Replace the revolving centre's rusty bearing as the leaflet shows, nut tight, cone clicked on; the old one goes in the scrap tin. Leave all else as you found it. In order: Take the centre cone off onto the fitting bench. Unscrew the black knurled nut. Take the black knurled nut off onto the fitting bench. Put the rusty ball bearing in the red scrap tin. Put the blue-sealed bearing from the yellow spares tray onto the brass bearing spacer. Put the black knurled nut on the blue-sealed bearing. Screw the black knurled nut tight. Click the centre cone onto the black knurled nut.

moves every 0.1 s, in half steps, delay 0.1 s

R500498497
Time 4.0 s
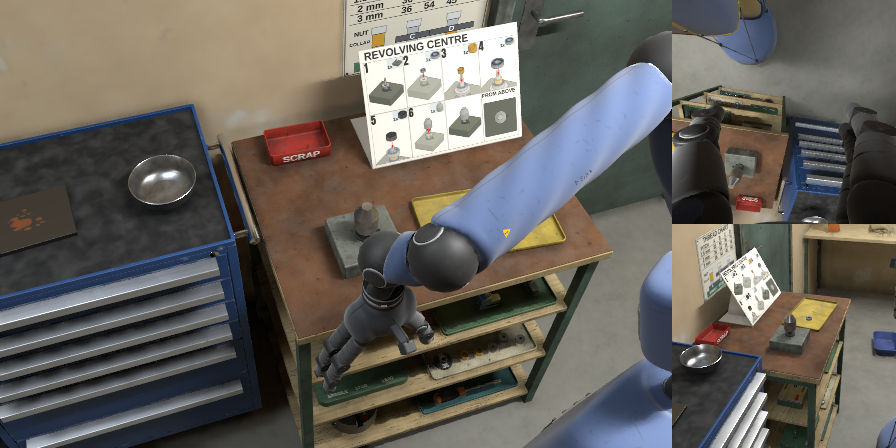C552 R517770395500600500409500458152t500408677i515590678m485590678e617671449

B501503500
B503512500
B507523500
B510534500
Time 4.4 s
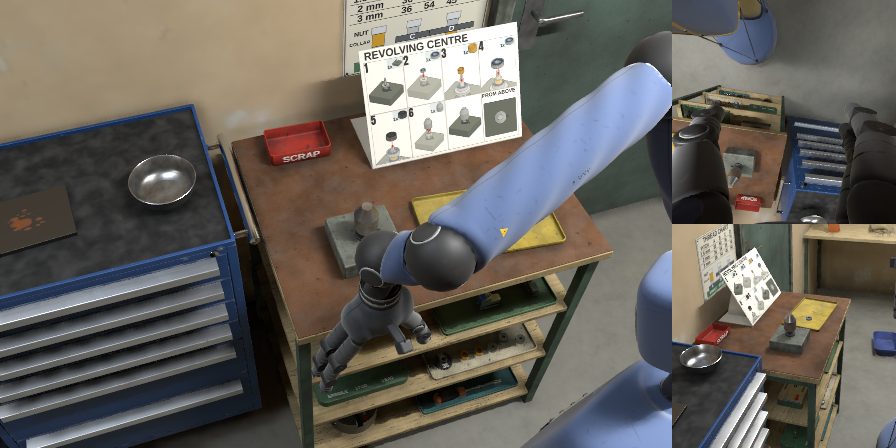C552 R512769394499600500409499458152t500408677i515590678m485590678e611671449

B513544500
B515551500
B516557500
B517561500
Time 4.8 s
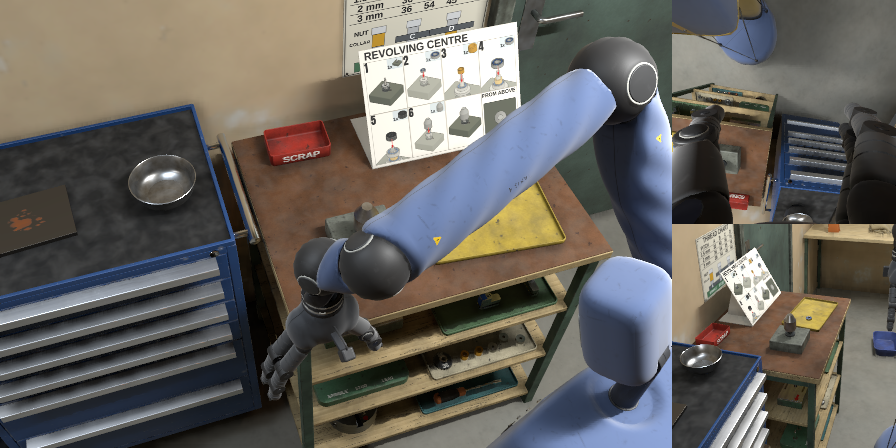C552 R485770390500600500409500458152t500408677i515590678m485590678e588671445

B518561499
B518561499
B516557500
R503498497 B514551500
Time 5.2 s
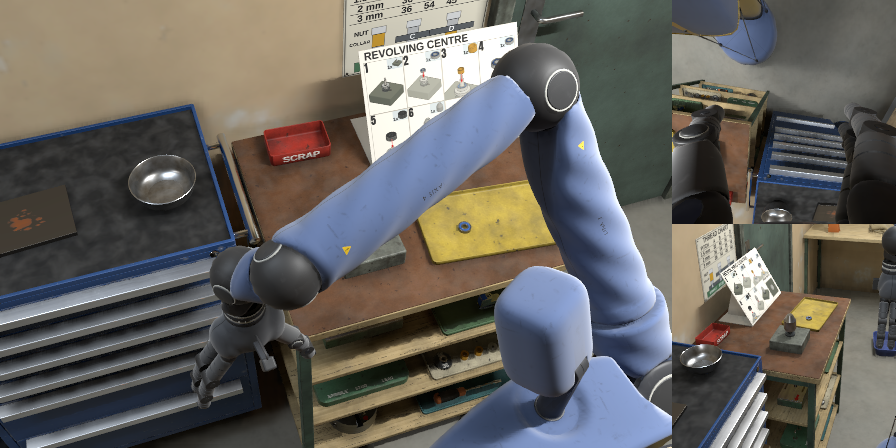C552 R461770387500600500409500458152t500408677i515590678m485590678e562671441

B512543500
B510533500
B507522500
B503511500
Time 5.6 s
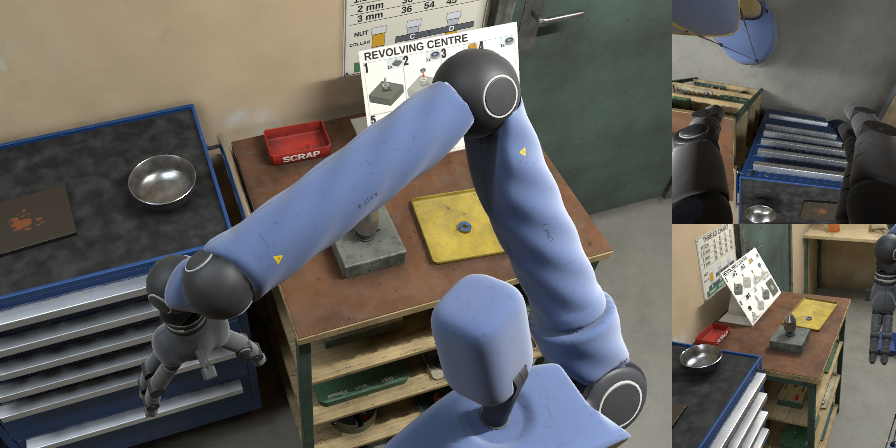C552 R446770385500600500409500458152t500408677i515590678m485590678e547671439

hold
hold
hold
hold
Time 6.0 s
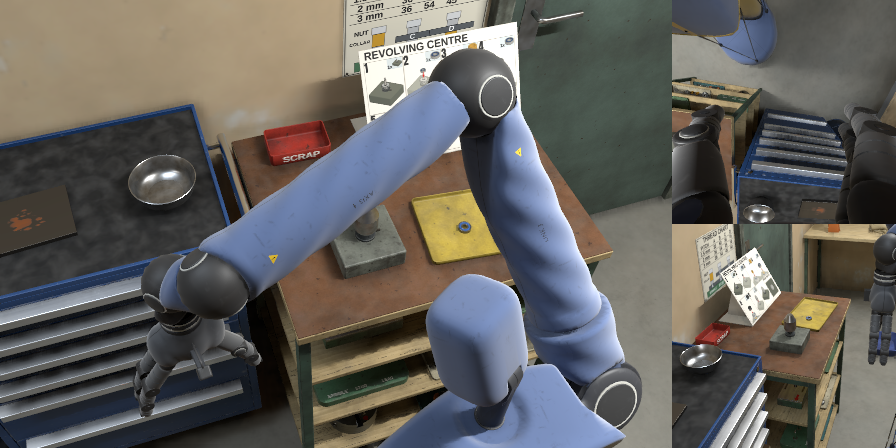C552 R446770384500600500409500458152t500408677i515590678m485590678e546671439

hold
hold
hold
E495502
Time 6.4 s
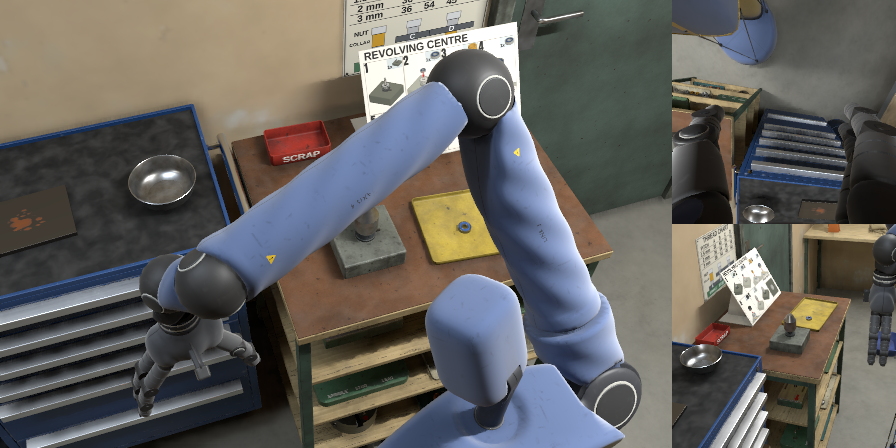C552 R446770385500600500409500458152t500408677i515590678m485590678e546671439

E474510
E442522
E409534
E388543
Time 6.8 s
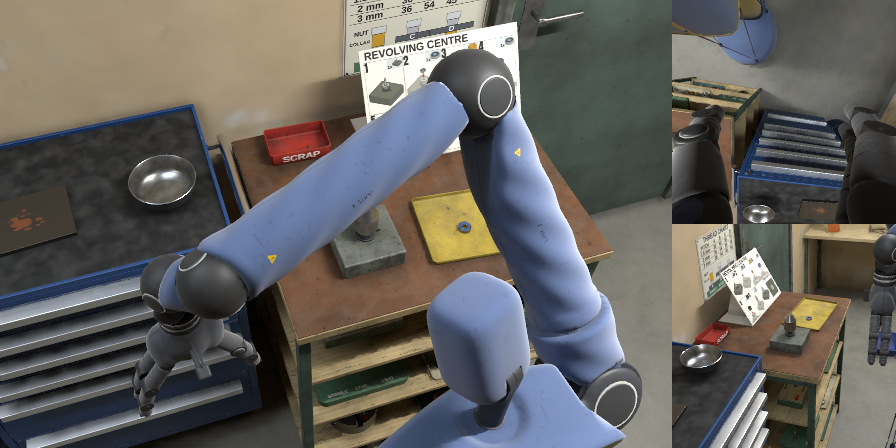C552 R446770385500600500409500458152t500408677i515590678m485590678e546671439

E385544
E401538
E433525
hold
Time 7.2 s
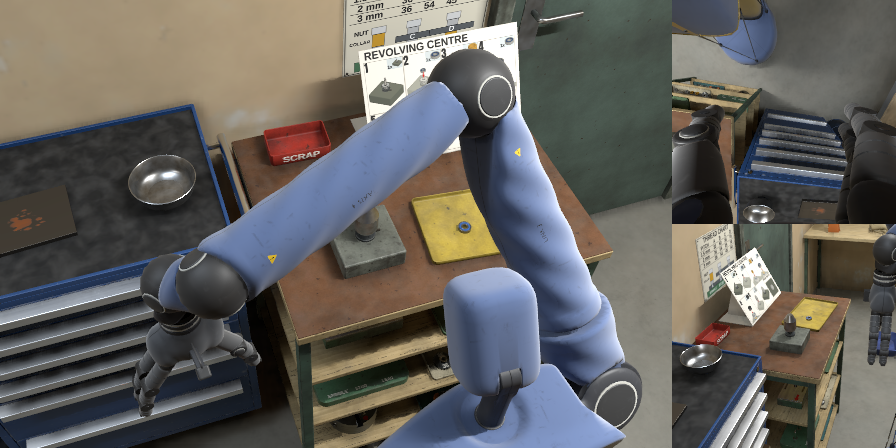C552 R446770385500600500409500458152t500408677i515590678m485590678e546671439

hold
hold
hold
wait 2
R508502511500502500500t500501500i500499500m500499500
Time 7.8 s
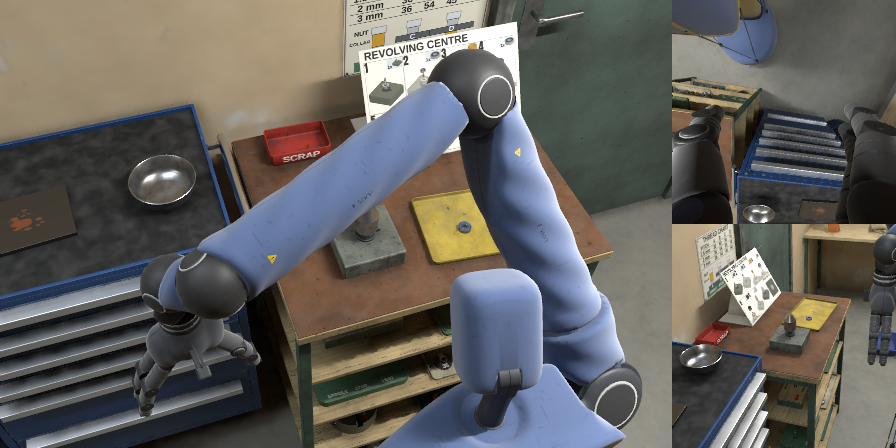C552 R446770385500600500409500458152t500408677i515590678m485590678e546671439

R518504529502506500500t500510500i500490500m500490500
R531508551502512500500t500512500i500488500m500488500
R541510567500514500500t500511499i500489499m500489499
R549512580500516500500t500508499i500490499m500490499e551508564
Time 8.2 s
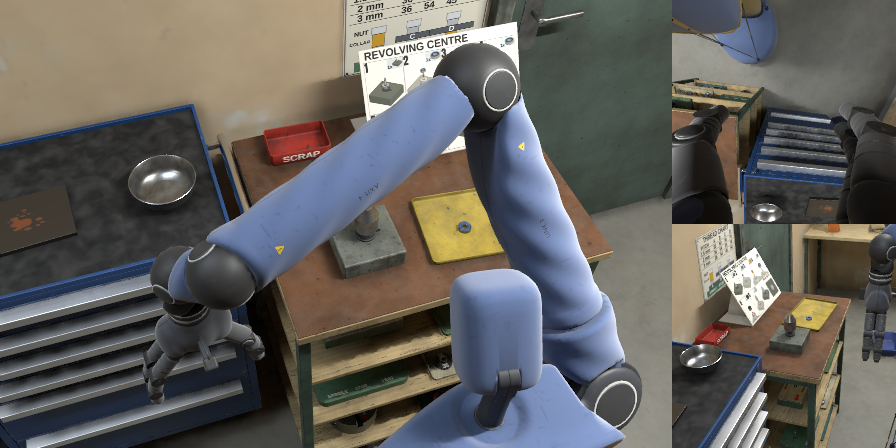C552 R450772393500600500407500464138t500419677i515579679m485579679e552672448

R552514586500518500500t500507500i500489500m500489500e558508561
R552514586500520498500t500506500i500488500m500488500e558512561
R552516586500520498500t500506500i500488500m500488500e558514559
R552516586502518498500t500507500i500488500m500488500
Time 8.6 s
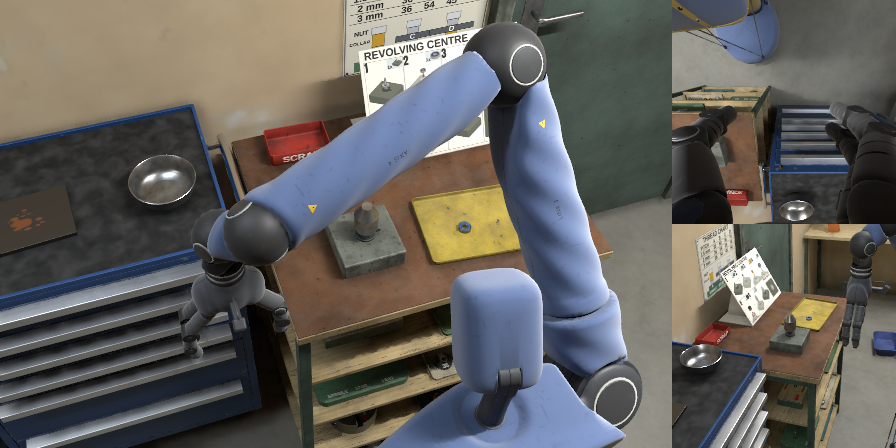C552 R462775413500600499403500477116t500427677i515566678m485566678e565675463

R550514586502518500500t500508500i500488500m500488500
R548514584502518500500t500508500i500488500m500488500
R550514586502518498500t500509500i500495500m500495500e561514539
R550514588502520498500t500509500i500495500m500495500e562514535
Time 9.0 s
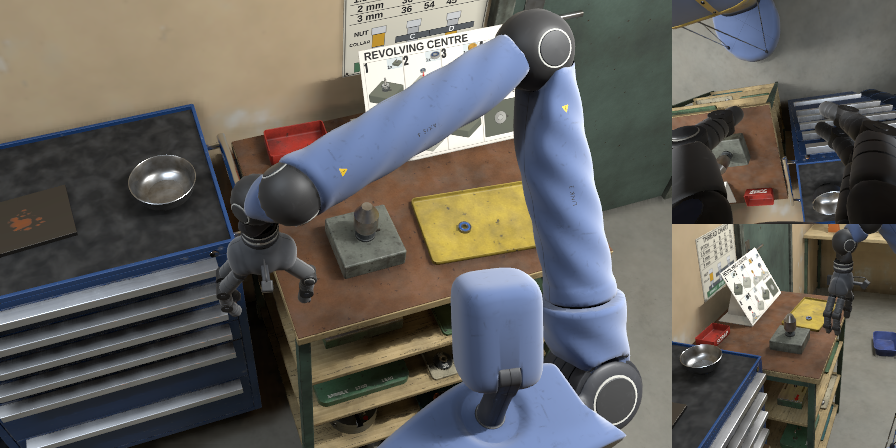C552 R473779433499600500400499491093t500436677i515552678m485552678e579679474

R550516584502520498500t500510500e561516537
R550516584500518498500t500509500e566502518
R548514586500518498500i500492500m500492500e569490500
R548512584502518500500t500502500i500499500m500499500e563500509
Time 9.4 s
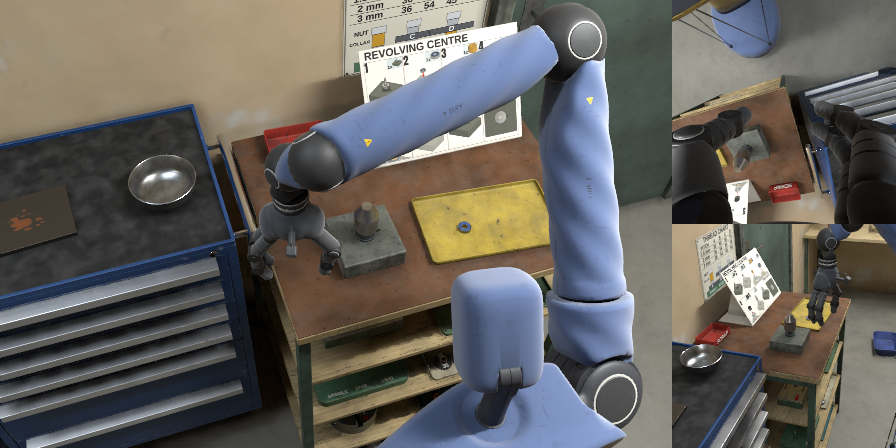C552 R484783453500600499400500506079t500448677i515549678m485549678e594680479

R550514586502518500500t500509499i500494499m500494499e561514523
R550516588502520498500t500501500i500503500m500503500e557520526
R550514588502520498500e553522524
R550512586502518500500e551520522
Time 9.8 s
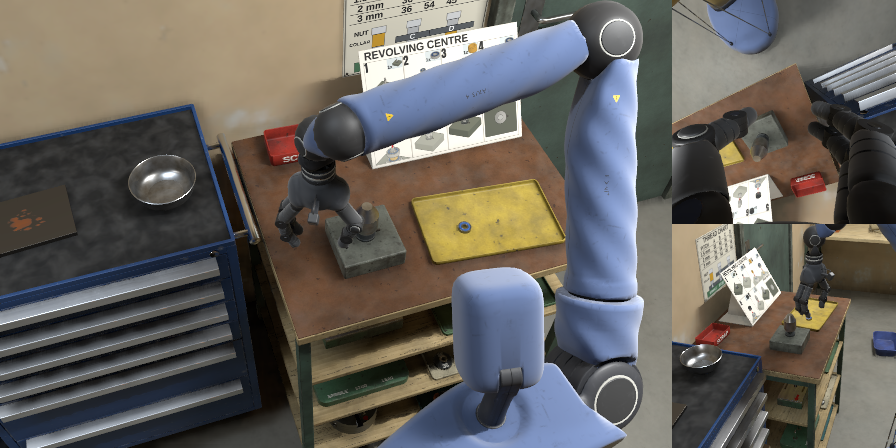C552 R497787475500600499402500522073t500452677i515547678m485547678e607684484

R548514584502518500500e550504503
R548514584502518498500e544494490
R550514584502520498500e541504498
R550514586502520500500e543516512
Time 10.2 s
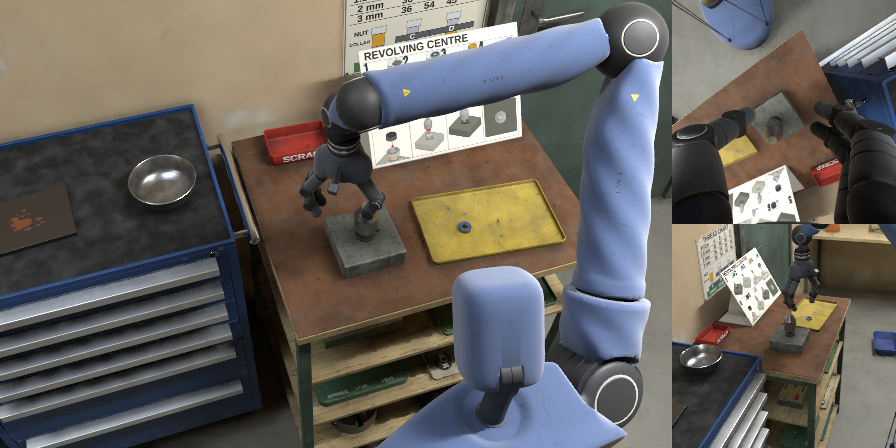C552 R507790492500600499406500534075t500450677i515548678m485548678e618685485

R548518586502518500500e538522520
R538534570502514498500e525528524
R527550550502510498500e514534528
R513548524502506498500e508528525
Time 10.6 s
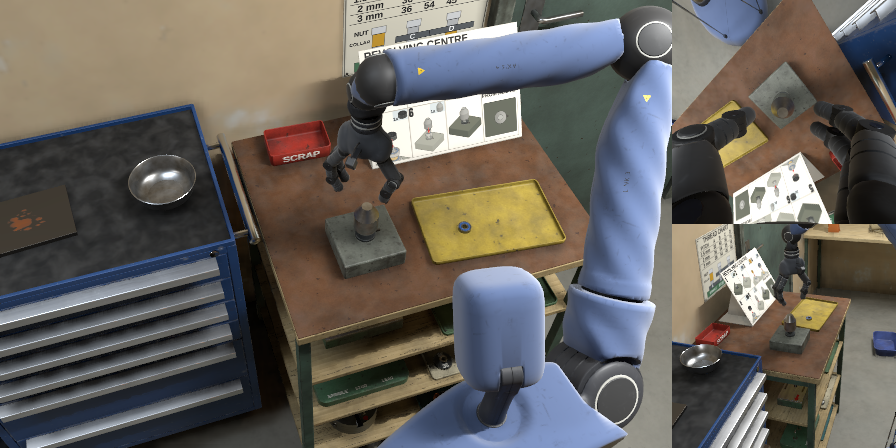C552 R516797510500600499411500545075t500450677i515548678m485548678e624691490

R503536505
R499518496
R499502496502500500500
hold
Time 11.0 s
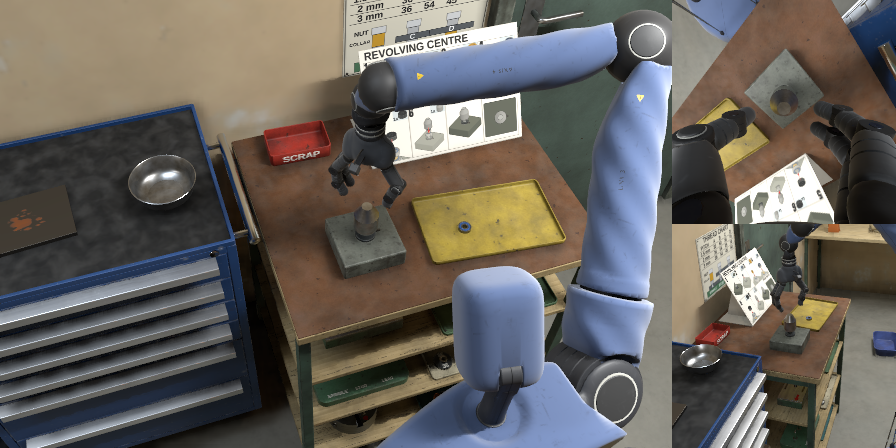C552 R518804512500600500412500547075t500450677i515548678m485548678e624693492

hold
R498498498
hold
hold
hold
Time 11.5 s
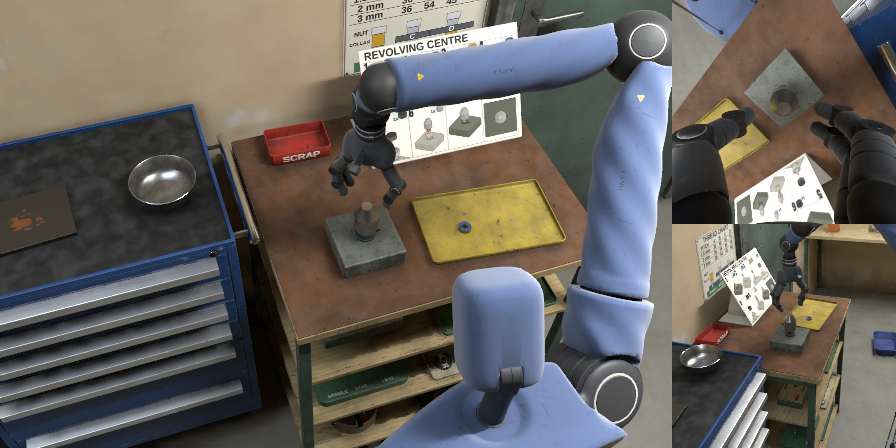C552 R518804512500600500412500547075t500450677i515548678m485548678e624693492

hold
R499496496
R497494493
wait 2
R498498498
hold
R500504498
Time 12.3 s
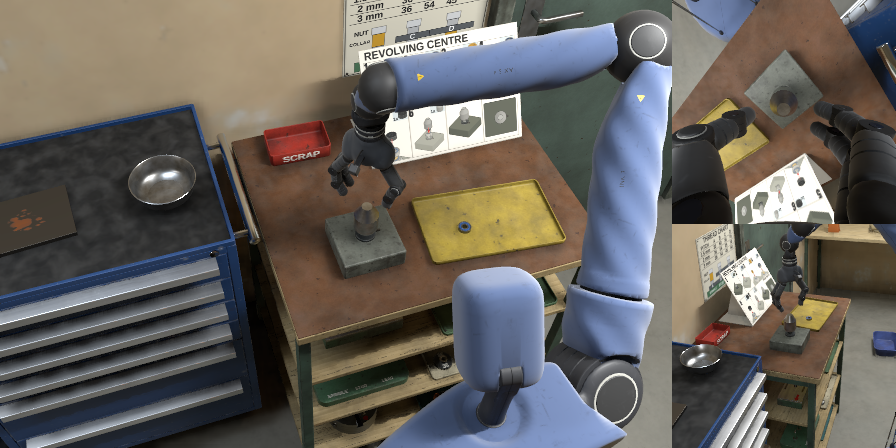C552 R517803512500600500412500547075t500450677i515548678m485548678e624693492

R506516503
R507534505
R504552503e502528525
R500562498e496530526
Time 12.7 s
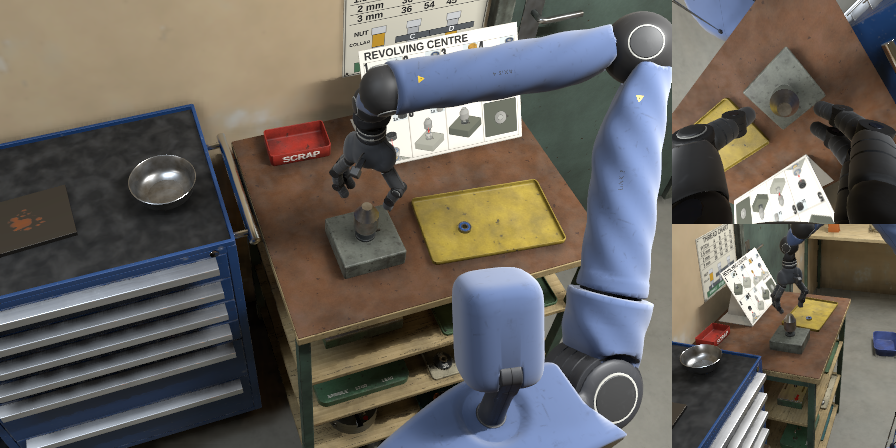C552 R518809513500600500412500547075t500450677i515548678m485548678e624697495

R498562498e496532528
R499556496e496532528
R499542496e499524520
R500524498
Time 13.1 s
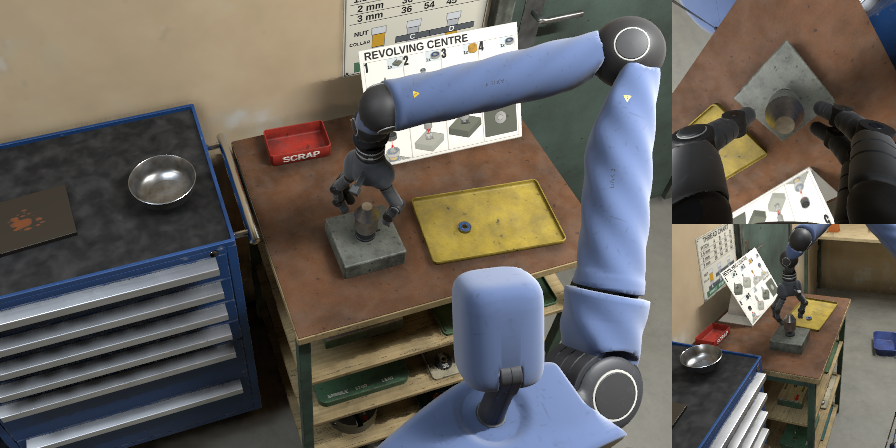C552 R518824513500600500412500547075t500450677i515548678m485548678e622702500

R500508498
hold
hold
Rt500507500i500493500m500493500
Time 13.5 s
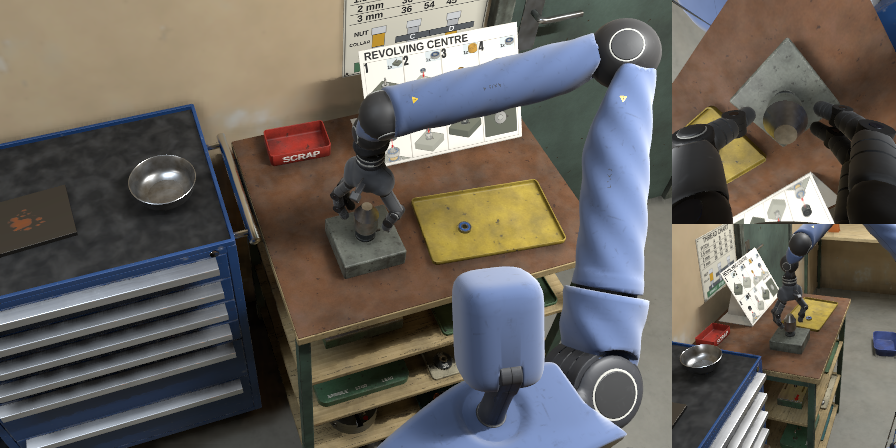C552 R519825513500600500412500547075t500450677i515548678m485548678e622703501

Rt500512500i500488500m500488500
Rt500512500i500488500m500488500
Rt500512500i500488500m500488500
Rt500512500i500488500m500488500
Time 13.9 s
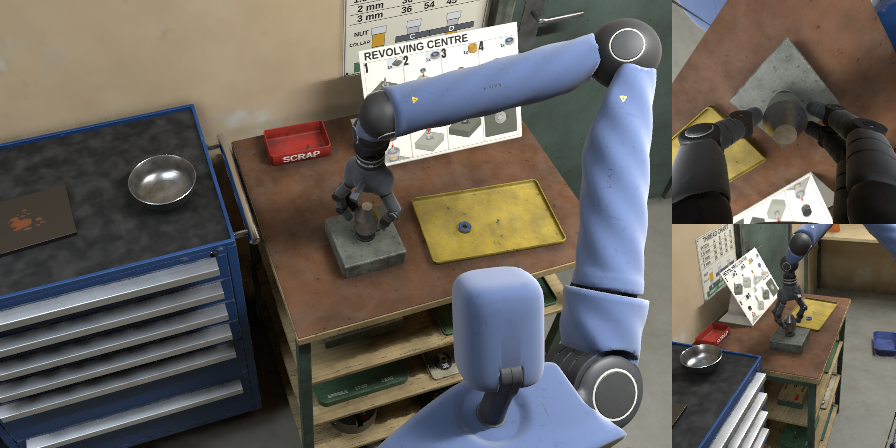C552 R519825513500600500412500547051t500463677i515536678m485536678e622703501

Rt500504499i500498499m500498499
Rt500517494i500488496m500488496
Rt500530488i500478493m500477493
Rt500536485i500473491m500472491
hold
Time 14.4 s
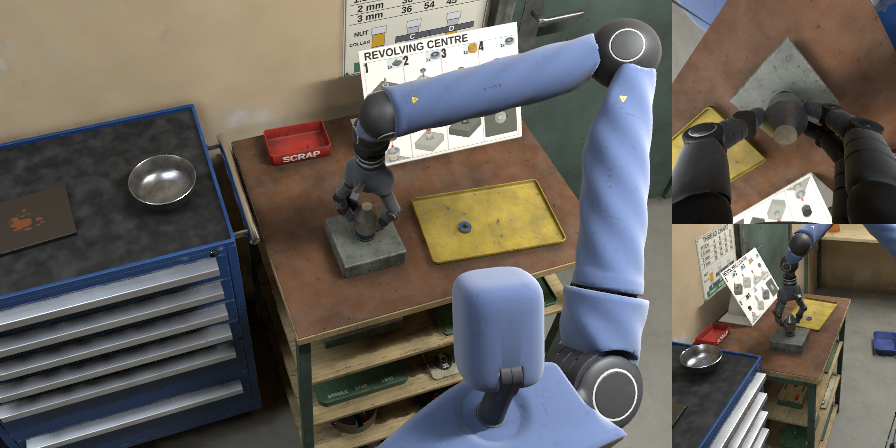C552 R519825513500600500412500547045t500466676i515534677m485534678e622703501

Rt500536485i500472491m500471491
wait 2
R498488498
R498478498
R498464498
R499450496
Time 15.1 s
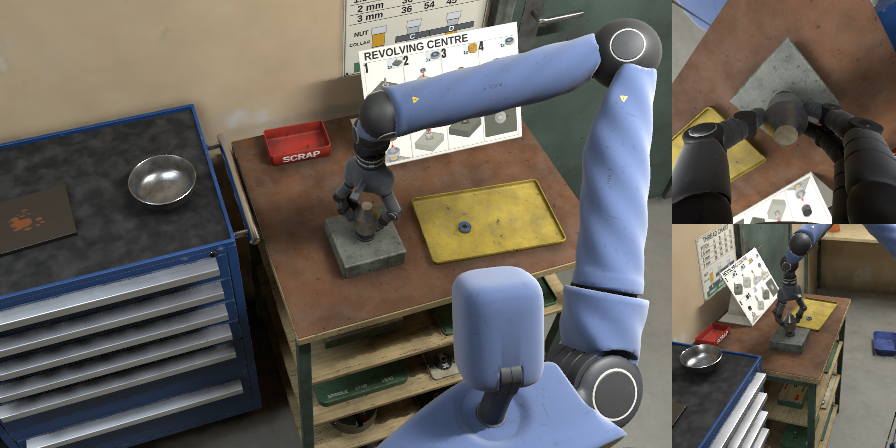C552 R519822513500600500412500547045t500466676i515534678m485534678e623702500

R496426497e507470477
R492416503e502464472
R472442522500498500500e476478486
R449482545e447500506
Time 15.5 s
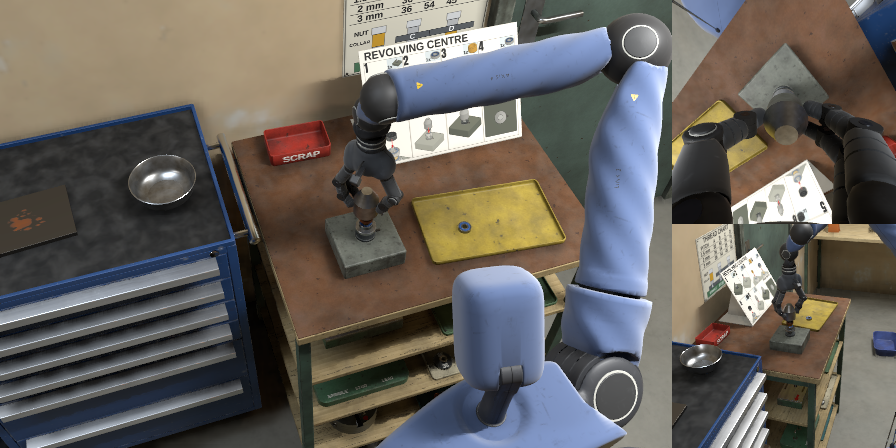C552 R517809514500600500412500547045t500466676i515534677m485534678e622695495

R435518559500498500500e426516520
R430538561500496500500e423528527
R435544557502496500500e423534529
R435544557502496500500e423538527
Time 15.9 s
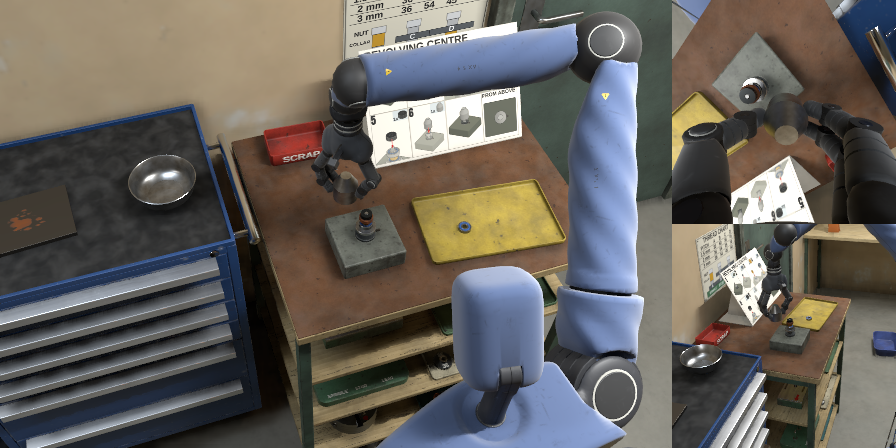C552 R502816529501600499410501544045t500466676i515534678m485534678e605700500

R433544559e422540525
R433544559502496502500e422542523
R435546559e420544521
R437548558504496503500e422546519
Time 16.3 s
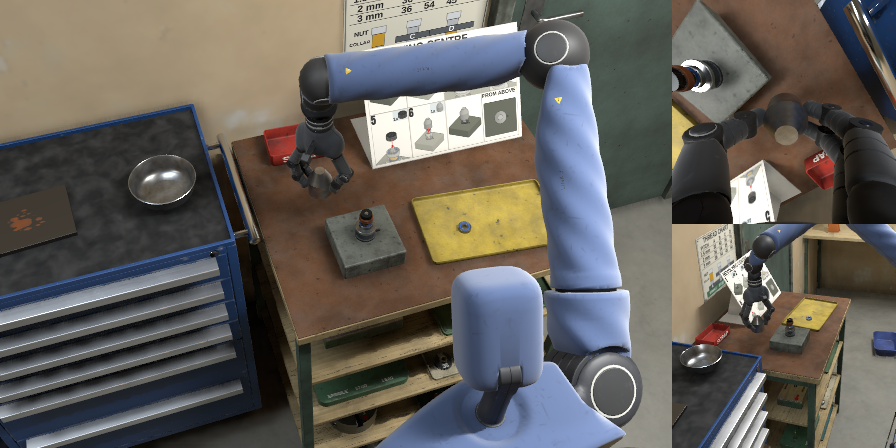C552 R489826541501600499409501542045t500466676i515534678m485534678e587709504

R447556547e432550520
R461564533e448554523
R477558517e469548522
R493542505e487536518
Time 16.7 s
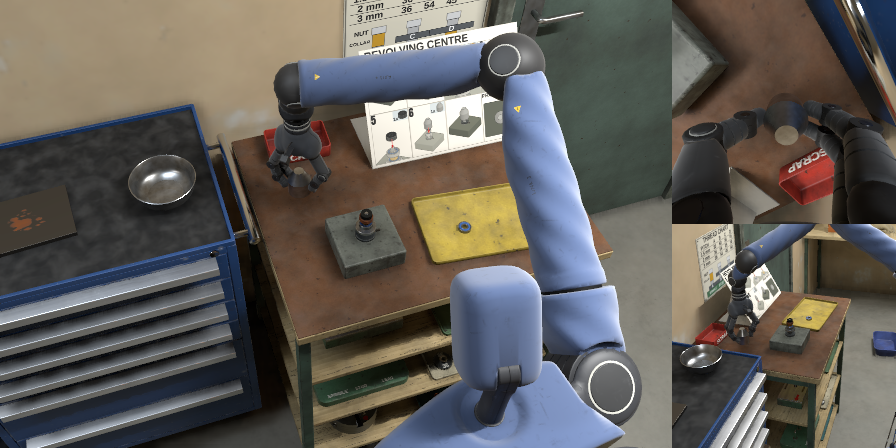C552 R478841550500600499409501541045t500466676i515534678m485534678e576718508

R500524498e498528516
R501512496e500528516
R500504498
hold
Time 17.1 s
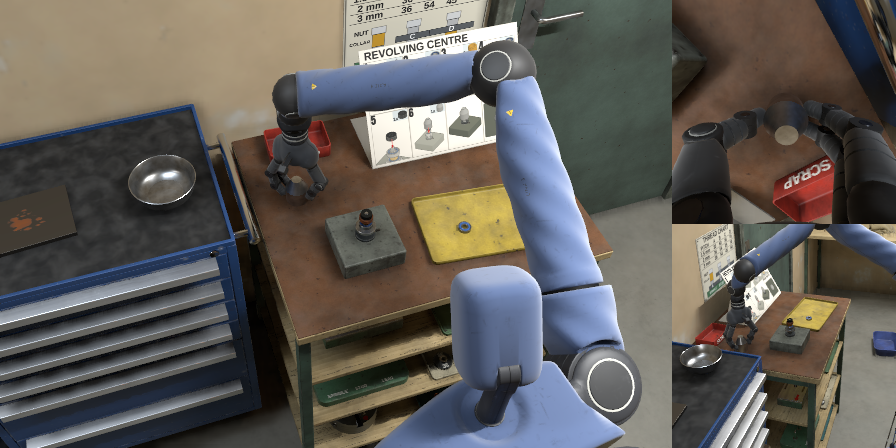C552 R478846551500600500409500541045t500466676i515534677m485534678e577723510

R498496498
hold
R498500498t500529489i500478493m500476493
Rt500523495i500483498m500482497
Rt500497506i500509506m500508506
Rt500463507i500532506m500534506
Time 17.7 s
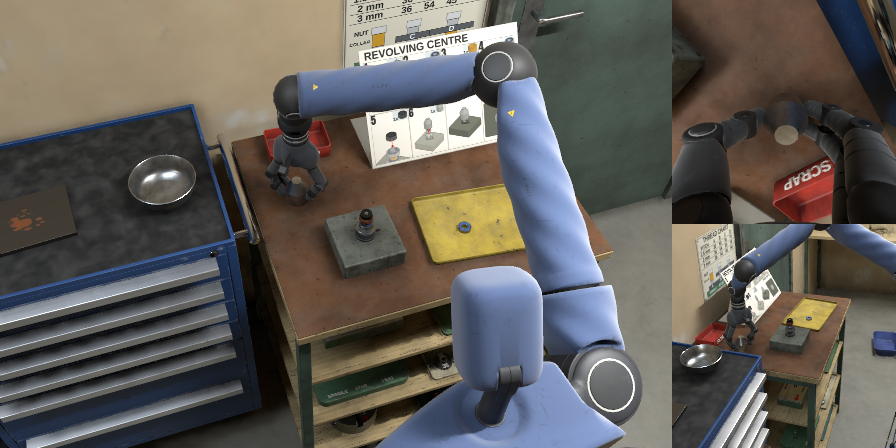C552 R478846551499600500409499541046t500466677i515534678m485535678e577723510

Rt500445500i500551500m500546502
Rt500451495i500539497m500541497
Rt500475494i500524495m500528494
Rt500491497i500513496
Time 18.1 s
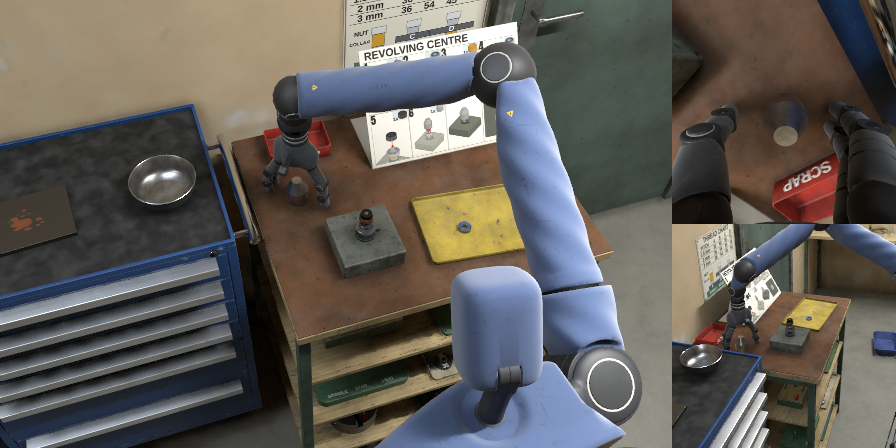C552 R478847551500600500409499541144t500414679i515580681m485580682e576723510

Rt500495498m500507497
R499494496
R498482498m500501499
R500466498t500500499i500501500
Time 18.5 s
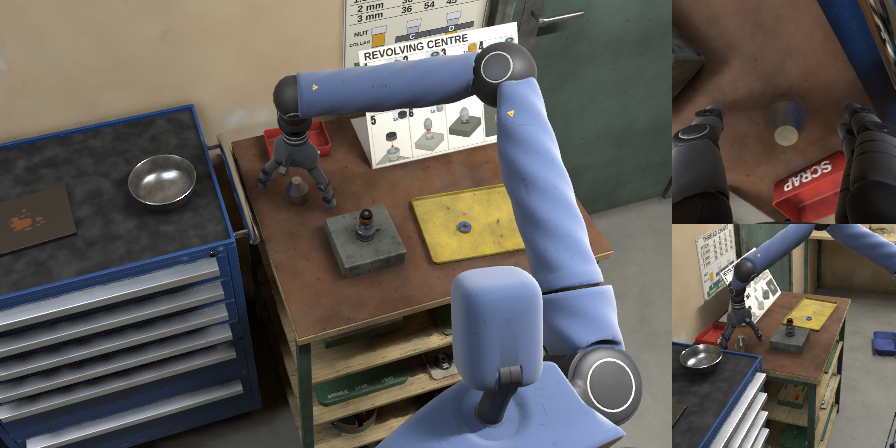C552 R478845551499600500409499541152t500407676i515590678m485590678e577722510

R501450496t500501500
R499440496
R498434498e491470480
R498434498e489468478
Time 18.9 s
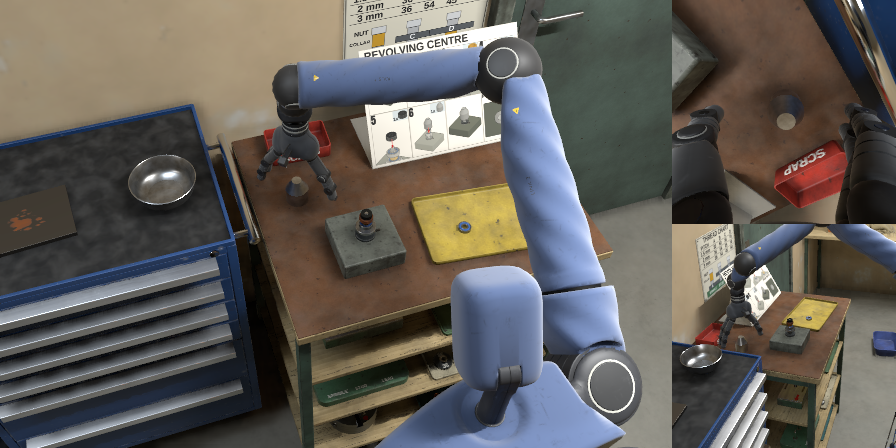C552 R478835551499600500409499541152t500408676i515590678m485590678e578716507

R503436494e497472481
R510438489500502498500t500505500i500496500m500496500e504474484
R521446479500506498500t500513500i500488500m500488500e520474489
R531456466498510500500m500488500e533478493
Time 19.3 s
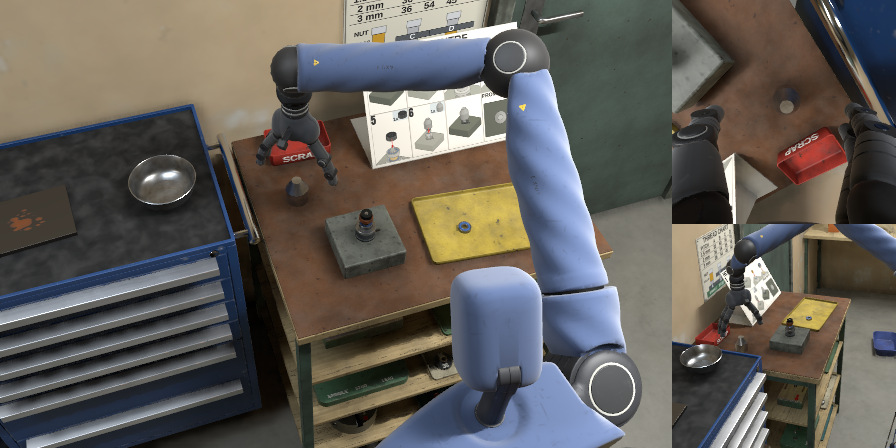C552 R480821549500600501409499542152t500411677i515588679m485588678e581708503

R538470459498512500500t500510500i500490500m500489500
R543480458500512500500t500507500i500490500m500489500
R545488456500514498500t500506500i500489500m500489500
R543488456498514498500t500506500i500490500m500489500
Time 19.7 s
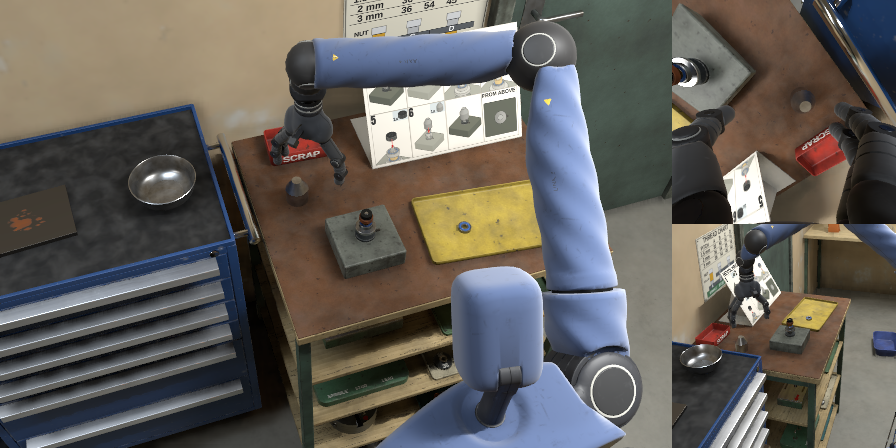C552 R489816541499600501413499550125t500425677i515573679m485572678e593705503

R543488454498514500500t500506500i500490500m500489500e549492499
R543488454500514500500t500507500i500489500m500489500
R545488454500514498500t500507500i500489500m500489500
R545488456498514498500t500508500i500489500m500489500
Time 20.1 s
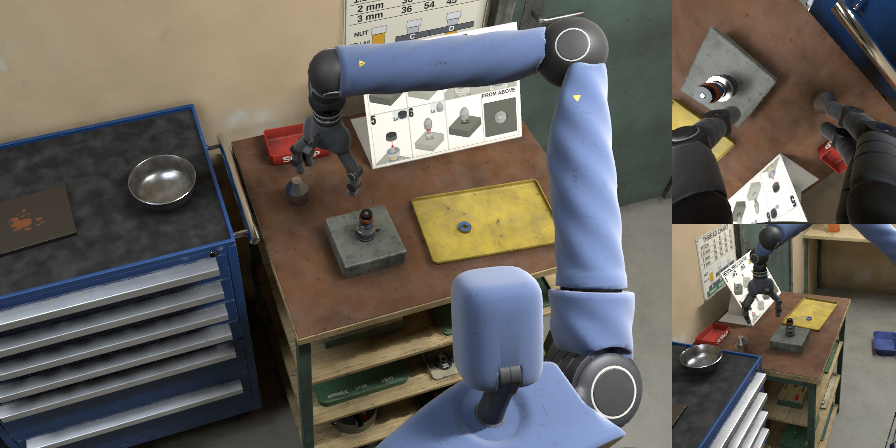C552 R499814531499600501419499559104t500432677i515560678m485559678e605703502

R545488456498514500500t500509499i500489499m500488498
R545488456498514500500t500509500i500489496m500488493e551498495
R545488456498514500500t500509500i500488491m500488488e546494493
R543488456498514498500t500509500i500487484m500487484
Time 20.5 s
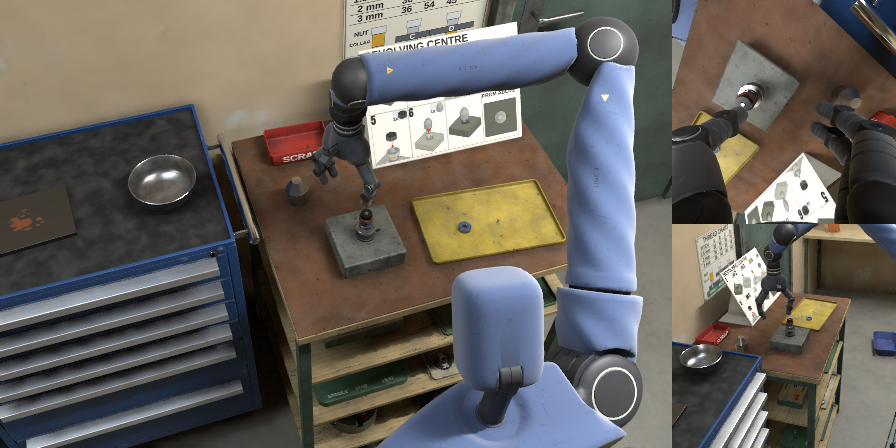C552 R510812521499600501427499569076t500444677i515544674m485541672e617702501

R543498456498514498500t500509498i500488485m500489488
R538510459500512500500t500512491i500490491m500490494
R526520473500508500500t500512486i500490497m500492498
R512524486t500512485i500494500
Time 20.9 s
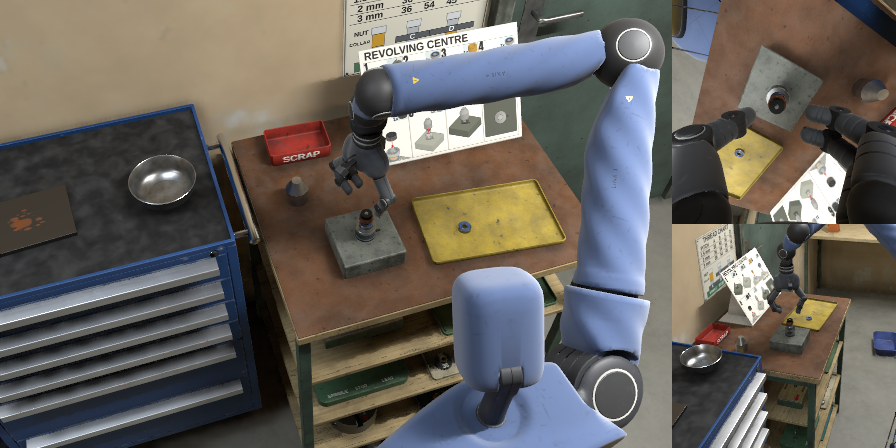C552 R518813514499600501433499575052t500456672i515531660m485530660e626704501

R501516494t500511490i500495500
Rt500508495
Rt500506499
Rt500505500
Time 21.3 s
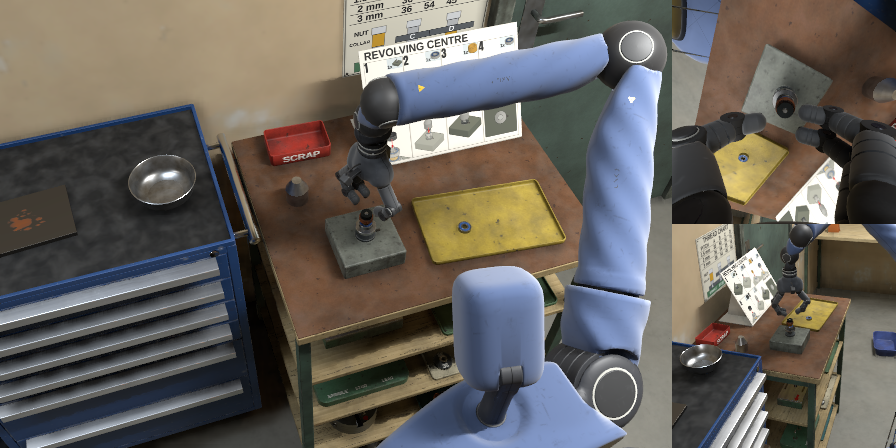C552 R519816513500600500434500575033t500470658i515525660m485525660e626705502

Rt500501500i500496498m500496499
R498498498t500502500i500500499m500499500
Ri500501500
Ri500502501m500502501
Rt500501500
Rm500501500
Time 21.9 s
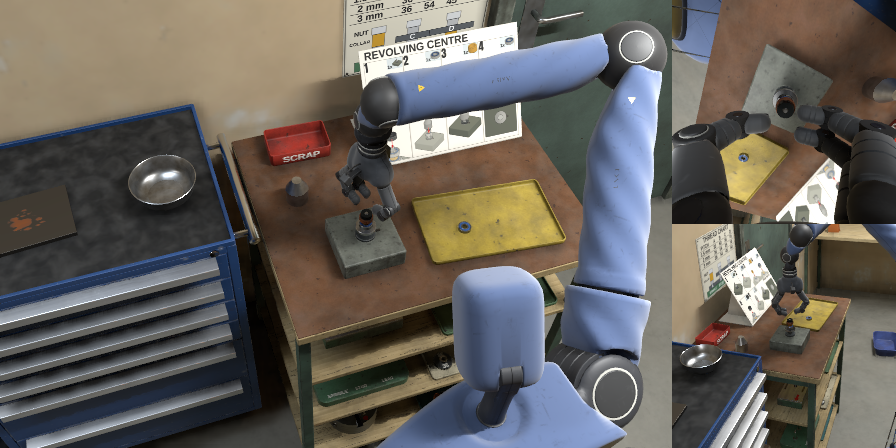C552 R519816513500600500434500575029t500473659i515525660m485525660e626705502

R498500498
R498508498e500504502
R498516498e497508506
R499524496e498514512
R499530496e498520514
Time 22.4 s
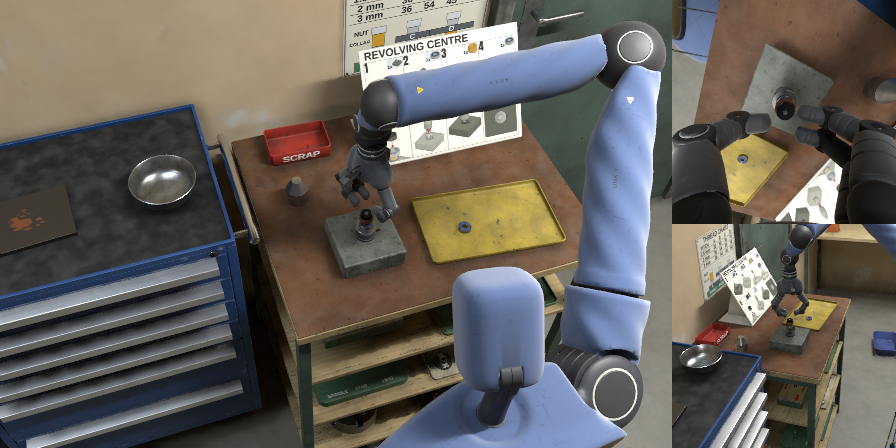C552 R519820513500600500434500575029t500473659i515525660m485525660e625706503

R500526498e498518512
R500516498
R499506496
R499500496
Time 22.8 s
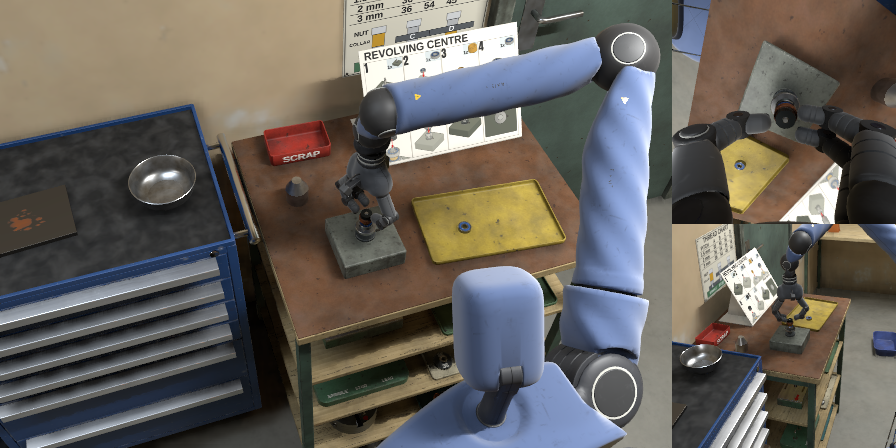C552 R519824513500600500434500575029t500473659i515525660m485525660e624708504

hold
Rt500505500i500496500m500496500
Ri500495500m500495500
Rt500505500i500495500
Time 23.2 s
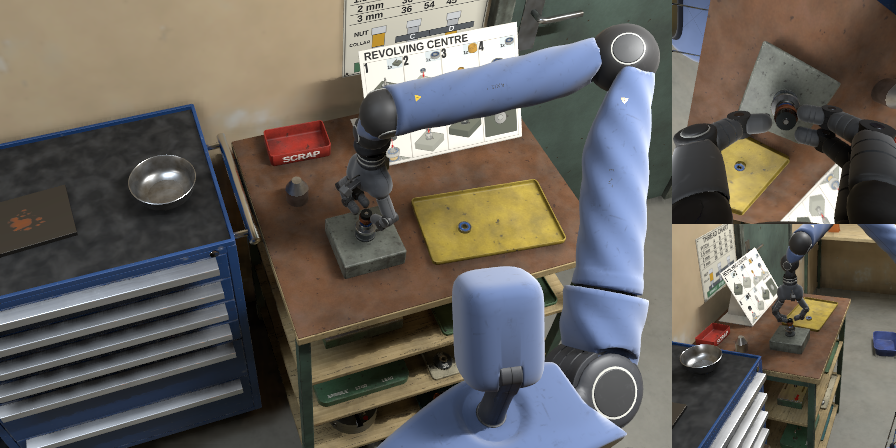C552 R519825513500600500434500575023t500477659i515522660m485522660e624708504

Rt500503500i500495500m500495500
Rt500503500i500495500m500495500
Rt500503500i500495500m500495500
Rt500498500i500500499m500495500
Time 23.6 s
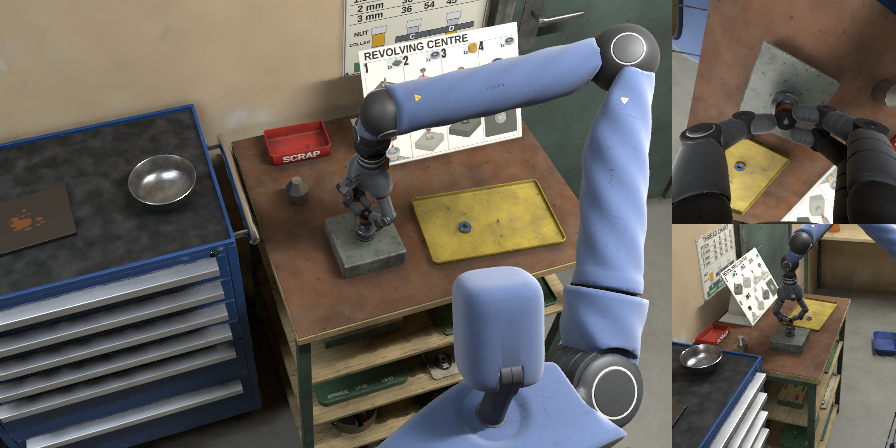C552 R519824513500600500434500575016t500479659i515519660m485517661e624708504

Rt500503498i500496498m500497499
Rt500512493i500490495m500491495
Rt500519488i500483491m500485491
Rt500520487i500481490m500483489
Rt500521487i500480489m500481489
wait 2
R498498498500484500500
R498498498500464500500
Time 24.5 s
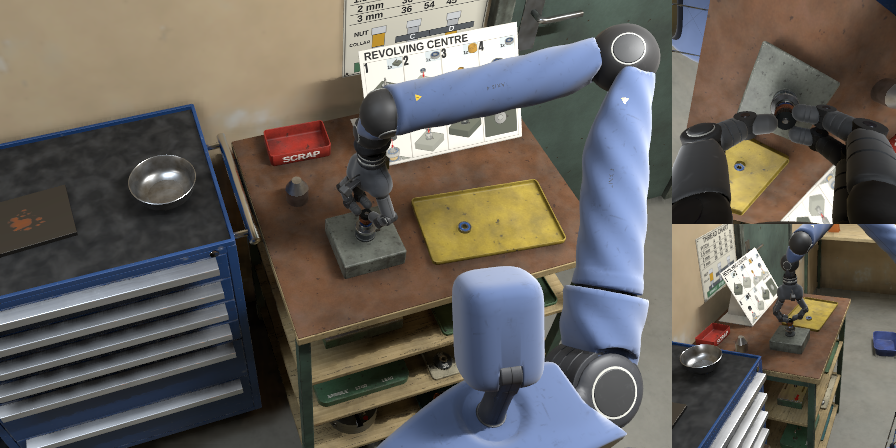C552 R519824513500600500433500574014t500481658i515519660m485517661e625708504

R498498498500438498500e495490495
R499498496500414498500
R499498496500406500500e496484489
R499498496498406500500
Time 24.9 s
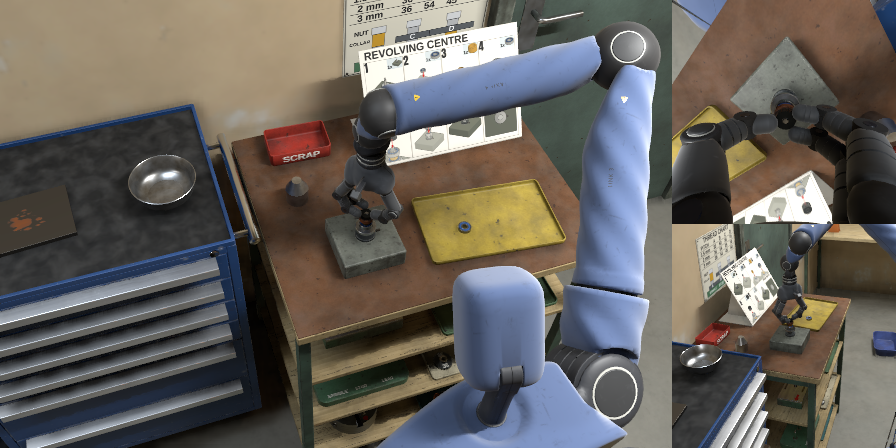C552 R519824513500600500405500531014t500481658i515519660m485516661e624705502

R499498496500404500500e494484489
R499498496500402500500
R499500494500404500500e494484487
R501500494500406500500
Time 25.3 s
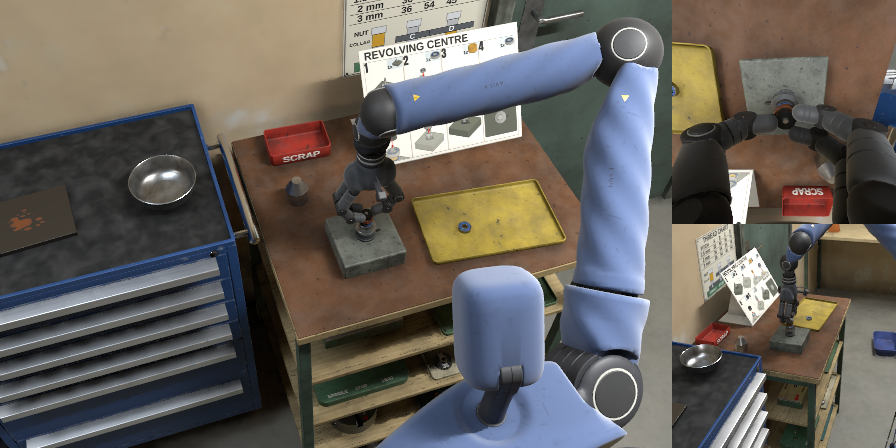C552 R519824514500600500408500460014t500481658i515519661m485516661e622701499

R501500494500404500500e492484489
R501500494500406500500
R501500494502404500500e490482486
R501500494502404500500
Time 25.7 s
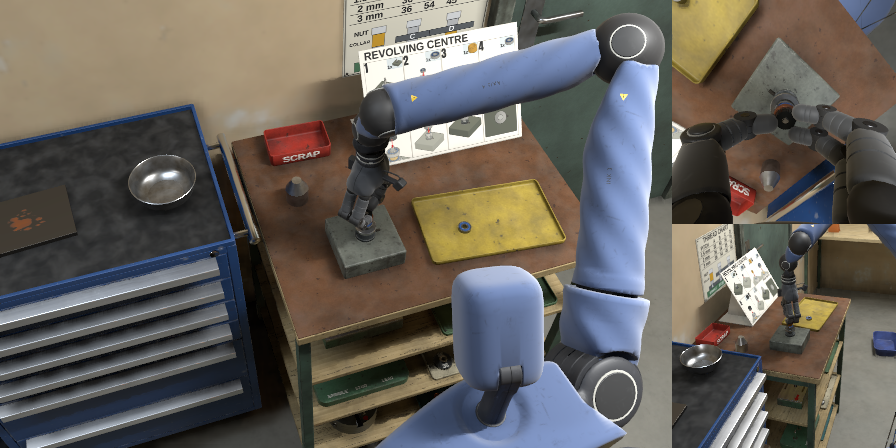C552 R518824514500600500457500410014t500481658i515519661m485516661e621696496

R501500494500404500500e490484486
R501500494500406500500
R501500494500406500500e490482484
R503500494500406500500
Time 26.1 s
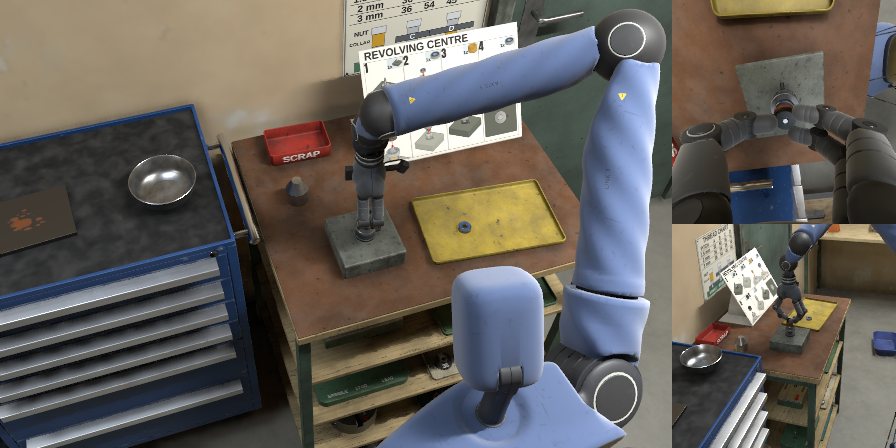C552 R518824514500600500528500404014t500481658i515519661m485516661e618692492

R503500494500406500500t500520487m500481487
R503500494500404500500e486482484
R503500494500402500500
R503500496500400500500e485480482
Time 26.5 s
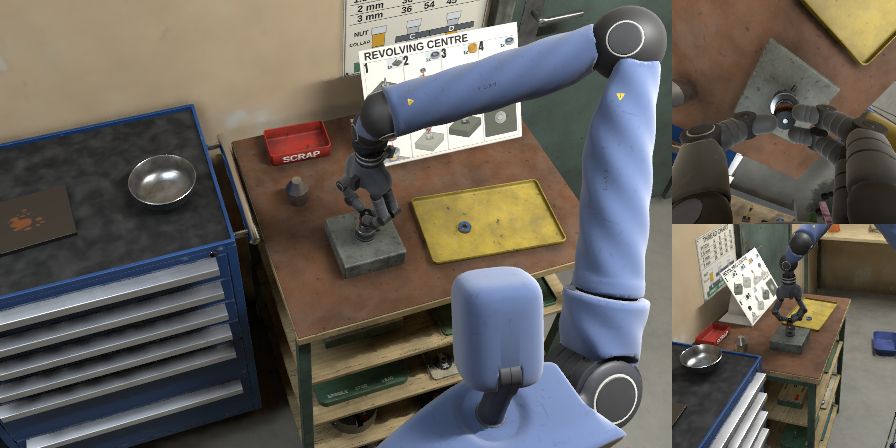C552 R518824513500600500585500447014t500481658i515518661m485516661e616687488

R503500496500400500500
R503500496500402500500e485482482
R503500496500402500500
R501500496500402500500e481482479
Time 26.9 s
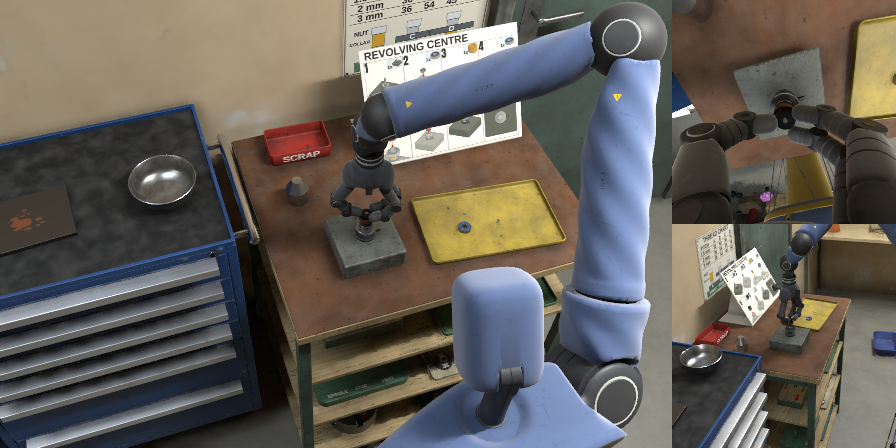C552 R518824513500600500598500520014t500481658i515518661m485516661e612682483

R501500496500402500500
R501500496500402500500t500516491i500484492m500485490e481482479
R501500496500402500500t500505497i500494497m500495497
R501502496500402500500t500499500i500501500m500501500e479482479
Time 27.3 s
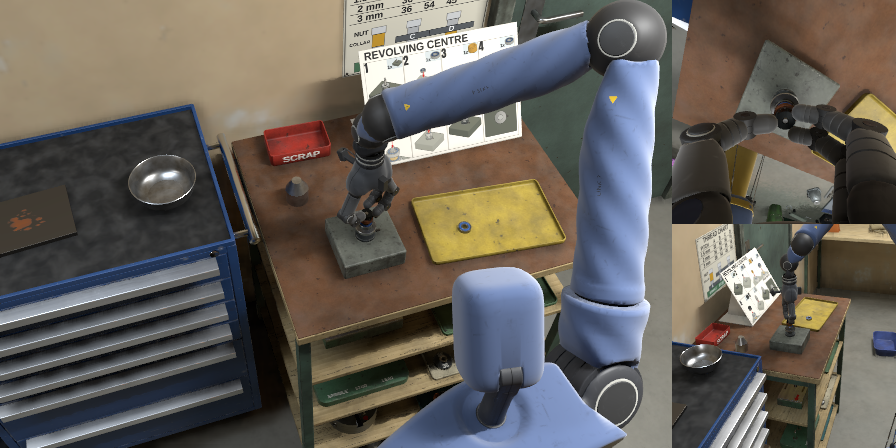C552 R518824513500600500558500581014t500481658i515519661m485516661e608677477

R501502496500430500500t500497500i500502500m500502500
R499500496500472500500t500496500i500504500m500504500
R498500498t500495500i500504500m500505500
Rt500496500i500505500m500508500
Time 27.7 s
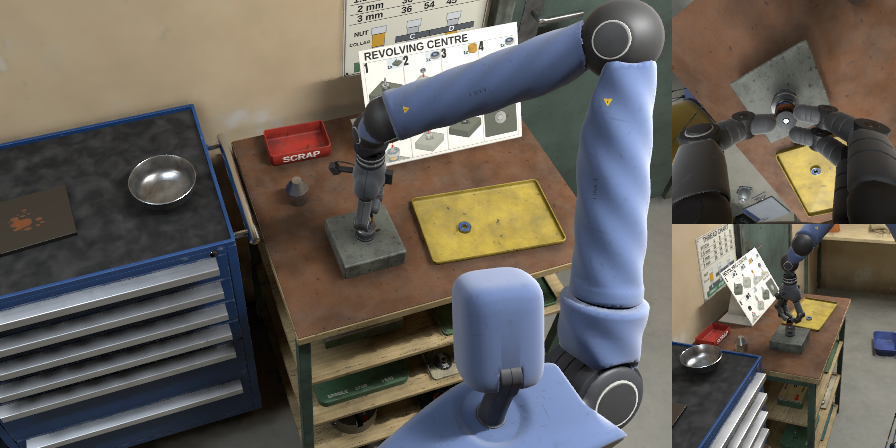C552 R519824513500600500521500598020t500478658i515521661m485519661e606675474

Ri500502500m500505500
R499496496500506500500m500502500e506510513
R498496498500540500500e540548558
R498498500500578500500e570594603
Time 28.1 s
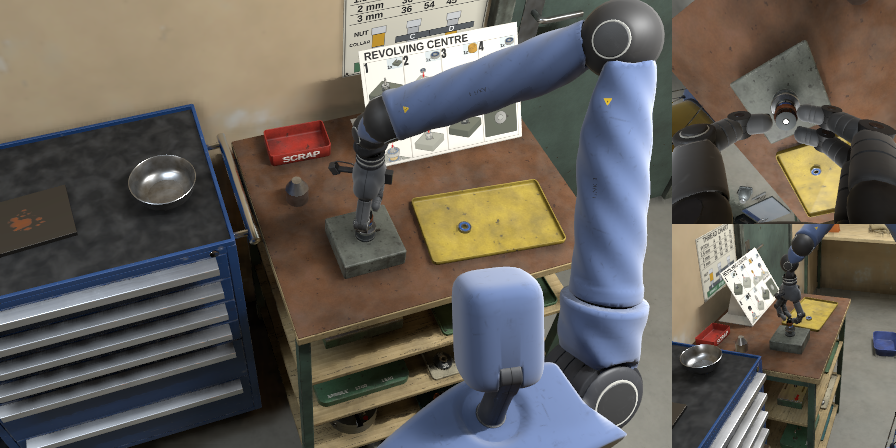C552 R518824512500600500527500596027t500474658i515524661m485524661e610679480

R502500502500596500500e566606605
R500500500500598498500t500501500
R497496495500598498500
R495494493500596498500
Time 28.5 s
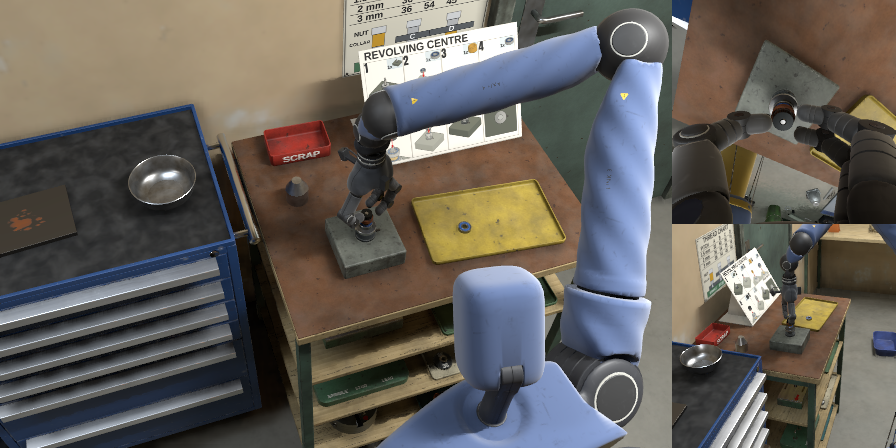C552 R518824513500600500588500547026t500475658i515524661m485524661e620694494

R498498498500596498500
R500500500500598500500e507526519
R500500500500598500500
R500496498502596500500
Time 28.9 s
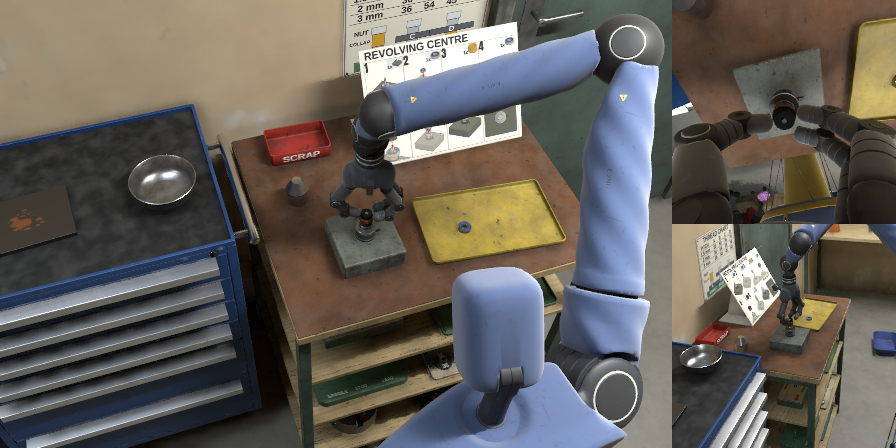C552 R518824513500600500599500484026t500475658i515524661m485524661e622700498

R500498498500598498500e506522517
R498498498500596498500
R498498498500596500500
R500498498500596500500e508522515
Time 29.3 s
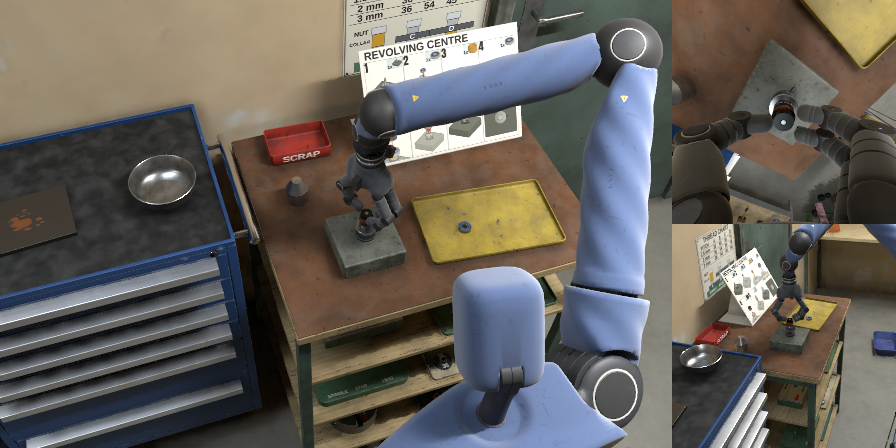C552 R518824513500600500563500422026t500475658i515524661m485524661e623705502

R502498498500596500500
R498496498500590498500e499506504
R498498498500588498500e498502502
R498498498500588500500
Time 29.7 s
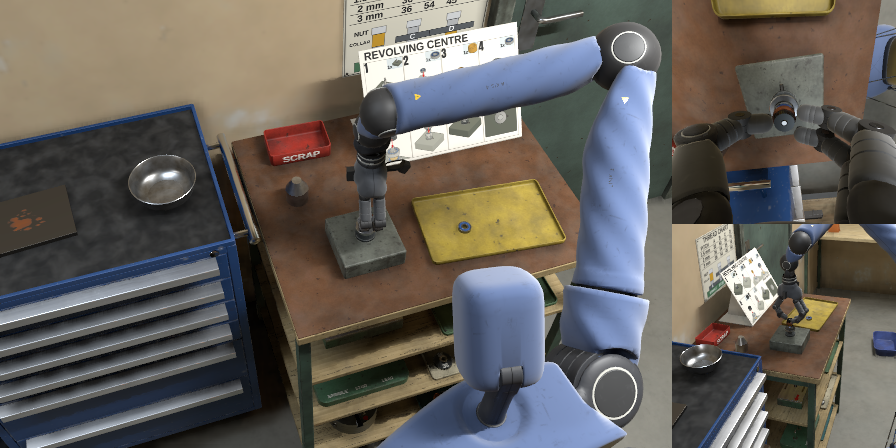C552 R519824513500600500496500400026t500475658i515524661m485524661e623706503

R500498498500590500500e508518513
R502500498500592500500
R499496496500594500500
R499498496500592500500e504518511
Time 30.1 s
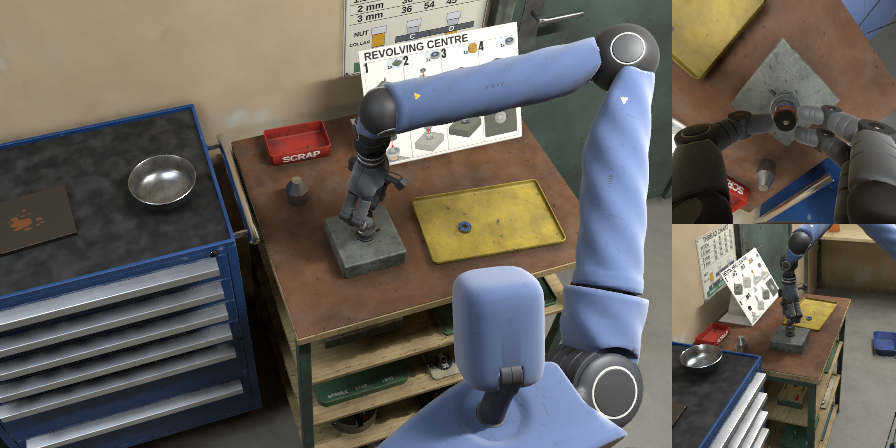C552 R519824513500600500433500426026t500475658i515524661m485524661e625710506

R499498496500592498500
R499496496500592498500
R501498496500594500500e506520511
R501498496500594500500
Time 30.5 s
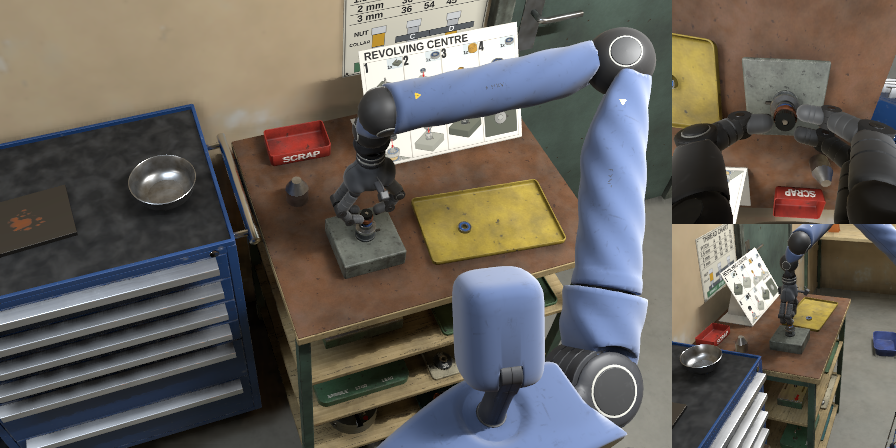C552 R519824513500600500400500497026t500475658i515524661m485524661e625713508

R499498496500592500500t500503500i500496499m500496499
R498498498500592500500t500504500i500494499m500494499e503518510
R498498498500594500500
R499498496502574500500t500503500i500495500m500495500
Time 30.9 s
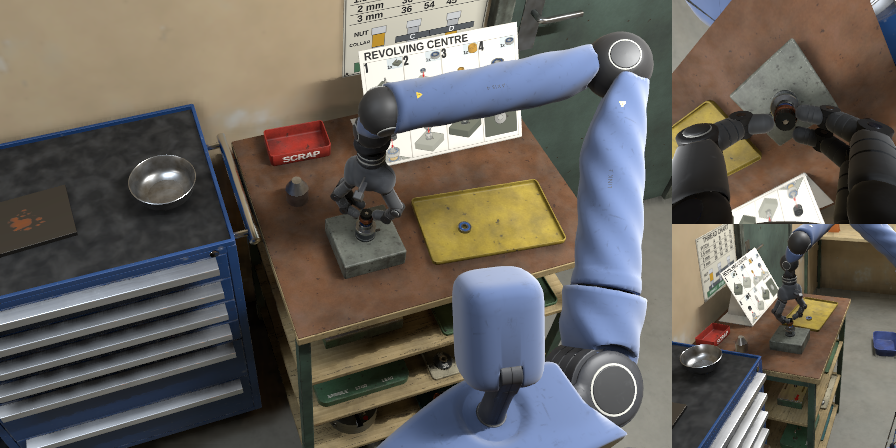C552 R519824513500600500417500556019t500478658i515520660m485520660e626717510

R499498496500536500500t500503500i500495500m500495500
R498496498500510500500t500498500i500501500m500495500
R500498498t500499499i500499499m500499499
Rt500502498i500498498m500498498
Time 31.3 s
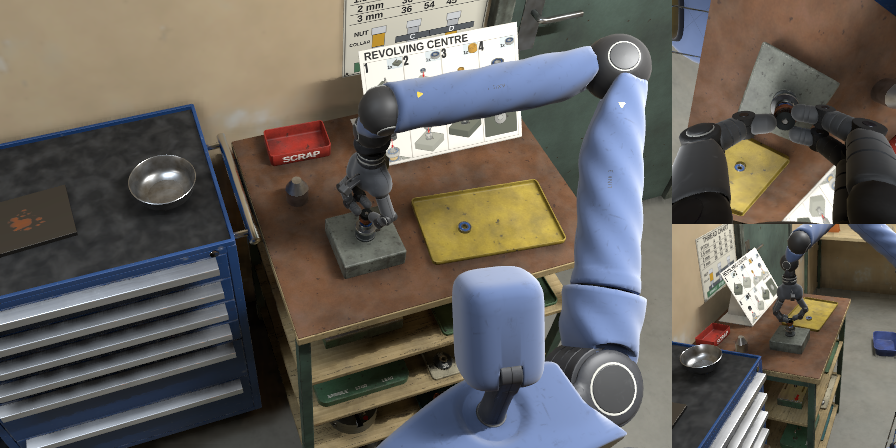C552 R519824513500600500434500575016t500478659i515518660m485516661e626718510

Rt500504499i500497499m500498498
Rt500504498i500496498m500497498
R501498496500482498500t500504498i500495498m500496498e499494496
R500498498500444498500
R500498498500416500500e501490494
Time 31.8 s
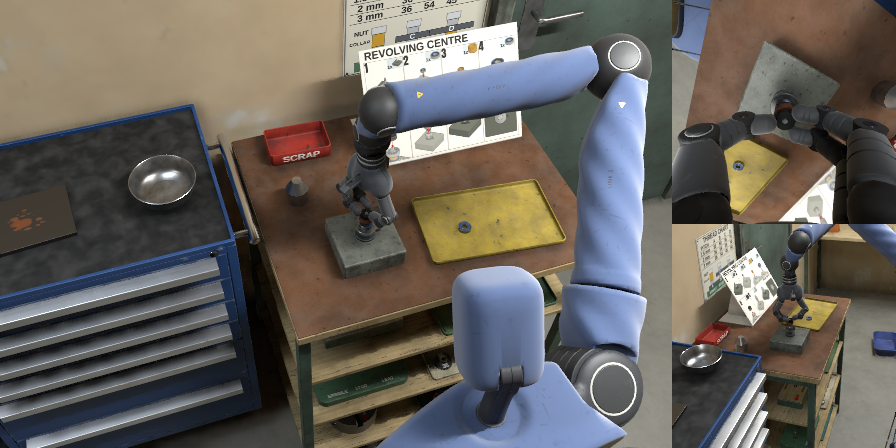C552 R519824513500600500421500561015t500480657i515519660m485516660e625717509

R500498498500408500500
R501498496500408500500e499488494
R501498496500406500500
R501498496500406500500e499486492
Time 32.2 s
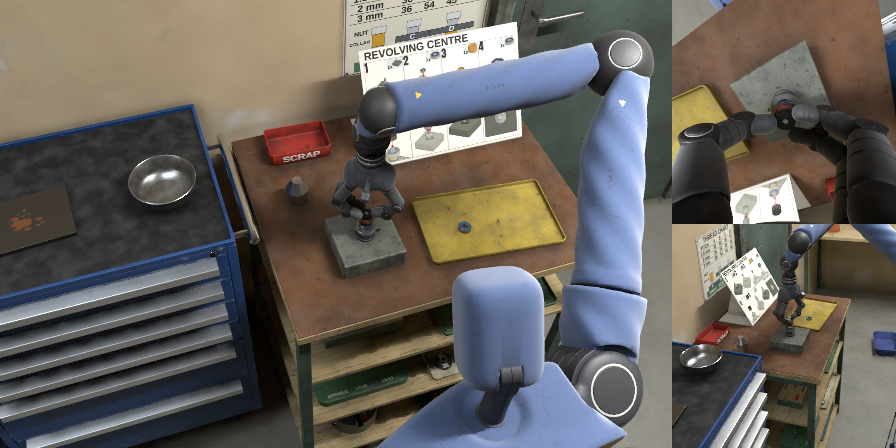C552 R519824513500600500400500504015t500480657i515519660m485517660e625713508

R501498496500406500500t500503499
R501498496500406500500e497486492
R501498496500406500500
R501498496502404500500i500494497e495488491
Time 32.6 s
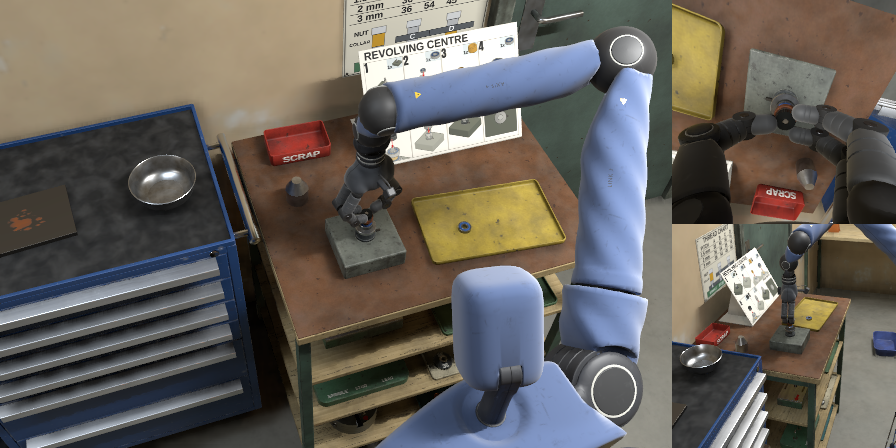C552 R519824514500600500422500438015t500480657i515519660m485517660e625710506

R501500496500406500500
R501500496500408500500e496484489
R501498496500406500500
R501498496500404500500
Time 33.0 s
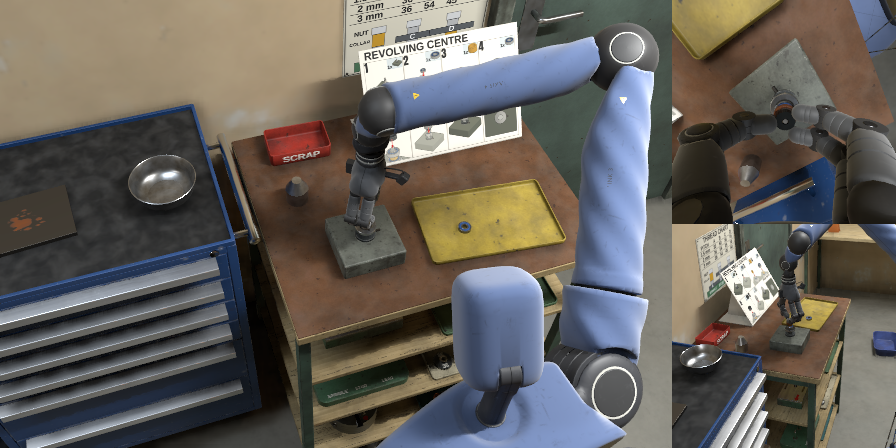C552 R518824514500600500482500402015t500480657i515518660m485517660e623706503

R501498496500404500500e496484489
R501500496502404500500
R501500496502400500500e496482487
R503500496500400500500
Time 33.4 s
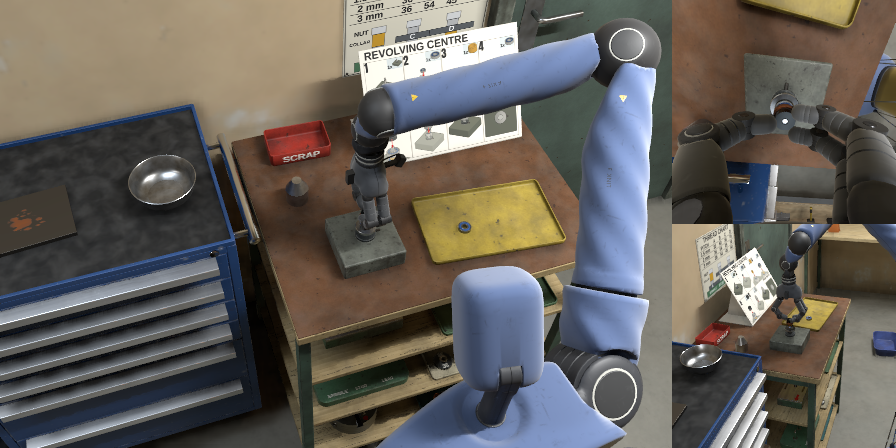C552 R518824513500600500553500415015t500480657i515518660m485516660e622701500

R503500496500402500500e494484487
R501500496500404500500
R501500496500402500500e492482487
R501500496500402500500
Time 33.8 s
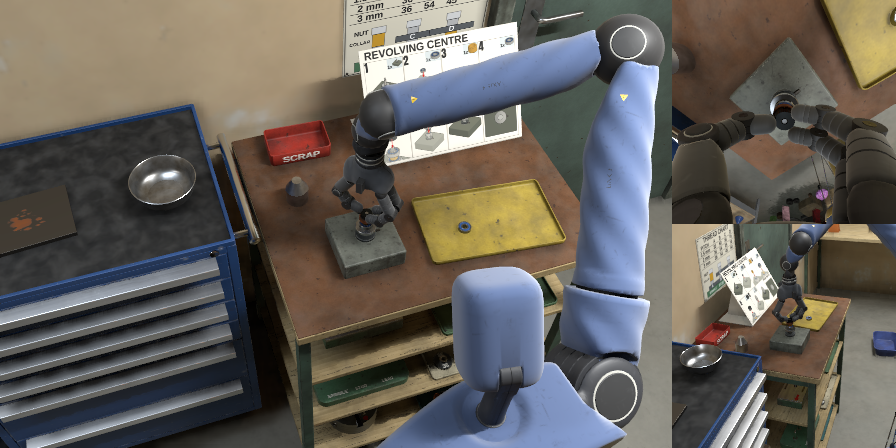C552 R518824513500600500596500473015t500479657i515518660m485516660e621697496

R501500496500402500500e490482486
R501500496500402500500
R501500496500402500500
R501500496500402500500e486482482
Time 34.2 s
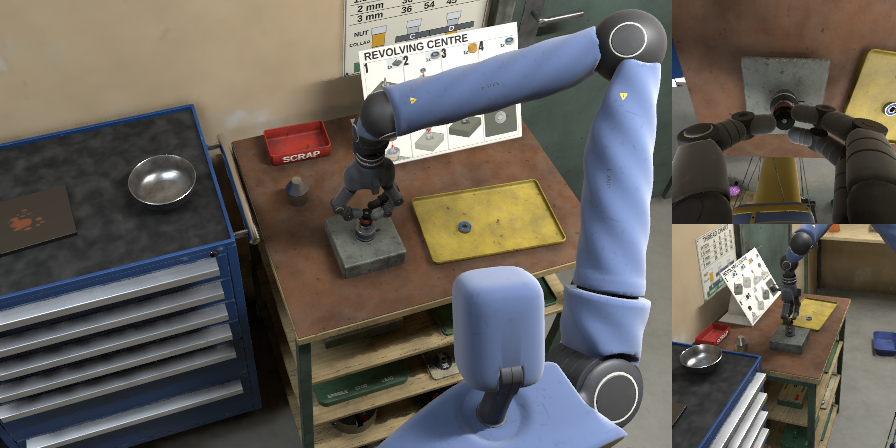C552 R518824513500600500584500554015t500479657i515518660m485516660e619693493

R501500496500402498500t500502500i500498499m500498499
R501500496500404500500t500501500i500500501m500500501
R501500496500412500500t500498500i500501500m500502500e490484486
R501500496500448500500t500496500i500503500m500503500
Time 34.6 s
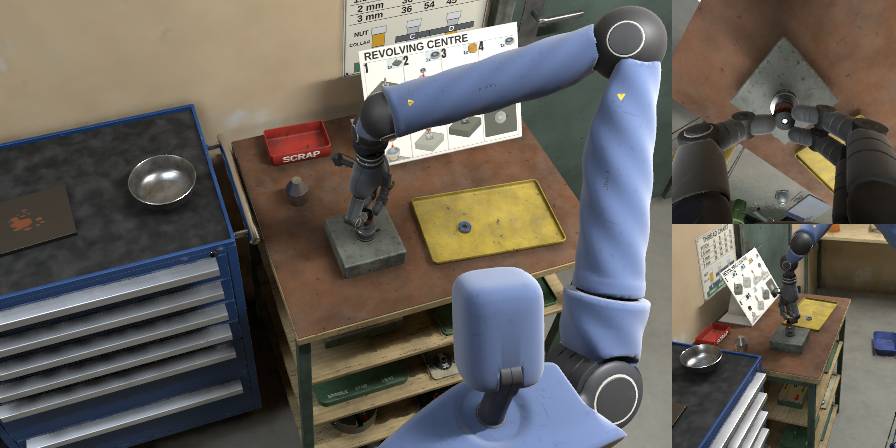C552 R519824513500600500529500596016t500479657i515518660m485516660e616688488

Rt500495500i500504500m500505500
R498498498500498500500t500498500
Ri500503500m500504500
R498498498502510500500t500500501m500503500e506514513
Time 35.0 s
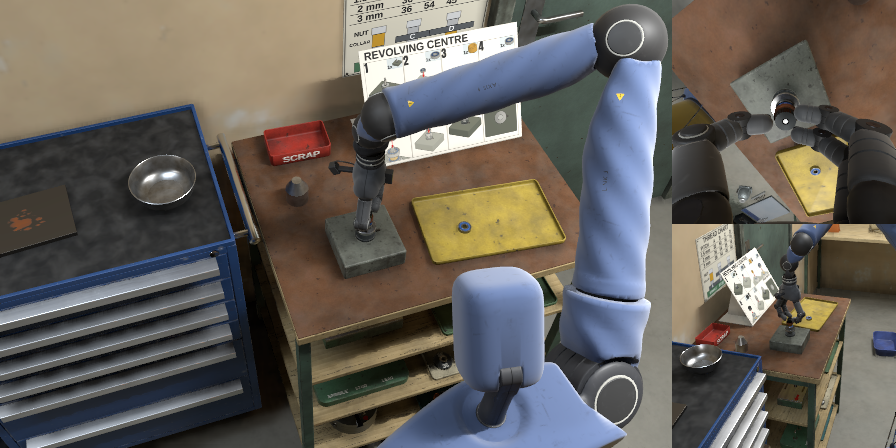C552 R519824513500600500521500598023t500475657i515522660m485521660e616687488

R498498498502546500500e521540537
R498498498500580500500
R498498498500594500500t500500501
R496498497500596500500
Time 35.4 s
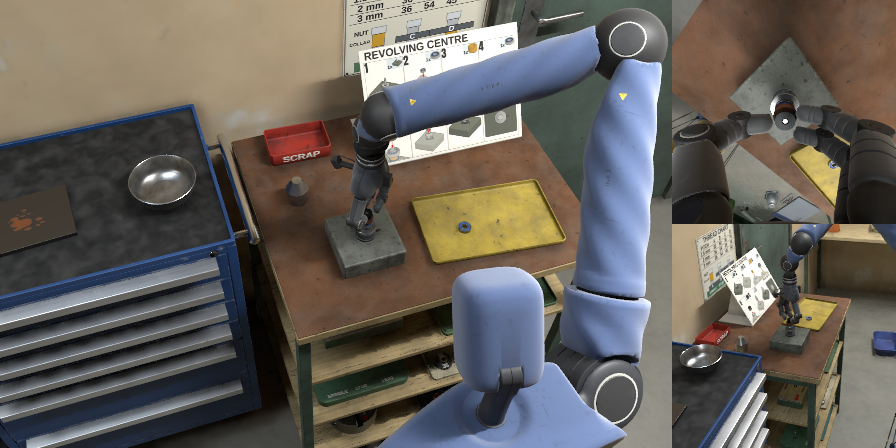C552 R519824513500600500566500575026t500475658i515523660m485523660e620694494

R496496497500596500500e507524519
R500498498500598498500
R498498498500598498500
R498498500500596500500e508524517
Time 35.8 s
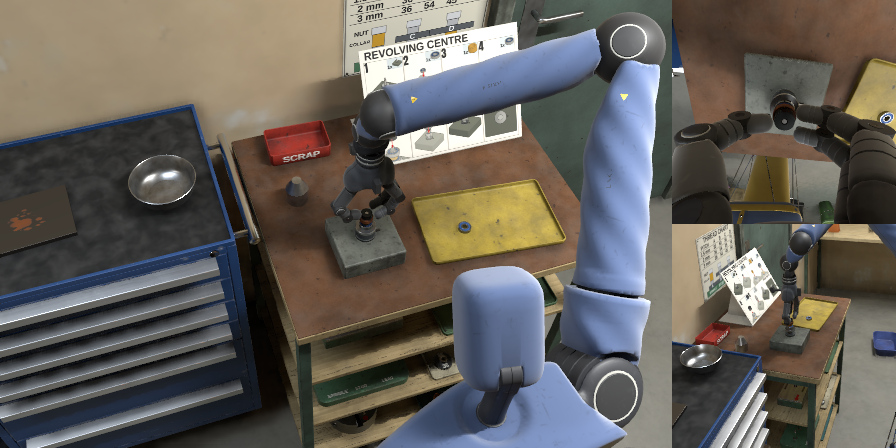C552 R518824513500600500599500510026t500475659i515523660m485523660e621699498

R500498498500596500500
R500498498500596500500
R498498498500596500500e504520515
R498498498500598498500
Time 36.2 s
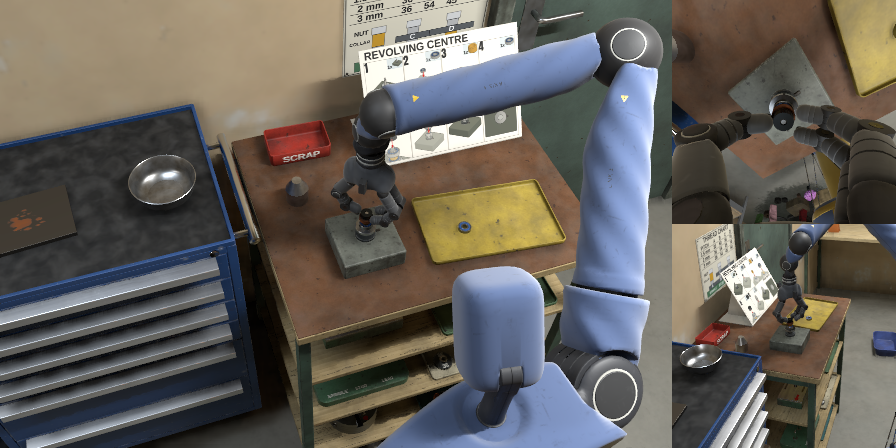C552 R518824513500600499580500440026t500475659i515523660m485523660e623703501

R498496498502596498500
R500498498502596500500e506522513
R500498498500592500500e504506503
R500498498500590500500
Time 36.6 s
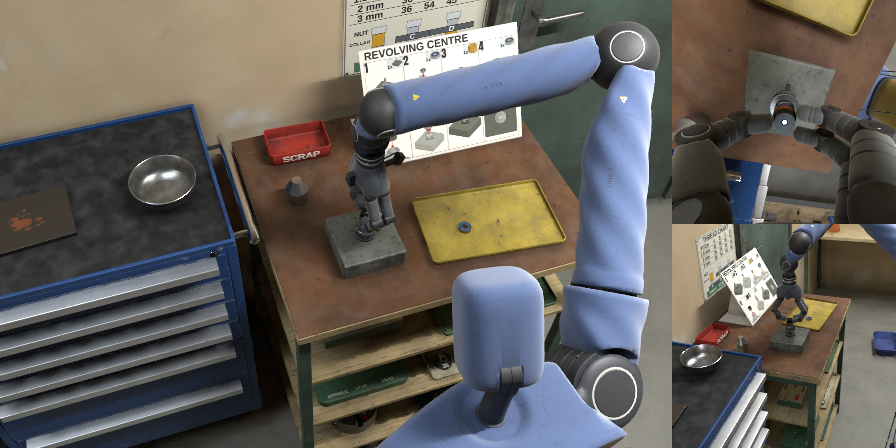C552 R519824513500600500520500402026t500475659i515523660m485523660e624706503

R498496498500588500500e503512508
R500498498500588500500
R501498496500592500500
R501498496500594500500e504520513
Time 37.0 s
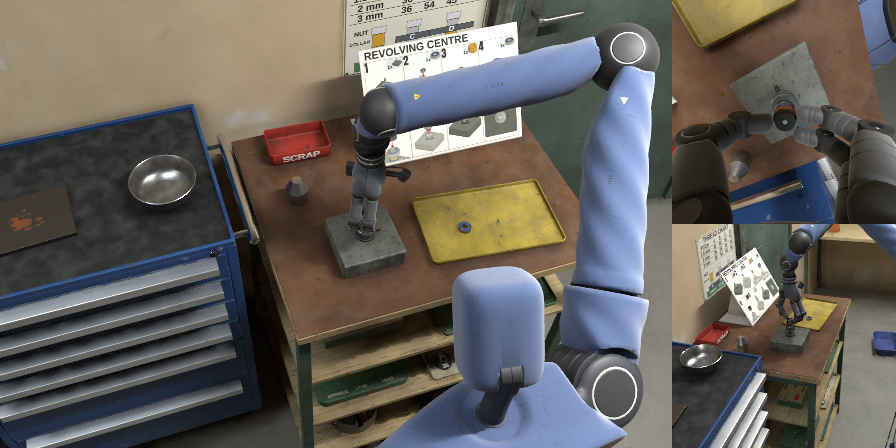C552 R519824513500600500461500408026t500475659i515523660m485523660e625710505

R500498498500592500500
R499498496500592500500e503518510
R499498496500594500500
R499496496500594500500
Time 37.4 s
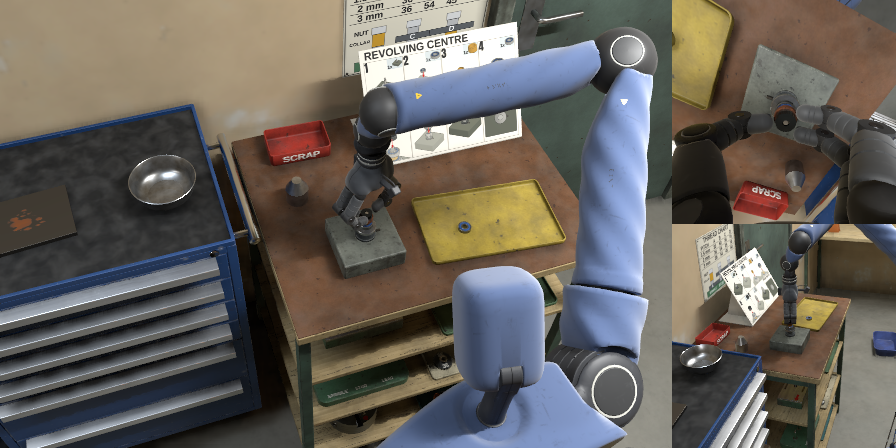C552 R519824513500600500407500464026t500475659i515523660m485523660e625713507

R500498498500592500500e503520510
R500500498500592500500
R499496496500592500500t500504500i500496500m500496500e503516510
R499496496500592500500t500505500i500495500m500495500
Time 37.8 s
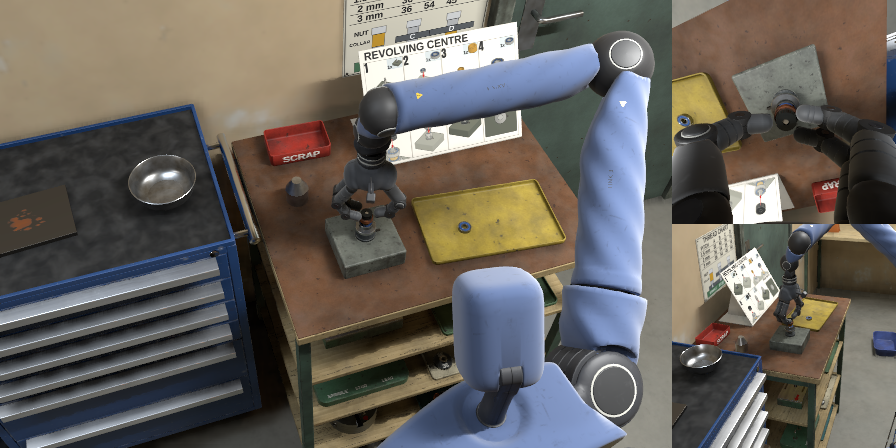C552 R519824513500600500403500525025t500475659i515523660m485523660e626716509

R499498496500592500500t500505500i500495500m500495500e503518510
R499500496500570500500t500504500i500495500m500495500
R498498498500534500500t500498500i500499500m500495500
Ri500501500m500498500
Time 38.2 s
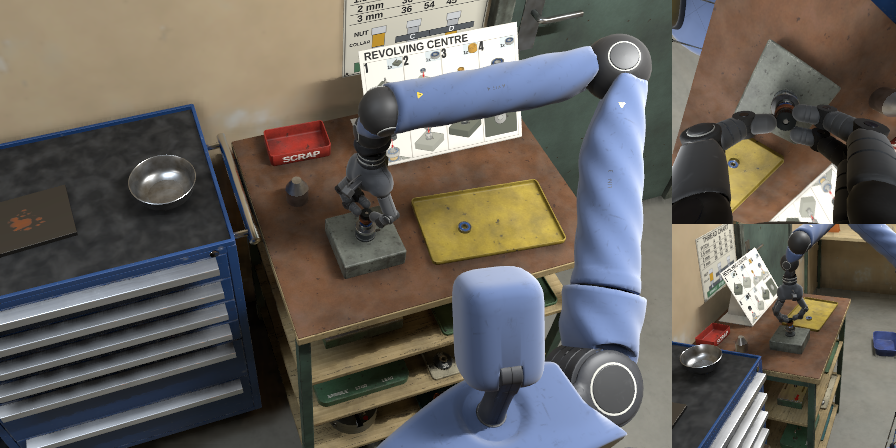C552 R519824513500600500434500575016t500479659i515519661m485517661e626719511

Rt500501499i500498499m500499499
R501498496500500500500t500505498i500497498m500498498
Ri500496498
Ri500495498m500496498
R498498498500478500500
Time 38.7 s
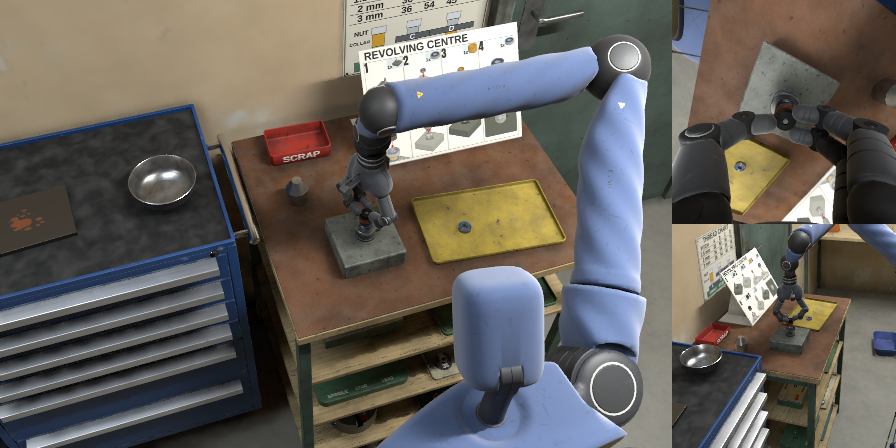C552 R519824513500600500434500575015t500480658i515519660m485517660e626719511

R498498498500440500500t500504498i500494498e499492496
R500498498500416500500m500495498
R500498498502408498500t500505498i500494498e497486492
R500498498500408500500i500493497
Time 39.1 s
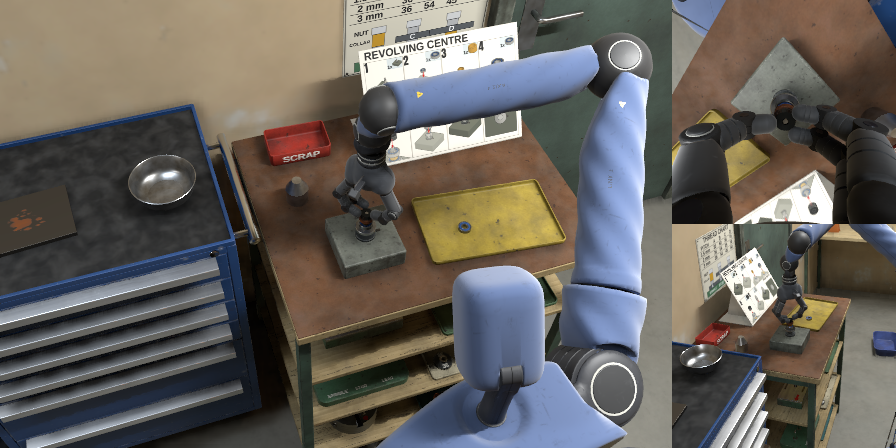C552 R519824513500600500404500529015t500480658i515519660m485516660e626716509

R501498496500406500500e499490494
R501498496500406500500
R501498496500408500500e497486492
R501498496500406500500
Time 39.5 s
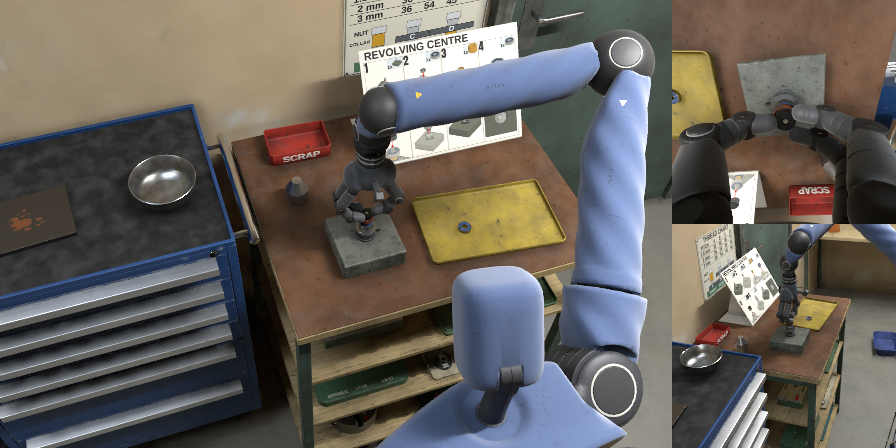C552 R519824513500600500405500467015t500480658i515518660m485517660e625713507

R501498496502406500500e495486491
R501498496500406500500
R501498496500408498500e495486491
R501498496500408500500
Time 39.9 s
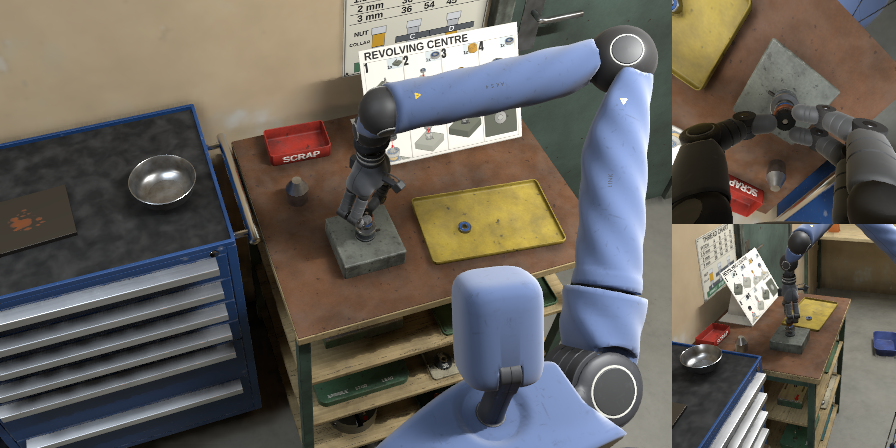C552 R518824514500600500458500409015t500480658i515518660m485517660e624709505

R501498496500404500500e497484490
R503498496500402500500
R501498496502404500500e496484489
R501498496502404500500
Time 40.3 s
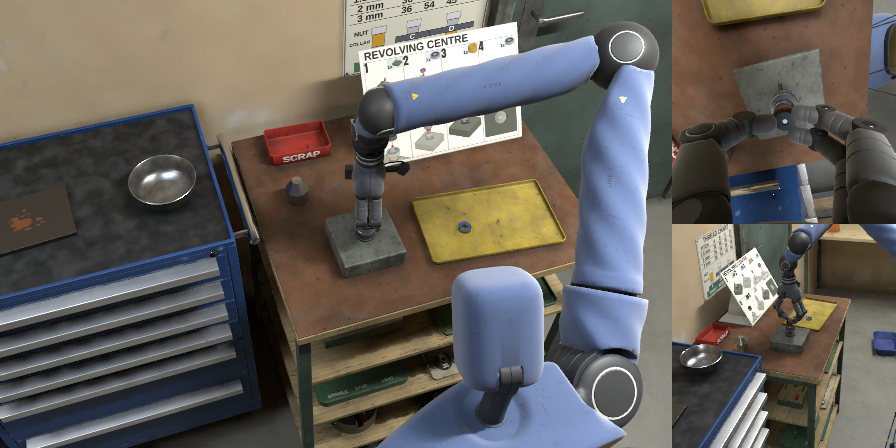C552 R518824513500600500521499402015t500480658i515518660m485516660e623705502

R501498496500402500500e496484489
R501498496500404500500
R500498498500404500500e496484487
R500498498500404500500
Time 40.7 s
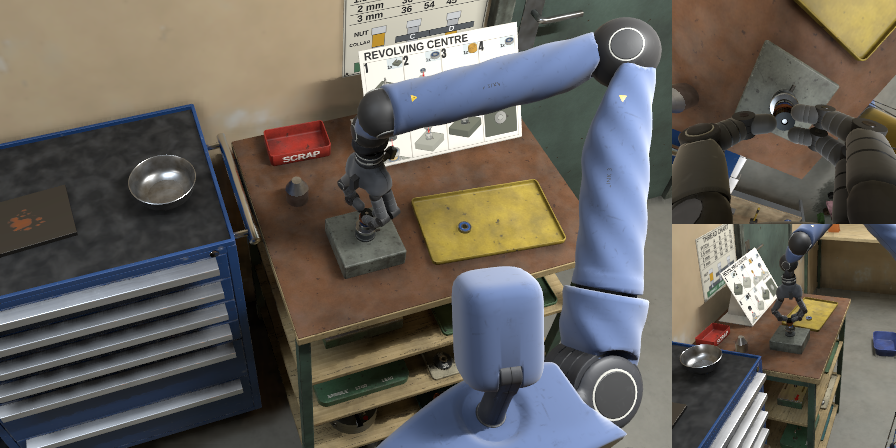C552 R518824513500600500587500450015t500479658i515517660m485516660e621700499

R500498498500404500500e496482487
R500498498500404500500
R501498496500404500500e494482487
R501498496500402502500
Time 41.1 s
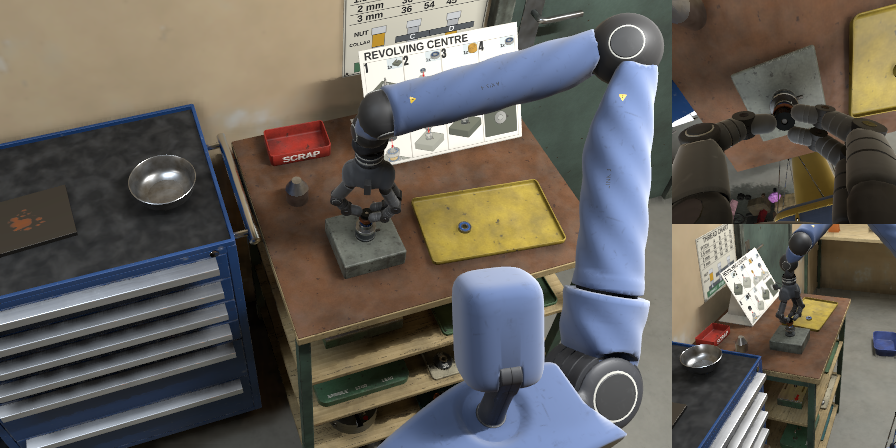C552 R518824513500600500598500522015t500479658i515517660m485516660e620696495

R501500496500404502500e494482485
R501500496500404500500
R499498496500404500500t500503499i500498499m500498499
R501498496500404500500t500499500i500500501m500501500e492484485
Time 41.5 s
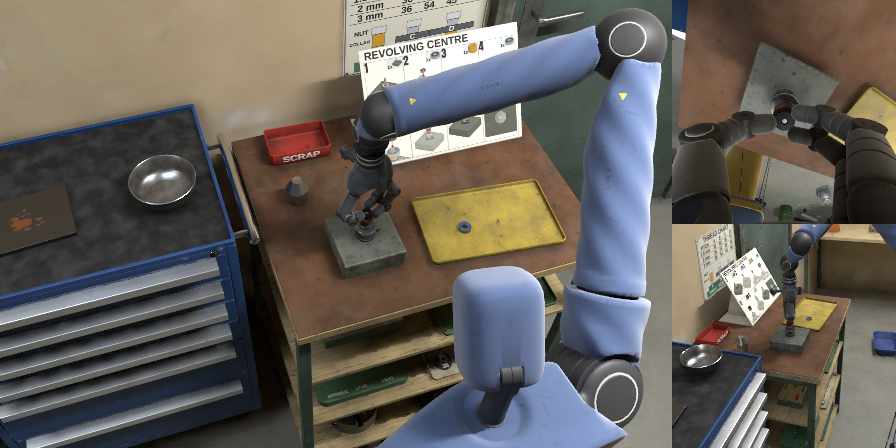C552 R518824513500600500565500576015t500479658i515518660m485516660e618691492

R501500496500414500500t500498500i500502500m500502500
R499500496500452500500t500497500i500503500m500503500
Rt500496500i500504500m500505500
Ri500504500
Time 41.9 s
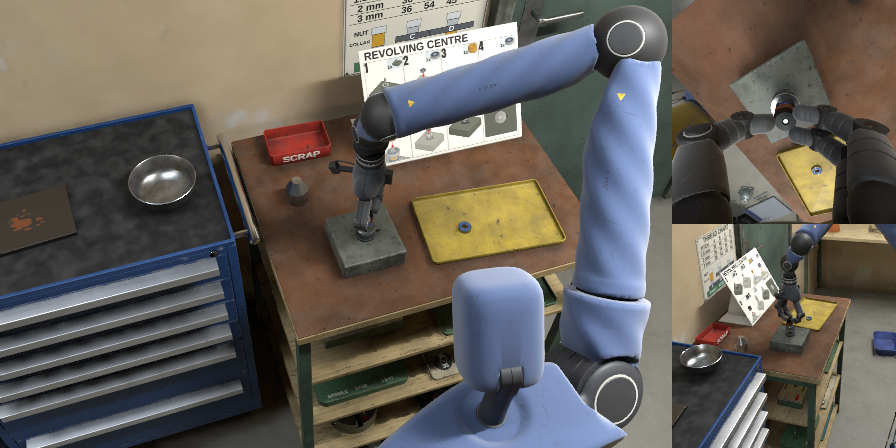C552 R518824513500600500521500598020t500477658i515520660m485518660e617689489

Rm500503500
Rm500504500
R498496498500522500500m500503500e513526524
R498496498500560500500m500502500e521544539
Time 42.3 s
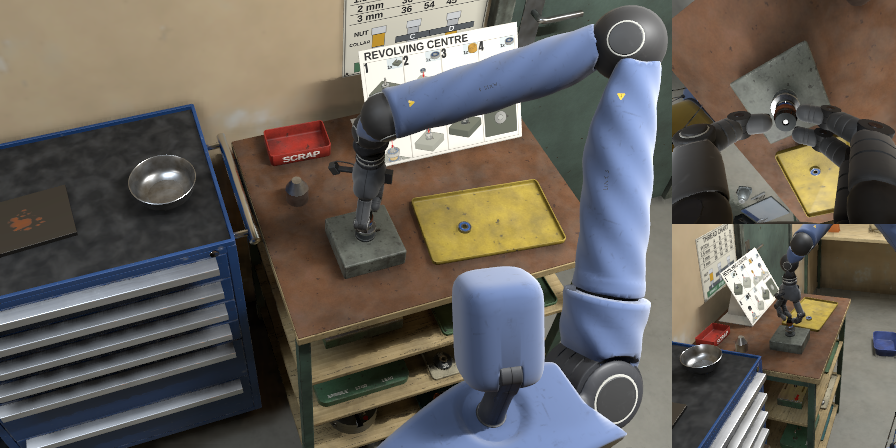C552 R518824513500600500527500596027t500474658i515524661m485523660e618691491

R500500500500586500500t500501500
R500498500500594498500
R498496498500596498500
R497498495502596500500e508522517
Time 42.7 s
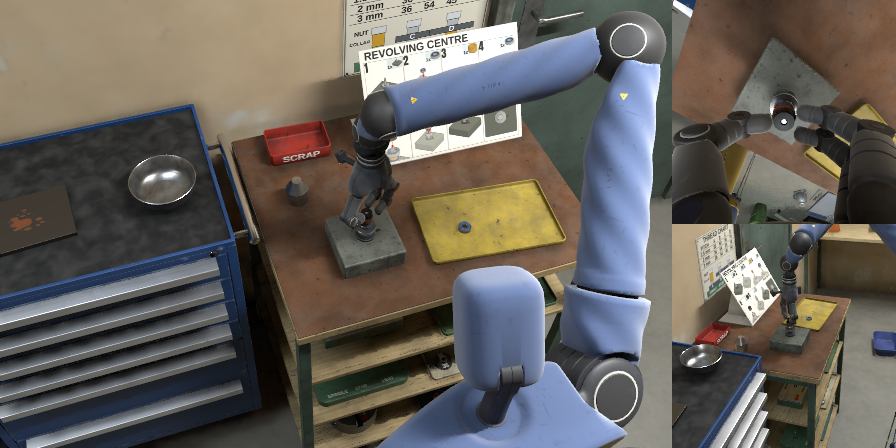C552 R518824513500600500577500564026t500475658i515524661m485524660e621698497

R498498498502596500500
R498496498500596500500
R498498500500596500500e506524517
R500498500500596500500
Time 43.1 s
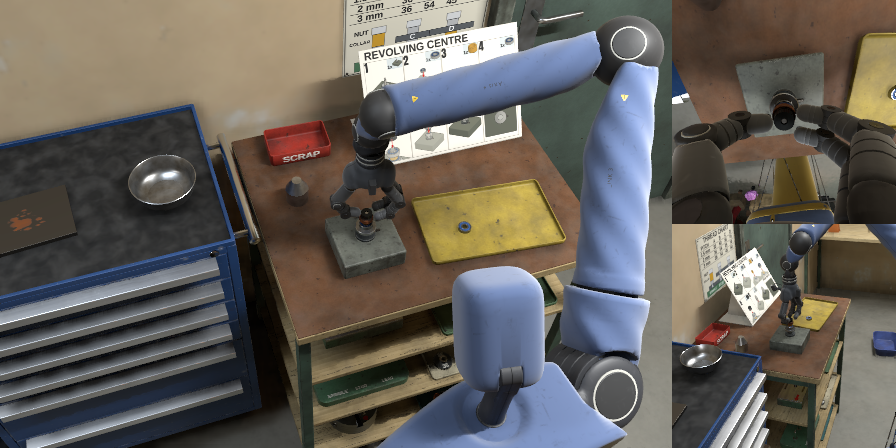C552 R518824513500600500600500496026t500475658i515524661m485524660e622702500

R498498498500598500500e504520515
R498498498500598498500
R498498498500594498500
R500498498500588500500e505512507
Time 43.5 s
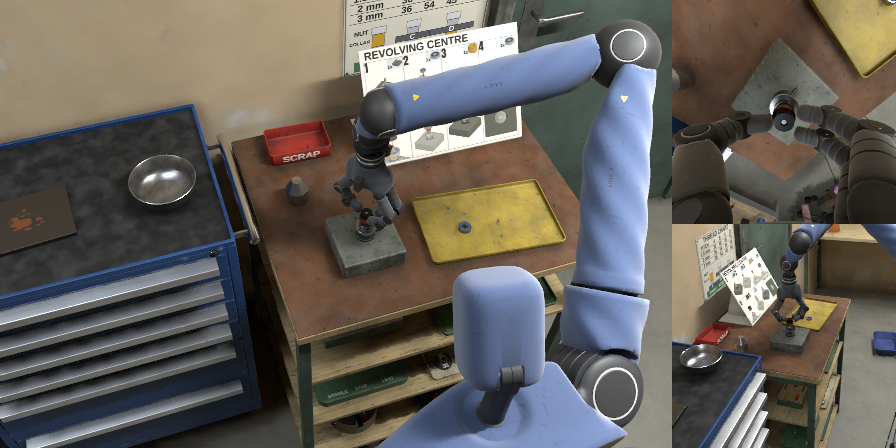C552 R518824513500600500571500429026t500475658i515524661m485524660e623706503

R500498498500588500500e504502501
R501498496500590500500
R500498498500592500500e504518511
R500498498500592500500
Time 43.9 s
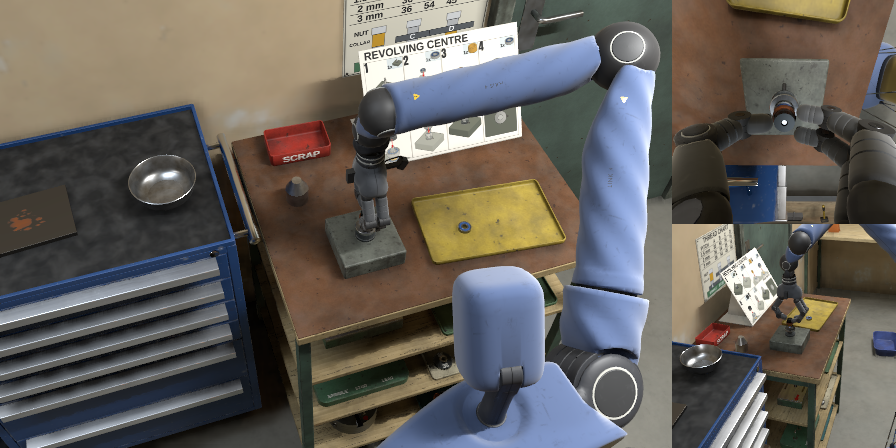C552 R519824513500600500500500400026t500475658i515524661m485524660e624708504

R500496498500592500500
R501498496500592498500e502520512
R499498496500592498500
R499498496500592500500e503518510
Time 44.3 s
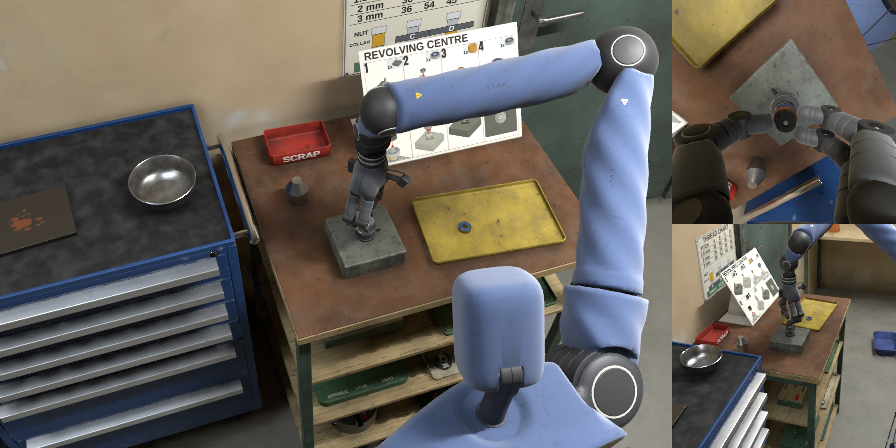C552 R519824513500600500442500418026t500475658i515524661m485524660e625712507

R500498498500592500500
R500498498500594500500
R499498496500594500500e503518510
R499498496500592500500
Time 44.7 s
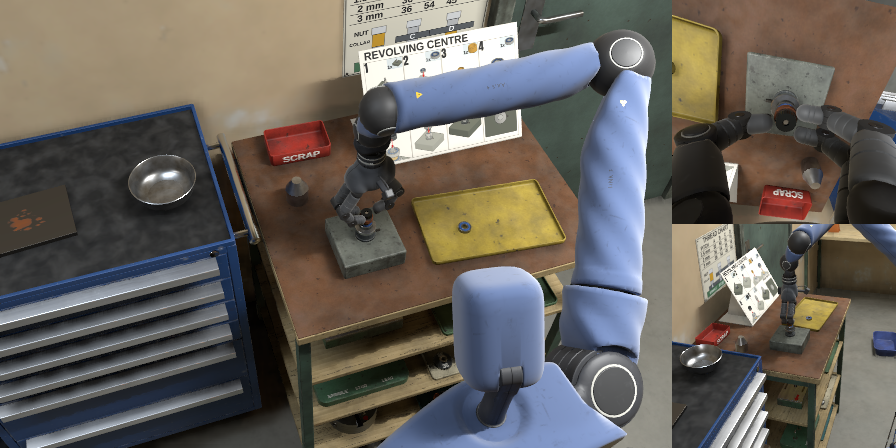C552 R519825513500600500403500476026t500475658i515524661m485524660e626715509

R499496496502592500500
R501498496500592498500t500505501i500494500m500495500e503518510
R499498496500594500500
R496498497500592500500t500504500i500494499m500495500e503516508
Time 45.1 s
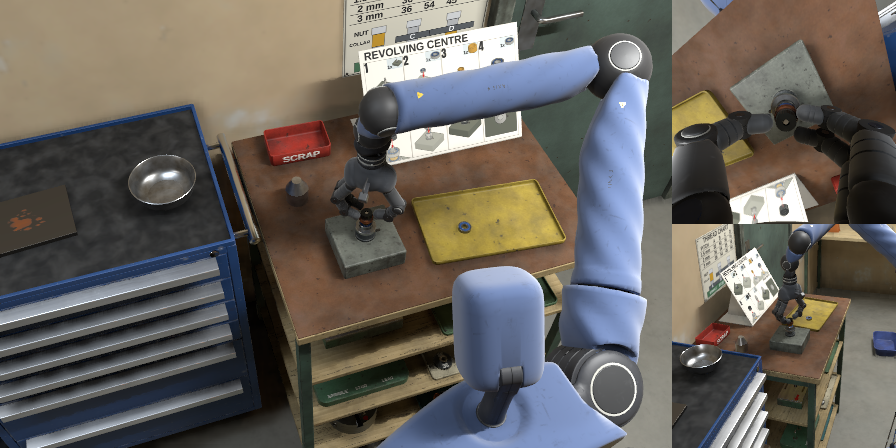C552 R519824513500600500415500553019t500478659i515520661m485521660e626719511

R498498498500564500500t500499500i500494500m500495500
R498498498500526500500i500500499m500495500
Ri500500499m500495500
Rt500502498i500498498m500499499
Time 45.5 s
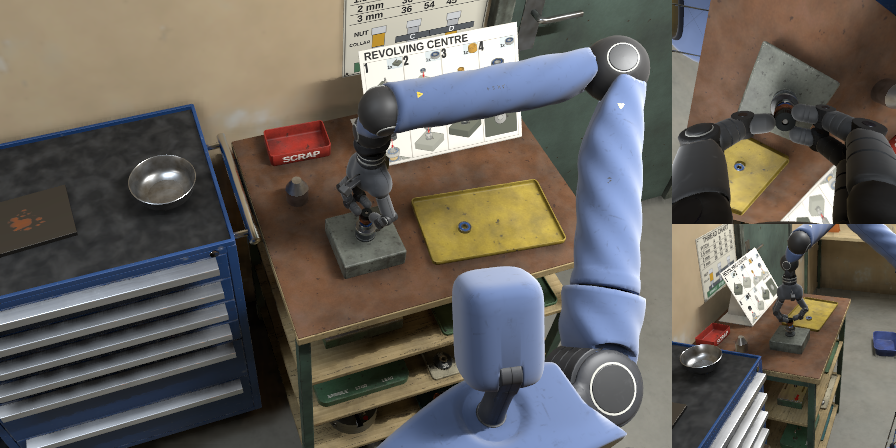C552 R519824513500600500434500575017t500477659i515519660m485516661e626720511

Rt500504498i500496499m500499499
Rt500505498i500495499m500498498
hold
R501496496500472500500i500494498m500497498
R501498496500434500500e501492496
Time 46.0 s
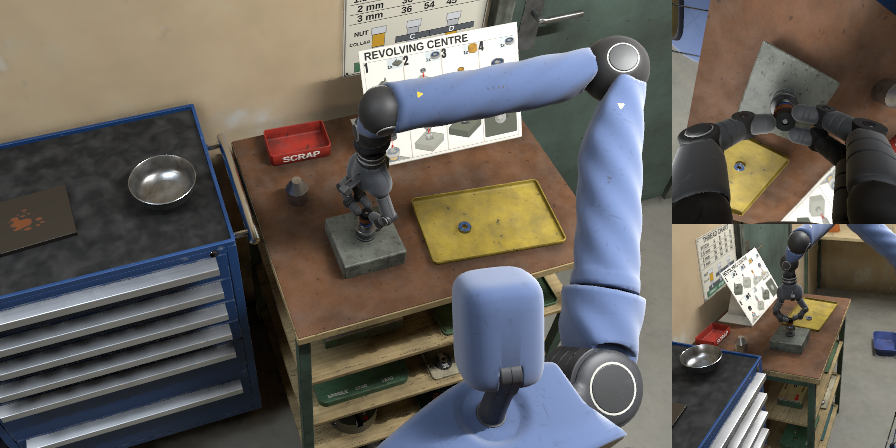C552 R519824513500600500428500569016t500479658i515518661m485516660e626720511

R500498498500412500500t500504498
R500498498500406498500m500496498
R501498496502404498500t500505497i500493497e497486492
R501498496500406500500m500495497
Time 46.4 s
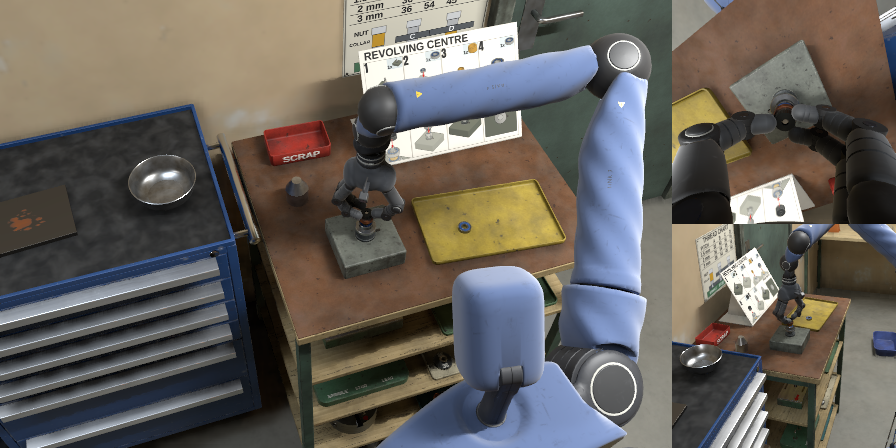C552 R519824513500600500400500508015t500479658i515518661m485516660e626716509

R501498496500406500500e501486492
R501496496500406500500t500505498
R501496496500404500500e497486492
R501498496500406500500
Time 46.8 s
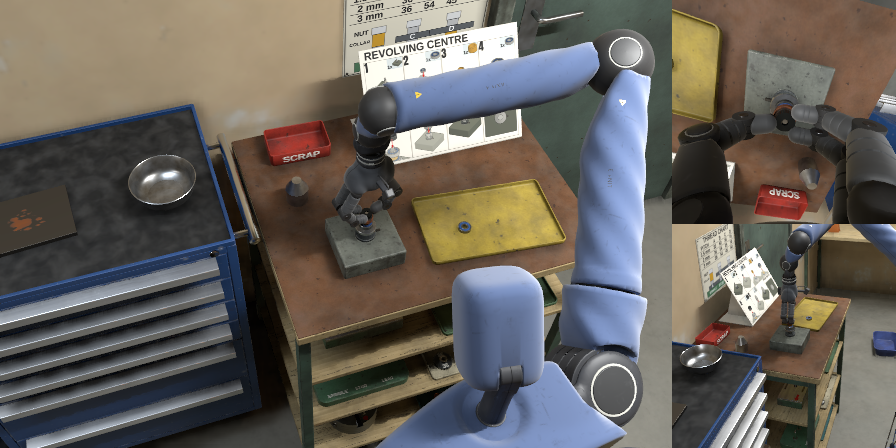C552 R518824513500600499420499441015t500479658i515518661m485516660e625713507

R501498496502406500500e495486491
R501496496502406500500
R501496496500406498500e496484489
R501498496500406498500
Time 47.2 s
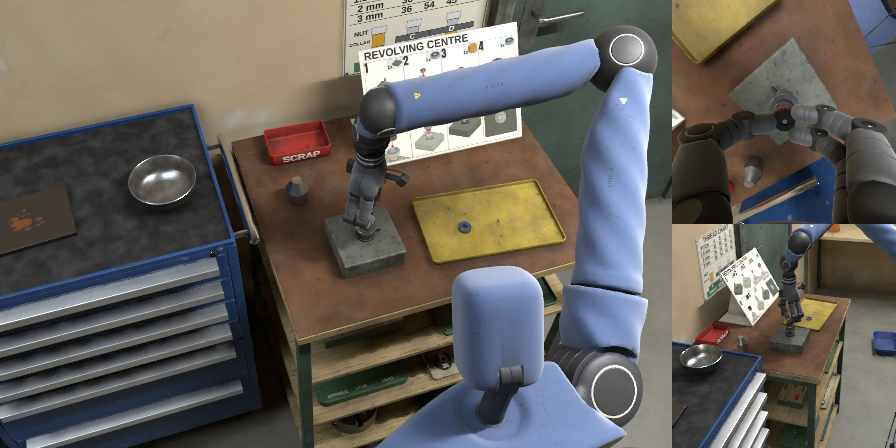C552 R518824513500600500487500401015t500479658i515518660m485516660e624709505

R501498496500406500500e497484490
R502498498500404500500
R502498498502402500500e499484490
R500498498500402500500
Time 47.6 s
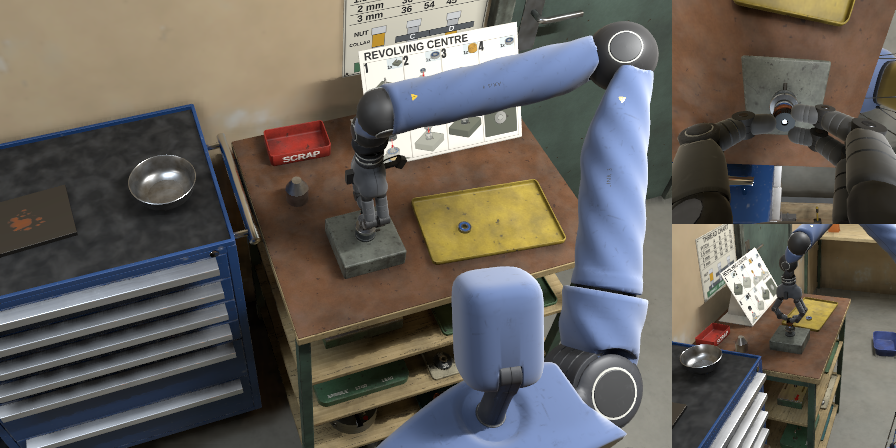C552 R518824513500600500548500412015t500479658i515517660m485516660e623705502

R500498498500402500500e498482488
R500498498500402502500
R501498496500402500500
R500498498500402500500e496482487
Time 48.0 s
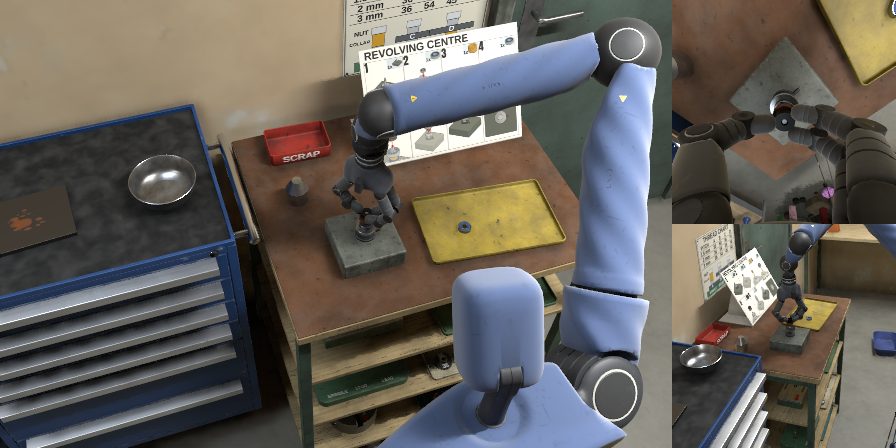C552 R518824513500600500595500469015t500479658i515517660m485516660e621701500

R500498498500404500500
R501498496500404502500e496482485
R501498496500404502500
R501498496500402500500
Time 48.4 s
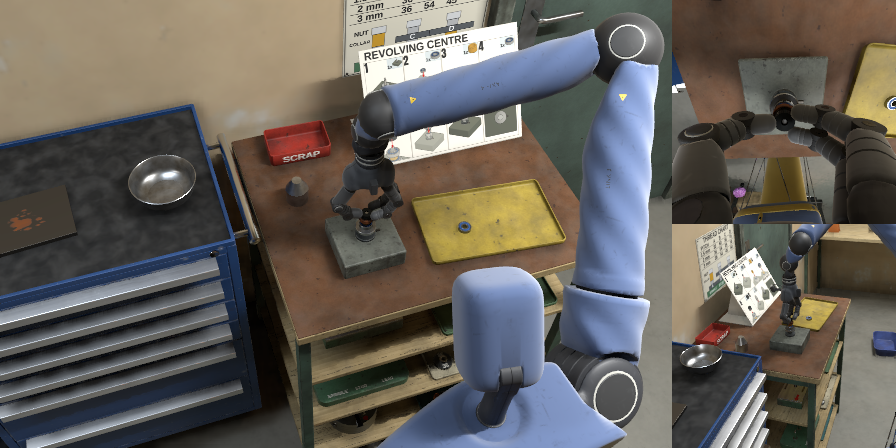C552 R518824513500600500591500541015t500479658i515517660m485516660e620696496

R501498496500404500500t500505498i500494498m500496498e492482485
R501498496500404500500t500502499i500497499m500498499
R501498496500404500500t500499500i500501500m500501500
R501498496500416500500t500498500i500502500m500502500e492486487
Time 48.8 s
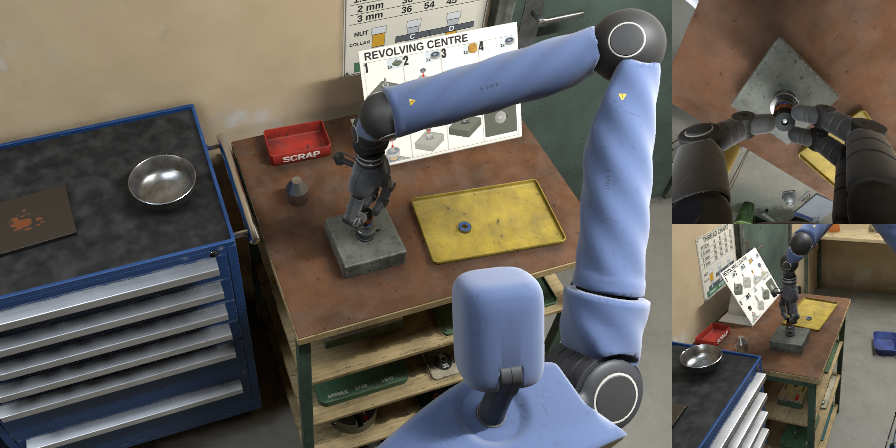C552 R519824513500600500533500594017t500478658i515518660m485516660e618692492

R499498496500456500500t500497500i500503500m500503500
R498498498500488500500t500496500i500504500m500505500
Rt500497500
Rt500499500i500503500m500504500
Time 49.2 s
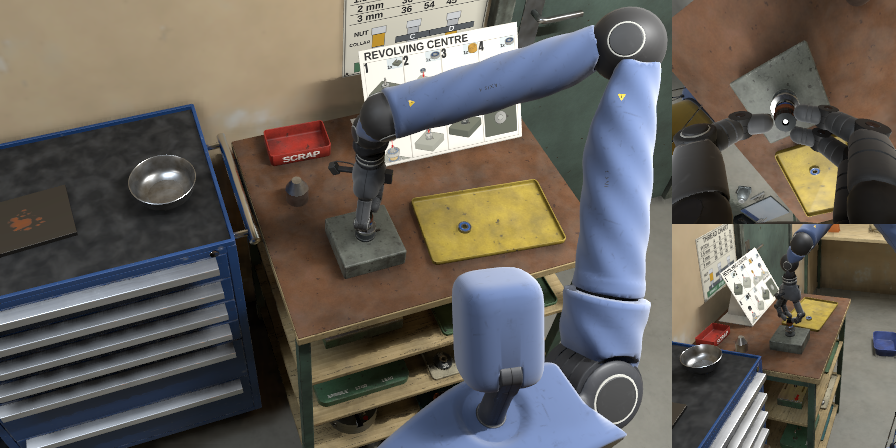C552 R518824513500600500521500598024t500475658i515522661m485520660e617690491

Rm500503500
R499496496500526500500
R499496496500566500500
R500498498500590500500e509522520
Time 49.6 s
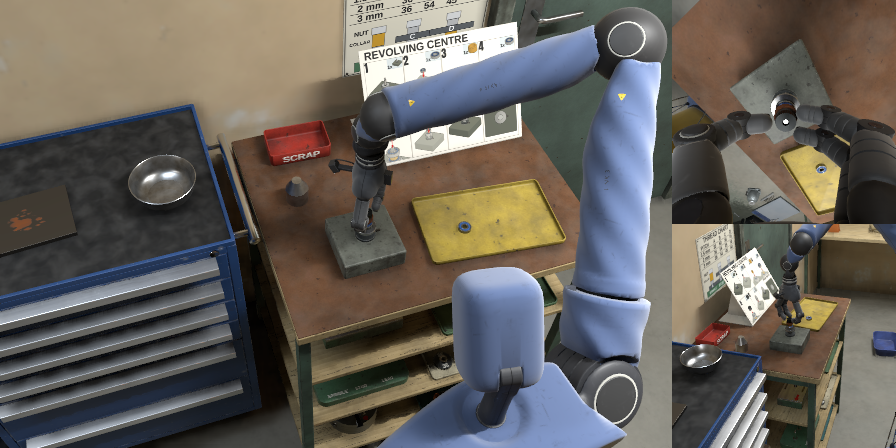C552 R518824513500600500552500586026t500475658i515524661m485523660e618692492

R498498500500596500500
R498498498500596500500
R498498498500598500500i500500499e507524519
R498498500502596498500
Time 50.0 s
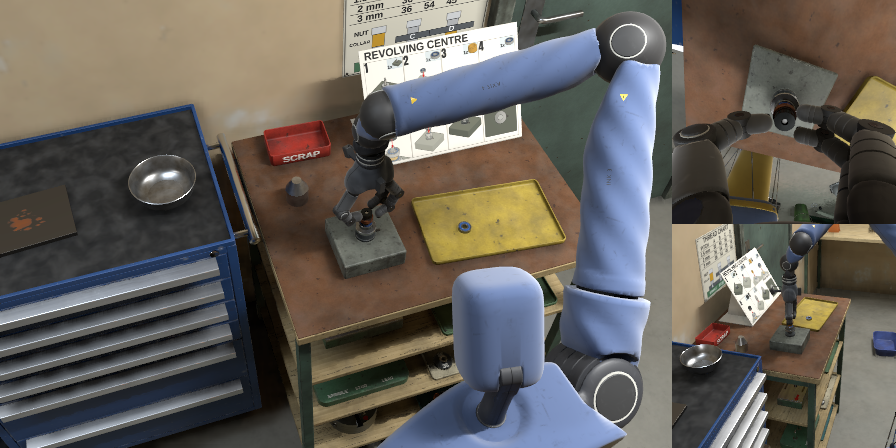C552 R518824513500600500596500528026t500475658i515524660m485523660e621696496

R496498497502596498500
R498498498500596500500e509526520
R500496500500598500500
R500498498500598500500e508522517
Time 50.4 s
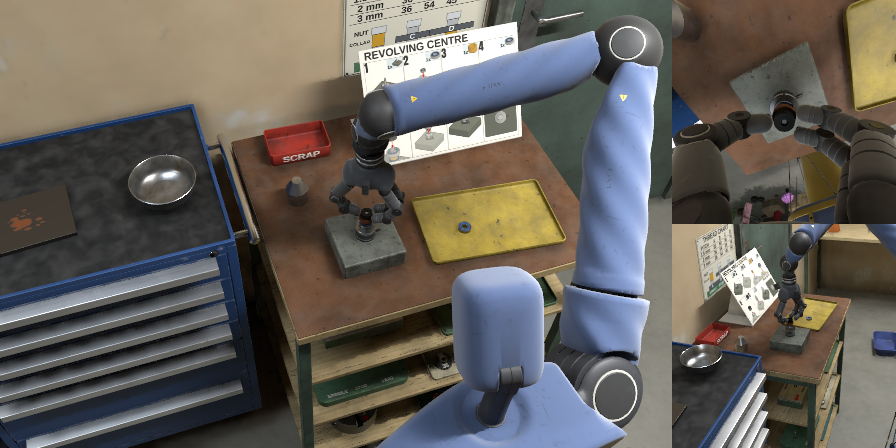C552 R518824513500600500590500456026t500475658i515524660m485523660e622701500

R500498498500596500500
R498498498500596500500
R498498498500596498500e504522515
R500498498500598498500
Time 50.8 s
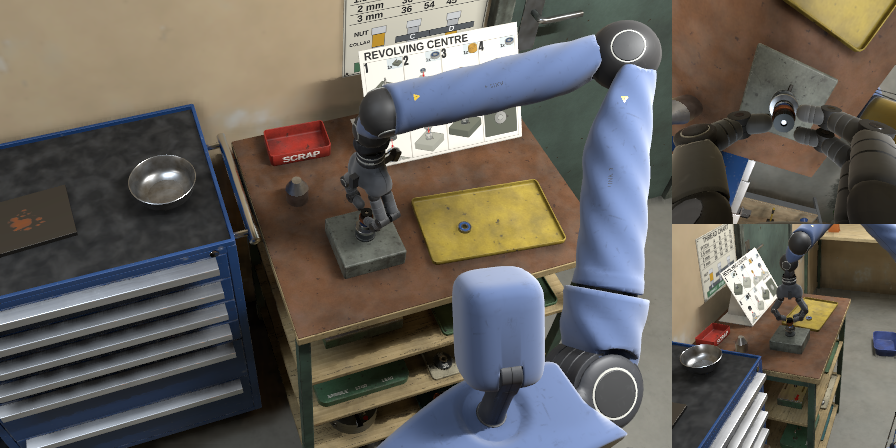C552 R518824513500600500545500411026t500475658i515524660m485523660e623706503

R500496498502594500500e506520513
R500498498502594500500
R501498496500592500500e504520513
R498498498500594500500
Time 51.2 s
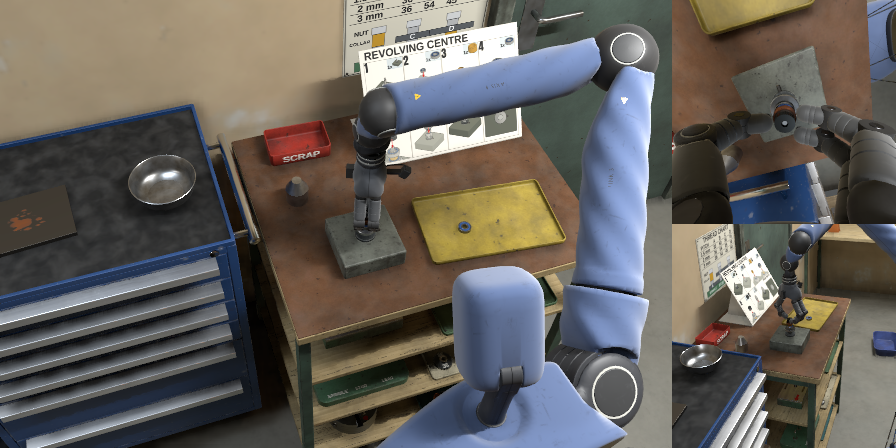C552 R519824513500600500475500403026t500475658i515524660m485523660e625709505

R498498498500592500500e503520510
R501498496500592500500
R501498496500594500500e504518511
R500498498500592500500
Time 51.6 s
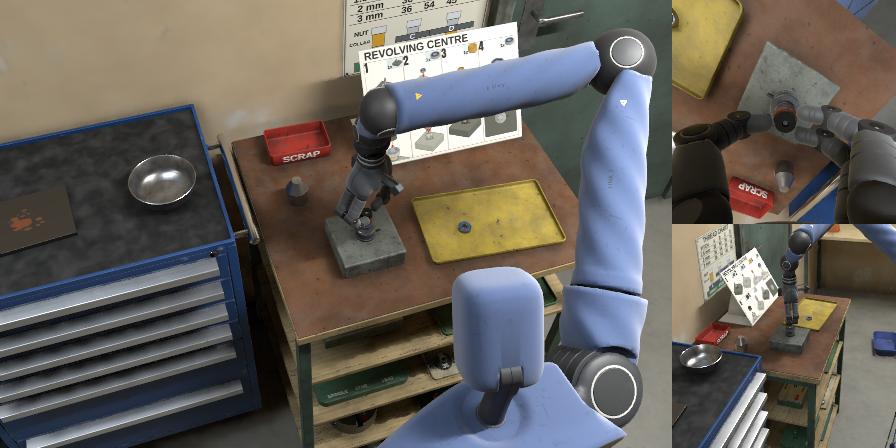C552 R519824513500600500413500451026t500475658i515524660m485523660e625713507

R498498498500592500500
R499498496500592500500e503518510
R499496496500592500500
R499496496500594500500t500502500i500499500m500499500e503518510
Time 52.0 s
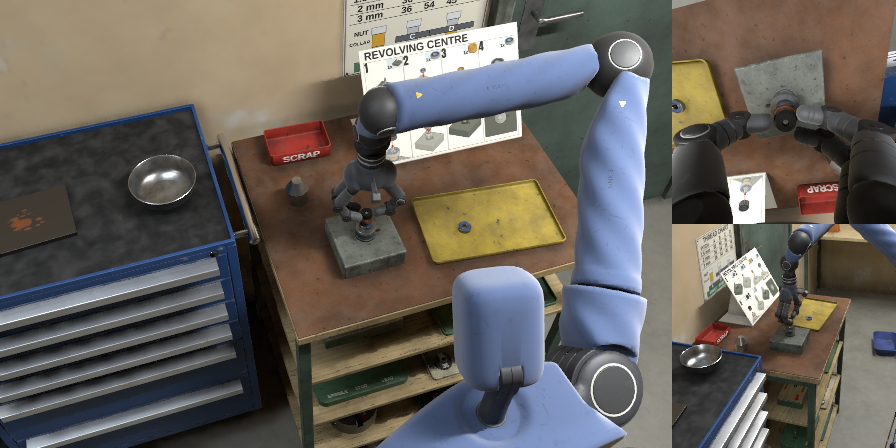C552 R519824513500600500401500511026t500475658i515524660m485523660e626717510

R499498496500592500500t500505500i500495500m500495500
R499498496500594500500e503518508
R500500498500582500500t500504500i500495500m500495500
R498498498500544500500t500498500i500495500m500495500
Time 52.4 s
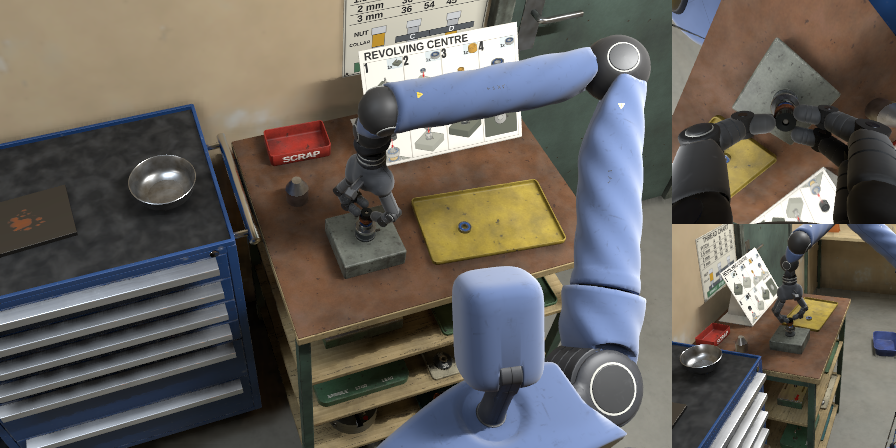C552 R519824513500600500433500574017t500479659i515519660m485518660e626720511

R498498498500512500500i500501500m500495500
Ri500501500m500495500
Rt500502499i500498499m500500499
Rt500505498i500496498m500499498
Ri500495498m500498498
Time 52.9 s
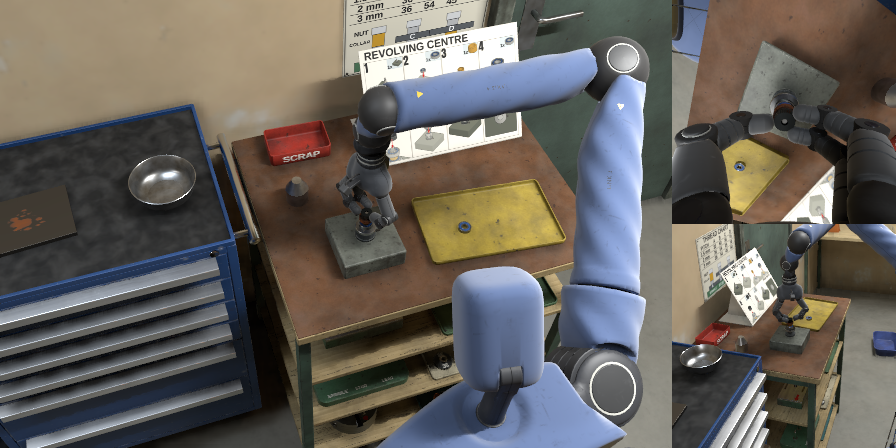C552 R519825513500600500434500575017t500478658i515519660m485516660e626720511

R499496496500488500500
R499496496500452500500e501492496
R499496496500420500500t500504499i500495498m500496499
R499496496500406500500t500505498e499488494
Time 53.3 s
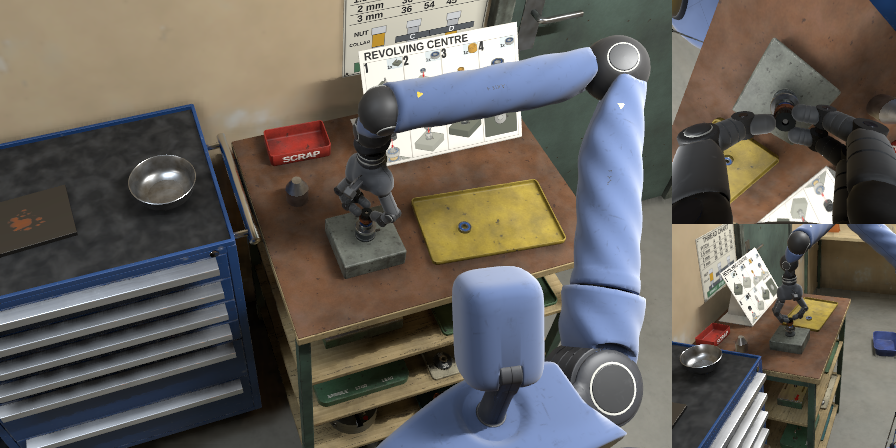C552 R519825513500600500413500550016t500479658i515518660m485516660e626719511

R501496496500404500500i500494498m500495498
R501496496502404500500e499488492
R501498496500406500500i500494497
R501498496500406500500e499486492
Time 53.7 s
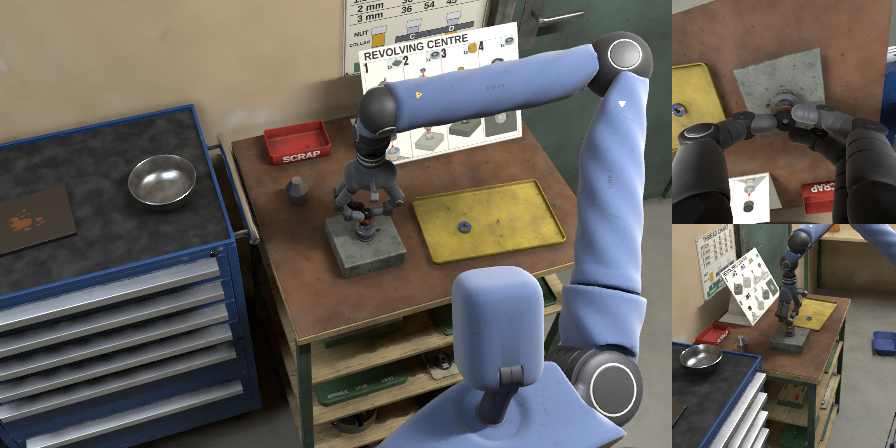C552 R519824513500600500402500479015t500479658i515518660m485516660e626715509

R501496496500406500500
R501496496500406500500
R501498496500404500500e497486492
R501498496500404500500
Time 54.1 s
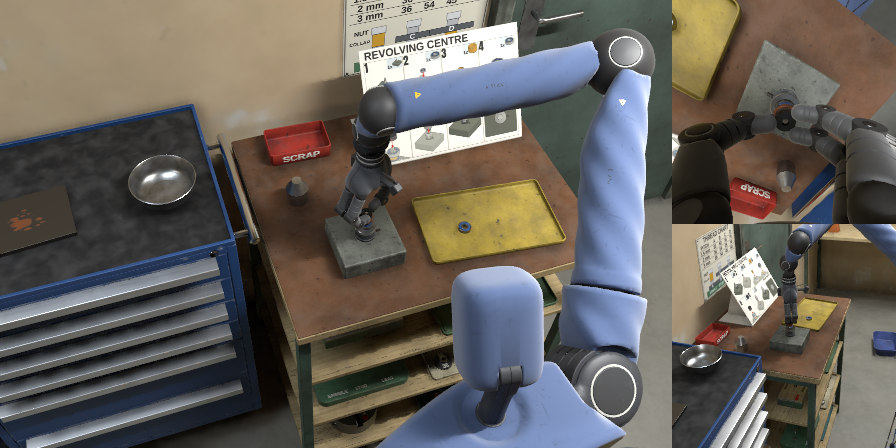C552 R518824514500600500441500420015t500479658i515518660m485516660e625712507

R501496496500406500500
R503496496500406500500e497484490
R503498496502406500500
R503498496502404500500
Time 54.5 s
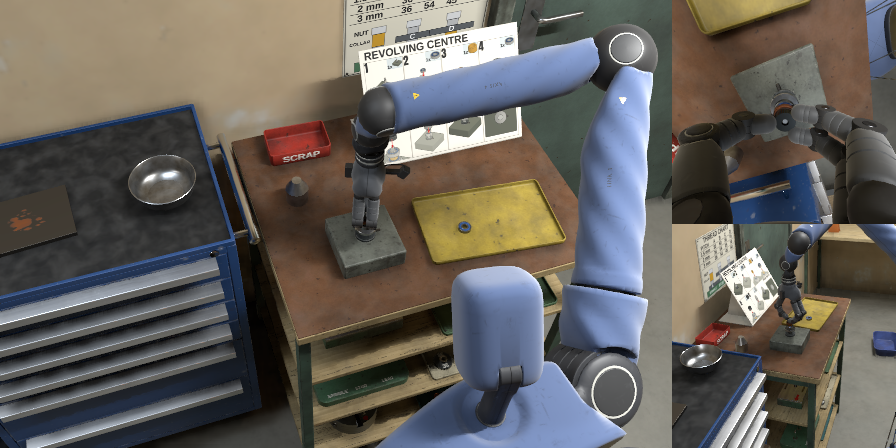C552 R518824513500600500508500400015t500479658i515517660m485516660e624708504

R503496496500404500500e496484489
R502496498500404498500
R502496498500406500500e494484487
R502496498500406500500
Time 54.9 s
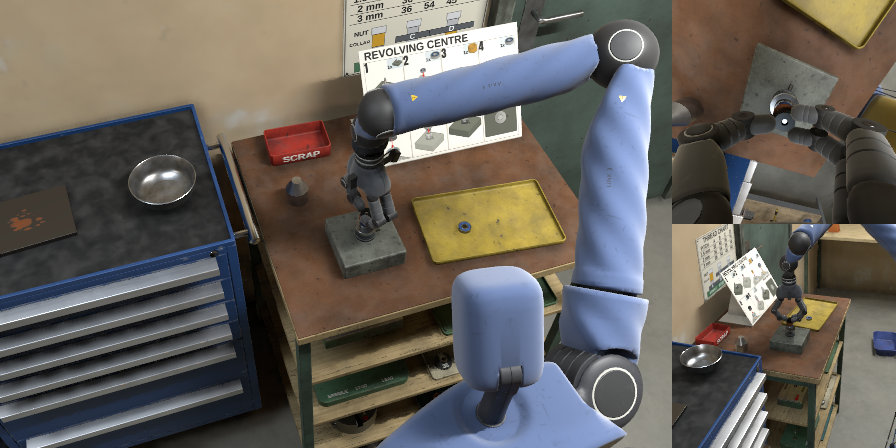C552 R518824513500600500578500438015t500479658i515517660m485516660e622703501

R502496498500406500500e496484489
R500498498500404500500
R500498498500404500500e496482487
R500496498500406500500
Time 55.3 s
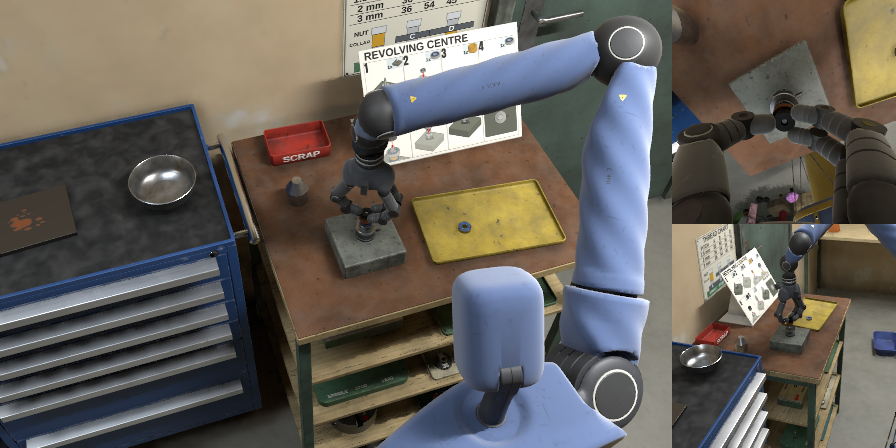C552 R518824513500600500600500506015t500479658i515517660m485515660e621699498

R500496498500406500500e496482485
R500498498500406500500
R500498498500406502500e496482485
R500498498500406502500
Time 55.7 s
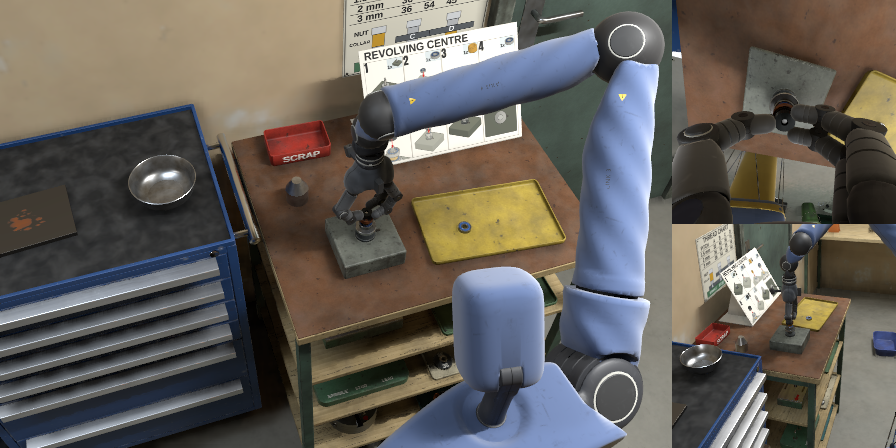C552 R518824513500600500577500563015t500479658i515517660m485516660e619695494

R500498498500404500500
R499498496500404500500e490482484
R499498496500406500500
R499498496500412500500
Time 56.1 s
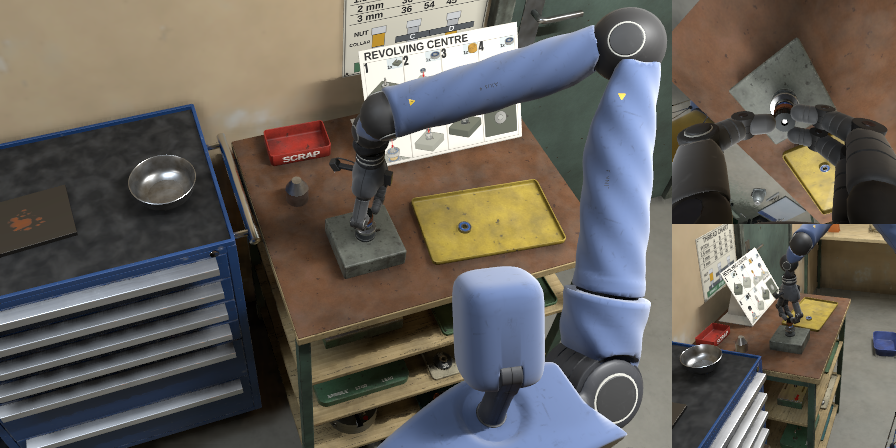C552 R519824513500600500516500599015t500479658i515517660m485516660e617690490

R499498496500446500500
R499498496500480500500
hold
hold
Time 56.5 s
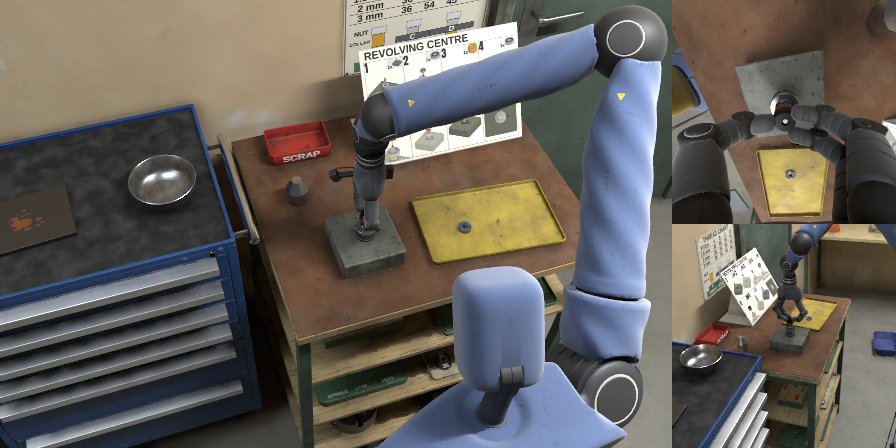C552 R519824513500600500490500600015t500479658i515517660m485516660e617689489

R499484496
R496470497e504488488
R484458498500504500500e494484485
R466460499500506500500t500503499i500496498m500498499
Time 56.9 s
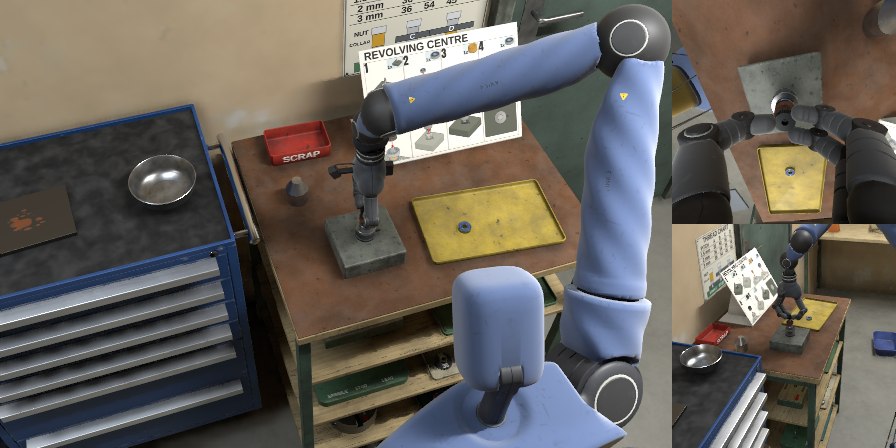C552 R517819513500600500491500600015t500479658i515517660m485516660e617686487

R443500506500508500500
R424546507500510500500
R416570508500512500500t500504498m500497499
R416572508502512500500t500505498i500495498
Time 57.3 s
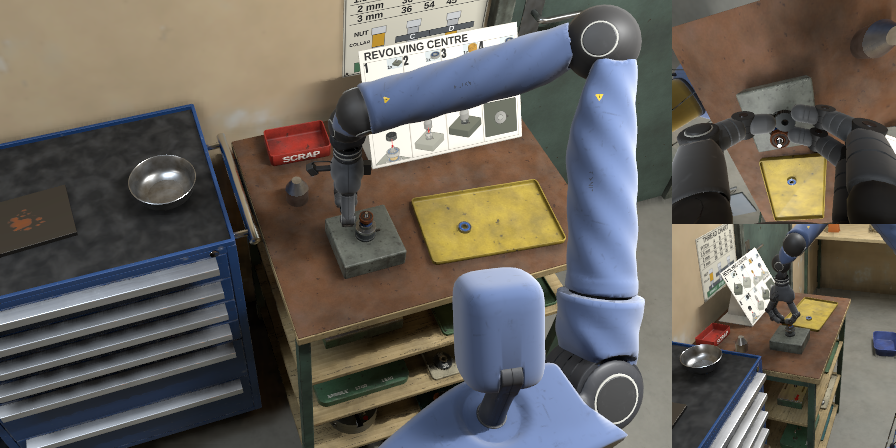C552 R500828515501600499500501600015t500479658i515517660m485516660e601691492

R420570507502512500500m500496498
R423570503502512502500e416552532
R437576503502510502500t500506498i500494497m500495498
R457578502502506502500
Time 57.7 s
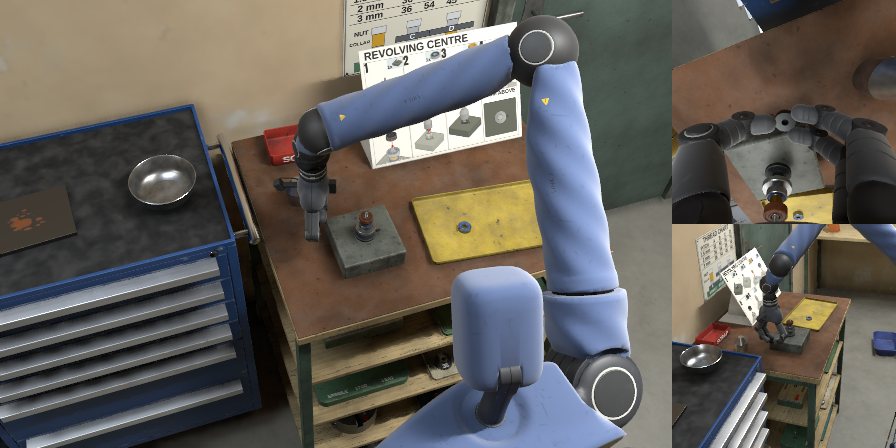C552 R485845516501600499507501600015t500479658i515517660m485516660e582702498

R480564501
R494544499
R500522498
Rt500504499i500495498m500496499
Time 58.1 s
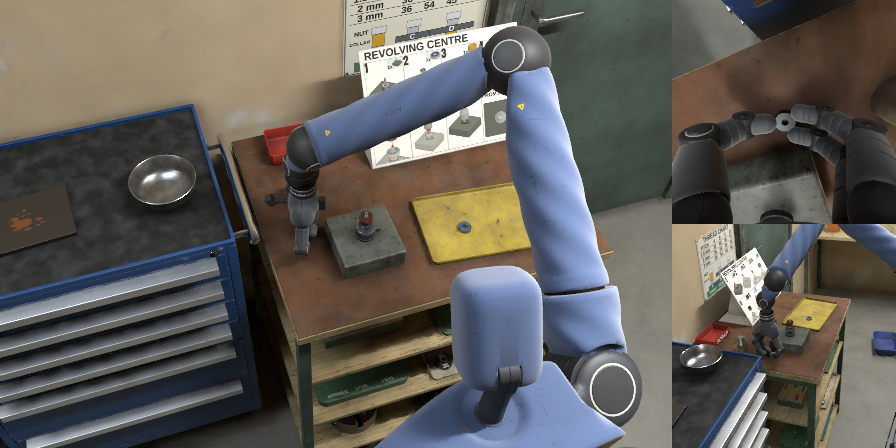C552 R484853517500600500508500600015t500479658i515517660m485516660e578709502

hold
Rt500504498
hold
R498502498
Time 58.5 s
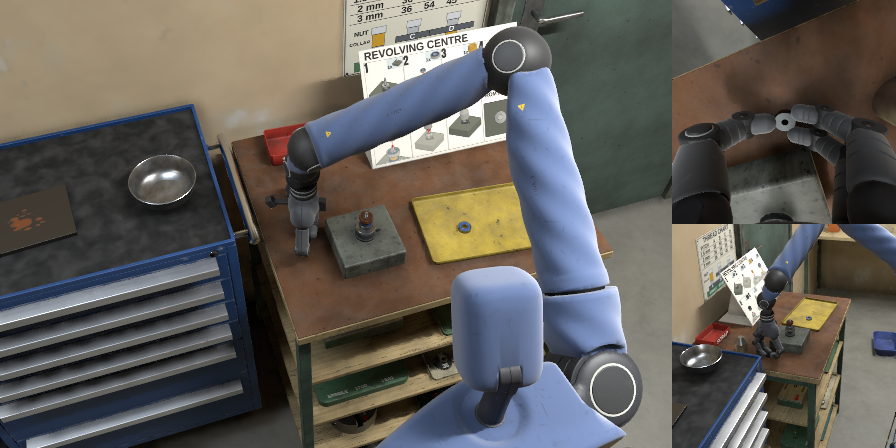C552 R484853517500600500508500600015t500479659i515517660m485516661e578709502

R499504496
R499506496
R498506498
R498508498
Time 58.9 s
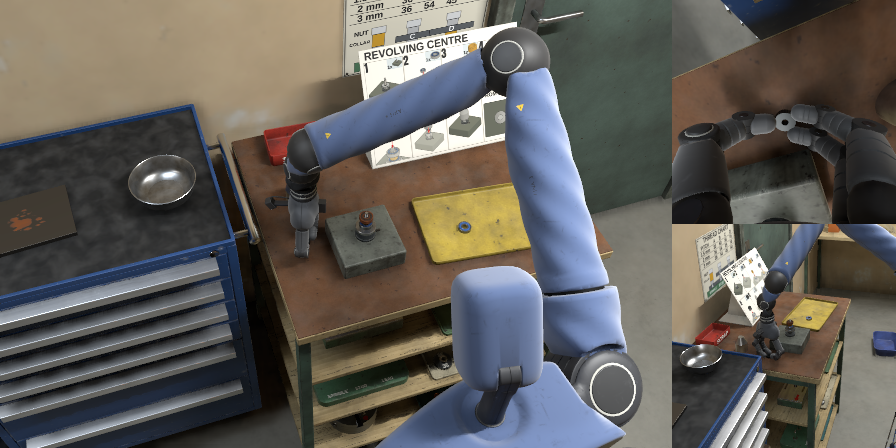C552 R483855517500600500508500600015t500479658i515517660m485515660e578710503

R498496498t500505498
Rm500497499
hold
hold
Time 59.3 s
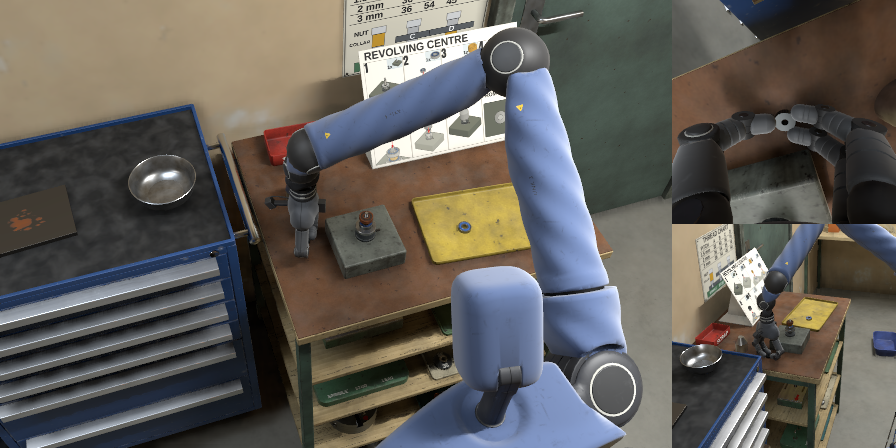C552 R483854517500600500508500600015t500479658i515517660m485515661e578710503

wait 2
Rt500503499i500497499m500498499
Rt500500499i500499500m500499500
Rt500498500i500502500m500502500
Rt500497500i500503500m500503500
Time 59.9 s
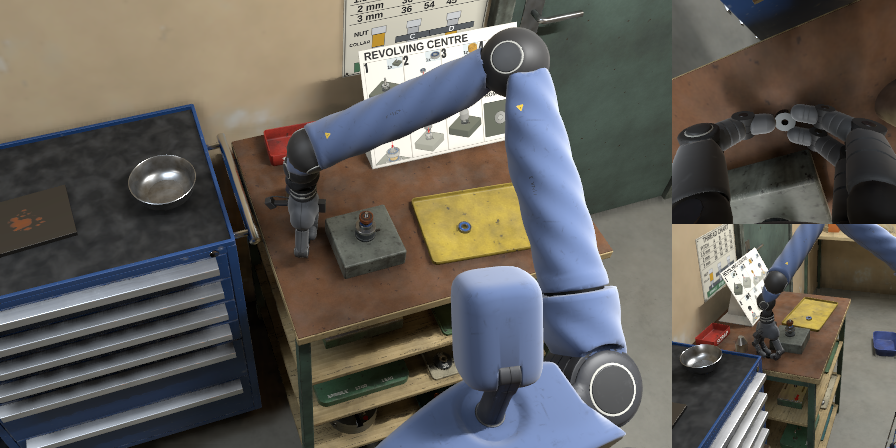C552 R483854516500600500508500600016t500478659i515518660m485516661e578710503

Rt500496500i500504500m500505500
Rt500495500i500507500m500509500
Rt500497500i500505500
Rt500499500
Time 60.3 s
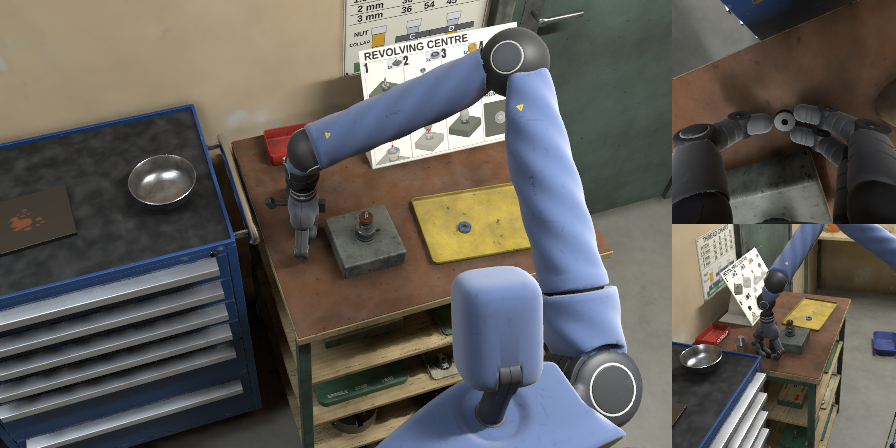C552 R483854516500600500508500600027t500473659i515523660m485522661e578710503

Rm500502499
hold
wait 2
R500482498
R501460496
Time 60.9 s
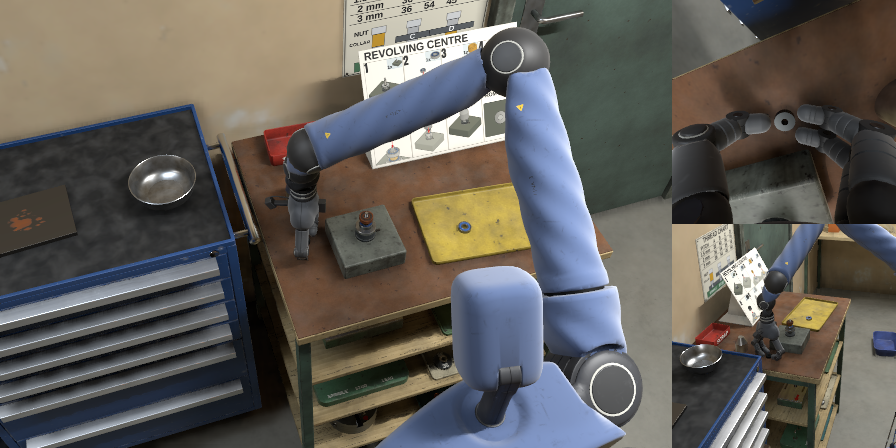C552 R483853517500600500508500600030t500473659i515525660m485525660e578709502

R507432495500502500500
R517414496t500497500i500504499m500503500
R543412494500504500500
R568420492500508500500i500503500
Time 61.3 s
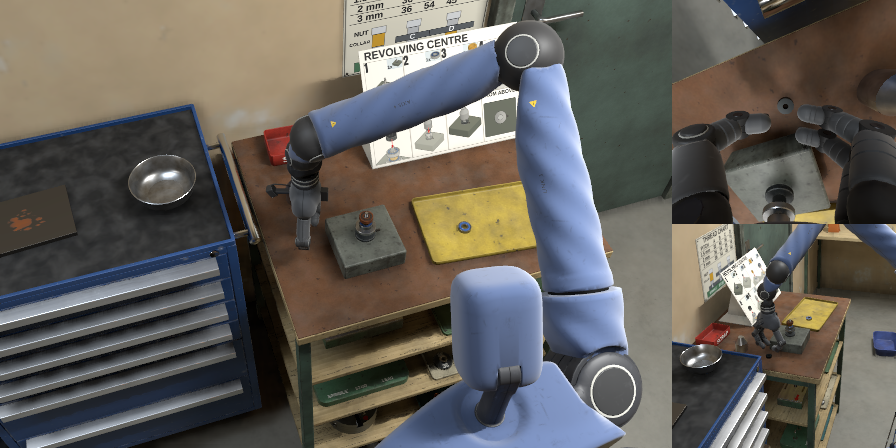C552 R486839516500600500509500600032t500472658i515526660m485527660e588700498

R587432488500510498500e588460476
R595444488500510498500e590466477
R591452487498510498500e592474479
R585458488498510498500e583482482
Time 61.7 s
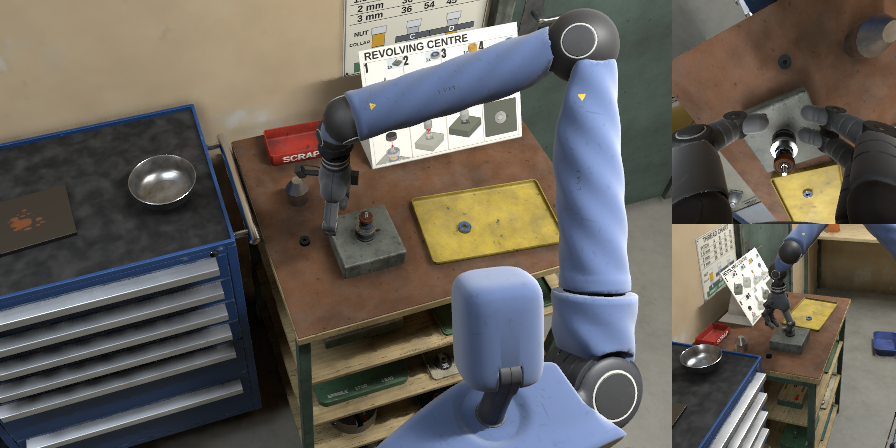C552 R506825514499600501516499599036t500470658i515529660m485528660e609692493

R564468489498508498500e563488485
R544478492500506498500
R521490495
hold
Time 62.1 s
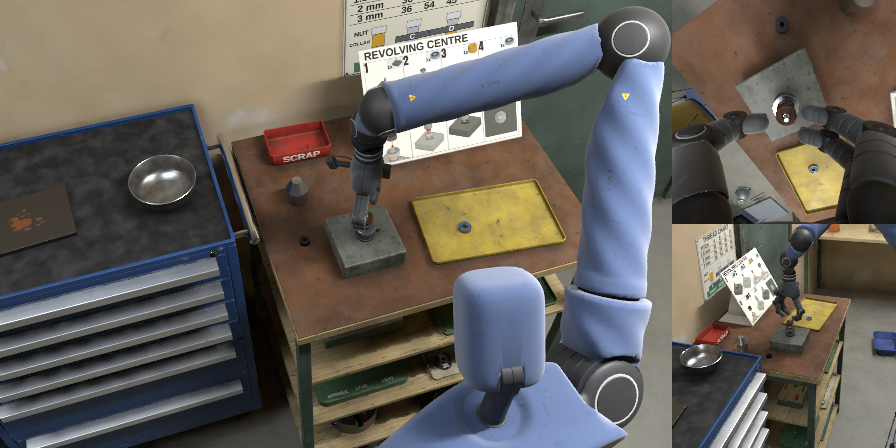C552 R519819513499600501521500598036t500470658i515529660m485528660e620689490

R498498498
hold
hold
hold
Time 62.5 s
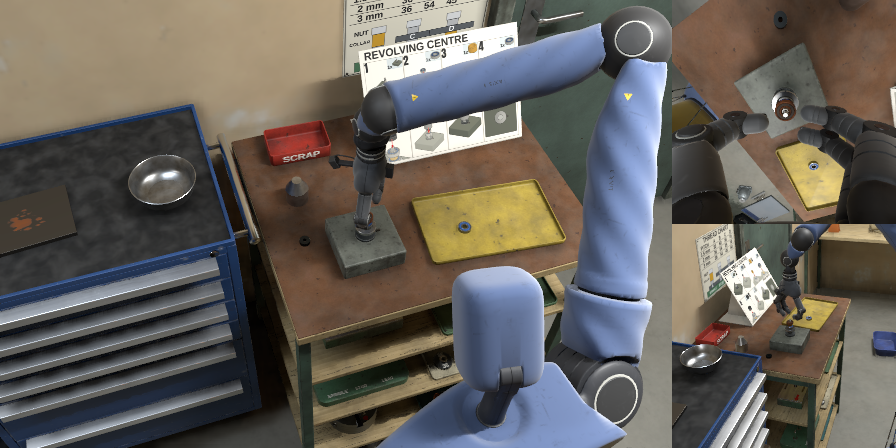C552 R519819513500600500521500598036t500470658i515529660m485528660e619689490

hold
R498508498
R498520498
R498530498e501534533
R500534498e508548544
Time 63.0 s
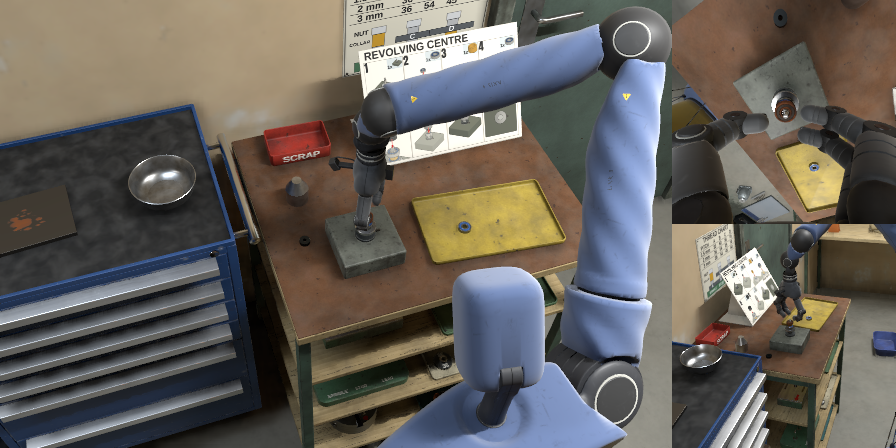C552 R518822513500600500521500598036t500470658i515529660m485528660e619692493

R500530500e505540533
R498518498500500500500
R499506496
hold
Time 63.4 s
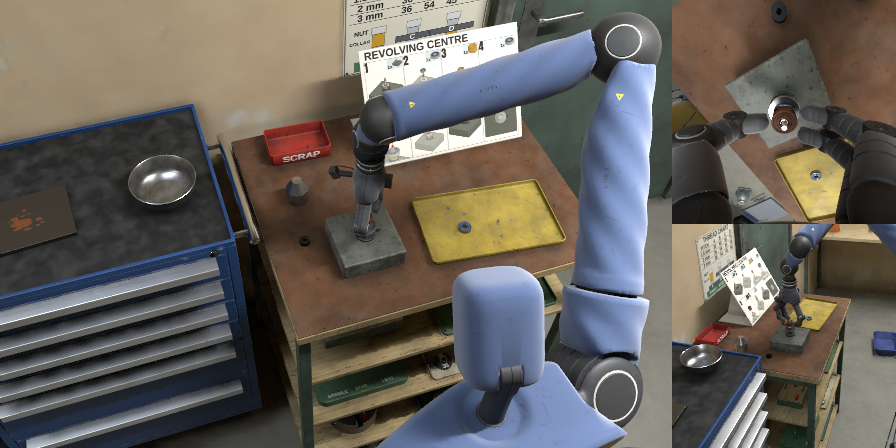C552 R518829513500600500521500598036t500470658i515529660m485528660e619697497

R500498498
Rt500510500i500491500m500492500
Rt500513500i500488500m500488500
Ri500488500m500488500
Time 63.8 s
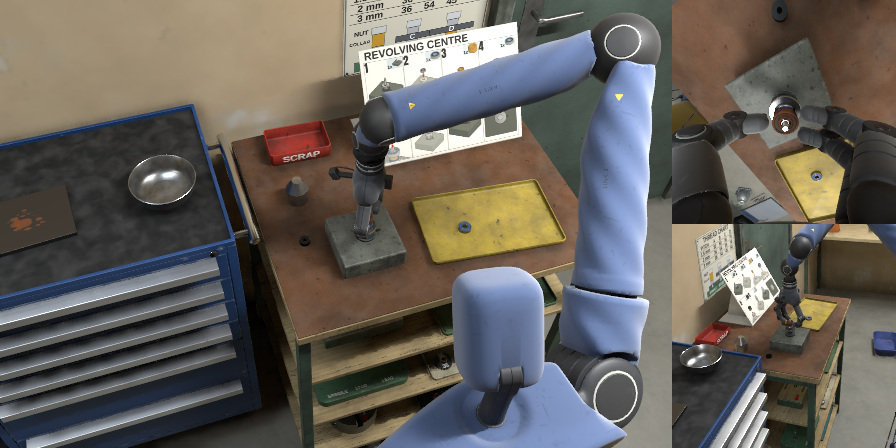C552 R519829513500600500521500598024t500476659i515523661m485523660e619698497

Rt500498499i500502499m500502500
Rt500500497i500500497m500504498
Rt500502496i500499496m500502497
Ri500498498
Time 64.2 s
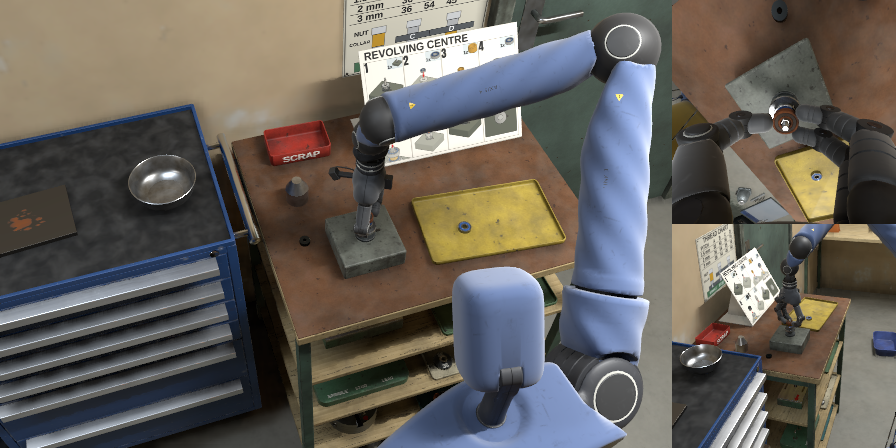C552 R519829513500600500521500598025t500475658i515523660m485523659e619698497

Rt500505498i500497499m500497499
Ri500497500m500497500
Rt500503500i500498501m500499501
Ri500498500
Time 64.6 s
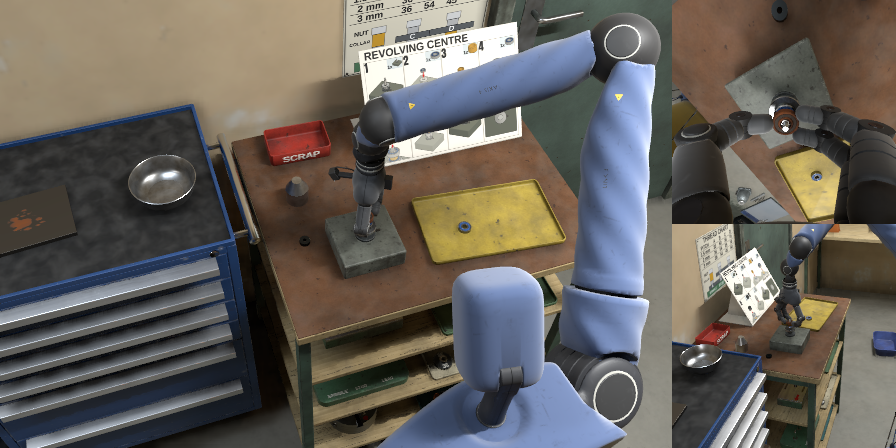C552 R519829513500600500521500598023t500476658i515523659m485521659e619697497

R498490498t500504499i500497499m500499500
R498476498m500498499
R498454500t500505498i500496498m500497499
R498432502500502500500
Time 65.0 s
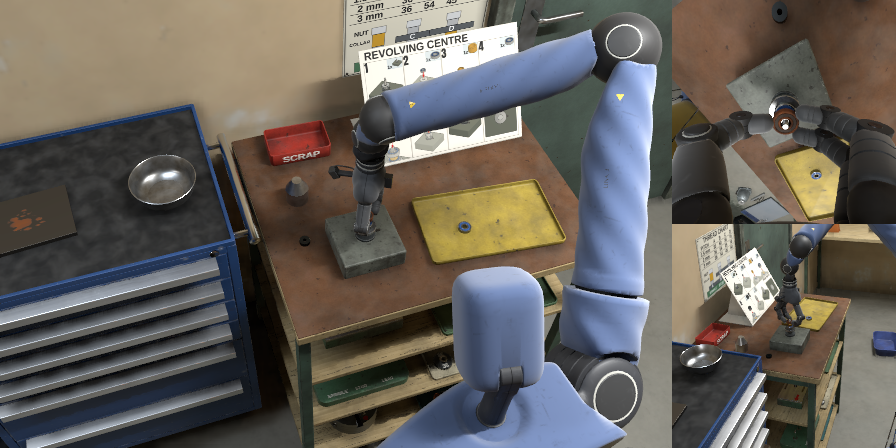C552 R519825513500600500521500598023t500477658i515523660m485522659e620695495

R487436520500510500500
R468464552500522500500e467496501
R454498576498530498500i500496499m500497499
R450518582500534498500
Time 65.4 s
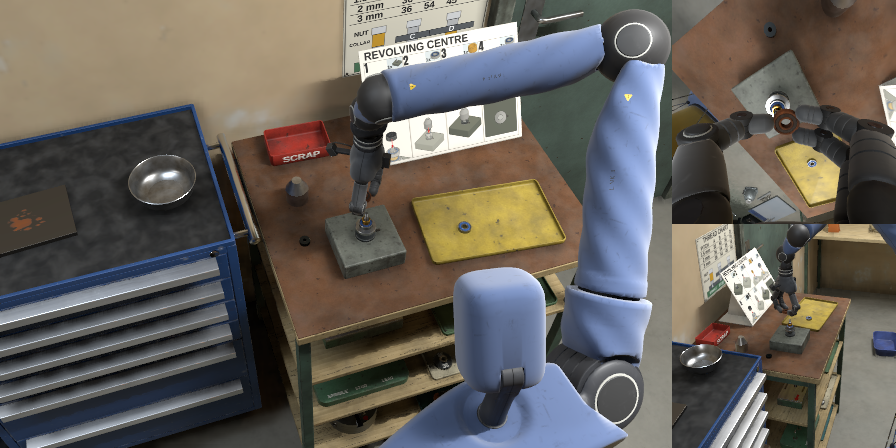C552 R514815521500600500532500595022t500477658i515522660m485521659e614694495

R451528584502536500500
R456528582502534500500
R456528580502534500500
R452528582502536500500e440558540
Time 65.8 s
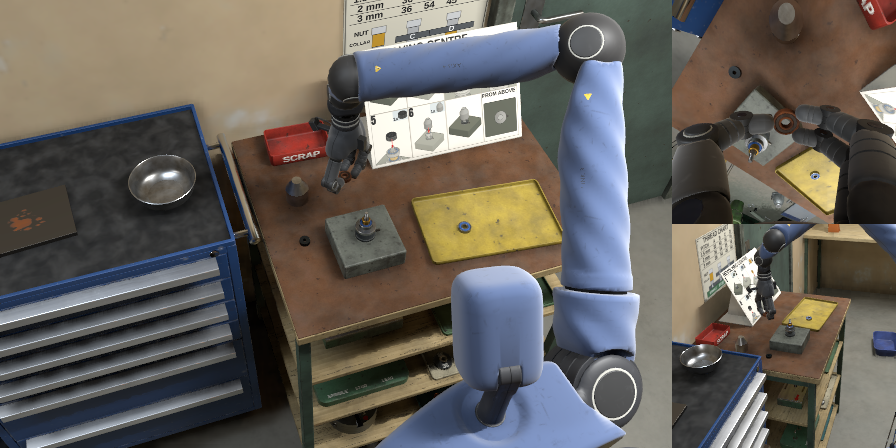C552 R504821540501600499556501583022t500477658i515523660m485521659e601703502

R451528584504534501500e443570544
R451530586504534501500
R453530584502536500500
R452528582502536500500
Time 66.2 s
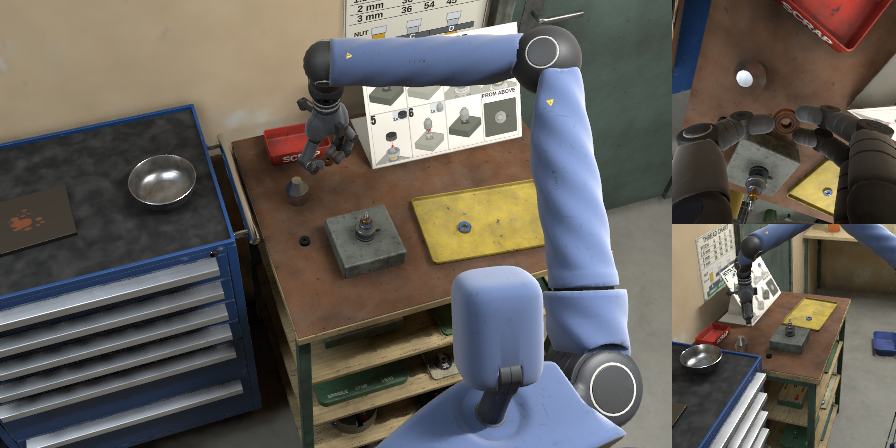C552 R492829561500600498578501563022t500477658i515522660m485521659e587716509

R451530584504534501500
R453530584504534501500
R456528580502534500500
R457526575502532498500
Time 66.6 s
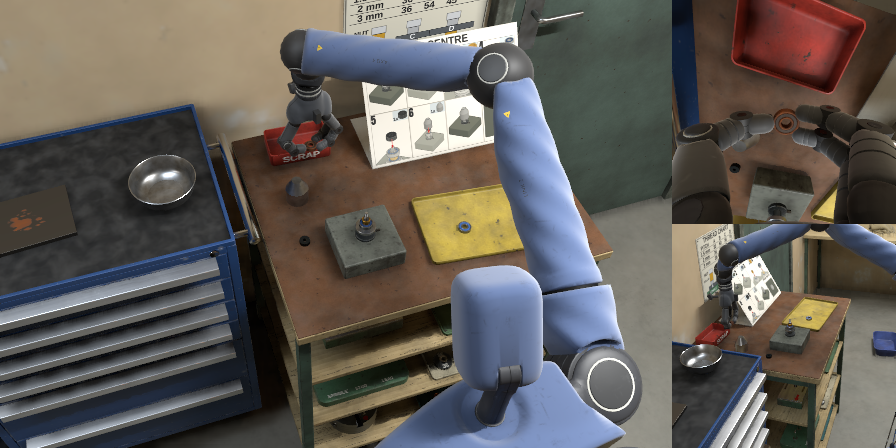C552 R482836580500600498592501540022t500477658i515522660m485521659e568729511

R465522562504526499500
R474514541504518501500
R486506524504510501500
Rt500504499m500496498
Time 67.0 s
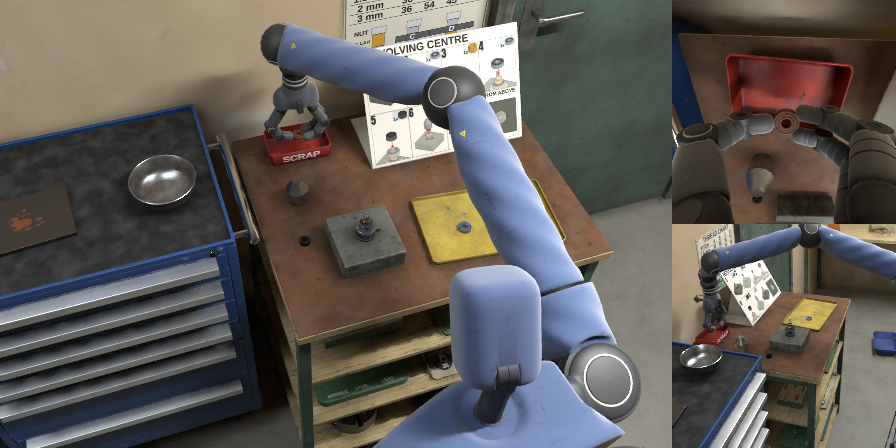C552 R476840591500600499596500526022t500477658i515522660m485521659e554739510

hold
R499496496
hold
R498498498
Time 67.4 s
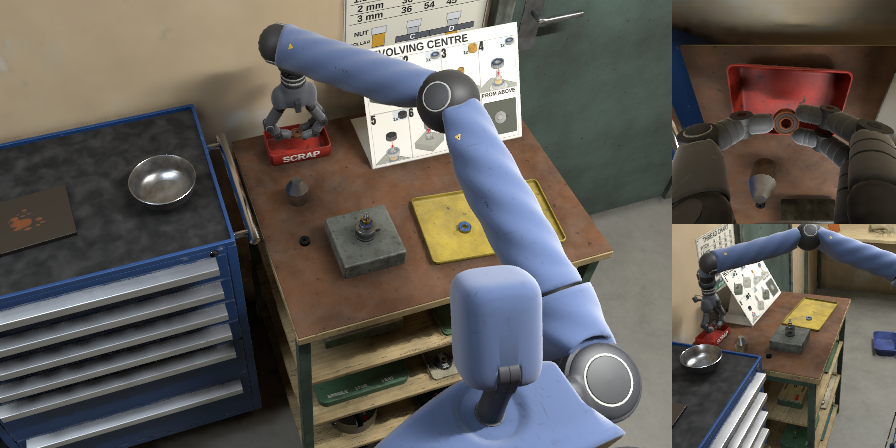C552 R476839591500600500596500526022t500477659i515522660m485521659e554739510

hold
hold
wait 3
R503498496
hold
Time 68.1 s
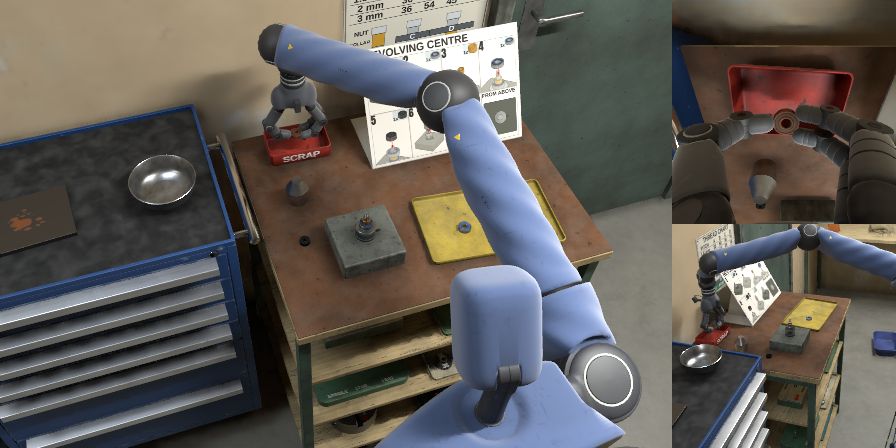C552 R476840591500600500596500526022t500477659i515522660m485521659e554739510

hold
R500496498
hold
R500498498
R503508508
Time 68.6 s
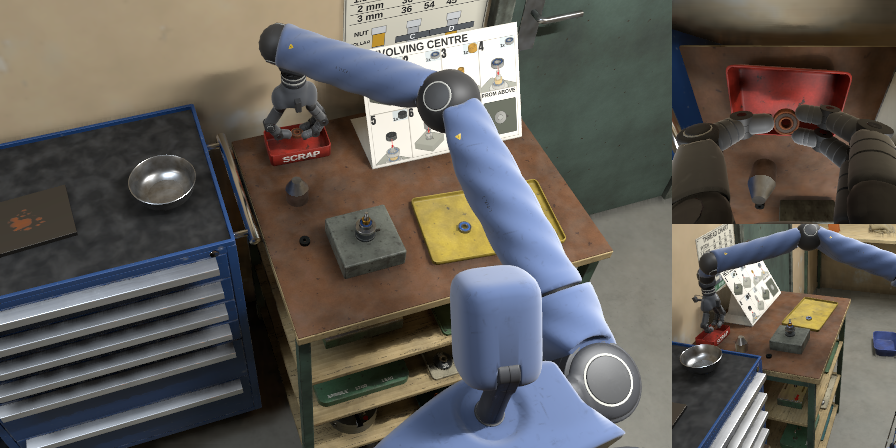C552 R476840592500600500596500526022t500477659i515522660m485521659e554739510

R505520519
R502542514
R501556504
R500548498
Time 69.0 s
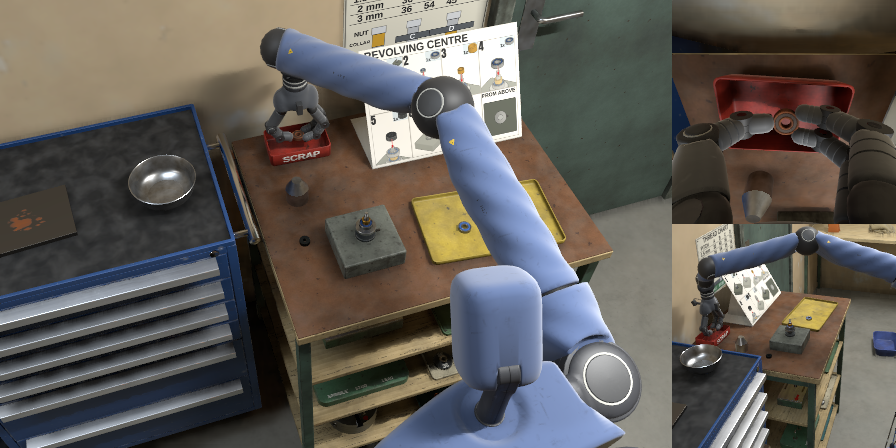C552 R477849595500600500596500527022t500477659i515522660m485521659e552745511

R501530496t500503499i500497500m500497499
Rt500501500i500499500m500499500
R501500496t500499500i500501500m500501500
Rt500498500i500502500m500502500
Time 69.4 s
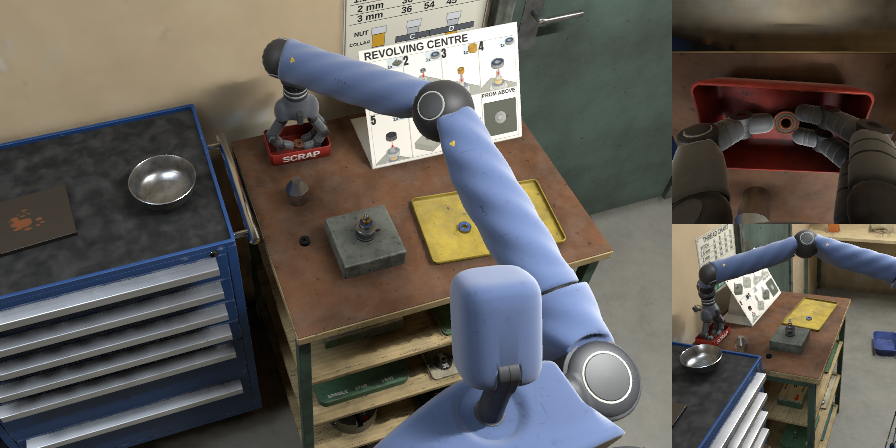C552 R477853595500600500596500526023t500476659i515523661m485521659e553747512

Rt500497500i500504500m500504500
Rt500497500
Ri500503500
hold
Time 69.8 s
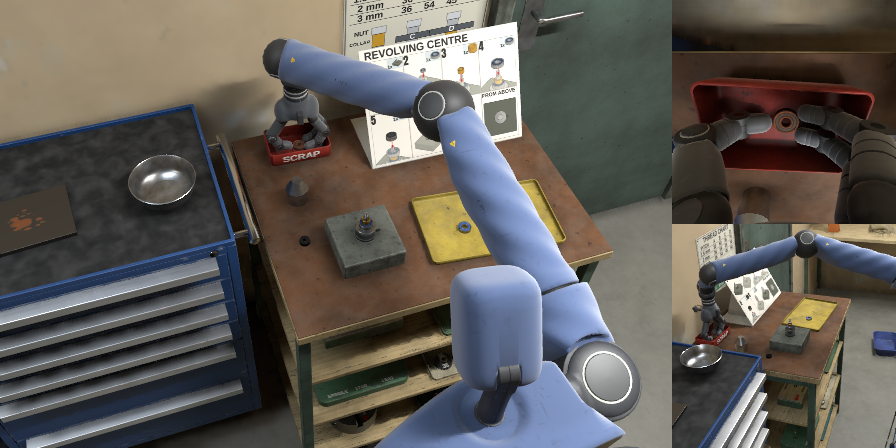C552 R477853595500600500596500526031t500472659i515527660m485525659e553747513

Ri500502500
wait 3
R501480496
R501460496
R501434494t500500499i500499499
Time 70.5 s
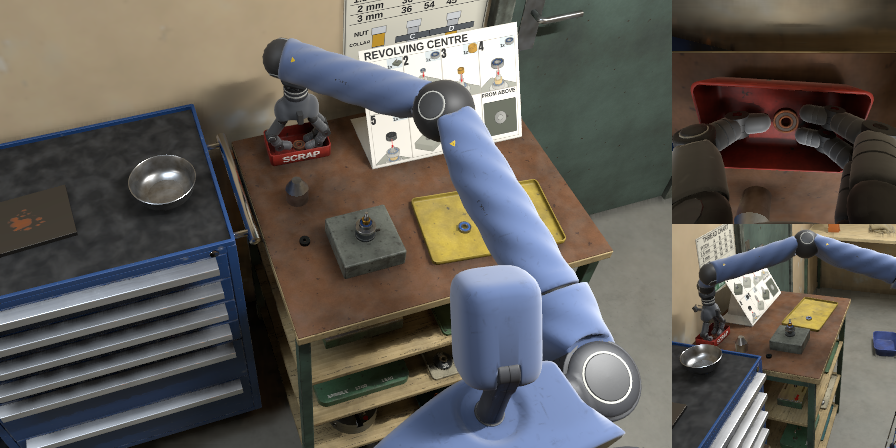C552 R477849595500600500596500526032t500472659i515528660m485525659e553745512

R504420488500498500500t500498500i500501500m500503501
R522428463500494500500t500498500
R542452433500490500500t500498500
R554476417500488500500
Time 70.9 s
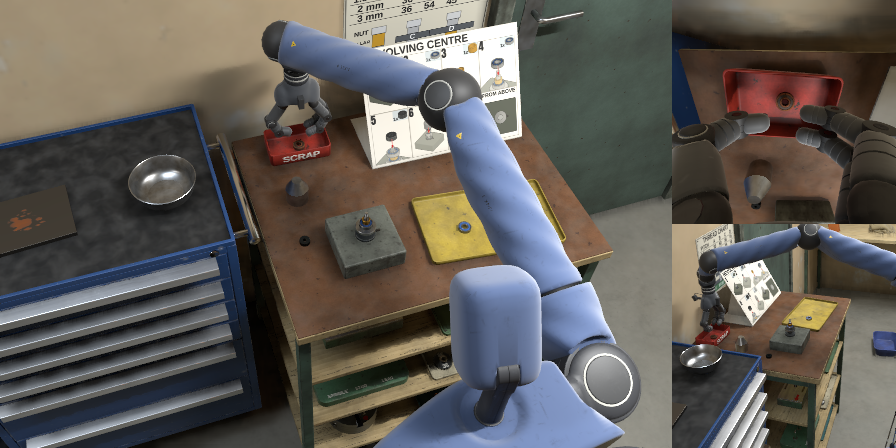C552 R482835587500600501595500530035t500471659i515528660m485528660e564731511

R558492409498486500500
R558502407498486500500m500501500
R560504408498486500500
R566504411498486500500
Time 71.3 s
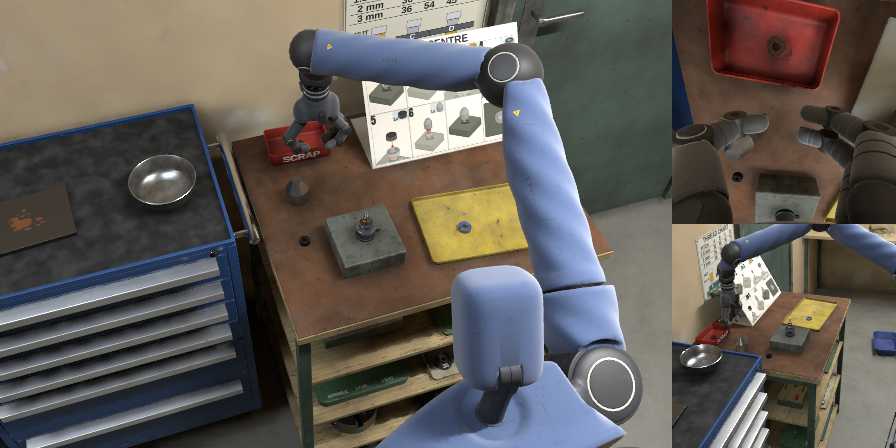C552 R493835571499600501592500539036t500470659i515528660m485528660e589723513

R573504418496484499500
R578504423496484497500
R583504431498486498500e588488495
R588506436498486500500e592490491
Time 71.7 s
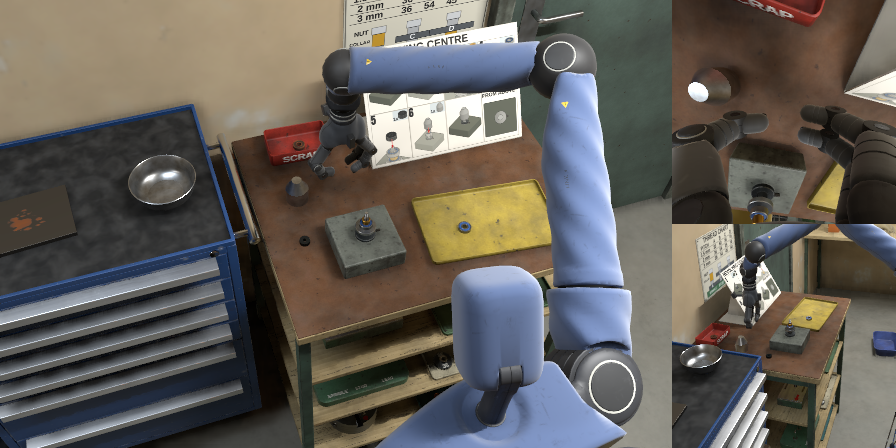C552 R509836554500600501587500549036t500470659i515528660m485529660e611718512

R591504443498486500500
R596504449496484499500
R599504458496484497500
R601504462498486498500
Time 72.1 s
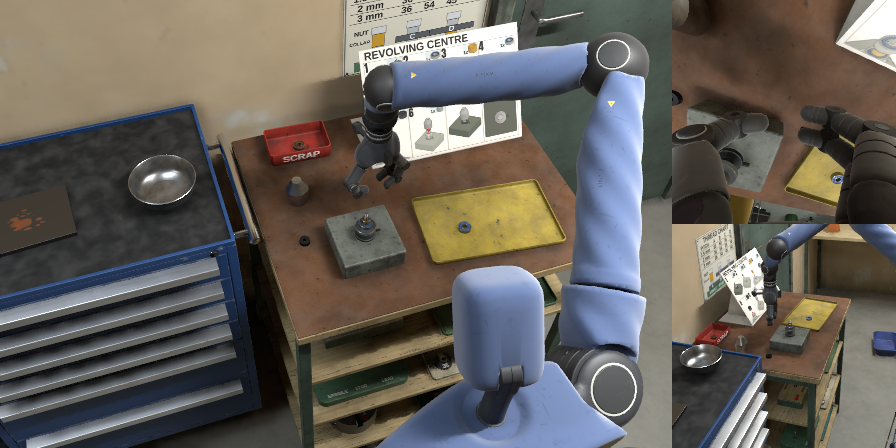C552 R533838542500600501580500560036t500470659i515528660m485529660e633717509

R601504462498486498500
R603504462498486500500e599508472
R600502464498486500500
R601502462498486498500
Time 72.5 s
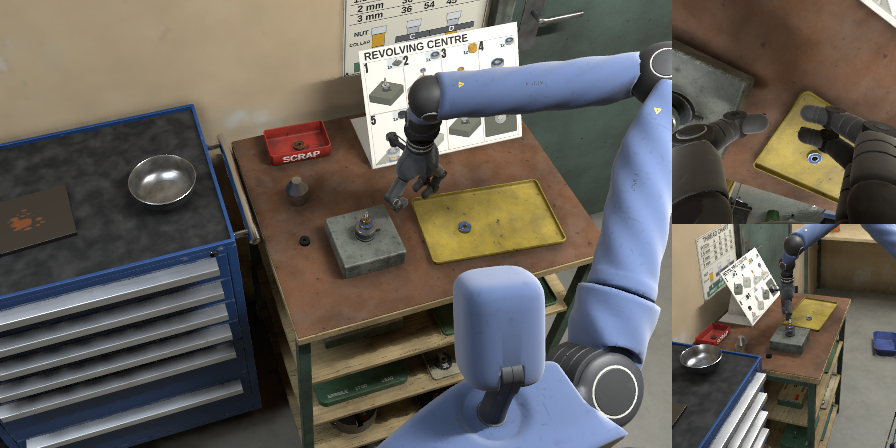C552 R552839535499600500574500567036t500470659i515528660m485529660e656719503

R598504464500486498500
R589512469500488498500
R577520471498490498500e571526472
R549528481498494498500
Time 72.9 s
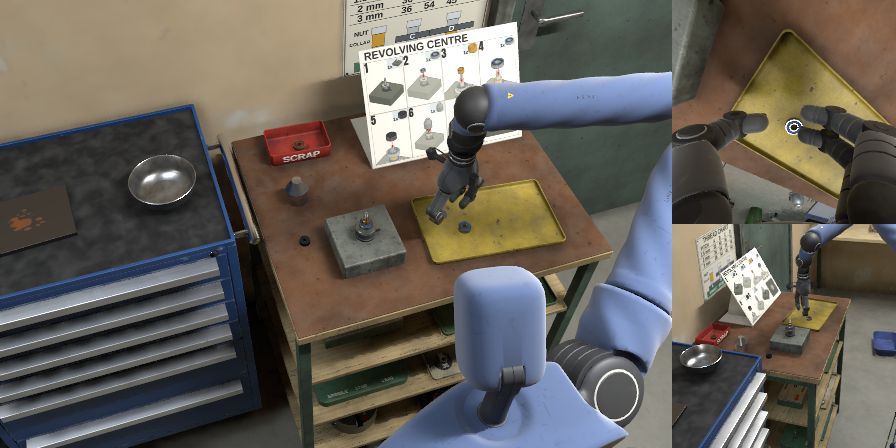C552 R575842527499600500566500575036t500470659i515528660m485529660e675724495

R520528491
R505518497
R498504498
hold
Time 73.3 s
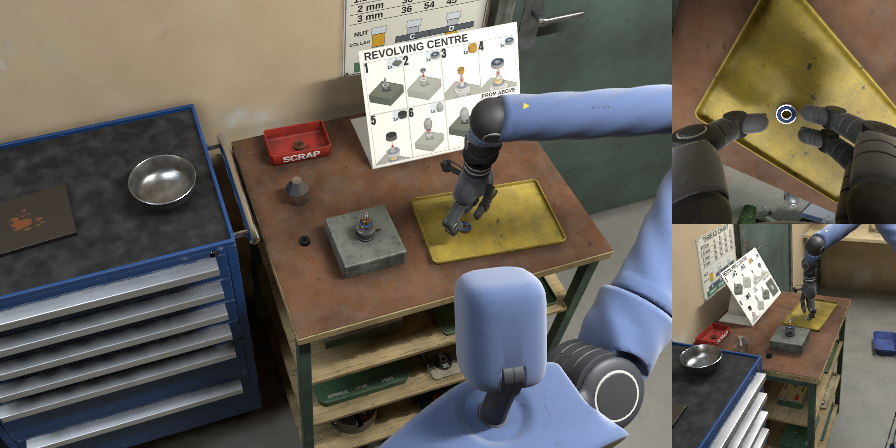C552 R578846527500600500566500575036t500470659i515528660m485529660e677727496

hold
hold
hold
hold
hold
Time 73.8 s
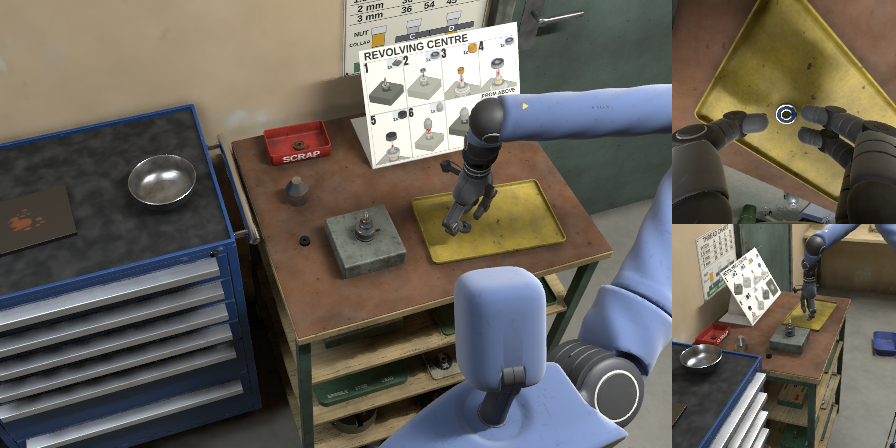C552 R578846526500600500566500575036t500470659i515528660m485529660e677727496

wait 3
R500508498500498500500
R505520497
R505526497
R500522498
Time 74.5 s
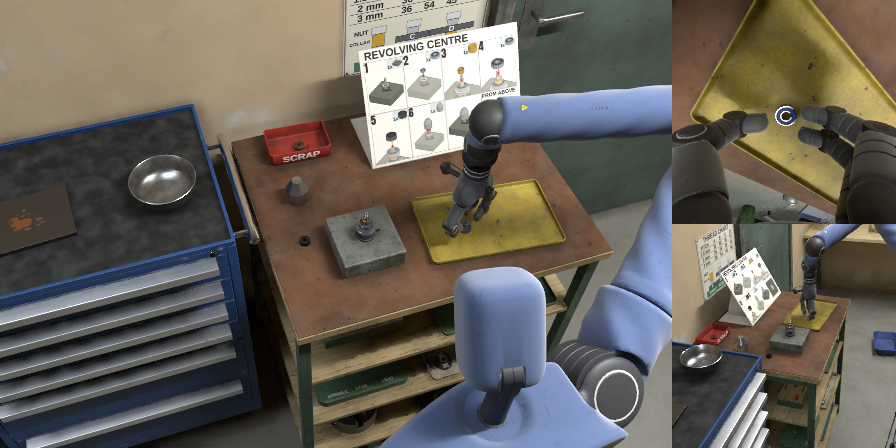C552 R579850526500600500565500576036t500470659i515528660m485529660e677729497

R498512498
hold
hold
hold
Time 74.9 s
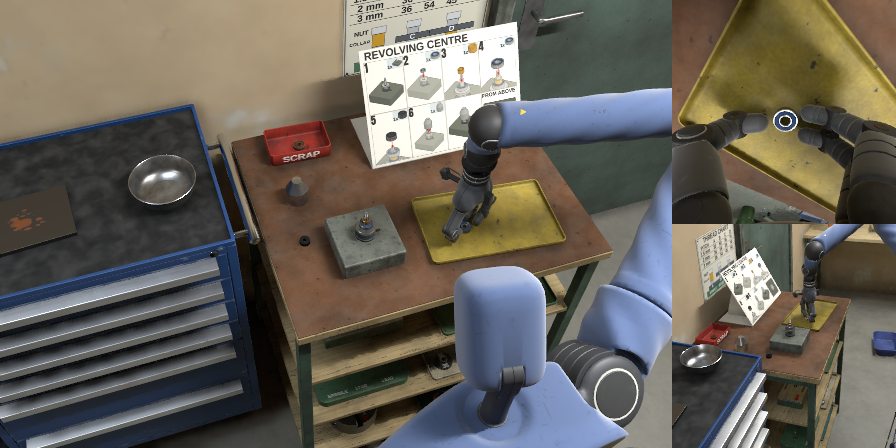C552 R579852526500600500565500576036t500470659i515528660m485529660e677730497

hold
R498500498
R500504498
R500506498
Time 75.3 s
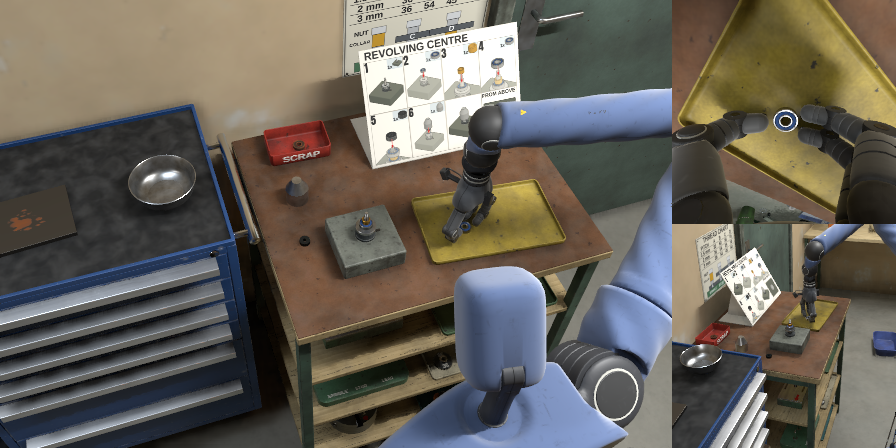C552 R579853526500600500565500576036t500470659i515528660m485529660e677730497

R498506498
R498506498
R498496498
hold
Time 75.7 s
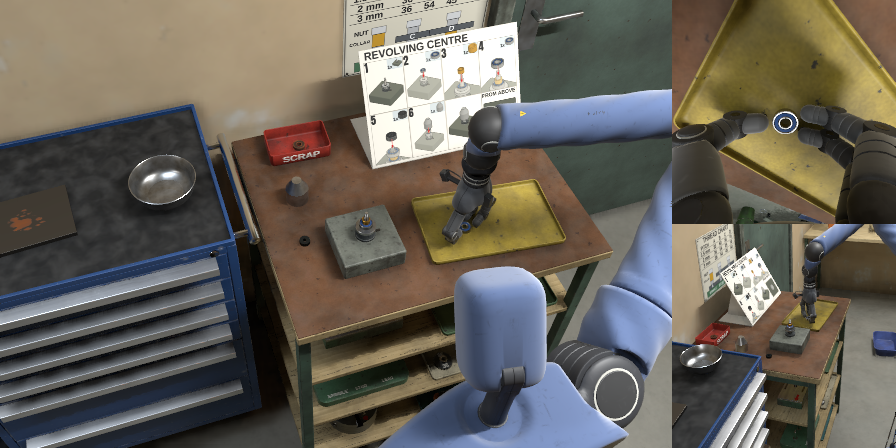C552 R579853526500600500565500576036t500470659i515529660m485529660e677731498

hold
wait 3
R498500498t500507500i500493500m500494500
R500502498t500512500i500488500m500488500
Rt500511500i500488500
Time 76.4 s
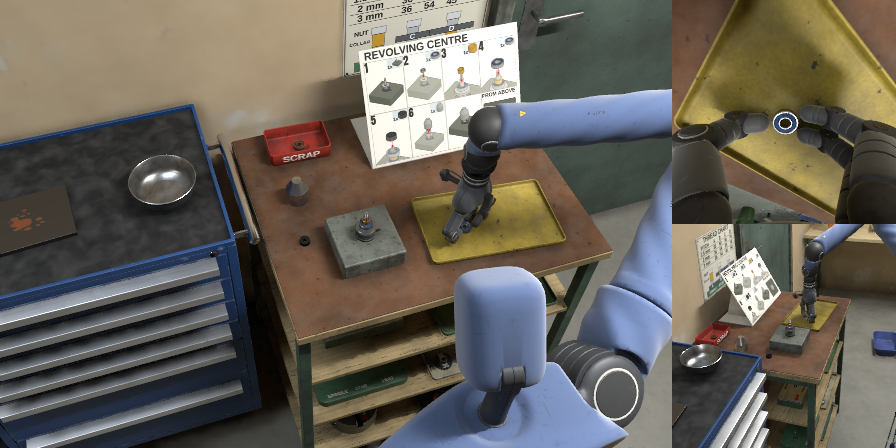C552 R579854526500600500565500576025t500476659i515523660m485524660e677731498

Rt500499500i500501500m500501500
Rt500499497i500501498m500500498
Rt500502496i500499497m500499497
hold
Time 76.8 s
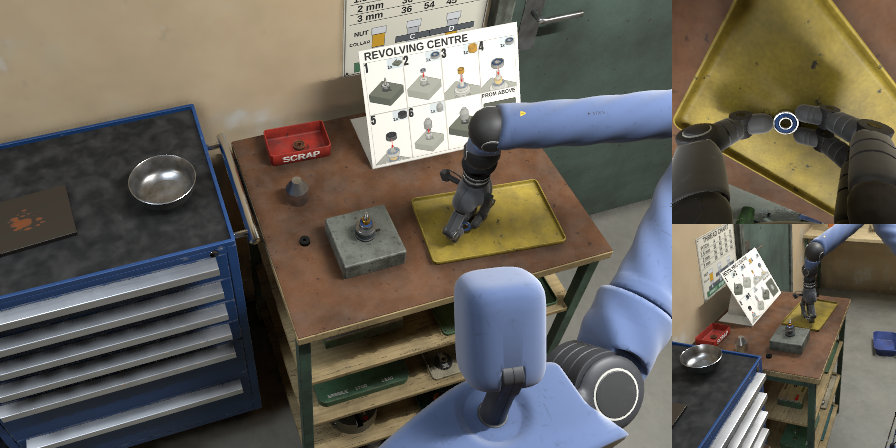C552 R579854527500600500565500576024t500476657i515522659m485523659e677731498

Rt500505499i500496500m500496500
R499496496m500496500
R499482496
R496466497i500496499m500495499
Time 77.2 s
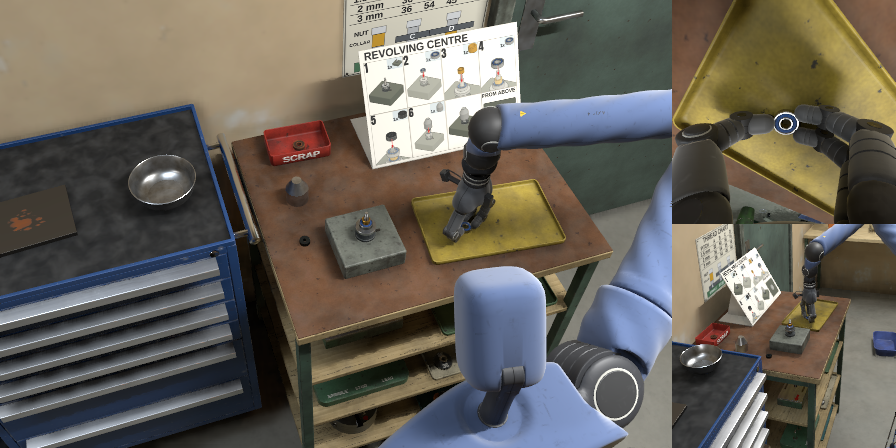C552 R579852526500600500565500576022t500477658i515521660m485522660e677731497

R484444496500498500500t500505498i500495498
R471430492500494498500m500495498e481462491
R445432486500488498500e458452500
R422440480500482500500e438454511
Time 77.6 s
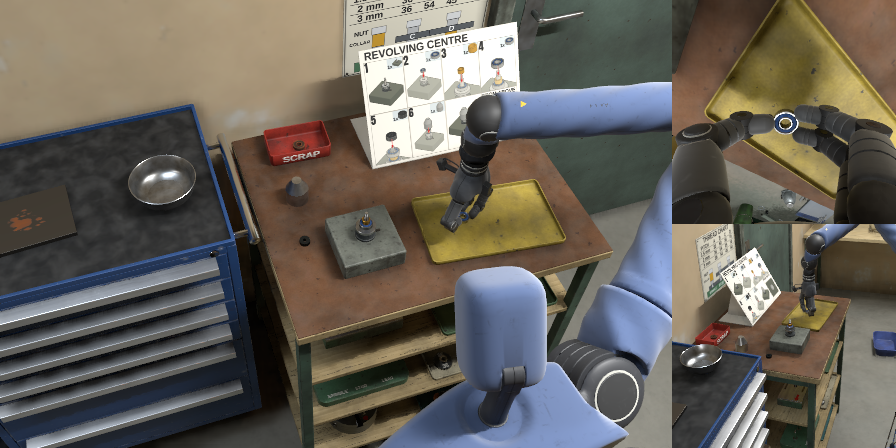C552 R570838524500600500560500580022t500477658i515521660m485522660e672723496

R412448479500478500500e429458514
R410452479500478500500e425460513
R412452479500480500500e426462511
R412452479500480500500e426464507
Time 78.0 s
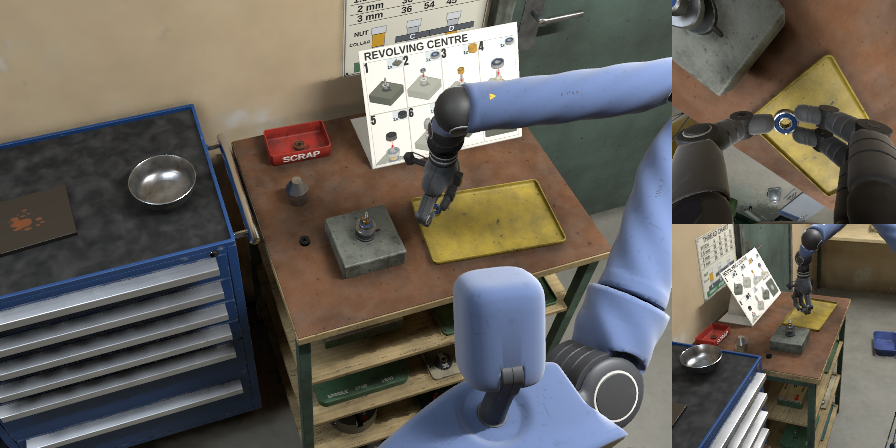C552 R553829521501600501548499588022t500477658i515521660m485522660e655712498

R410452477498478502500e428468506
R410452479498478502500e427468503
R410452479500480500500e425468501
R412456479500480500500e427472499
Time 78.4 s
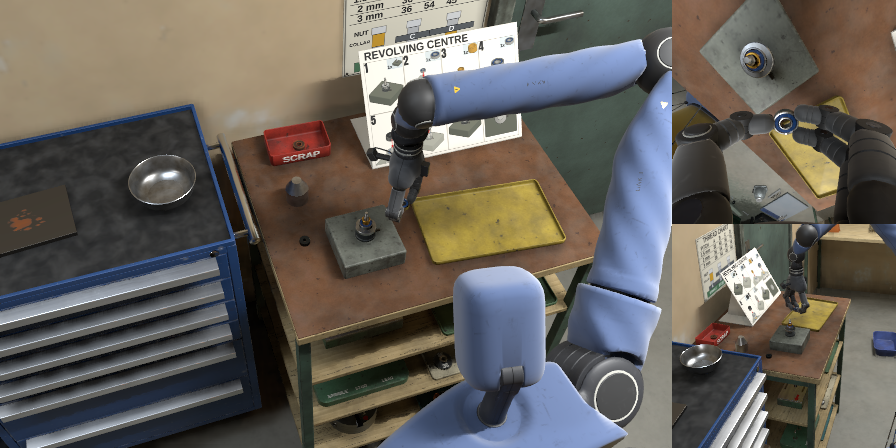C552 R531818516501600500531500595022t500477658i515521660m485522660e637703498

R420474478500480502500e433482502
R432496482500484502500
R459516490500490502500
R484526496
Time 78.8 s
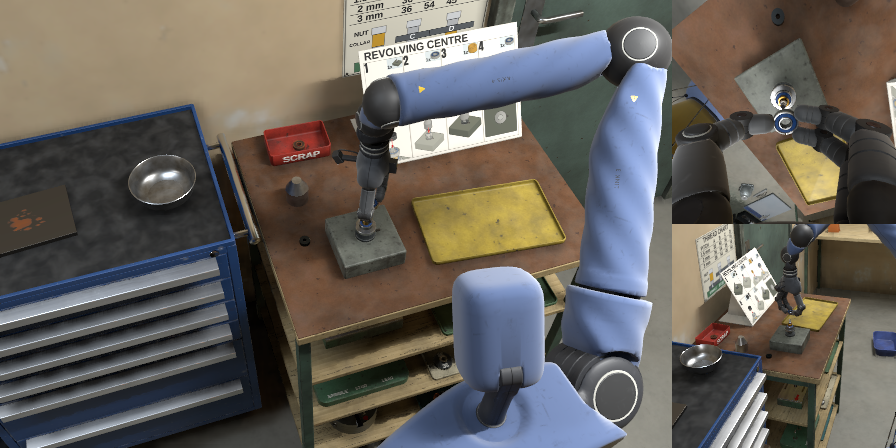C552 R519818513501600500521500598022t500477658i515521660m485522660e624701499

R499518496
hold
hold
hold
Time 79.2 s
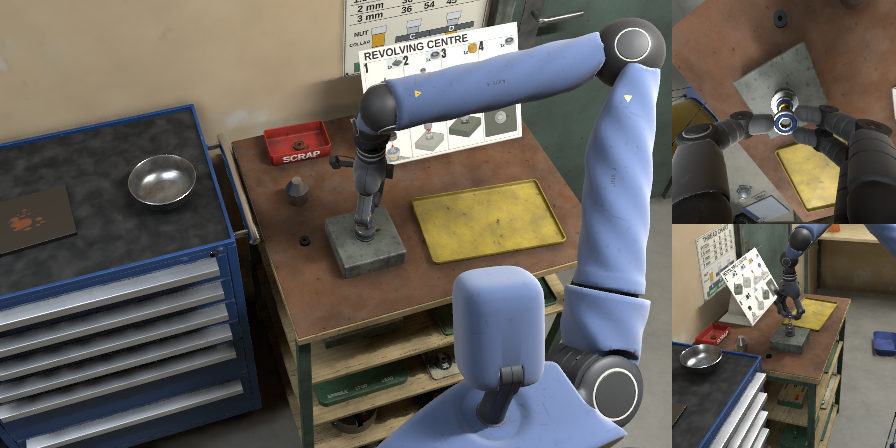C552 R519820513500600500521500598022t500477658i515521660m485522660e624702500

hold
hold
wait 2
R498498498t500505499m500494498
R498502498
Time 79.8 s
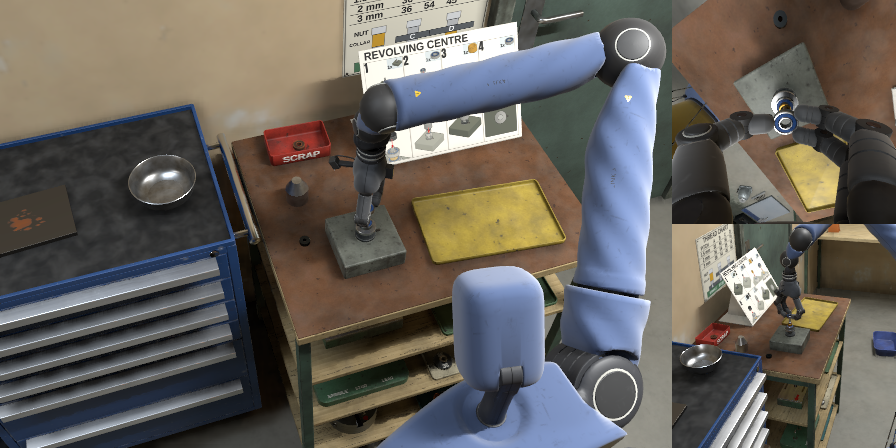C552 R518820513500600500521500598022t500477658i515521660m485522660e624702500

R498506498
R498508498
R498510498
R499510496
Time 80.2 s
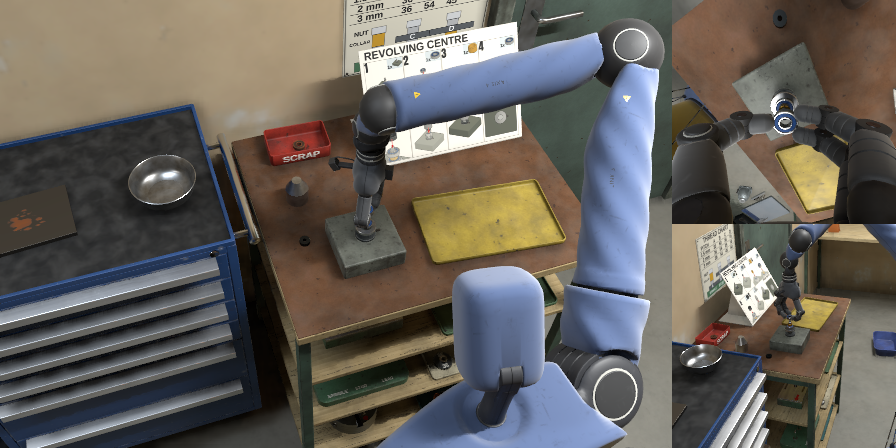C552 R518822513500600500521500598022t500477659i515521660m485522660e623703501

R499508496
R498508498
R498508498
R500508498
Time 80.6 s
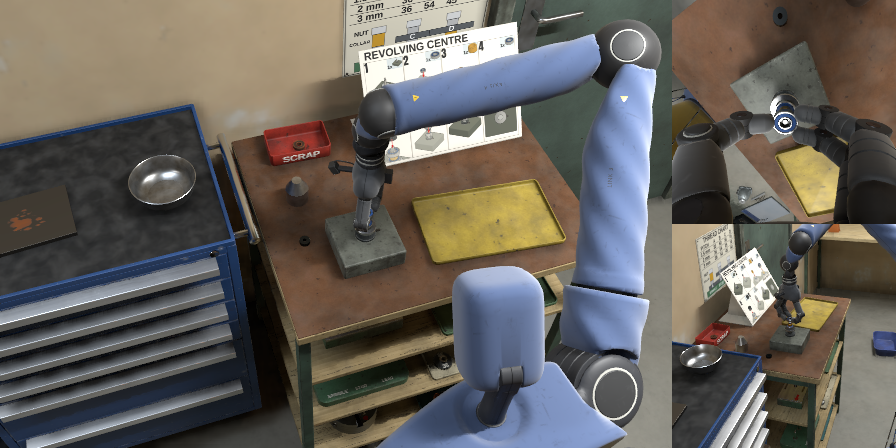C552 R518825513500600500521500598022t500477659i515521660m485522660e623705502

R500508498
R498508498
R498510498t500504499i500497499m500496498
R500506498t500501499i500499499m500499499
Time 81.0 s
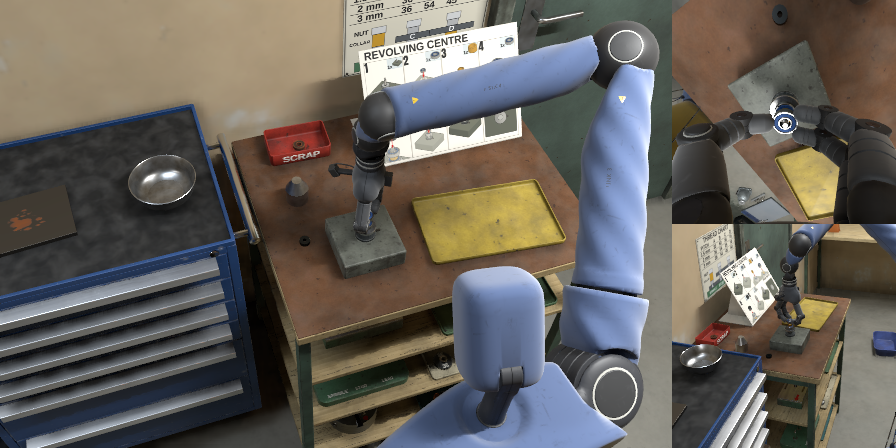C552 R518827513500600500521500598021t500477659i515520659m485521660e622706503

Rt500499500i500501500m500501500
Rt500498499i500503500m500503500
Rt500497499i500504500m500504500
Rt500496500i500505500m500505500
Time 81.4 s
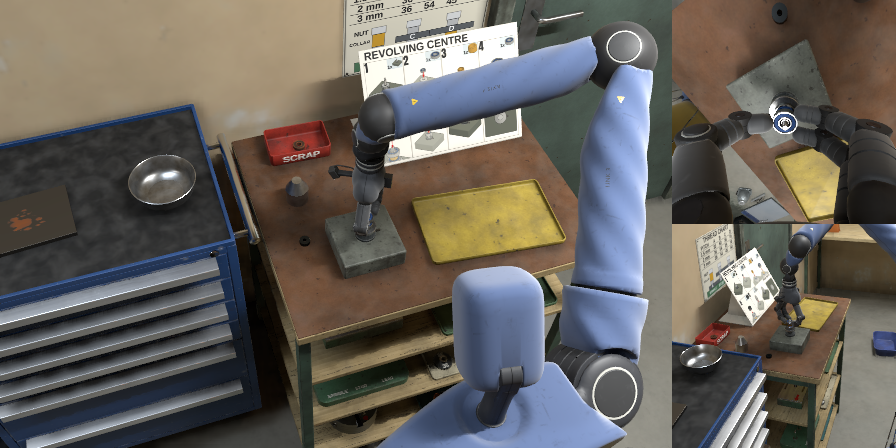C552 R518828513500600500521500598026t500474658i515523659m485524660e623706503

Rt500495500i500506500m500505500
hold
Rt500498500
hold
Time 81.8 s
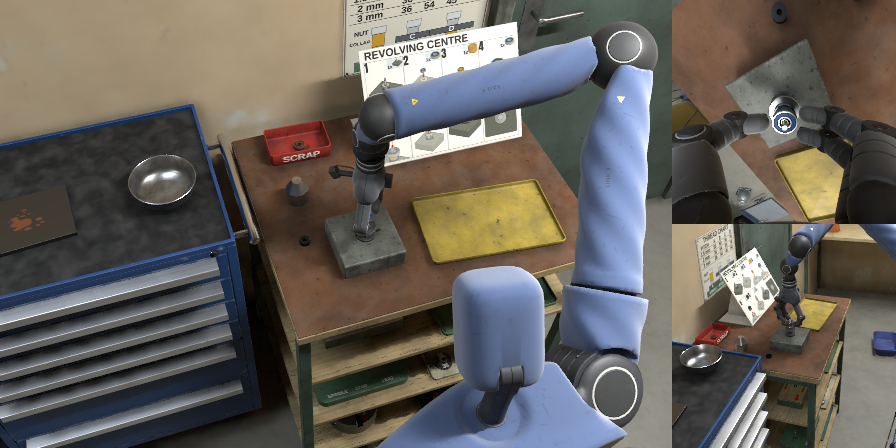C552 R518828513500600500521500598036t500470658i515528660m485528660e623706503

hold
hold
R498482498
R496464497
R492442497e499470478
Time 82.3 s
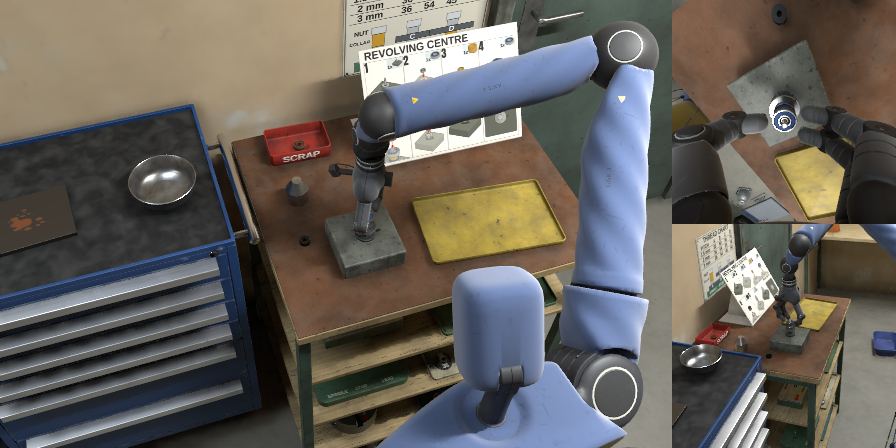C552 R518823513500600500521500598036t500470658i515528660m485528660e623705502

R480434499500498498500t500504500i500497500m500497500e487466476
R451474501500496498500t500503500i500499500m500499500e454490497
R426530505500494500500t500503500i500497500m500497500e424518519
R416560510500492500500i500499500m500499500
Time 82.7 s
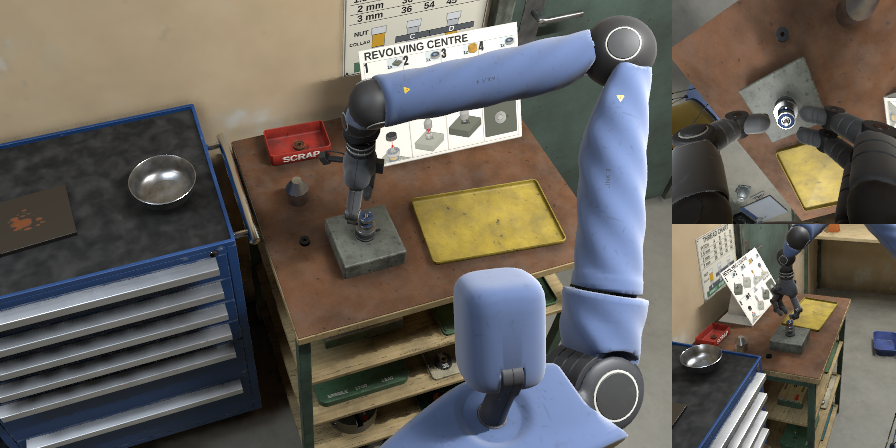C552 R509820514500600500518500598032t500473658i515527660m485527660e613702501

R418566508500494500500t500503499i500498499m500498499
R422564505502494500500t500499500i500500501m500499500
R424562505502494502500t500502499i500498500m500497499
R431564504502494502500t500499500i500500501m500499500
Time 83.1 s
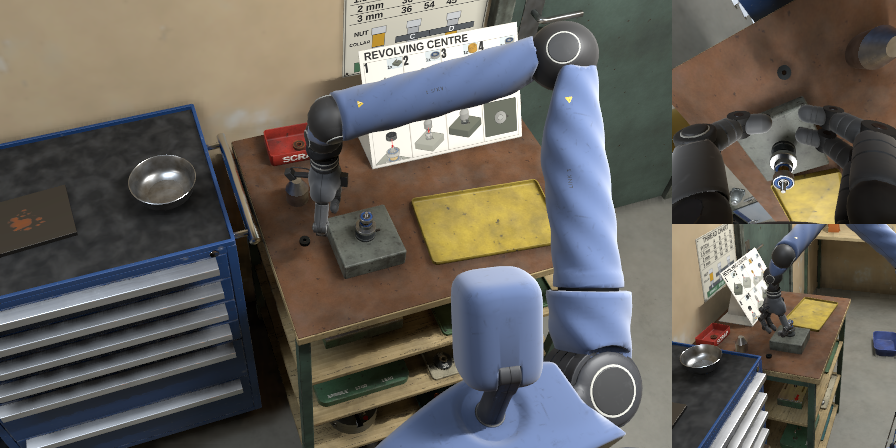C552 R491834516501600499514500599029t500473658i515526660m485525659e594709506

R447564502502496502500t500503499i500498499m500498499
R470554500502498502500t500499501i500500501m500501501
R488538500
R496518499
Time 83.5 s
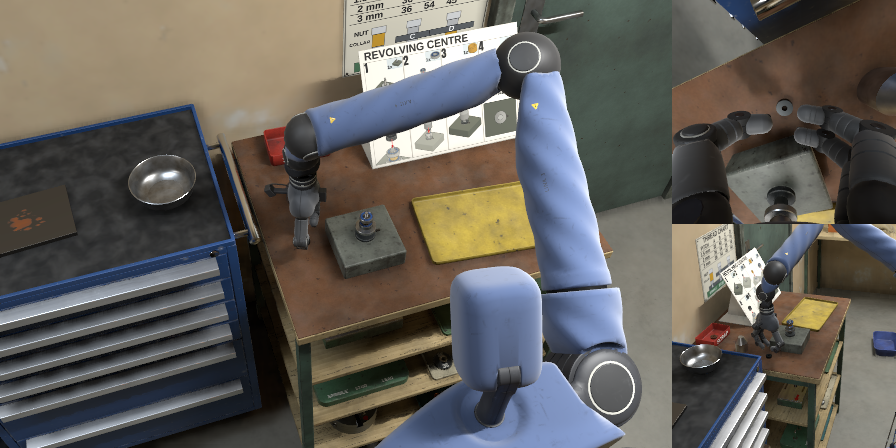C552 R484847517501600500511500599029t500474658i515525660m485525660e585717509

hold
Ri500500499
hold
hold
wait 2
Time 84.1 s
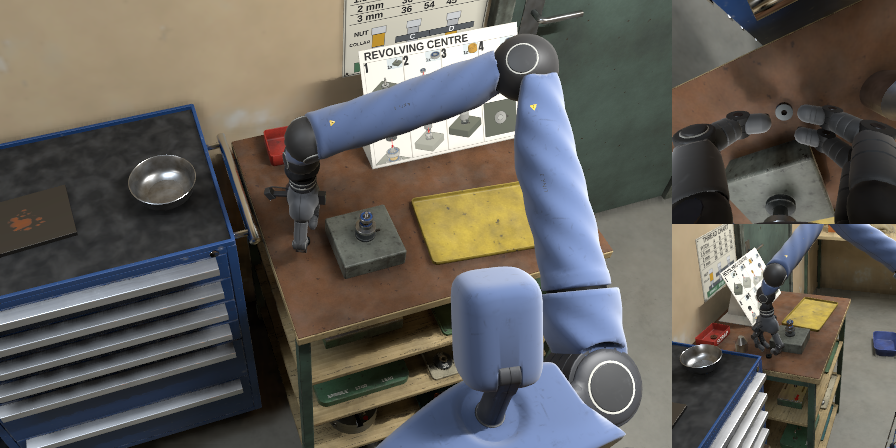C552 R483847517500600500511500599029t500473659i515525660m485525660e585718509

hold
R501514496
R499528496e491516509
R499532496
R497524495
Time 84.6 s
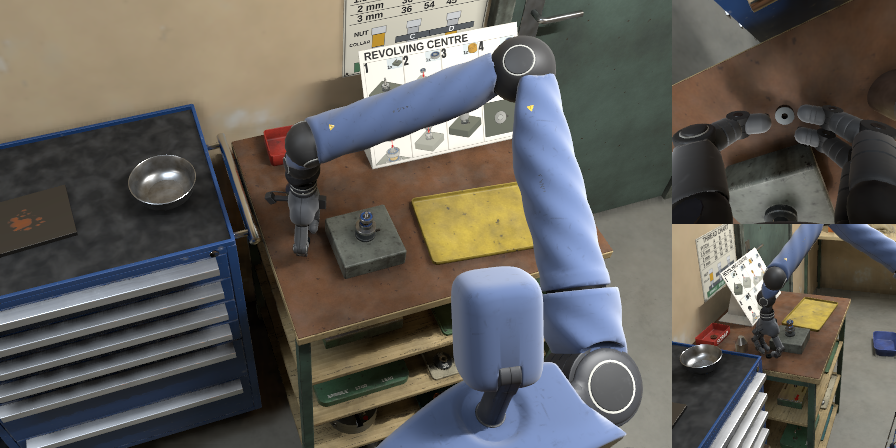C552 R483852516500600500511500599029t500473659i515525660m485525660e584720510

R499514496
hold
hold
Rt500504500i500496500m500496500
Rt500505500m500495500
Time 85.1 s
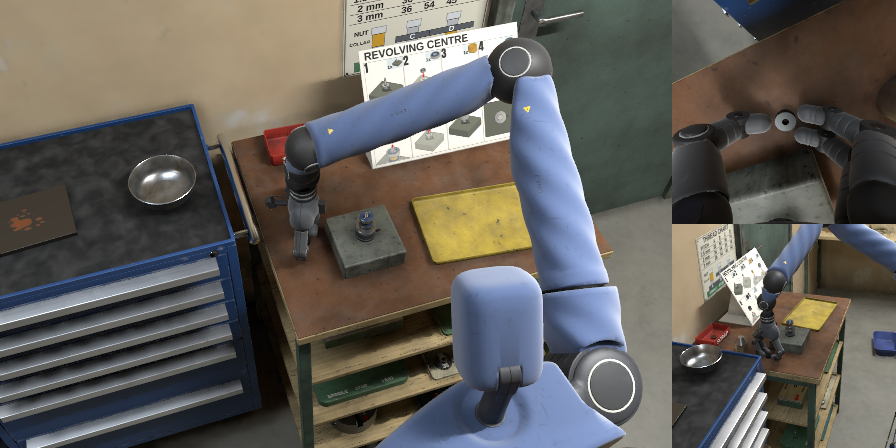C552 R483855516500600500511500599029t500473659i515525660m485525660e583721511

Rt500505500i500496500m500495500
Rt500503500i500496500m500495500
Rt500503500i500496500m500495500
Rt500503500i500496500m500495500
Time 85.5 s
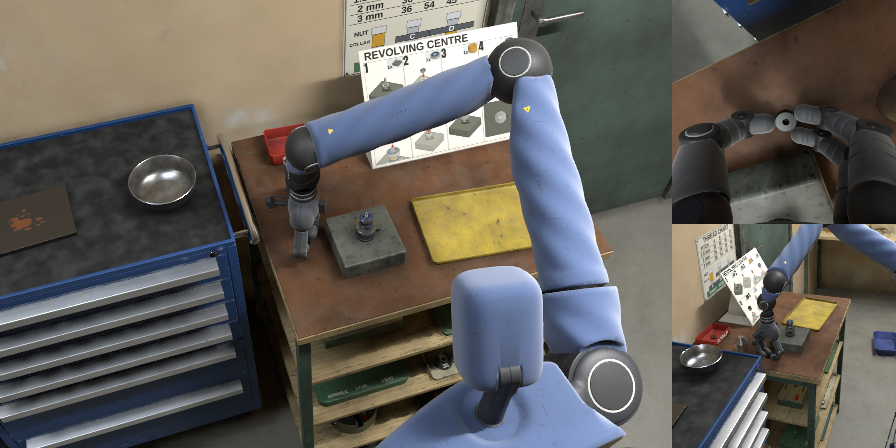C552 R483855516500600500511500599018t500478659i515520660m485519660e583721511

Rt500498500i500501500m500495500
Rt500500499i500499499m500499499
Rt500503498i500497499m500498498
Rt500505498
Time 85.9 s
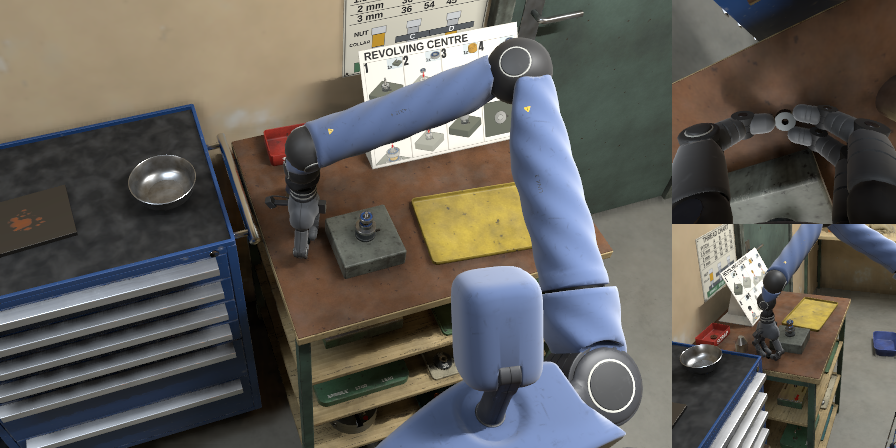C552 R483855516500600500511500599017t500478658i515519660m485516660e583721511

Rt500502499i500498500m500499499
Rt500502499i500498499
Rt500503499m500498499
Ri500497499
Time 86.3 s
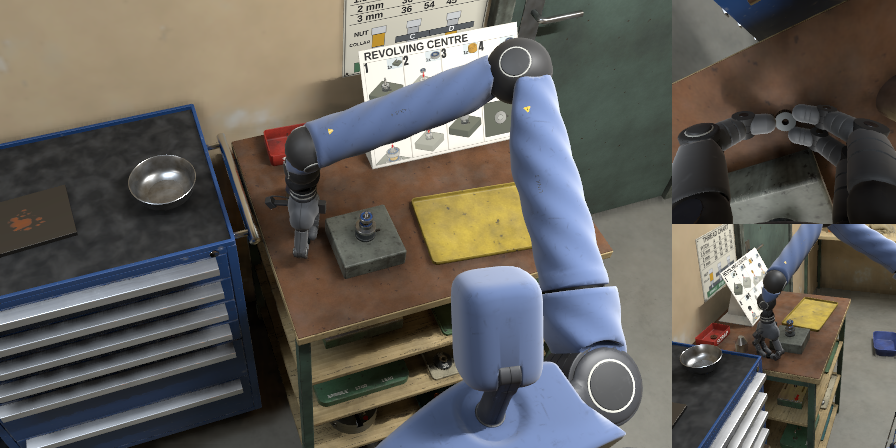C552 R483855516500600500511500599016t500479658i515519660m485517660e583721511

Rt500504499i500496499m500496499
R500496498t500504498
R500482498i500496498
R500464498
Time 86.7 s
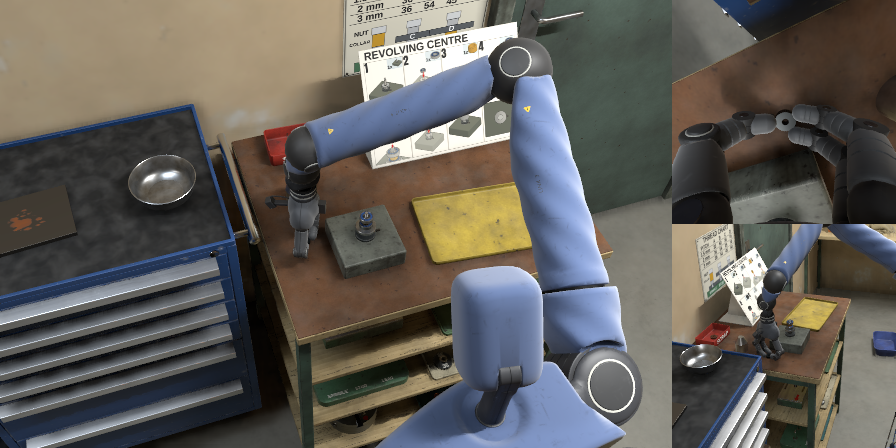C552 R484854516500600500511500599015t500479658i515519660m485516660e584720511

R507440497
R515420494
R537414493500502500500
R558418492500504498500
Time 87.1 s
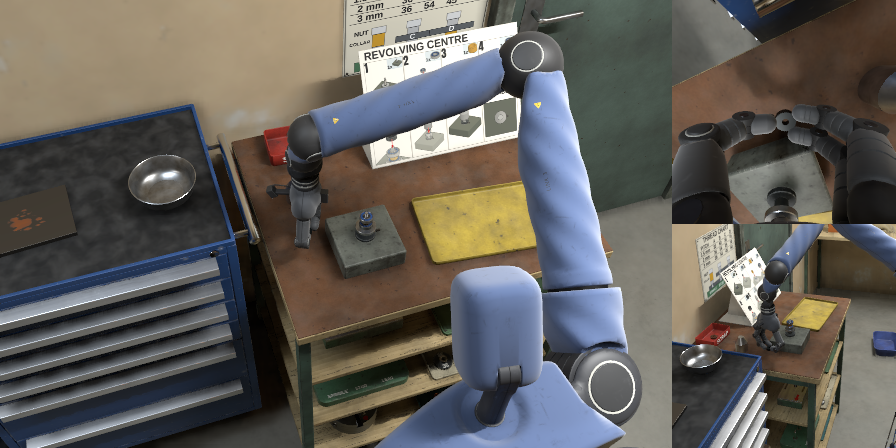C552 R486840516500600500512500599015t500480658i515519660m485516660e591712507

R572426490498506498500t500504499i500495498m500496498e576458479
R576430489498508500500t500505498m500495497e582462478
R578432489500508500500i500494497
R578436489500506498500
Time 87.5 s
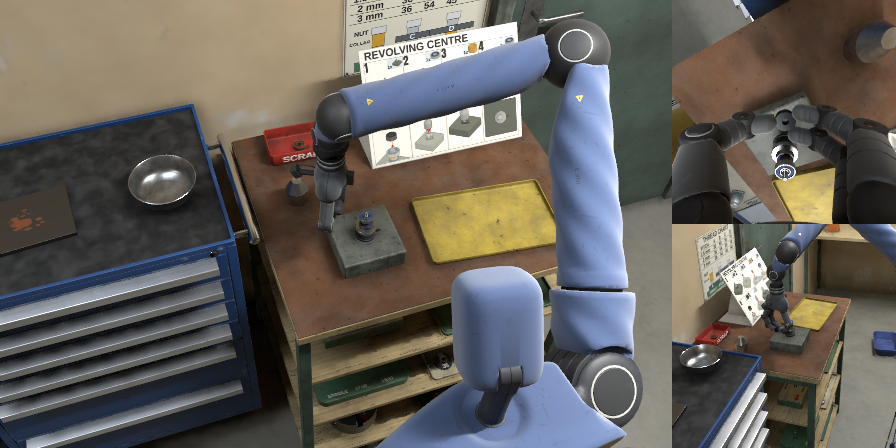C552 R502824514499600500517500599015t500480658i515519660m485516660e611703502

R574454489498506498500
R564476489
R539504494498502498500
R514522498
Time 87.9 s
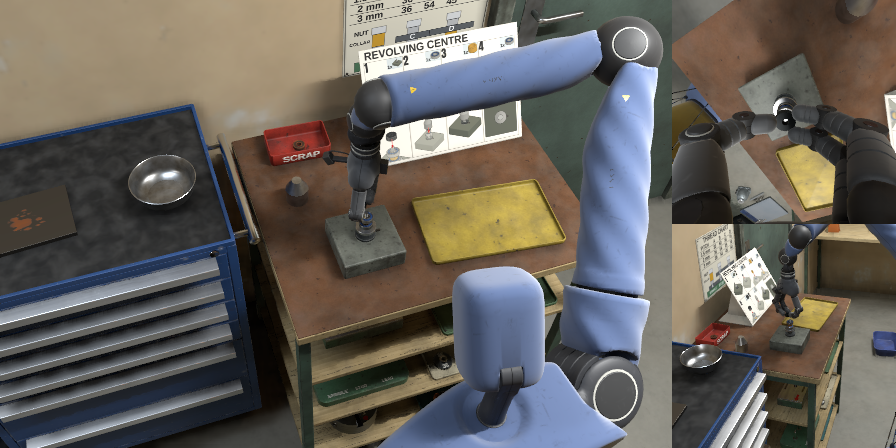C552 R518817513499600500520500598015t500480658i515519660m485516660e625701500

R500520498t500504499i500495498m500496498
Rt500503499i500496498
hold
hold
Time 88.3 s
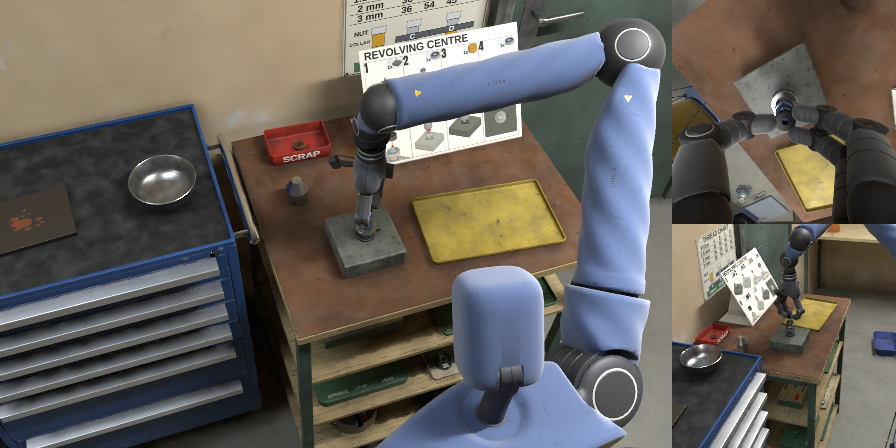C552 R519820513500600500521500598015t500479658i515519660m485516660e624702500

hold
hold
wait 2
R501500496
R501504496
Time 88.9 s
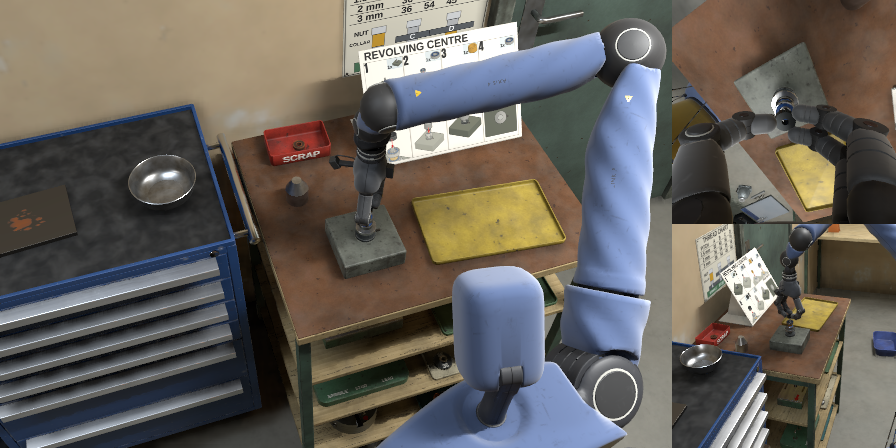C552 R519820513500600500521500598015t500479658i515519660m485516660e624703501

R500506498
R498508498
R498508498
R498506498
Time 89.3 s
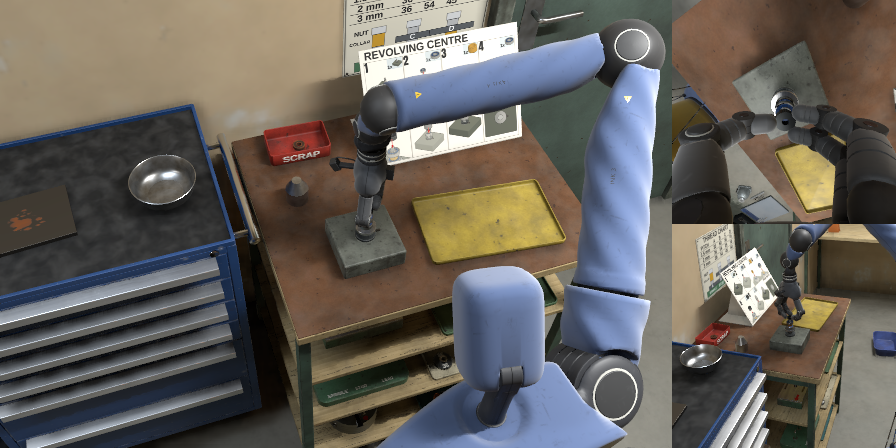C552 R519822513500600500521500598015t500479658i515519660m485516660e624704501

R498506498
R501508496
R501506496
R501502496e498500500
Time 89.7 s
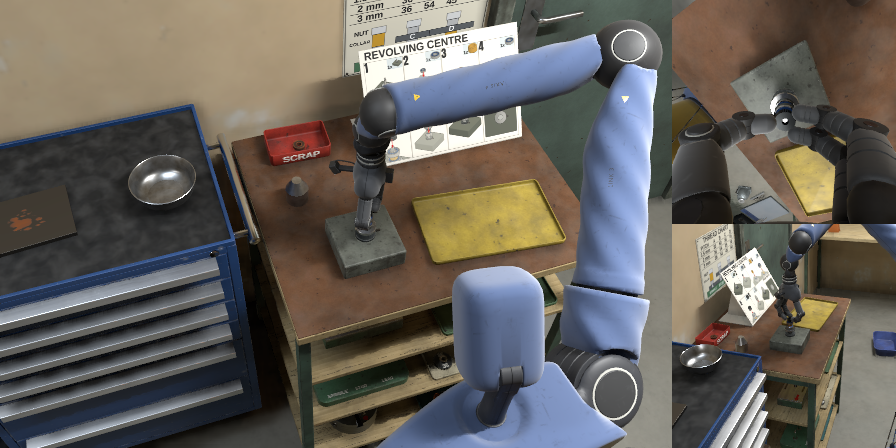C552 R519824513500600500521500598015t500479659i515519660m485516660e624705502

Rt500505498i500494497
R501498496m500496498e503508507
Re503510507
R500498498
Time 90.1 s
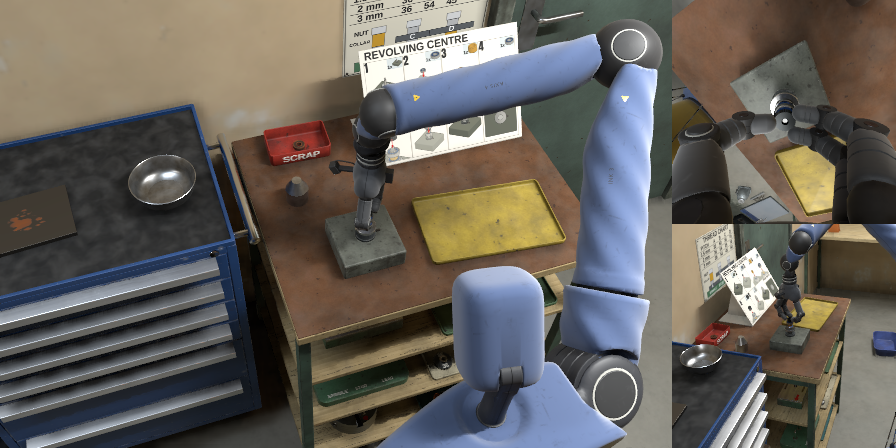C552 R519824513500600500521500598015t500479659i515519660m485516660e624704502

hold
hold
hold
R501498496502540500500
R501498496502580500500
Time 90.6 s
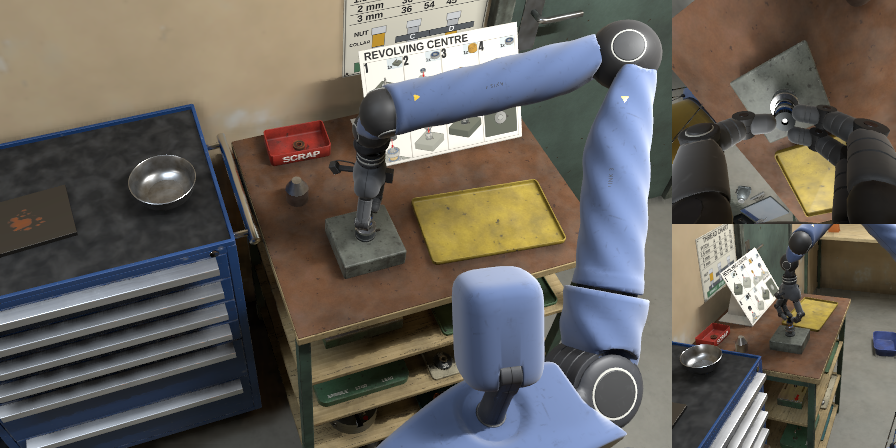C552 R519824513500600500532500595015t500479658i515519660m485516660e624705502

R500498498500594500500
R500498498500594500500e504520513
R500498498500596500500
R500498498500594500500
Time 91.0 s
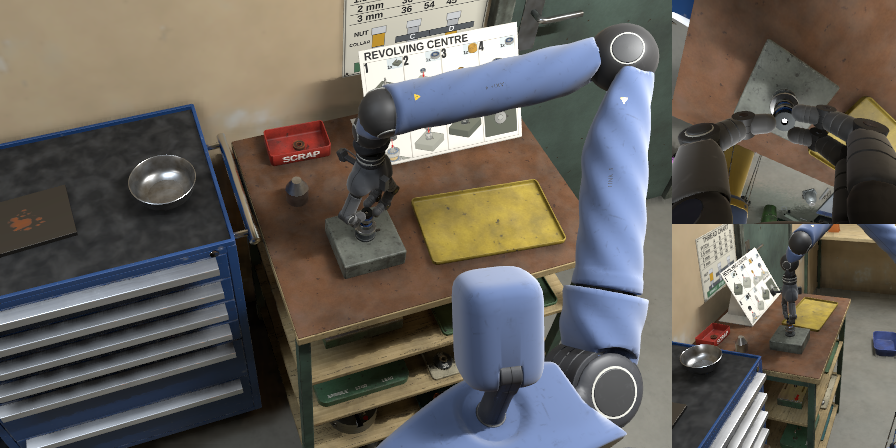C552 R518824513500600500581500558015t500479659i515518660m485515660e624709505

R502498500500594500500e504520513
R502498500500594500500
R502498500500594500500
R502498500500596500500e504518511
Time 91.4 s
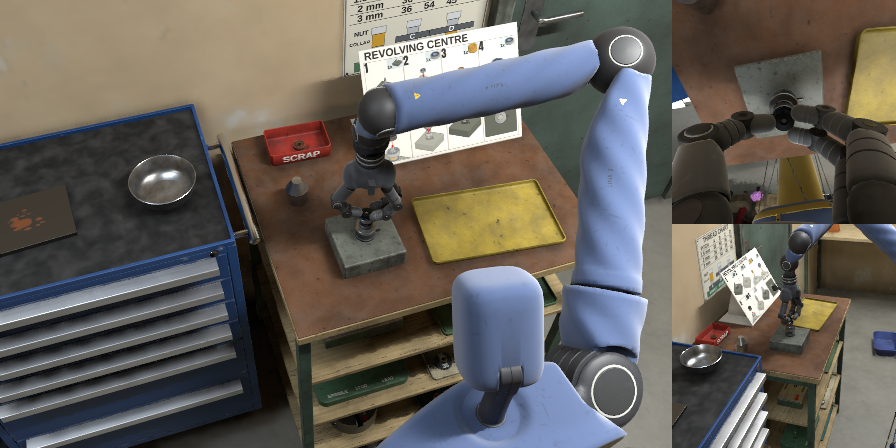C552 R518824513500600500598500483015t500478659i515517659m485515660e625713508

R502498500500596500500
R502498500500594500500
R504498501500594500500e505518509
R504498501500594500500
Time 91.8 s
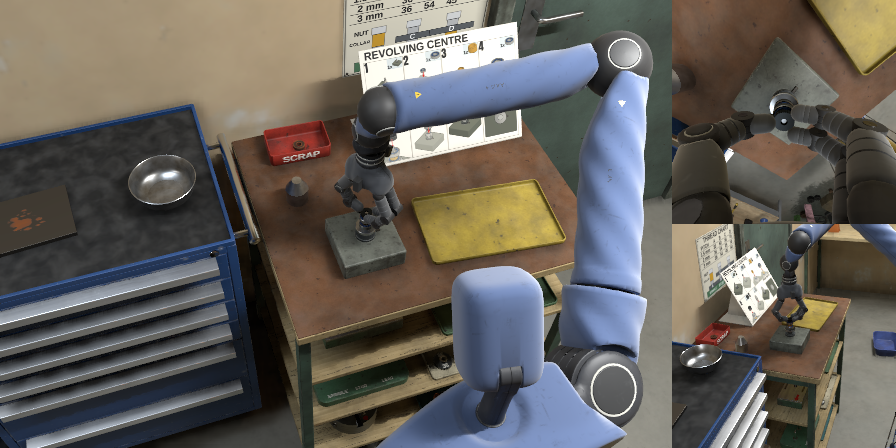C552 R518824513500600500569500428015t500478659i515517659m485516660e626716510

R504498501500592500500
R506498499500592500500e505514507
R506498499500590498500e499482490
R506498499500588498500e499484490
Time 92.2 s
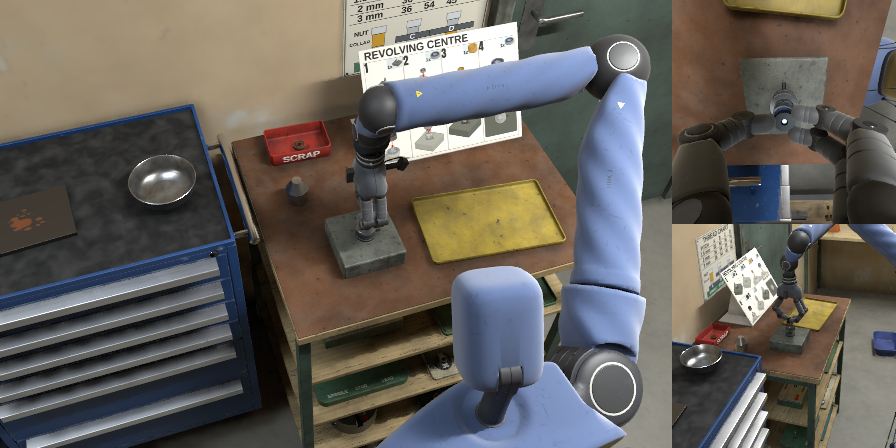C552 R518824513500600500507500400015t500479659i515518659m485516660e625717510

R507498497500592500500
R507498497500594500500e509518509
R507498497500592500500
R505498495500588500500e505512507
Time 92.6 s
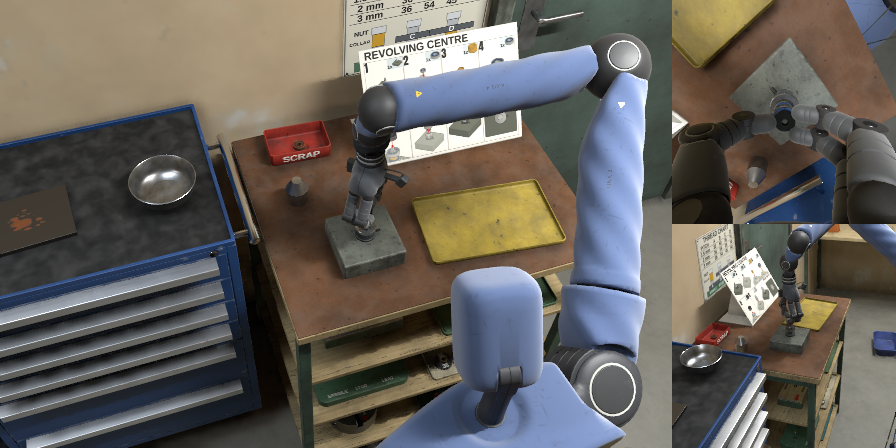C552 R518824513500600500442500418016t500480659i515518660m485517660e626718511

R505498495500590500500e501484490
R505498495500592498500e499482490
R503498494500592498500
R503500494500594500500e504518511
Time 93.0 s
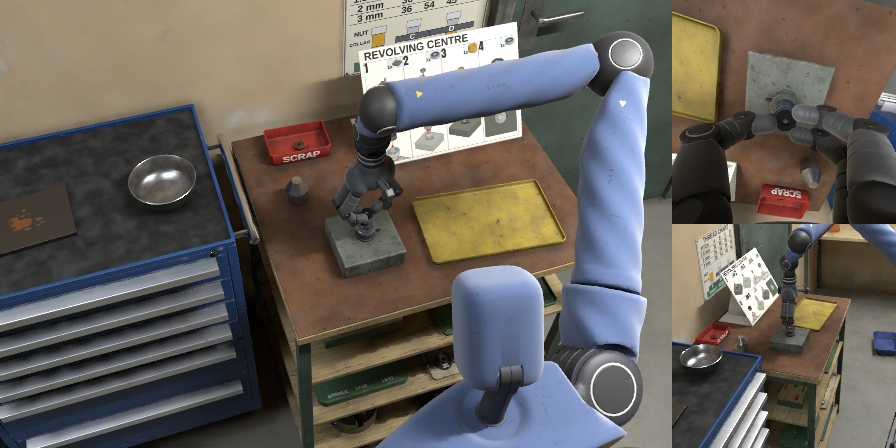C552 R519824513500600500404500473015t500480658i515519660m485518661e626717510

R503500494500596500500m500493497
R503500494500594500500t500503499i500496498m500495498e503510505
R503500496500590500500t500501500i500498500m500498500e499484490
R503500496500588500500t500499500i500501500m500501500
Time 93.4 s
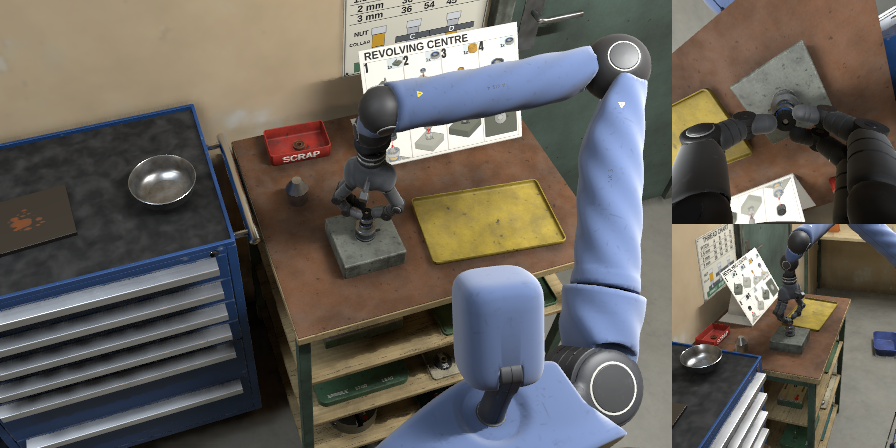C552 R519824513500600500409500543016t500480658i515519659m485518660e626716509

R501500496500572500500t500497500i500502500m500503500e502506502
R500500498500538500500t500496500i500503500m500503500
Rt500496500i500504500m500504500
hold
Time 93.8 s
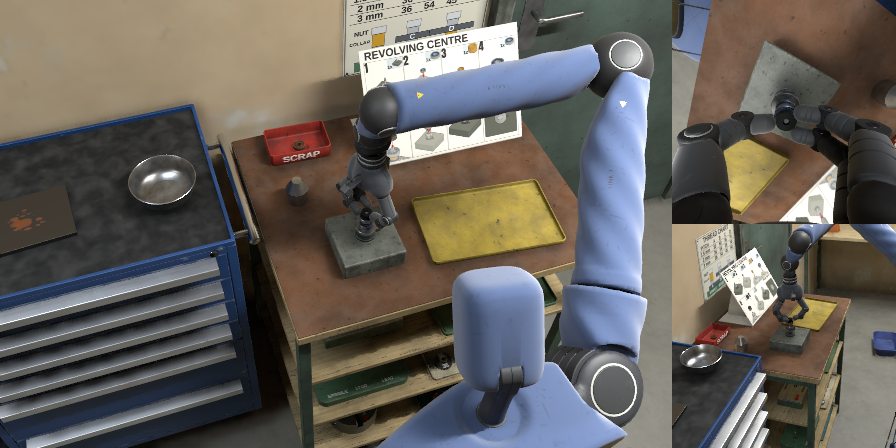C552 R519824513500600500434500575022t500476659i515522660m485521661e626716509

Rm500503500
R498498498500482500500i500501500
R500498498500444500500i500499500
R500496498500416500500i500499500m500500499e499490494
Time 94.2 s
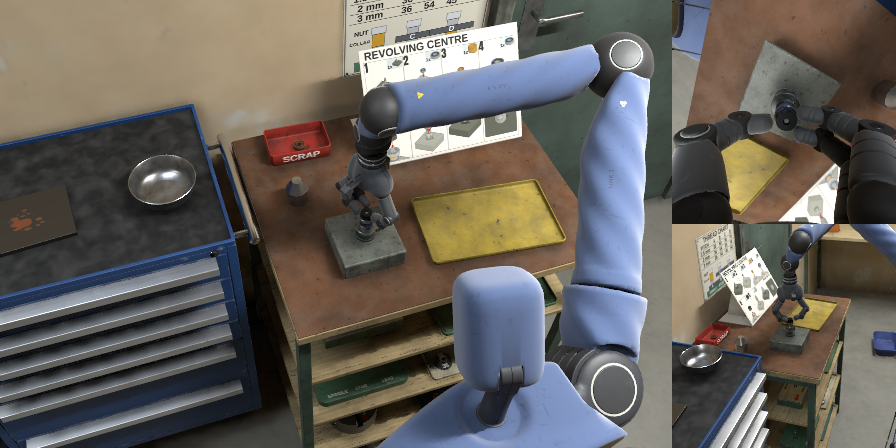C552 R519824513500600500421500561026t500475658i515524660m485524661e626716509

R498496498500408500500
R498496498500408500500e497486492
R498498498500406500500
R498498498502408500500i500501500e497486492
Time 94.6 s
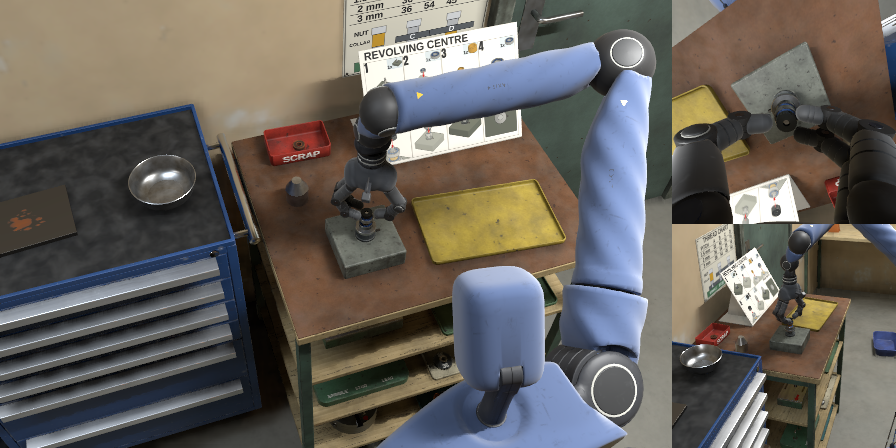C552 R519824513500600500400500494026t500475659i515523660m485523660e626712507

R498498498502408500500
R498496498500406500500e497486492
R498498498500408500500
R498498498500406500500e495486491
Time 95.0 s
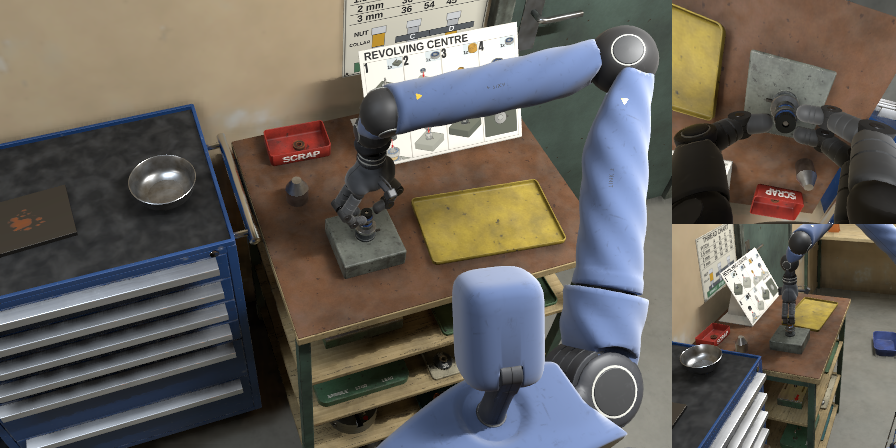C552 R519824513500600500422500437026t500475659i515524660m485523660e625709505

R498498498500408500500
R498496498500406500500e494484489
R498498498500406500500
R496496497502404500500
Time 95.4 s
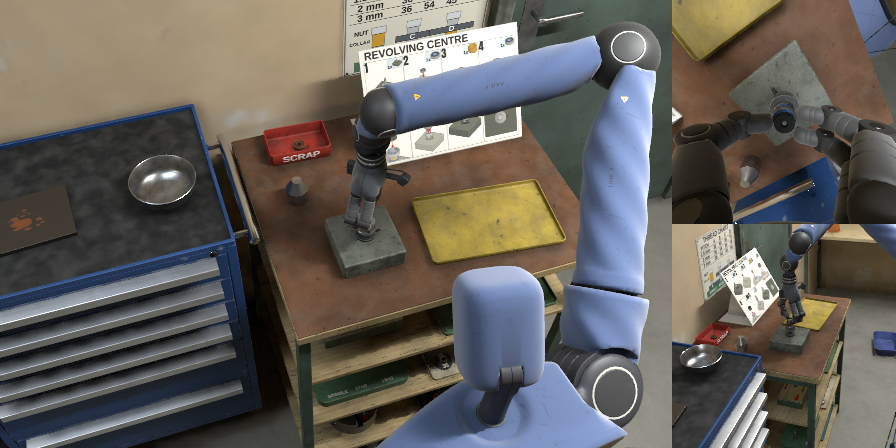C552 R519824513500600499491499400026t500475659i515524660m485523660e623705502

R496496497502402500500e494482487
R498498498500404500500
R499498496500404500500e494482487
R498498498500402500500
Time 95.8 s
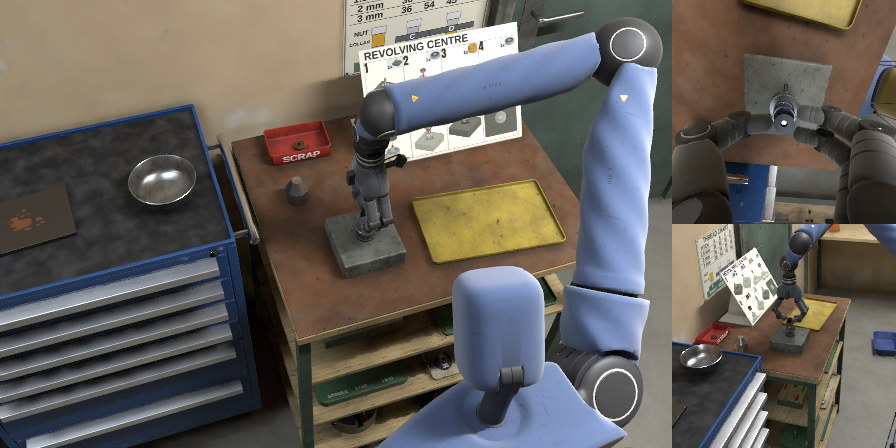C552 R518825513500600500561500421026t500475659i515524660m485523660e622700499

R499496496500402500500
R499498496500404500500e494482487
R499496496500404500500
R499496496500404500500e492480485
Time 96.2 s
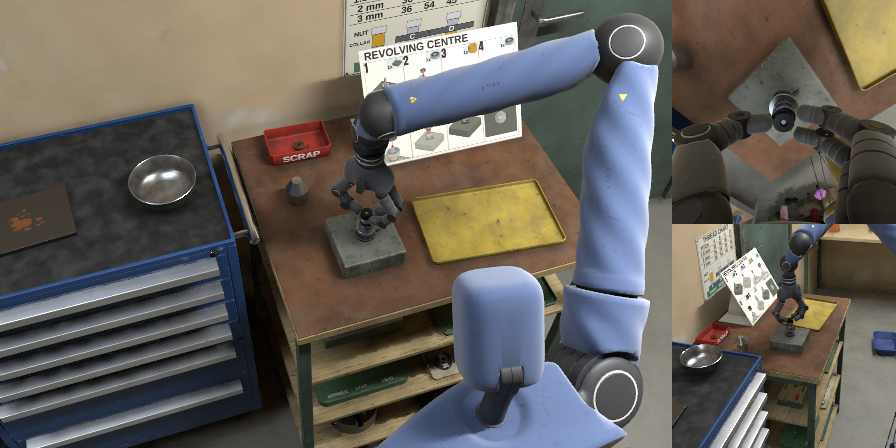C552 R518824513500600500597500474026t500475659i515524660m485523660e620696496

R499498496500404500500
R501498496500404500500e494482485
R499498496500404502500
R501498496500404500500e492482485
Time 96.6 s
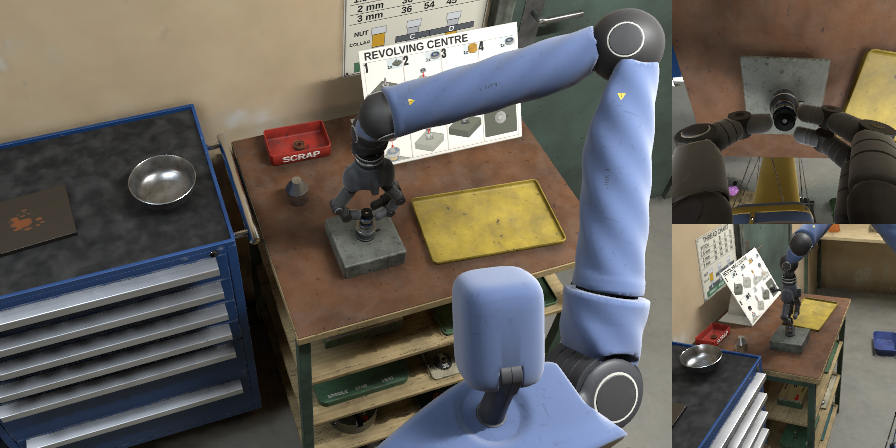C552 R518824513500600500589500546026t500475659i515524660m485523660e618691492

R500496498500402500500t500505500i500495500m500495500
R501496496500402500500e488480482
R501498496500412500500
R498498498500448500500t500498500i500495500m500495500
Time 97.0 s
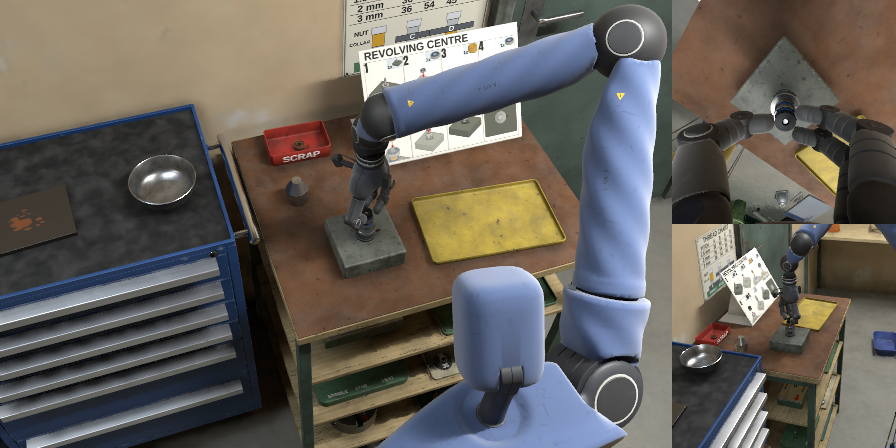C552 R519824513500600500528500596018t500479659i515520660m485519660e615686487

Ri500501500m500495500
Rt500499500i500500499m500501500
Rt500503499i500499499m500499499
Rt500506497i500496498m500498498
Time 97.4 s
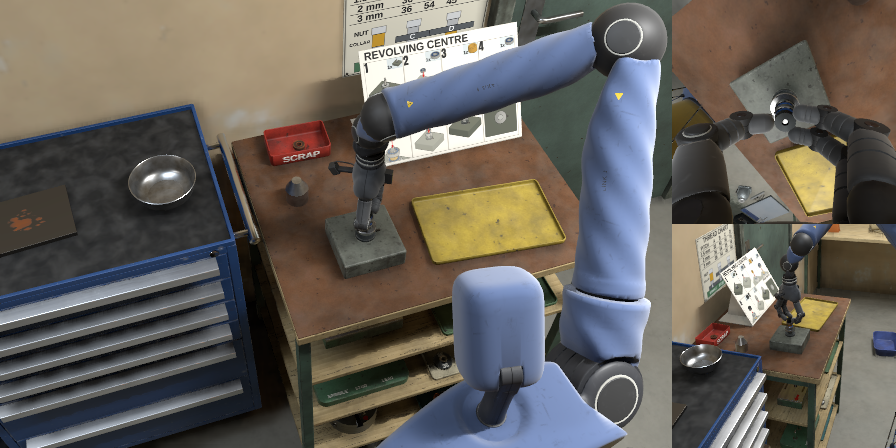C552 R519824513500600500521500598018t500478658i515520660m485517660e615686487

Rt500503498i500497499m500499499
R498496498500510500500t500502499e508514511
R498496498500544500500m500498499e523538534
R498496498500580500500t500503499i500497499
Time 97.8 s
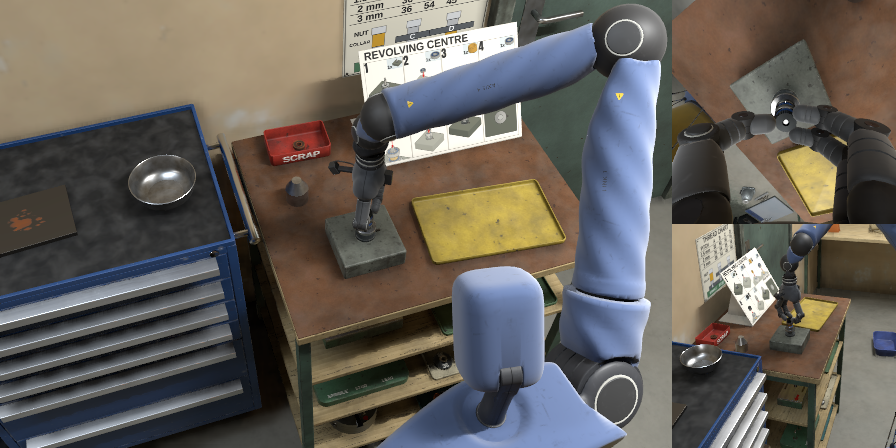C552 R518824513500600500535500594017t500479658i515519660m485518660e617690490

R500498498500596500500m500497499
R498498498502598500500i500497499m500497499
R498498498502598498500t500504498e507524521
R500498498500596500500
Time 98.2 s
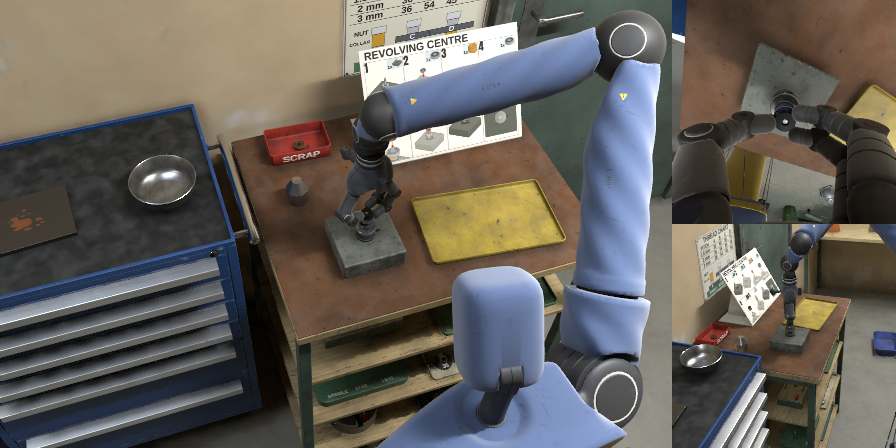C552 R518824513500600500593500537016t500479658i515518660m485516659e620696495

R500498498500596500500t500506498i500495498m500496499e508522517
R500498498500596500500
R500498498500598500500
R500498498500598500500m500496498e506522517
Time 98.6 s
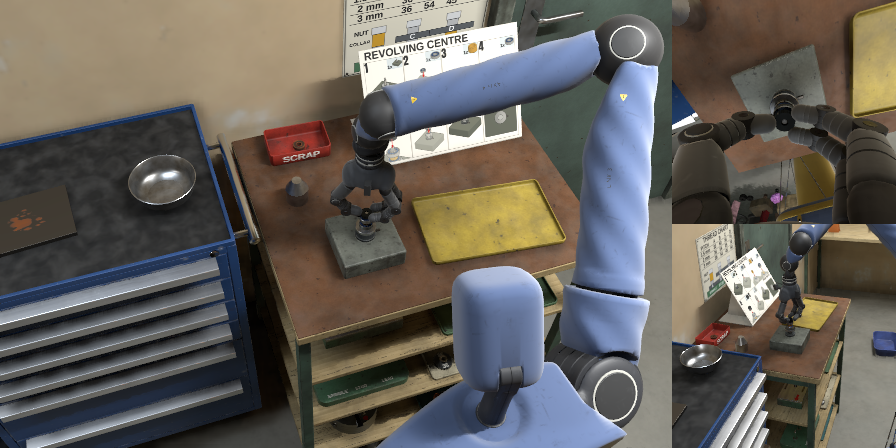C552 R518824513500600500594500465015t500479658i515518660m485516660e622701499

R500498498500596500500
R500498498500598500500
R502498498500598500500e506522515
R502498498500596498500
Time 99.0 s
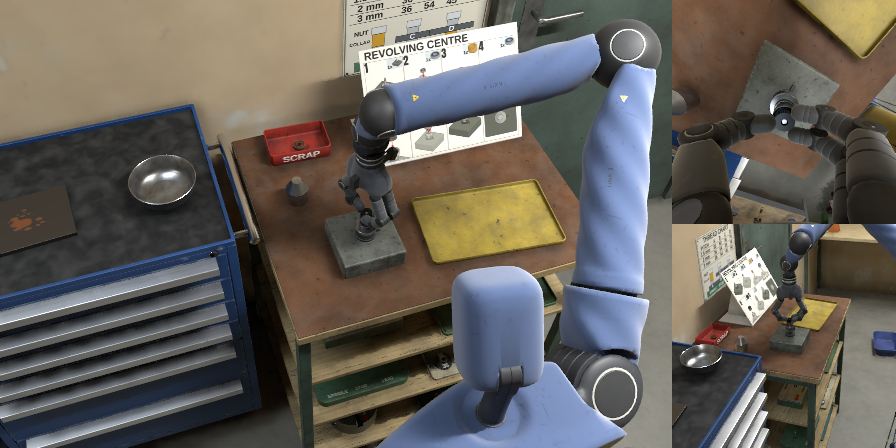C552 R518824513500600500554500416015t500479658i515517660m485516660e623705502

R502498498500594498500e503514510
R502498498500590500500e504506503
R503498496502588500500
R503498496502590500500e507516509
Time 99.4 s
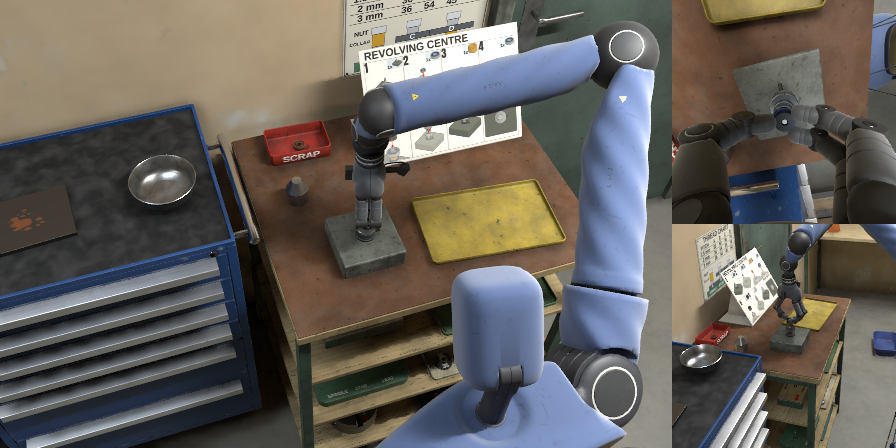C552 R518824513500600500478500403015t500479658i515518660m485516660e624707504

R503498496500592500500
R503498496500592500500e506520513
R503498496500592500500
R503498494500592500500e506520513
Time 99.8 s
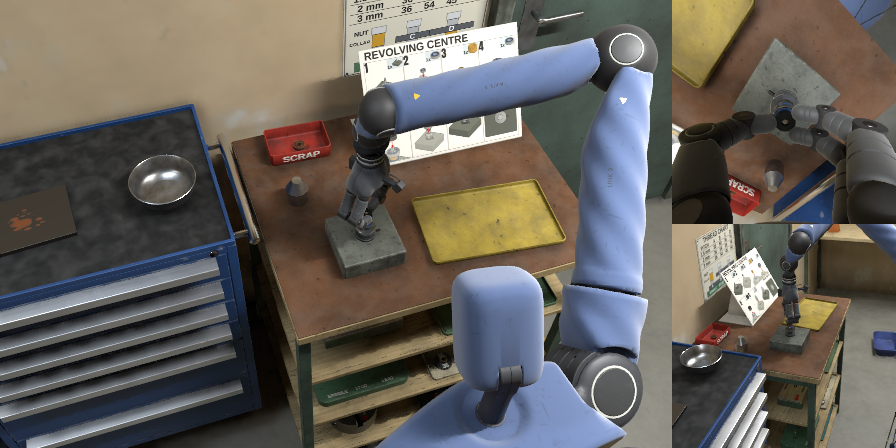C552 R518824513500600500419500441015t500480658i515518660m485517660e625710506

R503498494500592500500
R501498494500592500500e503518510
R501498494500592500500
R501498494500592500500e503518510
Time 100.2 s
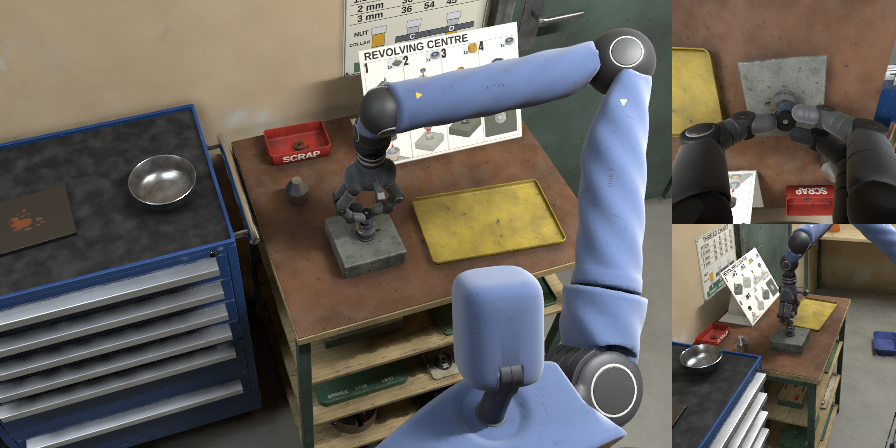C552 R519824513500600500400500498015t500480658i515518660m485517660e626714508

R501498494500594500500t500503499i500496498m500496498
R499498496500592500500t500501499i500498499m500498499
R499498496500594500500t500499500i500501500m500501500e499518510
R499498496500572498500t500498500i500502500m500502500
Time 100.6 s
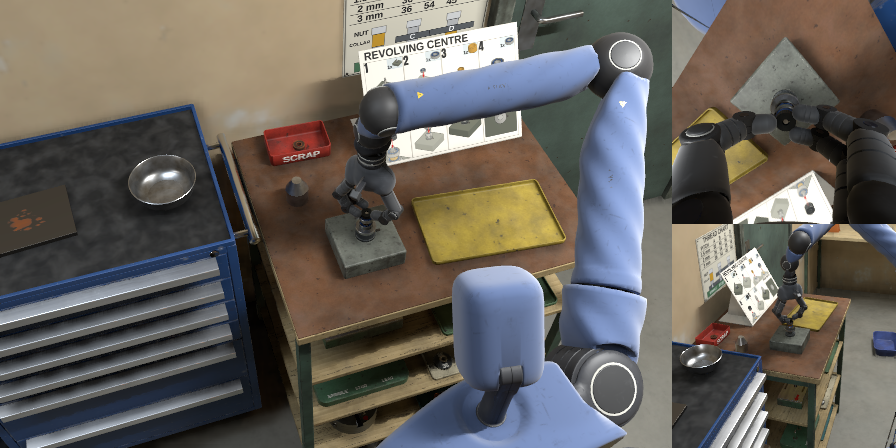C552 R519824513500600500428500569017t500479658i515519660m485518660e626717510

R499498496500534500500t500496500i500503500m500504500
R498498498500508500500t500496500i500504500m500504500
hold
Rm500503500
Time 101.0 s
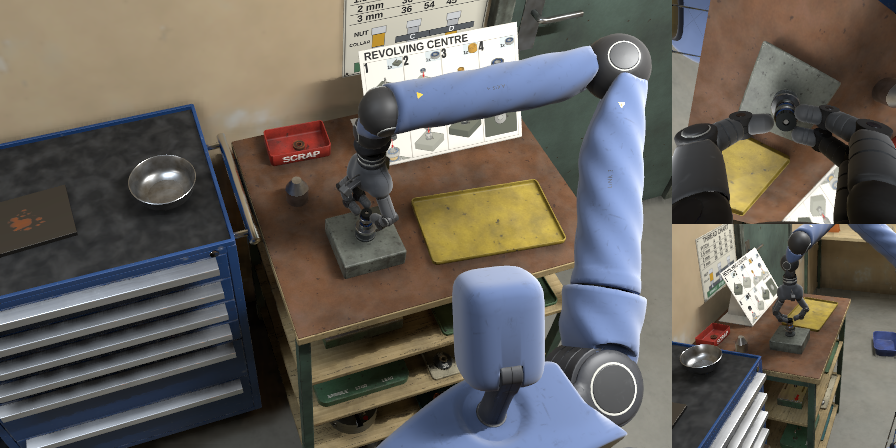C552 R519825513500600500434500575025t500475658i515523660m485522660e626718510

R498498498500478500500
R500498498500440500500e503492494
R500496498500414500500
R498496498500408500500e501488492
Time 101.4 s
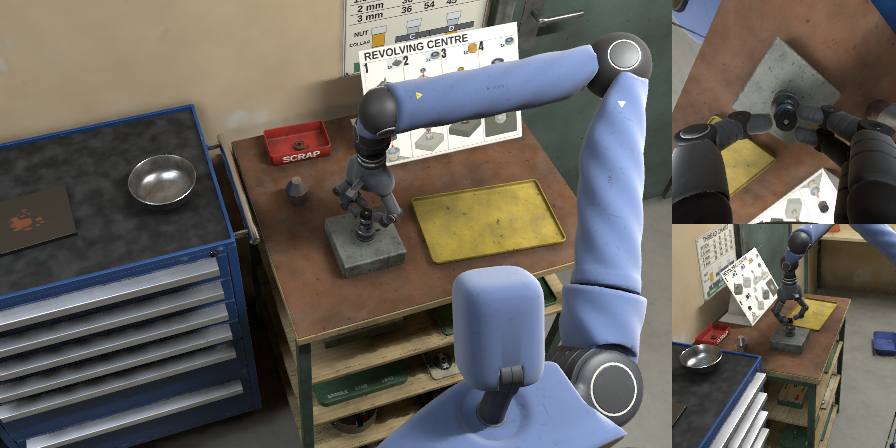C552 R519824513500600500411500545026t500475658i515524660m485524660e626716509

R498498498500408500500
R498496498500406500500e499488494
R498496498500406500500
R500498498500406500500e499486492
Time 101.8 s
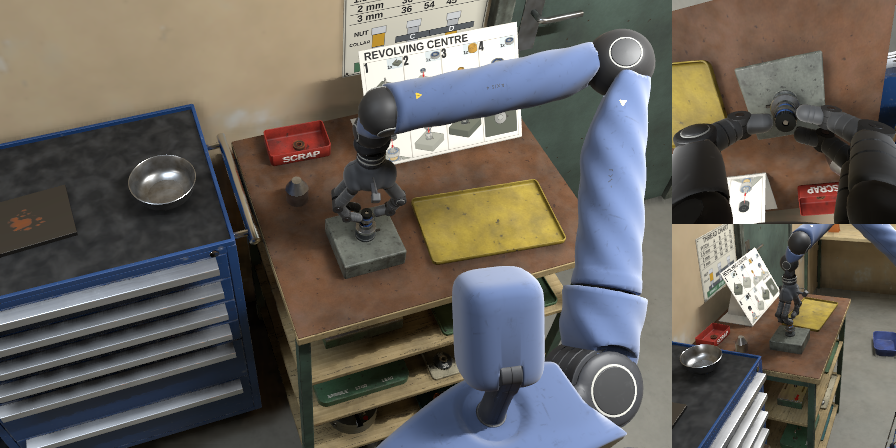C552 R519824513500600500403500475026t500475658i515524660m485524660e625713507

R500498498500408500500
R498496498500408500500e497486492
R496496497500408500500
R496496497502406500500e495486491
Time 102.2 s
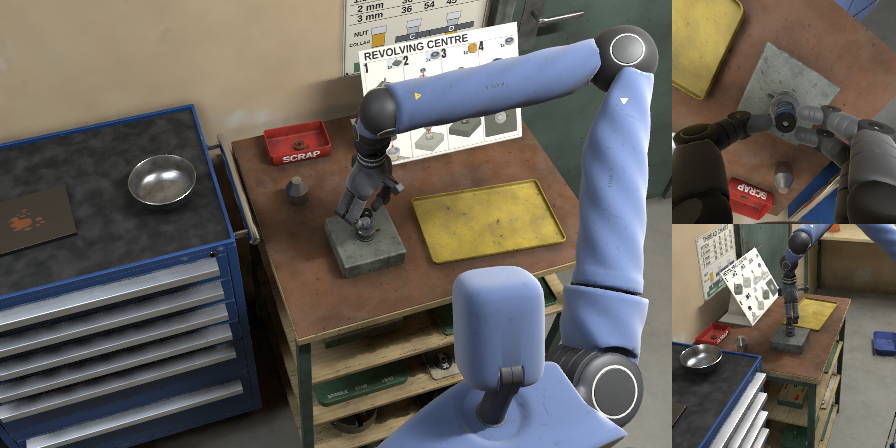C552 R519824513500600500451500413026t500475658i515524660m485524660e624709505

R498498498502408500500
R498496498500406500500e497484490
R498498498500404500500
R498498498500404500500e496484489
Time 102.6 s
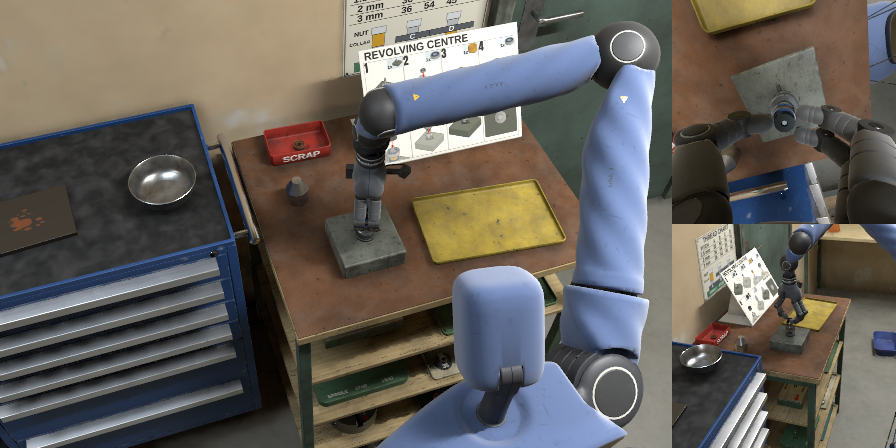C552 R519825513500600500521500402026t500475658i515524660m485524660e623705503

R498496498500404500500
R499496496500404500500e494482487
R499498496500402500500
R499498496500402500500e494482487
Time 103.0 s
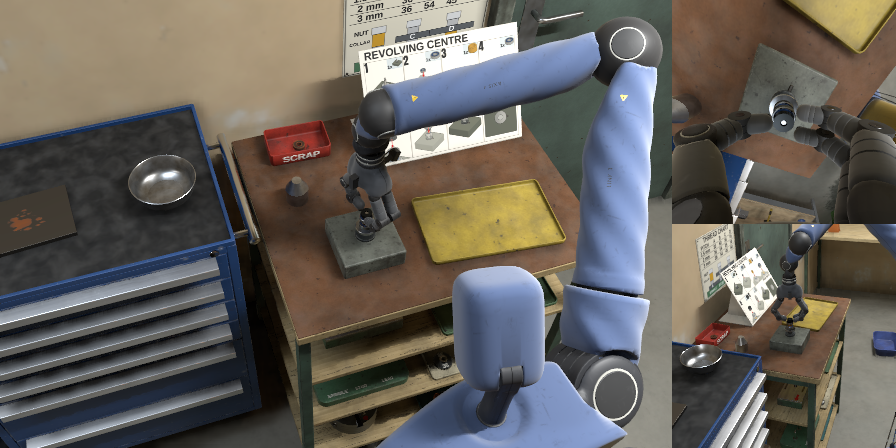C552 R518824513500600500582500442026t500475658i515524660m485524660e622701499

R499498496500402500500
R499498496500404500500e494484487
R498496498500404500500
R499496496500404500500e494482485
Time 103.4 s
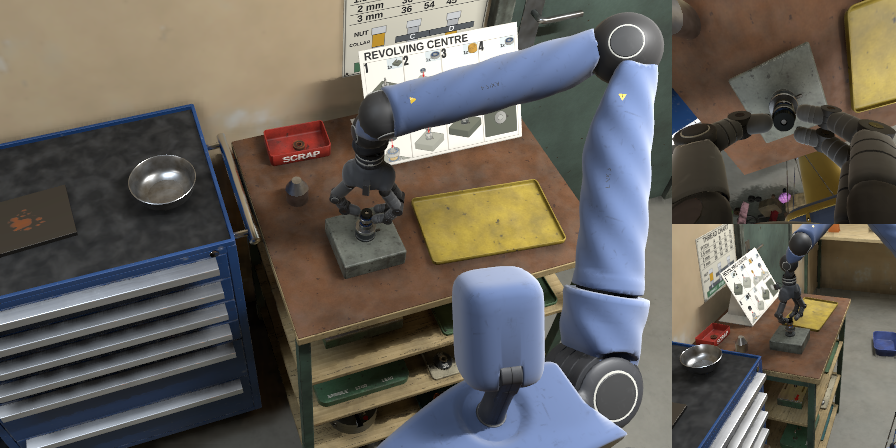C552 R518824513501600500599499513026t500475658i515524660m485524660e620696496

R499498496500404502500
R501498496500404502500e494482485
R501498496500404500500t500502500i500499500m500499500
R501496496500402500500t500506500i500495500m500495500
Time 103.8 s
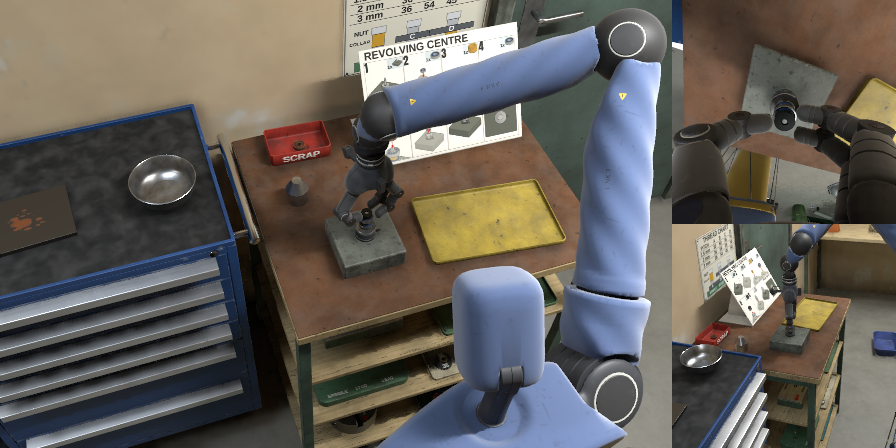C552 R519824513500600500572500570026t500475658i515524660m485524660e618691492

R499496496500402500500e490482482
R500498498500416500500i500495500m500495500
R500498498500452500500t500498500i500494500m500495500
R500498498i500500499m500495500
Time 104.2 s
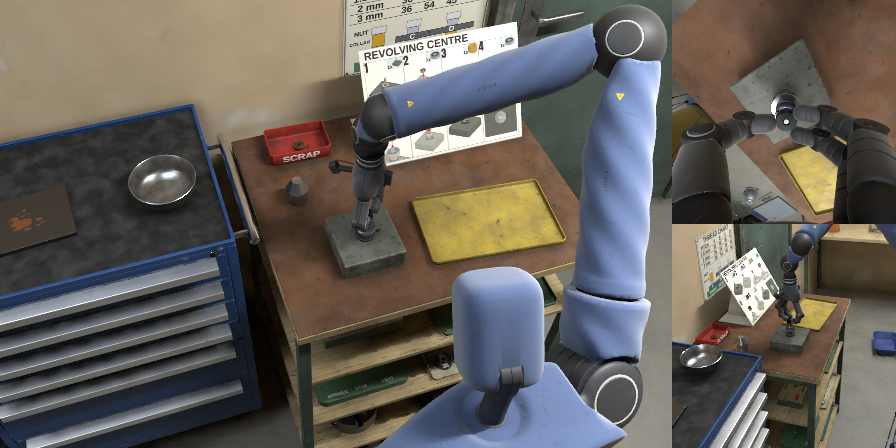C552 R518824513500600500521500598017t500479659i515519661m485518660e616688488

Rt500500499i500498499m500499499
Rt500504498i500497498m500499499
Rt500505498i500496498m500498498
hold
R498496498500512500500i500495498m500497499e508516515
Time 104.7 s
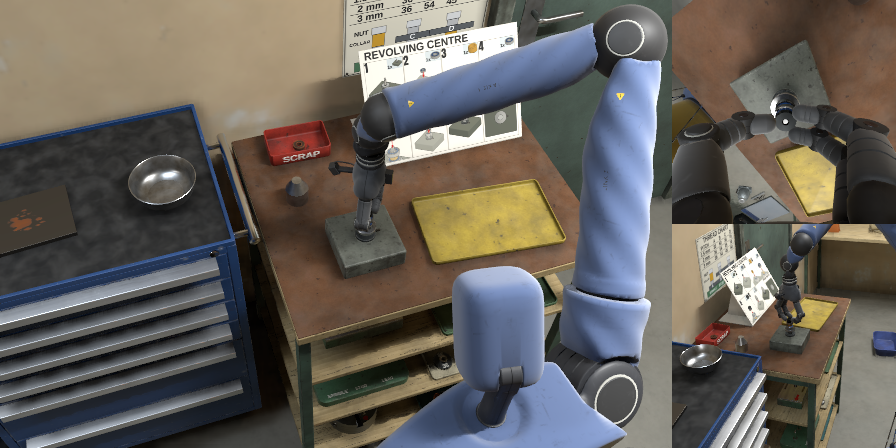C552 R519824513500600500522500598016t500479658i515519660m485517660e616688488

R498496498500550500500e521540537
R498498498502584500500t500504498i500494497m500496498
R498498498500596500500t500505498i500494497
R498498498500596500500i500494497m500496498
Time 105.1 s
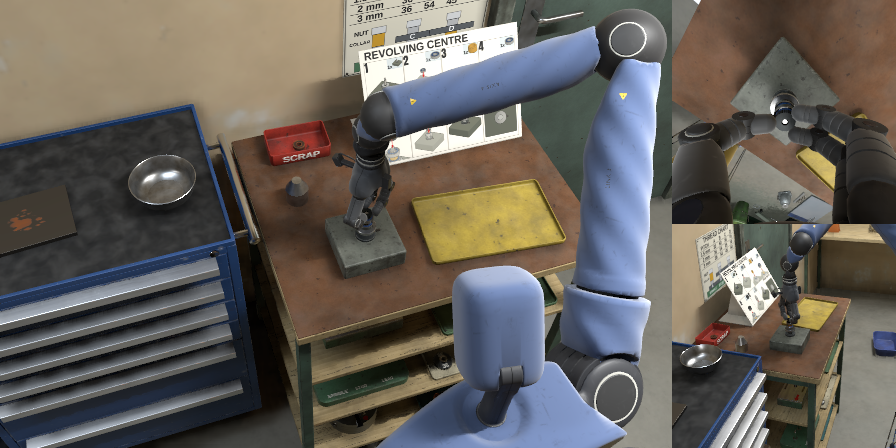C552 R518824513500600500568500574015t500479658i515518660m485516660e620695495

R500498498500596500500e508524517
R500496498500598500500
R500496498500598498500
R500498498500598498500e505522519
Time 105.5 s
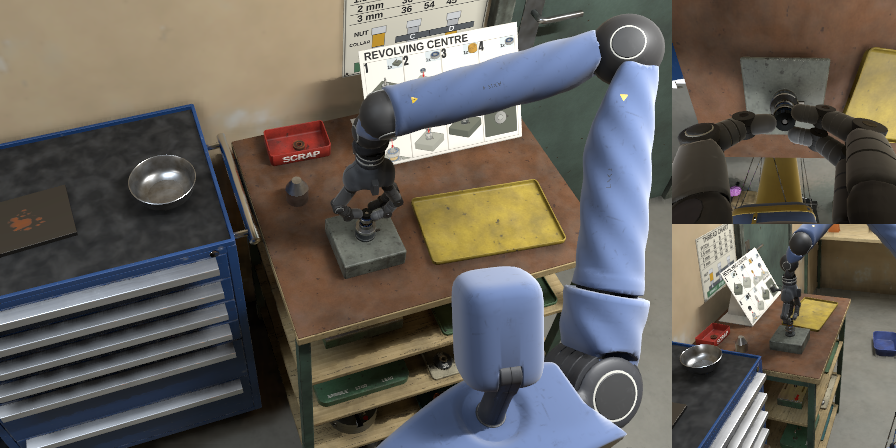C552 R518824513500600500600500509015t500479658i515518660m485516660e621700499

R500498498500598500500
R500498498502598500500e508522515
R502498498500598500500
R502498498500596500500
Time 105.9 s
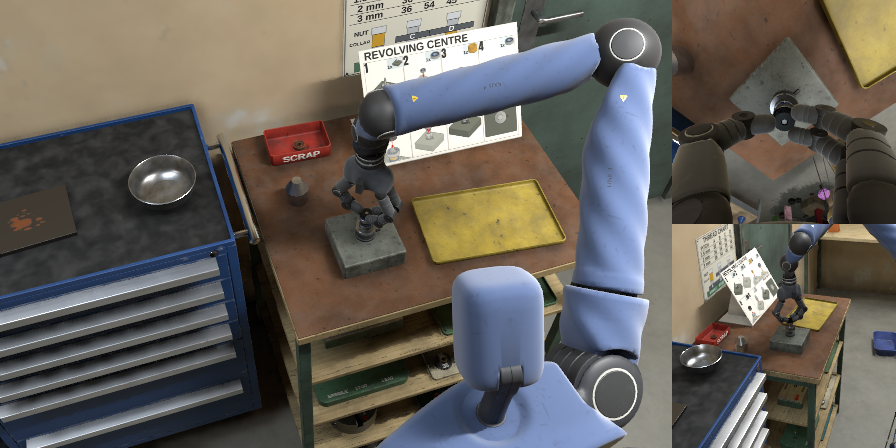C552 R518824513500600500579500439015t500479658i515517660m485516660e623704502

R502498498500592500500e504520515
R502498498500588498500e501510508
R502498498500588500500e500504502
R502498498500592500500
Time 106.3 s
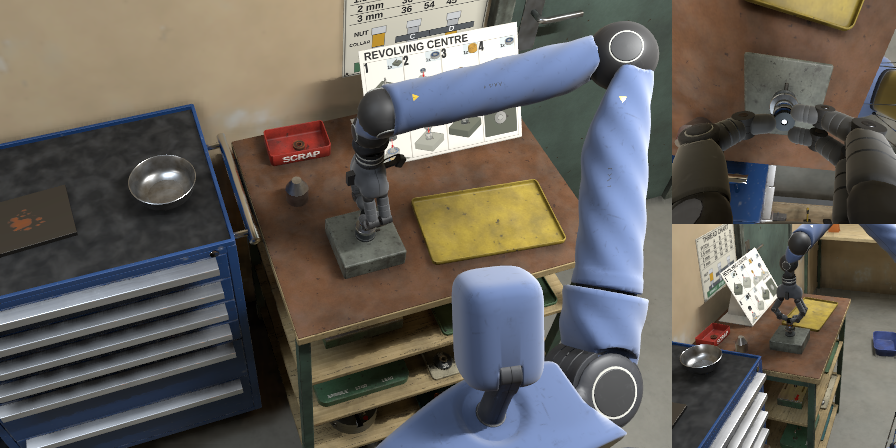C552 R518824513500600500522500402015t500479658i515517660m485516660e623706503

R504498499500594500500e506518511
R502498498500594500500
R503498496500596500500e506520513
R503498496500594500500
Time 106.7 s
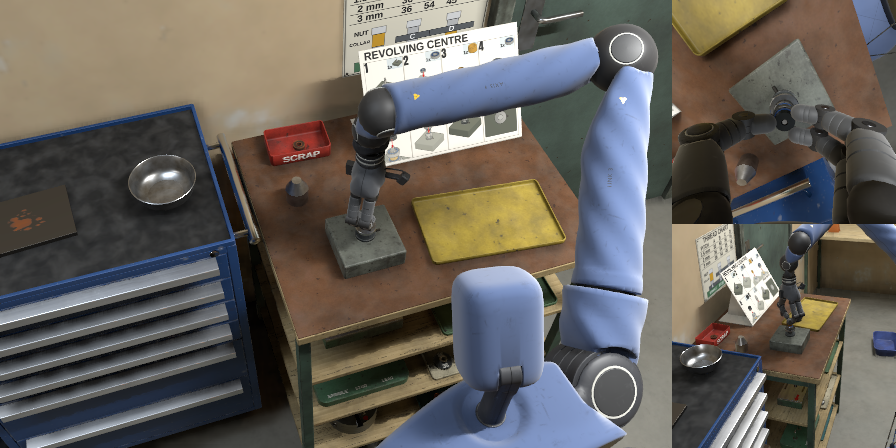C552 R518824513500600500451500413015t500479658i515517660m485517660e625710505

R503498496500592500500
R503498496500592500500e504520511
R503498496500594498500
R501498494500594498500e503518510
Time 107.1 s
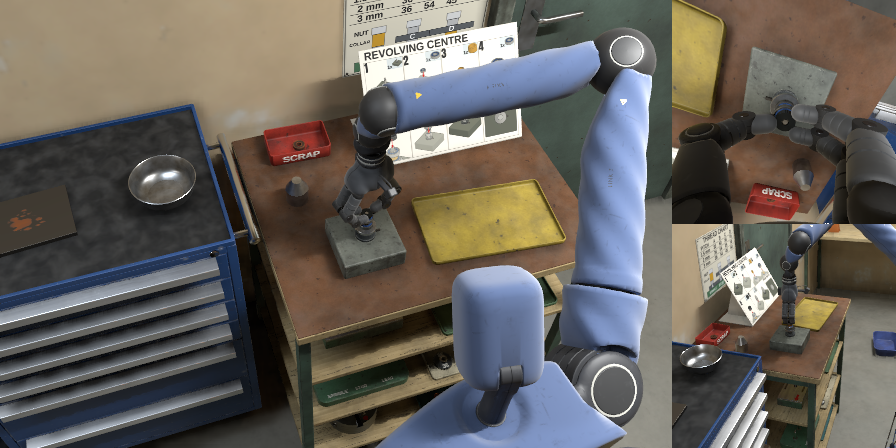C552 R519824513500600500403500474015t500480658i515518660m485517660e625713508

R501498494500594500500
R501498496500592500500e504518511
R501498496500592500500t500503499i500496498m500496499
R501498496500592500500t500501500i500499500m500499500e503518510
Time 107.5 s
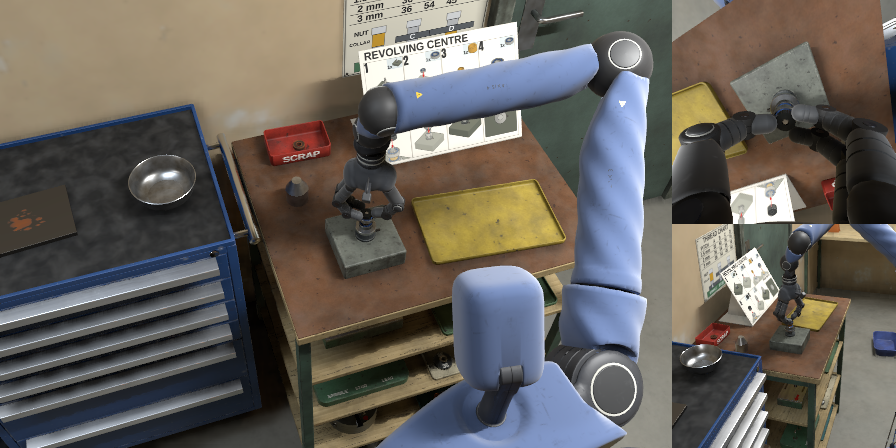C552 R519824513500600500406500535015t500480658i515518660m485517660e626717510

R501498496500594500500t500499500i500501500m500501500
R499498496500570500500t500497500i500502500m500503500
R498498498500530500500t500496500i500504500m500504500
R498498498t500496500i500504500m500504500
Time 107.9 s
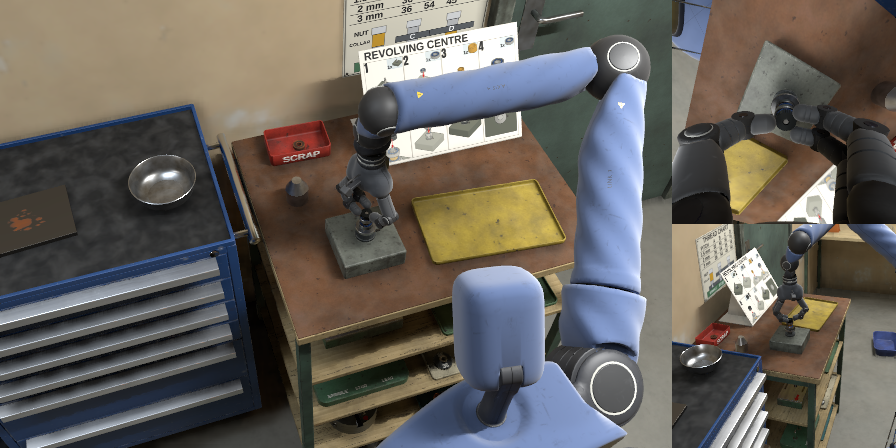C552 R519825513500600500434500575020t500477658i515520661m485520661e626719511

hold
Rm500503500
R498498498500496500500i500501499
R498498498500464500500e501494496
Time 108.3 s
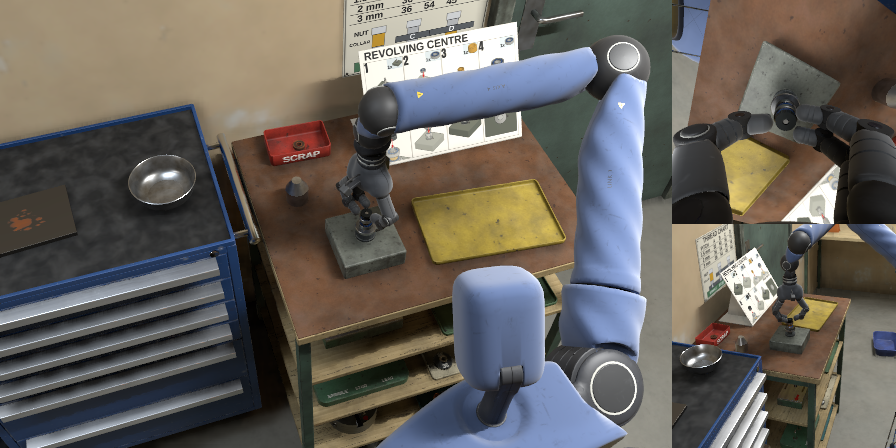C552 R519825513500600500430500572026t500475658i515523660m485524661e626719511

R500498498500428500500
R500496498502410500500m500500499e499486492
R500496498500406500500
R498496498500408500500e499488492
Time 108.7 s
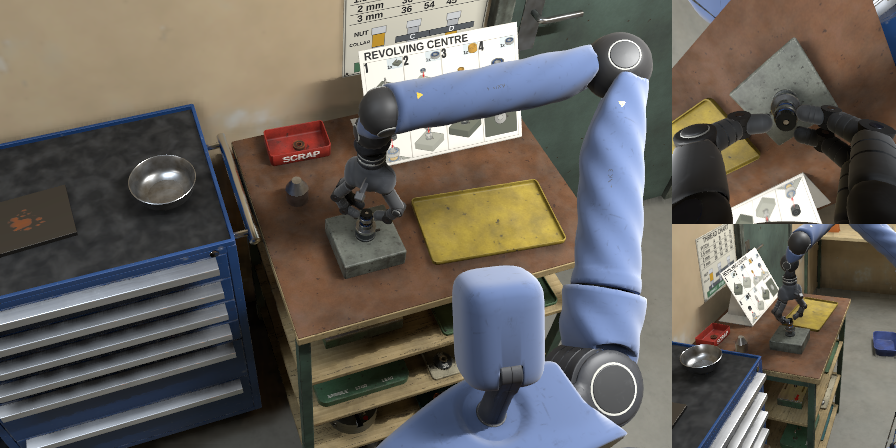C552 R519824513500600500402500521026t500475658i515524660m485524660e626716509

R500498498500408500500
R500496498500406500500e499486492
R498496498500408500500
R498498498502408500500
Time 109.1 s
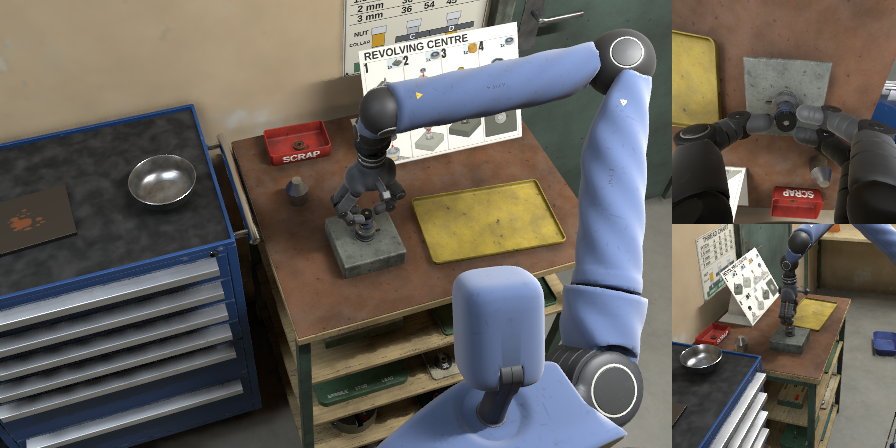C552 R519824513500600500412500452026t500475658i515524660m485524660e625712507

R498498498502408500500e497488492
R498496498500406500500
R496496497500406500500e494482489
R496498497500408500500
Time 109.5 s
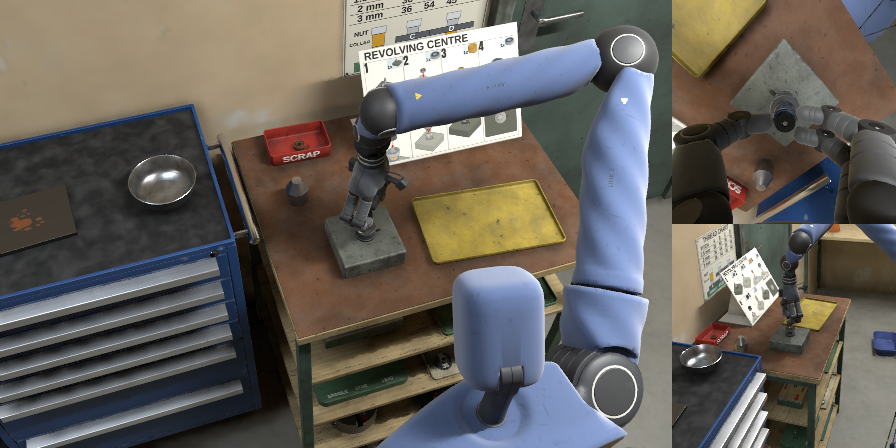C552 R519824513500600500465500406026t500475658i515524660m485524660e625709505

R498496498500406500500
R500496498500406500500e497484490
R498496498500406500500
R497498495502406500500
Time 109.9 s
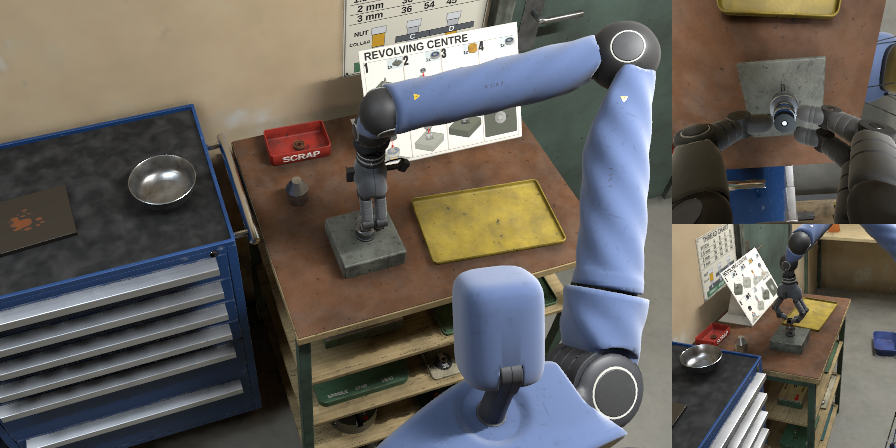C552 R519824513500600499536499407026t500475658i515524660m485524660e623705503

R498498498502404500500e494484487
R498498498500402500500
R499496496500402500500e494482487
R499496496500404500500
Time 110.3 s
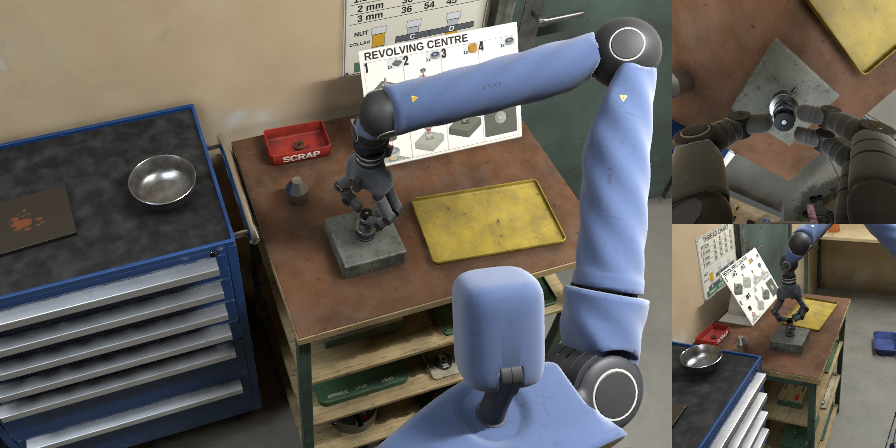C552 R518824513500600500589500455026t500475658i515524660m485524660e622700499

R499496496500404500500e494482487
R499500496500404500500
R499498496500404500500e494482485
R501496496500404500500
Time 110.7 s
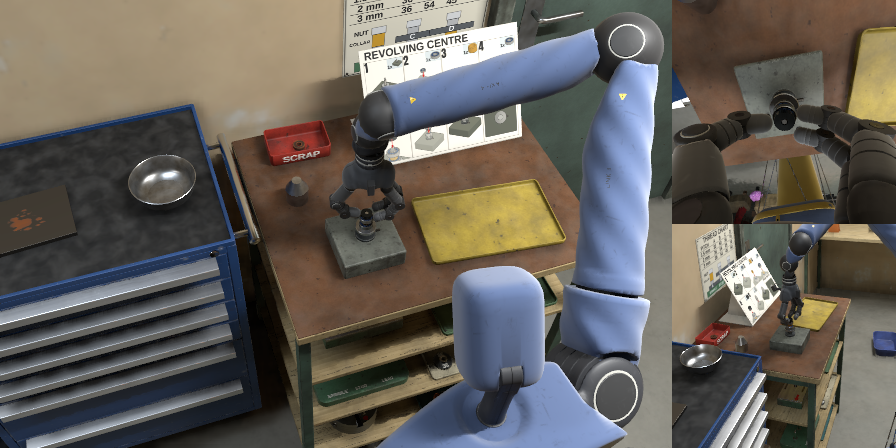C552 R518824513500600500596500527026t500475658i515524660m485524660e620696496

R501496496500404500500e494482485
R501498496500402500500t500503500i500497500m500497500
R499498496500402500500t500505500i500495500m500495500e492482485
R500498498500402500500
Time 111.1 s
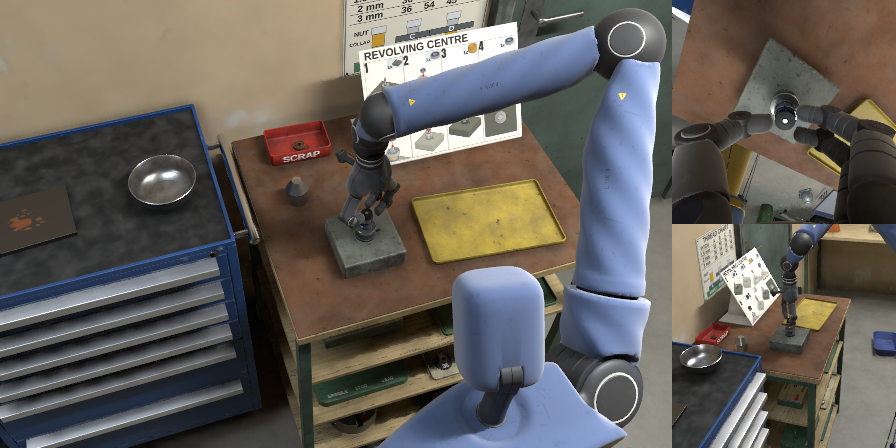C552 R518824513500600500544500590020t500478658i515521660m485520660e618691492

R498496498500426500500t500504500i500495500m500495500
R501498496500466500500t500498500i500495500m500495500
Ri500499500m500495500
Rt500500499m500500499
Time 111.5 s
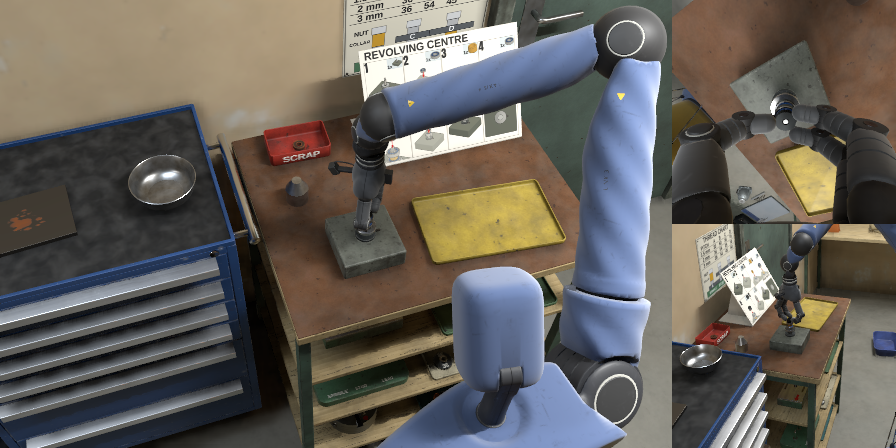C552 R519824513500600500521500598017t500477658i515518660m485516660e617689490

R499498496500500500500t500504499i500497499m500499499
Rt500506498i500496498m500498498
Ri500495497m500496498
R498498498500522500500t500506498i500493497m500495498e511526524
R498498498500560500500t500504498i500494497m500496498e521544539
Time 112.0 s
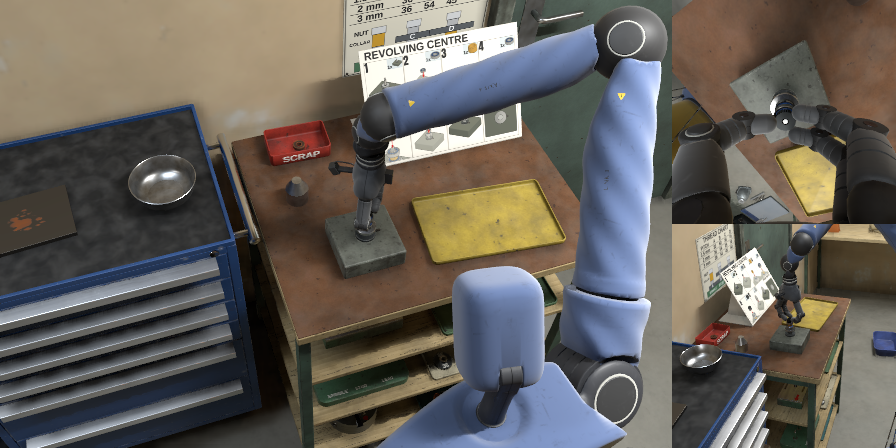C552 R518824513500600500533500594015t500480658i515518660m485517660e618691492

R498498498500586500500t500504498i500493497m500495498
R498498498500594500500t500505498
R498498498500598500500e509524520
R500498498500598500500
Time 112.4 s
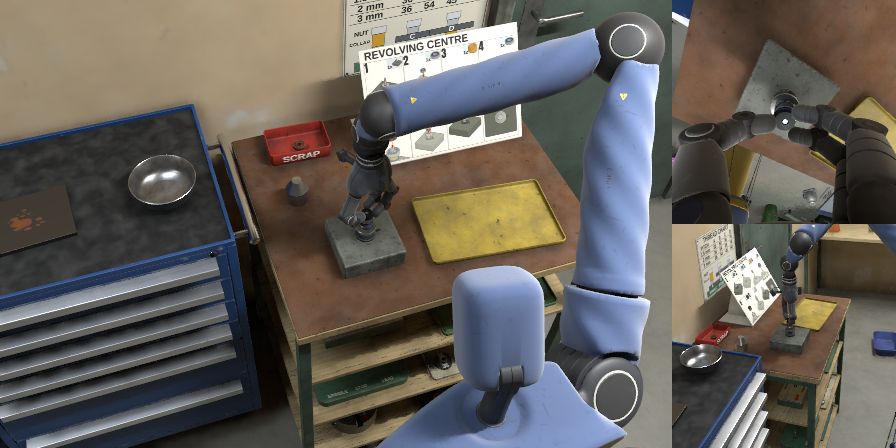C552 R518824513500600500582500557015t500480658i515518660m485516660e621698497

R500498498500596500500
R500498498500598500500e506524517
R500498498500598498500
R500498498500596498500
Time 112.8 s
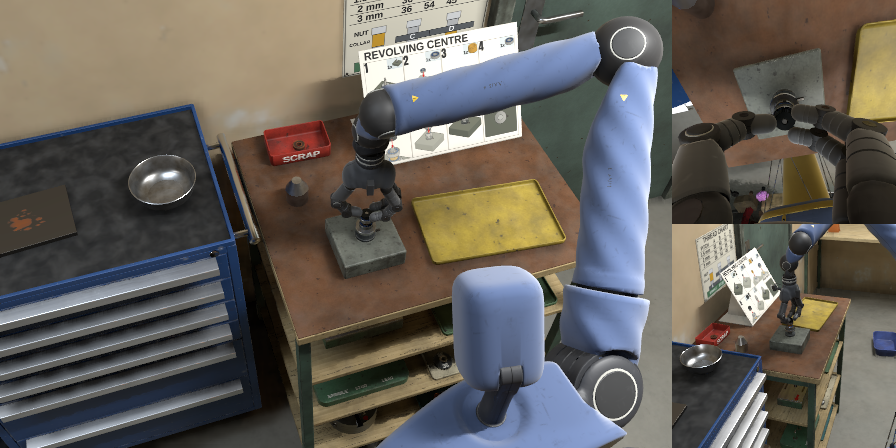C552 R518824513500600500599500486015t500479658i515518660m485516660e622702501

R500498500502596500500e508522515
R502498500502596500500
R502498498500596500500e506522513
R502498498500592500500e501506504
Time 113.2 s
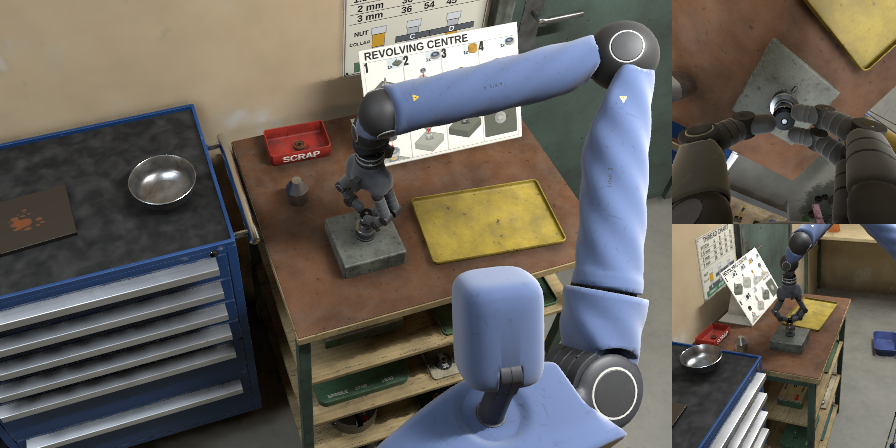C552 R518824513500600500564500423015t500479658i515517660m485516660e624706503

R502498498500588500500
R502498498500588500500e505514509
R504498499500590500500
R502498498500592500500e504520511
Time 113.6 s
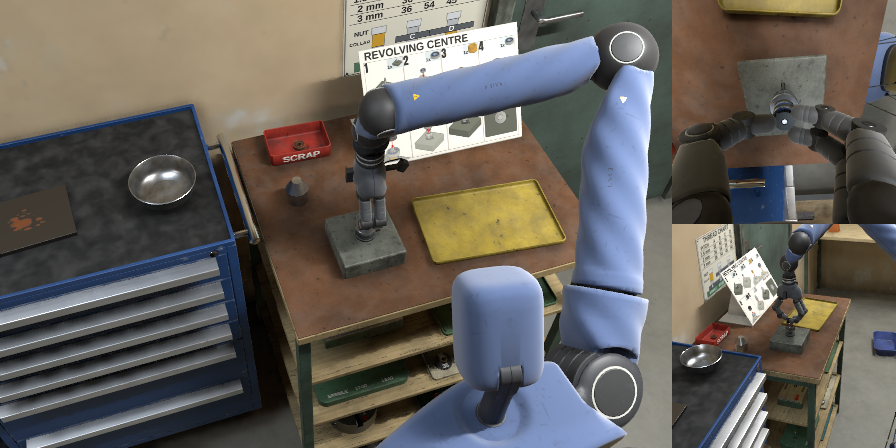C552 R518824513500600500492500400015t500479658i515517660m485516660e624708505

R503498496500594500500
R503498496500592500500
R503498496500592500500e504518513
R503498496500594500500
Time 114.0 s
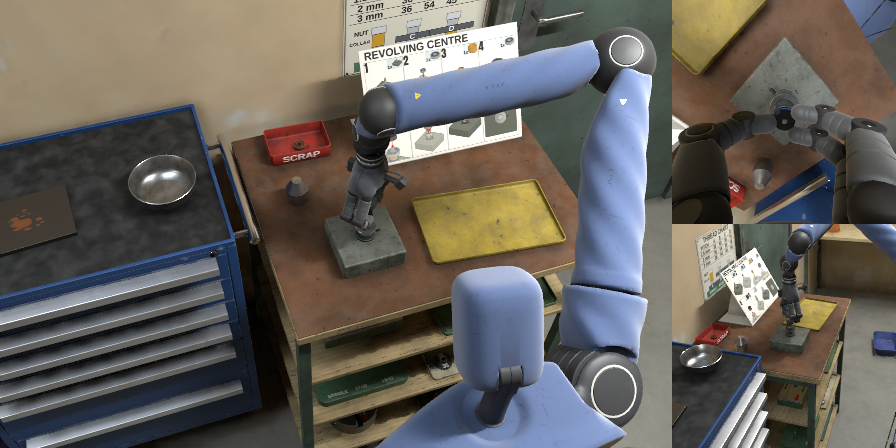C552 R518824513500600500429500429015t500480658i515518661m485517660e625712507

R503498496500594500500e504518511
R503498496500594500500
R503498496500594500500
R501498496500594500500e503518510
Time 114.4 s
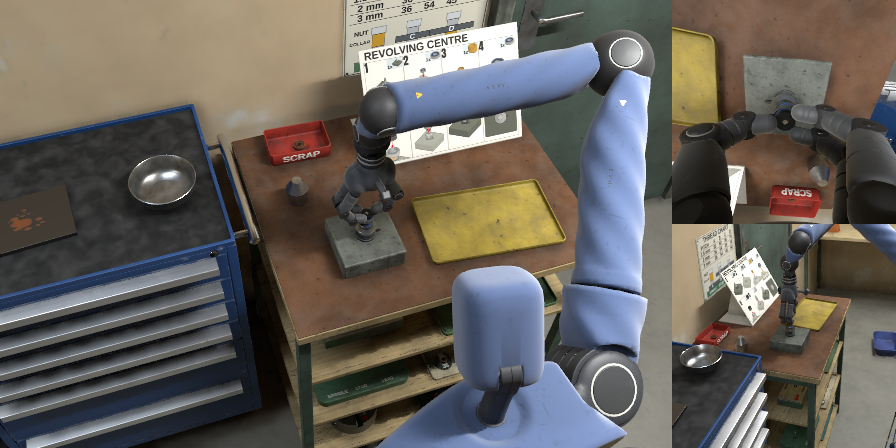C552 R519824513500600500400500493015t500480658i515518661m485517660e626716509

R501498496500592500500
R501498496500594500500t500503499i500496498m500496499e501518508
R501498496500594500500t500501500i500499500m500499500
R501498496500590500500t500499500i500501500m500501500e501516508
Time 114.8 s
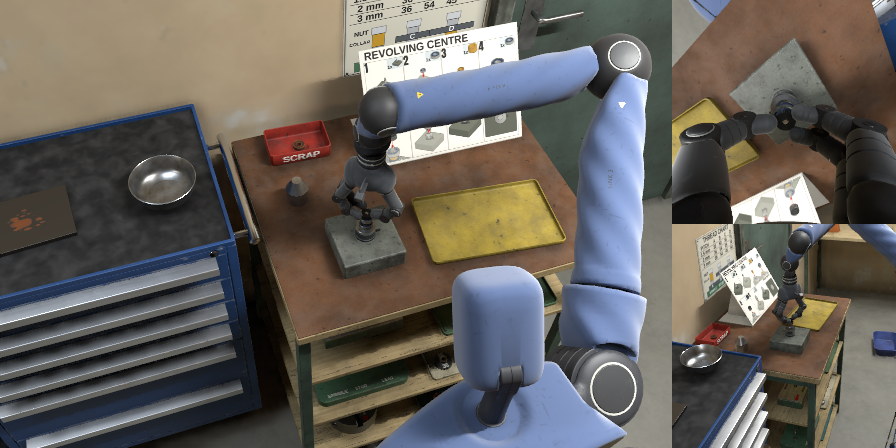C552 R519824513500600500415500553015t500480658i515518661m485518661e626719511

R498500498500564500500t500497500i500502500m500503500
R498500498500526500500t500496500i500504500m500504500
Rt500495500i500505500m500505500
Rt500497500
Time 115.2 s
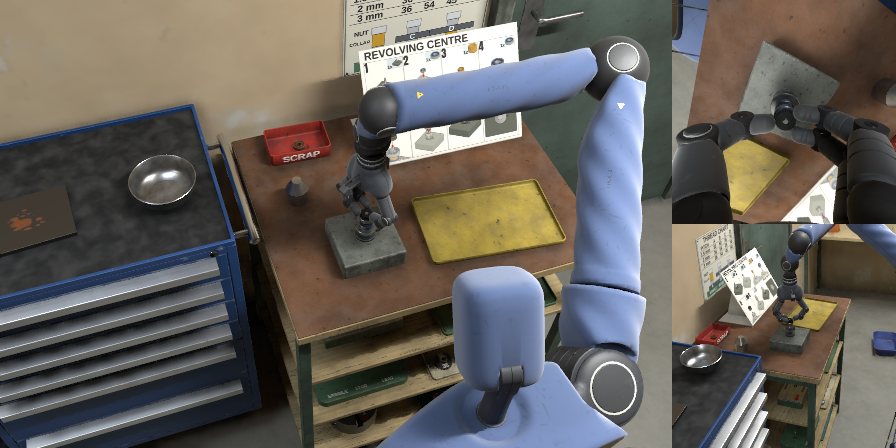C552 R519825513500600500434500575022t500476658i515522661m485521661e626720512

hold
R498496498500492500500i500501499
R500496498500460500500i500500499
R500498498500424500500e501490494
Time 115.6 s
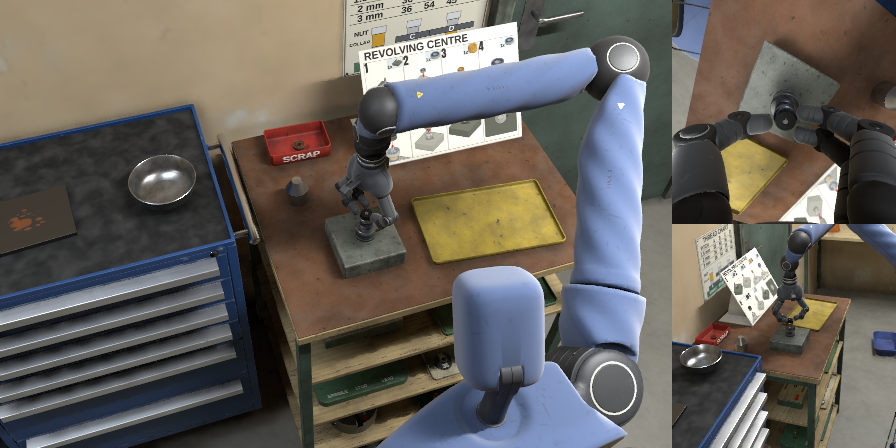C552 R519824513500600500425500566026t500475658i515524660m485523660e626720511

R498498498500408500500
R498496498500404500500
R500496498500406500500e499488492
R500496498500406500500
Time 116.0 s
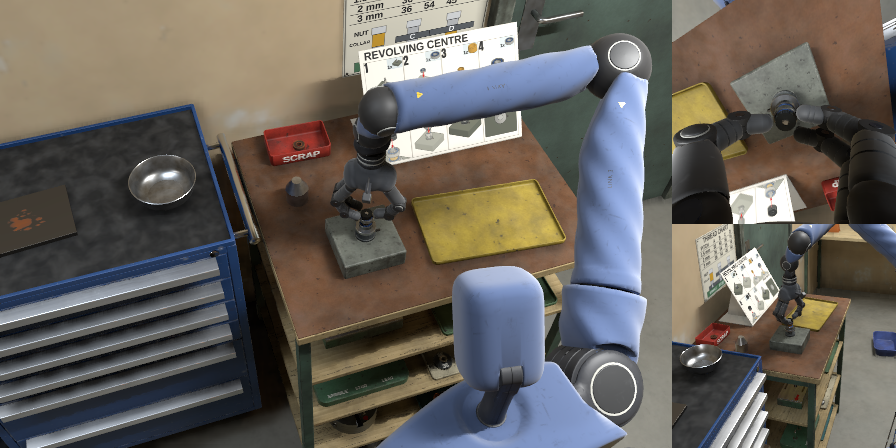C552 R519825513500600500400500500026t500475658i515524660m485523660e626716509

R498496498500406500500e497486492
R498498498500406500500
R498496498502406500500e497486492
R498498498502406500500
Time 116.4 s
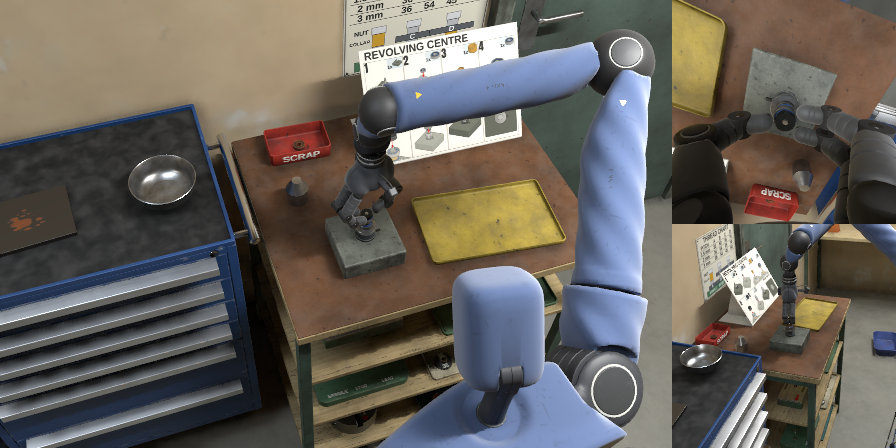C552 R519824513500600500431500427026t500475658i515524660m485523660e625713507

R498498498500406500500e497486492
R498498498500406500500
R498496498500406500500
R498496498500406500500e495484491
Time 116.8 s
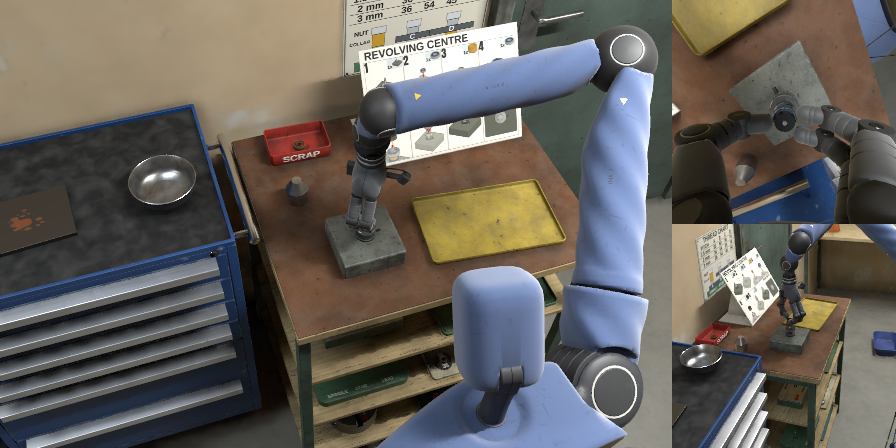C552 R519824513500600500496500400026t500475658i515524660m485523660e625710505

R498496498500404500500
R499496496500406500500e496484489
R498498498500406500500
R498498498502406500500e496484489
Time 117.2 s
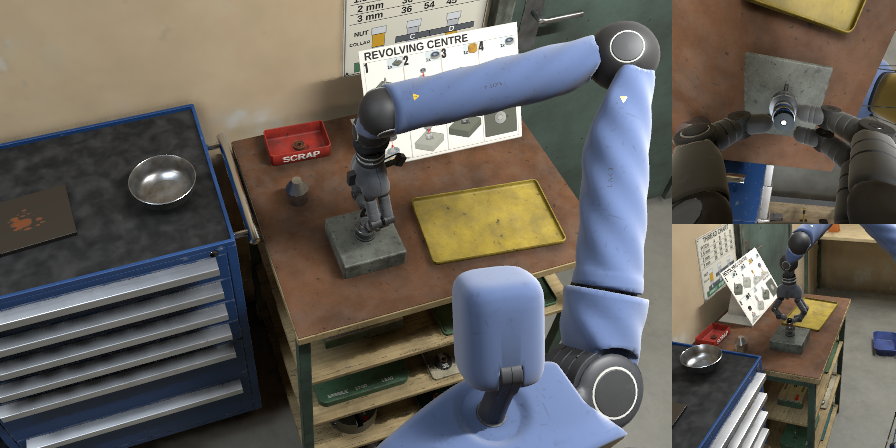C552 R519824513500600500556499417026t500475658i515524660m485523660e623705503

R498498498502406500500
R497496495500406500500e496484487
R499498496500406500500
R499498496500404500500e496484487
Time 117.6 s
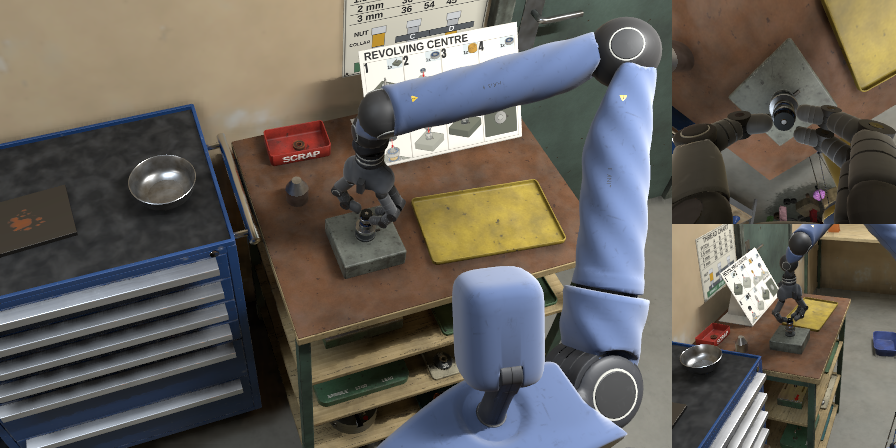C552 R518824513500600500597500475026t500475658i515524660m485523660e622701499

R499496496500404500500
R499496496500406500500e494482487
R501498496500406500500
R499498496500406500500e494482487
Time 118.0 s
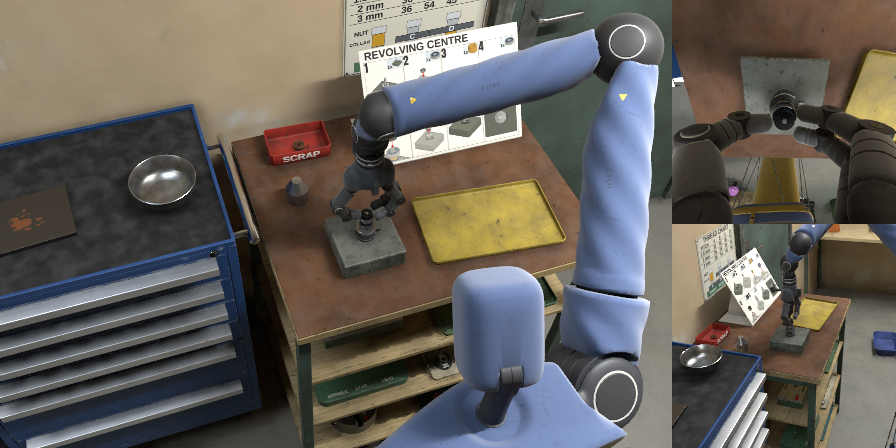C552 R518824513500600500589500546026t500475658i515524660m485523660e620696496

R501498496500406500500
R500496498500404500500e494482485
R500496498500404500500t500505501i500495500m500494500
R499498496500406500500e490482484
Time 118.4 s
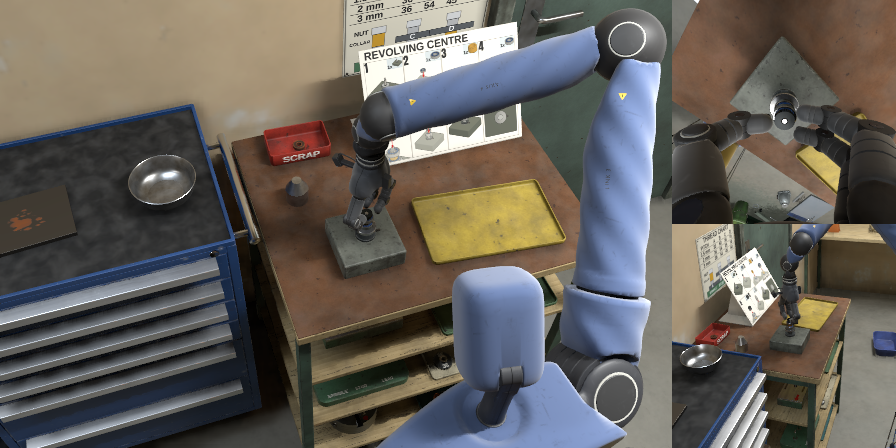C552 R519824513500600500536500593024t500476658i515523660m485522660e618692492

R499498496500410500500t500505500i500495500
R501496496500438500500t500504500i500495500m500494500
R500498498500476500500t500498500i500495500m500494500
Rt500500499i500498499m500498499
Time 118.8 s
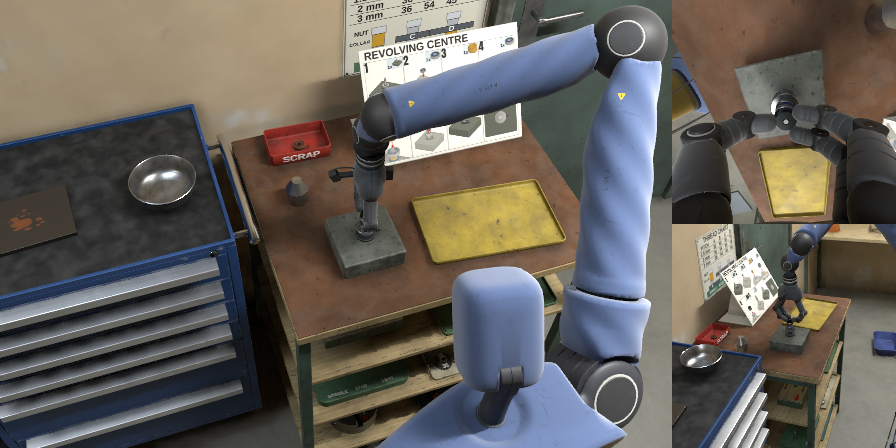C552 R519824513500600501491499600016t500479659i515518661m485516661e617689490

Rt500509494i500491495m500492495
Rt500518489i500486492m500487491
Rt500521487i500483490m500483490
R499498496500502500500t500520488
R499498496500532500500t500521487i500481489m500481489e519542537
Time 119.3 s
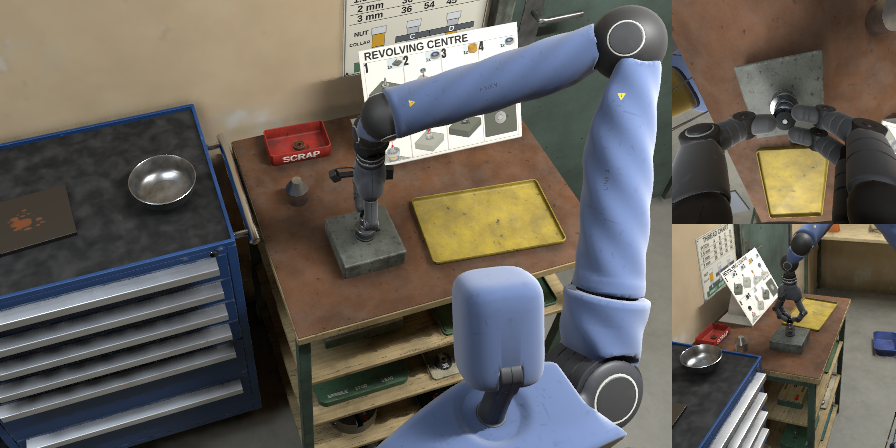C552 R519824513500600501492499600014t500480658i515518660m485516661e617689490

R499498496500570500500e533576565
R498498498498592500500
R498498498500598500500
R498498498500596500500
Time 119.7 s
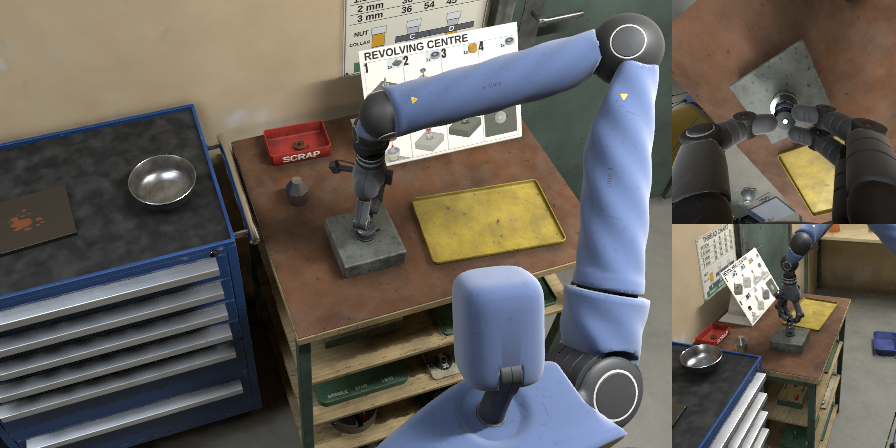C552 R518824513500600500543500590014t500481658i515518661m485516661e621700499

R498498498500596500500
R500498498500596500500e508524515
R500498500500596500500
R500498500500596500500
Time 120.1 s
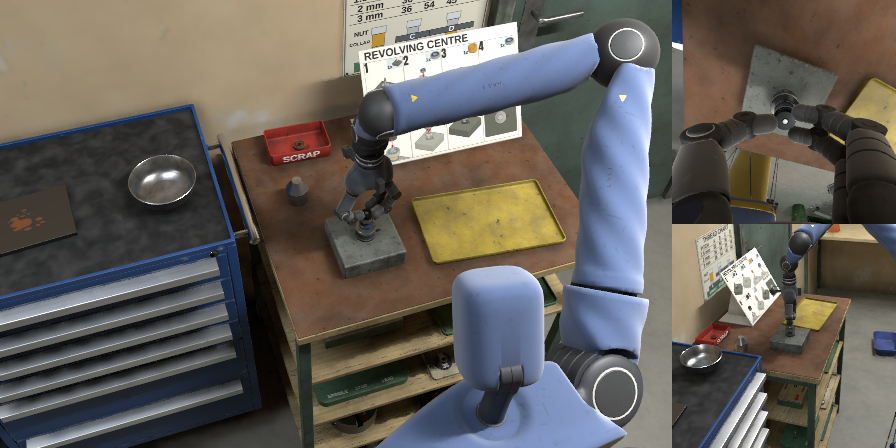C552 R518824513500600500592500540014t500481658i515518661m485516661e623705503

R500498500502594500500e505510507
R502498500502590500500e502500500
R502498498500588500500
R502498500500592500500e508520513
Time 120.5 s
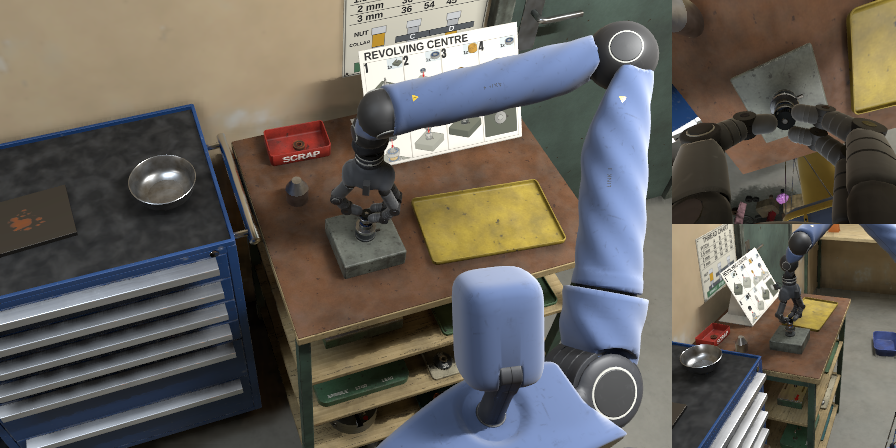C552 R518824513500600500593500463014t500480658i515518661m485516661e623707504

R502498498500594500500
R502498498500596500500e506520513
R504498499500594500500
R504498499500594500500
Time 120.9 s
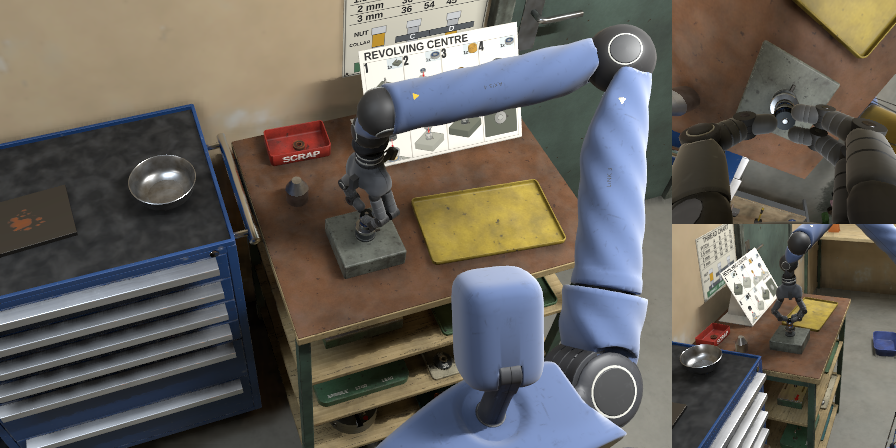C552 R518824513500600500553500415014t500480658i515518661m485516661e624711506

R504498499500596500500e506520511
R505498497500596498500
R505498497502596498500
R505498497502594500500e506520511
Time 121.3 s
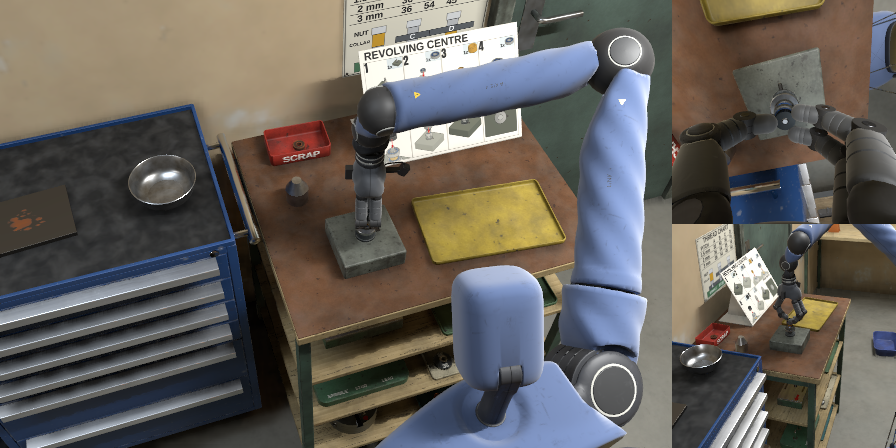C552 R518824513500600500475500403014t500481658i515518661m485516661e625715509

R505498497500594500500
R505498497500596500500e505518509
R503498496500580500500e502502500
R503498494500554500500t500520488i500480488m500480488e499484490
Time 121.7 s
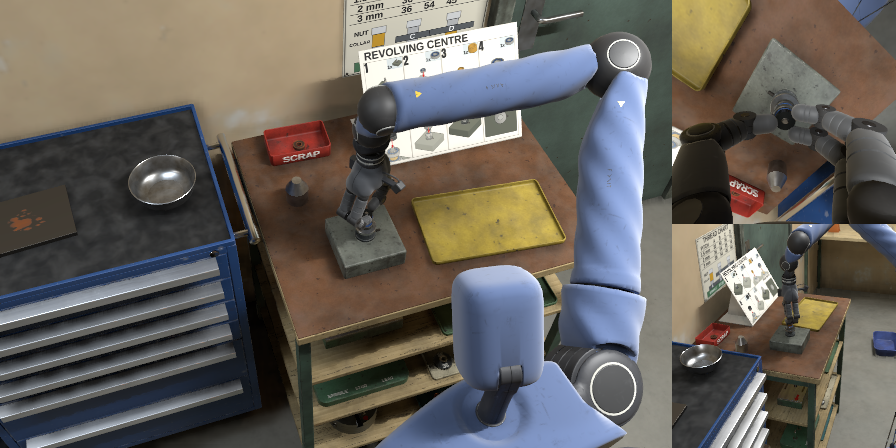C552 R518825513500600500423500436014t500481658i515518661m485516661e626716510

R503498494500536500500e496472483
R503498494500534498500e496478487
R503498494500534498500
R503498494500532500500e501496496
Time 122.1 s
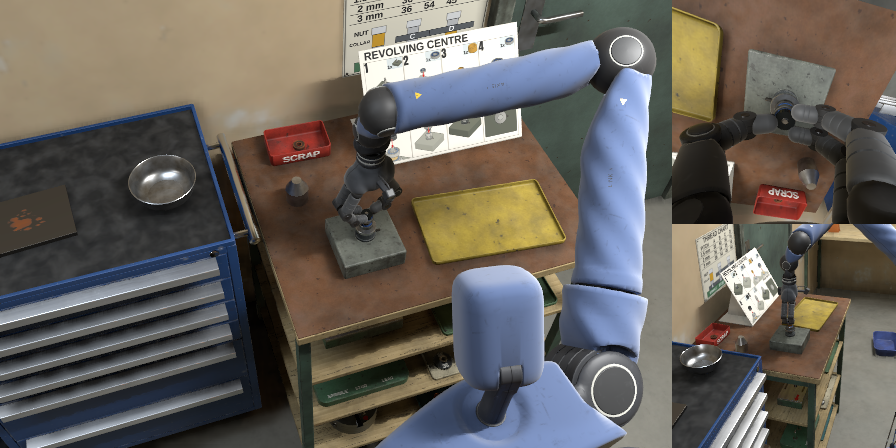C552 R519824513500600500408500461014t500481658i515518661m485516661e625712507

R503498496500528500500e499486490
R501498496500520500500
R501498496500514500500e499492496
R501498496500512500500
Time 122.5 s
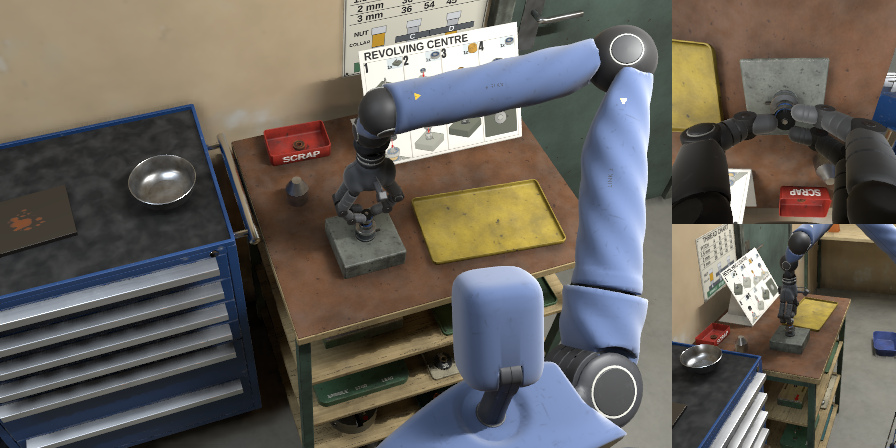C552 R519824513500600500403500477014t500481658i515518661m485517661e625709505

R498498498500500500500
hold
hold
hold
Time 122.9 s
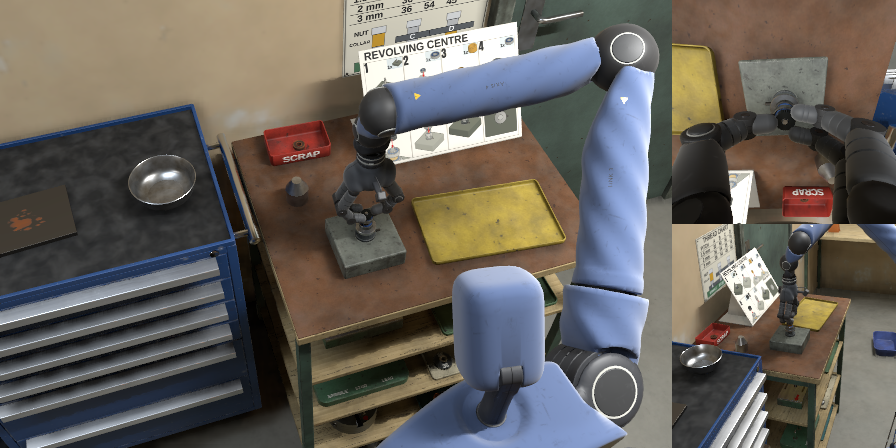C552 R519824513500600500402500479014t500481658i515517661m485517661e624708505

hold
Rt500519490m500479486
Rt500511496i500485494m500484493
Rt500494513i500506511m500506511
Rt500460523i500543521m500543521
R500502498t500438518i500560519m500565517
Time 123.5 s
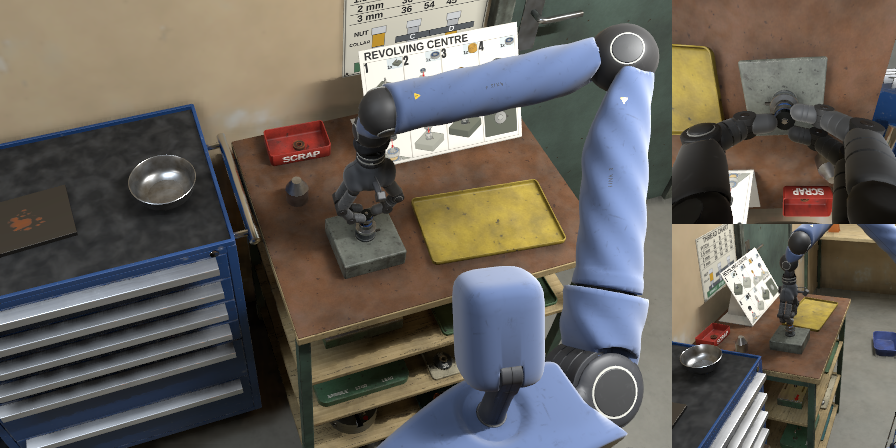C552 R519823513500600500402500478028t500471672i515526673m485518669e624708505

Rt500442506i500560506m500570510
Rt500463497i500535497m500542497
Rt500484497i500518496m500518496
Ri500509497
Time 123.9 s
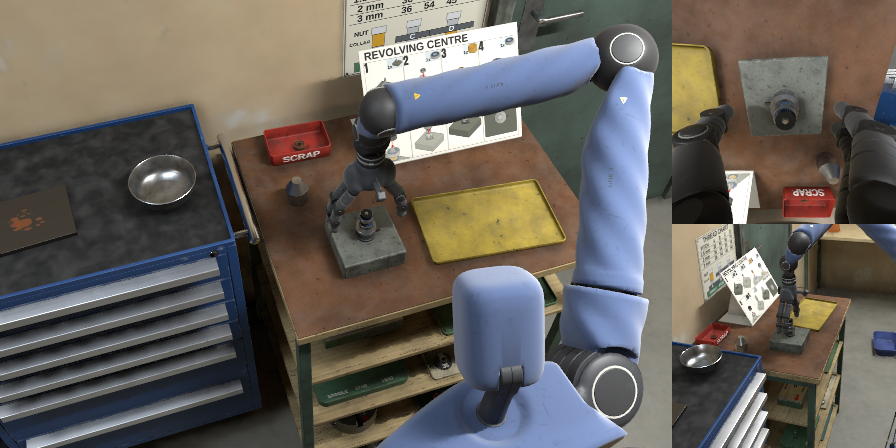C552 R519825514500600499402500478150t500413678i515584680m485587679e624709505

Rt500497499
R498486498i500503499
R498470498t500498499
R499450496502500498500
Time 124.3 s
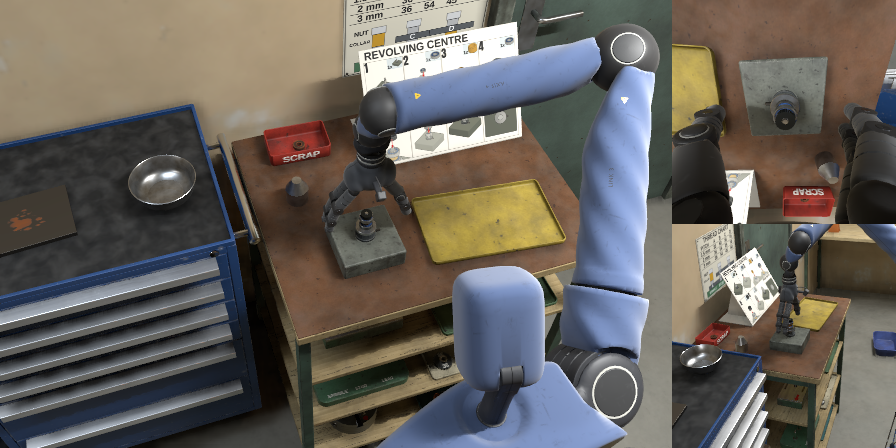C552 R519822513500600500402500478152t500408677i515591678m485590678e625707504

R499436496
R489436504500504500500e494458469
R477442517500508500500t500502500i500498500m500499500e477450462
R463466531500514500500t500510500i500489500m500490500e460472484
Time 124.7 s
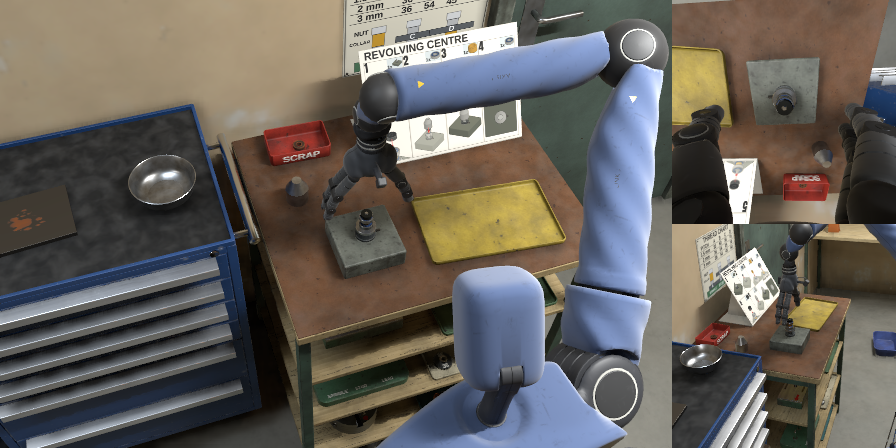C552 R517809515500600500402500481152t500408677i515590678m485590678e623698497

R452496539500520500500t500512500i500488500m500489500e448502509
R449514547500522500500t500511500i500488500m500490500
R449518547500522500500t500508500i500489500m500490499
R449518543502522500500t500507500i500488500m500490500
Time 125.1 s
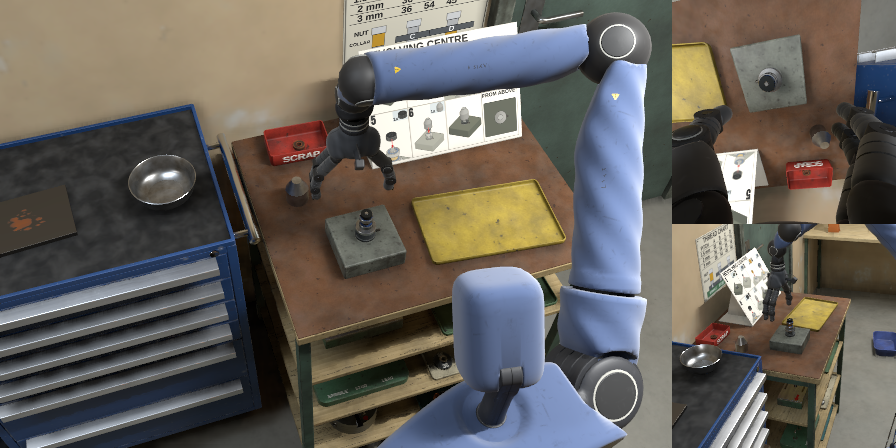C552 R507810524500600499400500495133t500421677i515577678m485578679e611700500

R450516541502522500500t500506500i500488500m500490500e445522518
R449516543502522500500t500506500i500489500m500489500e443522516
R447518545502522500500t500507500i500488500m500489500e441526516
R449520545502522500500t500507500i500488500m500489500e443530516
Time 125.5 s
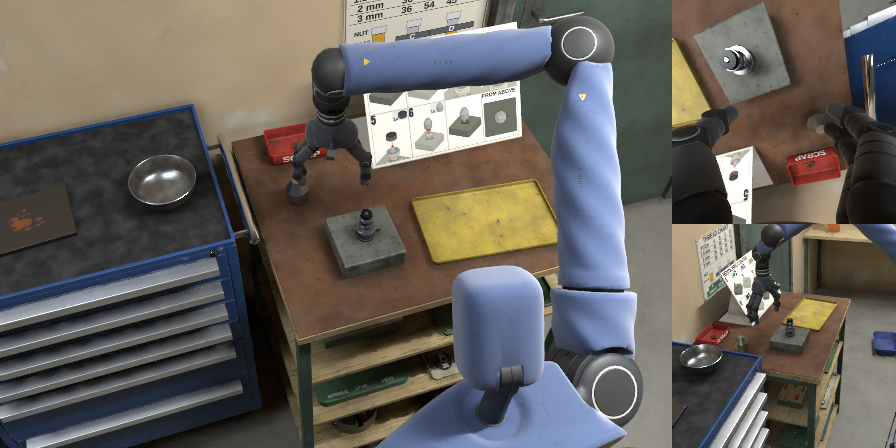C552 R496814534501600499401501512112t500429677i515563678m485564679e598704503

R449518545502522500500t500508500i500488500m500489500e443532516
R449518545502522500500t500508500i500495500m500489500e441532514
R449520543502522500500t500509500i500495500m500496500e440534511
R456530536504518501500t500509500m500496500e449538515
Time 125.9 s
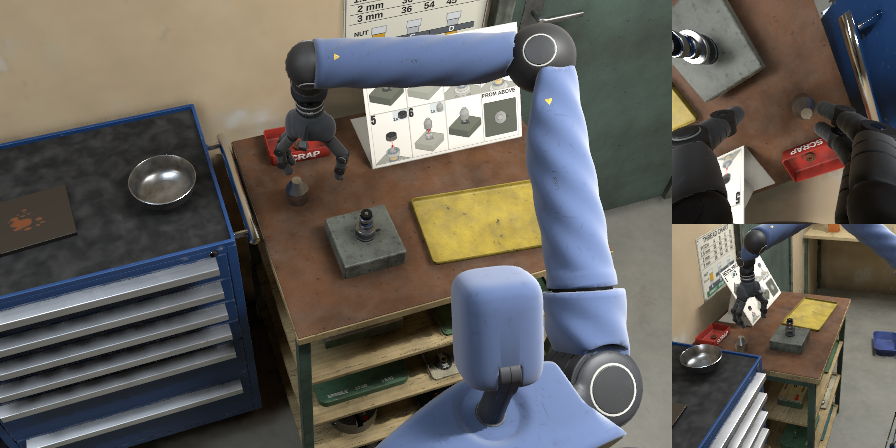C552 R485818545501600499404501529090t500438677i515551678m485551678e584711505

R465546529504514503500t500510500e461542519
R479548517502510502500t500502500i500496500m500495500
R491540505i500499500m500499500
R498522498t500504499i500497499m500497499
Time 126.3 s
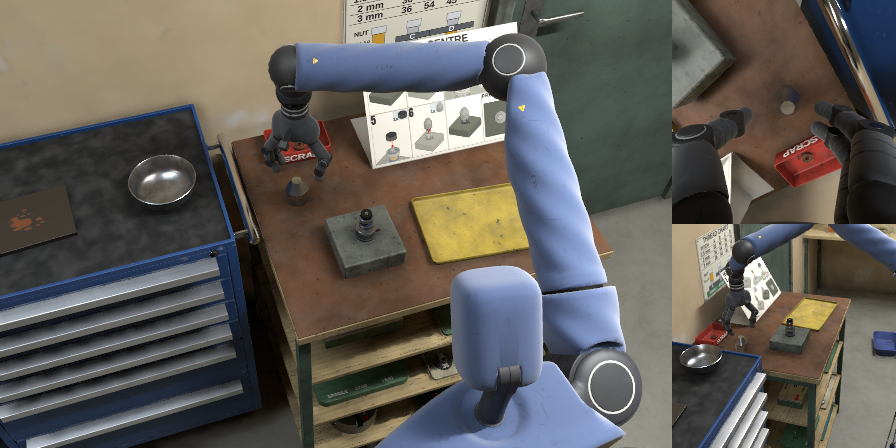C552 R478828551500600499407501538079t500447677i515548678m485548679e578718508

Rt500518497i500488498m500488498
R498498498t500503500i500501500m500501500
Rt500498500
R498498498
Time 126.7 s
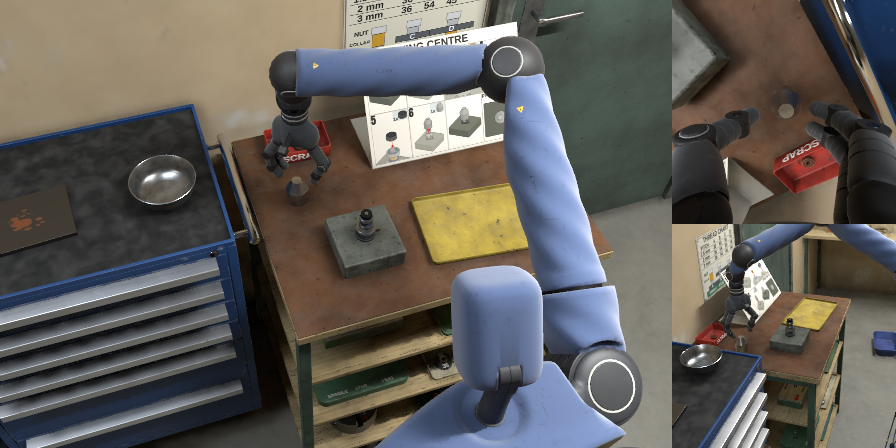C552 R478830551500600500407500538070t500453676i515545678m485546678e579719509

Rm500503500
Ri500502500
Ri500501500
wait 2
R498508498
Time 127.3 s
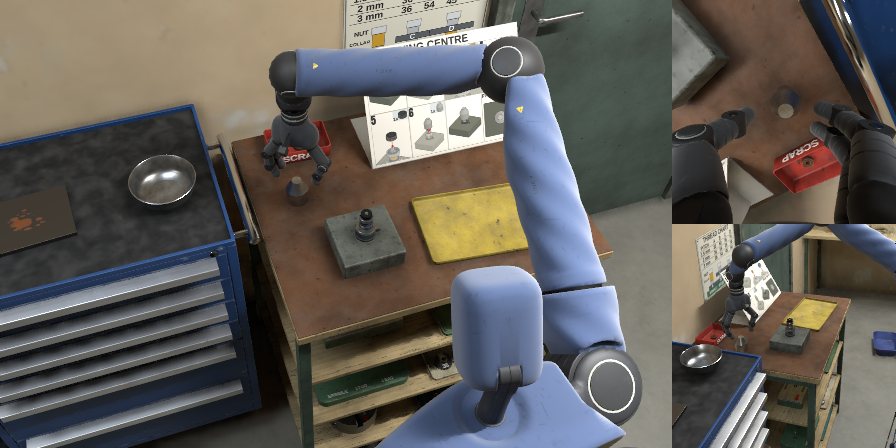C552 R478830551500600500407500538076t500450676i515548678m485549678e579719509

R498520498
R500536498
R500546498
R500546498
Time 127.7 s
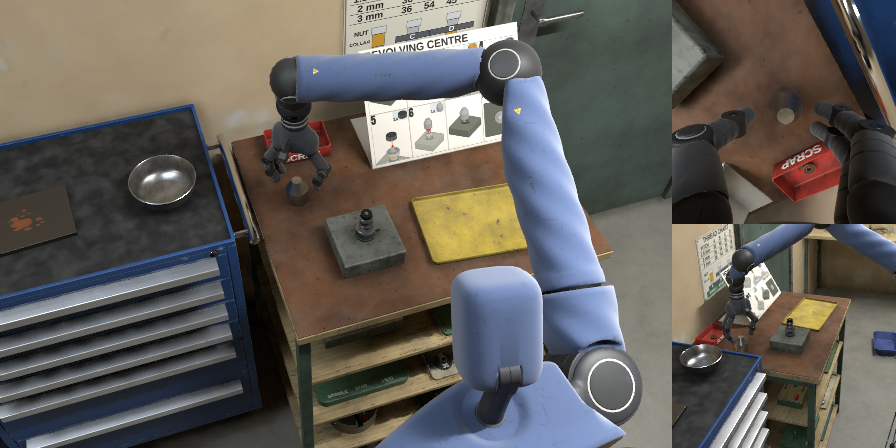C552 R478839551500600500407500538076t500450676i515548678m485549678e578723511

R498540498e490526511
R499532496e491518507
R499520496e493516507
hold
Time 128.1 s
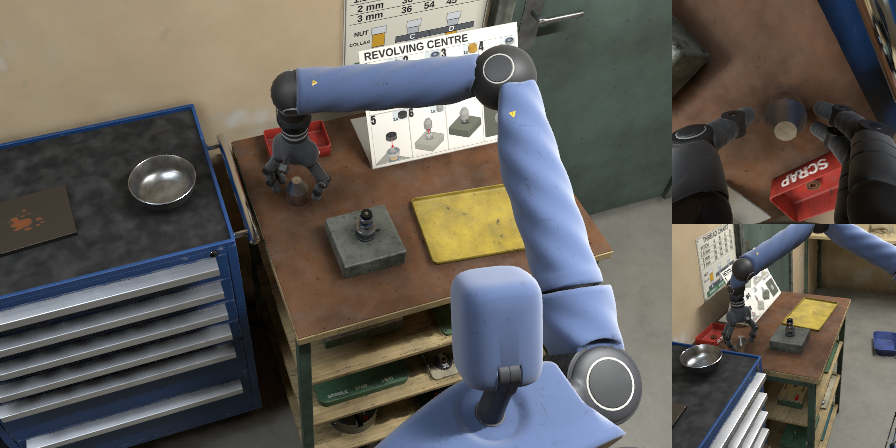C552 R478846551500600500407500538076t500450676i515548678m485549678e578727513

R500500498
Rt500504500i500496500m500496500
Rt500512500i500488500m500488500
Rt500512500i500488500m500488500
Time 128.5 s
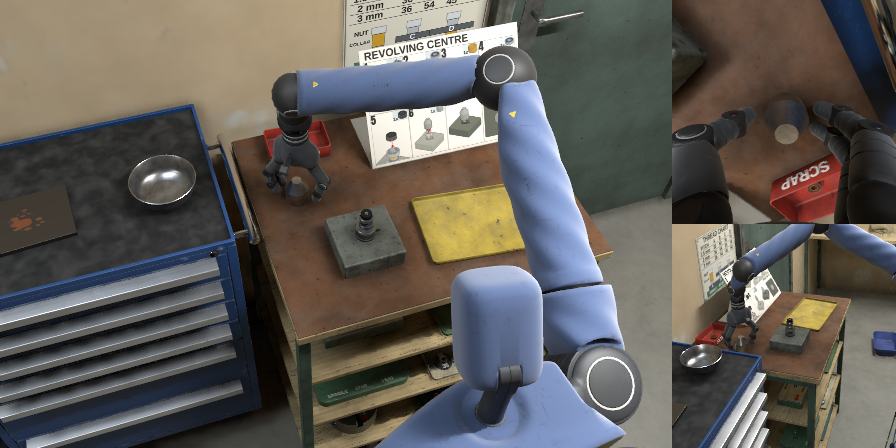C552 R478846551500600500407500538062t500457676i515542678m485542678e578727513

Rt500512500i500488500m500488500
Rt500512500i500488500m500488500
Rt500508500i500497500m500493500
Rt500511497i500491498m500491498
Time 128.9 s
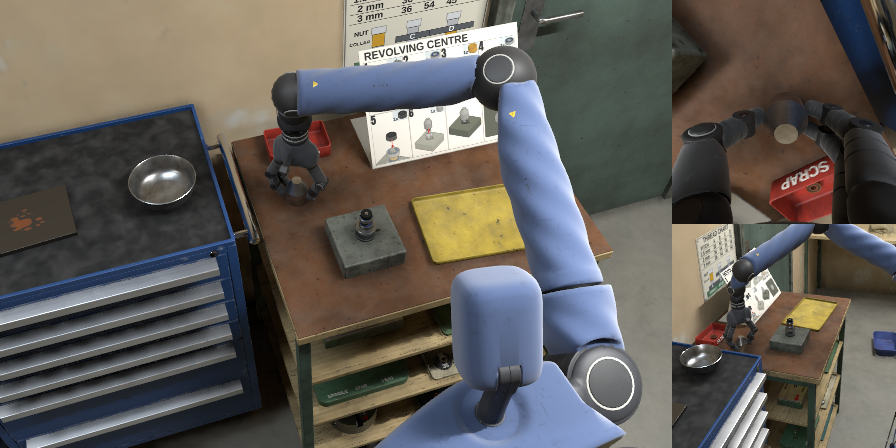C552 R478846551500600500407500538048t500465677i515536679m485535679e578727513

Rt500525491i500480494m500481494
Rt500535485i500471490m500472490
hold
Rt500536485i500469490m500470490
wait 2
R498478498
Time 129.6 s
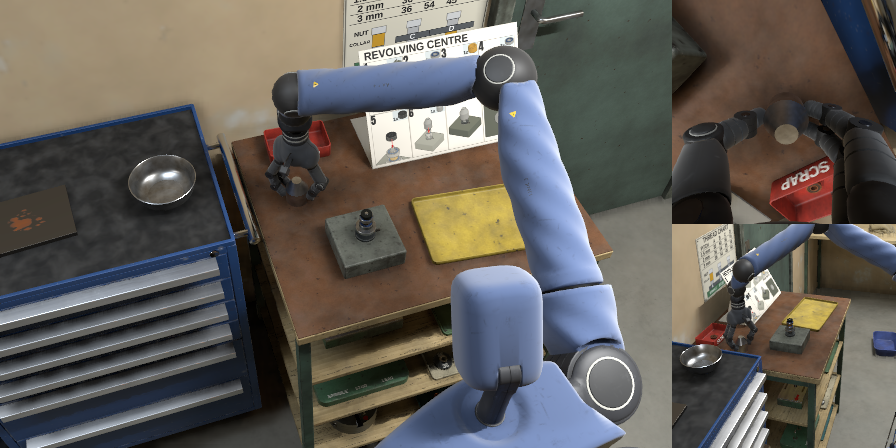C552 R478846551500600500407500538045t500466676i515534678m485534678e578727513

R501458496
R510432485
R526414472500502498500
R545416454500504500500e549452483
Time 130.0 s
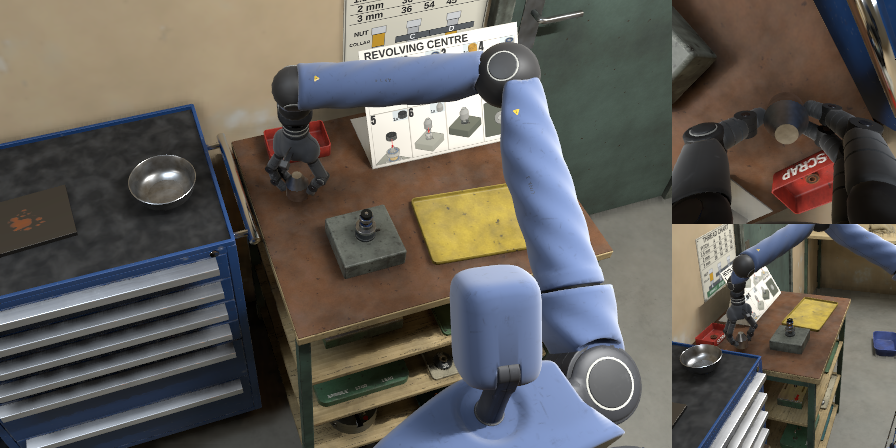C552 R481834548500600500408500538045t500466676i515534678m485534678e583720511

R559430440500506500500e569456486
R566438435e577462487
R566438433498504498500e575466487
R569440431498506498500e574464480
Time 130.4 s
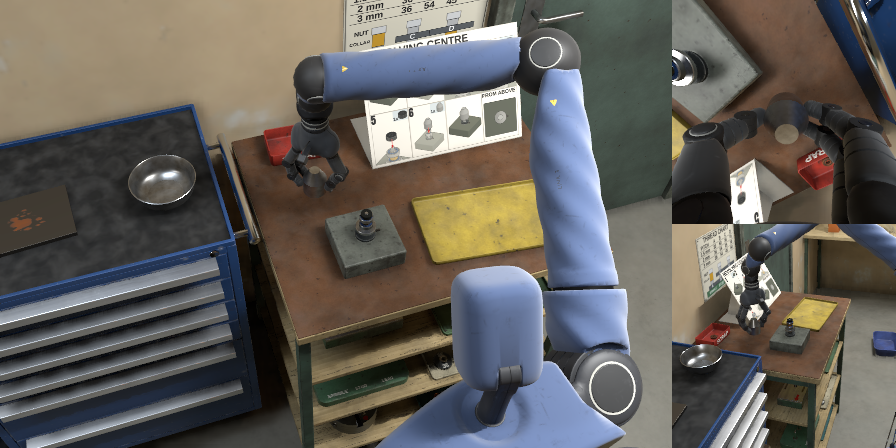C552 R495821535500600501409499541045t500466676i515534678m485534678e600711507

R567440431498506498500e568444461
R567438431498504500500e569442456
R567440431498504500500e572458464
R566460437498506498500e570480478
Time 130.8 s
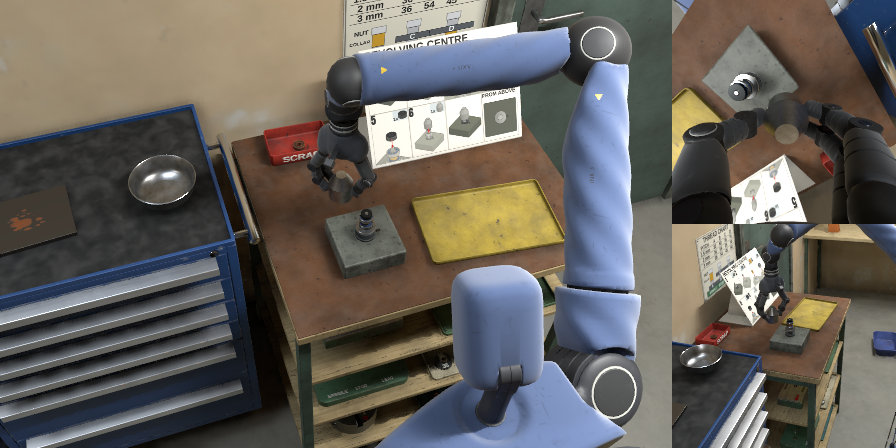C552 R510809521499600501411499545045t500466676i515534678m485534678e617699499

R557480444e558494488
R534506464498502498500e534508501
R513522484e511514510
R501518494e499512510
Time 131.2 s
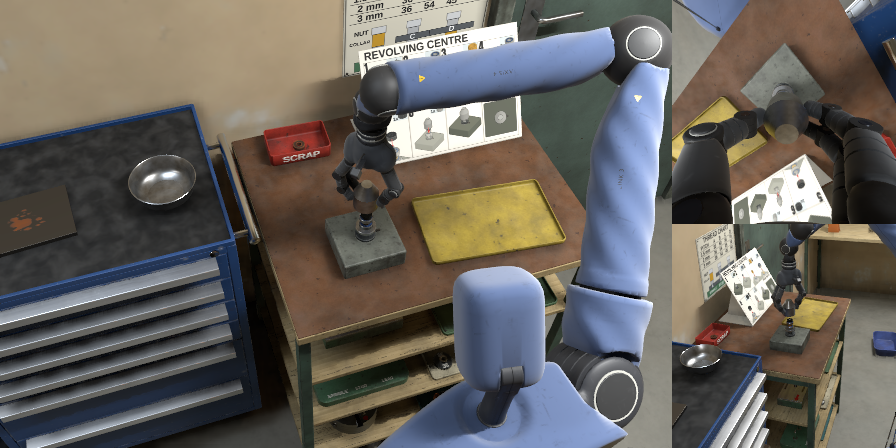C552 R519809513500600501412499547045t500466676i515534678m485534678e625700498

Re499506506
hold
hold
hold
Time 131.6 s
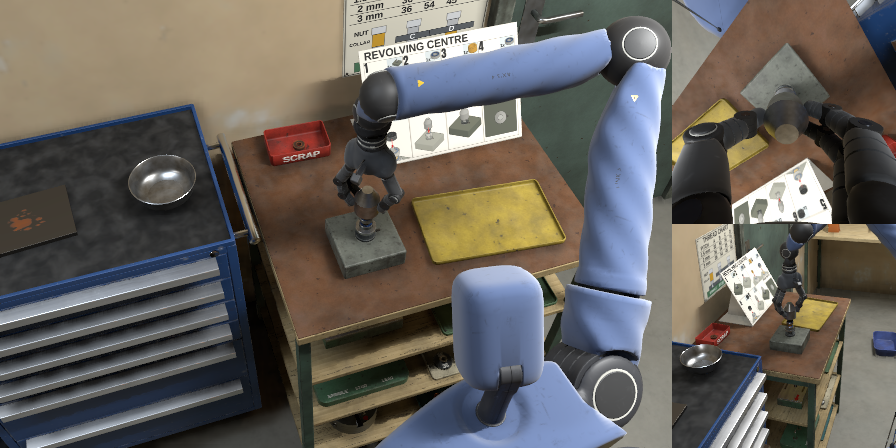C552 R519811513500600500412500547045t500466676i515534678m485534678e625700499

hold
hold
R498506498
R499518496
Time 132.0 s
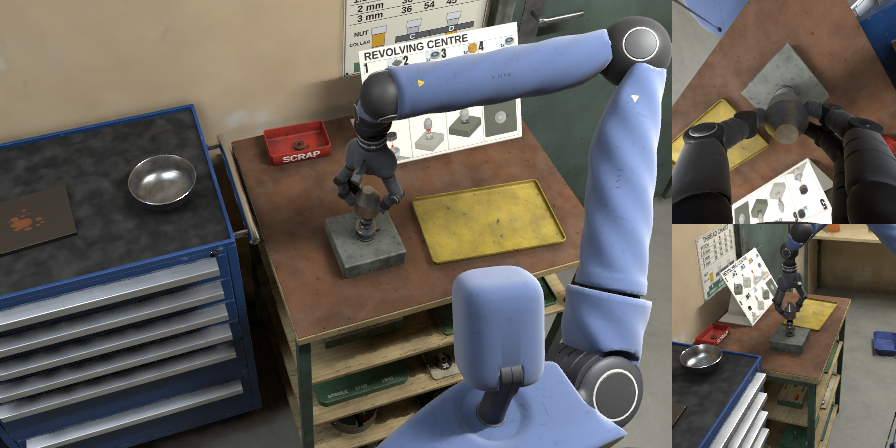C552 R519812513501600500412500547045t500466676i515534678m485534678e625701499

R498528498e500518514
R498530498e500520514
R499532496500500502500e500522516
R499530496e500522516
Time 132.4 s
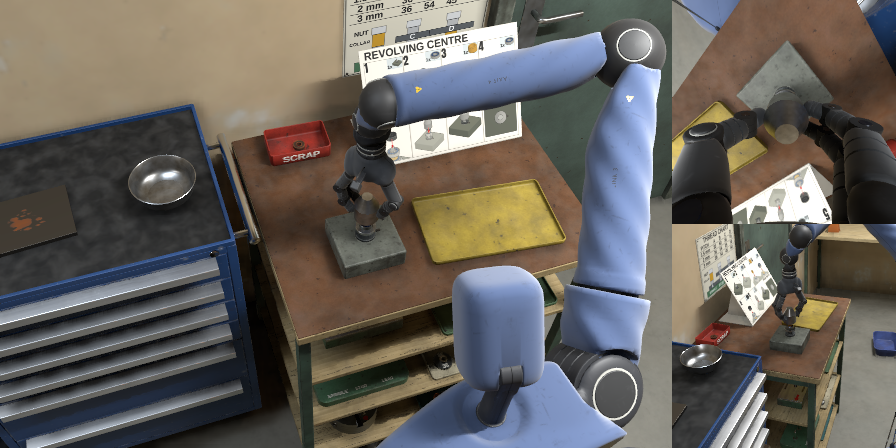C552 R519819513500600500412500547045t500466676i515534678m485534678e624705502

R499522496e498516512
R498512498e499512508
R498508498e499510506
R499510496
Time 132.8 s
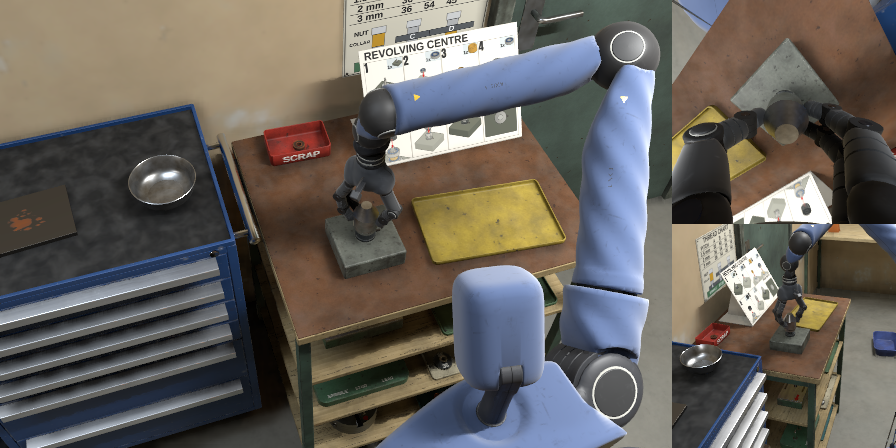C552 R519825513500600500412500547045t500466676i515534678m485534678e624707504

R499512496
R498516498
R498516498
hold
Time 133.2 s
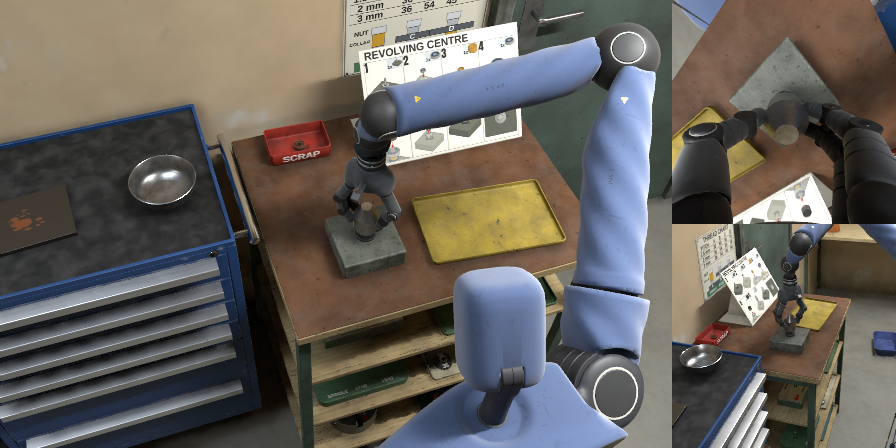C552 R519826513500600500412499547045t500466676i515534678m485534678e624707504

hold
R499506496
R499504496t500528491i500477494m500478494
R499502496t500510498i500492499m500492499
Rt500499500i500501500m500501500
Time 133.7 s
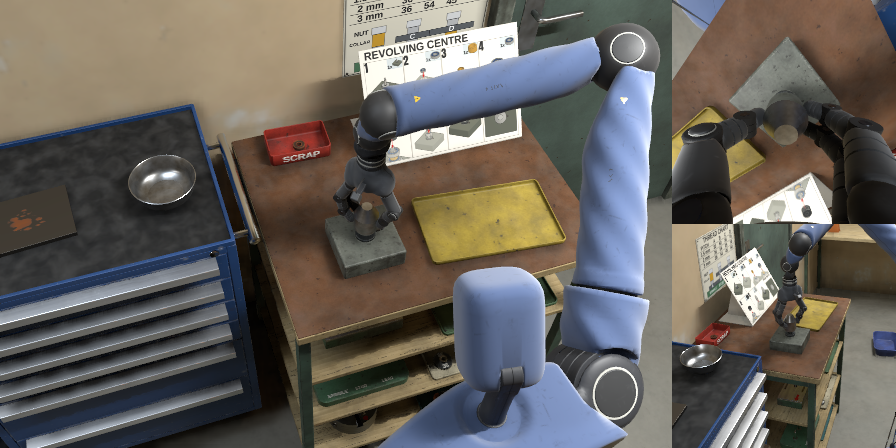C552 R519826513500600500412500547048t500464676i515535678m485534678e624708504

Rt500498500i500502500m500502500
Rt500498500i500503500m500503500
Rt500497500i500504500m500504500
Rt500489500i500510500m500512500
Rt500488500m500510500
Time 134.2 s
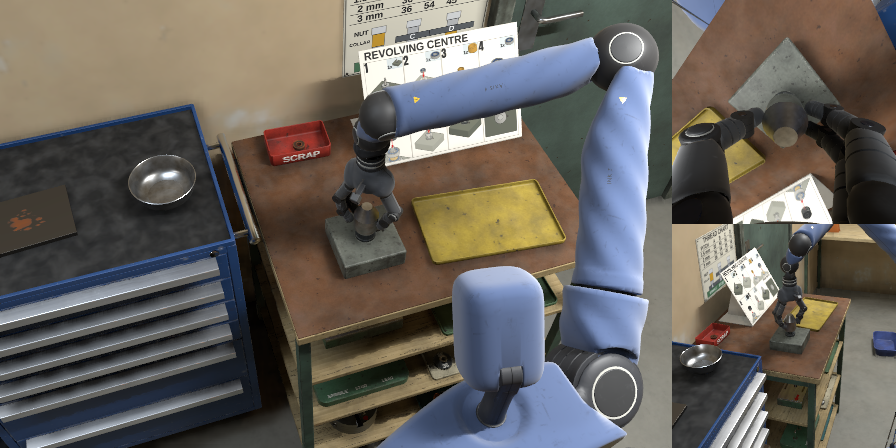C552 R519826513500600500412500547054t500461676i515538678m485538678e624708504

Rt500492500i500507500
Rt500498500m500502500
R498496498
R498482498
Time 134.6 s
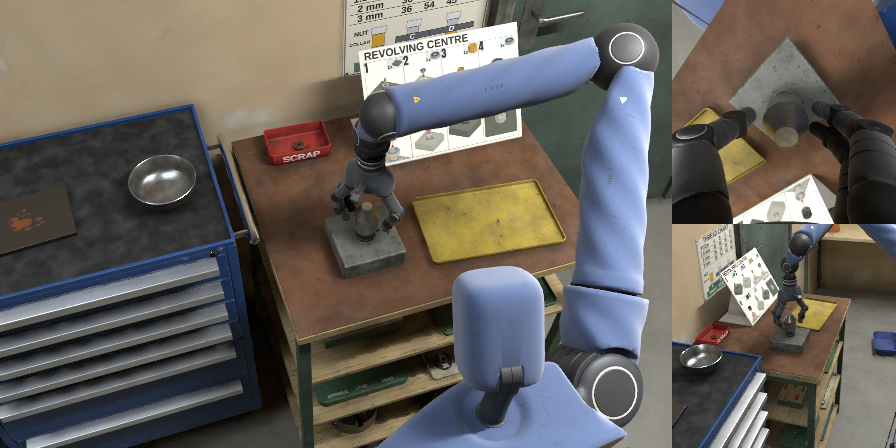C552 R519826513500600500412500547072t500452676i515546678m485546678e624708504

R498464498
R500442498e505472479
R498422498
R499412496
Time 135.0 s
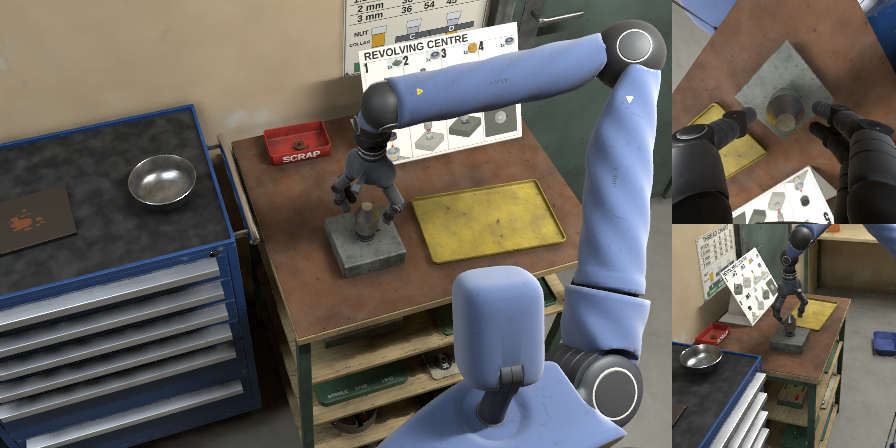C552 R519814513499600500412499547072t500452676i515546678m485546678e626702500

R499416496e504464470
R498434498e500468474
R498458498e496470475
R498478498e494480483
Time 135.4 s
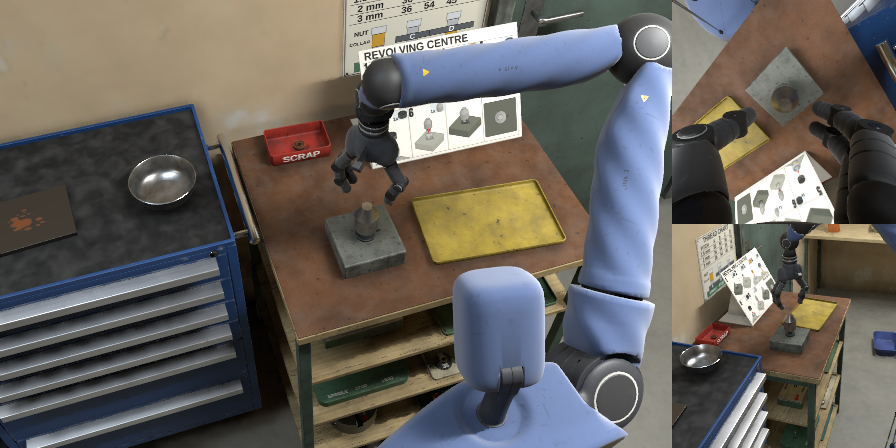C552 R519800513499600500412500547072t500452676i515546678m485546678e627694493

hold
hold
hold
hold
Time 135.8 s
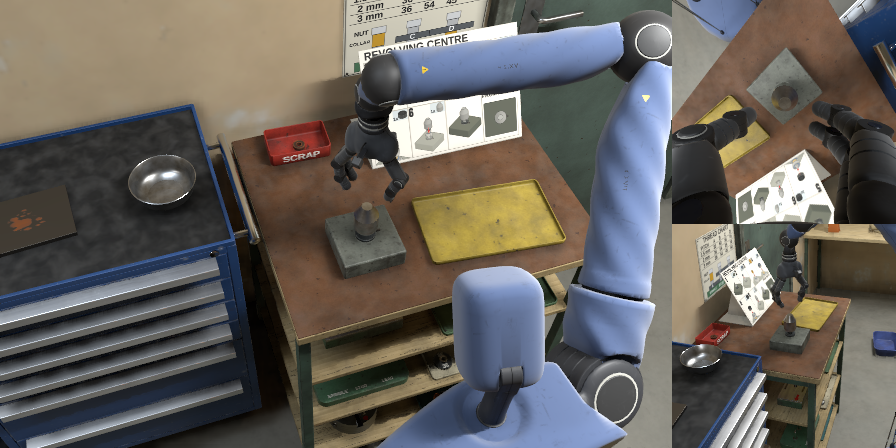C552 R519800513500600500412500547072t500452676i515546678m485546678e626693492

hold
hold
hold
hold
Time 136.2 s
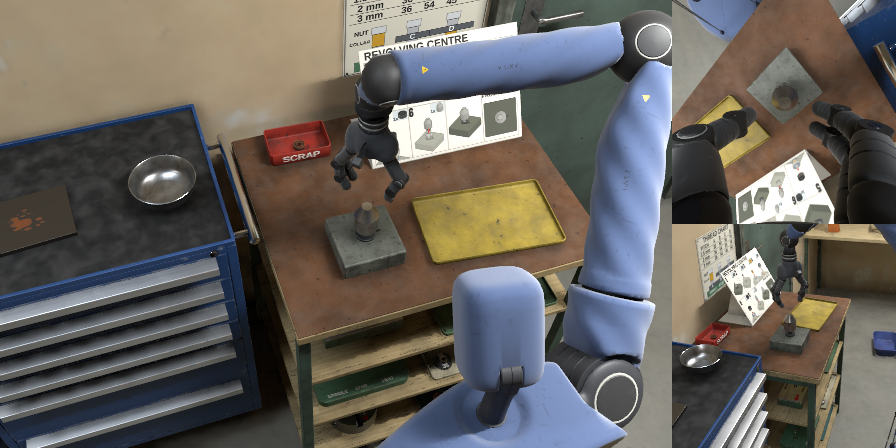C552 R519800513500600500412500547072t500452676i515546678m485546678e626693492

hold
hold
hold
hold
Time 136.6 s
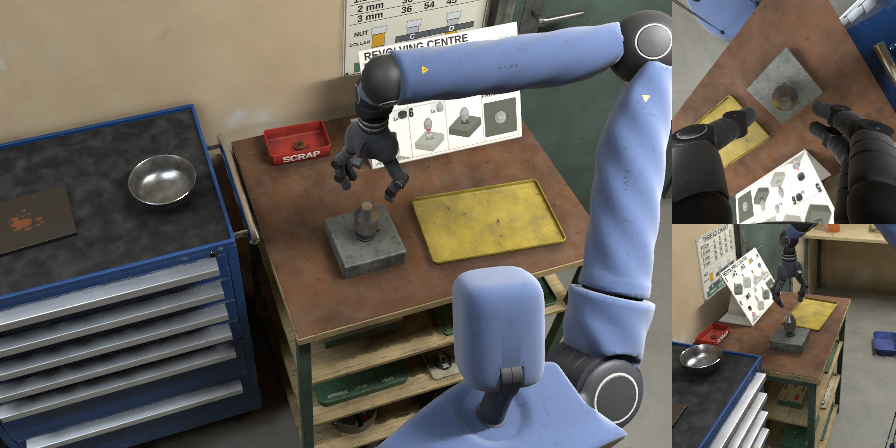C552 R519800513500600500412500547072t500452676i515546678m485546678e626693492

done
